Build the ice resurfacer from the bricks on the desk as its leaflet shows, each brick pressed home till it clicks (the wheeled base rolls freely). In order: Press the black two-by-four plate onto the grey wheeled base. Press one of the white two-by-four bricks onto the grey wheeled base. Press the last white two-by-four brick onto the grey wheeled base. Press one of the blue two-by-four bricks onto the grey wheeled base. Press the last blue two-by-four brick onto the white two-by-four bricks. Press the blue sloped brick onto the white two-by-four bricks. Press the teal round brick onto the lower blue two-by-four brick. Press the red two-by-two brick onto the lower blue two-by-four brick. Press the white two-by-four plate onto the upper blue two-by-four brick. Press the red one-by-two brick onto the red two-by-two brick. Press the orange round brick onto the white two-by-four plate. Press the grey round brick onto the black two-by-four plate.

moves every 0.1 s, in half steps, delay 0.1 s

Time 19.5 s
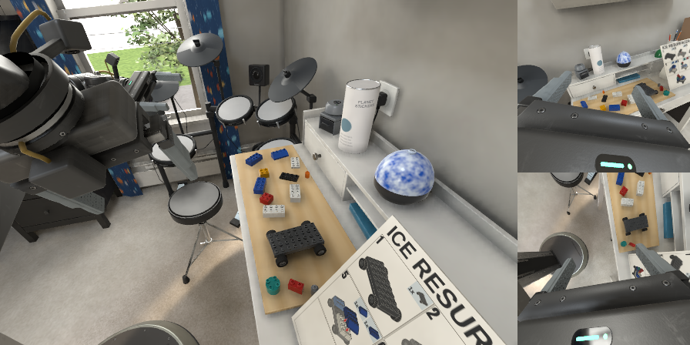C537 R461545307508590543596482521110e448441230 L438548416599507486484536408110e320581429

hold
B503500495
B510500481
R493496507501496499500 L503500500 B519499462
R493494515503494500500e485492508 L508502499 B527499445
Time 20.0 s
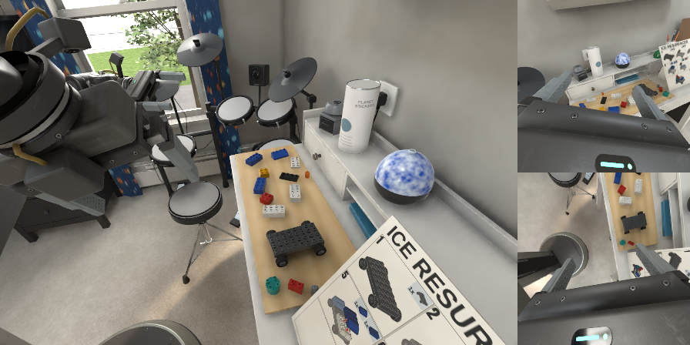C537 R464545304511590542597481516110e448440227 L446548413598506481480536409110e331581432

R493492515503492500500e481490511 B533498436
R494494511e486492509 L507502498 B534498435
R494496506501496498500e493496503 L501500498 B531498440
R496498500500500500500 B524499453
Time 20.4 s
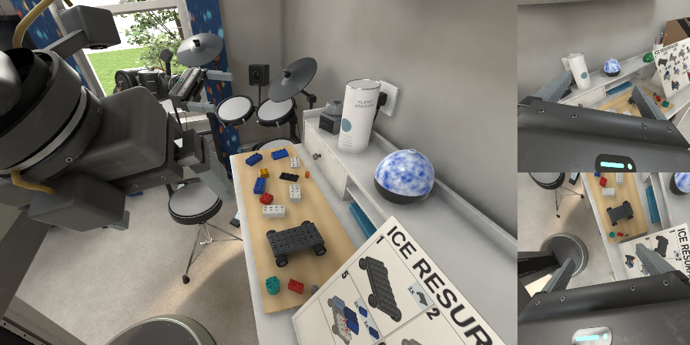C537 R477544293517589541598480502110e444439221 L482548401593507463463536414110e370581441

R499502493500502500500 B516499470
R502504487499506502500 L493498501
R509510478496508503500e520512481 L492498503
hold
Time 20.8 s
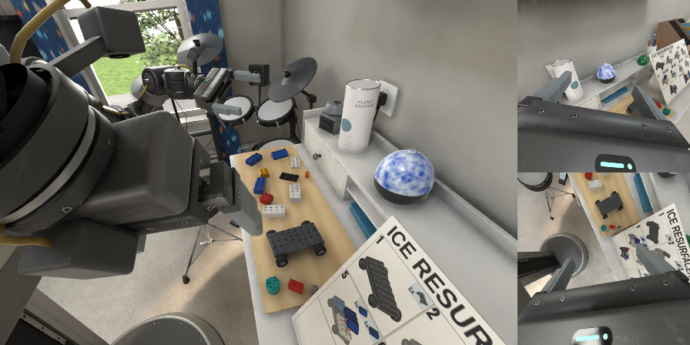C537 R481545287519590539598482494110e446440217 L490548397591507458459536416110e381581442

L497498501
hold
hold
hold
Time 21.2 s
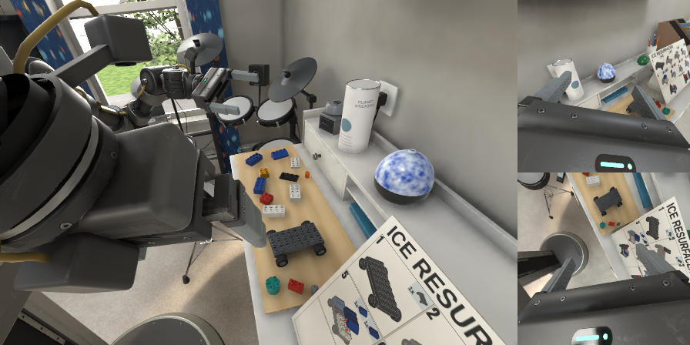C537 R482545286519590538598482493110e447441216 L490548397591507459459536416110e381581443

hold
hold
hold
hold
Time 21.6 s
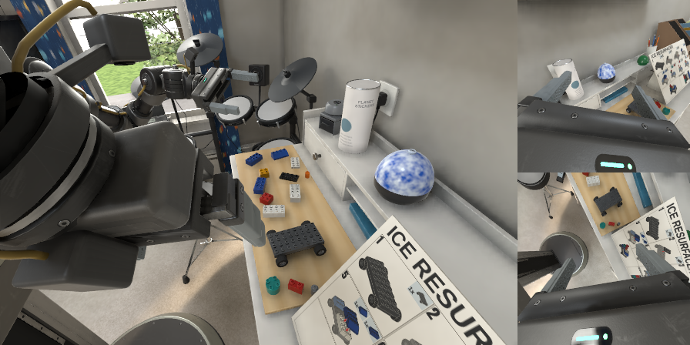C537 R482545286519590538598482493110e447441216 L490548397591507459459536416110e381581443

L510516503500500500463
L520536505
L534560507
L547576509
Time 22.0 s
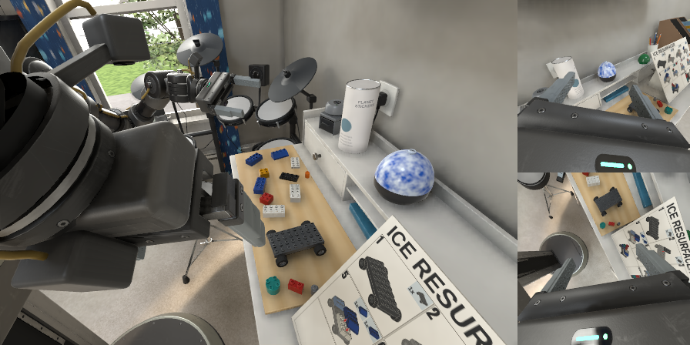C537 R482545286520590538598482493110e447441216 L493554398591507458459536416085e382586439

L555586511500494504500
L557582512499486506500
L545566513498474513500
L532548511499466515500
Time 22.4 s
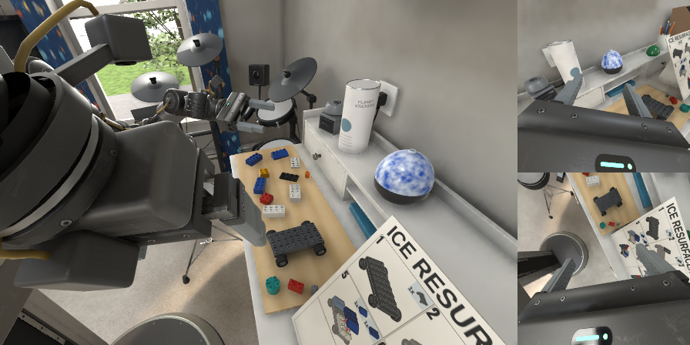C537 R482545286519590538598482493110e447441216 L504570400593510466465534413073e387596430

L523534511498462519500
L519534511496462518500
L518534513494462517500
L518534513494462517500
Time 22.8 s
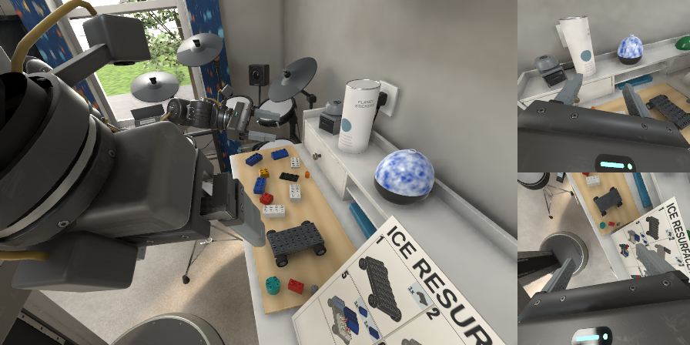C537 R482545286520590538598482493110e447441216 L508577402597521490484529406073e392601424

L518532513492460516500
L516532512492460516500
L515532511490460515500
L515530511491462514500
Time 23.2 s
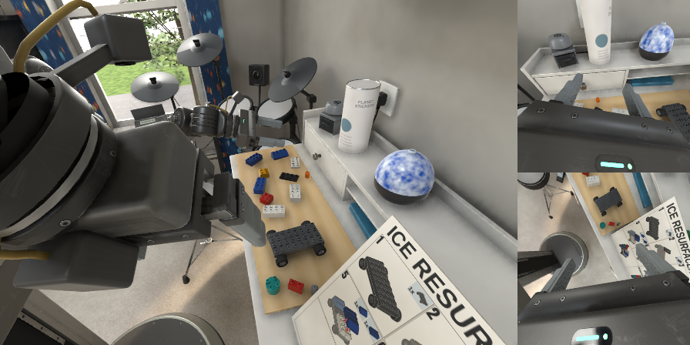C537 R482545286520590538598482493110e447441216 L512583405594531514507523403073e400608413

L510524507493472510500
L505516504494482508500
L505504504496488503500e511510468
L507498503497490501500e503488530
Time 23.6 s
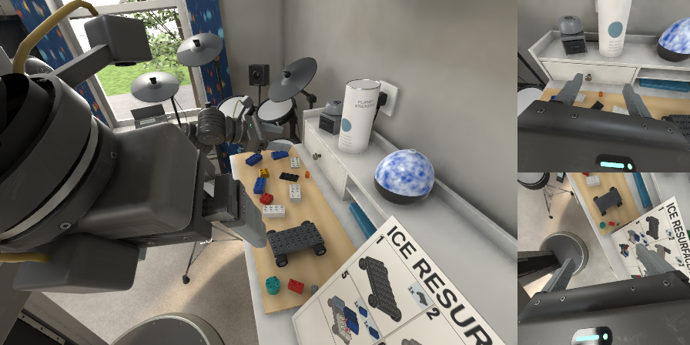C537 R482545286519590538598482493110e447441216 L513586406589537525519519404073e404615396

L505506504498490504500e497464585
L509502495496492503500e517432628
L507506495496492503500e537404646
L500512504496490503500e551382644
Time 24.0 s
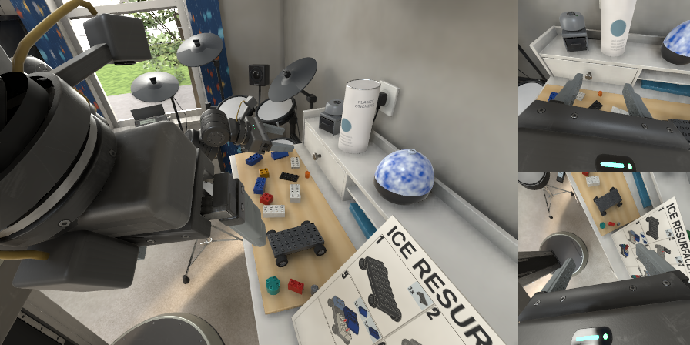C537 R482545286520590538598482493110e447441216 L515587405587539529524518405073e408603417

L500516500496490505500e566380612
L500514500496492505500e577380581
L497512505497490505500e580384560
L496516500496492505500e584384542
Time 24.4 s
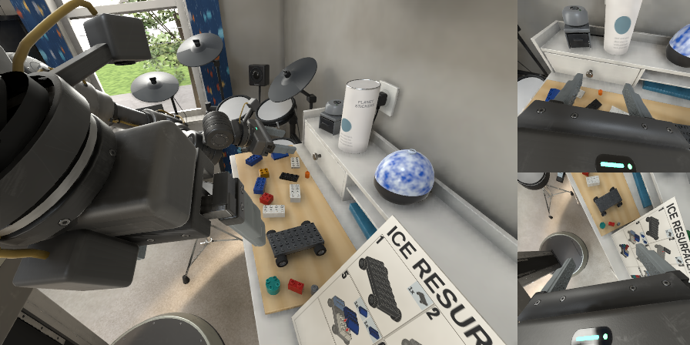C537 R482545286520590538598482493110e447440216 L515589406584542534530516406073e421580436

L498514495496492505500e588382529
L498510508498490504500e584378518
L498506519500488504500e564394510
L496506513497490505500e544426501
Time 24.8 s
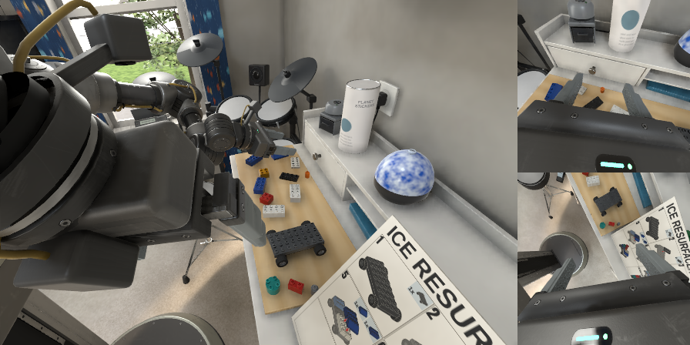C537 R482545286520590538598482493110e447440216 L515591408582543538535515408073e436557440

L498510504497490505500
L502516505495484506500
L505524507492472507500e527482484
L505532507487464509500e518514482
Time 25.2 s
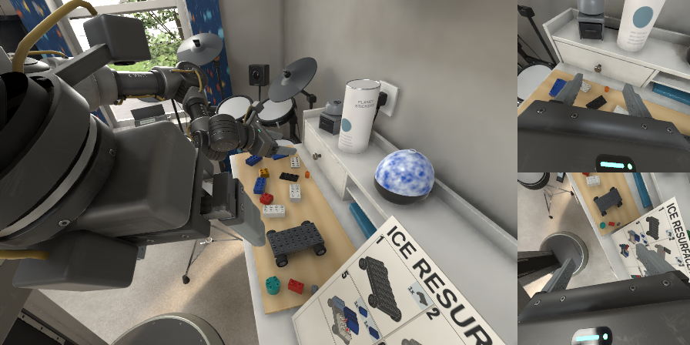C537 R482545286520590538598482493110e447441216 L515594409575548545545513412073e442550438

L505532509485462508500e513534477
L502536510482462509500e509548476
L500534509485462508500e506550474
L500534509486462507500
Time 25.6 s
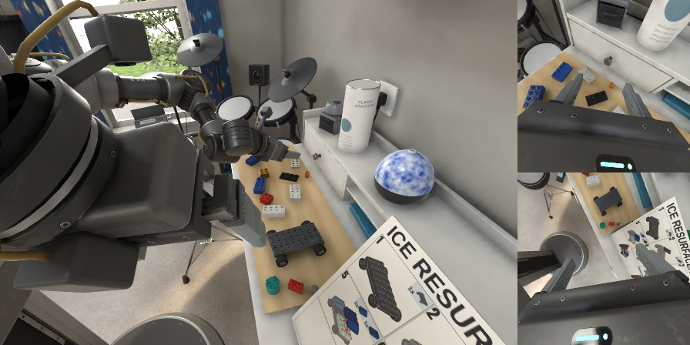C537 R482545286520590538598482493110e447440216 L516601411558557558566507425073e444558434

L500534509484462506500
L500534509483460503500e511542468
L500534509485460504500
L498532508486464502500
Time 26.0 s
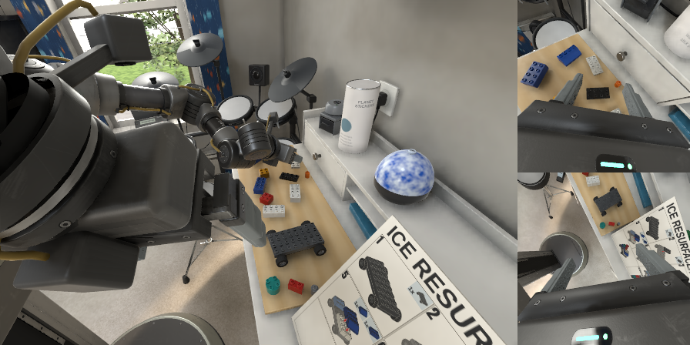C537 R482545286519590538598482493110e447440216 L516608413540565564584503445073e446566428

L499528506486468502500e507534472
L499530506490476502500e495538478
L500530509493484501500e489540481
L501524507e488528488
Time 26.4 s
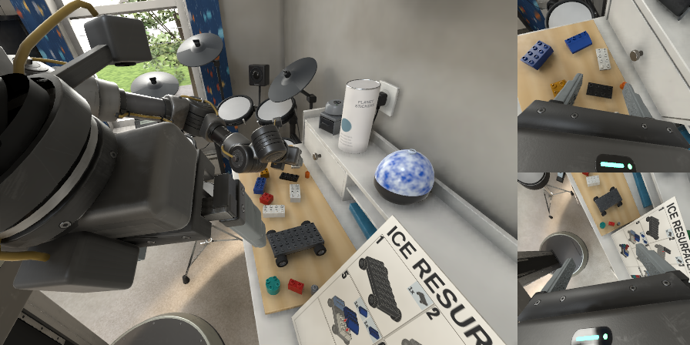C537 R482545286520590538598482493110e447440216 L516614414528571565592501460073e446573423

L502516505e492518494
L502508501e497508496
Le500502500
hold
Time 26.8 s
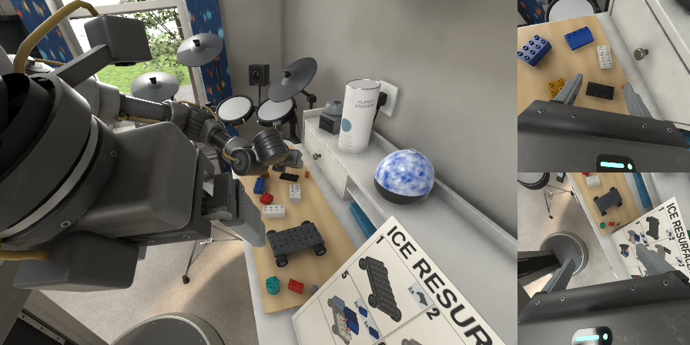C537 R482545286519590538598482493110e447441216 L516616415528571565592500461073e445575422

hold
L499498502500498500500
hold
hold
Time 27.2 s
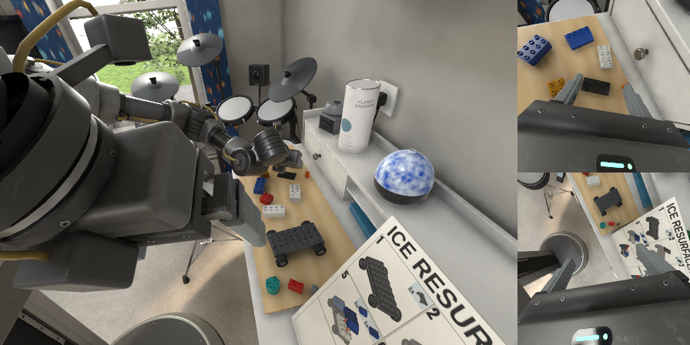C537 R482545286519590538598482493110e447441216 L516616415527571565592500462073e446575422

hold
L492506503500502500500
L485512504500504500500
L484512506
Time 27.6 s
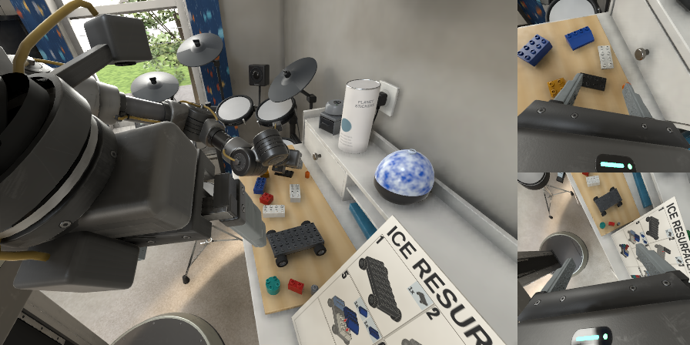C537 R482545286519590538598482493110e447441216 L515617416528571565592500461073e444575423

hold
hold
L500500500
hold
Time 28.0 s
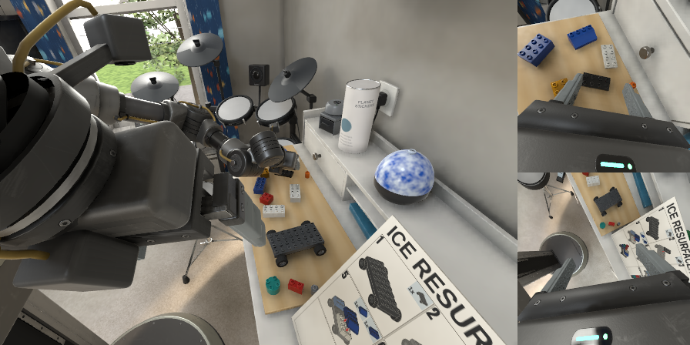C537 R482545286519590538598482493110e447441216 L514618416528571565592500460073e443576423

hold
hold
L492490507500500500497
L487484514
L487490518
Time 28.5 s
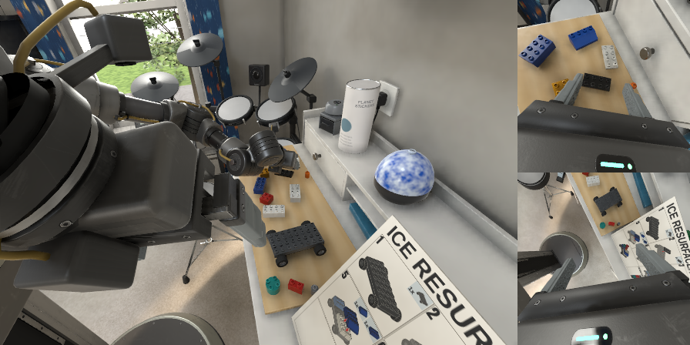C537 R482545286519590538598482493110e447441216 L513616417528571565592500460070e442574425

L493506514
L497514510
L500510504
hold
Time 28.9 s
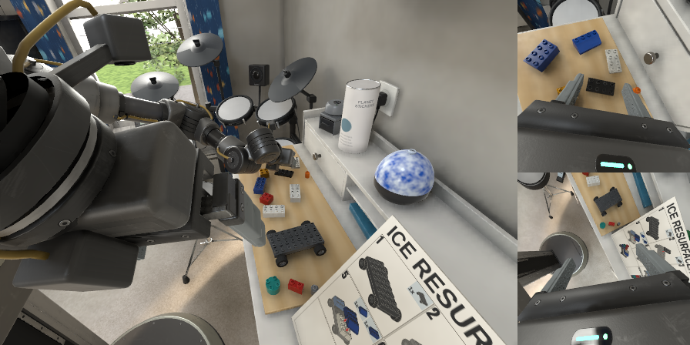C537 R482545286519590538598482493110e447441216 L512618419528571565592500460070e441576426

L500500500
hold
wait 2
L501508503
L503518508
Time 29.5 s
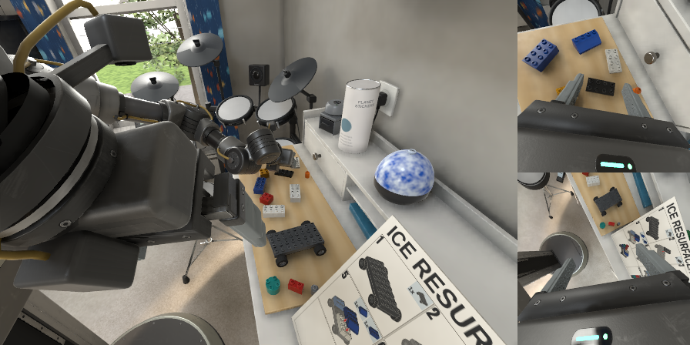C537 R482545286519590538598482493110e447441216 L512618419528571565592500460070e441576426

L503530512
L507534514
L505538509503502499500
L504534506
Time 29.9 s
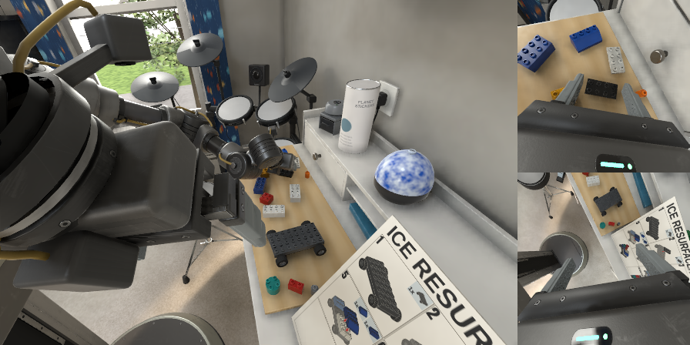C537 R482545286519590538598482493110e447441216 L513624422528571565592500460070e438582423

L501526503
L500518500
L500510500
L500506500
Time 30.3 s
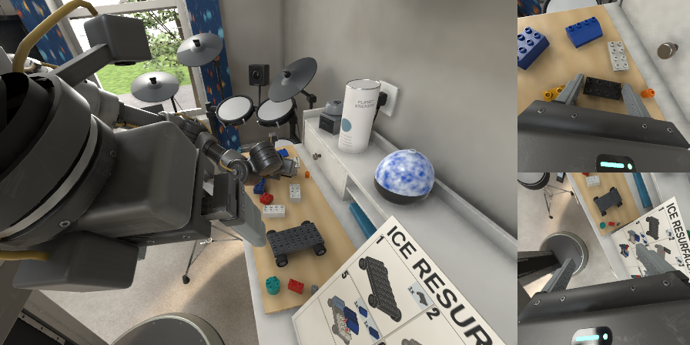C537 R482545286520590538598482493110e447441216 L513628422529570565591500460070e437585421

hold
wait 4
L497504501499500502460
L497502501499500502460
L498502499499500502460
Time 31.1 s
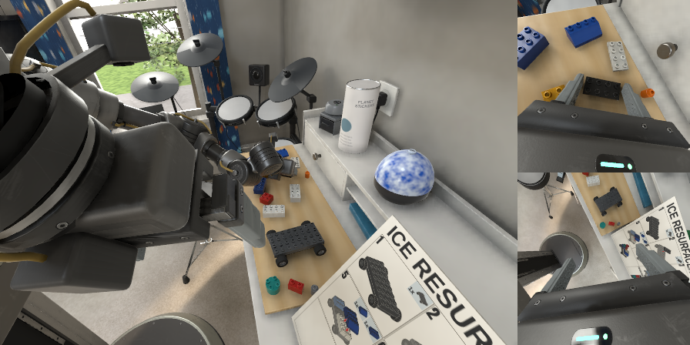C537 R482545286520590538598482493110e447441216 L513628422529570565591500460070e437585421

L498502499499500502460
L500500500499500502490
L498500499499500502490
L500500500500500500490
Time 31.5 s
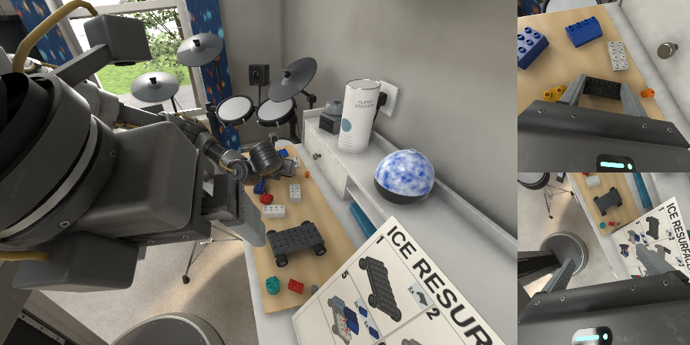C537 R482545286519590538598482493110e447441216 L513628422529570565591500460063e437585421

L500498500
L500486500
L499472497
L501454479500506500500
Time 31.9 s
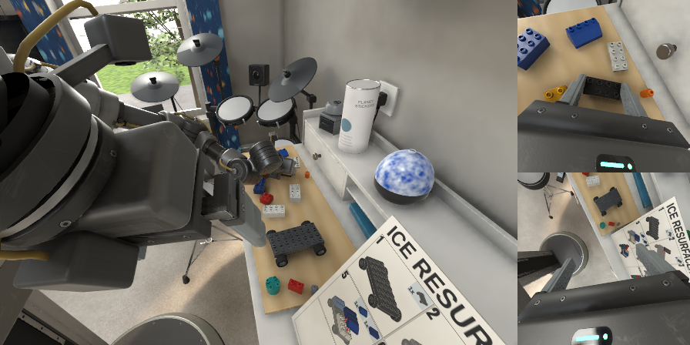C537 R482545286519590538598482493110e447441216 L513626422529570565591500459063e438583422

L503444457500514500500e524454520
L507444426500526500500e529454514
L507452401500536500500e528466502
L509464384500542500500e527480491
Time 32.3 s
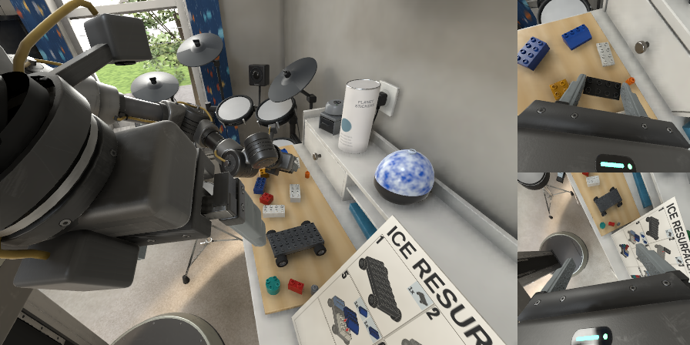C537 R482545286519590538598482493110e447441216 L514616409539570560584500446063e442575425

L509472380500542500500e527490480
L509482376500542500500e529498472
L508488377500542500500e530504465
L508492373498544499500e528512460
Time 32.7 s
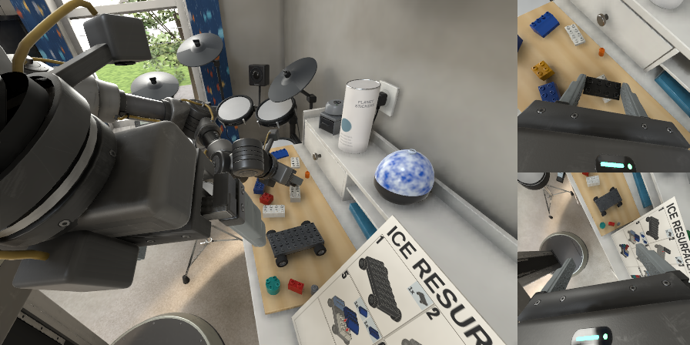C537 R482545286519590538598482493110e447440216 L516611383556570545563500422063e448573420

L507494375498544499500e524518454
L507500375498544499500e520526450
L506506376500542500500
L504512385500538500500
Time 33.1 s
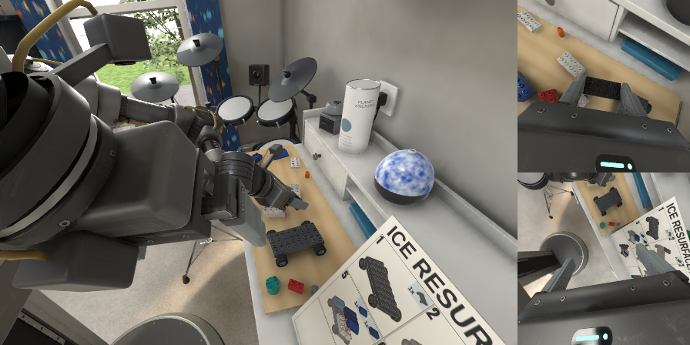C537 R482545286519590538598482493110e447441216 L517611361565570529541500409063e453578411

L504516400500534500500
L502522430498522499500
L501528461
L501522485500504500500
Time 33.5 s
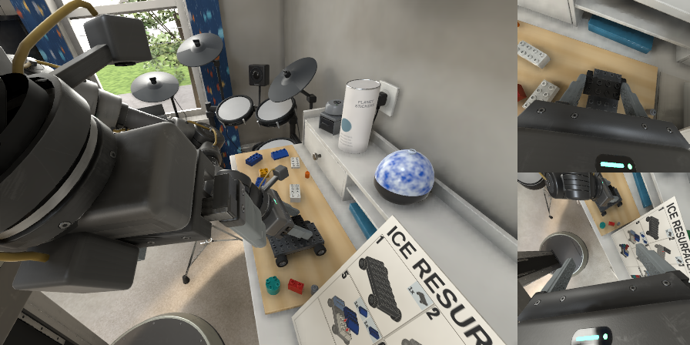C537 R482545286519590538598482493110e447441216 L518615346569570518526500403063e452585402

L500516496500502500500
L500506500
hold
hold
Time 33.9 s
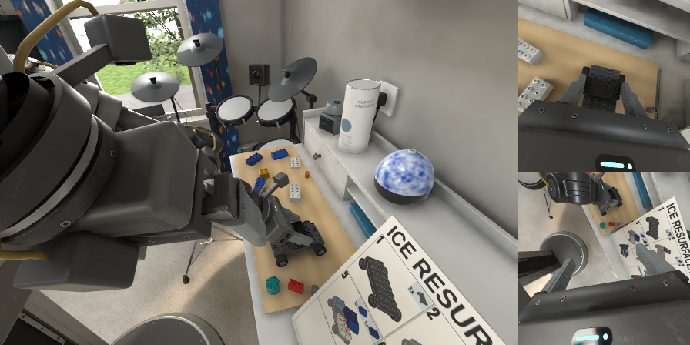C537 R482545286519590538598482493110e447441216 L518617346569570518525500403063e451587402

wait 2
L501502503
L501506503
L501508503
L502508501
L500508500
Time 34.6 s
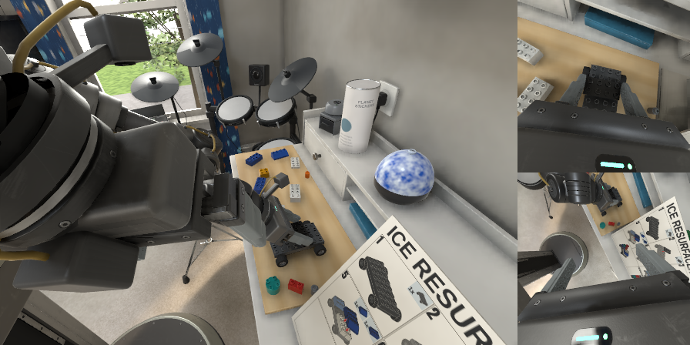C537 R482545286519590538598482493110e447441216 L518619346569570518525500403063e449588401

L500508500
hold
L500502500
hold
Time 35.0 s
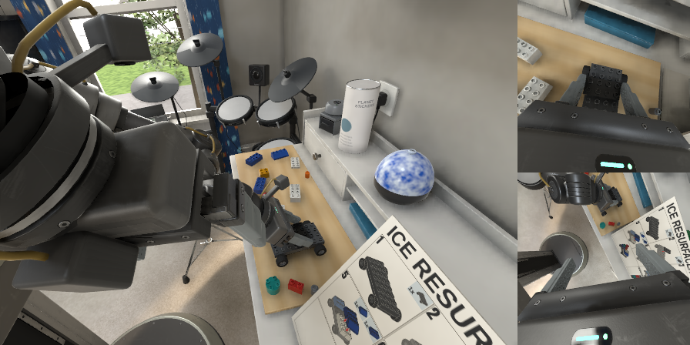C537 R482545286520590538598482493110e447441216 L518619346570570518525500403063e449589401

hold
L501502498
L500504496
L501504494
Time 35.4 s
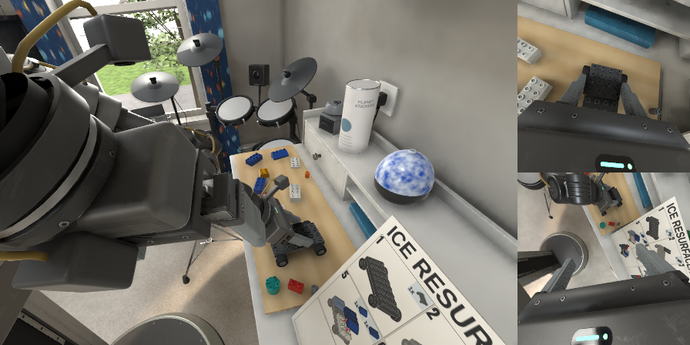C537 R482545286519590538598482493110e447441216 L518619346570570518525500403063e449588401

L502504492
L503506495
L501508498
L498504499
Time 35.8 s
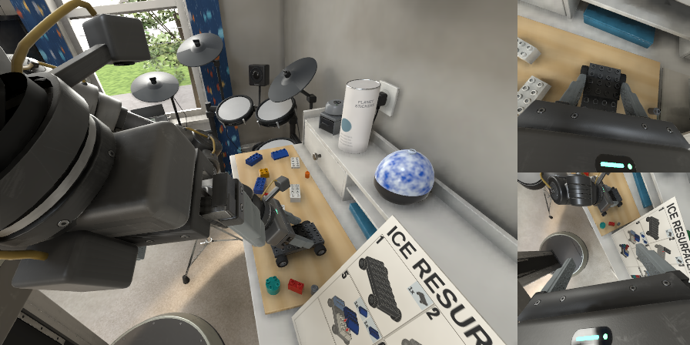C537 R482545286520590538598482493110e447441216 L518620345570570518525500403063e450588401

L498502499
L500502500
hold
hold
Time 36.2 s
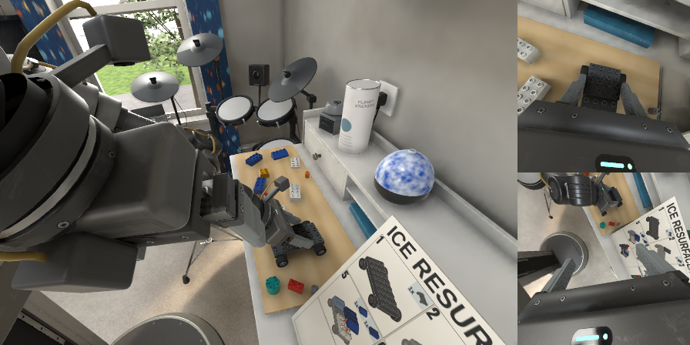C537 R482545286519590538598482493110e447441216 L518620345570569518525500403063e450588401

L500510500
L500518500500500504500
L498524499
L497528501499500506500
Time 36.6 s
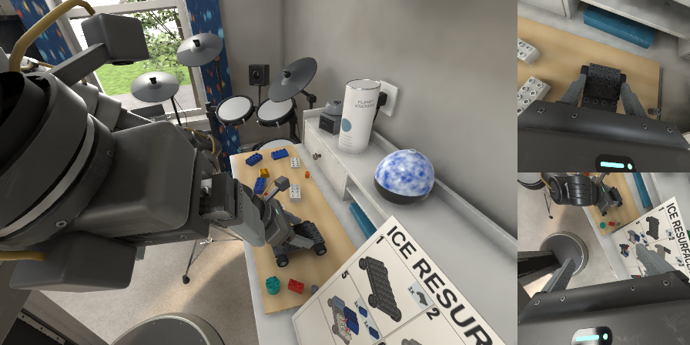C537 R481545286520590538598482493110e447441216 L518620345569570518525500403063e449590400

L500526500
hold
L498516499500500504500
L498510499499500502500e502500496
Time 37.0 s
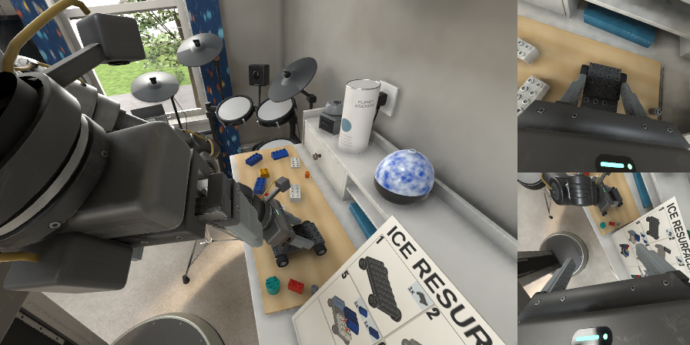C537 R481545286520590538598481493110e447441216 L518620345569570518525500403063e448590400

L500506500
L500504500500500500500
hold
hold
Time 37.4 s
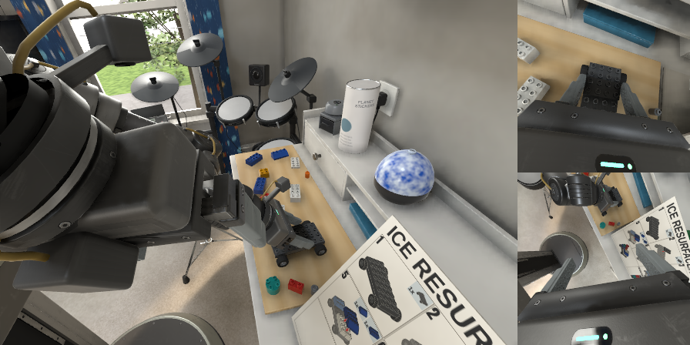C537 R482545286519590538598482493110e447441216 L518620345570570518525500403063e450589400

hold
hold
hold
hold
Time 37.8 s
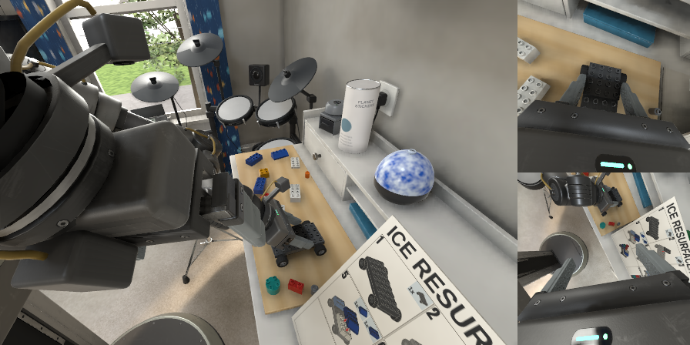C537 R482545286520590538598482493110e447441216 L518620345570570518525500403063e450588400

hold
L498510499499500502500
L497516501500500504500
L497522501
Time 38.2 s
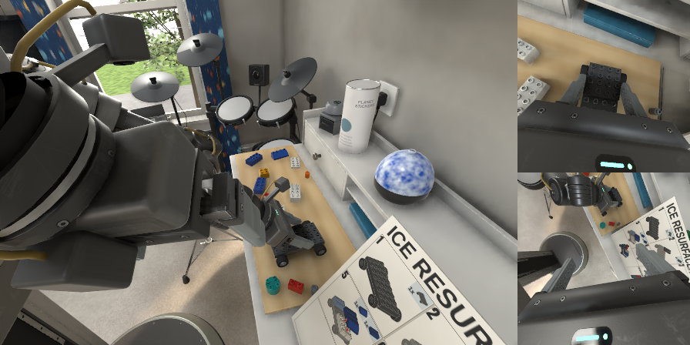C537 R482545286520590538598482493110e447440216 L518620345570569518525500403063e449589400

L497528501499500506500
hold
L498528499
hold
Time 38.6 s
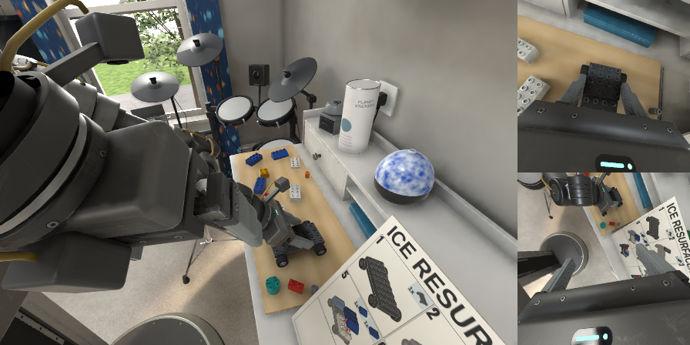C537 R481545285520590538598481493110e447440216 L518620345570570518525500403063e449590400

hold
hold
L498520499500500504500
L498510499
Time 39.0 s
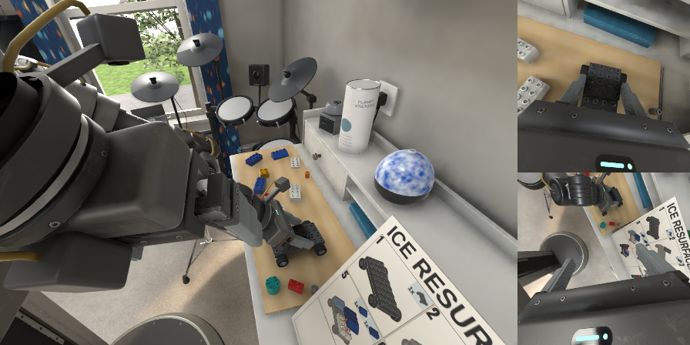C537 R481545286520590538598481493110e447441216 L518620345570569518525500403063e449589400

L500506500499500502500
L500504500
L498502499500500500500
hold
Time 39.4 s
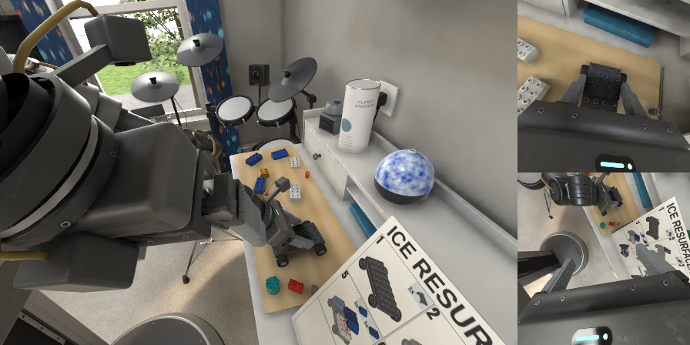C537 R482545286519590538598482493110e447441216 L519620345569570518525500403063e450589400

hold
hold
L500502500500500500514
L500502500500500500507
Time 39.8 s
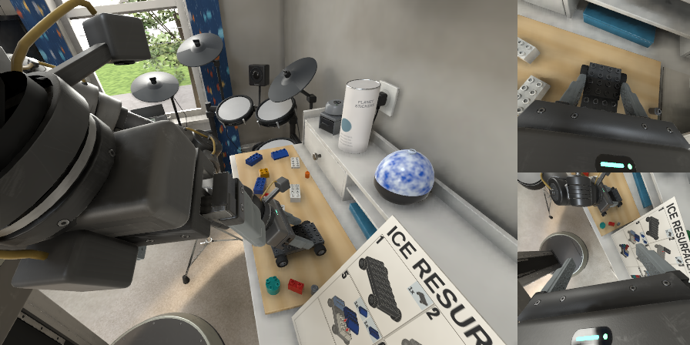C537 R482545286520590538598482493110e447441216 L518620345570570518525500403063e450588400

hold
hold
hold
L500490500
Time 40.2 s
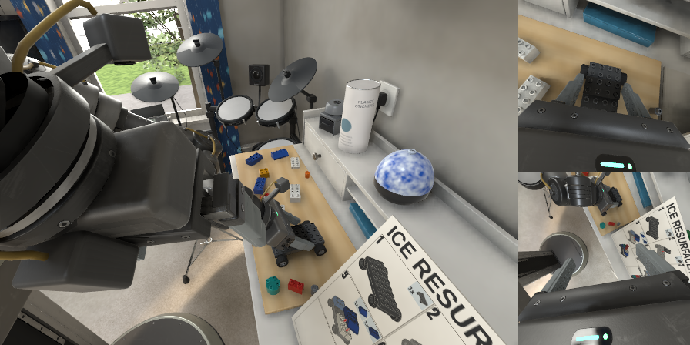C537 R482545286519590538598482493110e447441216 L518620345569570518525500403070e449589400

L500480500
L498474499
L496480498
L497488501
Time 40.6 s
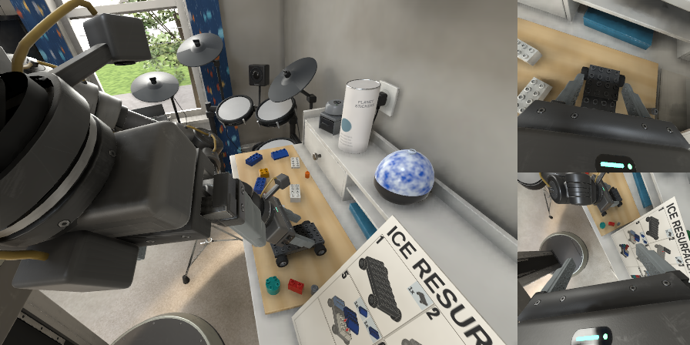C537 R482545286519590538598482493110e447440216 L518617345570570518525500403070e452586401

hold
L500498500
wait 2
L498500499500500500468
hold
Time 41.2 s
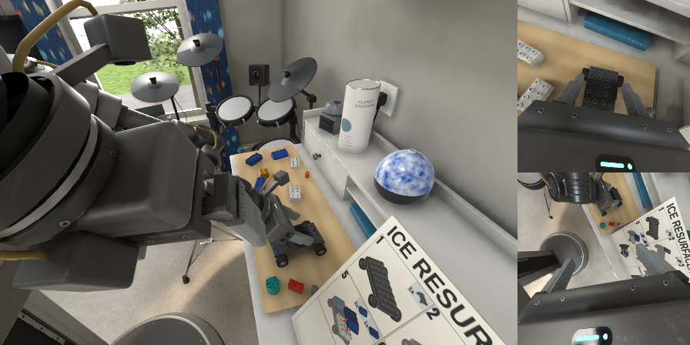C537 R482545286519590538598482493110e447440216 L518616345570570518525500403070e452585402

hold
hold
hold
hold
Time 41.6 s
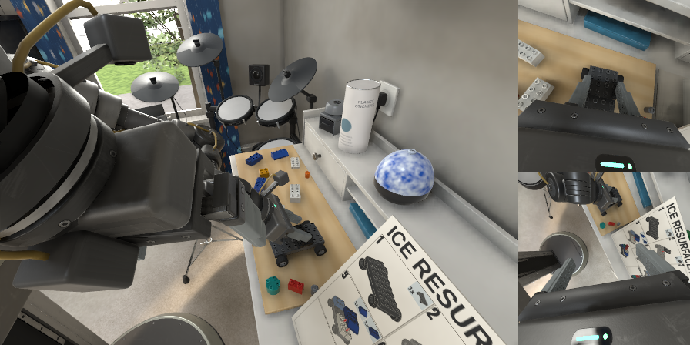C537 R482545286519590538598482493110e447440216 L518616345570570518525500403038e452585402

L500504500
L500512500
L500520500
L500524500
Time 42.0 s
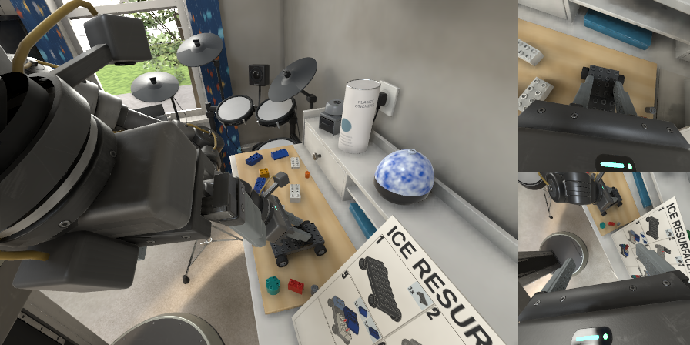C537 R482545286519590538598482493110e447441216 L518618345569570518525500403038e451587401

L500524500
L498528499
L500532500
hold
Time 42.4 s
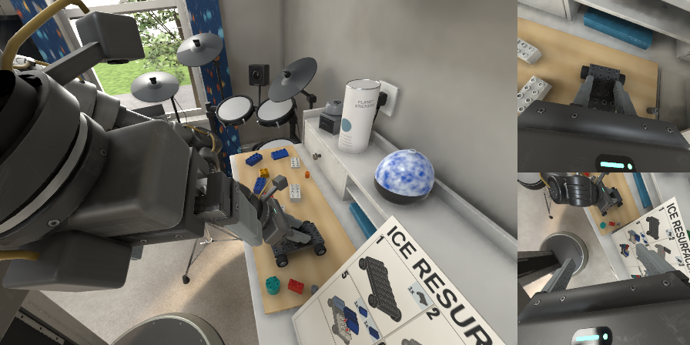C537 R481545286520590538598481493110e447440216 L518618345571568519525500403038e451586401

L497526501
L497514501e493516492
L497506501e495512493
L498502499e493512492
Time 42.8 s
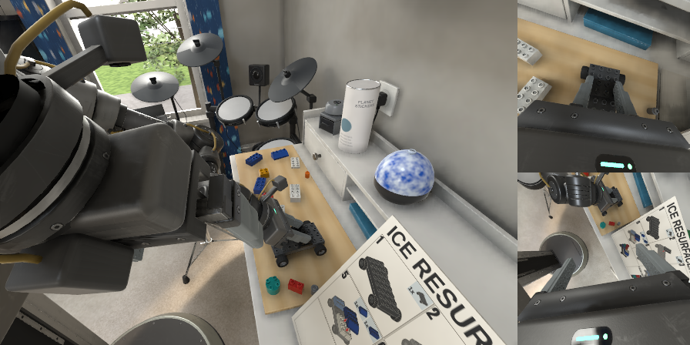C537 R482545285519590538598482493110e447441216 L518618345571568519526500403038e452586401

L496500498e494508495
Le495508496
L498500499
hold
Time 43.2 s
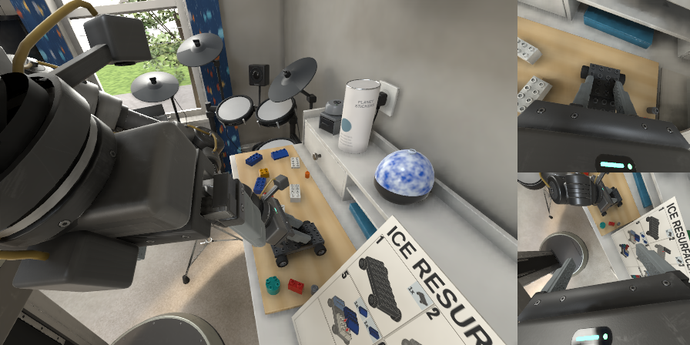C537 R482545286519590538598482493110e447441216 L518618345570569518525500403038e451587401

hold
L500500500500500500533
hold
hold
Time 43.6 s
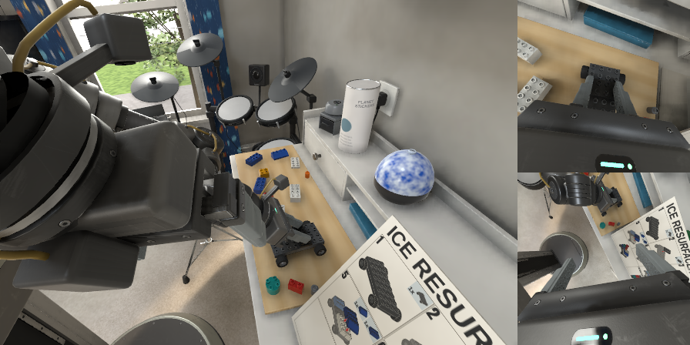C537 R482545286519590538598482493110e447441216 L518618345570570518525500403038e451587401

hold
hold
hold
L500492500
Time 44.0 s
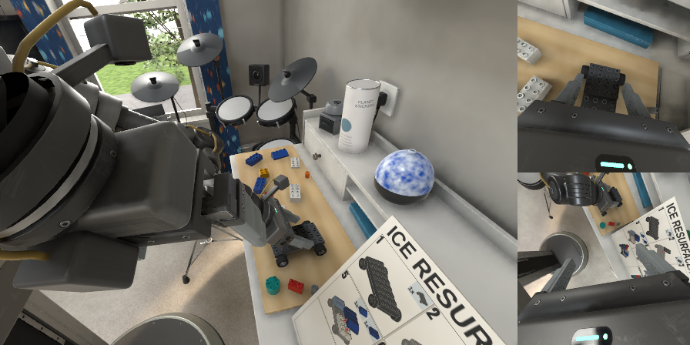C537 R482545286519590538598482493110e447441216 L518618345570570518525500403071e451587401

L497476501
L488454501
L475436501e534440523
L459424503e537426529
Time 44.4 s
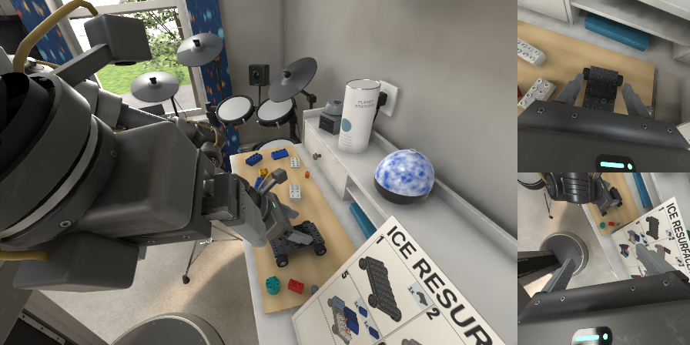C537 R482545286519590538598482493110e447441216 L516611345570569518525500403071e455580404

L443418504e536420531
L442426506e528432525
L458450504e518456513
L477472502e510478507
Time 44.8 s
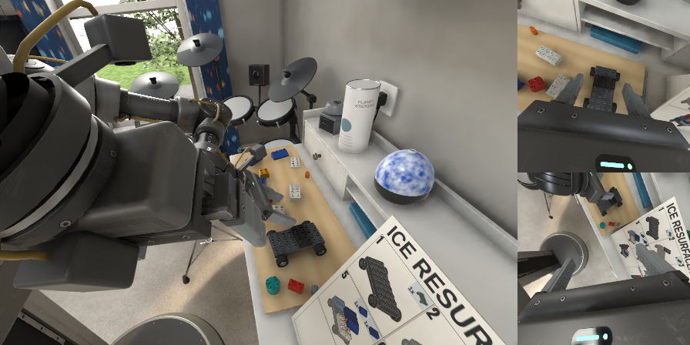C537 R482545286519590538598482493110e447440216 L506597346570569518525500403071e461567409

L484482501e505486503
L485482499e505488503
L483482490499504502500e487530496
L485482484497504501500e447602486
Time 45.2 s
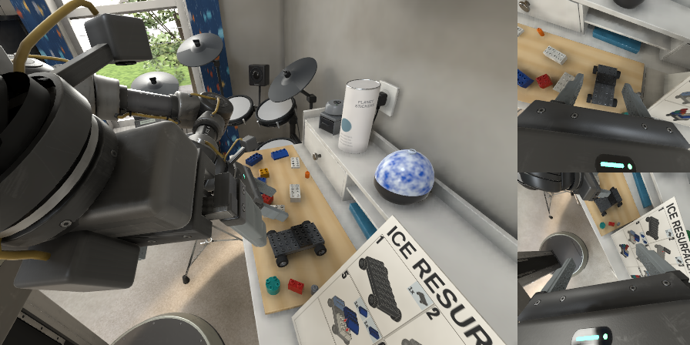C537 R482545286519590538598482493110e447440216 L503593345570570517525500403071e461566409

L488488503498500499500e415642479
L494494517501498498500e430602484
Le467544495
hold
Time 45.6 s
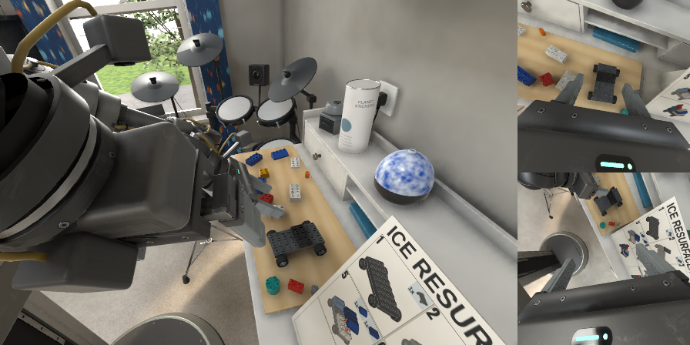C537 R482545286520590538598482493110e447441216 L501591346570570517524499403071e449585406

hold
hold
hold
L499500502
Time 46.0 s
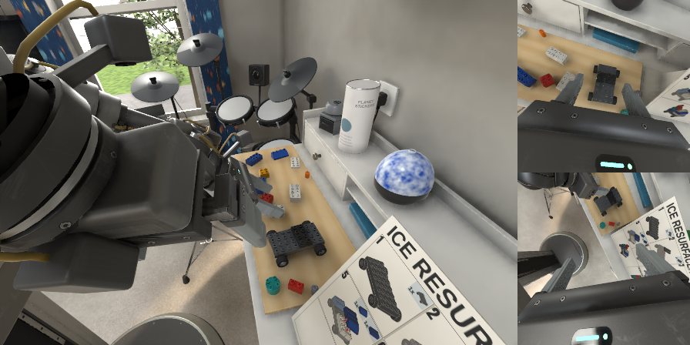C537 R482545286519590538598482493110e447441216 L501592346570569517524499403071e449585406

L500500500
L506494496500500496500
L513484491499502488500
L521470484499504479500
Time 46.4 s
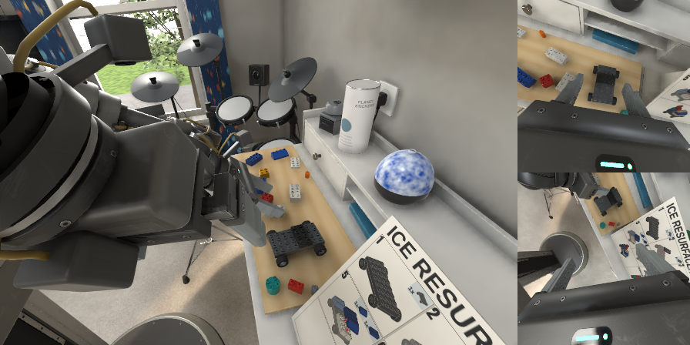C537 R482545286519590538598482493110e447441216 L502590346572567517524499403071e450584406

L527458475498508472500
L530450465498512468500
L530446457495516464500
L527446449493522463500e537428520
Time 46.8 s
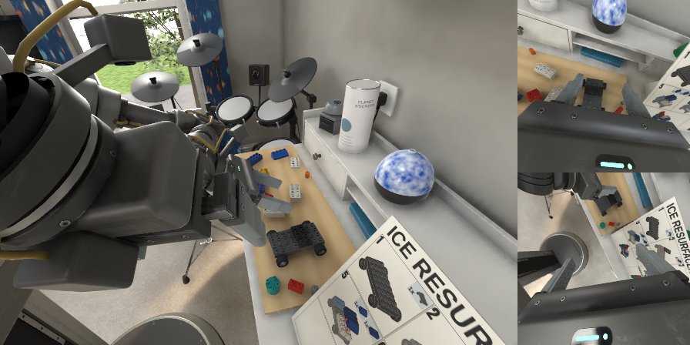C537 R482545286519590538598482493110e447441216 L508581339585551510516493402071e456576408

L520450443491528467500e537416524
L512460442491534472500
L502476445492538480500
L492496456494538490500e523402522
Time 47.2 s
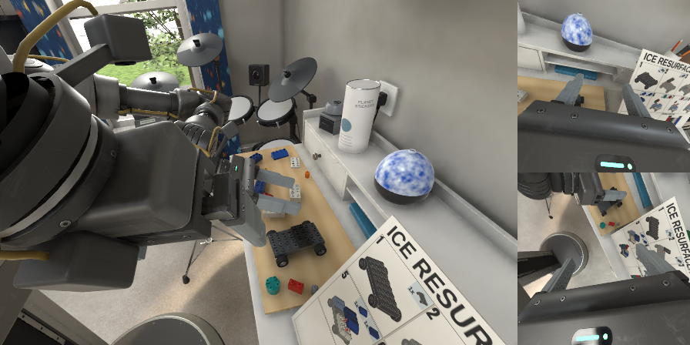C537 R482545286520590538598482493110e447440216 L511573328594533489493486401071e463558412

L486516473496536503500e519396525
L483532499500530513500e512390526
L483548527505522522500e504394524
L484556557509512528500e499394521
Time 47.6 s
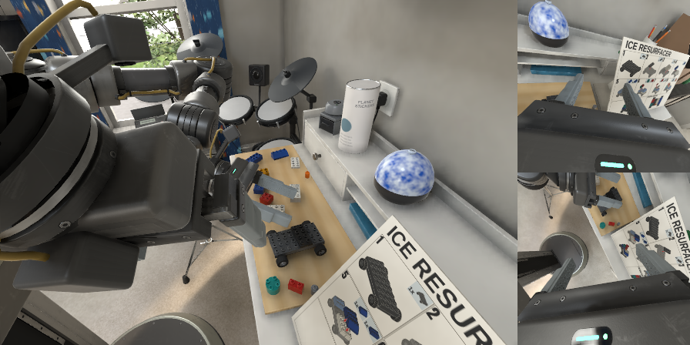C537 R482545286520590538598482493110e447440216 L508578327588537470474485405071e466538416

L487556583513502533500e494392517
L489548606517490535500e495394511
L490536617518480533500
L491524624518474528500
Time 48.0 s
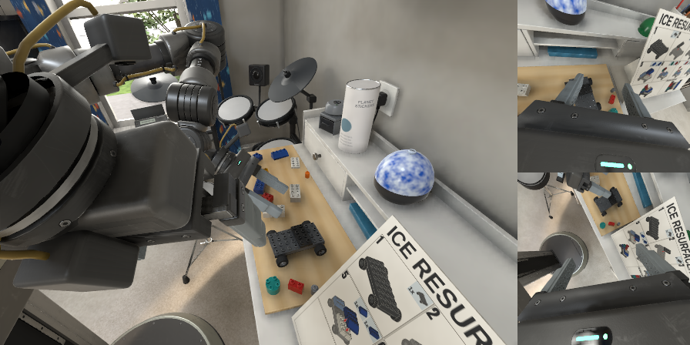C537 R482545286520590538598482493110e447440216 L505587345579558477480489403071e464519420

L494512624517470524500
L492502614516470519500
L493496594514472513500
L494494573511478510500
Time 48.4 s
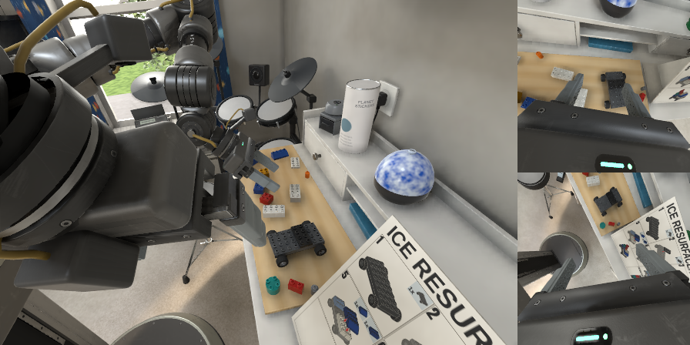C537 R482545286519590538598482493110e447441216 L503589367573569498500497400071e461506421

L498494546506486505500
L500496524503492504500
hold
hold
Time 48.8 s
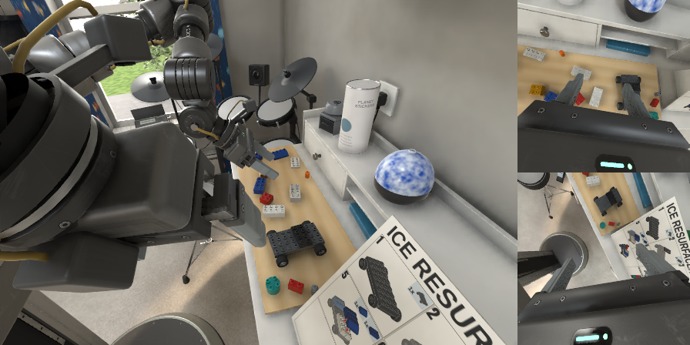C537 R482545286519590538598482493110e447441216 L502588373570571505507500400071e459503421

hold
hold
L500502500500500500468
L496518500501502503500
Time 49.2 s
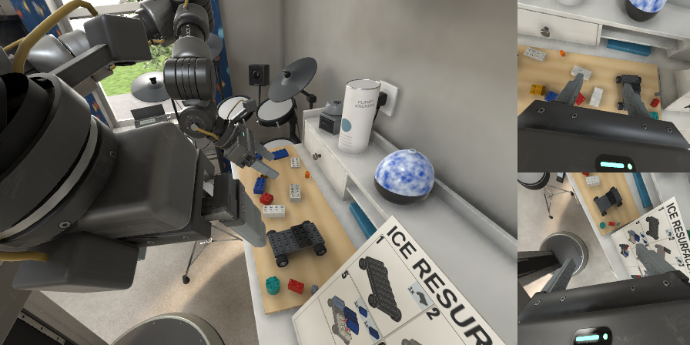C537 R482545286519590538598482493110e447441216 L503588373570571505507500400071e460503421

L487540498499504506500
L477566498500506513500
L471584500500508518500
L478594500499510520500
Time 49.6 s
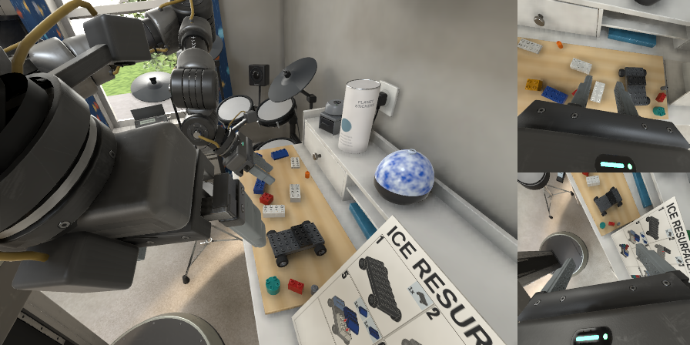C537 R482545286519590538598482493110e447441216 L499599373565576503504501400039e460513424

L489592499499510520500
L498574499499508515500
L505554498500506509500
L505528498
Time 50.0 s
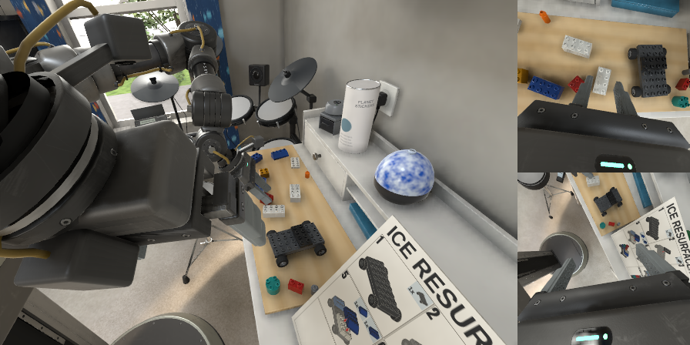C537 R482545286519590538598482493110e447441216 L498614373556583500498501400039e457527429

L504514497
hold
hold
hold
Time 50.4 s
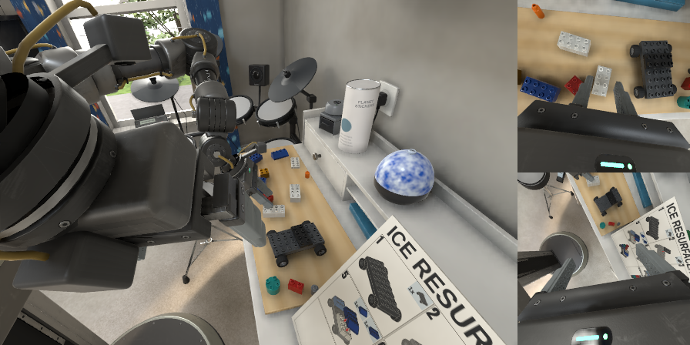C537 R482545286519590538598482493110e447441216 L499616373556583499498501400039e456529430

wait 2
L506508501499500502500e498502504
Re500500500 L513518504497502501500e492510507
L518530504497504501500e486524511
L515542505499506502500
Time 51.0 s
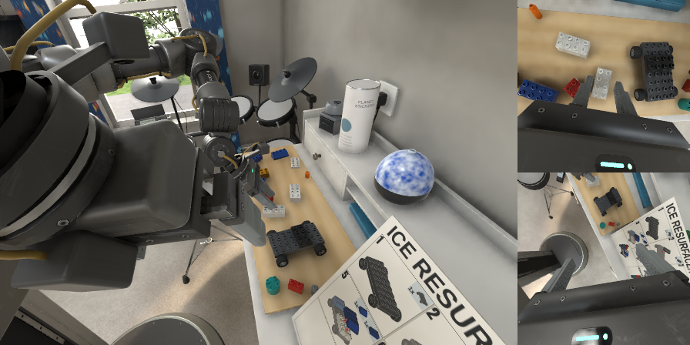C537 R482545286519590538598482493110e447441216 L501621373556583498496500400039e455531431

L511538501500504500500
L504534500
L500522500
L500512500
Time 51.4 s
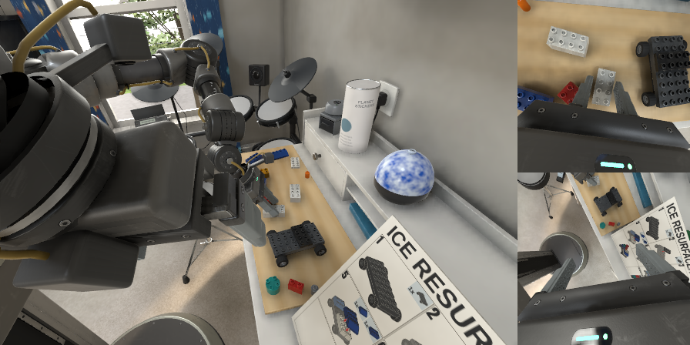C537 R482545286519590538598482493110e447441216 L502626373556583497495500400039e454537431

L500506500
hold
hold
hold
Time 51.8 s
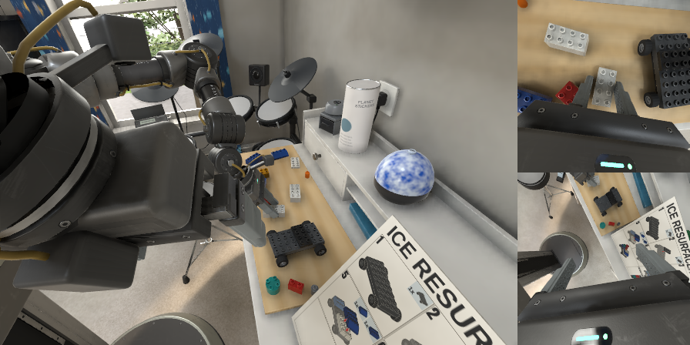C537 R482545286519590538598482493110e447441216 L502627373556583497495500400039e453537432

L500498500500500500461
hold
hold
hold
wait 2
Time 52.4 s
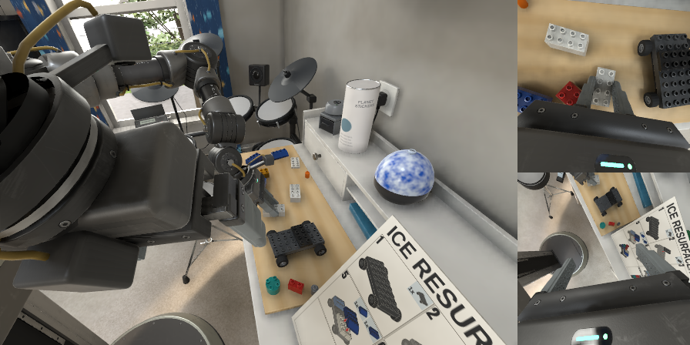C537 R482545286519590538598482493110e447441216 L502627373556583497495500400030e453537432

L498494499
L498484499
L500466496500498500500
L503450490500492500500
L505440471500486500500
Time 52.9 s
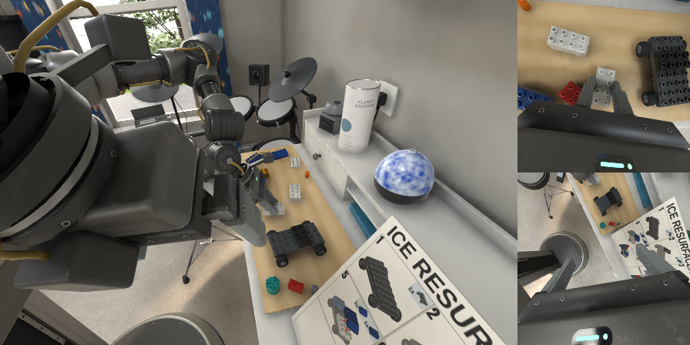C537 R482545286519590538598482493110e447441216 L502621373556583498497499400030e455533430

L507440448500478500500e580432403
L510448427502474501500
L512464415503472499500
L513482413503474499500e578446327
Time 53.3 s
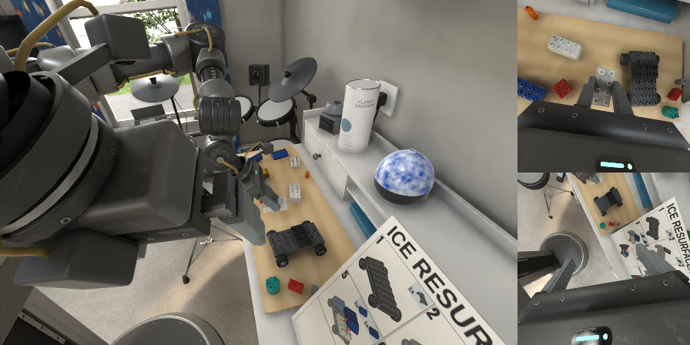C537 R482545286520590538598482493110e447440216 L503612363556583505510499400030e471521409

L510496418503476499500e558456337
L507508439502482501500e536470369
L503522461500488500500e519494418
L502524486e508502460
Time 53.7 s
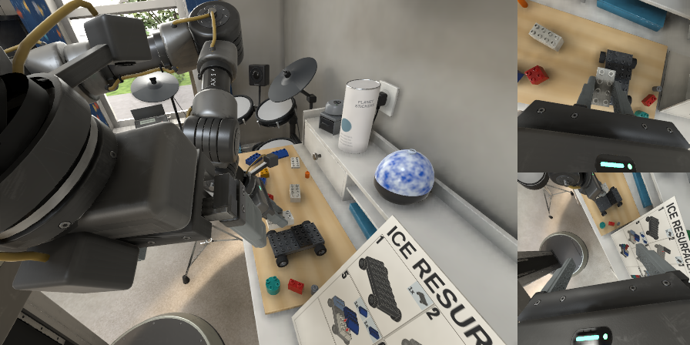C537 R482545285520590538598482493110e447440216 L505612348555583514524500403030e479515383

L500518496e503506484
Le501504498
hold
L500500500
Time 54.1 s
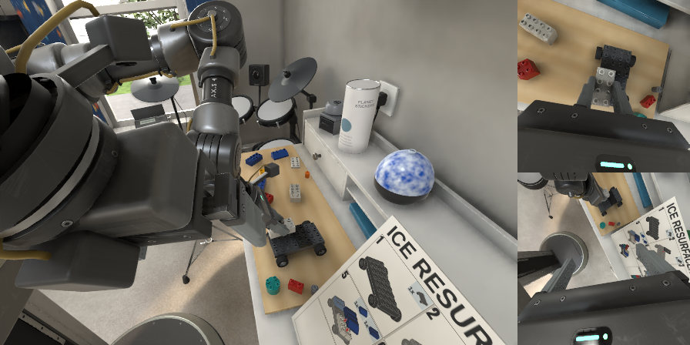C537 R482545286519590538598482493110e447440216 L505615347555583514525500403030e480516381

hold
hold
hold
L499504497499500502500
L497508496
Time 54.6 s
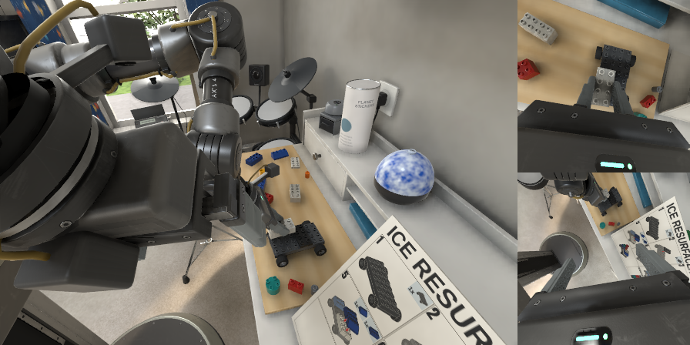C537 R482545286519590538598482493110e447440216 L506615347555583514525500403030e480517381

L497510496
L498508499
L500508500
L500508500
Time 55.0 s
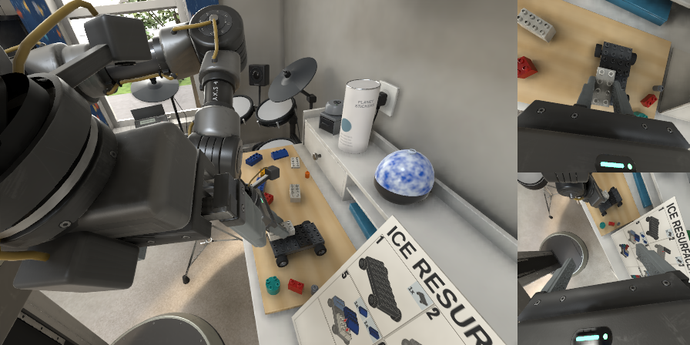C537 R482545286519590538598482493110e447440216 L505617347554583514525500403030e480518381

L500508500
L498508499
hold
hold
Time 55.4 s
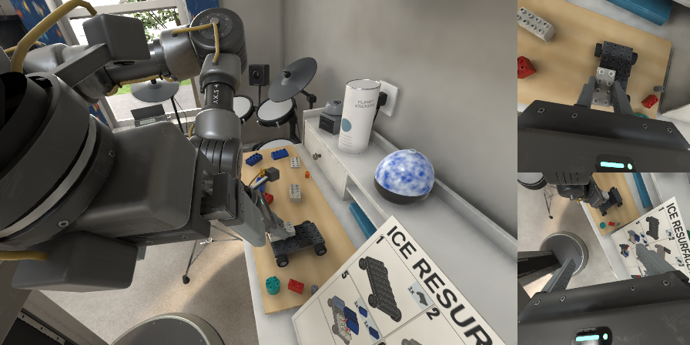C537 R482545286520590538598482493110e447440216 L505617347555582514525500403030e480519380

L499508502500500504500
hold
hold
L497508501
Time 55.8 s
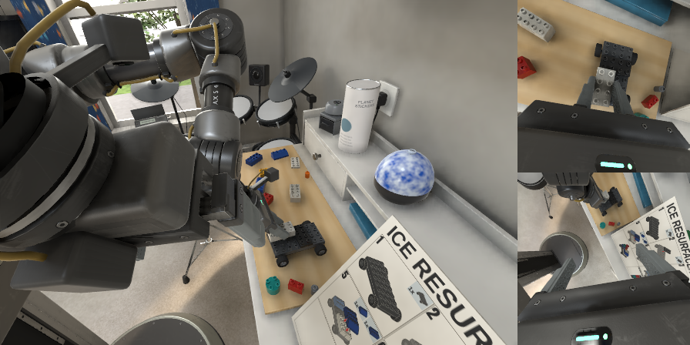C537 R482545286520590538598482493110e447440216 L505617347555582514525500403030e480519381

hold
L497504501
L496498500
L497496501
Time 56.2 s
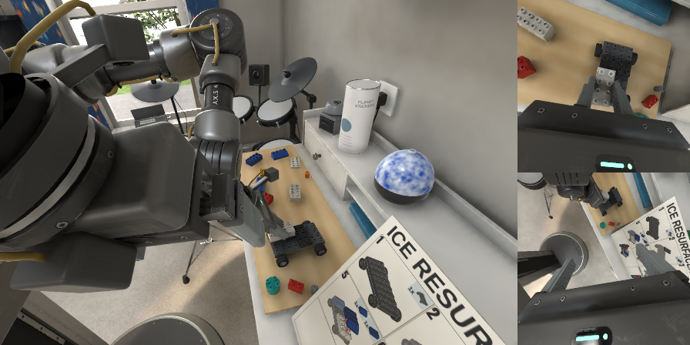C537 R482545286520590538598482493110e447440216 L505617347555583514525500403030e480519381

hold
L500500500
L498504499
L498506499
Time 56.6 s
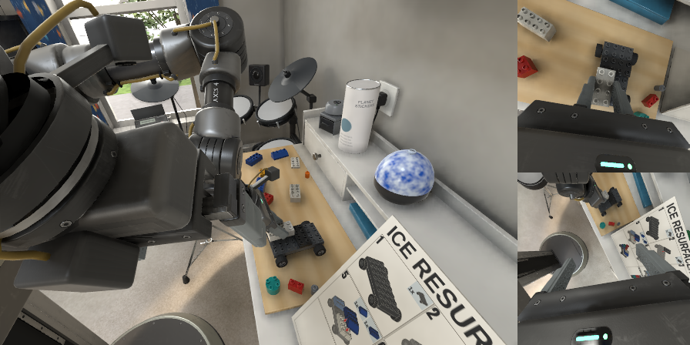C537 R482545286519590538598482493110e447440216 L505617347554583514525500403030e480519381

L500508500
hold
L498508499
hold
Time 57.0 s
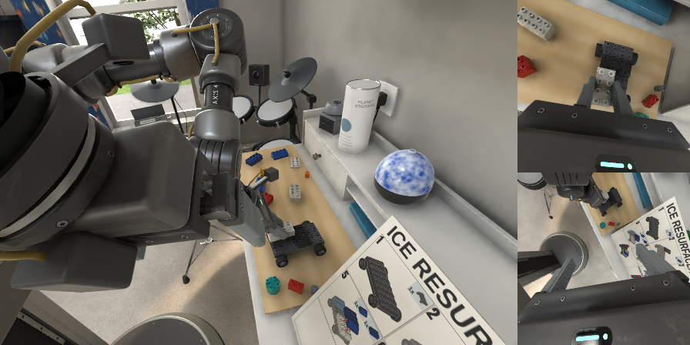C537 R482545286520590538598482493110e447440216 L505617347555582514526500403030e480519380

hold
L498502499
L496496498
hold
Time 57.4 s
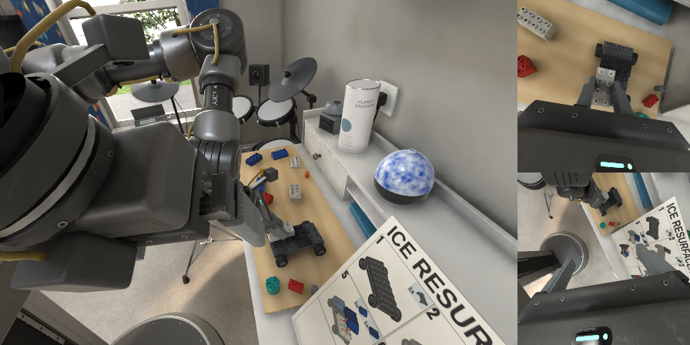C537 R482545286520590538598482493110e447441216 L505617347554583514526500403030e480519380

hold
L500502500
L500506500
L499508502
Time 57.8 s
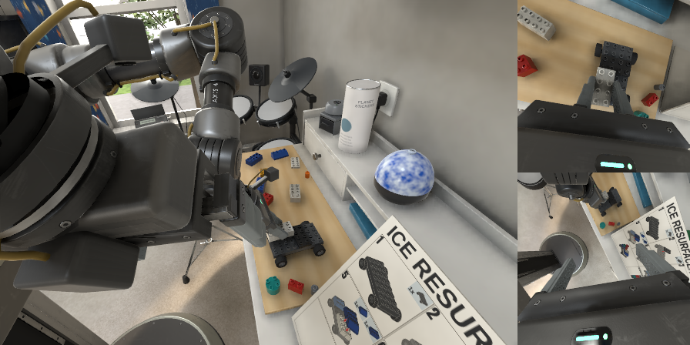C537 R482545286519590538598482493110e447440216 L505617347554583514525500403030e480519381

L497508501
hold
hold
L500508500
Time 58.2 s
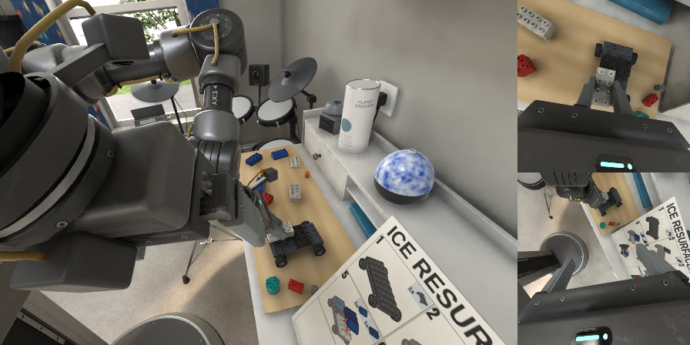C537 R482545286520590538598482493110e447440216 L505617347555582514525500403030e480519380

hold
hold
hold
L497502501
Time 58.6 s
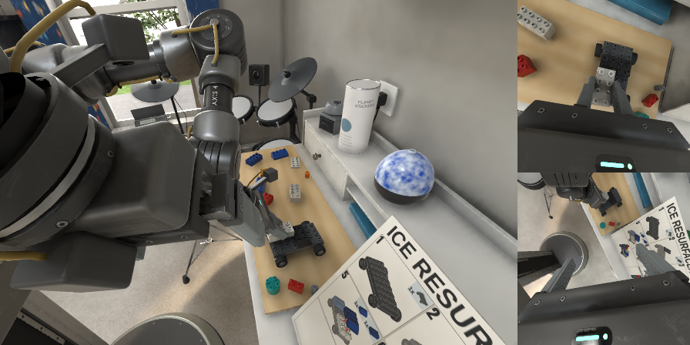C537 R482545286520590538598482493110e447440216 L505617347555582514526500403030e480519380

L497496501
hold
L500498500
L498502499
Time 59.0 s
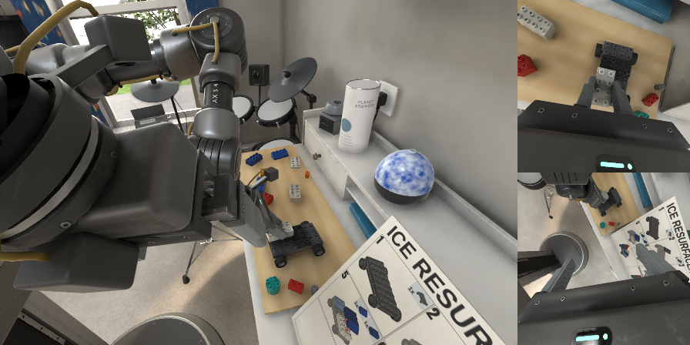C537 R482545286519590538598482493110e447441216 L504617347554583514525500403030e480519381

L498504499
L499506497
L502504496
L502502496
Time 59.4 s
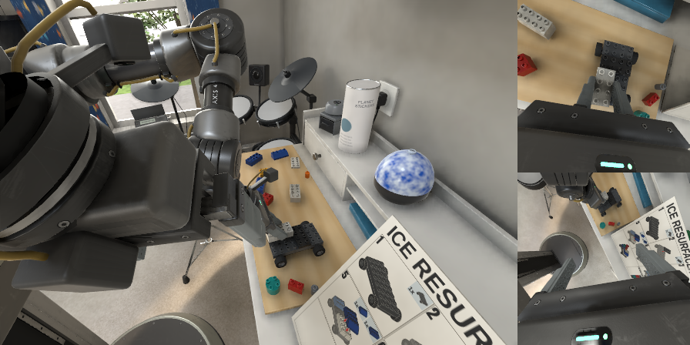C537 R482545286519590538598482493110e447440216 L504618346554583514525500403030e480519380

L500500496
L499504497
hold
L499502502
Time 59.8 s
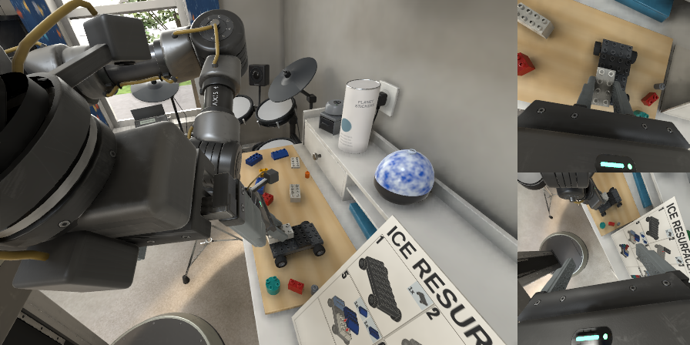C537 R482545286519590538598482493110e447440216 L504618346554583514525500403030e480520380

L498500504
hold
hold
hold
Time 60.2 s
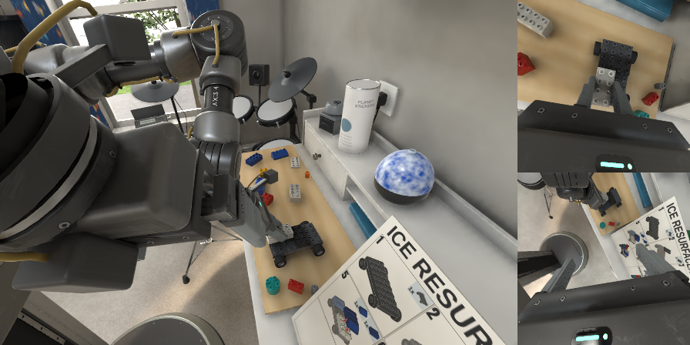C537 R482545286519590538598482493110e447440216 L504618346554583514525500403030e480520380

hold
L502498501500500500515
L500498500500500500507
hold
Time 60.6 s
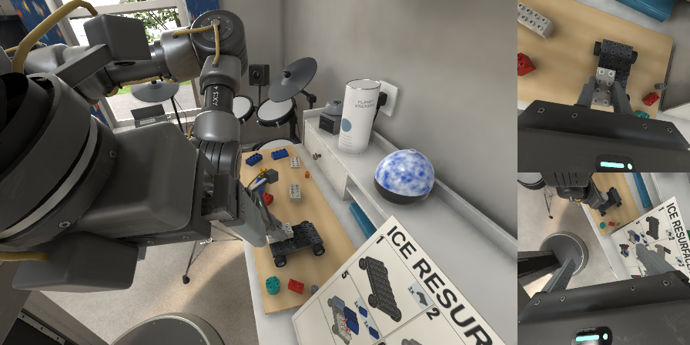C537 R482545286519590538598482493110e447440216 L504618346554583514525500403044e480519380

hold
L500500500
hold
L500496500
L500486500
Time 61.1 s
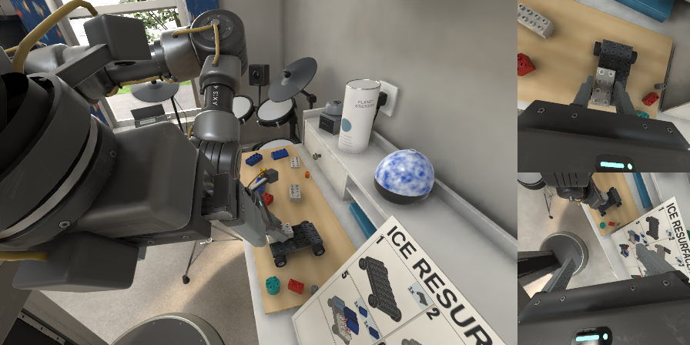C537 R482545286519590538598482493110e447440216 L504618346554583514525500403037e480519380

L500476500
L501476498
L501480498
hold
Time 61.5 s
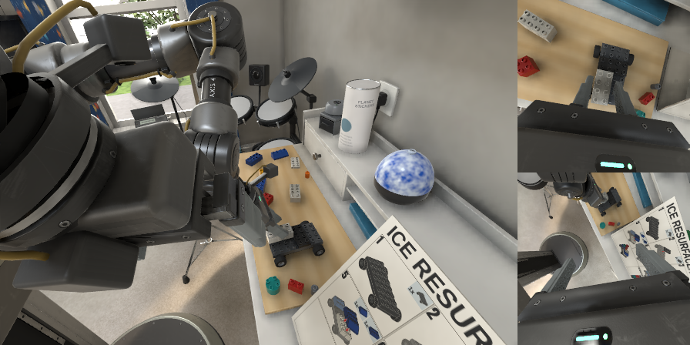C537 R482545286519590538598482493110e447440216 L504613346554583514525500403037e480516380

hold
hold
L500500500500500500470
hold
hold
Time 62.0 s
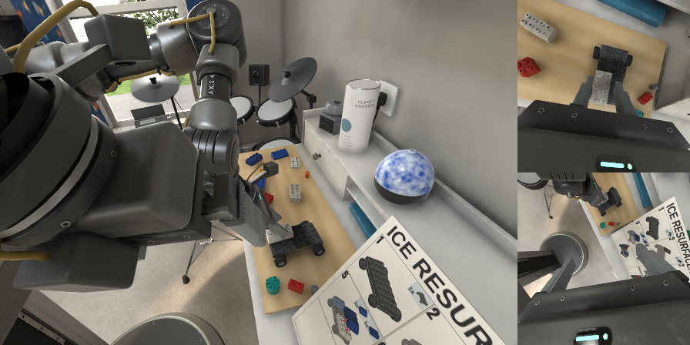C537 R482545286519590538598482493110e447440216 L504613346554583514525500403019e480515380

hold
hold
hold
L500502500
L500510500
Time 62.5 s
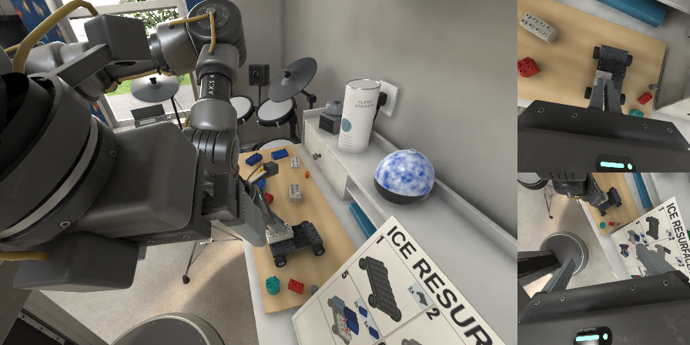C537 R482545286519590538598482493110e447440216 L505613346554583514525500403005e480515380

L498518499
L498522499
L500522500
L500528500
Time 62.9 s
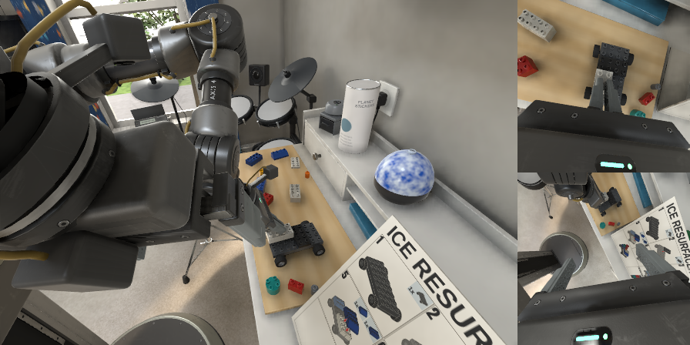C537 R481545286520590538598482493110e447440216 L504615346555583514525500403005e480518380

L500530500e502516496
L500526500e502512496
L498522499
L500512500
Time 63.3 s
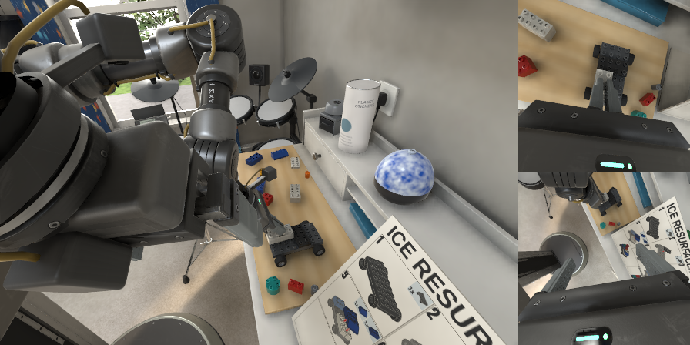C537 R481545285520590538598481493110e447440216 L504616346556582515525500403005e480518379

L500504500
L502502501
L500500500
hold
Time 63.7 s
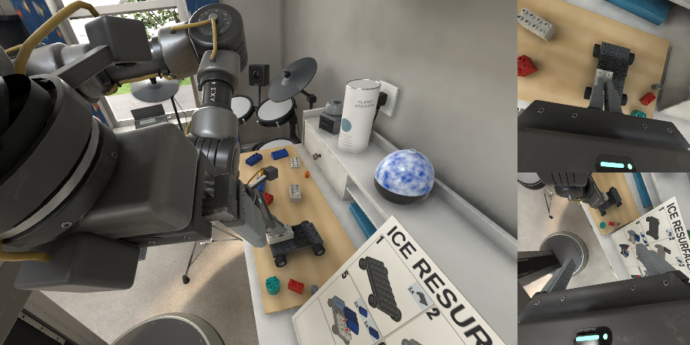C537 R482545286519590538598482493110e447441216 L504616346554583514525500403005e480517379

hold
hold
L502484505500500500540
L503470512500502500540
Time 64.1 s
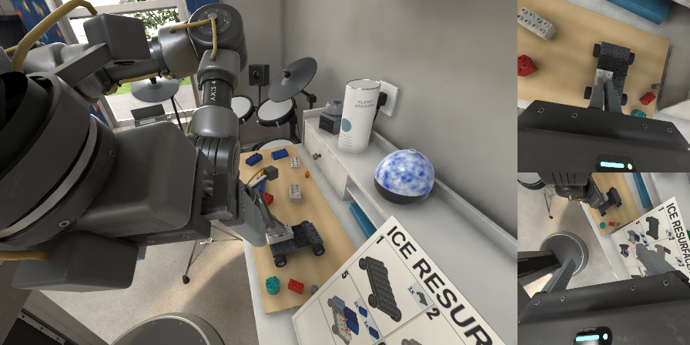C537 R482545286519590538598482493110e447440216 L504615346554583514525500403005e480517380

L509462537500506496540
L513470561501512494540
L521478585503516490540
L524486598503520488540
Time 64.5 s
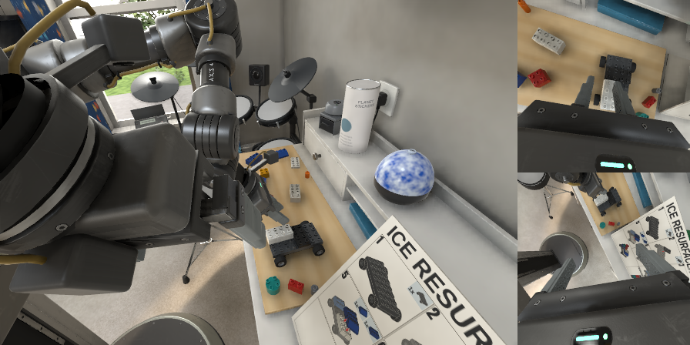C537 R482545285519590538598482493110e447440216 L507609356558581511519500402049e476512395

L525492601502522487530e427520662
L524498598500522487500
L524502598500522487500e379560670
L524506598500522487500e371568653
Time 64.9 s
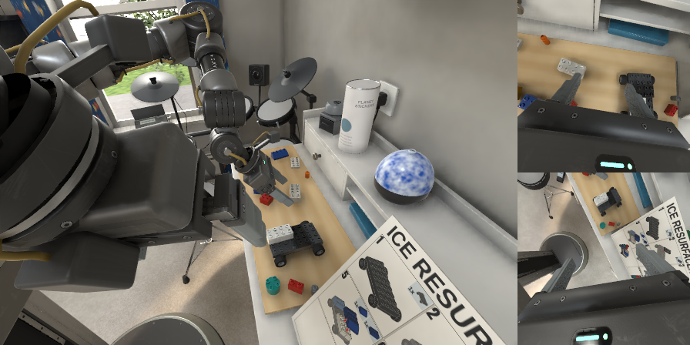C537 R482545286519590538598482493110e447441216 L512608378566575502503500400079e459519426

L525514592500520487500
L524518576499518488500
L519524549499512493500
L516524523
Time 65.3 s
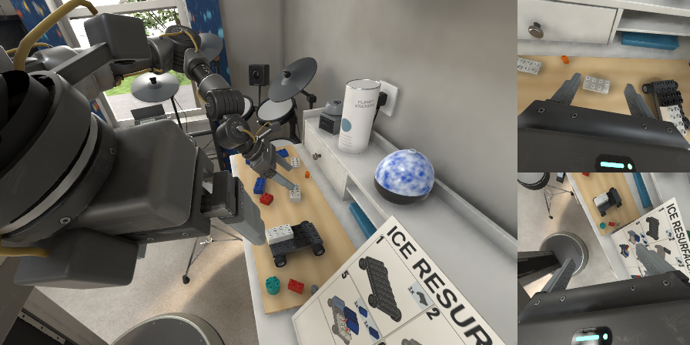C537 R482545286520590538598482493110e447441216 L516611391570571496493500400079e440528443

L508522506499504497500
L504514500
L500506500
L501500498500500500500
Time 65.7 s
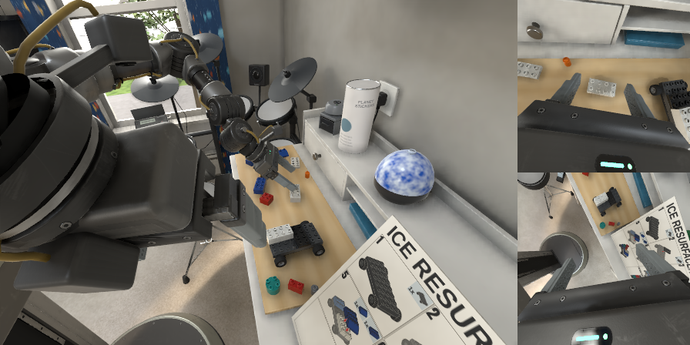C537 R482545286519590538598482493110e447441216 L517614392571570494492500400079e439531444

L500500500
hold
hold
hold
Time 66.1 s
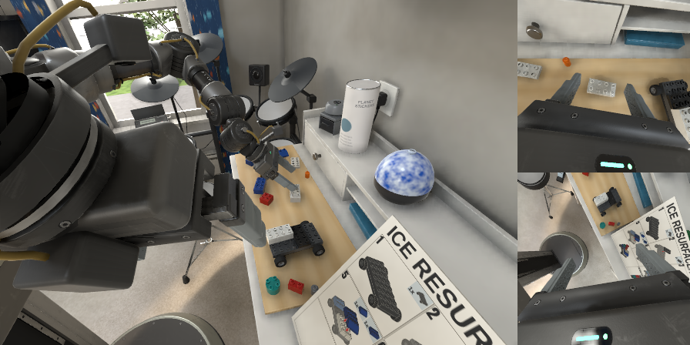C537 R482545286519590538598482493110e447440216 L518614392571570494492500400079e439531444

L503508499
L508518497
L515532496
L517540497
L510542498
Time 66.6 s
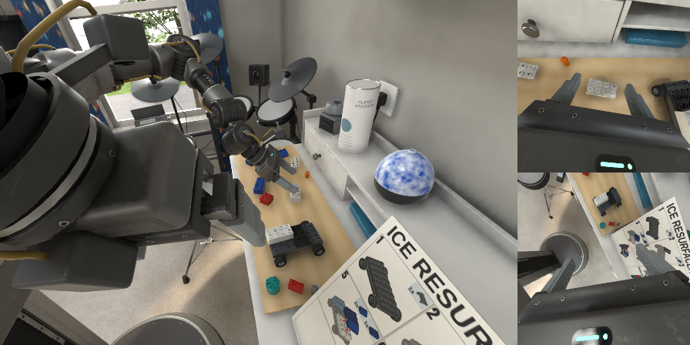C537 R482545286520590538598482493110e447440216 L519619391571571494492500400079e441535442

L503534499
L500522500500498500500
L500512500
hold
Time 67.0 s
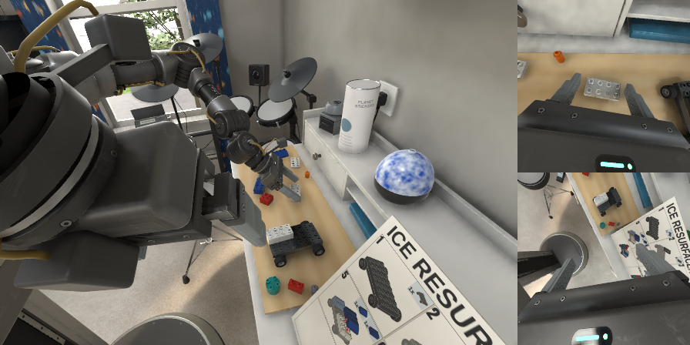C537 R482545286520590538598482493110e447440216 L520625391571571495492500400079e442538441

hold
hold
L498500499500500500460
L500500500500500500460
L500500500500500500460
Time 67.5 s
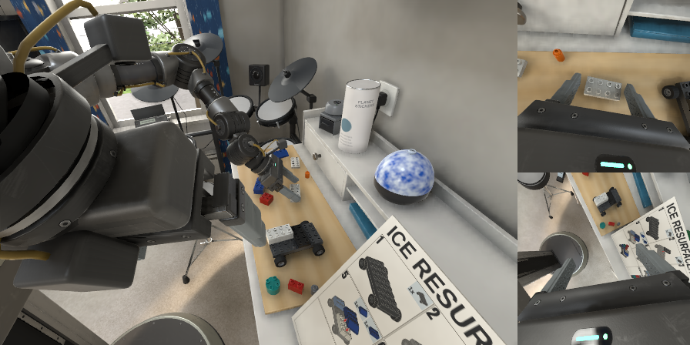C537 R482545286519590538598482493110e447441216 L520625391571571495493500400075e442539441

L500500500500500500460
L500500500500500500460
L500500500500500500490
L500498500500500500490
L500486500500500500490
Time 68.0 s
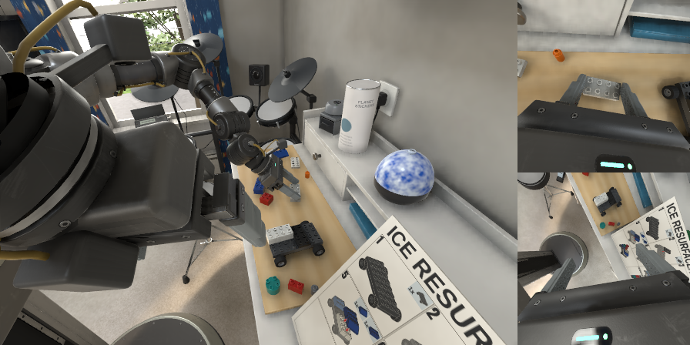C537 R482545286519590538598482493110e447441216 L520625391571571495493500400062e442539441

L499470497500502500500e500472504
L496454489500510500500
L495444478500520500500
L491444463500532500500
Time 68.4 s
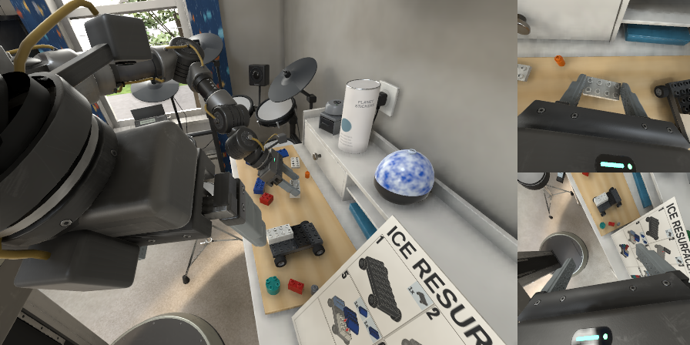C537 R482545286519590538598482493110e447440216 L520617389570571491486500401062e441533442

L490450451500540500500
L488460441500542500500
L486468436500542500500
L484474432500544500500
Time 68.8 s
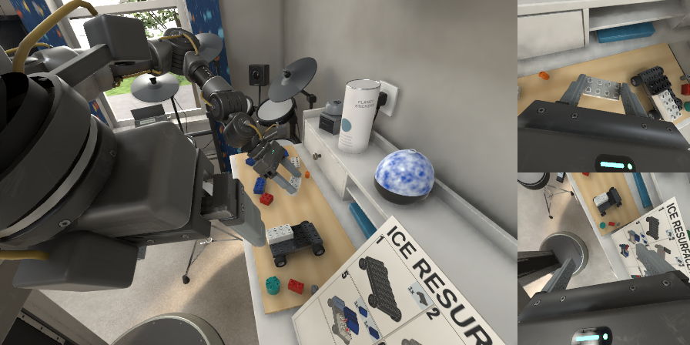C537 R482545286519590538598482493110e447440216 L518609379565570472460501408062e440528443

L484478432500544500500
L484480432500542500500e520482485
L483484430500542500500
L481490429499542502500
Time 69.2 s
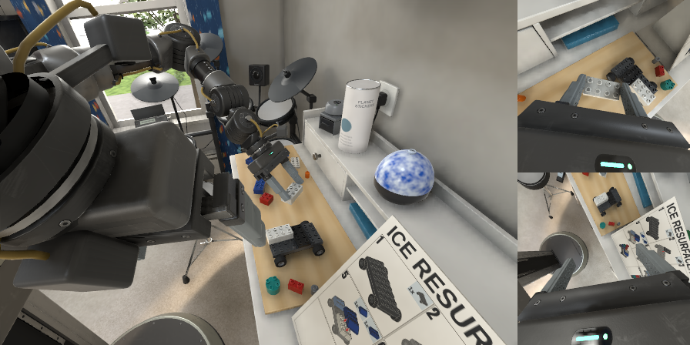C537 R482545286519590538598482493110e447441216 L514605365555571455436501423062e444525441

L481492429499544502500
L480494431500544500500
L479496432500542500500
L479500432500542500500
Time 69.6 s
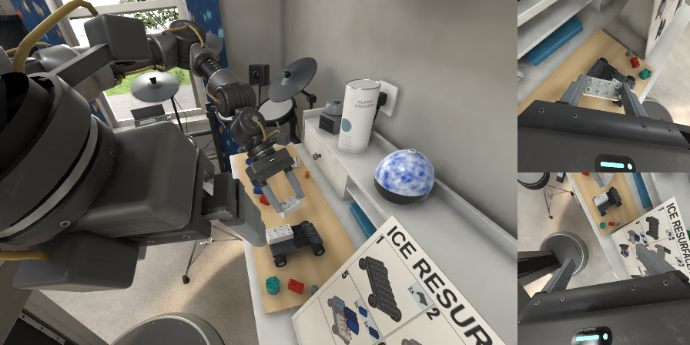C537 R482545286519590538598482493110e447441216 L510604352539571441416501445062e450524436

L479502432500542500500e541492460
L481508438498540499500
L484512446498534499500
L488522461500522500500
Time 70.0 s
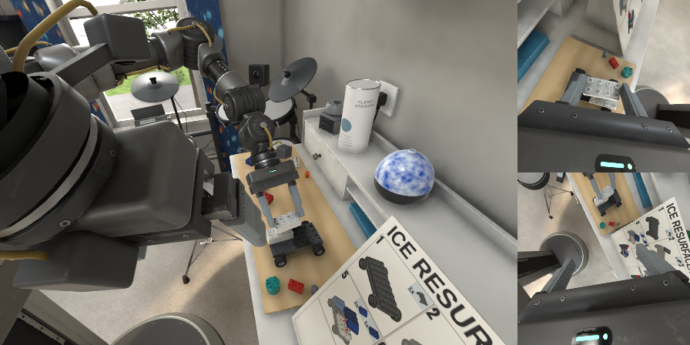C537 R482545286520590538598482493110e447440216 L507605339522570433405501469062e457524429

L492526474500512500500
L494524488
L498516495
hold
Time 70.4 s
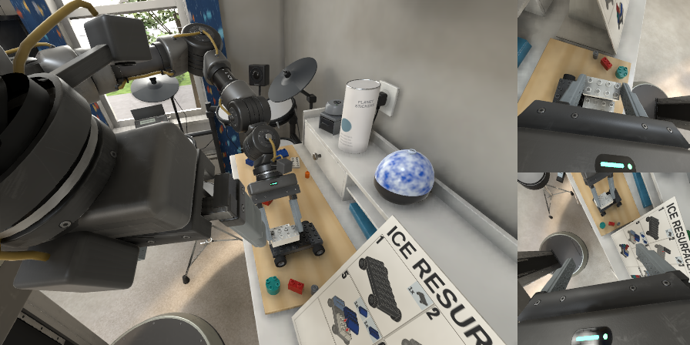C537 R482545286519590538598482493110e447440216 L506610336519570432403501475062e460527426

hold
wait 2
L499500502
hold
hold
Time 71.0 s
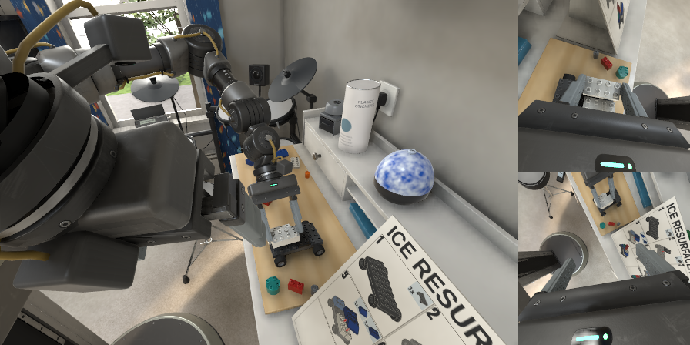C537 R482545286519590538598482493110e447440216 L506610336519570432403501474062e460527426

hold
L499504497500502500500
L498508495
L497512496
L498514499
L498520499
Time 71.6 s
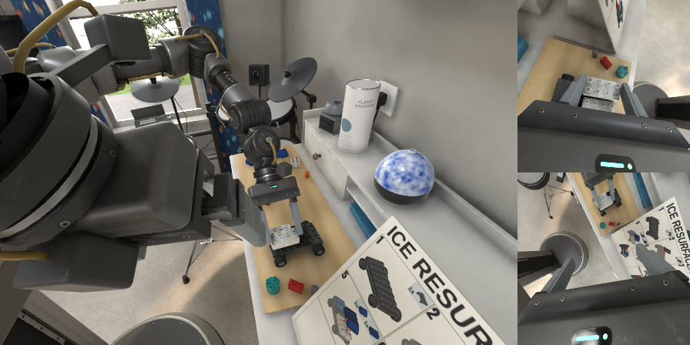C537 R482545286519590538598482493110e447440216 L505612335518570431403501475062e460528425

L500522500
L500518500
L500512500
L498508499
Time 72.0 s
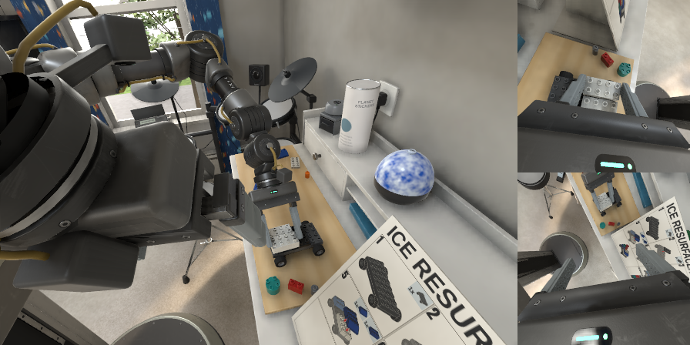C537 R482545286519590538598482493110e447440216 L505616335518570431403501475062e460531425

L500506500
L500504500
hold
hold
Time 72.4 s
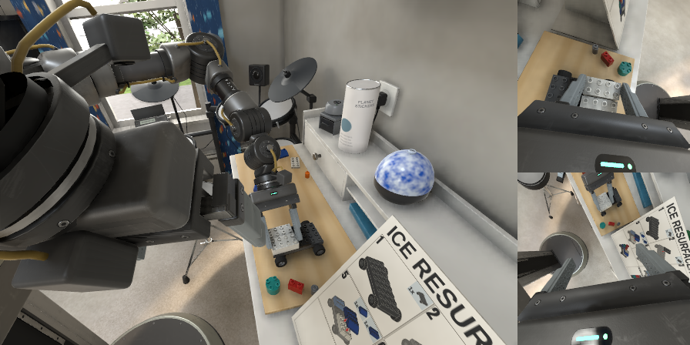C537 R482545286520590538598482493110e447440216 L505616335518570431403501475062e460531425

L500500500502500501500
L500496500
L502496501
hold
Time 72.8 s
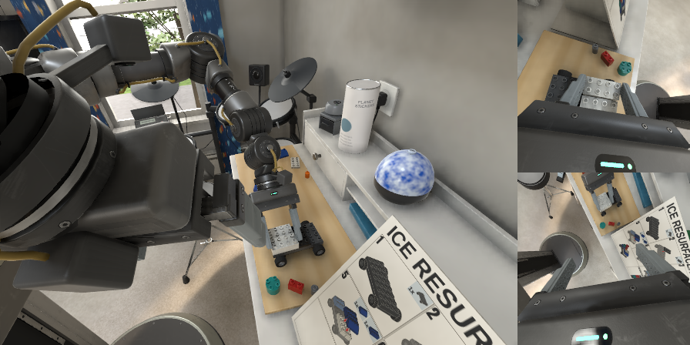C537 R482545286519590538598482493110e447440216 L505616335518571432403500475062e461531424

L502502501
L500506500
L499506502
hold
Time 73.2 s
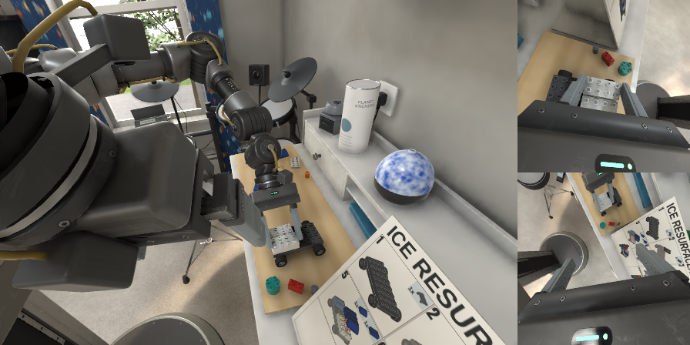C537 R482545286520590538598482493110e447440216 L505616335518571432403500475062e461531424

L499502506500500500500
L499504506
L500506504
L499506502
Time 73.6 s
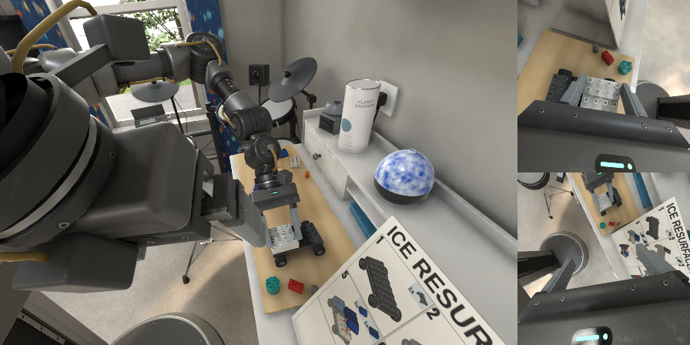C537 R482545286519590538598482493110e447440216 L505616336518571431403500476062e460531425

L500504500
L501502498
hold
hold
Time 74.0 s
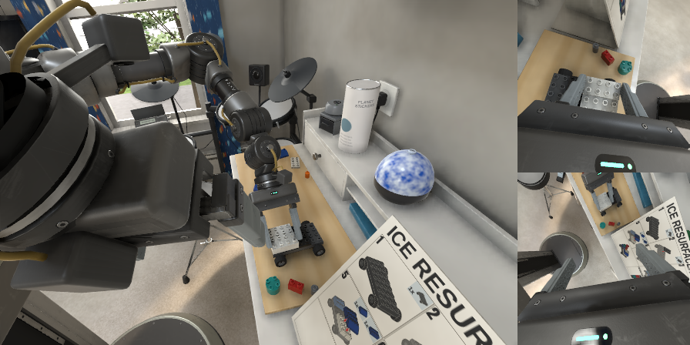C537 R482545286520590538598482493110e447440216 L505616336518571432403500475062e460531425

hold
hold
hold
hold
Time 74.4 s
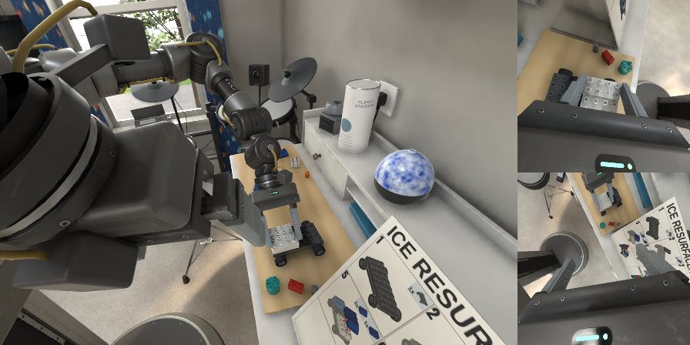C537 R482545286519590538598482493110e447440216 L505616336518571432403500475062e460531425

L500510500
L500516500502500501500
L498522499504500502500
L498528499
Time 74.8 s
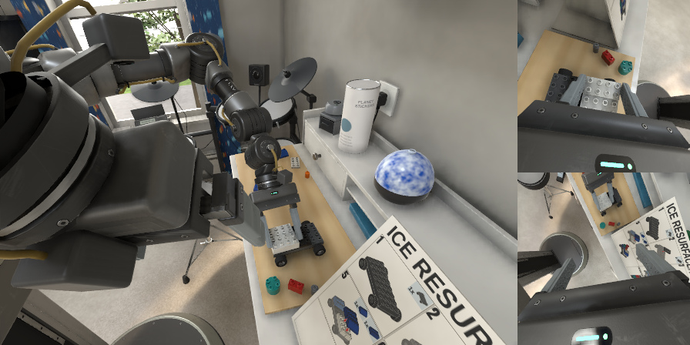C537 R481545286520590538598482493110e447440216 L506616336518571431403501476062e460532424

hold
L500524500
L498514499
L498506499502500501500
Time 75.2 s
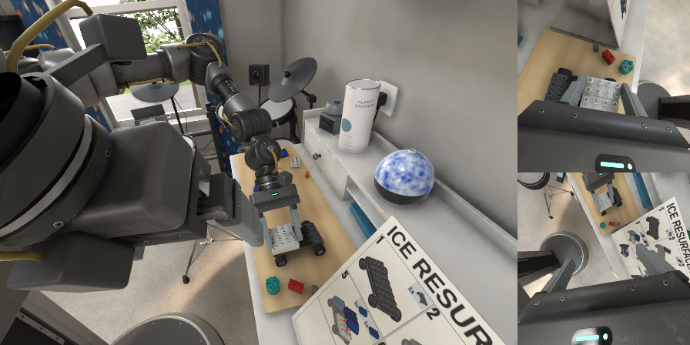C537 R481545286520590538598482493110e447440216 L506617336518571432403501475062e461532424

L498504499
L500502500499500502500
L500500500
hold
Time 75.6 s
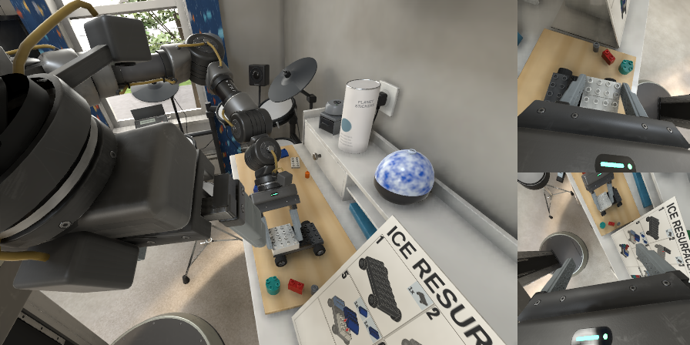C537 R482545286519590538598482493110e447441216 L506617336518571432403501476062e460532425

hold
L500502500500500500517
hold
L498500499
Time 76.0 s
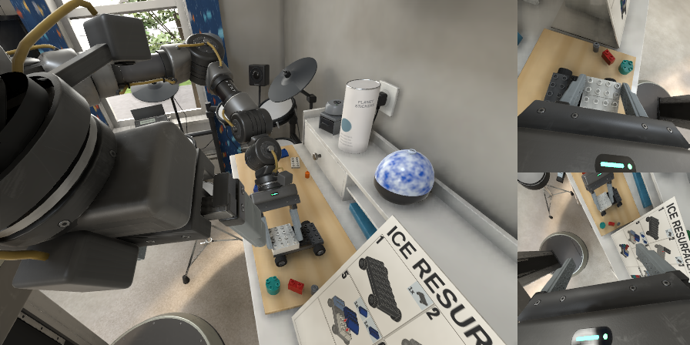C537 R482545286519590538598482493110e447440216 L506617336518571432403501475075e460532425

hold
hold
hold
hold
L500486500
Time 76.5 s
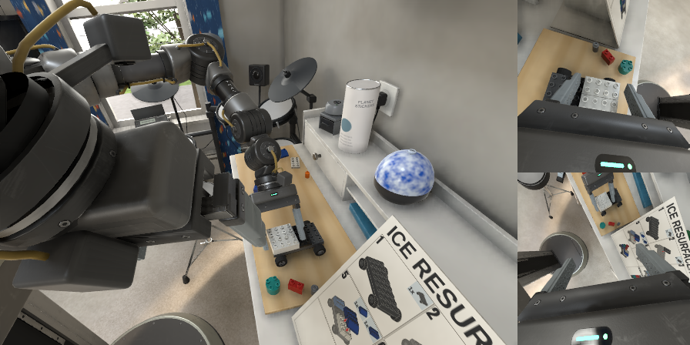C537 R482545286519590538598482493110e447440216 L505617336518571431403500476079e460532425

L501468503e498470504
L495460524500498500500
L486464558500496500500
L480474588500490500500
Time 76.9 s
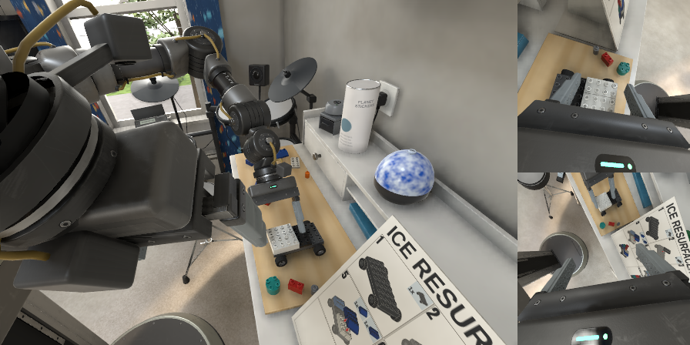C537 R482545285519590538598482493110e447440216 L504610343519571432404500473079e457527429

L478482607500486500500
L475490612500484500500e411506575
L476494615500482500500e406506571
L477496613500482500500
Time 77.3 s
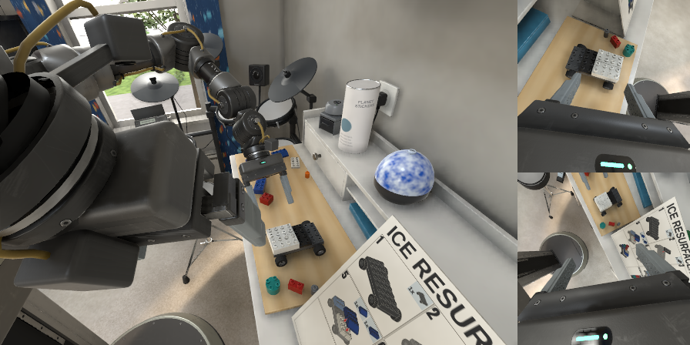C537 R482545286519590538598482493110e447441216 L499608365527571435407501462079e440526443

L477496613500482500500
L476498615499482502500
L476500615499482502500e409510543
L478502616500482500500
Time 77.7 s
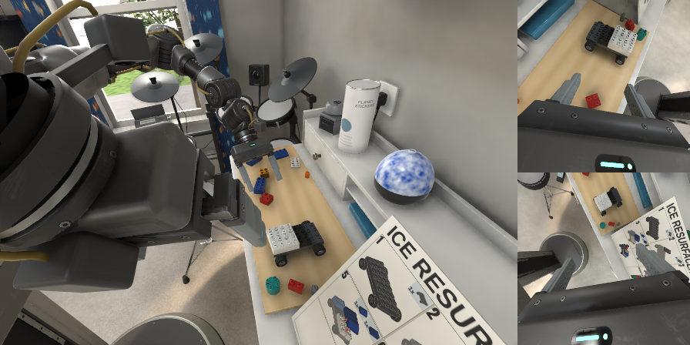C537 R482545286519590538598482493110e447441216 L495607384533570437412500453079e423526453

L476504615500480500500
L476502615500480500500
L477504613502482501500
L478506616502482501500
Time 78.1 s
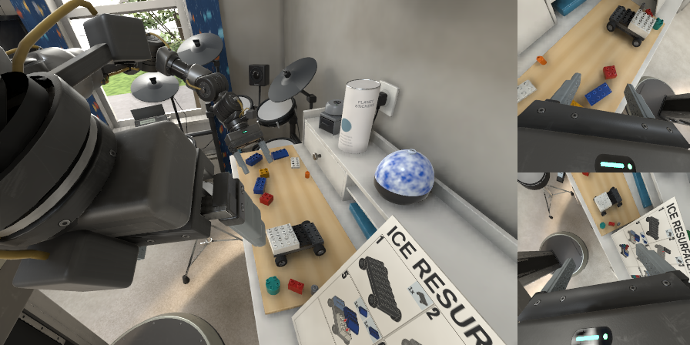C537 R482545286519590538598482493110e446441215 L491608407541570442419500442079e406528458

L478508616500482500500
L478512616500480500500
L478512616500482500500e462498506
L480516606500484500500e473500500
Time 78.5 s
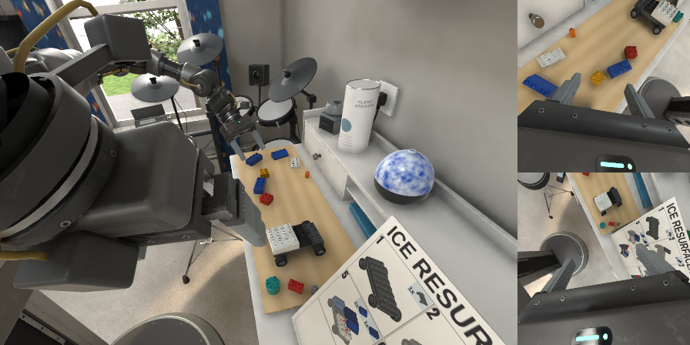C537 R482545286519590538598482493110e447441216 L486610430548571448427500432079e396529459

L484518594500486500500e480508499
L487526569502490501500e489516499
L495526542
L501522516
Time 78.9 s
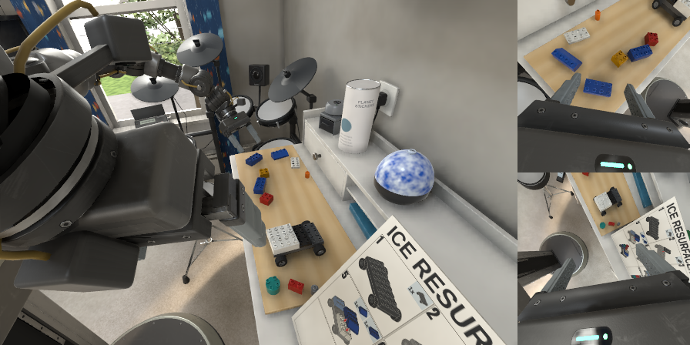C537 R482545286520590538598482493110e447440216 L484615445552571452431500427079e394531459

L503516504500498500500
L503508499
hold
hold
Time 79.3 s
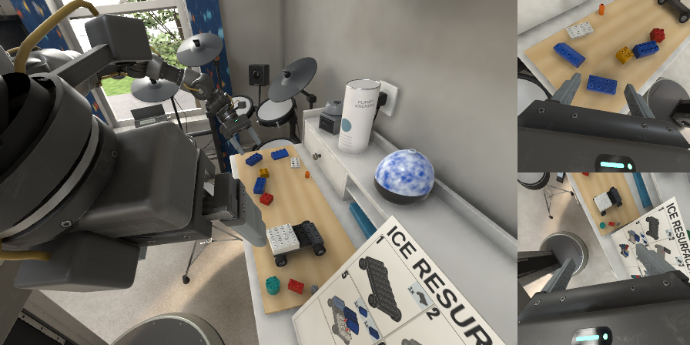C537 R482545286519590538598482493110e447440216 L484617445552571452432500427079e395531459

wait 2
L504506495
L510516489500502500500
L513530486
L515540487
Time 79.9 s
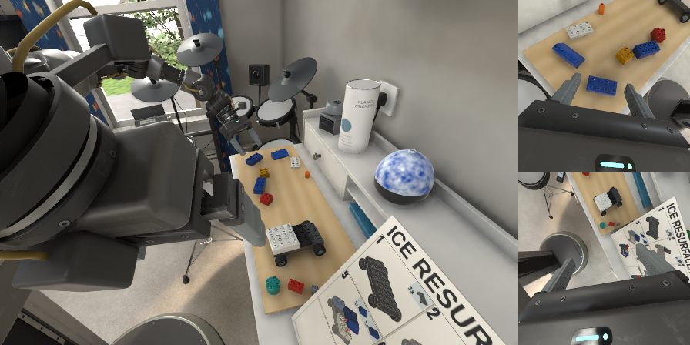C537 R482545286520590538598482493110e447440216 L485619444552571452431500427079e398533459

L508542493
L504536497
L500522500
L500512500
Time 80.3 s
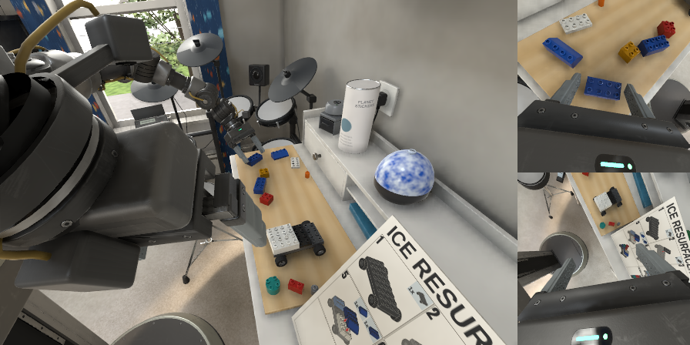C537 R482545286519590538598482493110e447440216 L487626442551571451431500427079e402536458

hold
hold
L500500500
hold
hold
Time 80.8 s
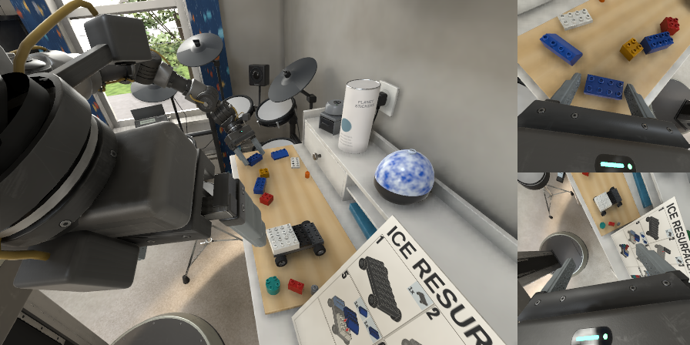C537 R482545286519590538598482493110e447440216 L487627442552571451431500427079e402536458

L500500500500500500460
L500500500500500500460
L500500500500500500460
L500498500500500500460
L500498500502500501460
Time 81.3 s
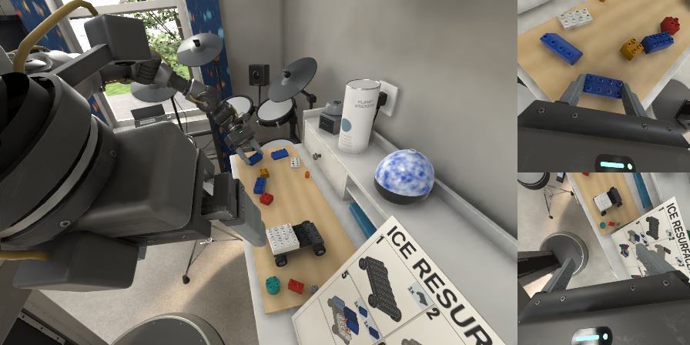C537 R482545286519590538598482493110e447440216 L487627442552571451431500427063e402536458

L500498500500500500490
L501492498500500500490
L498482499500500500490
L505464489
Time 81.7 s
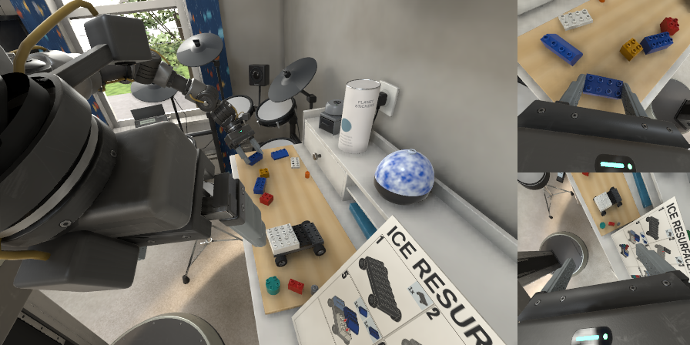C537 R482545286519590538598482493110e447440216 L487626442552571452431500427063e401536458

L510452474500496500500
L523446447500488500500
L533450422500478500500
L539460405500472500500
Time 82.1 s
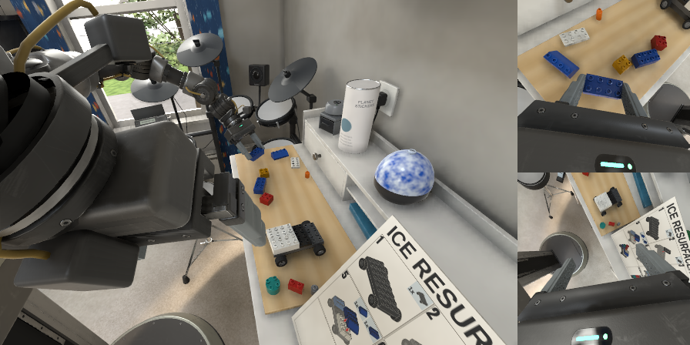C537 R482545286519590538598482493110e447440216 L491616433555571456437500422063e398532459

L543468401498468499500
L545476397498468499500e540496495
L545480397500468500500
L545484397500468500500
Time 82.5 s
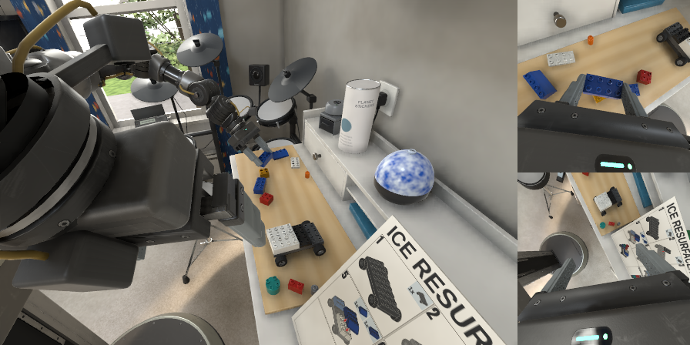C537 R482545286519590538598482493110e446441216 L499611414563571468455500411063e405532458

L543488396500466500500
L543492396501466498500
L542492398501468498500
L542494398501468498500
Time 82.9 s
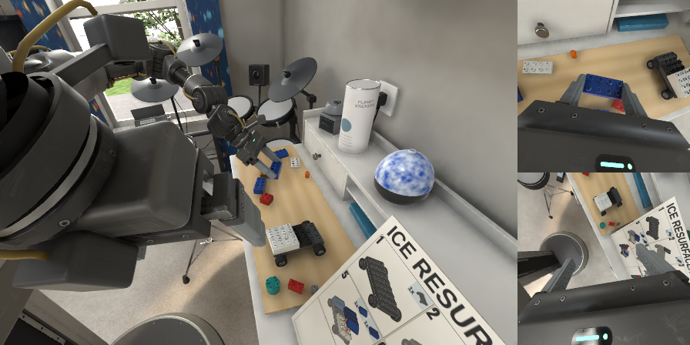C537 R482545286520590538598482493110e446441216 L508609394569570483476500403063e424534452

L543496396500466500500e648492413
L543498396502466501500e662482389
L543500396502466501500e665476359
L543504396502466501500e655484333
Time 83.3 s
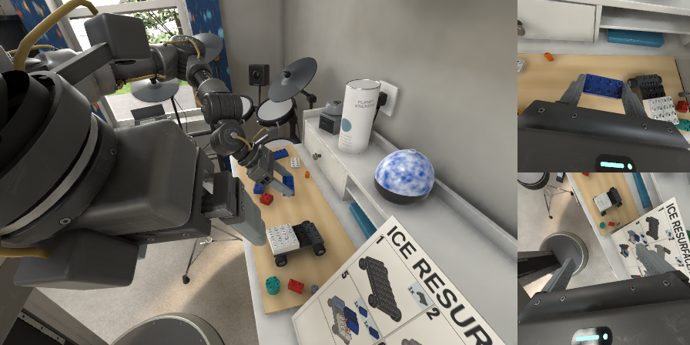C537 R482545286520590538598482493110e447441216 L516609373571571499498500400063e453532433

L542504398500466500500e638488318
Re501502498 L539508404500468500500e612490312
L536510411503470499500e588482316
L528514432503478499500e556476351
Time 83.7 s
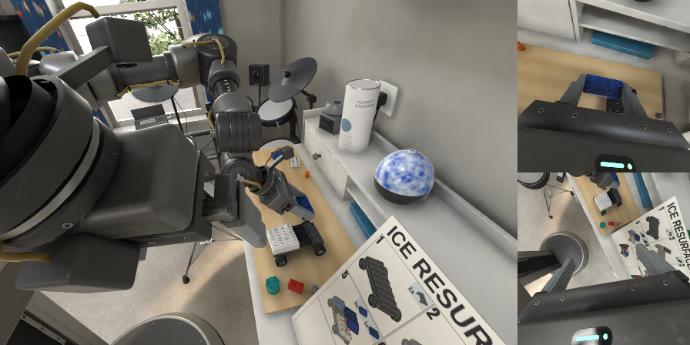C537 R482545286520590538598482493110e447440216 L524610354570570513519499402063e476529398

L517526459502488501500e529488407
L509524482e510504460
L502518496e502508487
Re498502499 L499510502e501508498
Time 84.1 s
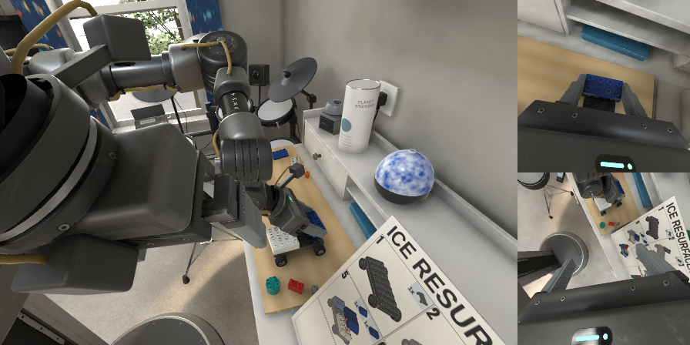C537 R482545286519590538598482493110e447441216 L526615348569570517524500403063e479529386

hold
hold
hold
hold
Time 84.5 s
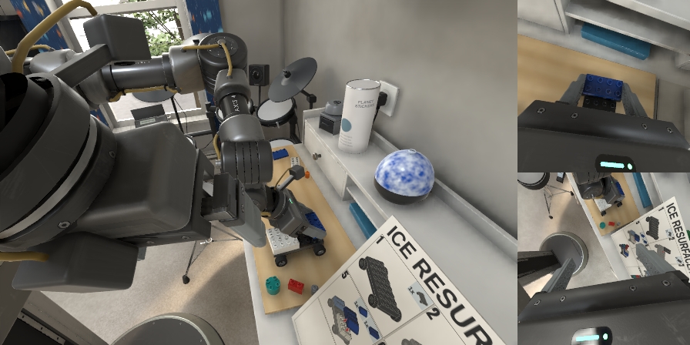C537 R482545286519590538598482493110e447441216 L526615348569570517524500403063e479529386

hold
L498504499
L497508501499498502500
L497510501
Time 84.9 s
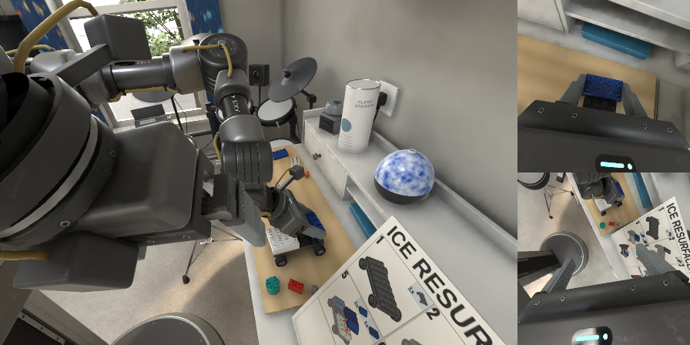C537 R482545286519590538598482493110e447441216 L526616348569570517524500403063e479530386

L497510501
L498510499
L498508499
L500506500
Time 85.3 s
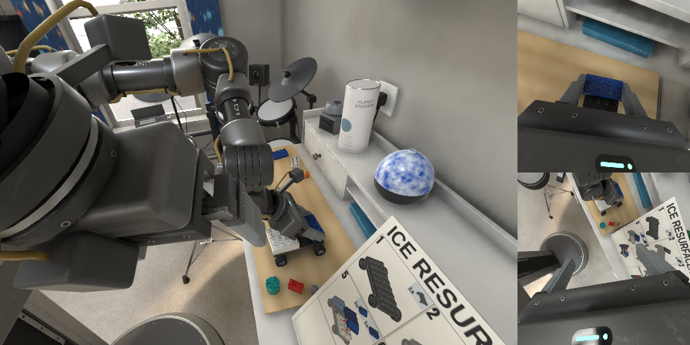C537 R482545286519590538598482493110e447441216 L525618348568571518525500403063e479531386

L500506500
hold
hold
L498502499
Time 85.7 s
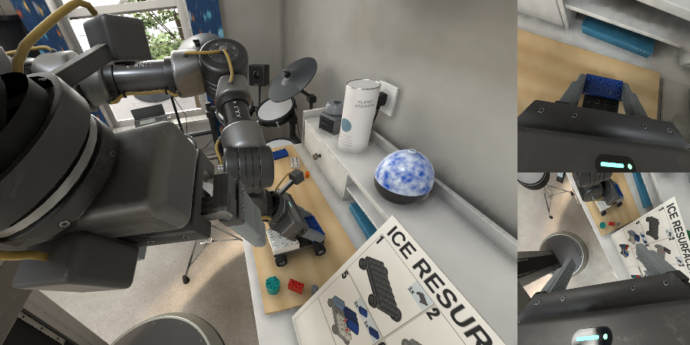C537 R482545286520590538598482493110e447441216 L525618348569571517525500403063e479532386

hold
hold
hold
L500500500
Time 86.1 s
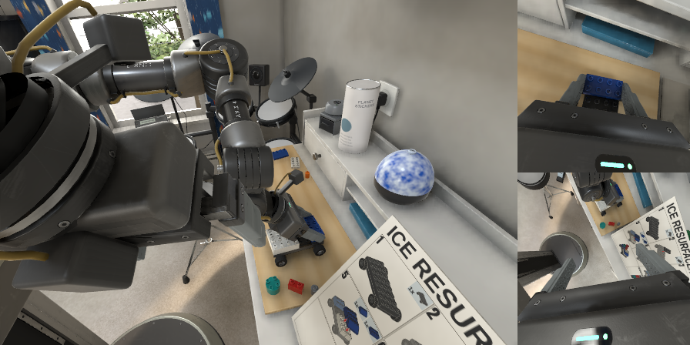C537 R482545286520590538598482493110e447441216 L525618348569571517525500403063e479532386

L500496500
hold
L498496499
L498502499
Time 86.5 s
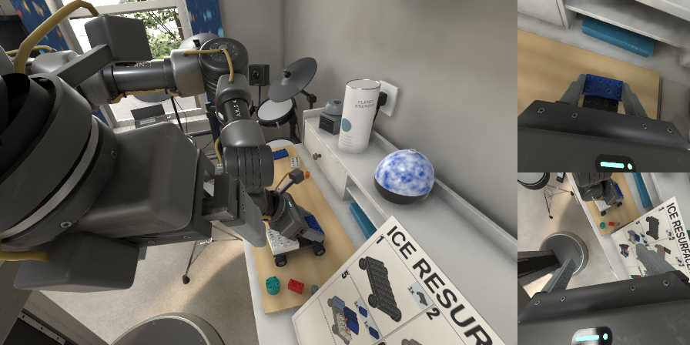C537 R482545286519590538598482493110e447441216 L525618348568571518525500403063e479531386

L498506499
L501506498
L500504496
L501504494
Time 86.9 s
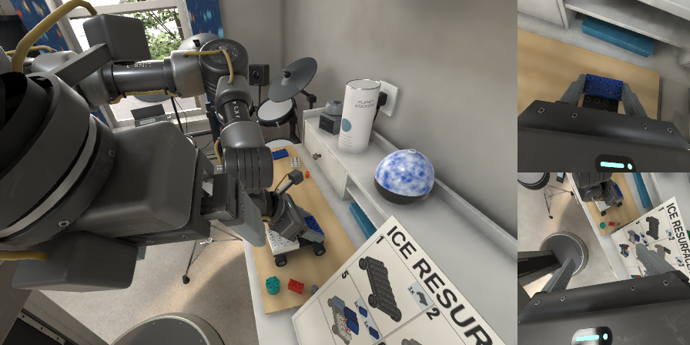C537 R482545286520590538598482493110e447441216 L525618348569570518525500403063e479532385

L501504494
L500506496
L501506498
L500504500
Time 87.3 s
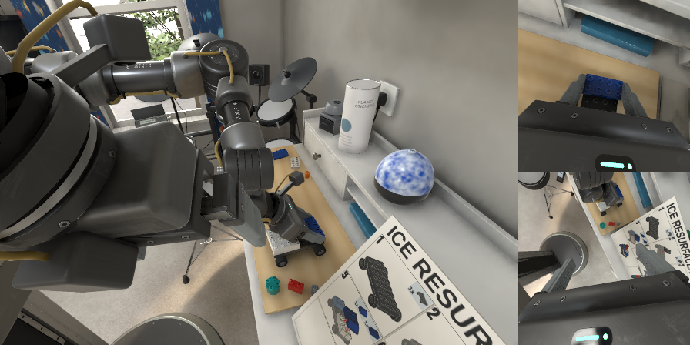C537 R482545286520590538598482493110e447441216 L525618347569570518525500403063e479532385

L499502502
hold
hold
hold
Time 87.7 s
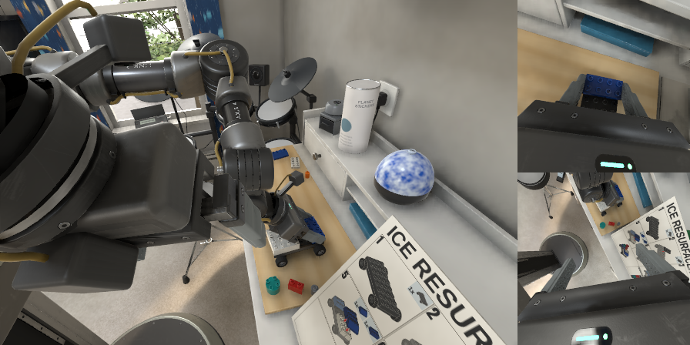C537 R482545286519590538598482493110e447441216 L525619347569571517525500403063e479532385

hold
hold
hold
L500510500
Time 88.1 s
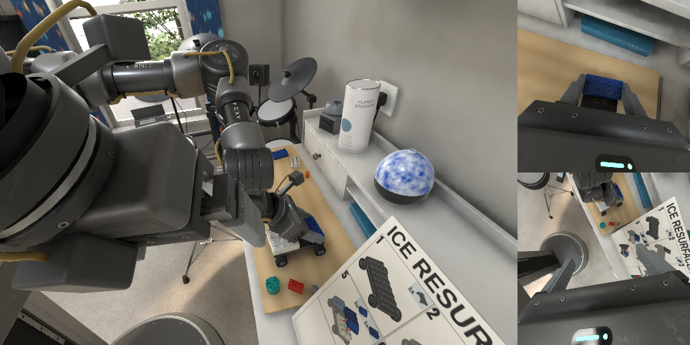C537 R482545286520590538598482493110e447441216 L525619347569571517525500403063e479532385

L500516500501500503500
L497522501500500504500
L497526501499500506500
L499528502
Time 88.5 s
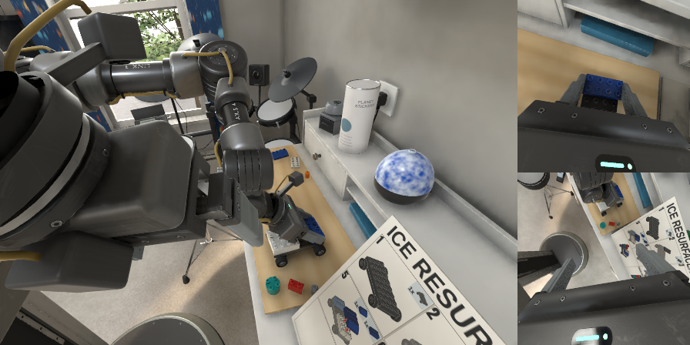C537 R481545285520590538598481493110e447440216 L525619347569570518525500403063e479533385

L501524503
L499514502500500504500
L497508501501500503500
L499504502
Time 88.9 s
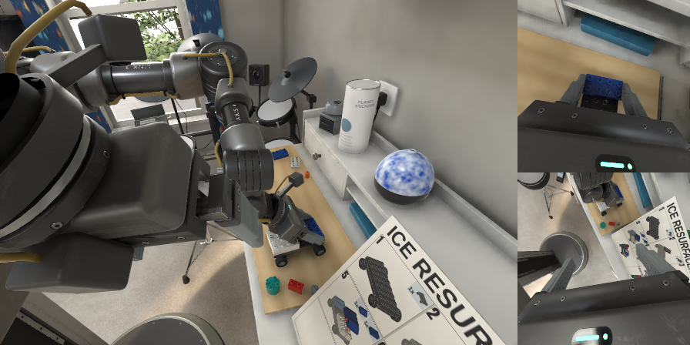C537 R482545286520590538598482493110e447441216 L525619347569570517525500403063e479533385

L500502500502500501500
hold
L500500500
hold
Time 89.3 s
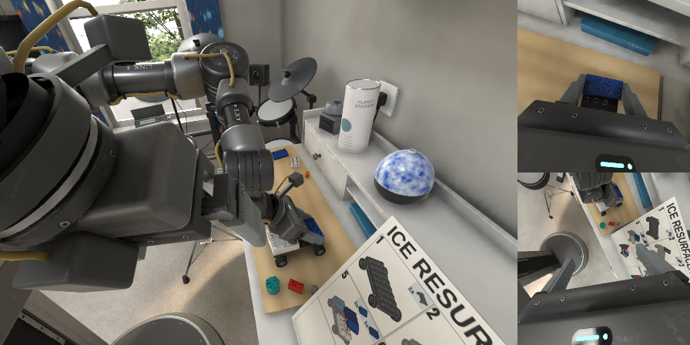C537 R482545286519590538598482493110e447441216 L525619347569570518525500403063e479533385

hold
hold
hold
L499502502500500500514
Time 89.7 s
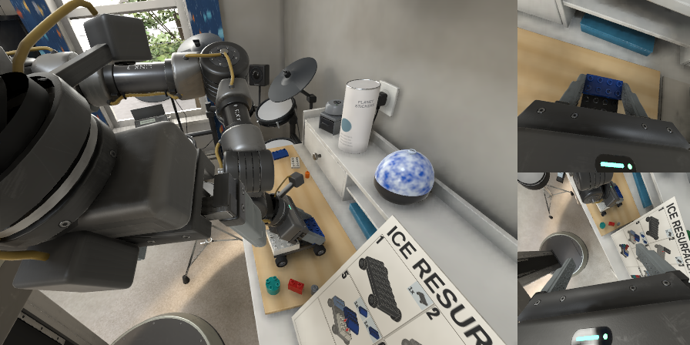C537 R482545286519590538598482493110e447441216 L525619347569570518525500403063e479533385

L499502502500500500508
hold
hold
hold
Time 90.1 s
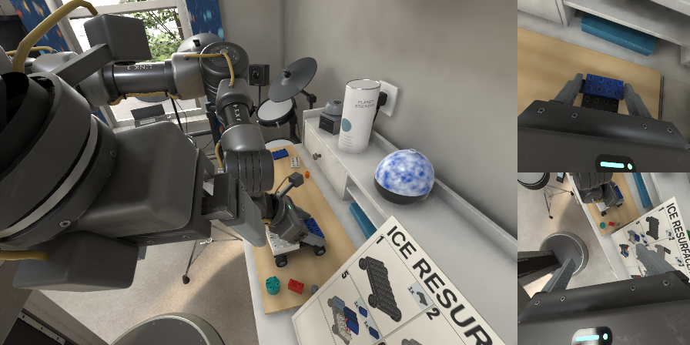C537 R482545286519590538598482493110e447441216 L525620347569571518525500403071e479533385

hold
L500496500
L500484500
L499466502
L488454516500502500500
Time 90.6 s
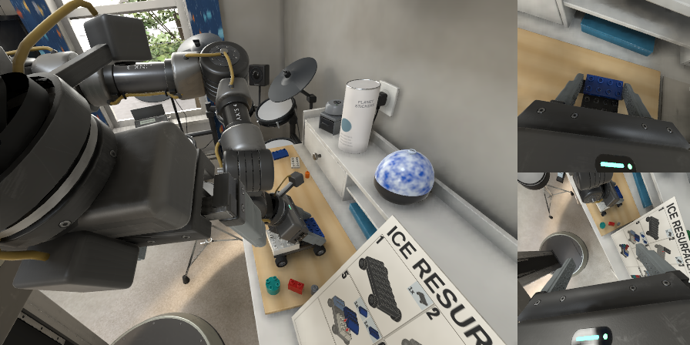C537 R482545286519590538598482493110e447441216 L525618347569570518525500403071e479531385

L476450537500506500500
L460460561499512502500e476454582
L451474579499518502500
L442488590500520504500
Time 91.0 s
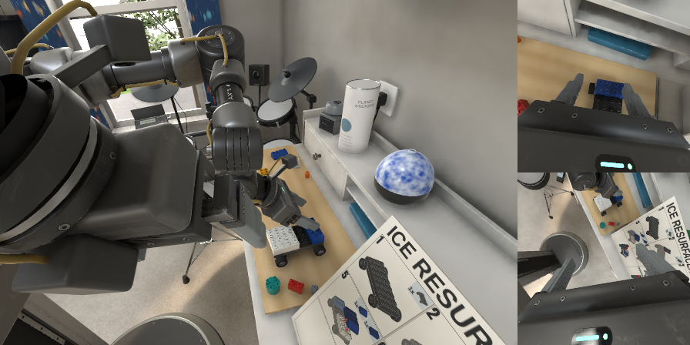C537 R482545285519590538598482493110e447441216 L520609355569571514519500402071e475523399

L441494591500522504500
L442498590499522502500
L441502591499522502500
L439504591499522502500
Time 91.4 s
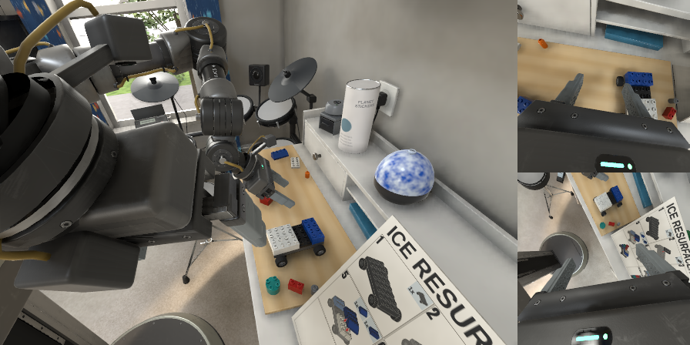C537 R482545286519590538598482493110e447441216 L508608373569572504505501400071e456525430

L439504591499522502500
L442508590499522502500e328532610
L444512589499522502500e334522583
L450518582499522502500e353516558
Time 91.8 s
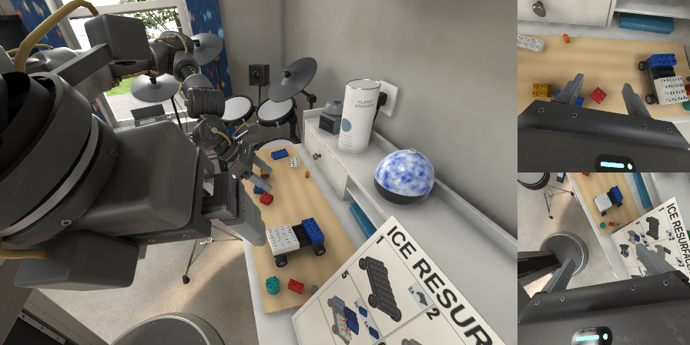C537 R482545286519590538598482493110e447441216 L497609390568574494491501400071e424531452

L457524572499518502500
L471528551500512500500
L488530530500506500500
L499524511
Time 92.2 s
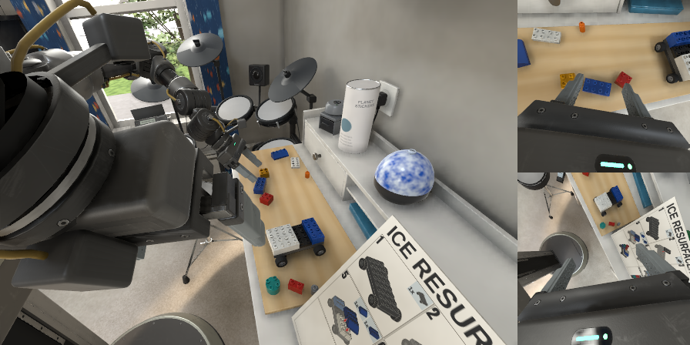C537 R482545286520590538598482493110e447441216 L489614403566574487480500402071e407534457

L504516502
hold
hold
hold
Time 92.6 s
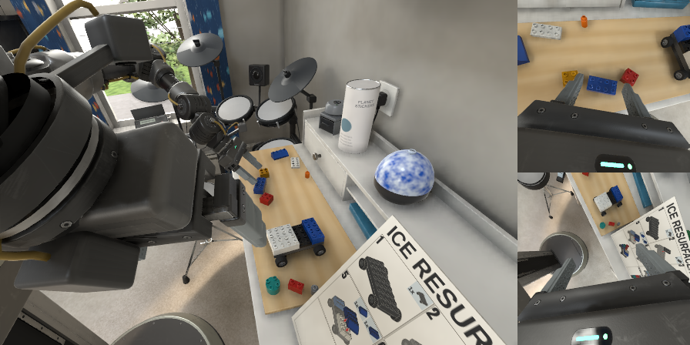C537 R482545286519590538598482493110e447440216 L490617404566574487480500402071e407535457

hold
hold
L505508498
L511516496
L513530495
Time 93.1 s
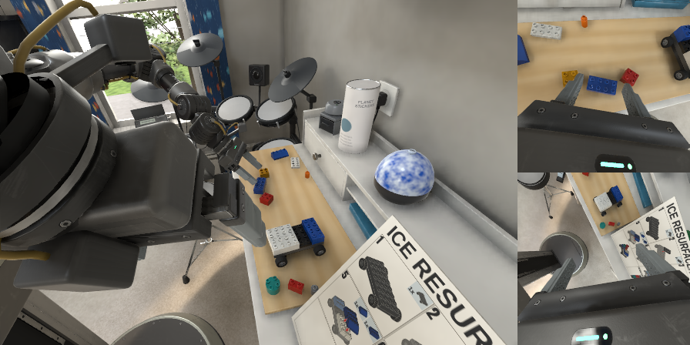C537 R482545286520590538598482493110e447440216 L490618403566574487480500402071e409536457

L512540497
L507542499
L502534501
L499522502
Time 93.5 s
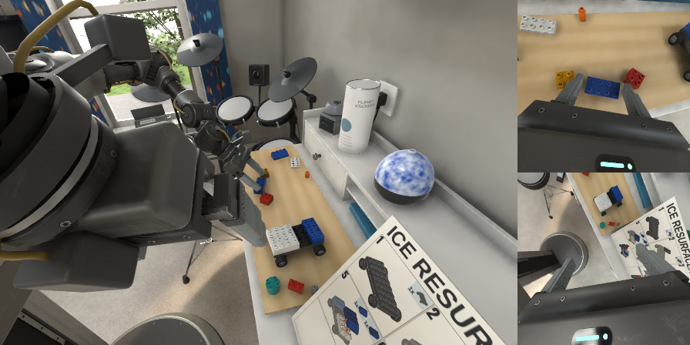C537 R482545286519590538598482493110e447440216 L492625403566574487480500402071e412540455

L500512500
hold
hold
L500500500
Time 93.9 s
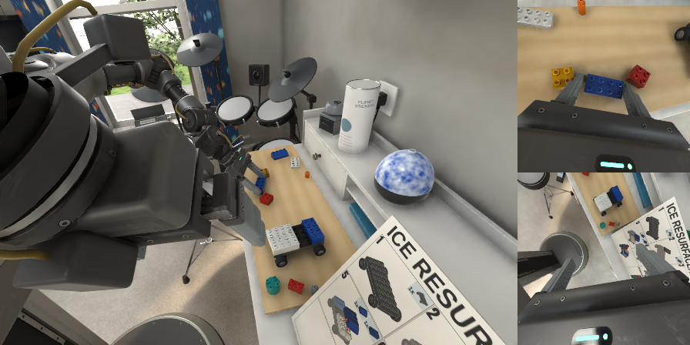C537 R482545286519590538598482493110e447440216 L492627403566574487480500402071e412541455

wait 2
L500500500499500502460
L500500500499500502460
L500500500500500500460
L500500500500500500460
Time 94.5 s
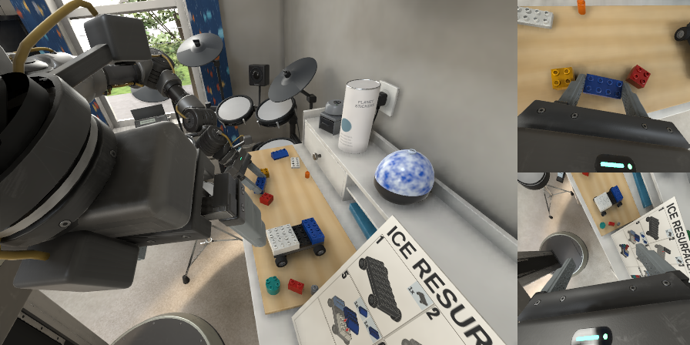C537 R482545286519590538598482493110e447440216 L492627403565574486480500402063e412541455

L500500500500500500490
L500500500500500500490
L500494500500500500490
L500482500
L503462495500498500500
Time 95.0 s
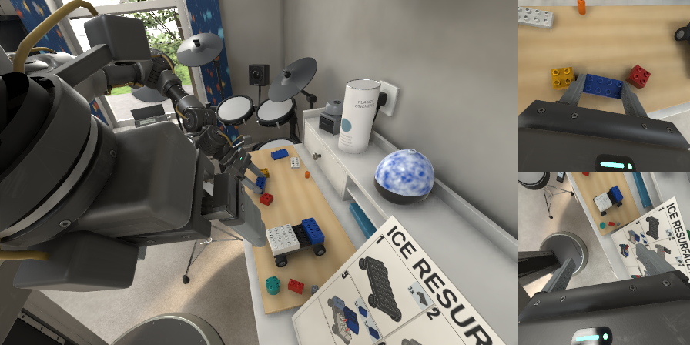C537 R482545286519590538598482493110e447441216 L492627403565574486480500402063e412540455

L503446484500496500500e511466501
L511436463500490500500e533466496
L518436440502484501500e573468477
L524444418502480501500e616464458
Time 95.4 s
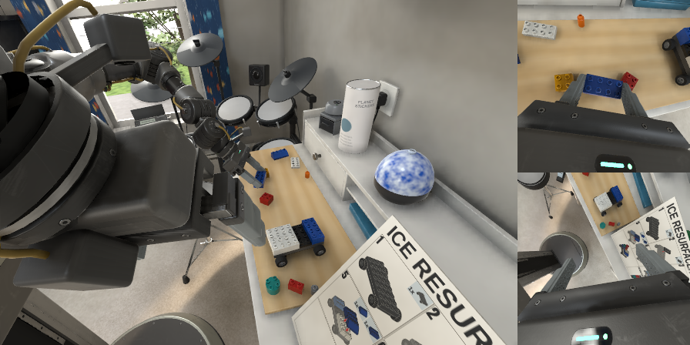C537 R482545286520590538598482493110e447441216 L494616399566574489484499401063e417534454

L530454406502478501500
L530466401500478500500
L529476403500478500500
L530482401503478499500e687422312
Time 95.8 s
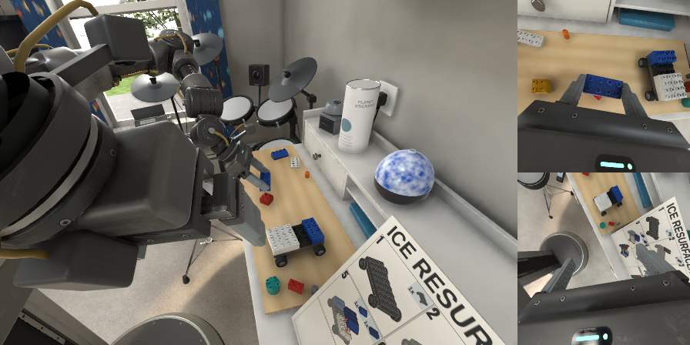C537 R482545286519590538598482493110e447441216 L499608381567574498498499400063e448525437

Re502500501 L532486400503478499500e673422277
L533490398503476499500
L529500397502476501500e597456269
L530500401503478499500e562462292
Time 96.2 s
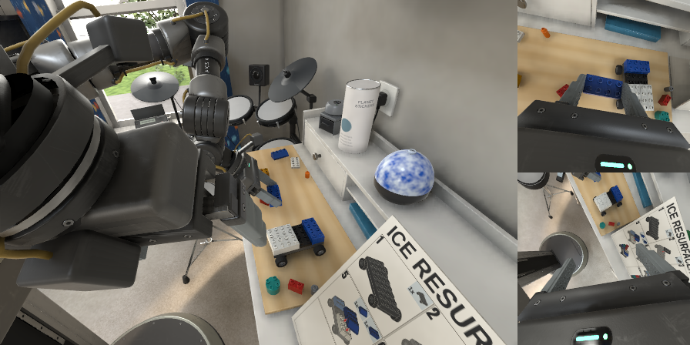C537 R482545286519590538598482493110e447441216 L505606362567574508512500401063e475513396

L525512410503480499500e536482327
L518520431500484500500e517496371
L511526454e507504415
L506524478500498500500
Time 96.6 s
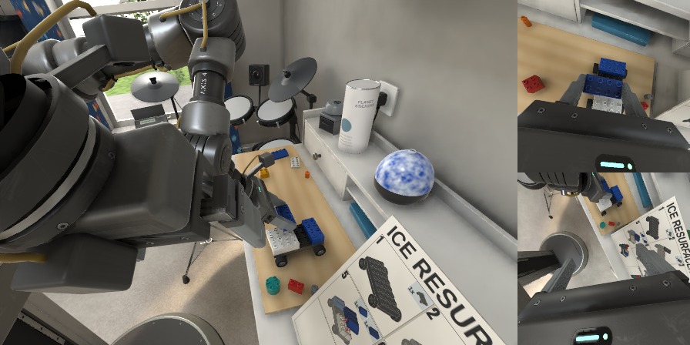C537 R482545285519590538598482493110e447440216 L509609345565574517525500403063e480510369

L502518492
L498510499
hold
hold
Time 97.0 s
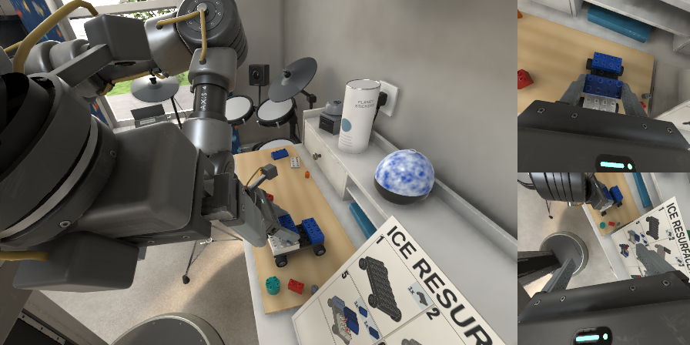C537 R482545286519590538598482493110e447441216 L510611344565574517525501403063e480512367

hold
L500500500
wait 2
L500502500500498500500
L501506498499498502500
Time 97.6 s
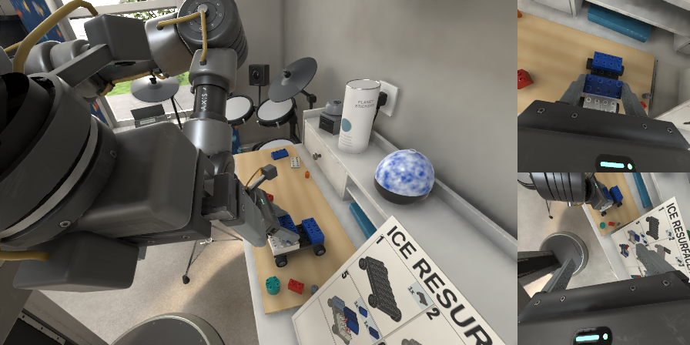C537 R482545286519590538598482493110e447441216 L510612344565574517525500403063e481513367

L499508497
L500510500
L500510500
L500508500
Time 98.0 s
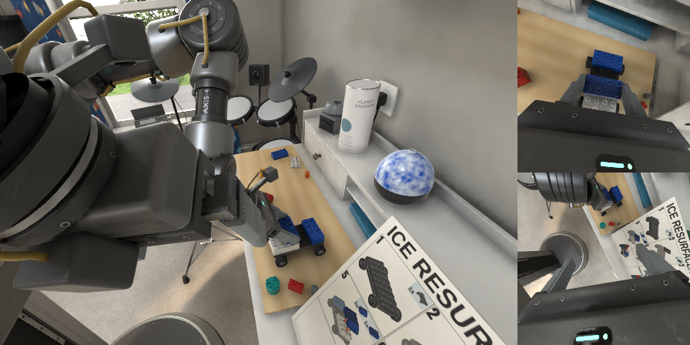C537 R482545286519590538598482493110e447441216 L510613344565574517526500403063e481514367

hold
hold
hold
L500500500
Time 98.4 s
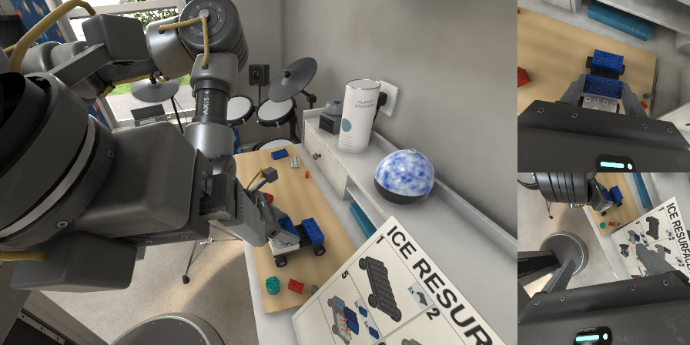C537 R482545286520590538598482493110e447441216 L510613344565574517526500403063e481514367

L500496500
L500496500
L498498499
L498502499
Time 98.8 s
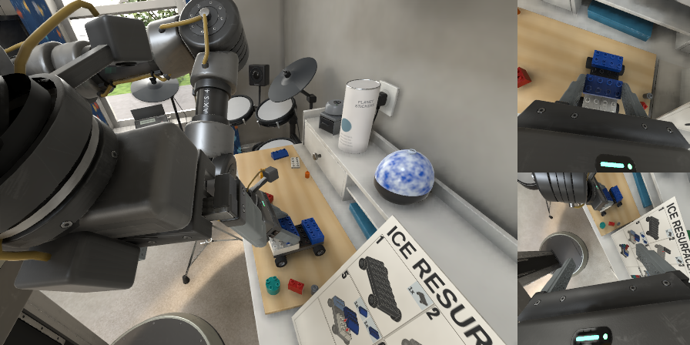C537 R482545286519590538598482493110e447441216 L510613344565574517526500403063e481514367

L498506499
L501506498
L500504496
L501504494
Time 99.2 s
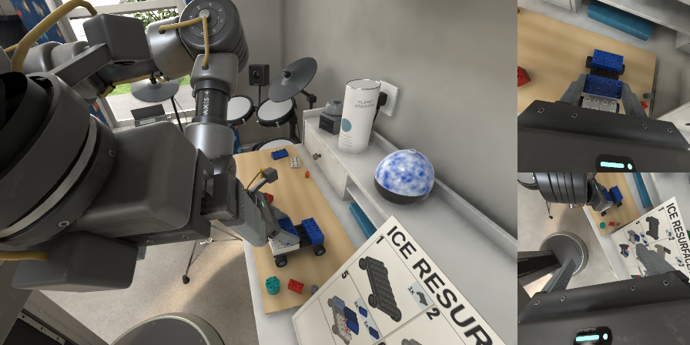C537 R482545286520590538598482493110e447441216 L510613344565574517526500403063e481514367

L501504494
L502506496
L501506498
hold
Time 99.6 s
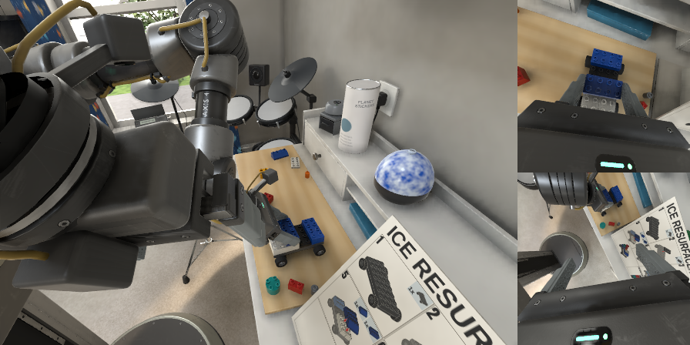C537 R482545286520590538598482493110e447441216 L510613343565574518526501403063e481515366

L500502500
hold
hold
L500502500
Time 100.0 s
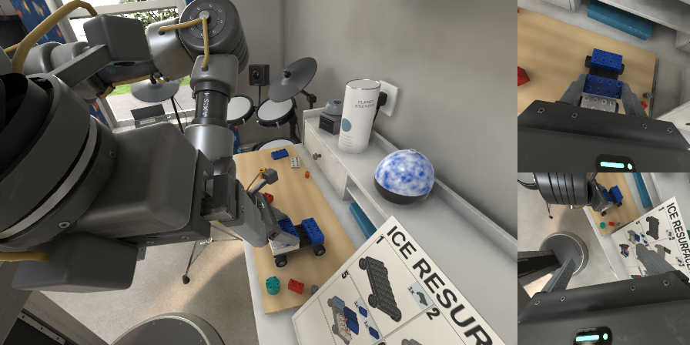C537 R482545286519590538598482493110e447441216 L510613343565574518525501403063e481514366

hold
hold
hold
L500510500
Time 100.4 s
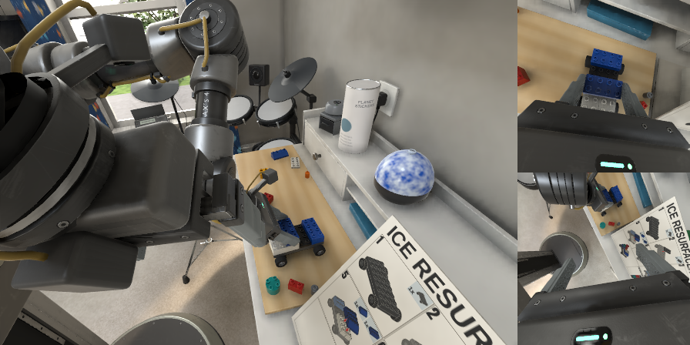C537 R482545286520590538598482493110e447441216 L510613343565574518525501403063e481515366

L500516500499500502500
L498522499498500504500
L500526500
hold
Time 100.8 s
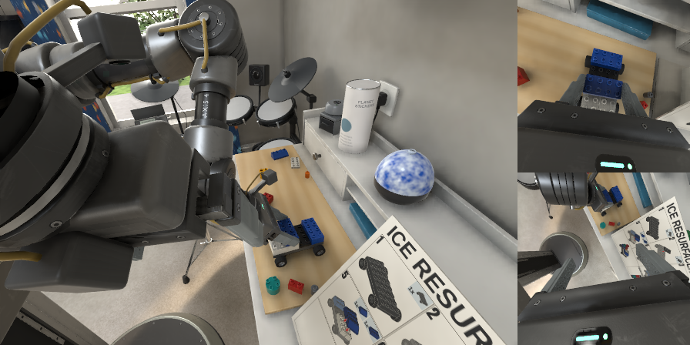C537 R481545286520590538598481493110e447441216 L510614343565574517525500403063e481516367

hold
L500514500
L500508500
L500504500499500502500
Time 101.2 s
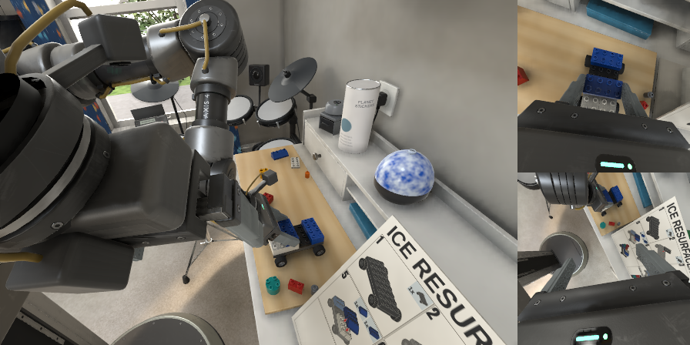C537 R481545286520590538598482493110e447441216 L509614343565574517525500403063e481516367

L500502500
L500500500500500500500
hold
hold
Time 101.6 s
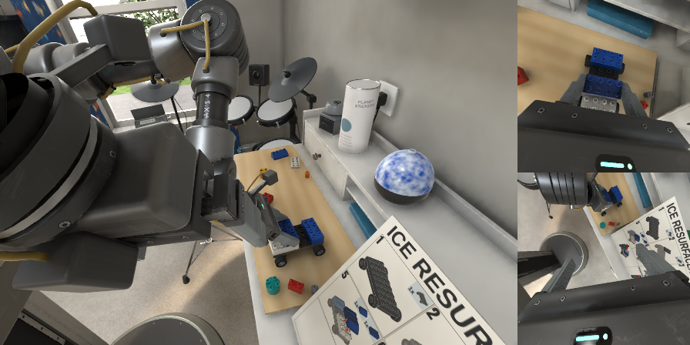C537 R482545286519590538598482493110e447441216 L509614343565574517525500403063e481515367

hold
hold
hold
hold
L500500500500500500517
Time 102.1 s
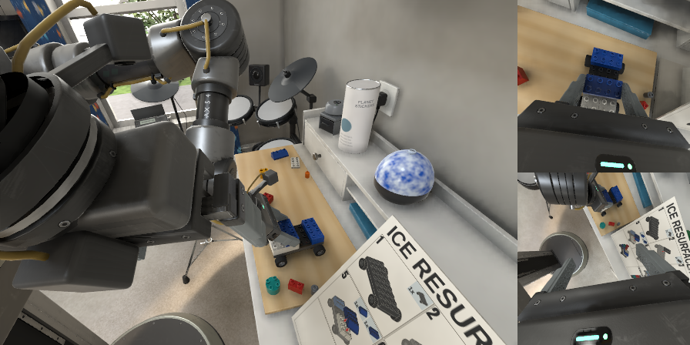C537 R482545286519590538598482493110e447441216 L510614343565574517525500403063e481515367

hold
hold
hold
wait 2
L500492500
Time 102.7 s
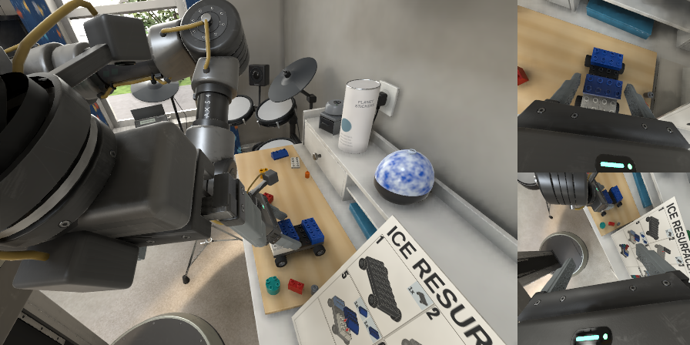C537 R482545286519590538598482493110e447441216 L510614343565574517525500403080e481515367

L500474500
L500458513500496500500
L503454541500490500500e491452524
L506460567500482500500
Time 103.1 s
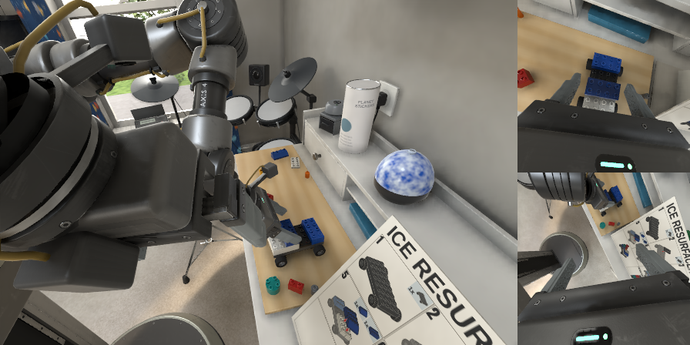C537 R482545286519590538598482493110e447441216 L510608346564574519528500404080e480509369

L506474585500470500500
L504488588500464500500
L504494588500460500500
L503498586500458500500
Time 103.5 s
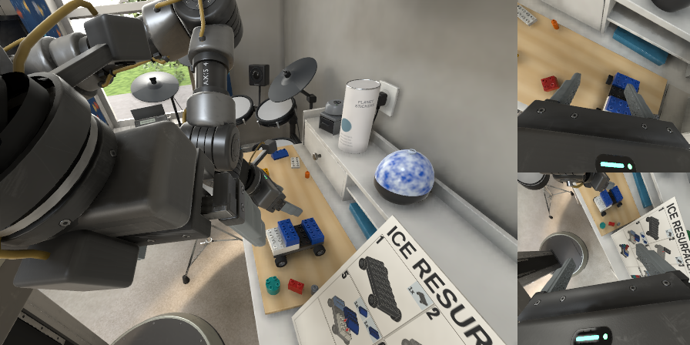C537 R482545286519590538598482493110e447441216 L511604365558574534551500414080e478505377

L504498584500458500500
L504500584500458500500e495500529
L502500583502460501500e495500529
L502502583502460501500e495504529
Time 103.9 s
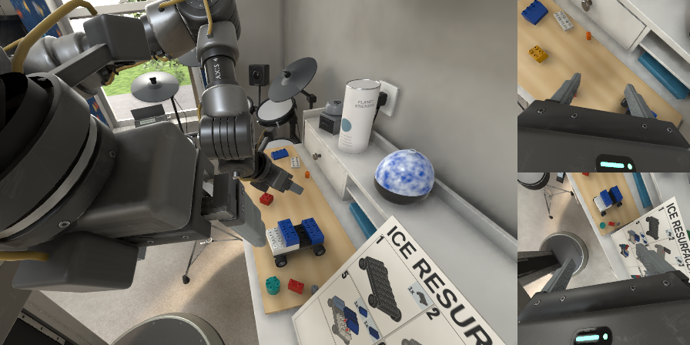C537 R482545286520590538598482493110e447440216 L512604379547574547571500429080e477505383

L501502582500460500500e493510537
L501504582500460500500e493508532
L501504582500460500500
L501504580500460500500
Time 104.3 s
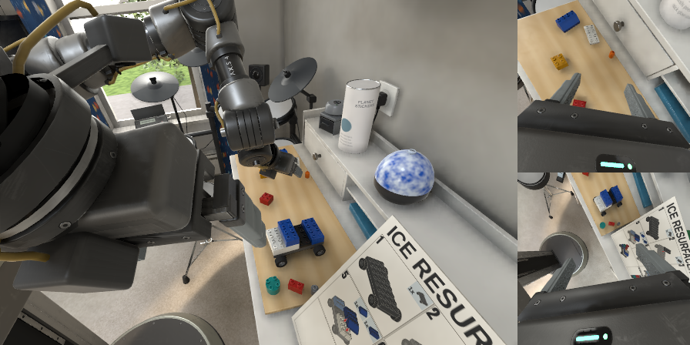C537 R482545286519590538598482493110e447441216 L512605395533574558587500451080e476507390

L501504580500460500500
L501506582501458498500
L499506581501460498500
L500508580500460500500
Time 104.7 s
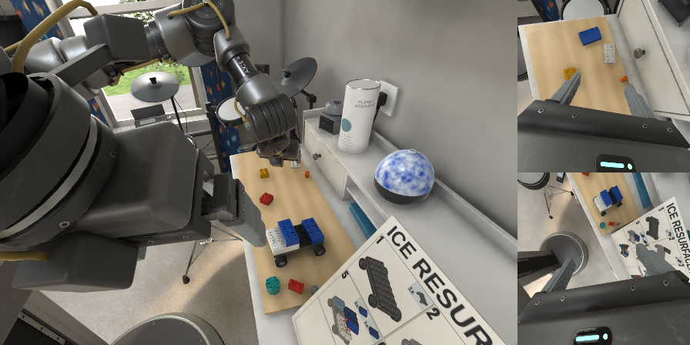C537 R482545286520590538598482493110e447441216 L512606411516574565597500477080e475511396

L500508578500460500500
L499510577500458500500
L499510577500460500500
L499512577500460500500
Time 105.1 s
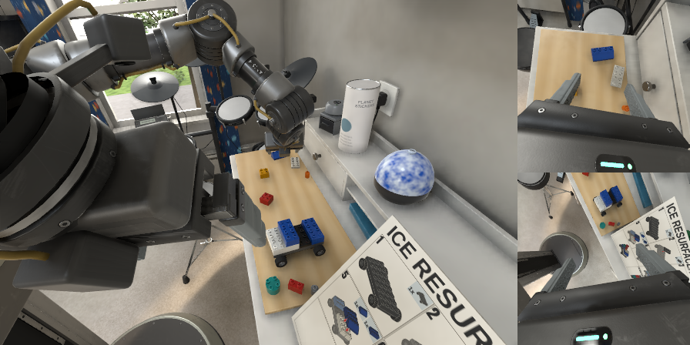C537 R482545286520590538598482493110e447441216 L512608427497574567600500505080e474517400

L499514577501460498500
L499518572501462498500
L500520569500466500500
L499524557500474500500
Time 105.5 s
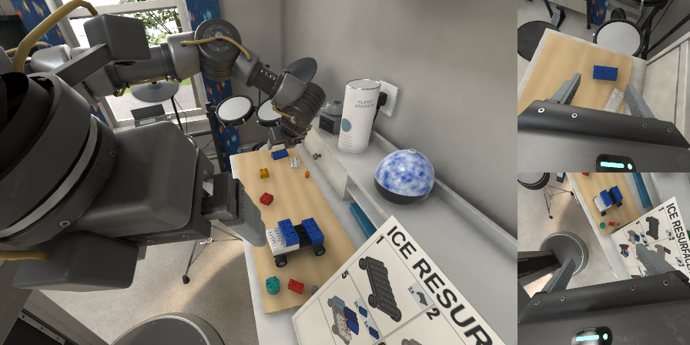C537 R482545286520590538598482493110e447441216 L512611441480575563595500530080e475527399

L500526542503484499500
L499526526
L498518513
L500510504
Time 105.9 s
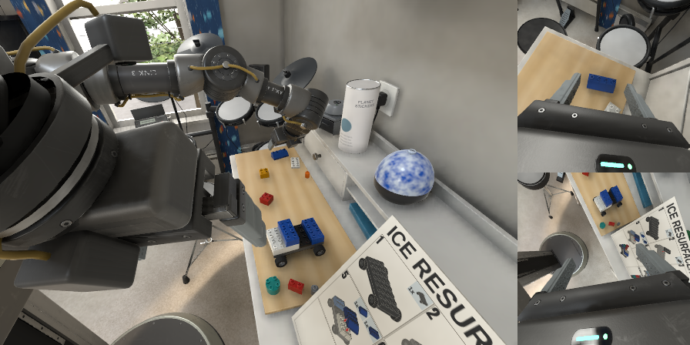C537 R482545286519590538598482493110e447441216 L511616447475574563593500537080e476537396

hold
L500500500
hold
hold
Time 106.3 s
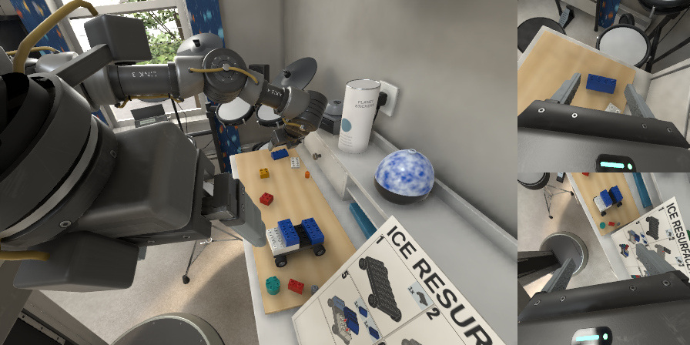C537 R482545286519590538598482493110e447441216 L511617447476574563593499537080e476537396

hold
L497508505
L495518511497500501500
L493532514497502501500
L496540513
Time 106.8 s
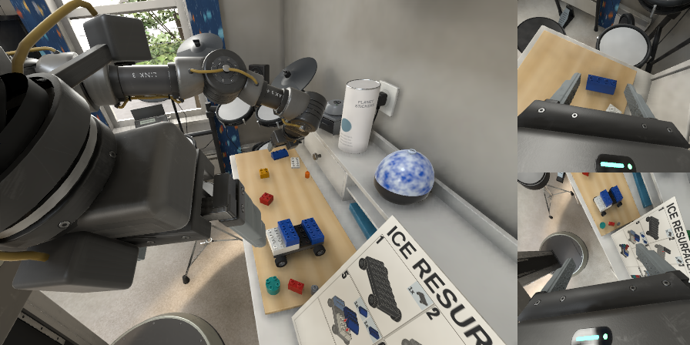C537 R482545286519590538598482493110e447441216 L511619449475574562593500537080e475539396

L496542509
L498534504
L500522500
L501514498
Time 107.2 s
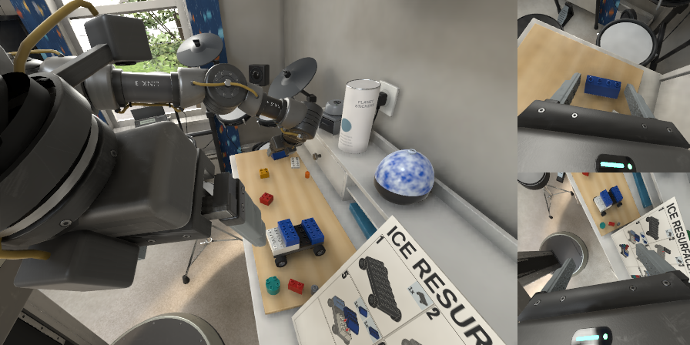C537 R482545286519590538598482493110e447441216 L510626450476575562593500536080e475547394

hold
hold
hold
L500500500500500500460
L500500500500500500460
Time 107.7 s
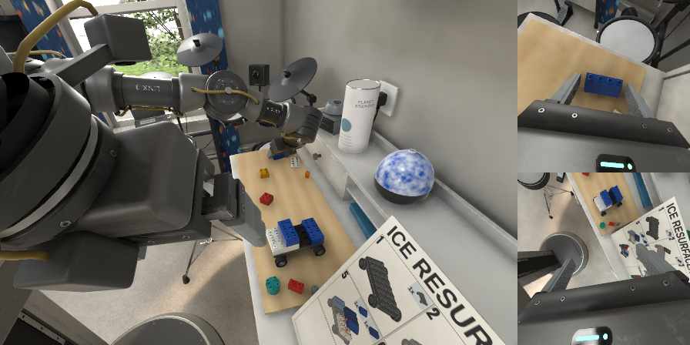C537 R482545286519590538598482493110e447441216 L510627450476575562593500536080e475548394

L500500500500500500460
L500500500500500500460
L500498500500500500490
L500486500500500500490
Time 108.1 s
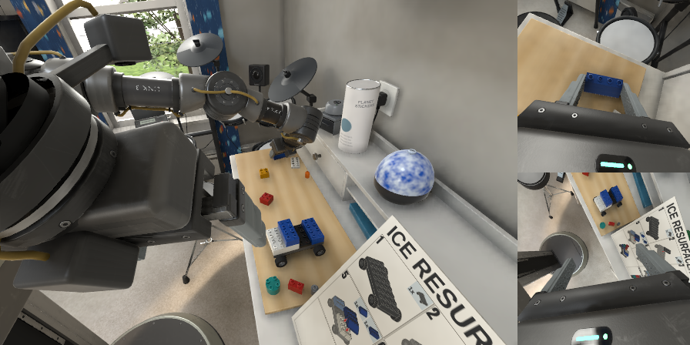C537 R482545286519590538598482493110e447441216 L510627450476575562593500536063e475548393

L499470497500500500490
L498452486500504500500
L497438470500512500500
L496436449500524500500
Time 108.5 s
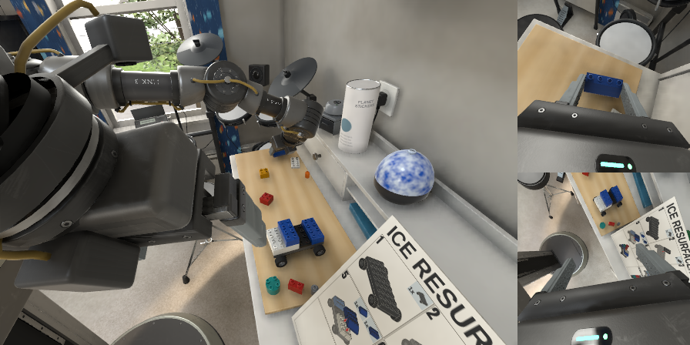C537 R482545286519590538598482493110e447441216 L510621448477574563594500534063e475536400

L493444430499534502500
L493456421499540502500
L495464418500540500500
L495472418500540500500e499444493
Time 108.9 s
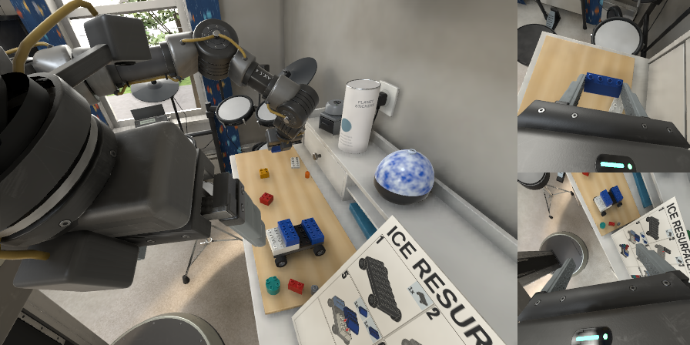C537 R482545286519590538598482493110e447441216 L509610435492574566599500512063e472520406

L493478417499540502500e503446479
L494480415499542502500e506448469
L493484412499540502500e508452460
L493482412500540500500e509458458
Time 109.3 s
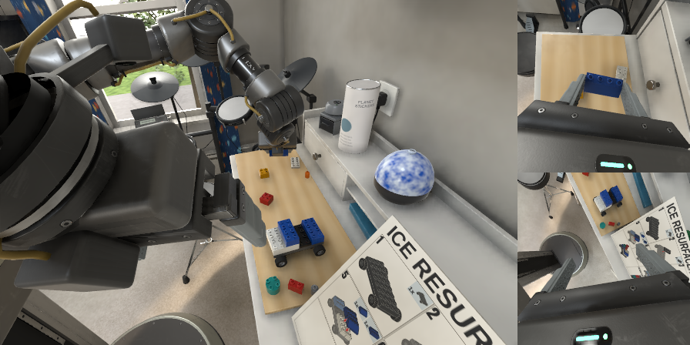C537 R482545286519590538598482493110e447441216 L508606419511574566599500484063e473510401

L493486412500540500500e509466458
L493490412500540500500
L493490412500540500500
L493492412499540502500
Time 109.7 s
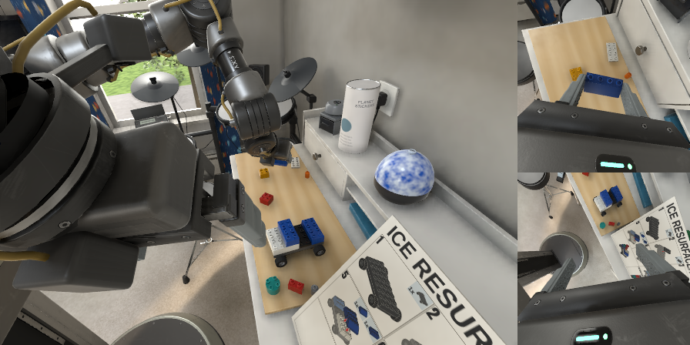C537 R482545286519590538598482493110e447440216 L507603402528574561591500458063e475504392

L494492411500540500500e510476443
L493494408500542500500e509470426
L492494410500540500500e508476428
L492496410499540502500e505488443
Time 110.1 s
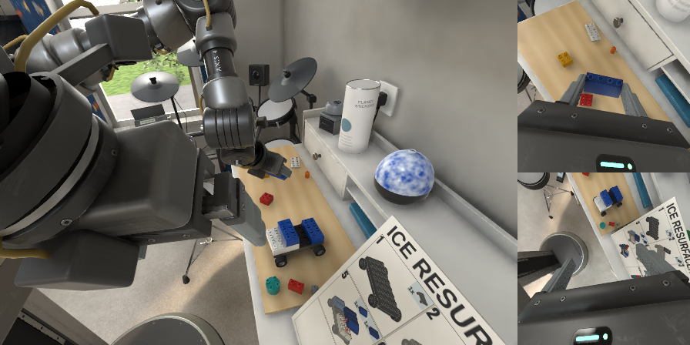C537 R482545286519590538598482493110e447441216 L505602384544574551575500434063e476500380

L492498410500540500500
L490500409500542500500
L490502409500540500500
L491502407500540500500
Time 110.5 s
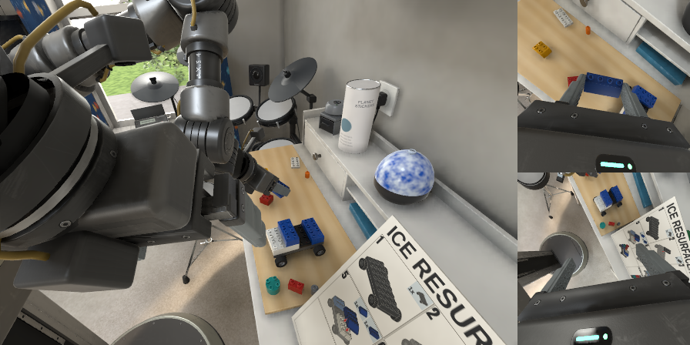C537 R482545286519590538598482493110e447440216 L504601366556574537555500416063e478500370

L489506406498540499500
L489508411500538500500e502508454
L490514420500532500500e503512457
L493520441500520500500e504518464
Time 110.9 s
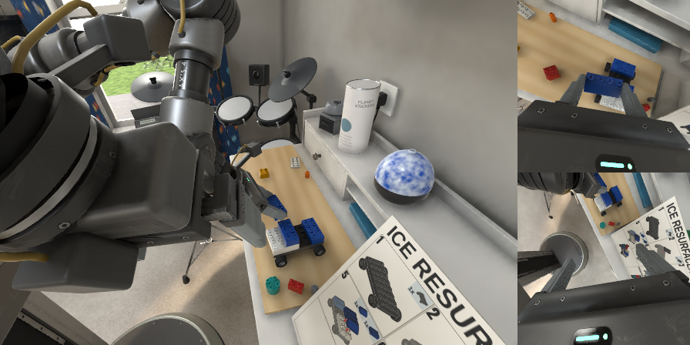C537 R482545286519590538598482493110e447441216 L502603349563574521531501405063e478502360

L496524463e506524474
L499520484e504520482
L500514496e503512490
hold
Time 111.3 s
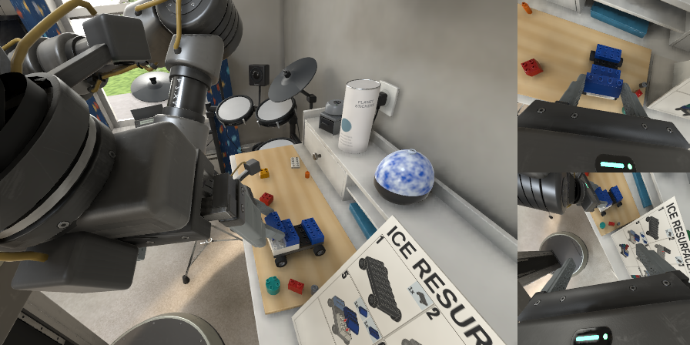C537 R482545286519590538598482493110e447440216 L501607342565574517526500403063e479506356

hold
hold
hold
hold
L498504499499502502500
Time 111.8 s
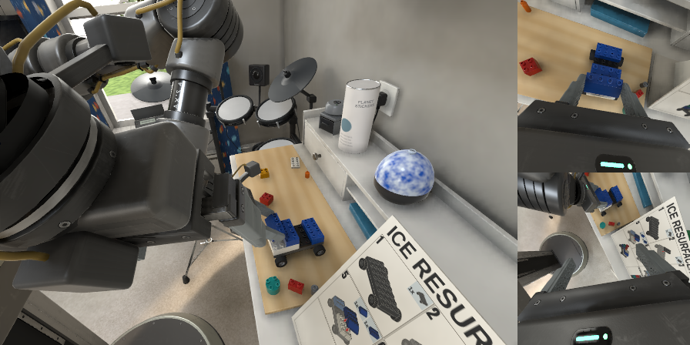C537 R482545286519590538598482493110e447441216 L501607342565574517526500403063e479506356

L496508498
L496512498
L498516499
L500518500
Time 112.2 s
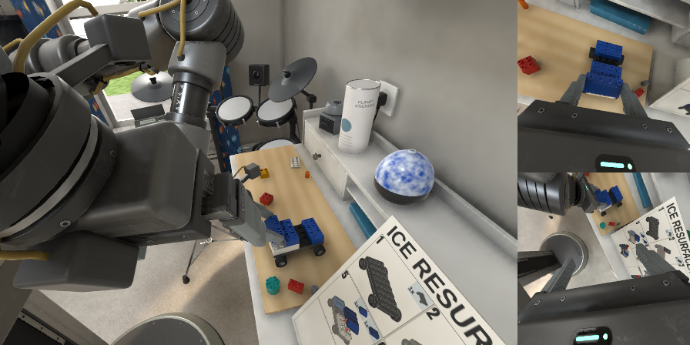C537 R482545286519590538598482493110e447441216 L501609342564575517525500403063e479508357

L502520501
L502518501
L502514501
L502508501
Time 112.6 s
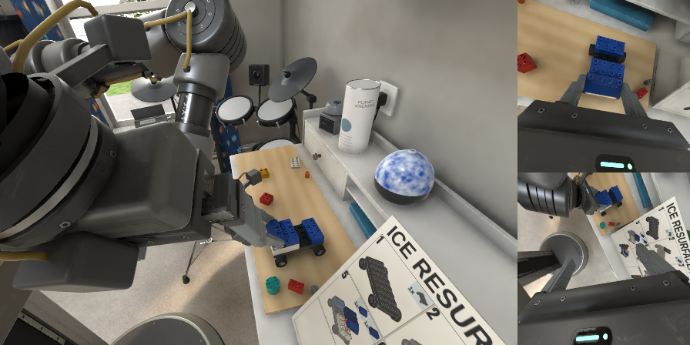C537 R482545286519590538598482493110e447441216 L501613342564575517525500403063e480511357

L500506500
hold
hold
hold
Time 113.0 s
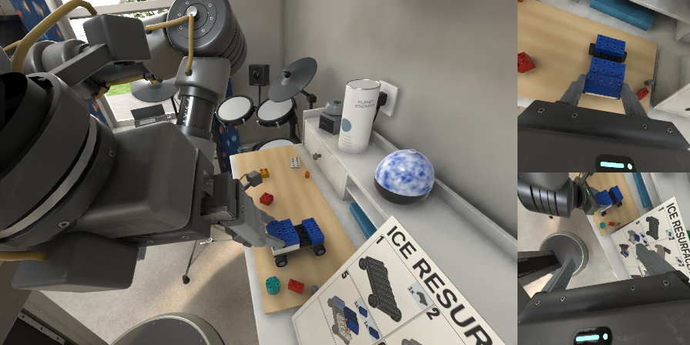C537 R482545286520590538598482493110e447441216 L501613342564575517525500403063e480512357

hold
L499504497
L500504496
L501504494
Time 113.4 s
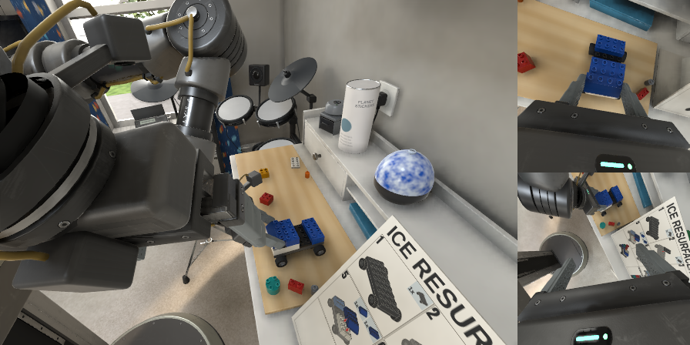C537 R482545286520590538598482493110e447441216 L501613342564575517525500403063e480512356

L501504494
L500506496
L499508497
L498506499
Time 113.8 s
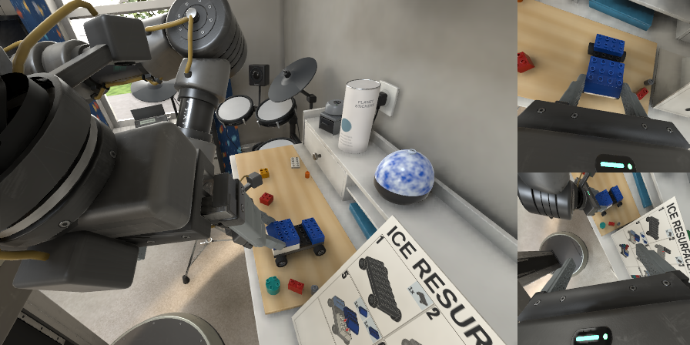C537 R482545286520590538598482493110e447441216 L501614341565574517525501403063e480512356

L498502499
L500502500
hold
hold
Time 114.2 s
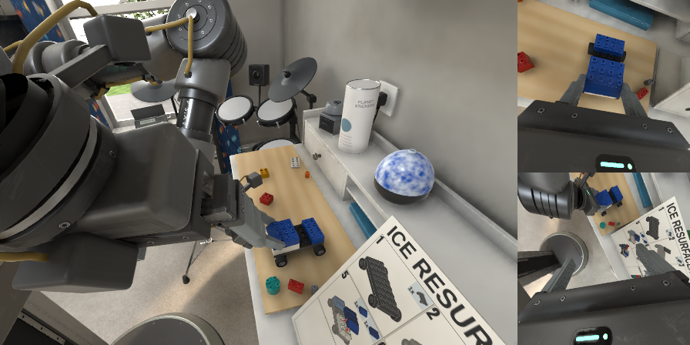C537 R482545286519590538598482493110e447441216 L501614341564575517525500403063e480512356

hold
hold
hold
hold
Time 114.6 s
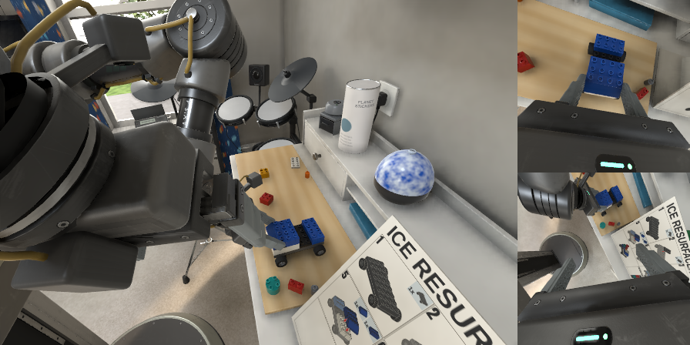C537 R482545286520590538598482493110e447441216 L501614341564575517525500403063e480512356

hold
L500510500
L500516500498500504500
L498522499
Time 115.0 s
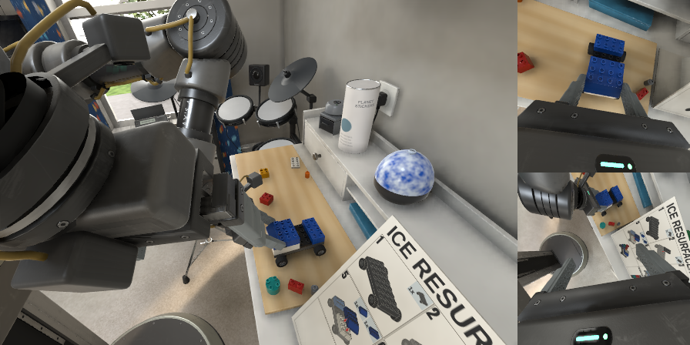C537 R481545286520590538598482493110e447440216 L502614341565574517525500403063e480513356

L498526499497500505500
L500524500
L498520499
L498514499
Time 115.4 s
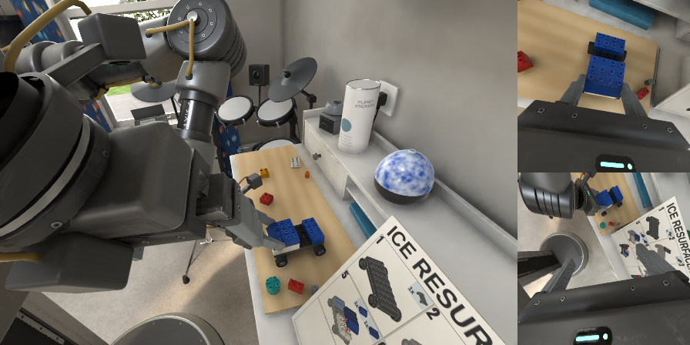C537 R481545285520590538598481493110e447440216 L501615341565574517525500403063e480513357

L500508500498500504500
L502504501499500502500
L500502500
hold
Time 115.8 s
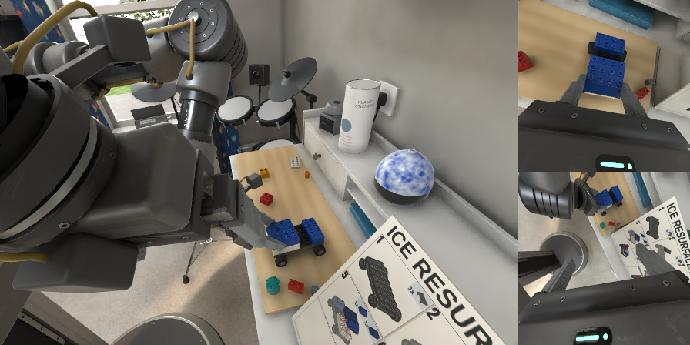C537 R482545286519590538598482493110e447441216 L501615341565575517525500403063e480513356

hold
hold
hold
hold
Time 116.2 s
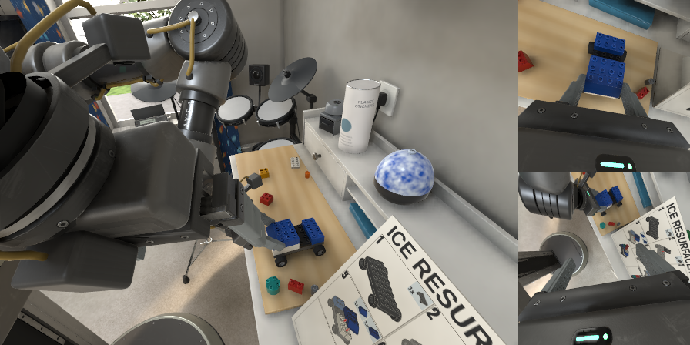C537 R482545286520590538598482493110e447441216 L501615341564575517525500403063e480513356

hold
L500502500500500500514
L500502500500500500507
hold
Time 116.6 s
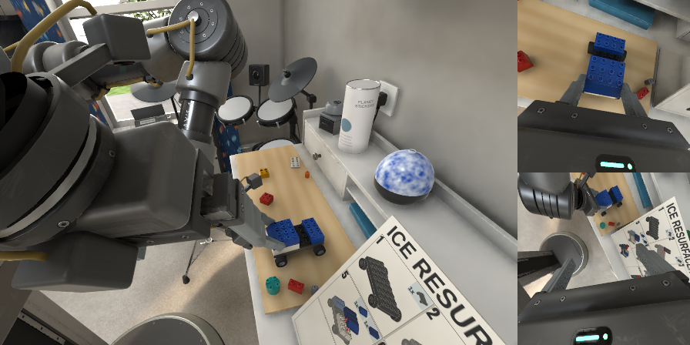C537 R482545286520590538598482493110e447441216 L501615341565574517525500403070e480513356

hold
L500498500
L500486500
L500470500
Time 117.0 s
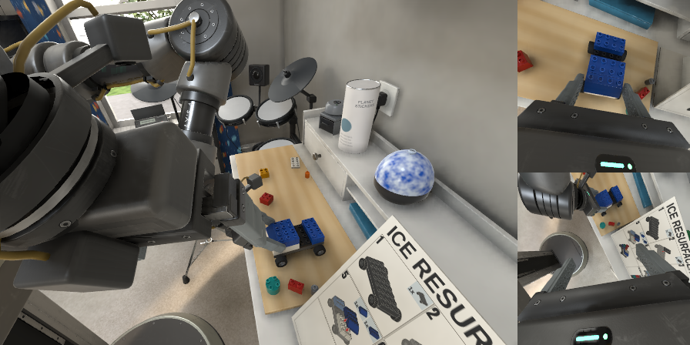C537 R482545286519590538598482493110e447441216 L501614341564575517525500403070e480513356

L508462502
L513466504e495462520
L515480505e497476516
L507492503e498488508
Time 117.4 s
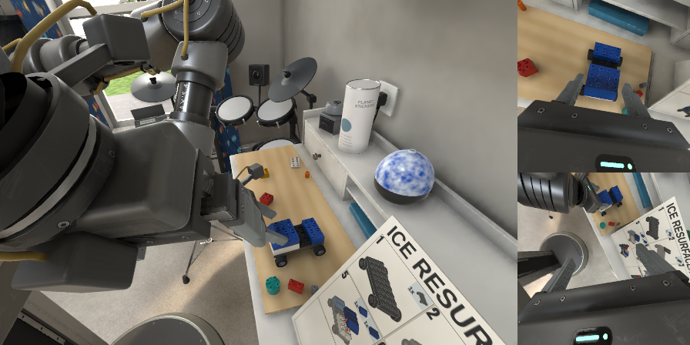C537 R482545286520590538598482493110e447440216 L503608342564575516525500403070e479506359

Le500496504
hold
hold
L500500500500500500468
hold
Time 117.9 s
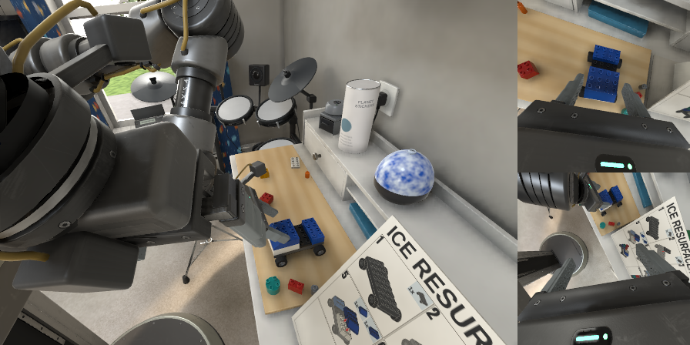C537 R482545286519590538598482493110e447441216 L504608342564575516525500403070e479506359

hold
hold
hold
hold
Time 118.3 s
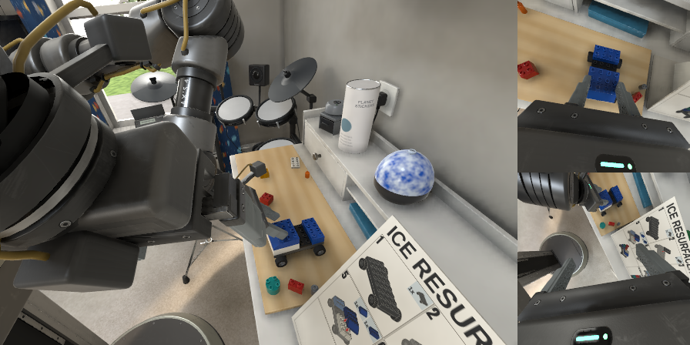C537 R482545286519590538598482493110e447441216 L504608342564575516525500403038e479506359

L500502500
L500506500
L500512500
L500520500
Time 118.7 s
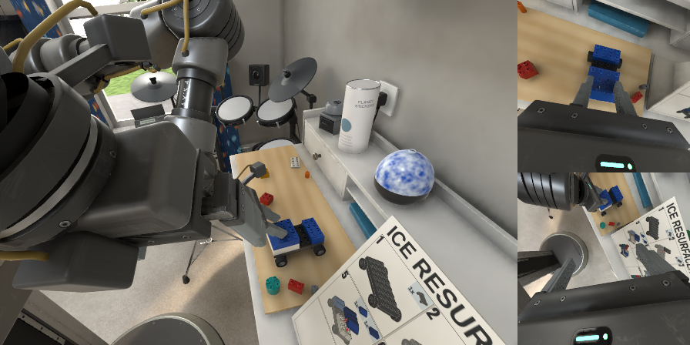C537 R482545286519590538598482493110e447441216 L504609342564575517525500403038e479507359

L500522500
L498522499
L498528499
hold
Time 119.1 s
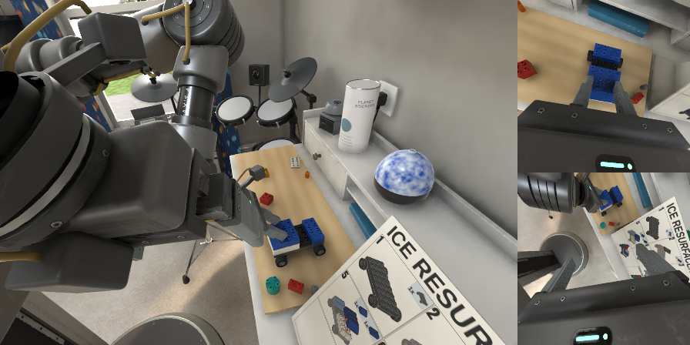C537 R481545285520590538598481493110e447440216 L504610342566573517525500403038e480509358

L500524500
L500512500
L500504500
L500500500
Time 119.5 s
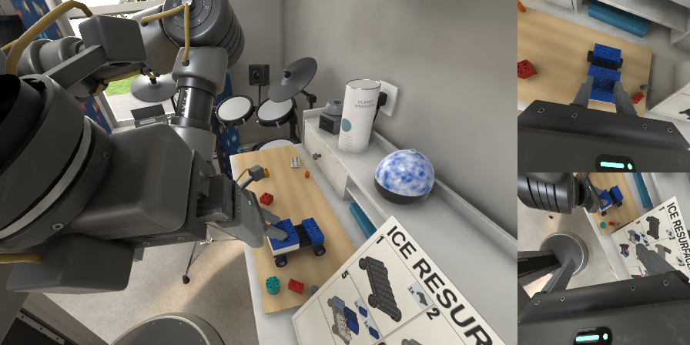C537 R482545286519590538598482493110e447441216 L504610342565574517525500403038e480509358

L498498499
hold
hold
hold
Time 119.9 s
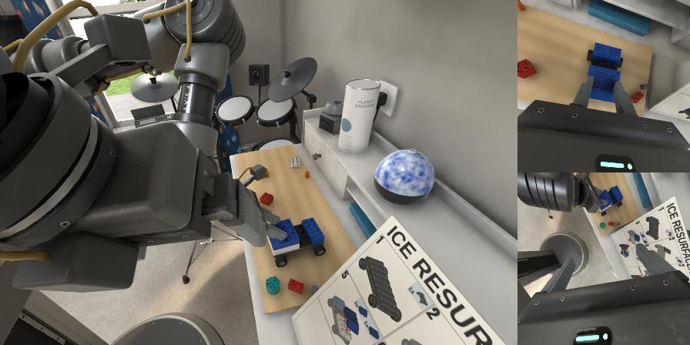C537 R482545286519590538598482493110e447441216 L504610342564575516525500403038e480508359

L499486497500502500510
L496474489500504500500
L489474472501514498500
L481486456499522497500e494488471
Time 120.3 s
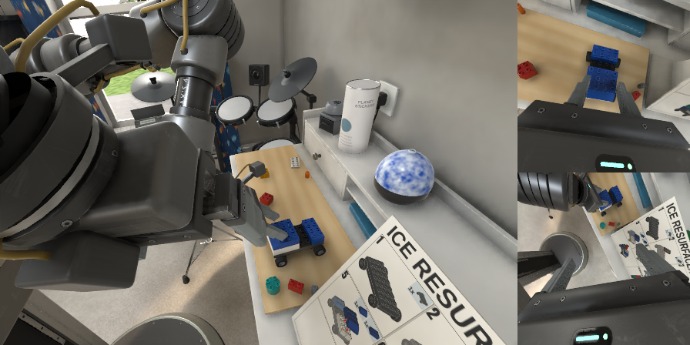C537 R482545286519590538598482493110e447441216 L503606339565574514521500402048e479505358

L477500442500530496500
L477510438500532496500
L475520437500534496500
L478524439500534496500
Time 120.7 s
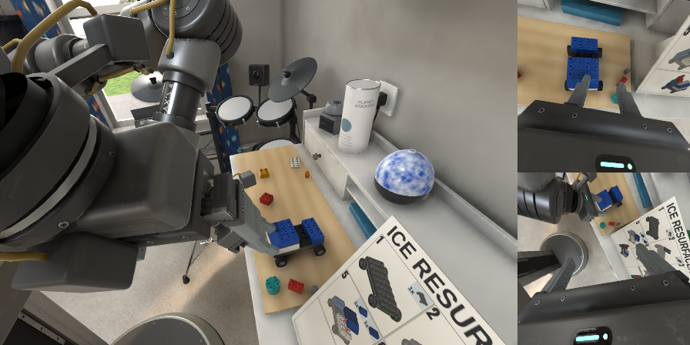C537 R482545286519590538598482493110e447441216 L498607328569573500500500400048e479507351

L481528447500532496500e509550500
L488530456500528496500e513560524
L496532471499520497500e514558536
L502530486499510497500e509554537
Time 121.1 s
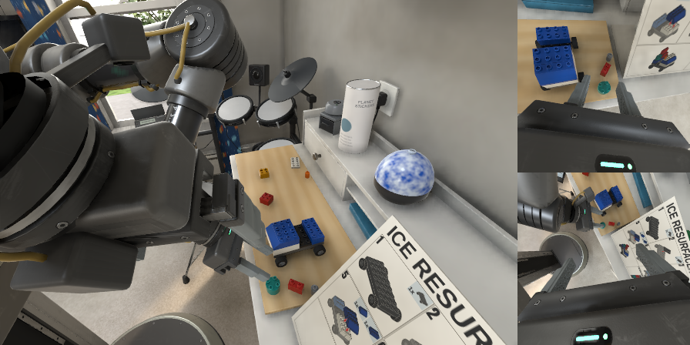C537 R482545286520590538598482493110e447440216 L496613319570571487482501402048e481517353

L503522495e505548536
L501512498500502500500e506534529
Le502516519
hold
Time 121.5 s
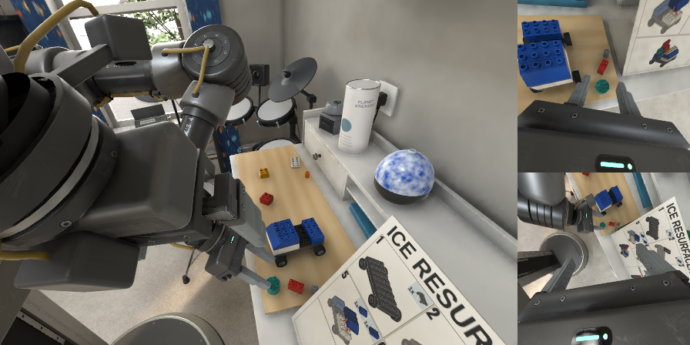C537 R482545286519590538598482493110e447440216 L496616318569571486480501402048e481524359

hold
hold
hold
L507510499
L512518497
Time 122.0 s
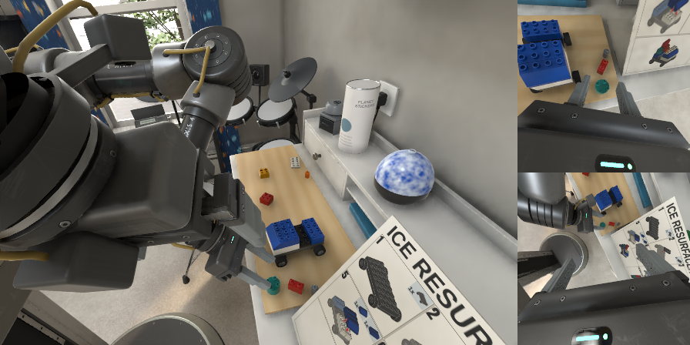C537 R482545286520590538598482493110e447440216 L497617318569571486480501402048e481525360

L515532496e501544536
L514538498e499558548
L509540500e496556540
L504532500498500499500
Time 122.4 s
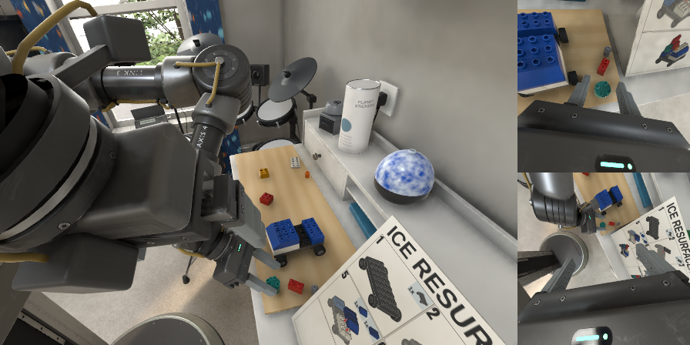C537 R482545286519590538598482493110e447440216 L499623317569571486480501402048e481534367

L498524499
L498512499e497522516
Le498516514
hold
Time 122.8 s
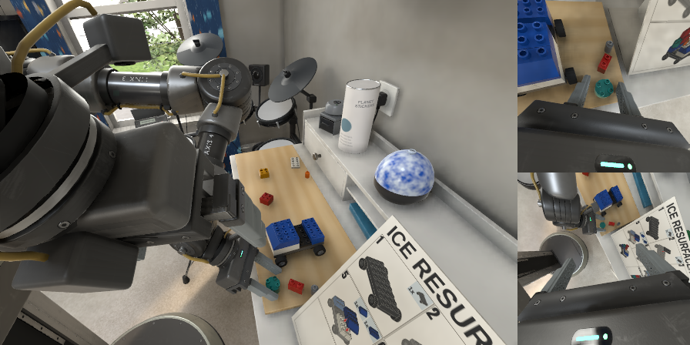C537 R482545286519590538598482493110e447440216 L499627317570570486480500402048e481539370

L500500500
hold
hold
hold
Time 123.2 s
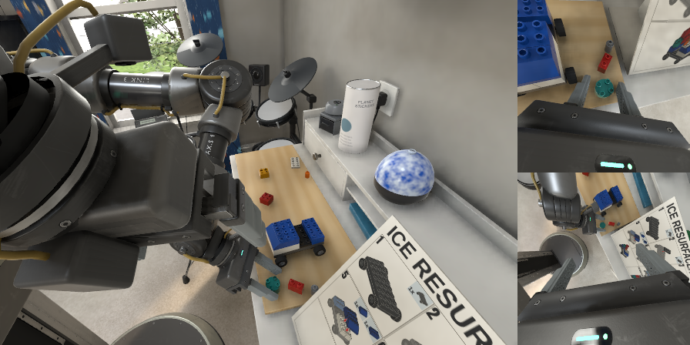C537 R482545286519590538598482493110e447440216 L499627317570570486480500402048e481539370

hold
L499500502500500500460
L500500500500500500460
L500500500500500500460
L500500500500500500467
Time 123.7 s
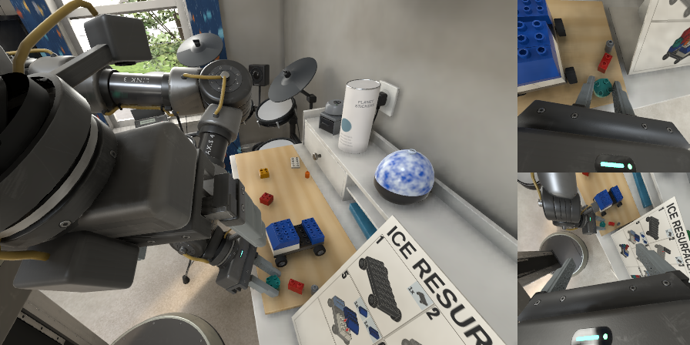C537 R482545286519590538598482493110e447440216 L499627317570570486480500402031e481539370

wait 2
L500492500
L500480500
L501458503
L504436506
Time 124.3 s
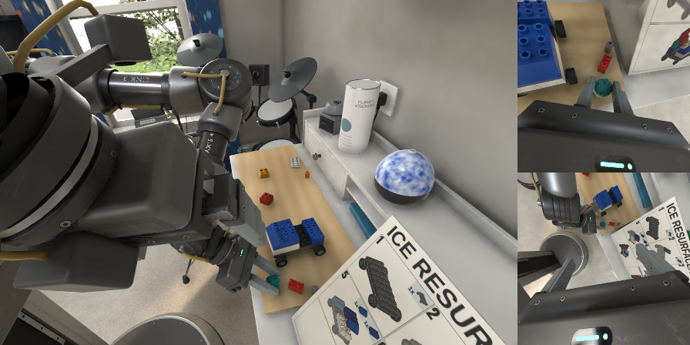C537 R482545286519590538598482493110e447440216 L499624317569570486480500402031e481536370

L516422521500502500500
L535418543500504500500
L552428567500504500500
L562444583500506500500e461458661
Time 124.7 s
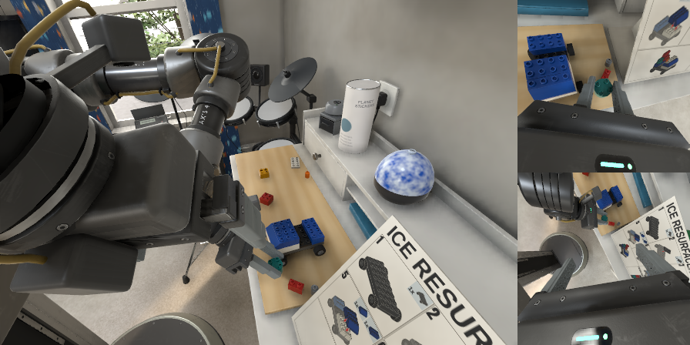C537 R482545285519590538598482493110e447440216 L503610323569571485478500402031e480523384

L568464590500506500500
L571478594499506497500
L566498589498506499500
L560518582498506499500
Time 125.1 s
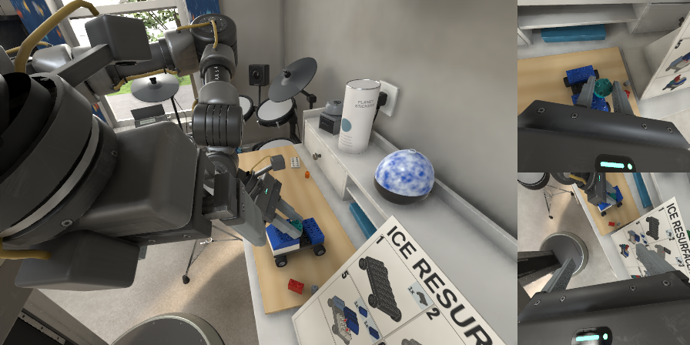C537 R482545286519590538598482493110e447441216 L517603340569570483475501403031e469523412

L548530561
L528538538501502498500
L511534514
L503524504
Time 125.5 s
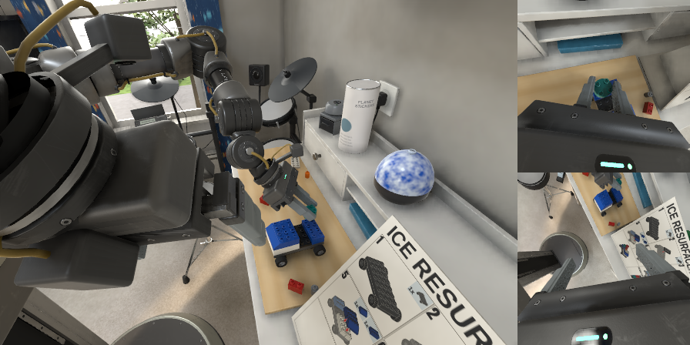C537 R482545286519590538598482493110e447441216 L525609351569570481473501404031e464529420

L500512500
hold
hold
hold
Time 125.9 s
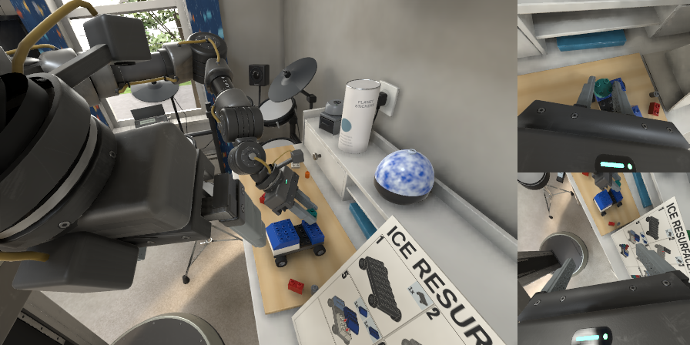C537 R482545286519590538598482493110e447441216 L525611351569570481473501404031e463531421

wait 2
L498502499499502502500
L496506498
L498508499
L498508499
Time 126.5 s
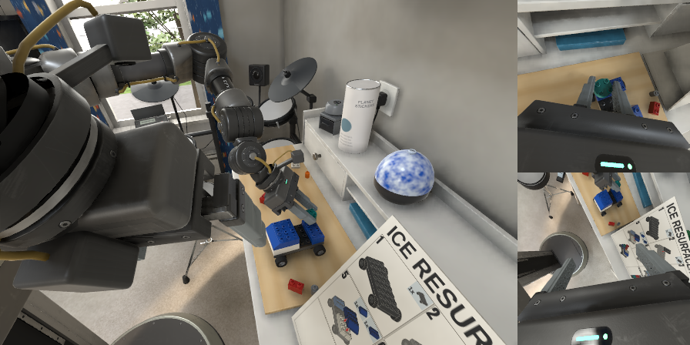C537 R482545286519590538598482493110e447441216 L524612351568571480472500404031e463531421

L500508500e503500499
L500508500
hold
hold
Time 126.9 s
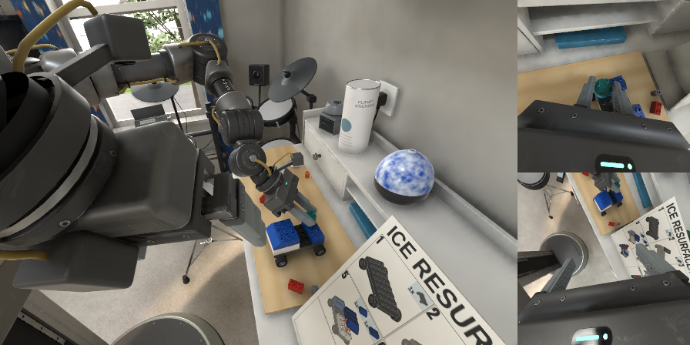C537 R482545286520590538598482493110e447440216 L525613351568570480472500404031e463532420

hold
hold
L500504496
L501502494
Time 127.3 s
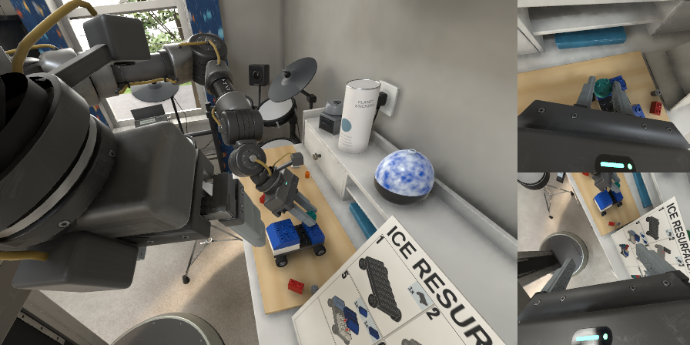C537 R482545286520590538598482493110e447440216 L525613351568570480472500404031e464532420

L502502492
L502504492
L500508496499500502500
L499514497
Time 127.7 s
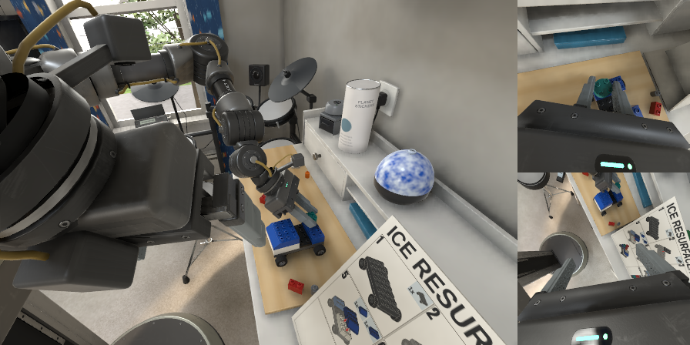C537 R482545286519590538598482493110e447440216 L525613350568571481472501404031e464532419

L499520497498500504500
L499524497
hold
hold
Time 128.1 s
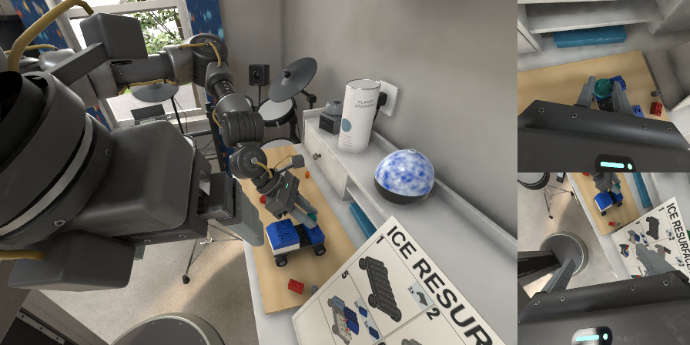C537 R481545286520590538598482493110e447440216 L525614350568570481472500404031e464533420

L499510497
L499502497499502502500
L501500498
hold
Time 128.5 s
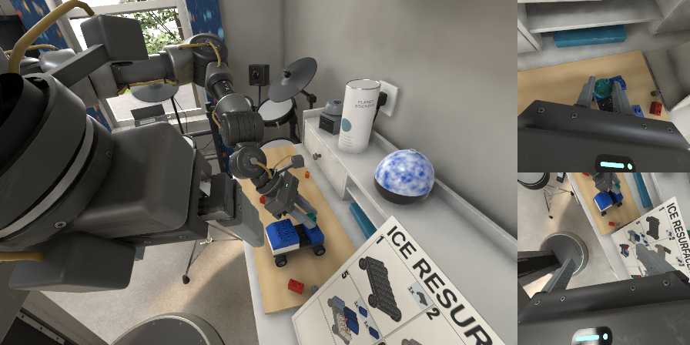C537 R482545286519590538598482493110e447440216 L525614350568571480472500404031e464533420

L499500497500500500500
hold
hold
hold
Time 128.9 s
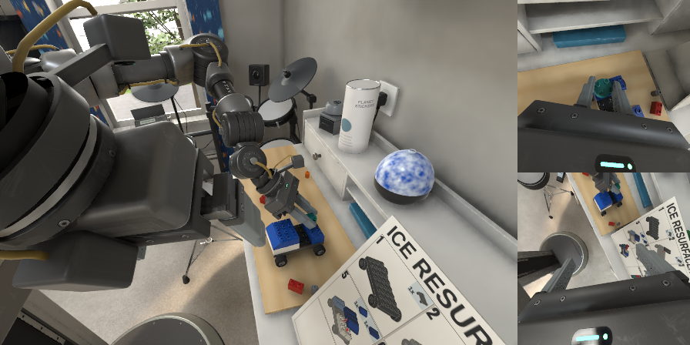C537 R482545286520590538598482493110e447440216 L525614350568571480472500404031e464533420

L501500498498500499517
hold
L500500500
hold
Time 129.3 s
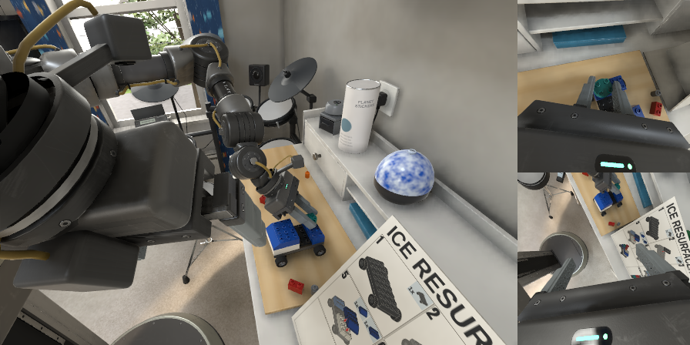C537 R482545286519590538598482493110e447440216 L525614350568570480472500404044e464533420

hold
hold
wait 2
L500490500
L500472500
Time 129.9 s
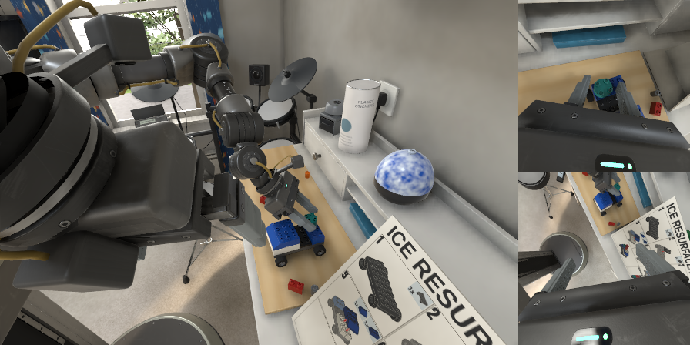C537 R482545286519590538598482493110e447440216 L525613350568570480472500404048e464533420

L490456511500502500500
L475452530502506501500
L456462554502510501500e449466564
L440478574500516500500e419484590
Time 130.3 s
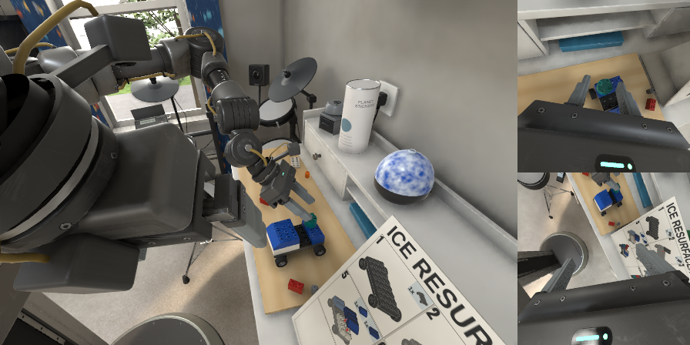C537 R482545285519590538598482493110e447440216 L520605355568570478469500405048e459526427

L430498586499520502500e396502601
L426508589500522500500e382514599
L429514588500522500500
L430520586500522500500
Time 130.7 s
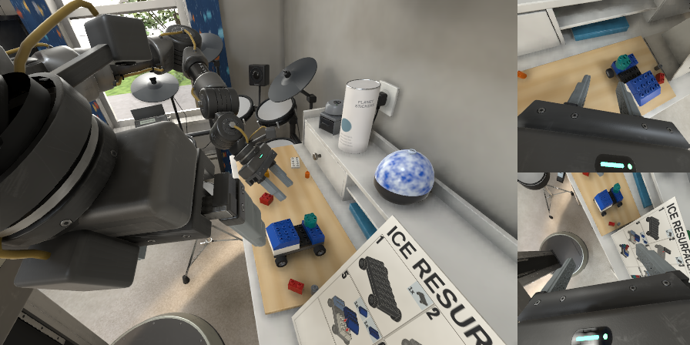C537 R482545286519590538598482493110e447441216 L507606372564571469456501410048e437527445

L434528582500520500500
L441536572500518500500
L459540554500514500500
L479538530
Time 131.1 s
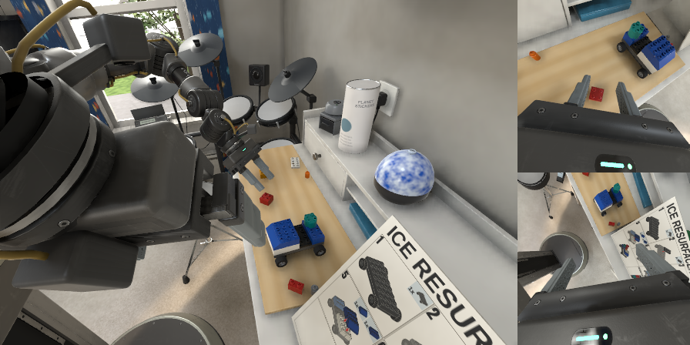C537 R482545286519590538598482493110e447441216 L495612386559571462445501416048e418532454

L495532511500504500500
L500522500
L503510499
hold
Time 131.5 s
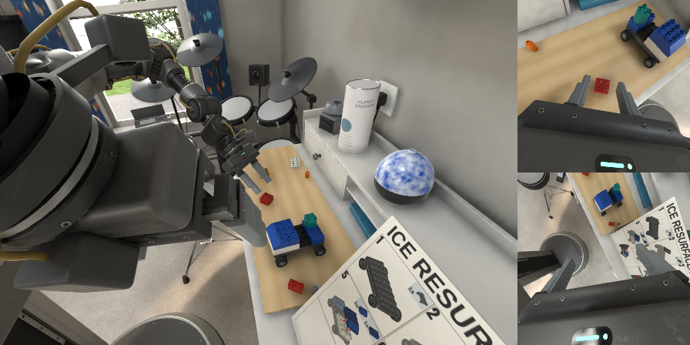C537 R482545286519590538598482493110e447441216 L495617387559571460444501417048e417534455

L500500500
hold
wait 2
L506508496e513500495
L511516492e525504490
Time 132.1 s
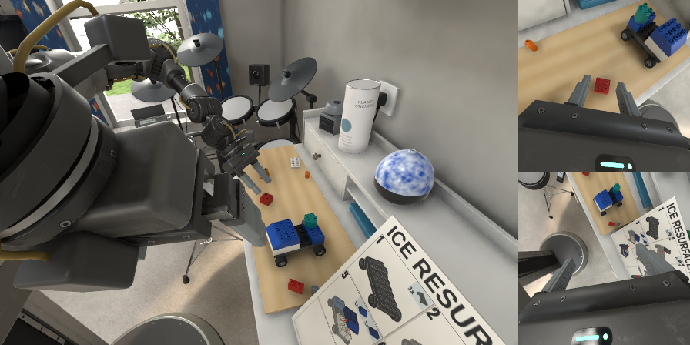C537 R482545286519590538598482493110e447441216 L495617387559571461444501417048e418534454

L514530489
L512540493499500502500
L509542495
L503534499
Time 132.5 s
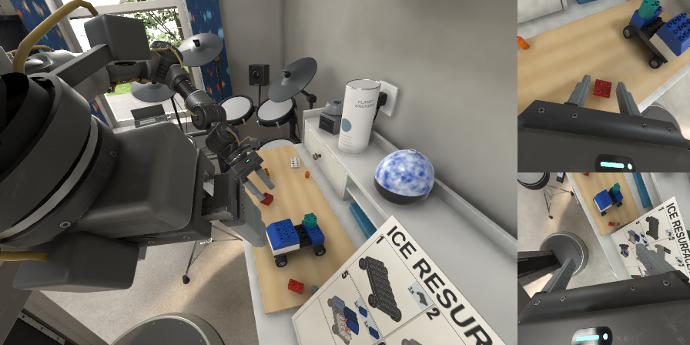C537 R482545286519590538598482493110e447441216 L498624386558571460444500417048e423538452

L500522500e496524498
L497512501e488522501
hold
L500502500
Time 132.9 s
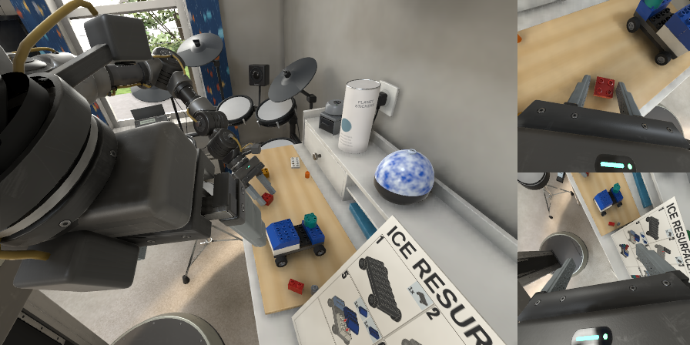C537 R482545286520590538598482493110e447440216 L497627386558571460444500417048e422541452

hold
hold
hold
L500498500500500500460
L500498500500500500460
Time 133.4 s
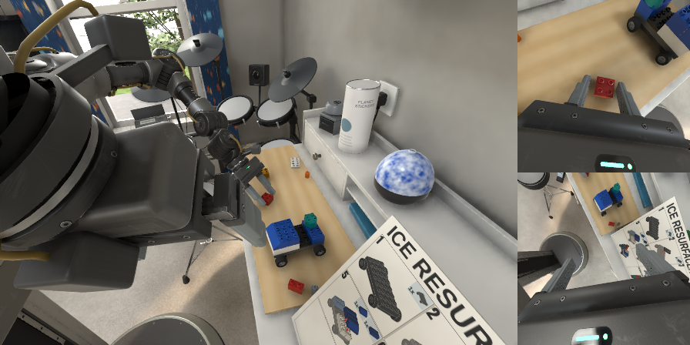C537 R482545286519590538598482493110e447440216 L497627386558571460444500417048e422541452

L500498500500500500460
L500500500500500500465
hold
hold
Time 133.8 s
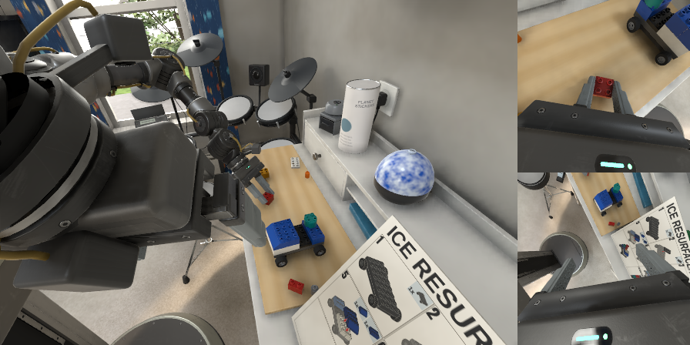C537 R482545286519590538598482493110e447440216 L497627386558571460444500417031e422541452

L500498500
L500486500
L501470498
L504448491500506500500
L510434478500514500500
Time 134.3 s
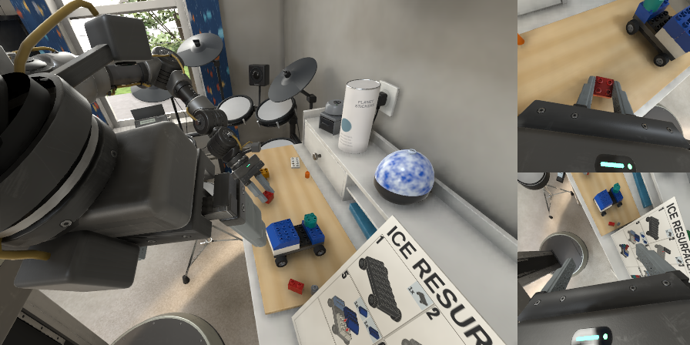C537 R482545286519590538598482493110e447440216 L498624385558571460444500417031e421539453

L523424460500526500500
L536426439500536500500
L549434421500540500500e579456465
L554450415500540500500e593460454
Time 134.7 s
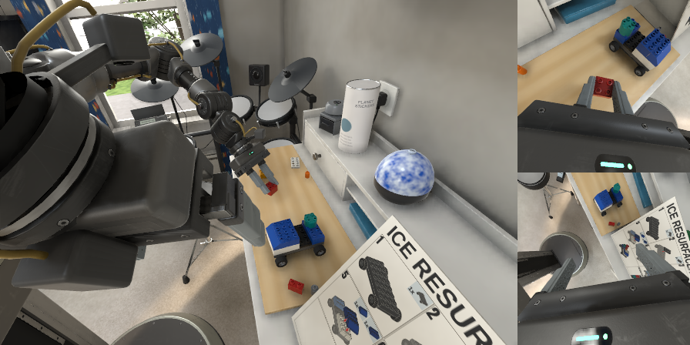C537 R482545286520590538598482493110e447440216 L503609377550571450429500429031e429531450

L559462409500540500500
L557472408500542500500
L558482406500542500500
L557490408501540498500
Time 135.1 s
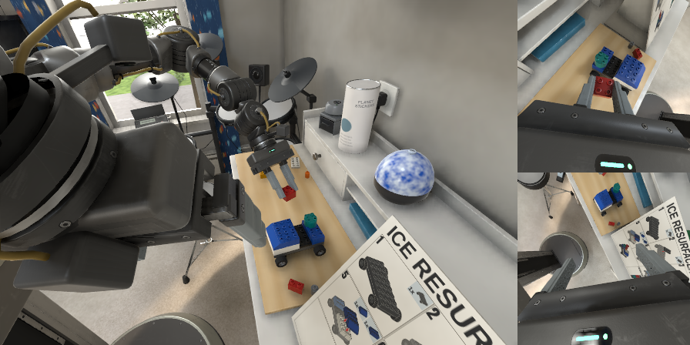C537 R482545286519590538598482493110e447440216 L514602359534571438413500452031e448526437

L555500413501536498500
L547510425500530500500
L533522449500520500500
L517528473
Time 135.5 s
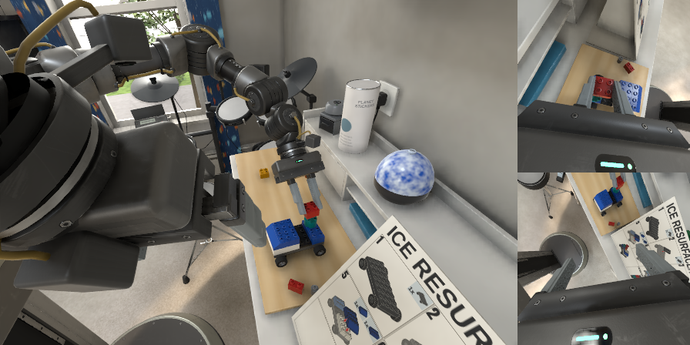C537 R482545286519590538598482493110e447440216 L525604342518571432403500475031e463527422

L506524492
L501514498
hold
hold
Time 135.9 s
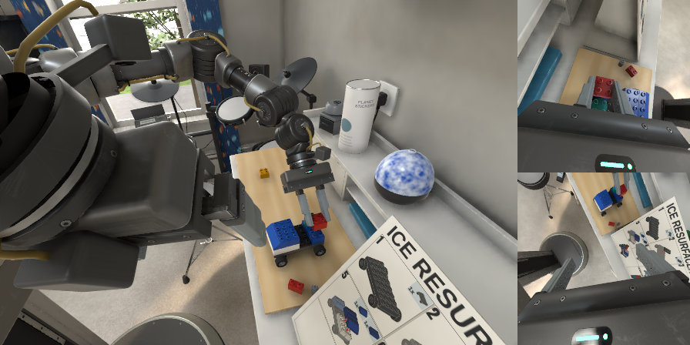C537 R482545286520590538598482493110e447441216 L525607341518571432403500475031e464530420

hold
hold
hold
L499504497500502500500
L500508496
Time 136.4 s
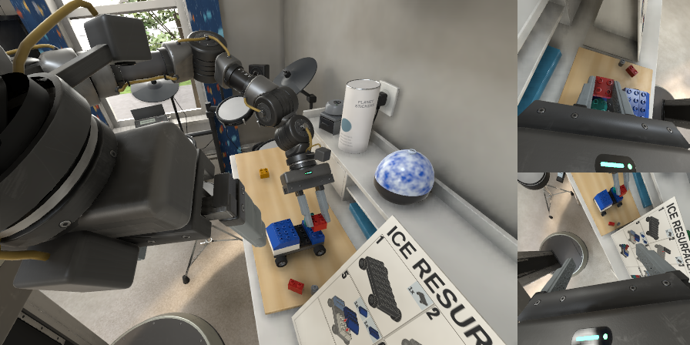C537 R482545286519590538598482493110e447441216 L525607341518571432403500475031e464530420

L500514496
L499516497
L498520499
L500522500
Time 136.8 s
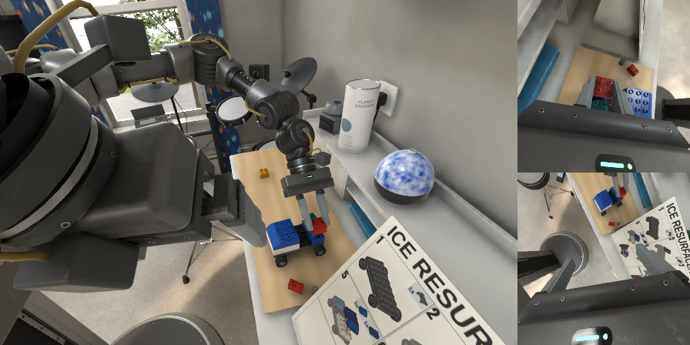C537 R482545286519590538598482493110e447441216 L525610340517571431403500476031e465532419

L500518500
L500514500
L499508502
L499506502
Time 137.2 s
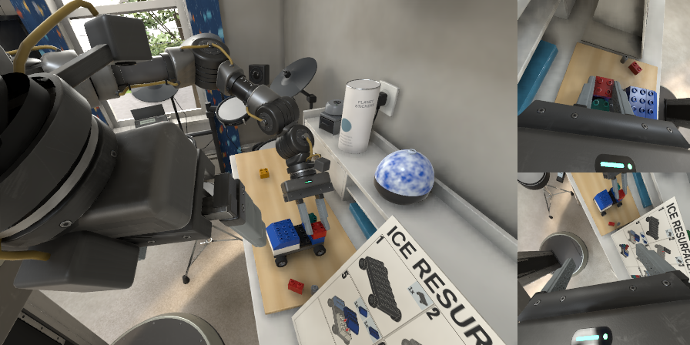C537 R482545286519590538598482493110e447441216 L525613340517571431403500476031e465534418

hold
L500504500
hold
hold
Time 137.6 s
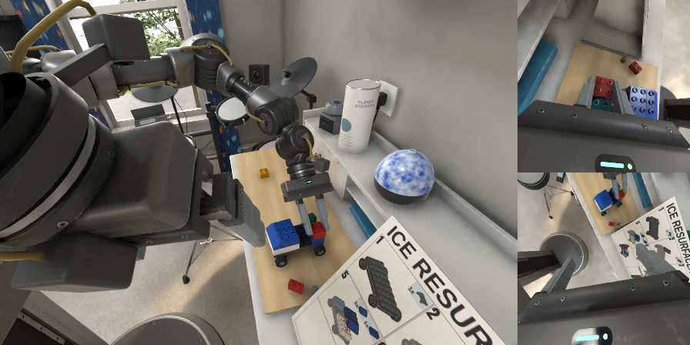C537 R482545286520590538598482493110e447441216 L525613340517571431403500476031e465534418

hold
L500500500
L500496500
hold
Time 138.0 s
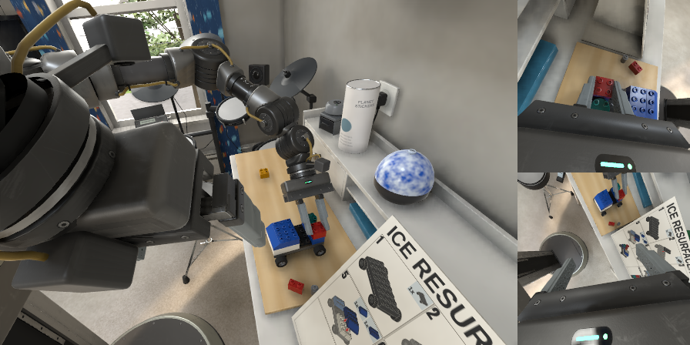C537 R482545286519590538598482493110e447441216 L525613340517571431403500476031e465534418

L498496499
L498502499
L497506501
L499506502
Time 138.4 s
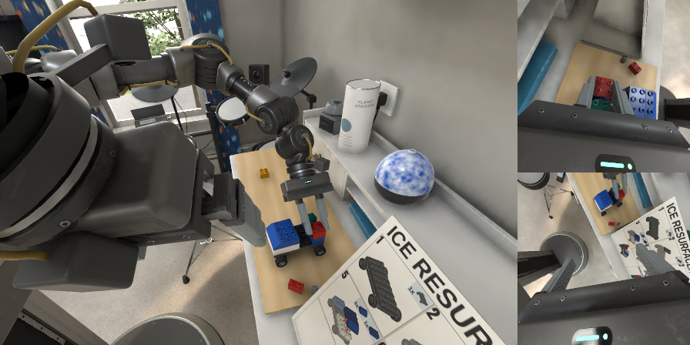C537 R482545286519590538598482493110e447441216 L525613340517571431403500476031e465534418

L499504506
hold
L498504508
L498510504502500501500
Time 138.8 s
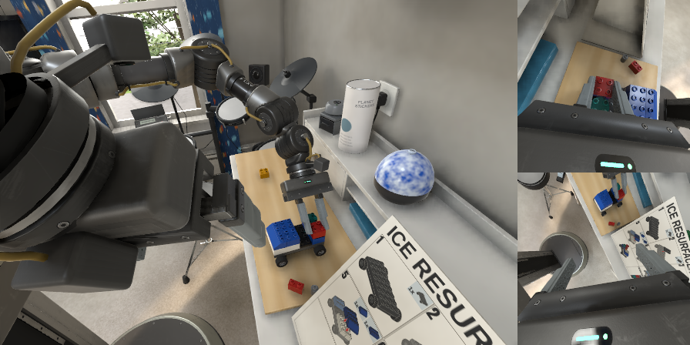C537 R482545286520590538598482493110e447441216 L525613341517571431403500476031e464534419

L499516502504500502500
L498520499
L498524499
hold
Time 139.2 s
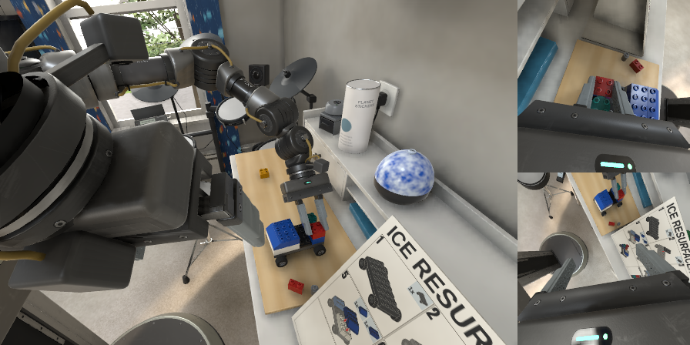C537 R481545286520590538598482493110e447440216 L525614341517571432403500476031e465535418

hold
L498510499
L498504499499502502500
L498502499
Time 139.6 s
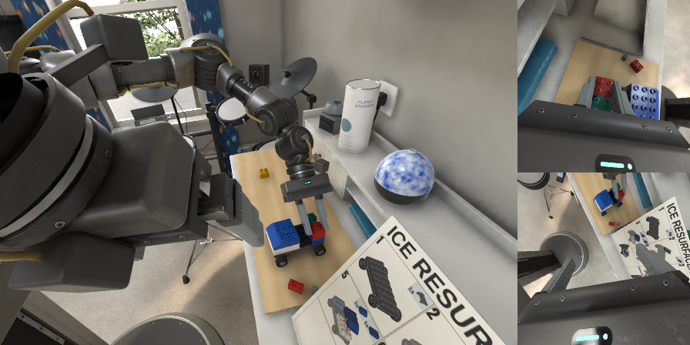C537 R482545286520590538598482493110e447441216 L525614341517571432403500476031e465535419

hold
L498502499500500500500
hold
hold
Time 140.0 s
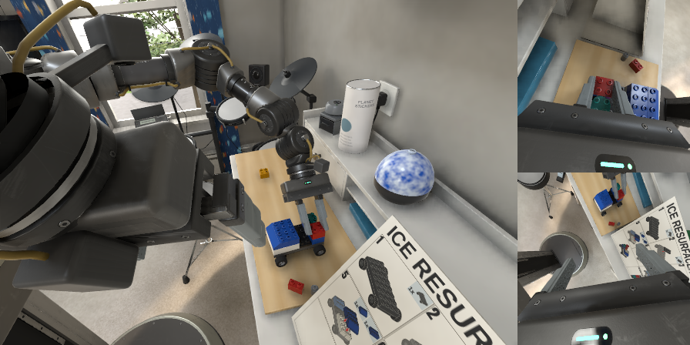C537 R482545286520590538598482493110e447441216 L525614341517571431403500476031e465535419

hold
L501502498500500500514
L499502497500500500508
hold
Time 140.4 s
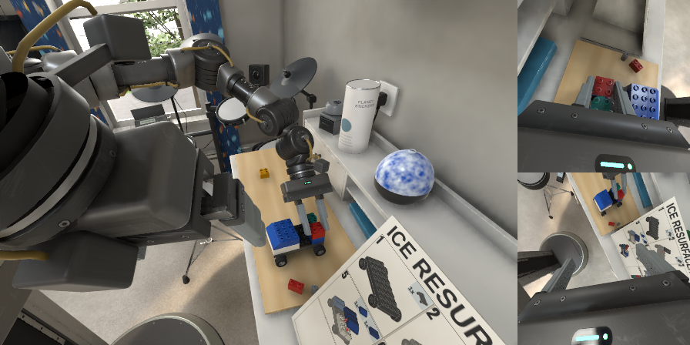C537 R482545286519590538598482493110e447441216 L525615341517571431403500476045e465535418

L500498500
hold
hold
L500494500
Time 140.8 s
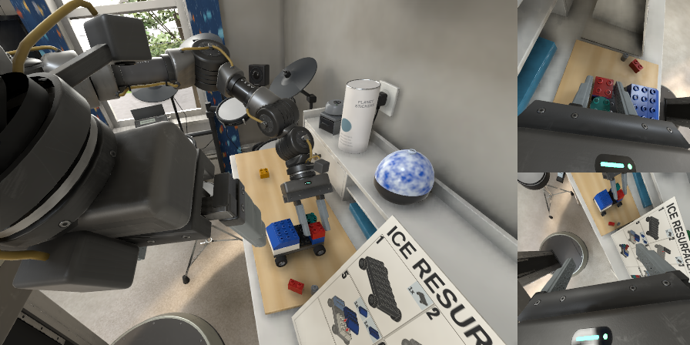C537 R482545286519590538598482493110e447441216 L525614341517571431403500476039e465535418

L500484500
L500472500
L500462500
L500466500e498472504
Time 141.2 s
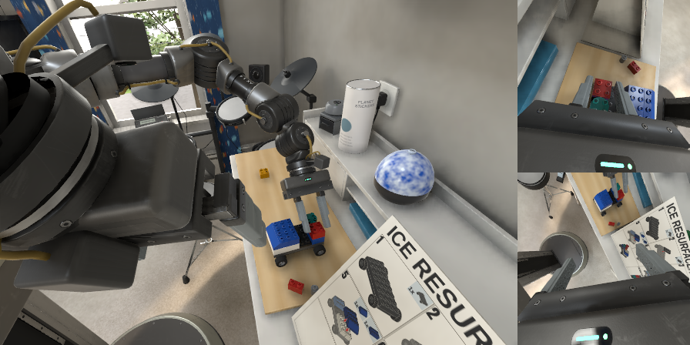C537 R482545286519590538598482493110e447441216 L525610341517571431403500476039e464532419

hold
hold
hold
hold
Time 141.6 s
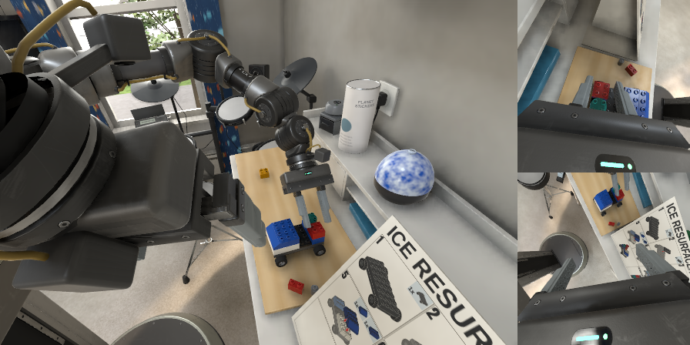C537 R482545286519590538598482493110e447440216 L525608341517571431403500476039e464529420

L498488514500498500540
L495480533500494500500
L498478561500484500500
L495484580498474499500
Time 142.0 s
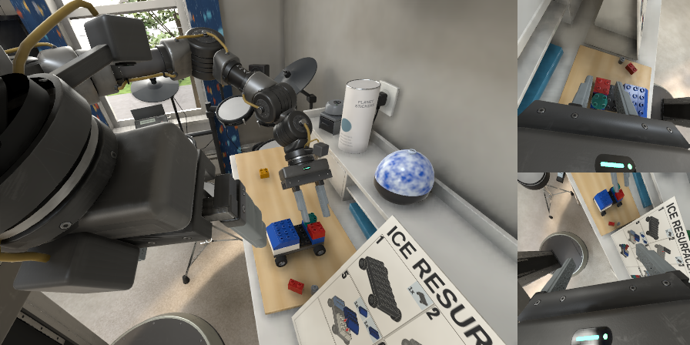C537 R482545286519590538598482493110e447440216 L524605347520571432404500472054e461528424

L496490596498464499500
L496494602498460499500
L497498603498458499500
L497500603498458499500
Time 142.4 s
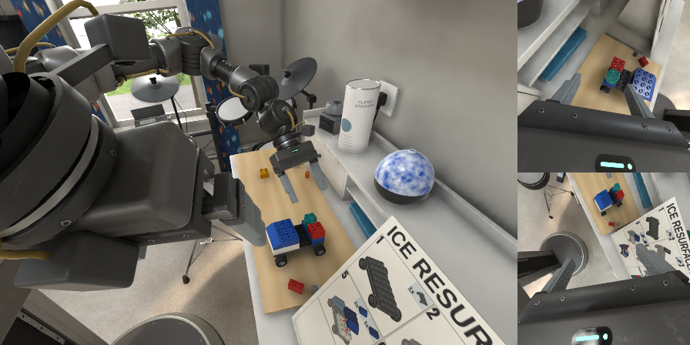C537 R482545286519590538598482493110e447440216 L524603366537570439414500448079e448528437

L496504602498458499500e436500549
L495506604498458499500e439502544
L497508605499458497500
L497508605499458497500
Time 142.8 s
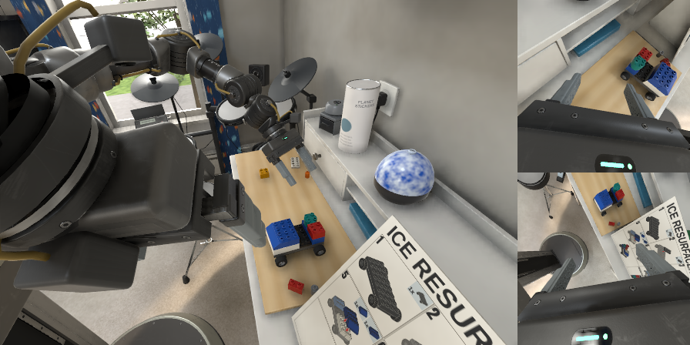C537 R482545286519590538598482493110e447441216 L523604386554569451433500426079e435529446

L497510605499458497500
L496512605500458500500
L495514604500458500500
L496514605501456498500
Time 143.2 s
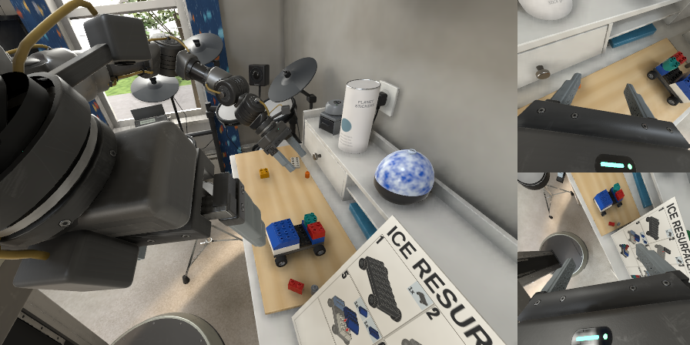C537 R482545286519590538598482493110e447441216 L522606407566568468456500410079e425531452

L495518604499458497500e464508514
L496520605499458497500
L497526598501462498500
L500530584501466498500
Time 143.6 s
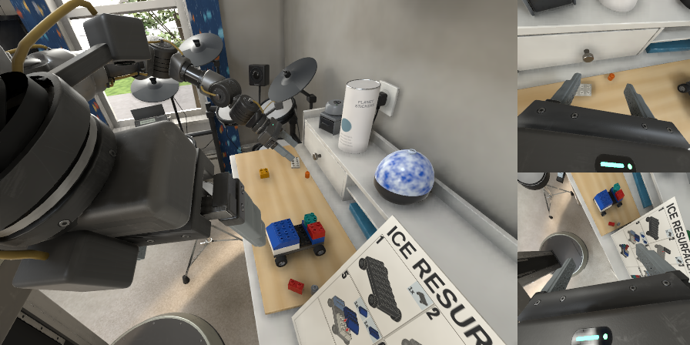C537 R482545286520590538598482493110e447440216 L522611427573567487483500402079e418533454

L504532557501478498500
L504532533
L506524512
L503516504
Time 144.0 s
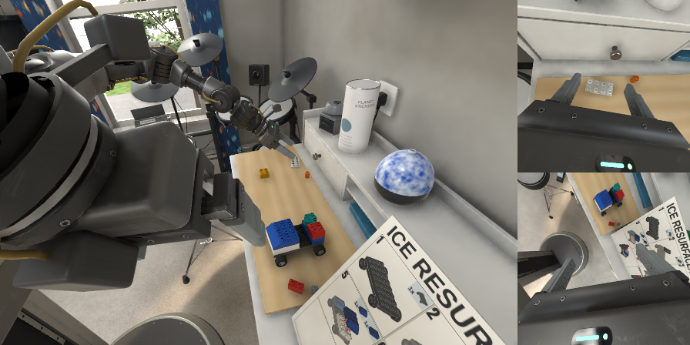C537 R482545286519590538598482493110e447440216 L522617435574567494492500400079e419537454

L503506499
hold
hold
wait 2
L505508498
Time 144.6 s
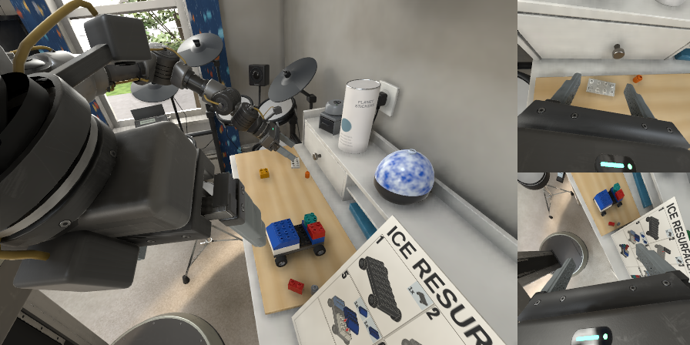C537 R482545286519590538598482493110e447440216 L523617435574567494492500400079e419537453

L510518498500498500500
L516532499
L519538498
L513540500
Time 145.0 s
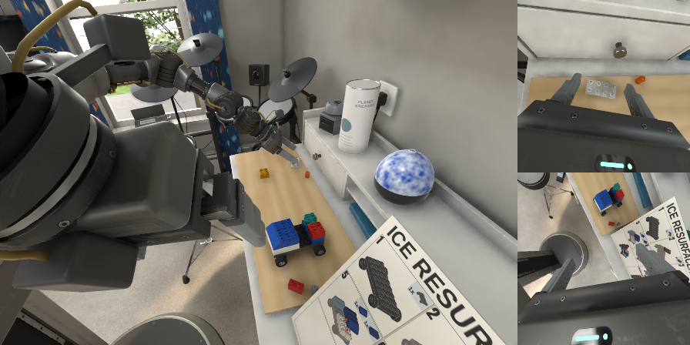C537 R482545286519590538598482493110e447440216 L525623435574567495493500400079e423541452

L507534499
L500524500
L500512500
hold
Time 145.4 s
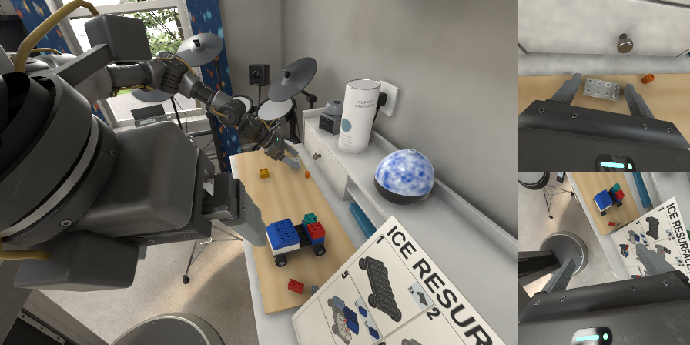C537 R482545286519590538598482493110e447440216 L526628435574567495493500400079e425544450

hold
hold
L498500499499500502460
L498500499499500502460
L500498500500500500460
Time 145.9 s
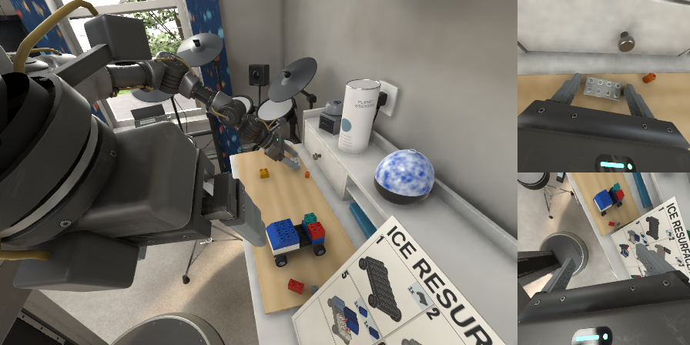C537 R482545286519590538598482493110e447440216 L526628435574567495493500400078e425544450

hold
L500500500500500500460
L500500500500500500490
L500498500500500500490
L500486500500500500490
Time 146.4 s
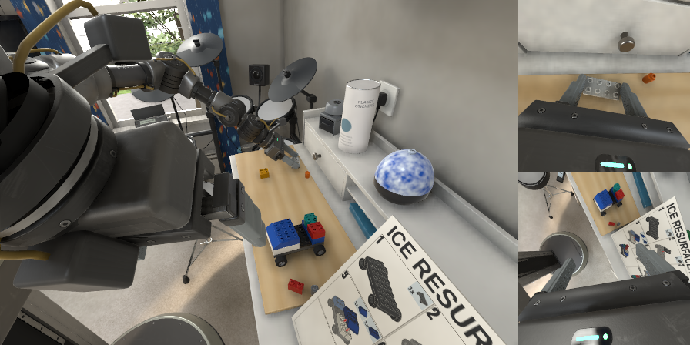C537 R482545286519590538598482493110e447440216 L526628435574567495493500400063e425544450

L499470497
L498450486500498500500e491468509
L495436469500496500500e493458510
L491432440500494500500
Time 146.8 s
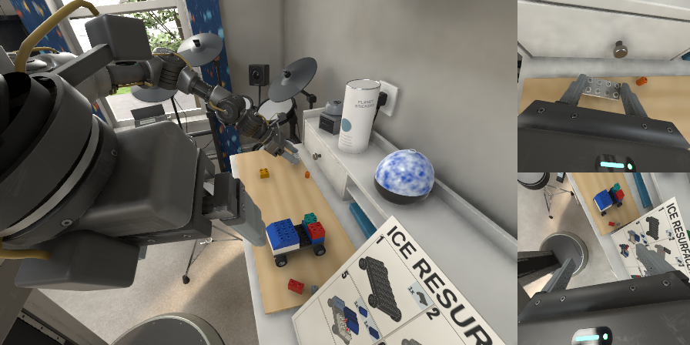C537 R482545286519590538598482493110e447440216 L526620432574567496494500400063e423538452

L486436418500492500500
L484444399500490500500
L483454392500490500500
L481466387500488500500
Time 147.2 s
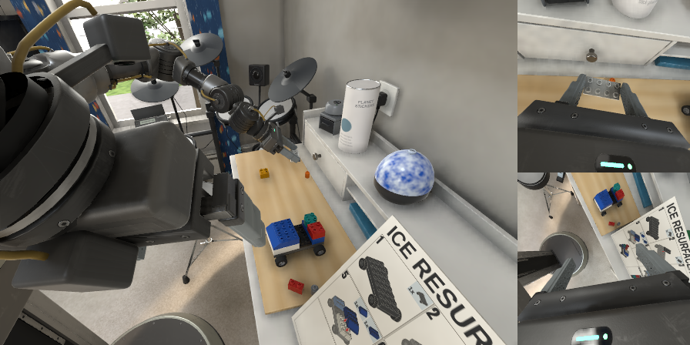C537 R482545286519590538598482493110e446441216 L523608415575567500501500400063e426534451

L482472385500488500500
L482480385502488501500e586486450
L483482383502488501500e607478434
L481486382500488500500e620474411
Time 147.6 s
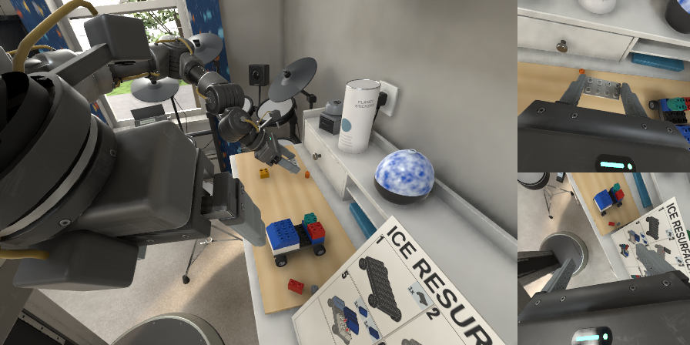C537 R482545286520590538598482493110e447440216 L518603390574566507510500400063e441531443

L479490381500488500500e637472381
L481494382500488500500e645466345
L482496380501488503500e647442300
L484498381502488501500e627422266
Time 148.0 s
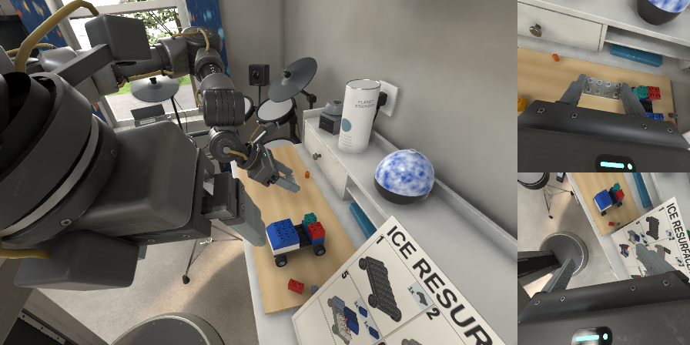C537 R482545286519590538598482493110e447441216 L515602369574566511515499401063e466525416

L482500385502486501500e598420243
L483506397503486499500e558438262
L483512410502488501500e527460296
L487522439e507480355
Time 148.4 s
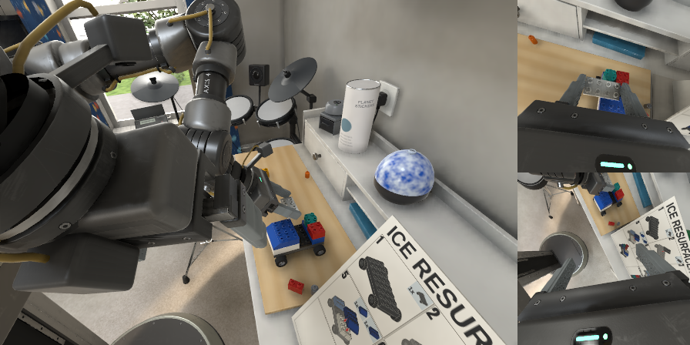C537 R482545285519590538598482493110e447441216 L511603349573566517523500403063e480512372

L493526463e499492409
L498524486e497498450
L498514495500500500500e499498475
Le499498488
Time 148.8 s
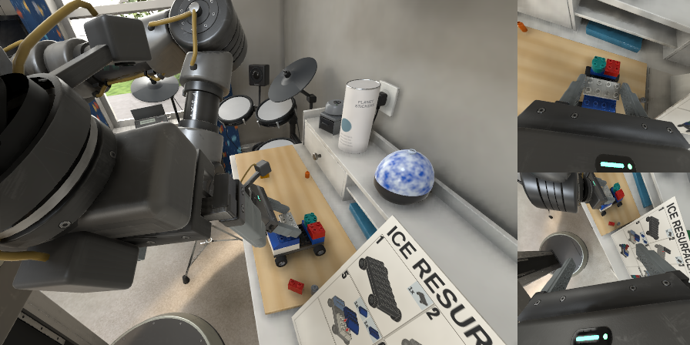C537 R482545286519590538598482493110e447441216 L511607344573566518524500403063e480511359

hold
L500500500
hold
hold
L497504501
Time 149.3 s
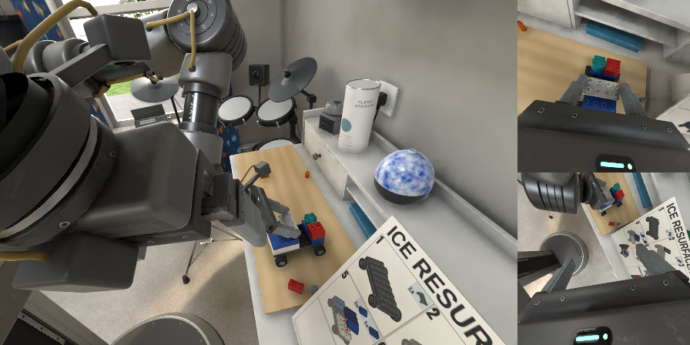C537 R482545286519590538598482493110e447441216 L511607344573566518524500403063e480511358

L496508503501500503500
L496510503
L499508502
L498508499
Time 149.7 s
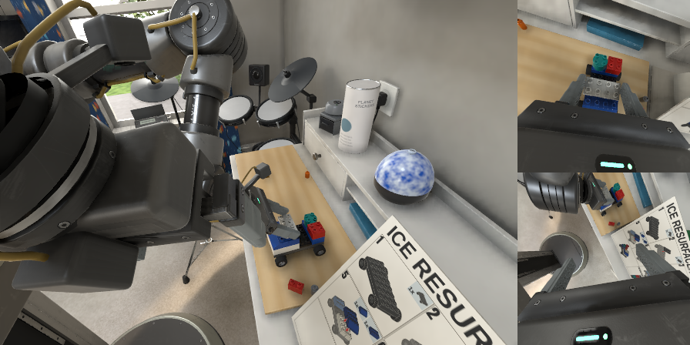C537 R482545286519590538598482493110e447441216 L510609344572567518524501403063e480512359

L498508499
L498506499
hold
hold
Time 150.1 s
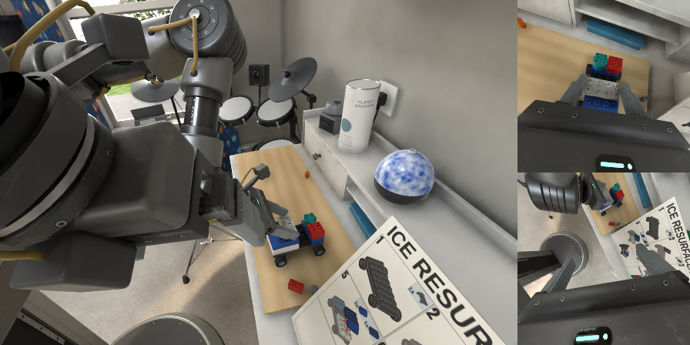C537 R482545286520590538598482493110e447441216 L510609344573566518524500403063e480513359

hold
hold
hold
hold
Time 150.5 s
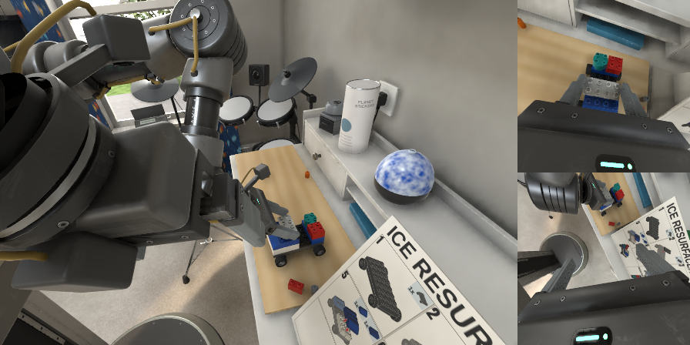C537 R482545286520590538598482493110e447441216 L510609344573566518524500403063e480513359

L500502500
L500498500
hold
L498498499500500500500
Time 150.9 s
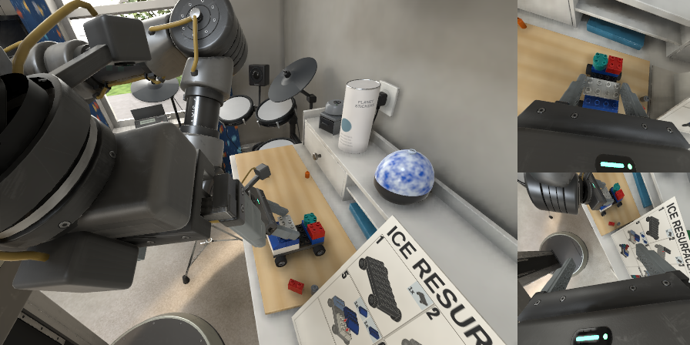C537 R482545286519590538598482493110e447441216 L510609344572567518524501403063e480512359

L498502499
L498504499
L501506498
L501504494
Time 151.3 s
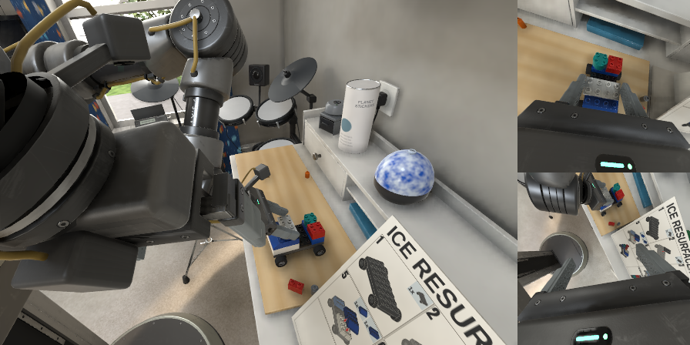C537 R482545286520590538598482493110e447441216 L510609344573566518524500403063e480513358

L502504492
L502506492
L500508496
L499508497
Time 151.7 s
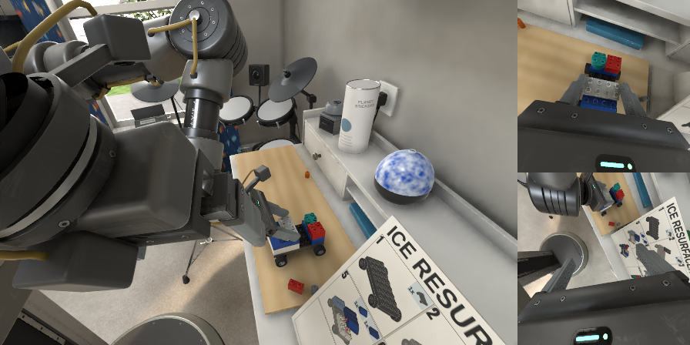C537 R482545286519590538598482493110e447441216 L510609343573566519524501403063e480513357

L498506499
L500504500
hold
hold
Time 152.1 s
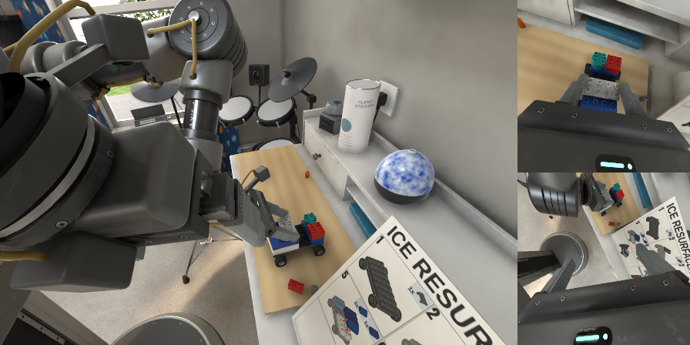C537 R482545286519590538598482493110e447441216 L510609343573566519524501403063e480513357

hold
L498510499498500504500
L500518500
L500524500497500505500
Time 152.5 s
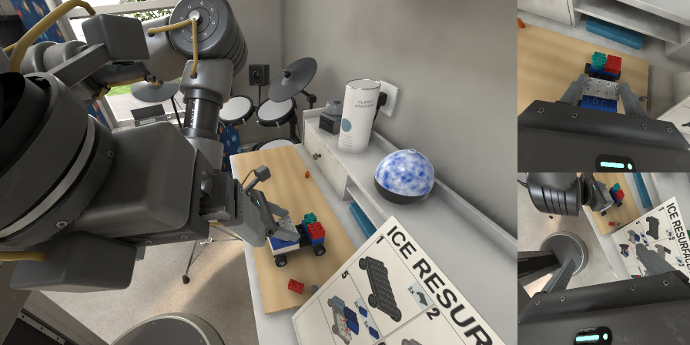C537 R481545286520590538598482493110e447441216 L510610343573566518524500403063e480513358

L498528499
L500524500
hold
L498514499
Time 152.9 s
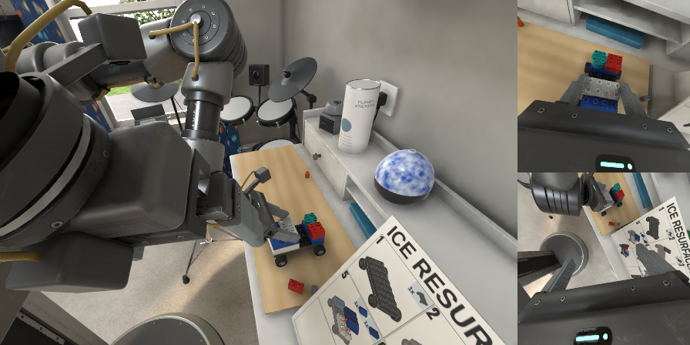C537 R481545286520590538598481493110e447441216 L510611343573566518524500403063e481514358

L498506499498500504500
L500504500499500502500
L500500500500500500500
hold
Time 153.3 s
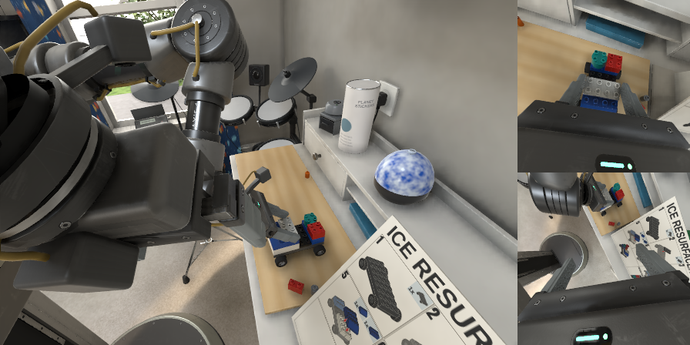C537 R482545286519590538598482493110e447441216 L510611343572567518524500403063e481514358

hold
hold
hold
L500500500500500500514
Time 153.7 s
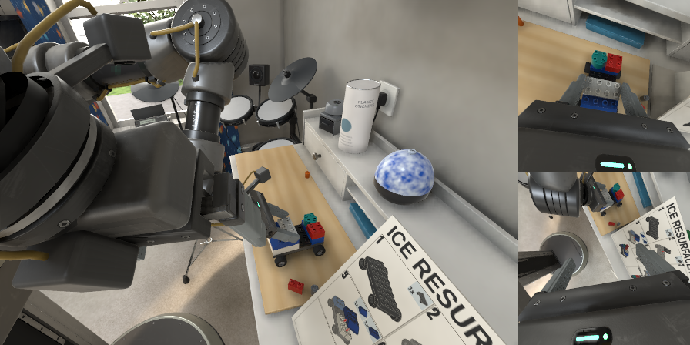C537 R482545286519590538598482493110e447441216 L510611343572567518524500403063e481514358

L500500500500500500506
hold
hold
hold
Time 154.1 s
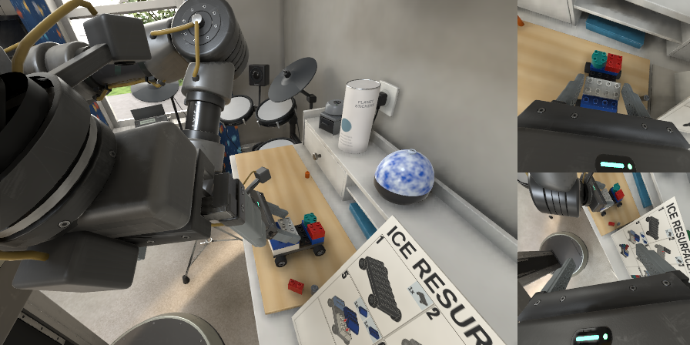C537 R482545286519590538598482493110e447441216 L510611343572567518524500403069e481514358

hold
L500494500
L500484500
L500478500
L499478502
L499484502
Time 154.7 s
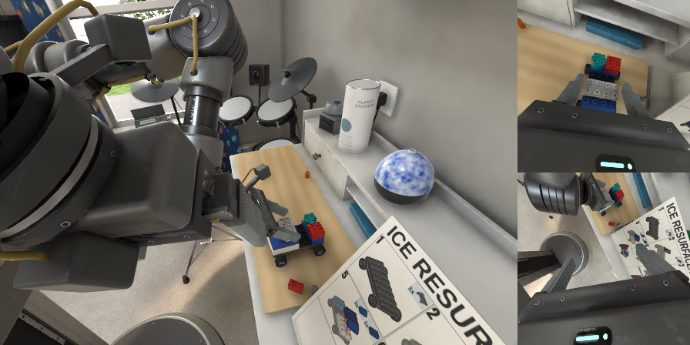C537 R482545286519590538598482493110e447441216 L510608343572567518524500403069e480511358

hold
hold
hold
L500500500500500500469
hold
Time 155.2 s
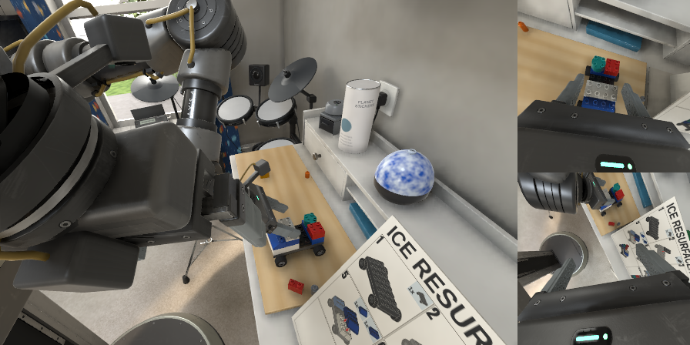C537 R482545286519590538598482493110e447441216 L510606344572567518524500403069e480510359

hold
hold
hold
hold
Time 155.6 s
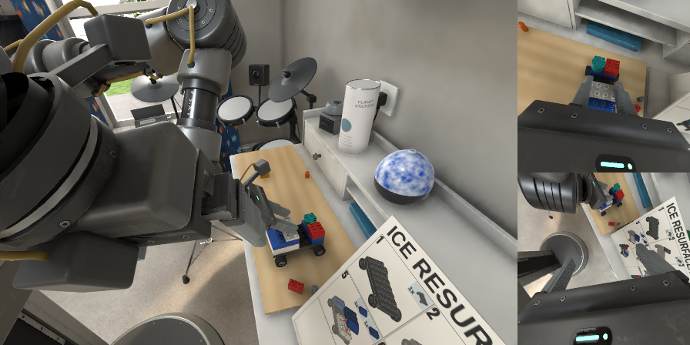C537 R482545286519590538598482493110e447441216 L510606344572567518524500403038e480510359

L498502499
L498508499e500502491
L500516500
L500522500
L500526500
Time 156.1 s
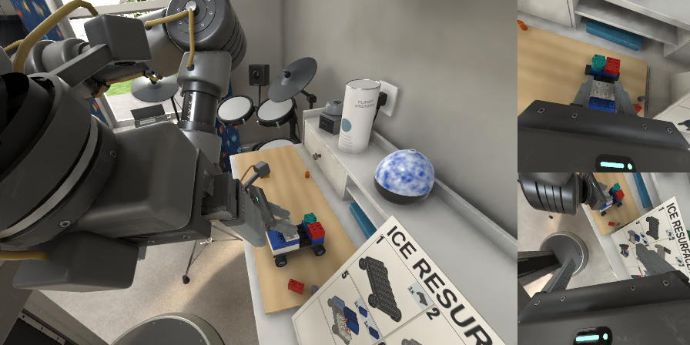C537 R482545286519590538598482493110e447441216 L510608343572567518524500403038e480512358

L498526499
L498530499
L498532499
L500530500
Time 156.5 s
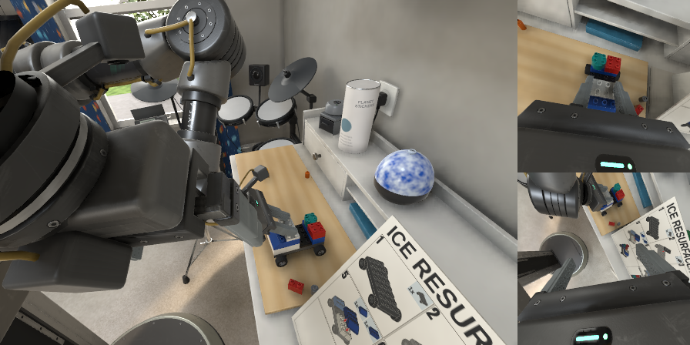C537 R481545285520590538598481493110e447440216 L510609343574564519524500403038e480514356

L500520500
L500508500
L500502500
L500500500
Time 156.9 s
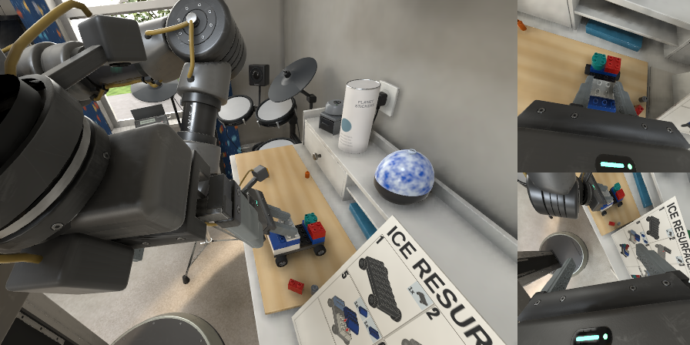C537 R482545286520590538598482493110e447441216 L510609343573565519524500403038e480513357

hold
hold
hold
hold
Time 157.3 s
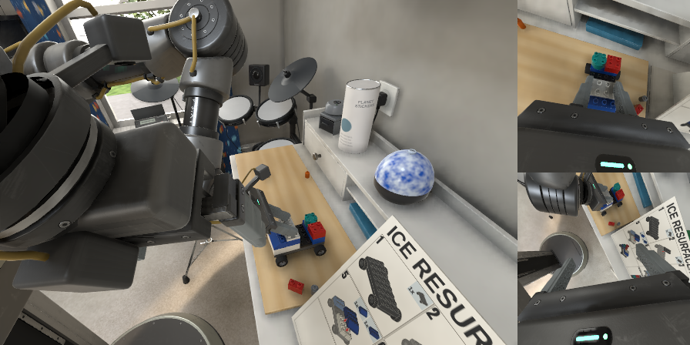C537 R482545286519590538598482493110e447441216 L510609343572567518524500403038e480512358

L500480500500500500497
L498464495500502500500
L493456468500510500500
L488468437500522500500
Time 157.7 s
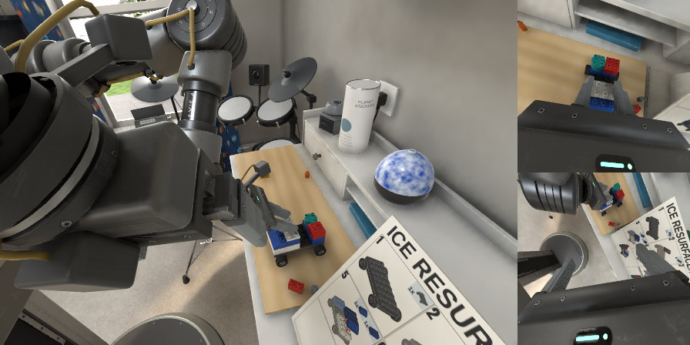C537 R482545286519590538598482493110e447441216 L510604343572567518523500403035e479507358

L489496408500532500500e496500463
L489526397500538500500e501524465
L492550405500536500500e509554486
L499556424500532500500e515578525
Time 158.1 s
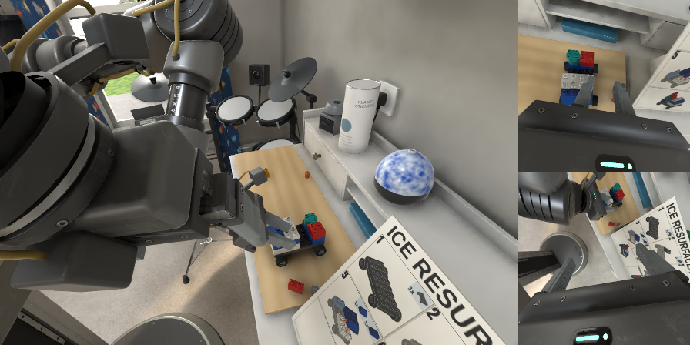C537 R482545286520590538598482493110e447440216 L508605325574567502502501400035e479511352

L503554453498522499500e513586551
L508544479498514499500e513574557
L506530496e506554547
L503516499e500538533
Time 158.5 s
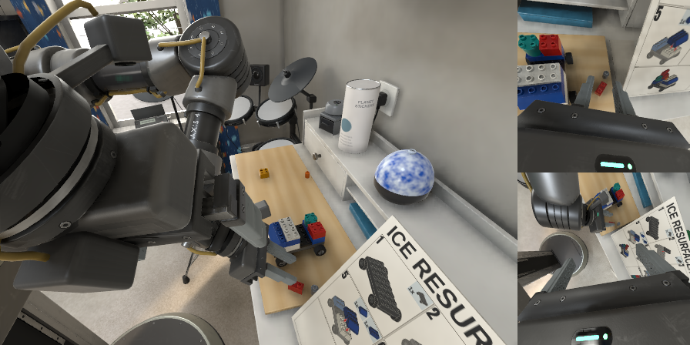C537 R482545286519590538598482493110e447441216 L508615317574567492489500401035e482525360

hold
L500502500
hold
hold
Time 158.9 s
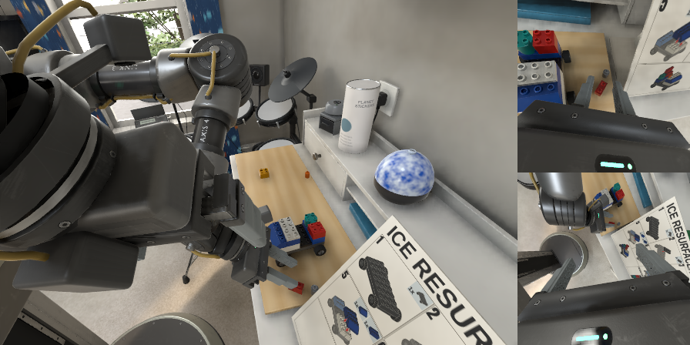C537 R482545286519590538598482493110e447441216 L509616317574567491488500401035e482527363

hold
L504508500e504512511
L511518501e501528525
L515532501499498502500e498544532
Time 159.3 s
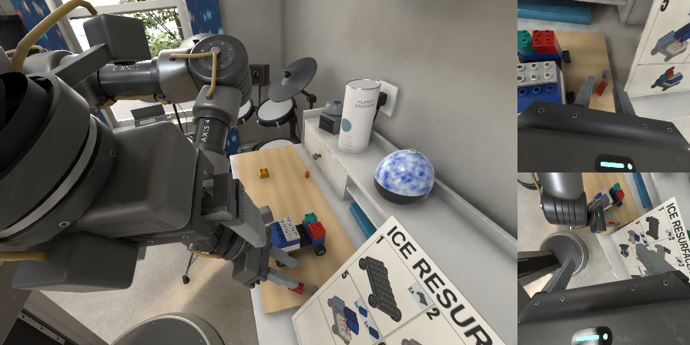C537 R482545286520590538598482493110e447441216 L510618317574567492488500401035e482529365

L515540501e497542525
L509540500e496534513
L503534499500500500500
L500522500
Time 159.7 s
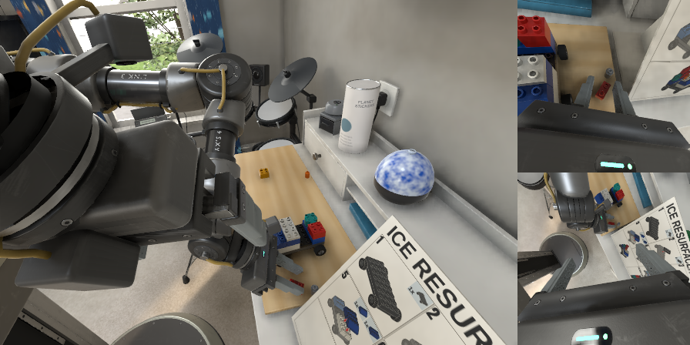C537 R482545286519590538598482493110e447440216 L512625317574567492489500401035e481536368

L497512501
L499504502
hold
L500500500
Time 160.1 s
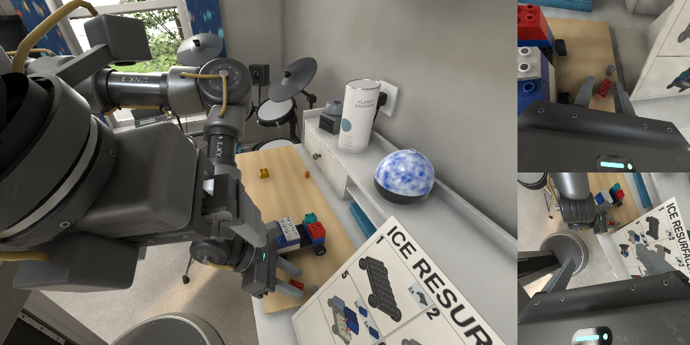C537 R482545286519590538598482493110e447440216 L512627317574567492489500401035e481538368

hold
hold
L500500500500500500465
hold
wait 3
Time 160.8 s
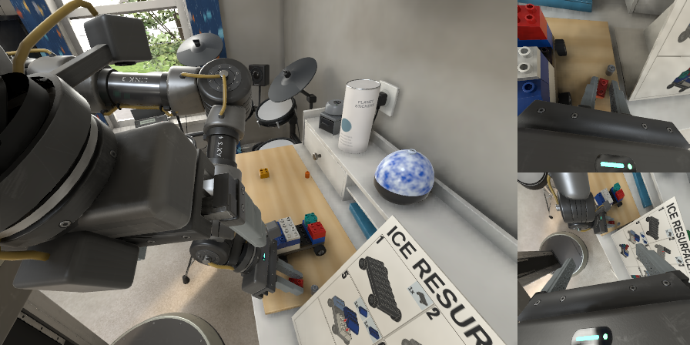C537 R482545286519590538598482493110e447440216 L512627317574567492489500401015e481538368

hold
L500492500
L500480500
L502464501500506500500
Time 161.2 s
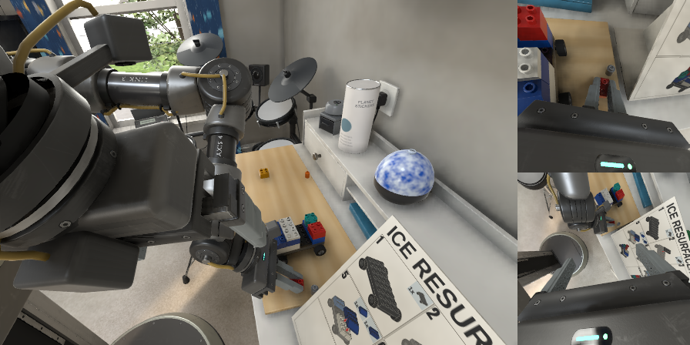C537 R482545286519590538598482493110e447440216 L512625317574567492489500401014e481537368

L502452501500514500500
L505448504500526500500
L505450509499536502500e489442601
Re500500500 L511454514500540500500e479460627
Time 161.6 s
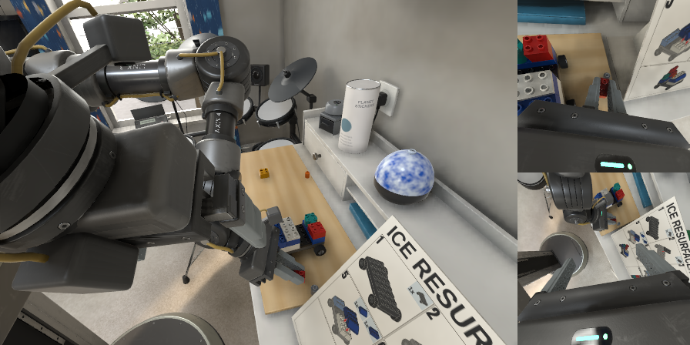C537 R482545285519590538598482493110e447441216 L513615318571568479472501404014e481526378

L514456518498542499500e468484637
L516458521498544499500e460496634
L518464527498544499500
L519468529498544499500
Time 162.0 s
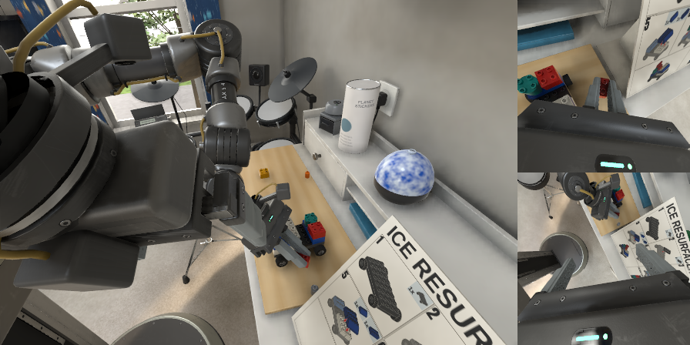C537 R482545286519590538598482493110e447441216 L516607322563567461446501416014e474524402

L520470532498544499500e456498588
L521474535498544499500e459506576
L522480537500542500500e465502559
Re500500500 L523484540500542500500e474492541
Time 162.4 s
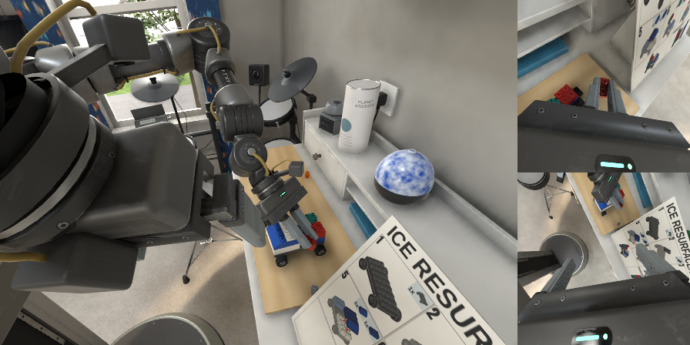C537 R482545286520590538598482493110e448440216 L520603329549567444424501435014e466523417

L521490539499542502500e480490528
L521492539500542500500e488492516
L521492539500542500500e495492506
L521500539500540500500e501496498
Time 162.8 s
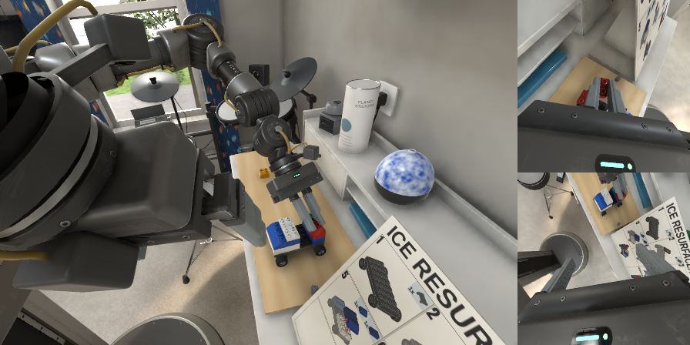C537 R482545286520590538598482493110e447440216 L524601336533567434410501456014e463521421

L519506538500536500500e506506492
L515512529500528500500e504520495
L510522520500518500500
L504526511
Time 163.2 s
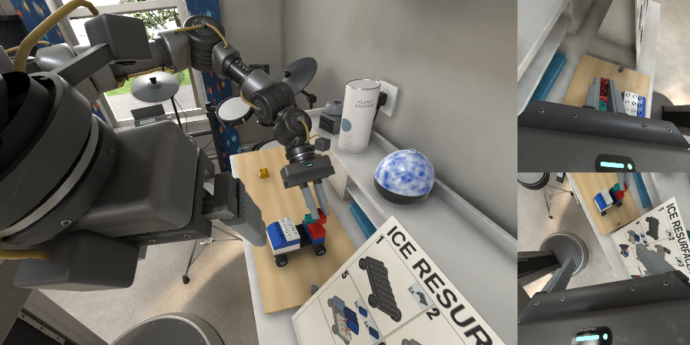C537 R482545286519590538598482493110e446441215 L527604342520567428403501474014e464524420

L503516504500504500500
L500510500
hold
hold
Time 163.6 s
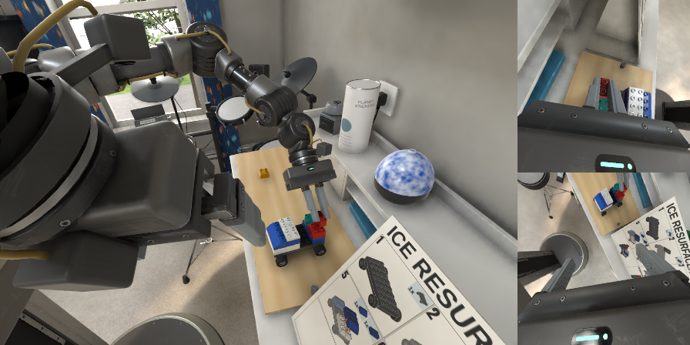C537 R482545286519590538598482493110e446441215 L527606342518567428403501476014e465526419

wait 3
L499502497499500502500
L499506497
L499508497
L501508498
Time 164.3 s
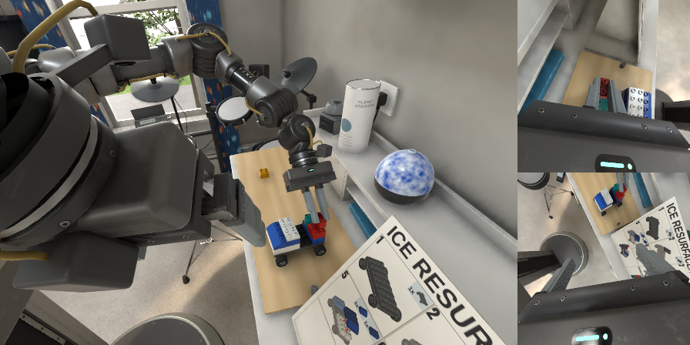C537 R482545286519590538598482493110e446441215 L527607342518567428403500476014e465527419

L500508500
L500508500
hold
hold
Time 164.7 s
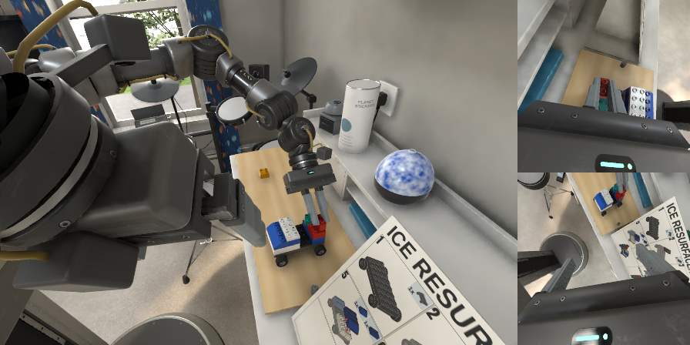C537 R482545286520590538598482493110e446441215 L527608342518567428403500476014e465527419

hold
L499502497
L500502496
L502504492
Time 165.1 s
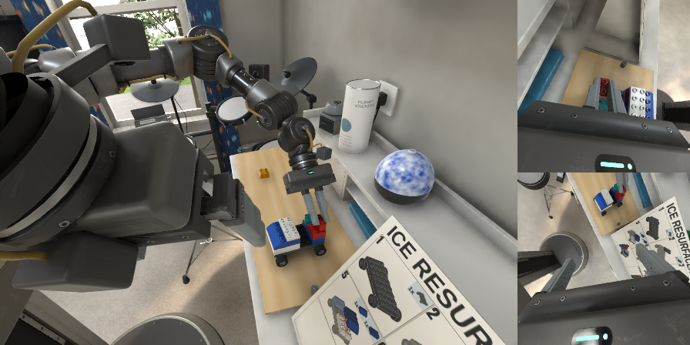C537 R482545286520590538598482493110e446441215 L527608342518567428403500476014e465527418

L502504492
L500508496
L498510499502500501500
L498514499
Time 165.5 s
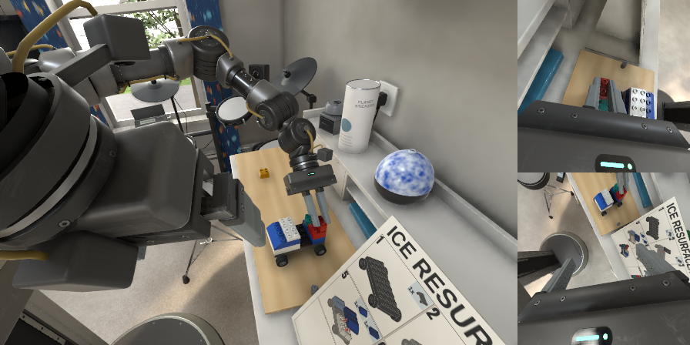C537 R482545286520590538598482493110e446441215 L527609341518567428403500476014e465528418

L499512497
hold
L499510497
L499506497
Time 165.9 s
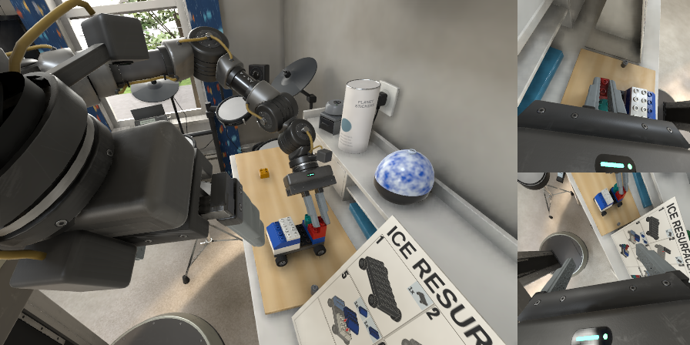C537 R481545286520590538598482493110e446441215 L527609341518567428403500476014e466528418

L499502497
hold
hold
L498502499
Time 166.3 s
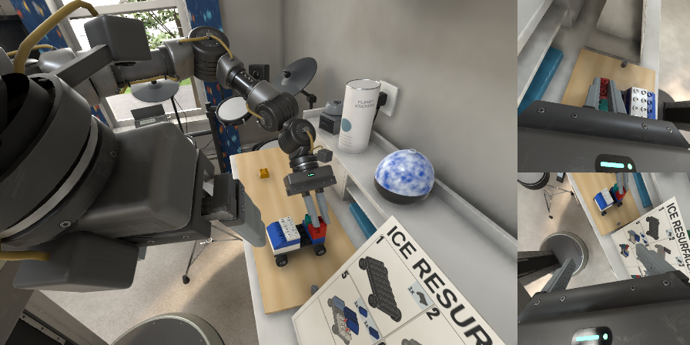C537 R482545286519590538598482493110e446441215 L527609341518567428403500476014e466528418

hold
hold
hold
L499502497499502502515
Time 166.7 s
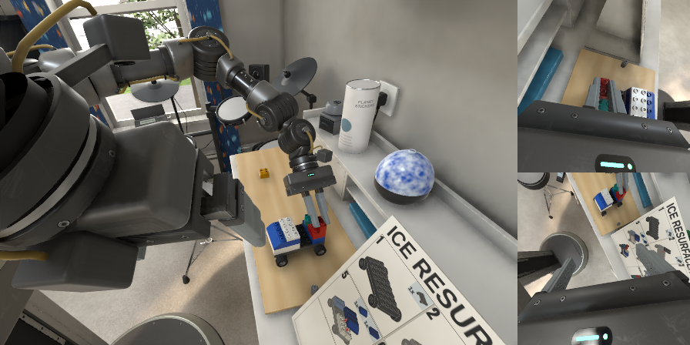C537 R482545286520590538598482493110e446441215 L527609341518567428403500476014e465528418

L499502497499502502508
L501502498500500500500
hold
L500498500
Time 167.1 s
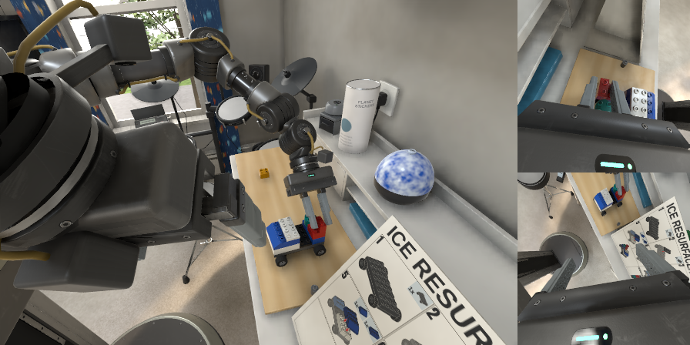C537 R482545286519590538598482493110e446441215 L527609341518567428403500476022e466528418

hold
hold
L500490500
L500478500
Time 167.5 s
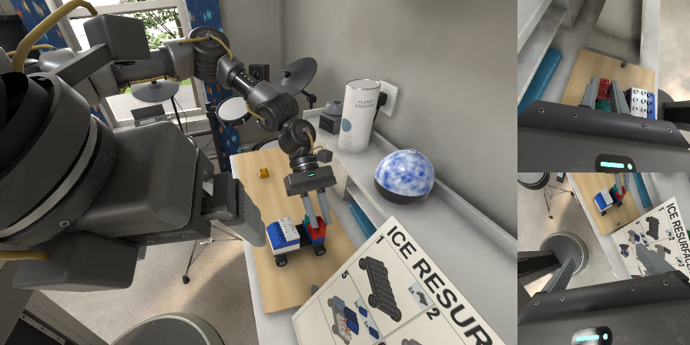C537 R482545286519590538598482493110e446441215 L527608341518567428403500476022e466528418

L500466500
L500462500
L500472500
hold
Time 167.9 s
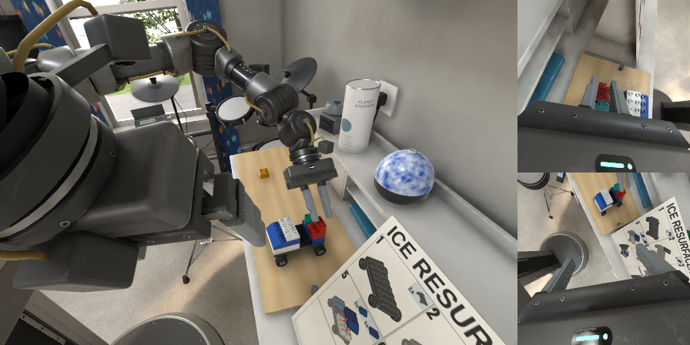C537 R482545286519590538598482493110e446441215 L527602341518567428403500476022e465524419

hold
hold
L499490515500498500509
L499480535500494500500
L499478566500486500500
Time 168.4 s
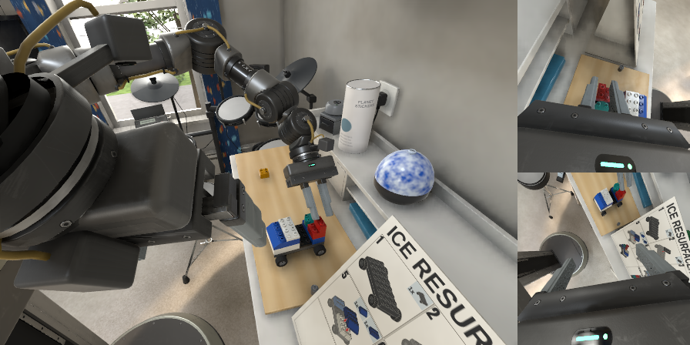C537 R482545286519590538598482493110e446441215 L527601343518567428403500475031e463522421

L500488589500476500500
L501496609500468500500
L502504621500462500500
L503510628500460500500
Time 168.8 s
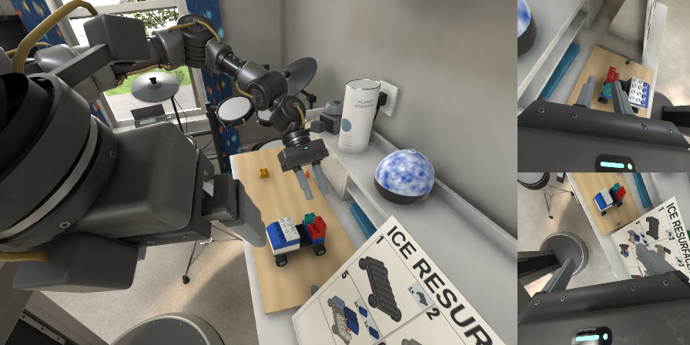C537 R482545286519590538598482493110e446441215 L527599360530567432409500459031e453522433

L503514628500458500500e435506558
L503518628500458500500
L504522626501460498500
L504530626500460500500
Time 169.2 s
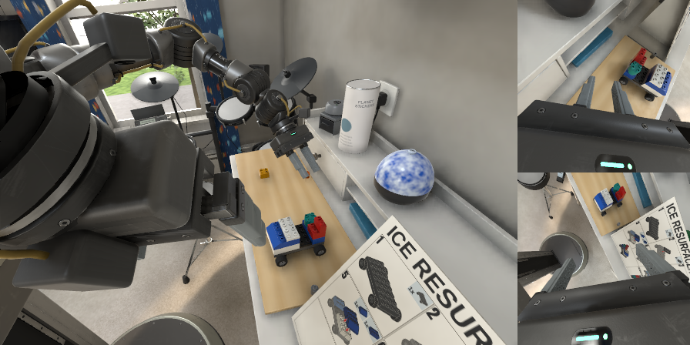C537 R482545286520590538598482493110e447440216 L528602386548567443424500435031e440524443

L506532622500460500500
L506538612500462500500
L507542592501468498500
L509544560501480498500
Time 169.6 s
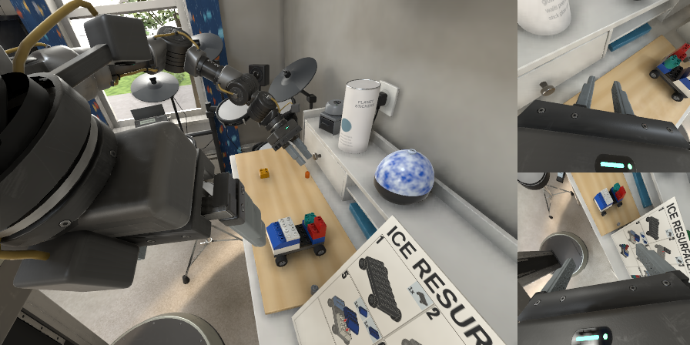C537 R482545286520590538598482493110e447440216 L529609409561567457443500418031e433530448

L509540528500490500500
L507528508e515514492
L504514500e507504495
L502504496e506498496
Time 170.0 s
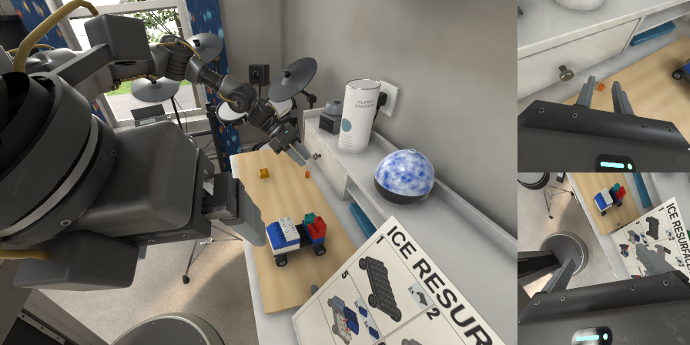C537 R482545286519590538598482493110e447440216 L531616414564567461448500414031e434533447

hold
L500500500
hold
hold
hold
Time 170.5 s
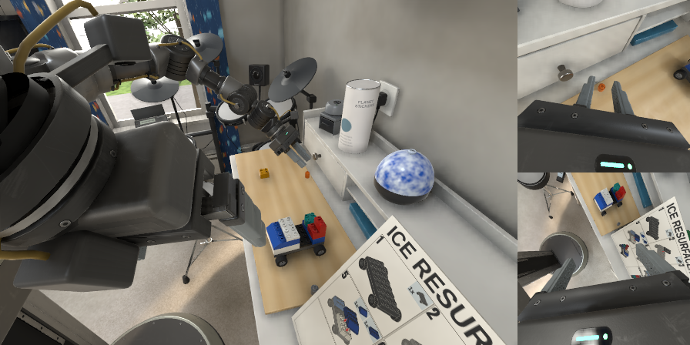C537 R482545286519590538598482493110e447440216 L531616414564567462448500414031e434533447

L504508497
L510518494
L515532492
L516540490
L510542494
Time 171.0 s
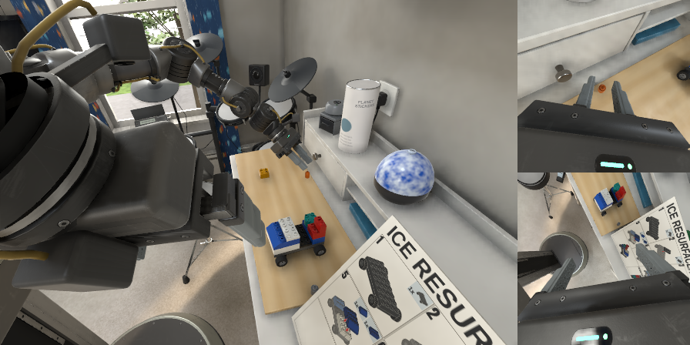C537 R482545286520590538598482493110e447440216 L533620413564567462448500414031e438537444

L504534497
L500522500
L500512500
L500504500
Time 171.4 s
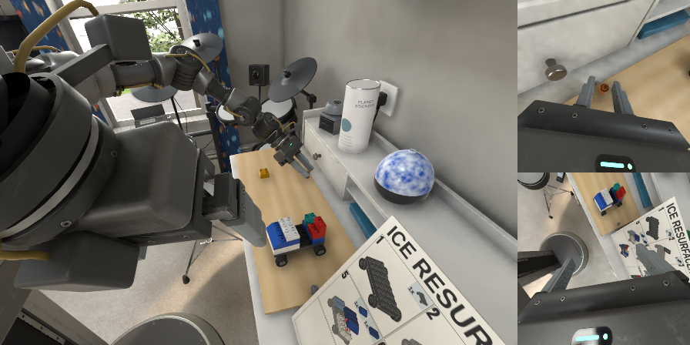C537 R482545286519590538598482493110e447440216 L534626413564567461448500414031e439540443

hold
hold
L500500500502500501469
hold
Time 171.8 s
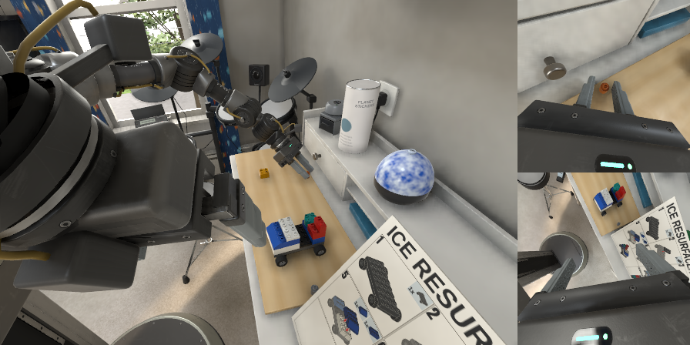C537 R482545286519590538598482493110e447440216 L534627413564567462448500414020e439540443

hold
hold
L500496500
L498486499
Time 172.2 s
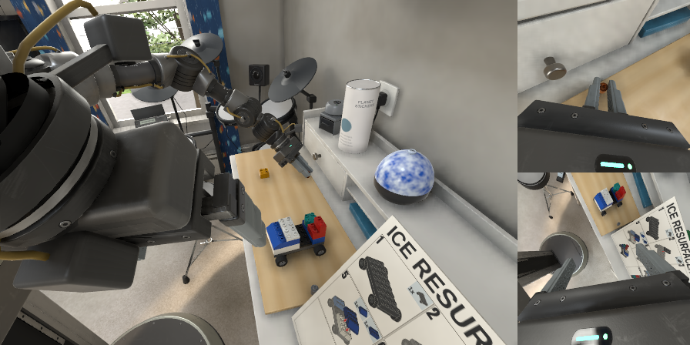C537 R482545286519590538598482493110e447440216 L534626413563567462448500414014e439540443

L499470497
L496448489500502500500
L492432479500504500500
L482424454500508500500
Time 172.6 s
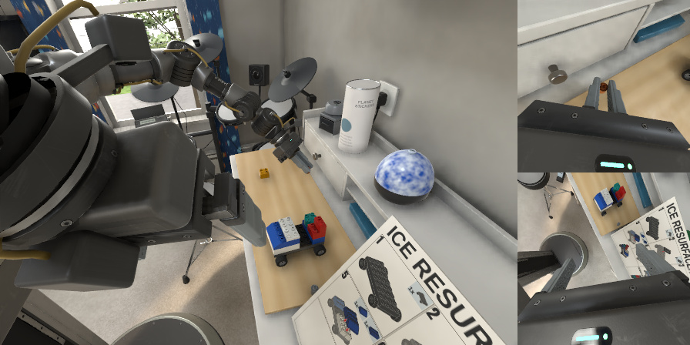C537 R482545286519590538598482493110e447440216 L533616410563567461447501415014e437534445

L474426430500512500500
L468434409500514500500e492456507
L464446399498514499500e501462498
L462460393498512499500
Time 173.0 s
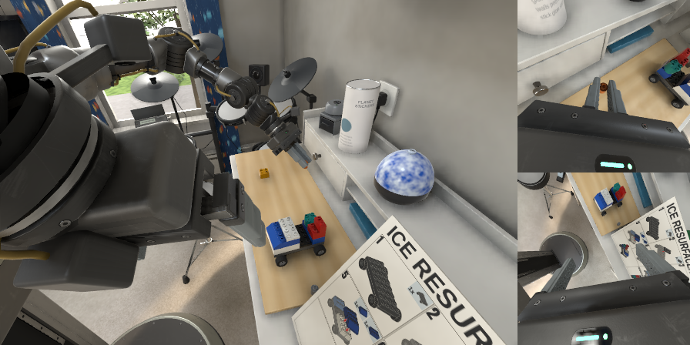C537 R482545286519590538598482493110e447441216 L527605395560567457441501419014e435526446

L461468391500512500500
L460476388499512502500
L459482387499514502500
L459488387500514500500
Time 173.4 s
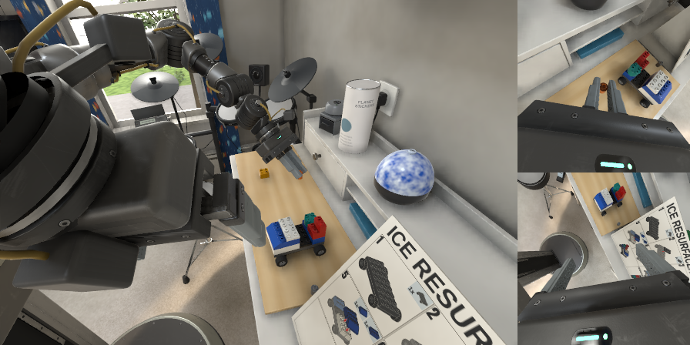C537 R482545286519590538598482493110e447441216 L519600373556567452435500424014e439523444

L460496390500514500500e544496468
L463504396498512499500e545502466
L468512409498510499500
L478522439
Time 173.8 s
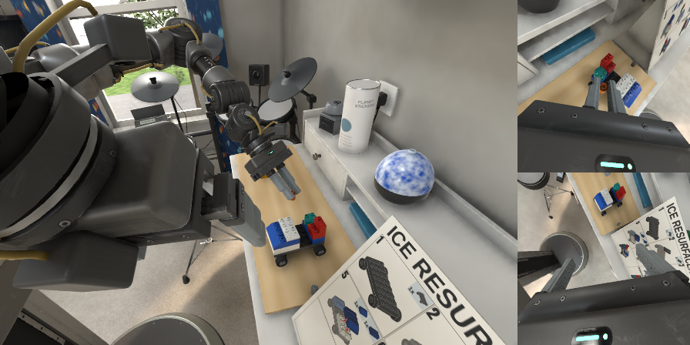C537 R482545286519590538598482493110e447441216 L512600353553567447429501430014e447523438

L487526467
L494522488
L497514496
L500506500
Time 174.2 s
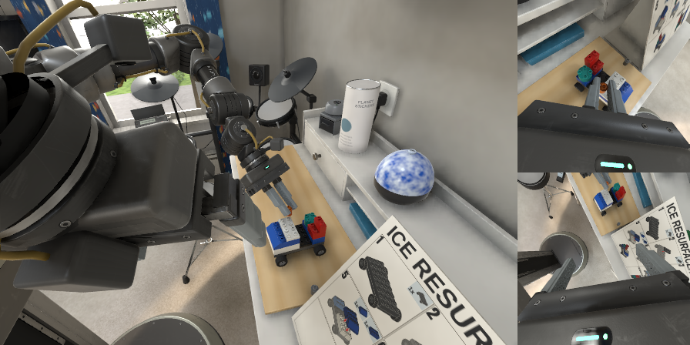C537 R482545286519590538598482493110e447441216 L510604349552566446428500431014e450527436

hold
hold
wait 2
L498502499
L496504498501502503500
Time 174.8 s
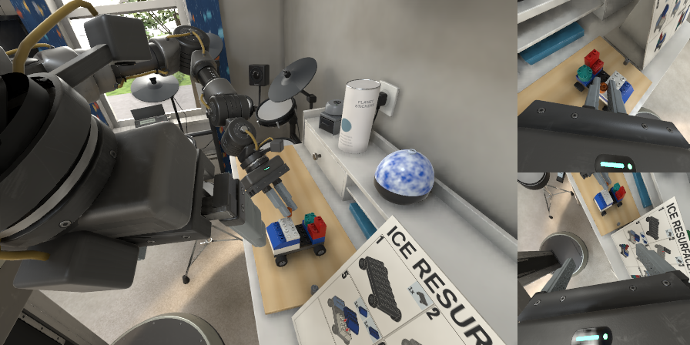C537 R482545286519590538598482493110e447441216 L511605349552566446428500430014e450527436

L496508498
L500508500
L500510500
L500506500
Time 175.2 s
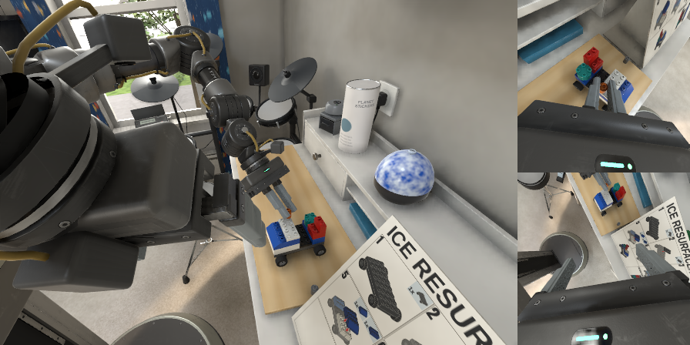C537 R482545286519590538598482493110e447441216 L510606349551567446428500431014e450528435

L498504499
hold
hold
hold
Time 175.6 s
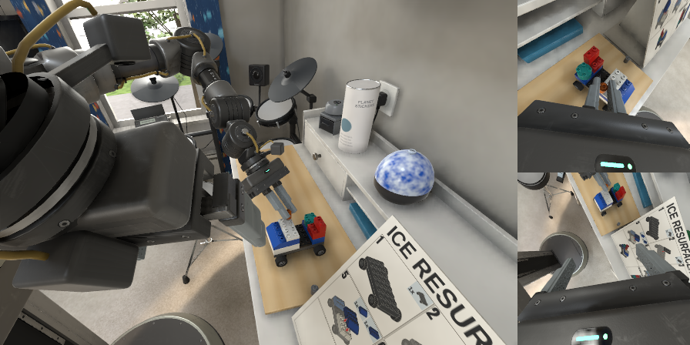C537 R482545286520590538598482493110e447441216 L510606349551567446428500431014e450528435

hold
L500498500
L500496500
hold
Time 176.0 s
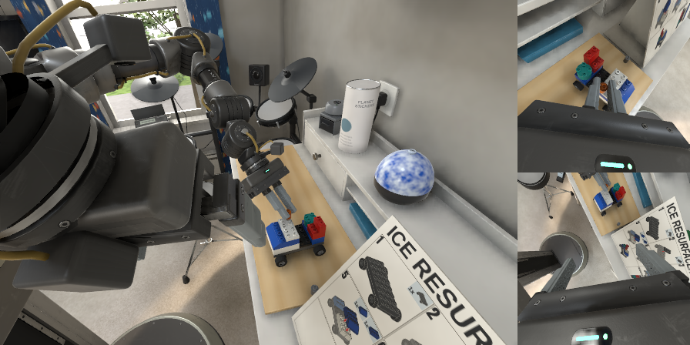C537 R482545286519590538598482493110e447441216 L510606349551567446428500431014e450528436

L498498499
L498502499
L498504499
L501506498
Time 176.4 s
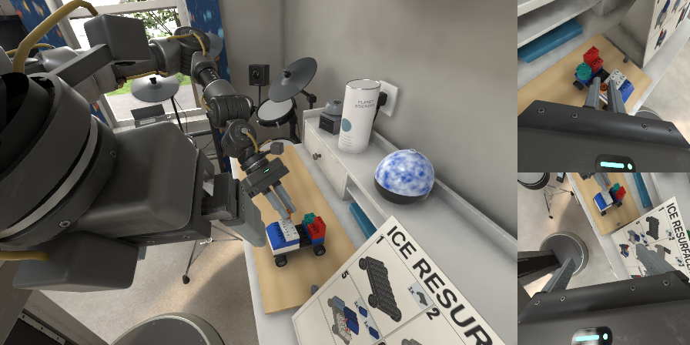C537 R482545286519590538598482493110e447441216 L510606348551567446427500431014e450528436

L501504494
L501504494
L501504494
L502506496
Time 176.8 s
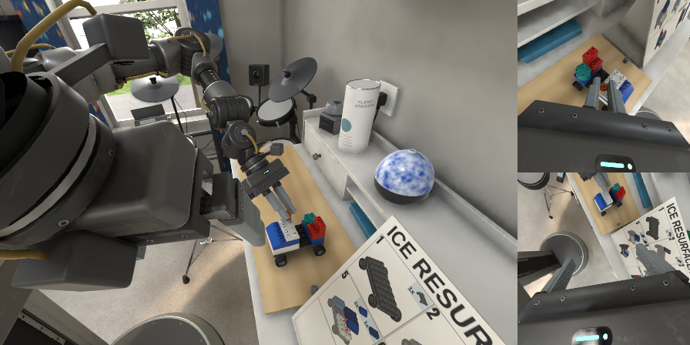C537 R482545286520590538598482493110e447441216 L510607348551567446428500431014e451529435

L501508498
L501510498
L499510497
L499508497501500503500
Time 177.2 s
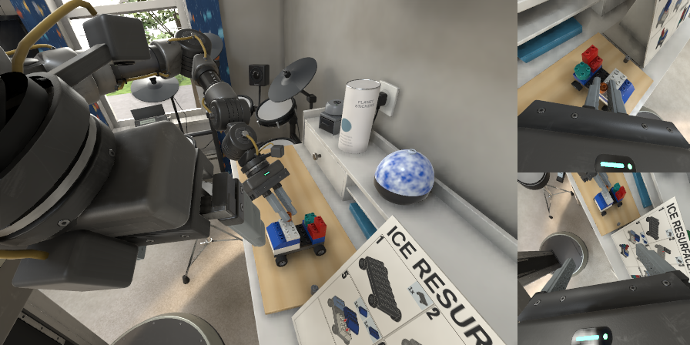C537 R482545286520590538598482493110e447441216 L510607348551567446428500431014e451529435

hold
L500504500500500500500
L500502500
hold
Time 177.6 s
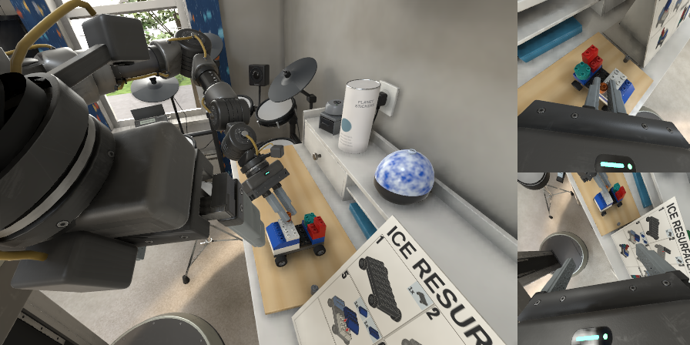C537 R482545286519590538598482493110e447441216 L510607348551567446428500431014e451530435

hold
hold
L500502500500500500514
L500502500500500500508
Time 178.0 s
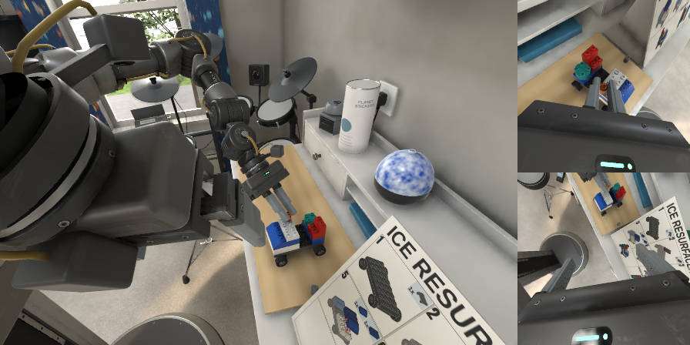C537 R482545286520590538598482493110e447441216 L510608348551567446428500431018e451530435

hold
hold
L500488500
L500468500
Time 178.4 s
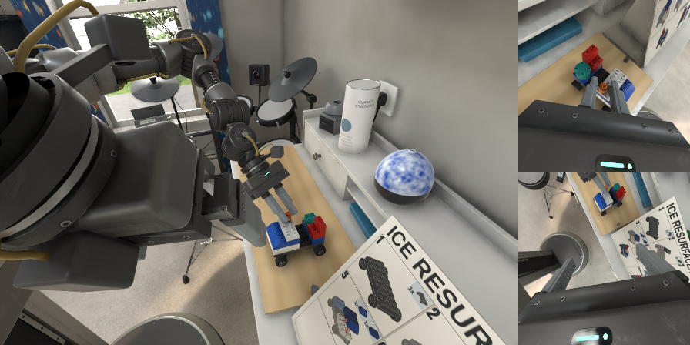C537 R482545286519590538598482493110e447441216 L510607348551567446428500431022e451529435

L503456490500494500500e508462493
L505458471500486500500
L507472452501474503500
L510490443501464503500
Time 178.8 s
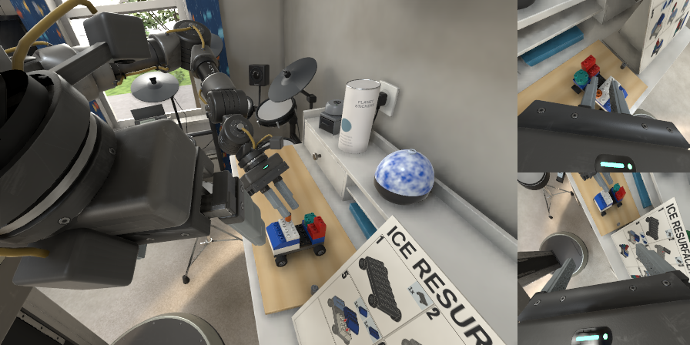C537 R482545286520590538598482493110e447440216 L511600343556567451434500425022e455523431

L510504443502460501500
L510512443502458501500
L511514445502458501500e582472366
L511516445501456503500e579470343
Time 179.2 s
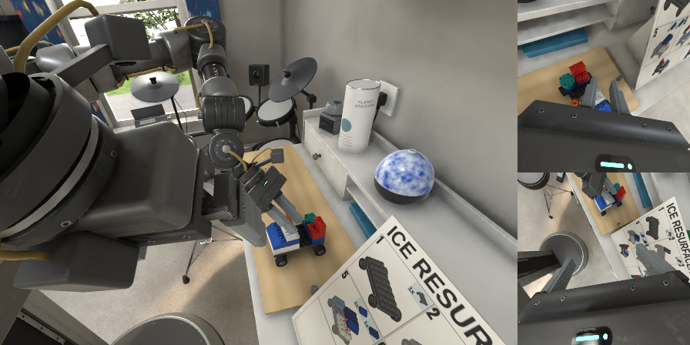C537 R482545286520590538598482493110e447440216 L513601332566568468457499410022e469521412

L510520447503456504500
L510522447503458504500
L510524452502458501500
L511530454502456501500
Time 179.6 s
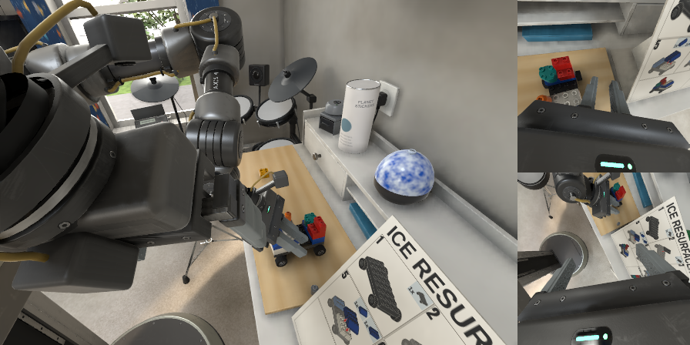C537 R482545286519590538598482493110e447441216 L515606322571570488484499401022e480519380

L511532459502456501500
L512534466503460504500
L509536477503468504500
L510538489502480501500
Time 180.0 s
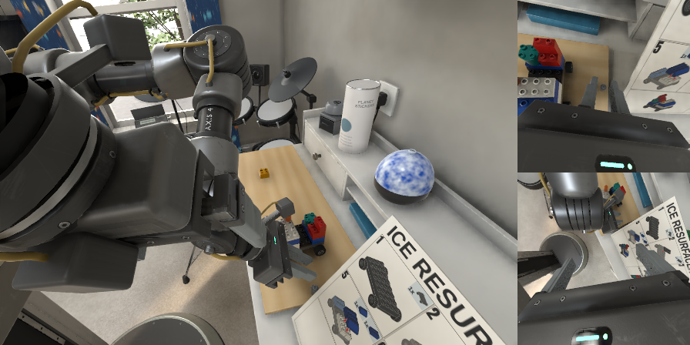C537 R482545285519590538598482493110e447441216 L517612315571571506509500400022e481526357

L506532496500490500500
L504522500500496500500
L502510501
hold
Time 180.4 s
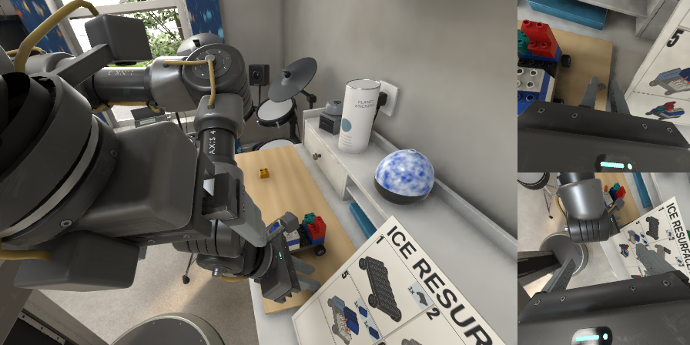C537 R482545286519590538598482493110e447441216 L518617314570571510514500401022e481530353

hold
hold
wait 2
L506508501
L513516502
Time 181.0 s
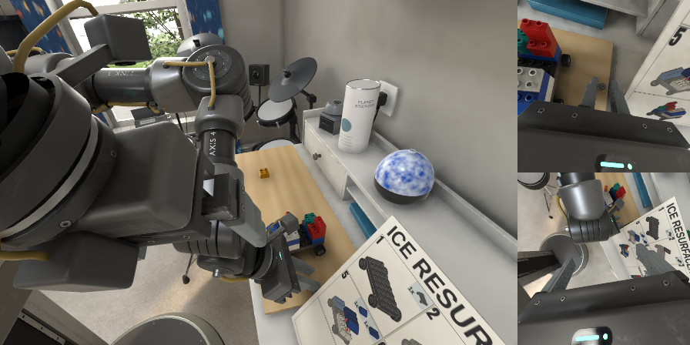C537 R482545286519590538598482493110e447441216 L518617314570571510514500401022e481530354

L516530503
L513538504
L508540502
L502534501
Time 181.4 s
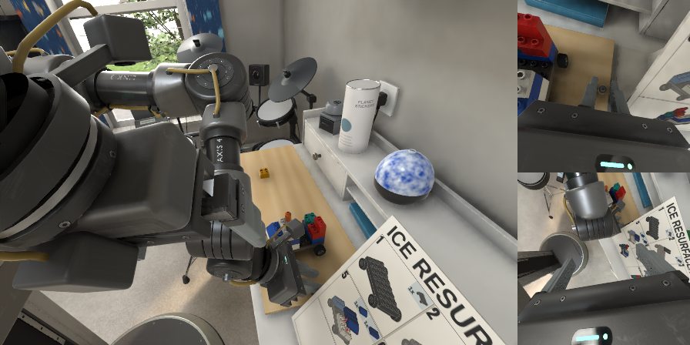C537 R482545286519590538598482493110e447441216 L521623315570571510514500401022e481535354

L498522499e499528511
L498514499e498526513
Le500514509
hold
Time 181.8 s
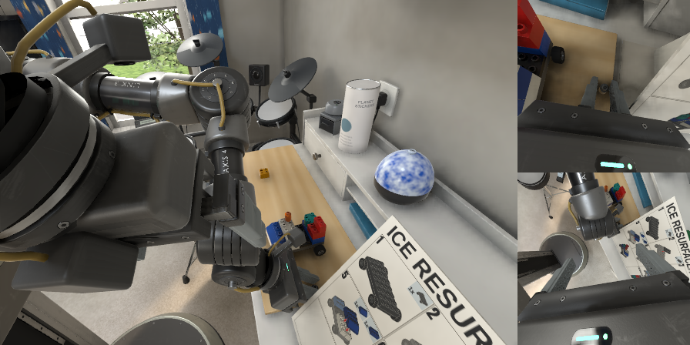C537 R482545286520590538598482493110e447441216 L521627315570571510514500401022e480540356

hold
hold
L500500500500500500478
hold
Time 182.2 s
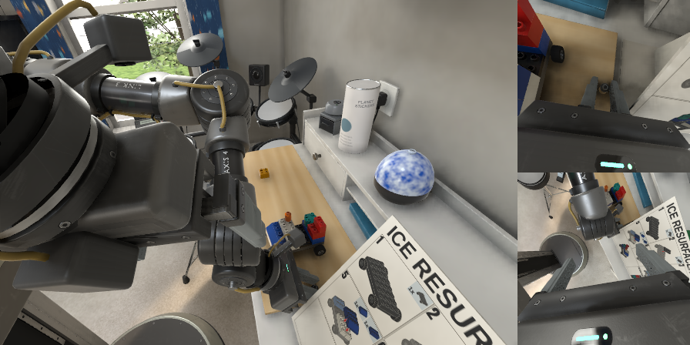C537 R482545286519590538598482493110e447441216 L521627315570571510514500401022e480540356

hold
hold
hold
hold
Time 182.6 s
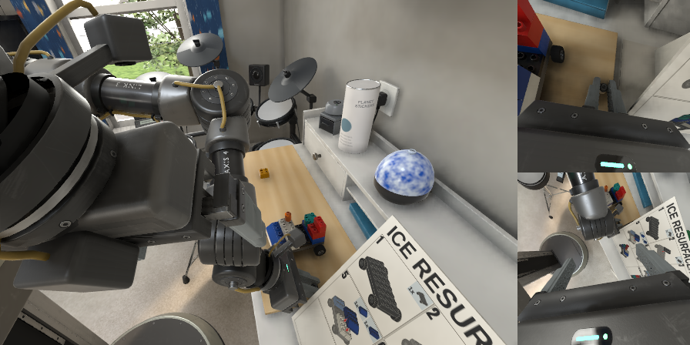C537 R482545286519590538598482493110e447441216 L521627315570571510514500401015e480540356

L500498500
L500490500
L497480501
L483470503500504500500
L464470505500508500500
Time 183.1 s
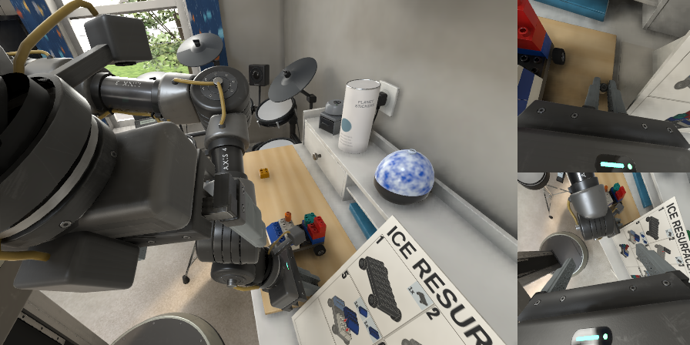C537 R482545286519590538598482493110e447441216 L520624315570571509513500401015e481537357

L444480506500514500500e500480504
L429496506500518500500e501476489
L428512508503518499500e501490479
L441520507503514499500
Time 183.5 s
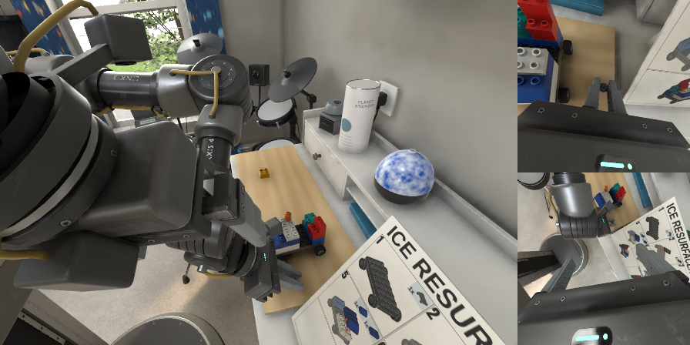C537 R482545286519590538598482493110e447440216 L508622316571570501502500400015e481533356

L464526505502508501500
L484524501
L496518500
L498512499
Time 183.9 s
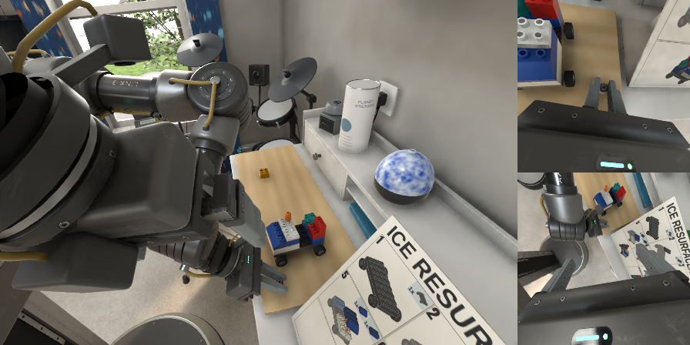C537 R482545286519590538598482493110e447441216 L503627317571570499498501400015e481537355

hold
L500502500
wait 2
L500500500500500500517
hold
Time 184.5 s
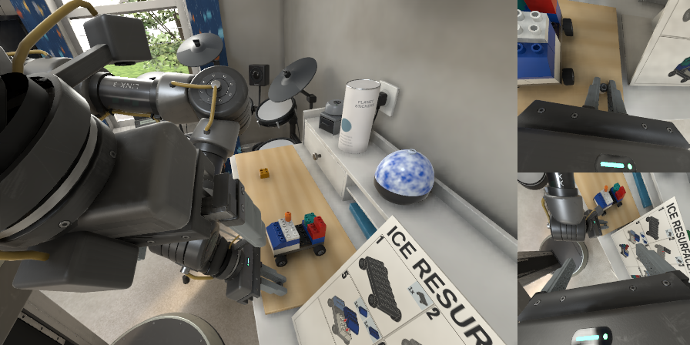C537 R482545286519590538598482493110e447441216 L503627316571570499498501400015e480538355

hold
hold
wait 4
L499496502
L499480502
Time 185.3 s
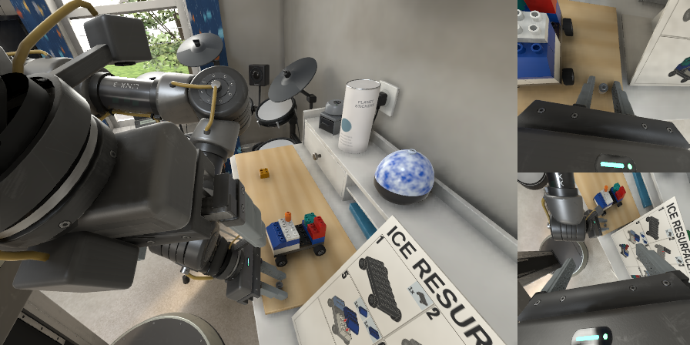C537 R482545286519590538598482493110e447441216 L503627316571570499498501400032e480538355

L500462500499500502500e503454493
L498460499499496511500e503434493
L497468501500492522500e505432509
L492480503500488533500
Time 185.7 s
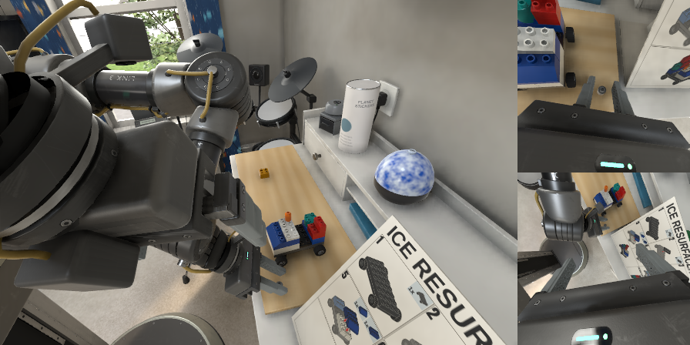C537 R482545286520590538598482493110e447441216 L502621317568573500500500400032e481528354

L492484503498488537500
L491486500496488540500
L491486500496488540500
L492486498496486540500
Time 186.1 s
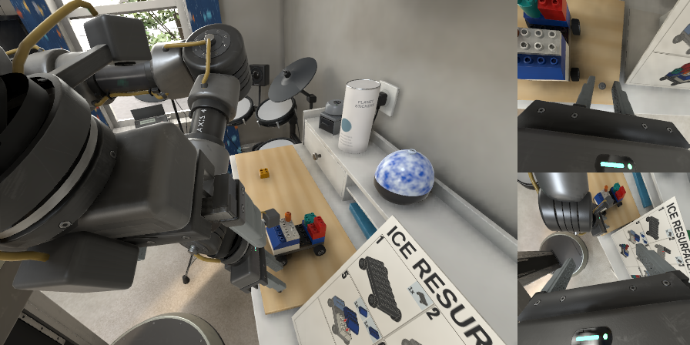C537 R482545286519590538598482493110e447441216 L501618317547588504508500400032e481522363

L489486499496486540500
L490486497494486541500
L490486497492486540500
L494494495492488536500
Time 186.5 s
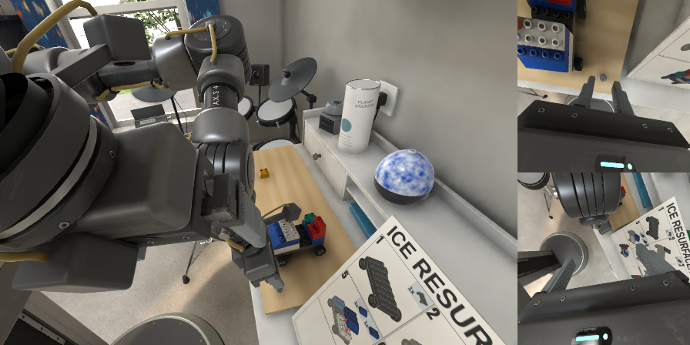C537 R482545286519590538598482493110e447441216 L499615316518598504519500402032e481520368

L495502496493490532500
L499510497495492524500
L500516500498494514500
L502516501
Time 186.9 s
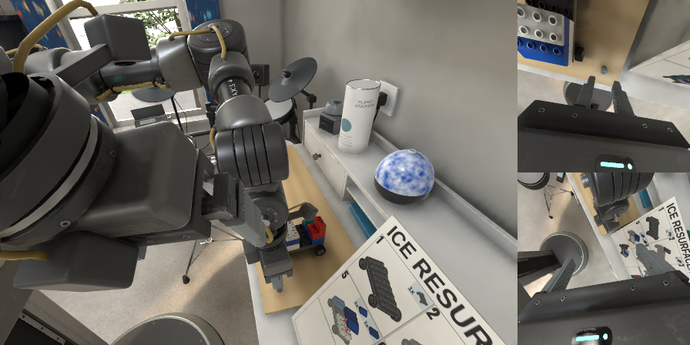C537 R482545286519590538598482493110e447441216 L498616316502600501524500403032e481523369

L502512501499500502500
hold
hold
hold
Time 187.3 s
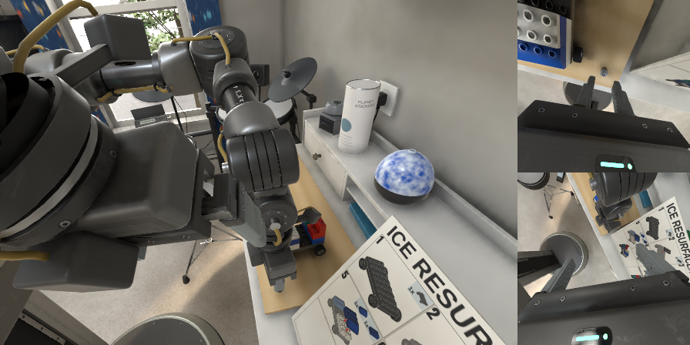C537 R482545286519590538598482493110e447441216 L499618316500600500524500403032e482524369

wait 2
L505508503
L511516505
L513530506
L513538506
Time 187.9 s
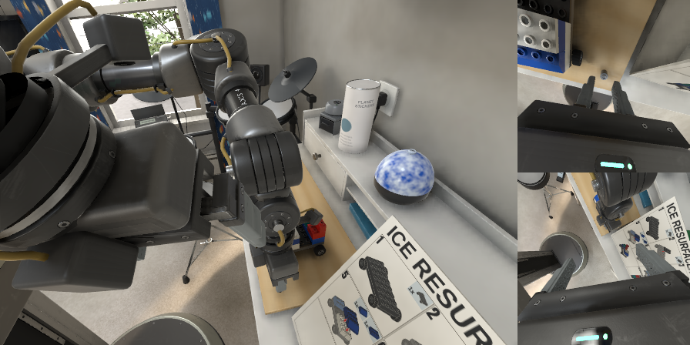C537 R482545286519590538598482493110e447441216 L500621317500600500524500403032e482526368

L506540505
L503534504
L500522500
L500512500
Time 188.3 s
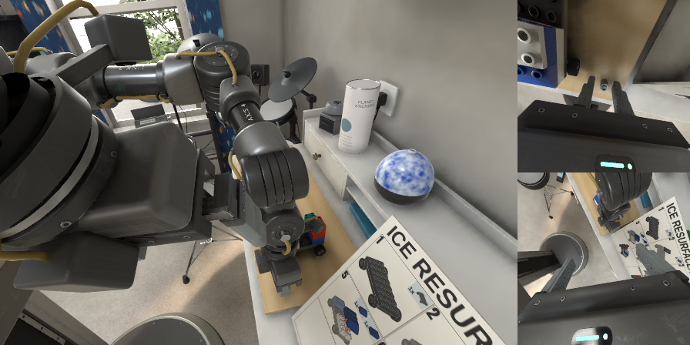C537 R482545286519590538598482493110e447441216 L501628317500600500524500403032e482531368

L500504500
hold
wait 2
L500500500499500502468
hold
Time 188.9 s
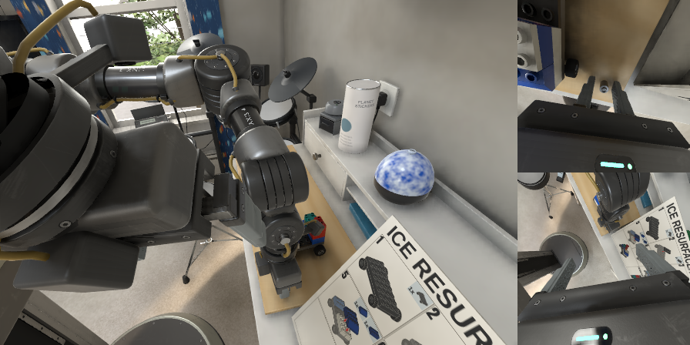C537 R482545286519590538598482493110e447441216 L501628317500600500524500403032e482532368

hold
hold
hold
hold
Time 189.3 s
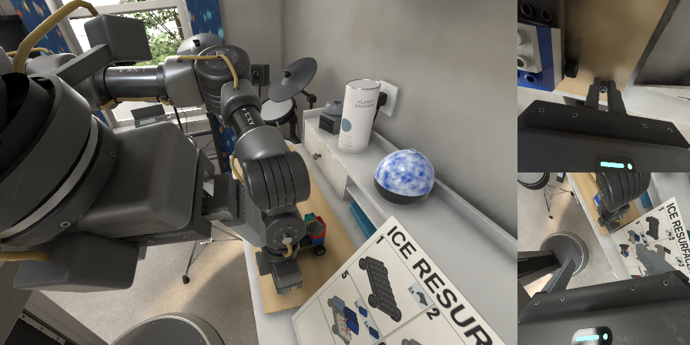C537 R482545286519590538598482493110e447441216 L501628317500600500524500403014e481532368

L500492500
L500480500
L501458503e499464506
L505438507
L512420521501500498500
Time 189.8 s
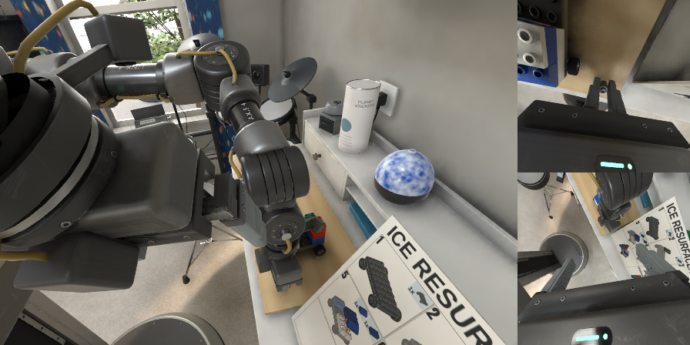C537 R482545286519590538598482493110e447440216 L502623318500600500524500403014e482526369

L521412539
L533416560e489424546
L545430577e485422546
L550452586
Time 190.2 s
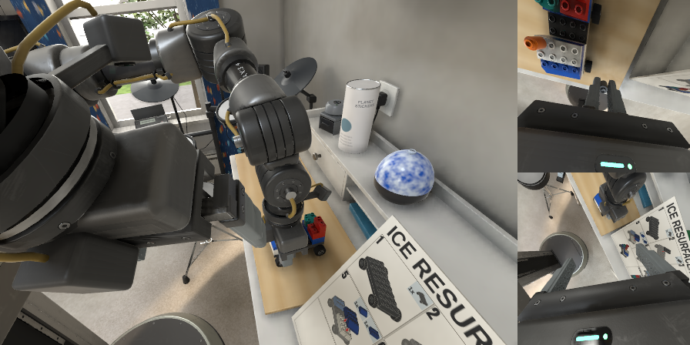C537 R482545286519590538598482493110e447441216 L506607326501600500524500403014e480512377

L548476585
L538500569
L525518545
L512524521
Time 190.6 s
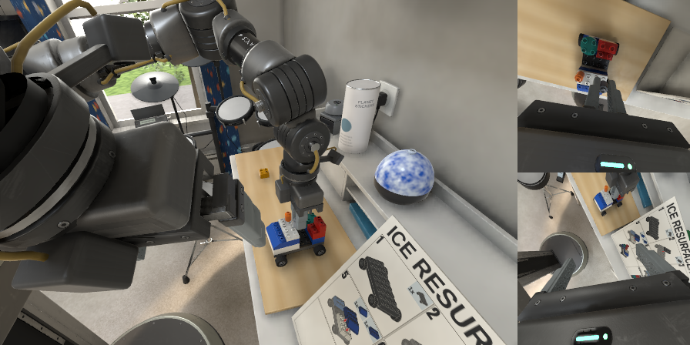C537 R482545286519590538598482493110e447441216 L515604342500600500524500403014e478510384

L504518506
L500508500501500498500
hold
hold
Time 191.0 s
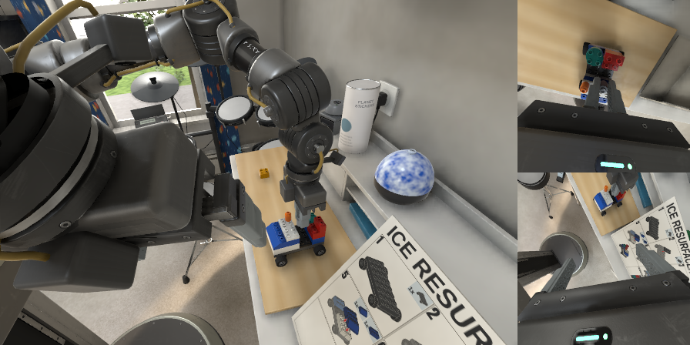C537 R482545286519590538598482493110e447441216 L516606343501600501524500403014e478511384

L500500500
hold
hold
L501504498
L504510497
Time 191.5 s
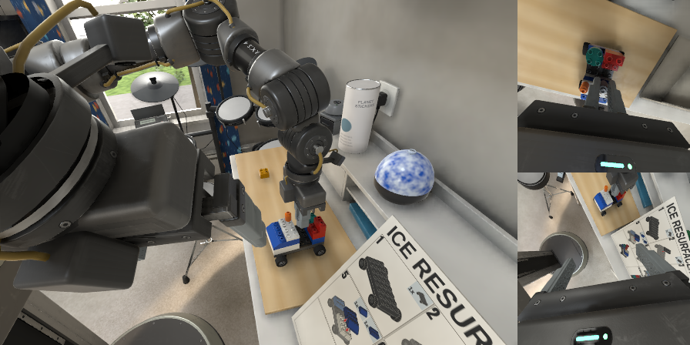C537 R482545286519590538598482493110e447441216 L516606342501600501524500403014e478512384

L503522499
L503534499
L500546500
L498548499
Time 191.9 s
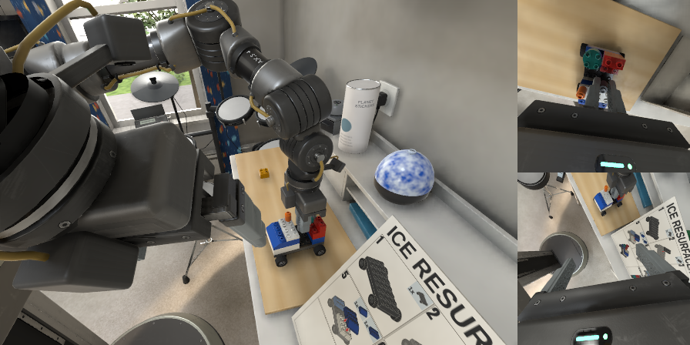C537 R482545286519590538598482493110e447441216 L516612342501600501524500403014e479516383

L496536500
L498518499500500500500
L500508500
L500506500
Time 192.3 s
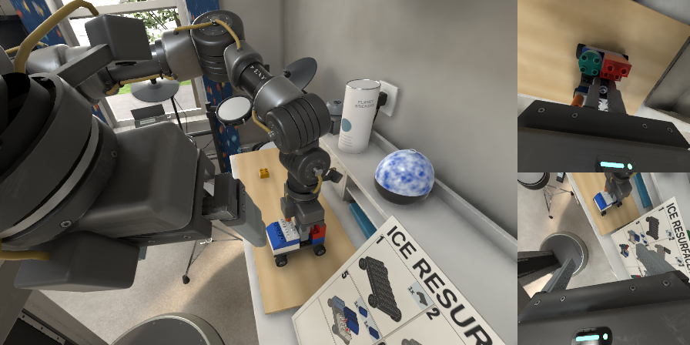C537 R482545286519590538598482493110e447441216 L516618342500600501524500403014e480520383

hold
hold
hold
hold
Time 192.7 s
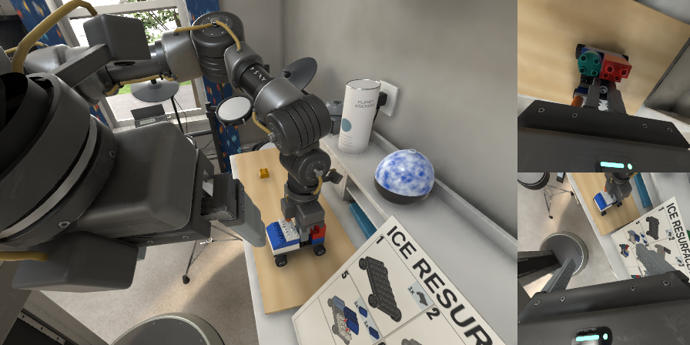C537 R482545286520590538598482493110e447441216 L516618342500600501524500403014e480520383

L499500502
L499496502
hold
hold
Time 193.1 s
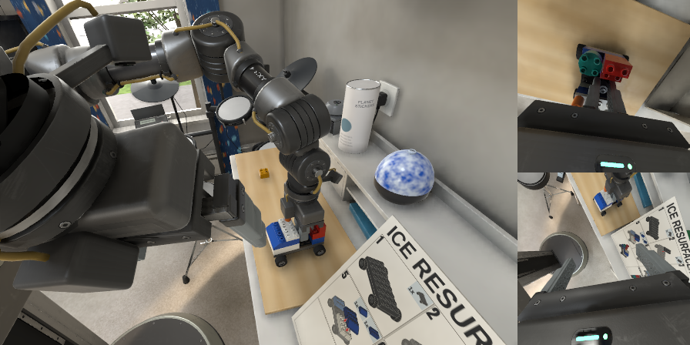C537 R482545286519590538598482493110e447441216 L516617342500600501524500403014e480520383

L498502499
L498506499
L499506502
L500504504
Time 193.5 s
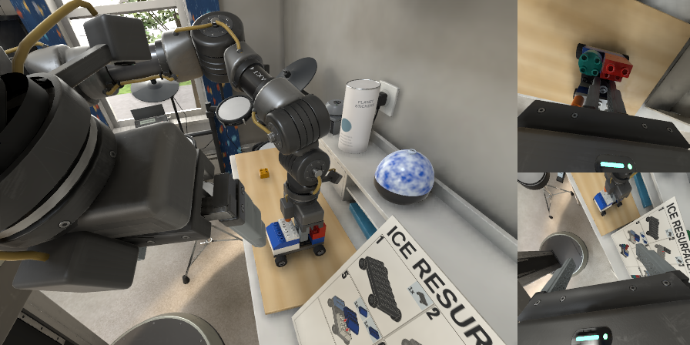C537 R482545286520590538598482493110e447441216 L516618342500600501524500403014e480520383

L499504506
L498504508
L497506505
L499508502
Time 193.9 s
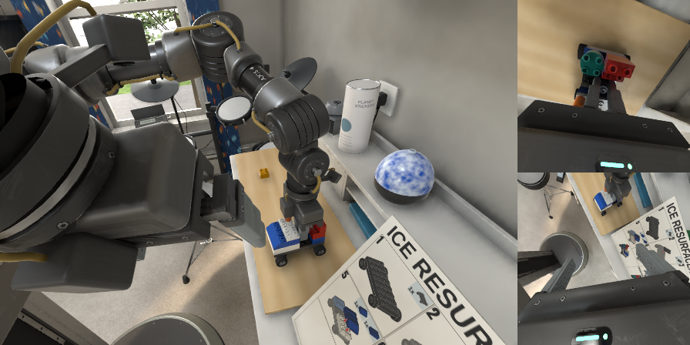C537 R482545286519590538598482493110e447441216 L516618343501600500524500403014e479520384

L499510502
L501510503
hold
hold
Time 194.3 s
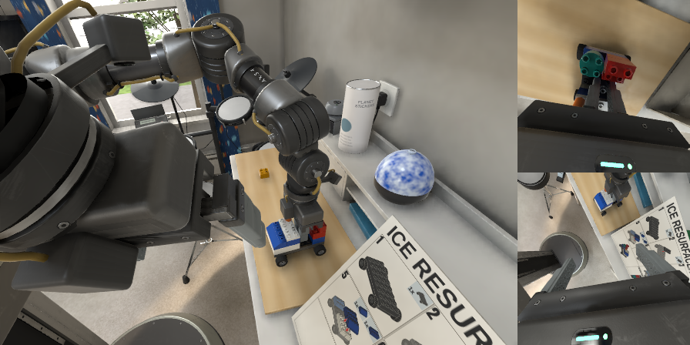C537 R482545286520590538598482493110e447441216 L516619343500600500524500403014e480521383

L497504501
L500502500
L500502500
hold
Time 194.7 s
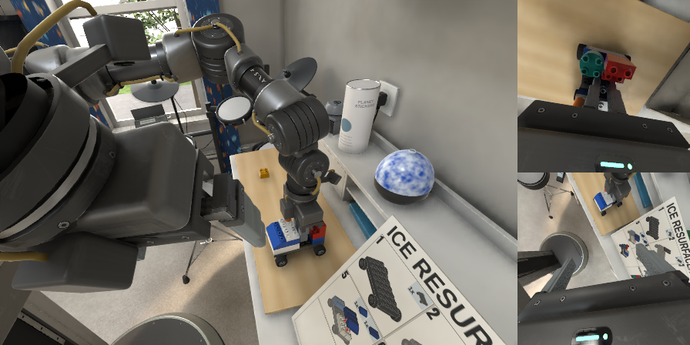C537 R482545286519590538598482493110e447441216 L516619343500600500524500403014e480521383

hold
L500502500500502500514
L500502500500502500508
L499502502500500500500
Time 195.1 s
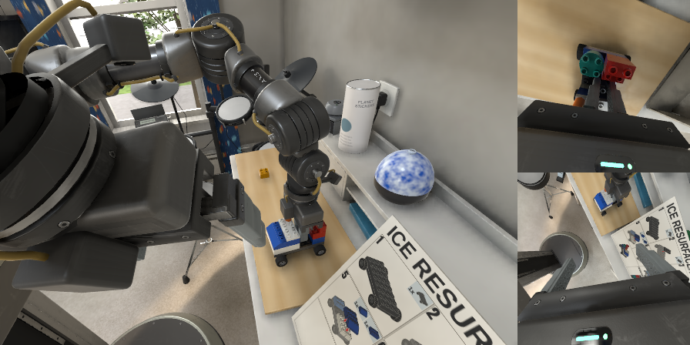C537 R482545286519590538598482493110e447441216 L516619343500600501523500403021e480521383

hold
L500500500
hold
L500490500
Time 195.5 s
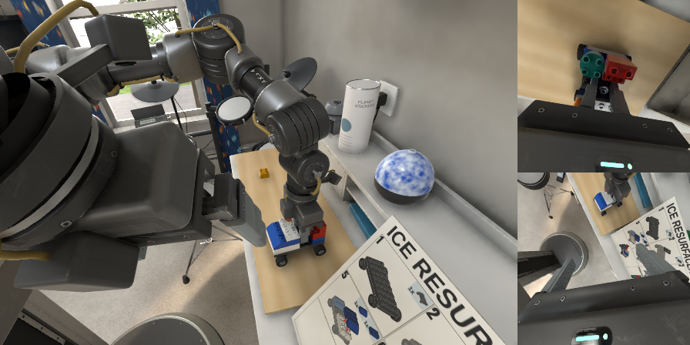C537 R482545286519590538598482493110e447441216 L516619343500600501524500403022e480521383

L500472500
L500452500501502498500
L500434500501504494500
L500442500501504494500
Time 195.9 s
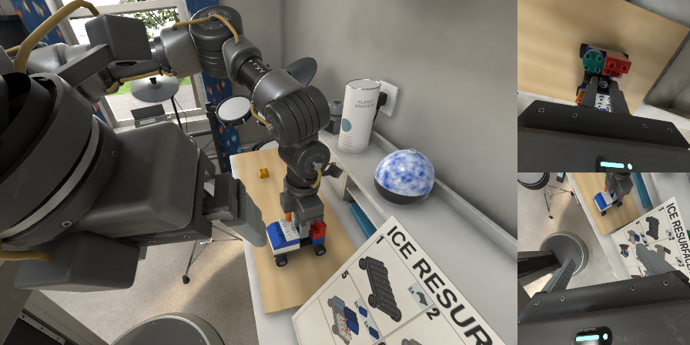C537 R482545286519590538598482493110e447441216 L516609343503600501522500403022e479515385

L500466500
hold
L500500500
hold
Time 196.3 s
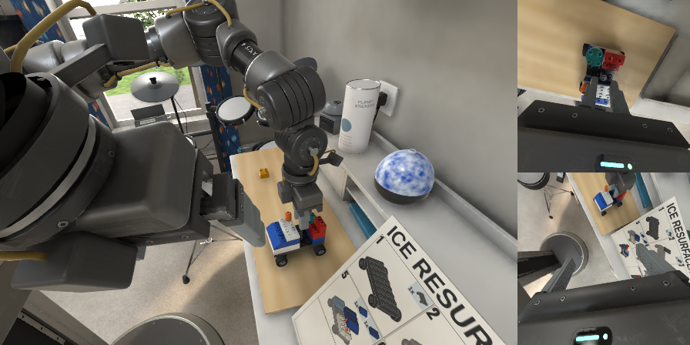C537 R482545286519590538598482493110e447441216 L516607343504600501522500402022e478512386

L500498500501502498538
L499488502503508488500e495478506
L499476502505514476500
L498468504504518469500
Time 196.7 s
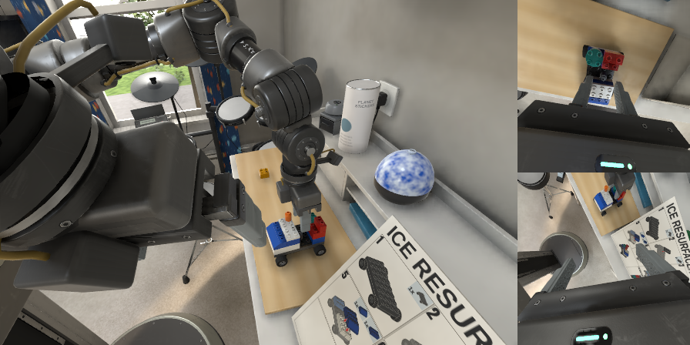C537 R482545286519590538598482493110e447440216 L516605343511599503517501402053e477509387

L494468504503520466500
L491470505503520466500
L489472504503520466500
L487474505500520467500
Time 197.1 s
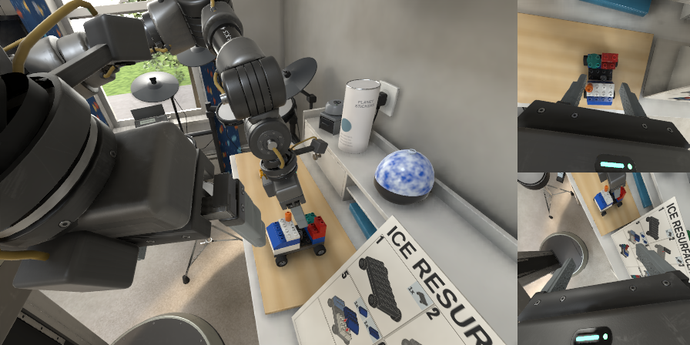C537 R482545286519590538598482493110e447440216 L514599344534594502504500400060e474503393

L485476504500520467500
L483476503498520468500
L485474504498518468500
L485476504497518470500
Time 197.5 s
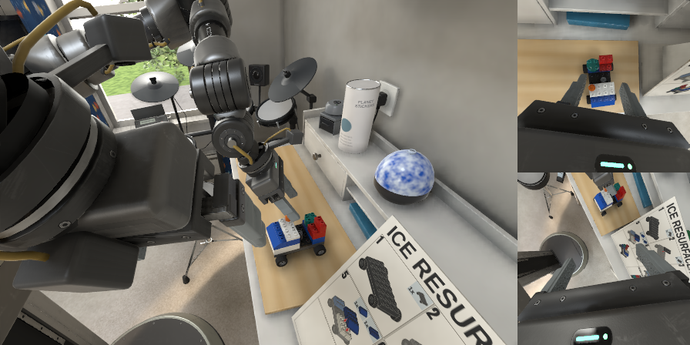C537 R482545286519590538598482493110e447440216 L511594345554584495491500400060e471502400

L487478500497516474500
L489482499496512480500
L493486501498508486500
L495490502
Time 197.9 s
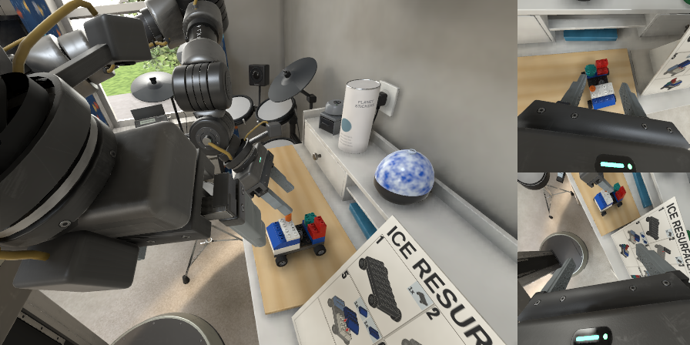C537 R482545286519590538598482493110e447440216 L509590345565575488482500402060e469503405

L497494501500502496500
L498496499
hold
hold
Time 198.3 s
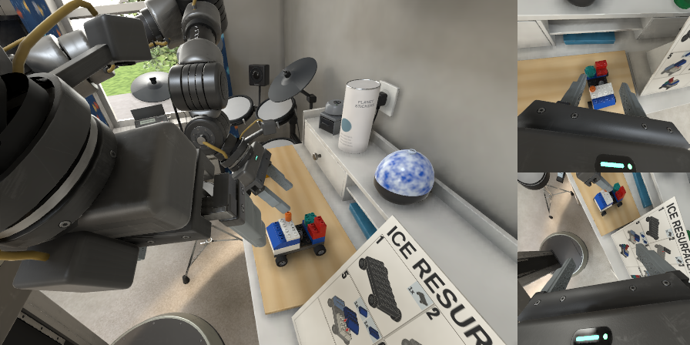C537 R482545286519590538598482493110e447440216 L509589345566574488481501402060e469503405

hold
hold
hold
hold
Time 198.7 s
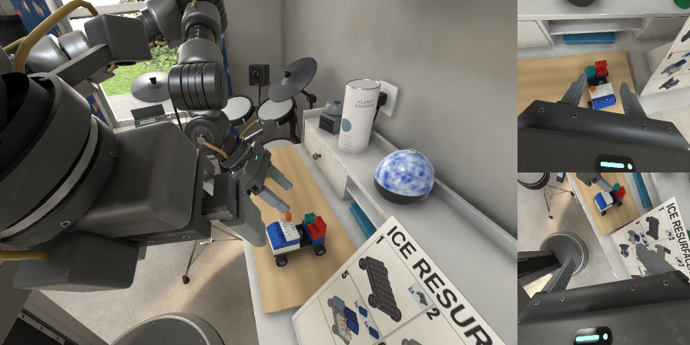C537 R482545286519590538598482493110e447440216 L509589345566574488481501402060e469503405

hold
hold
hold
hold
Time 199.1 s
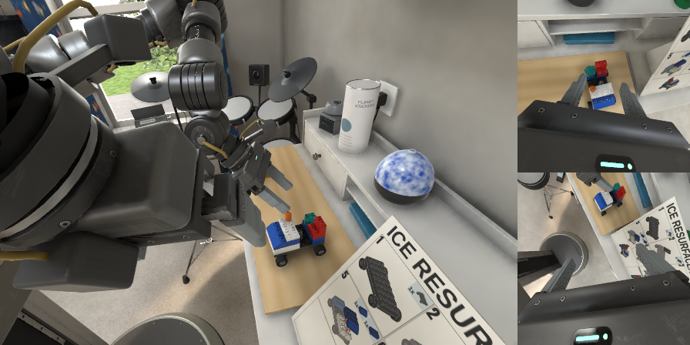C537 R482545286519590538598482493110e447440216 L509589345566574488481501402060e469503405

done
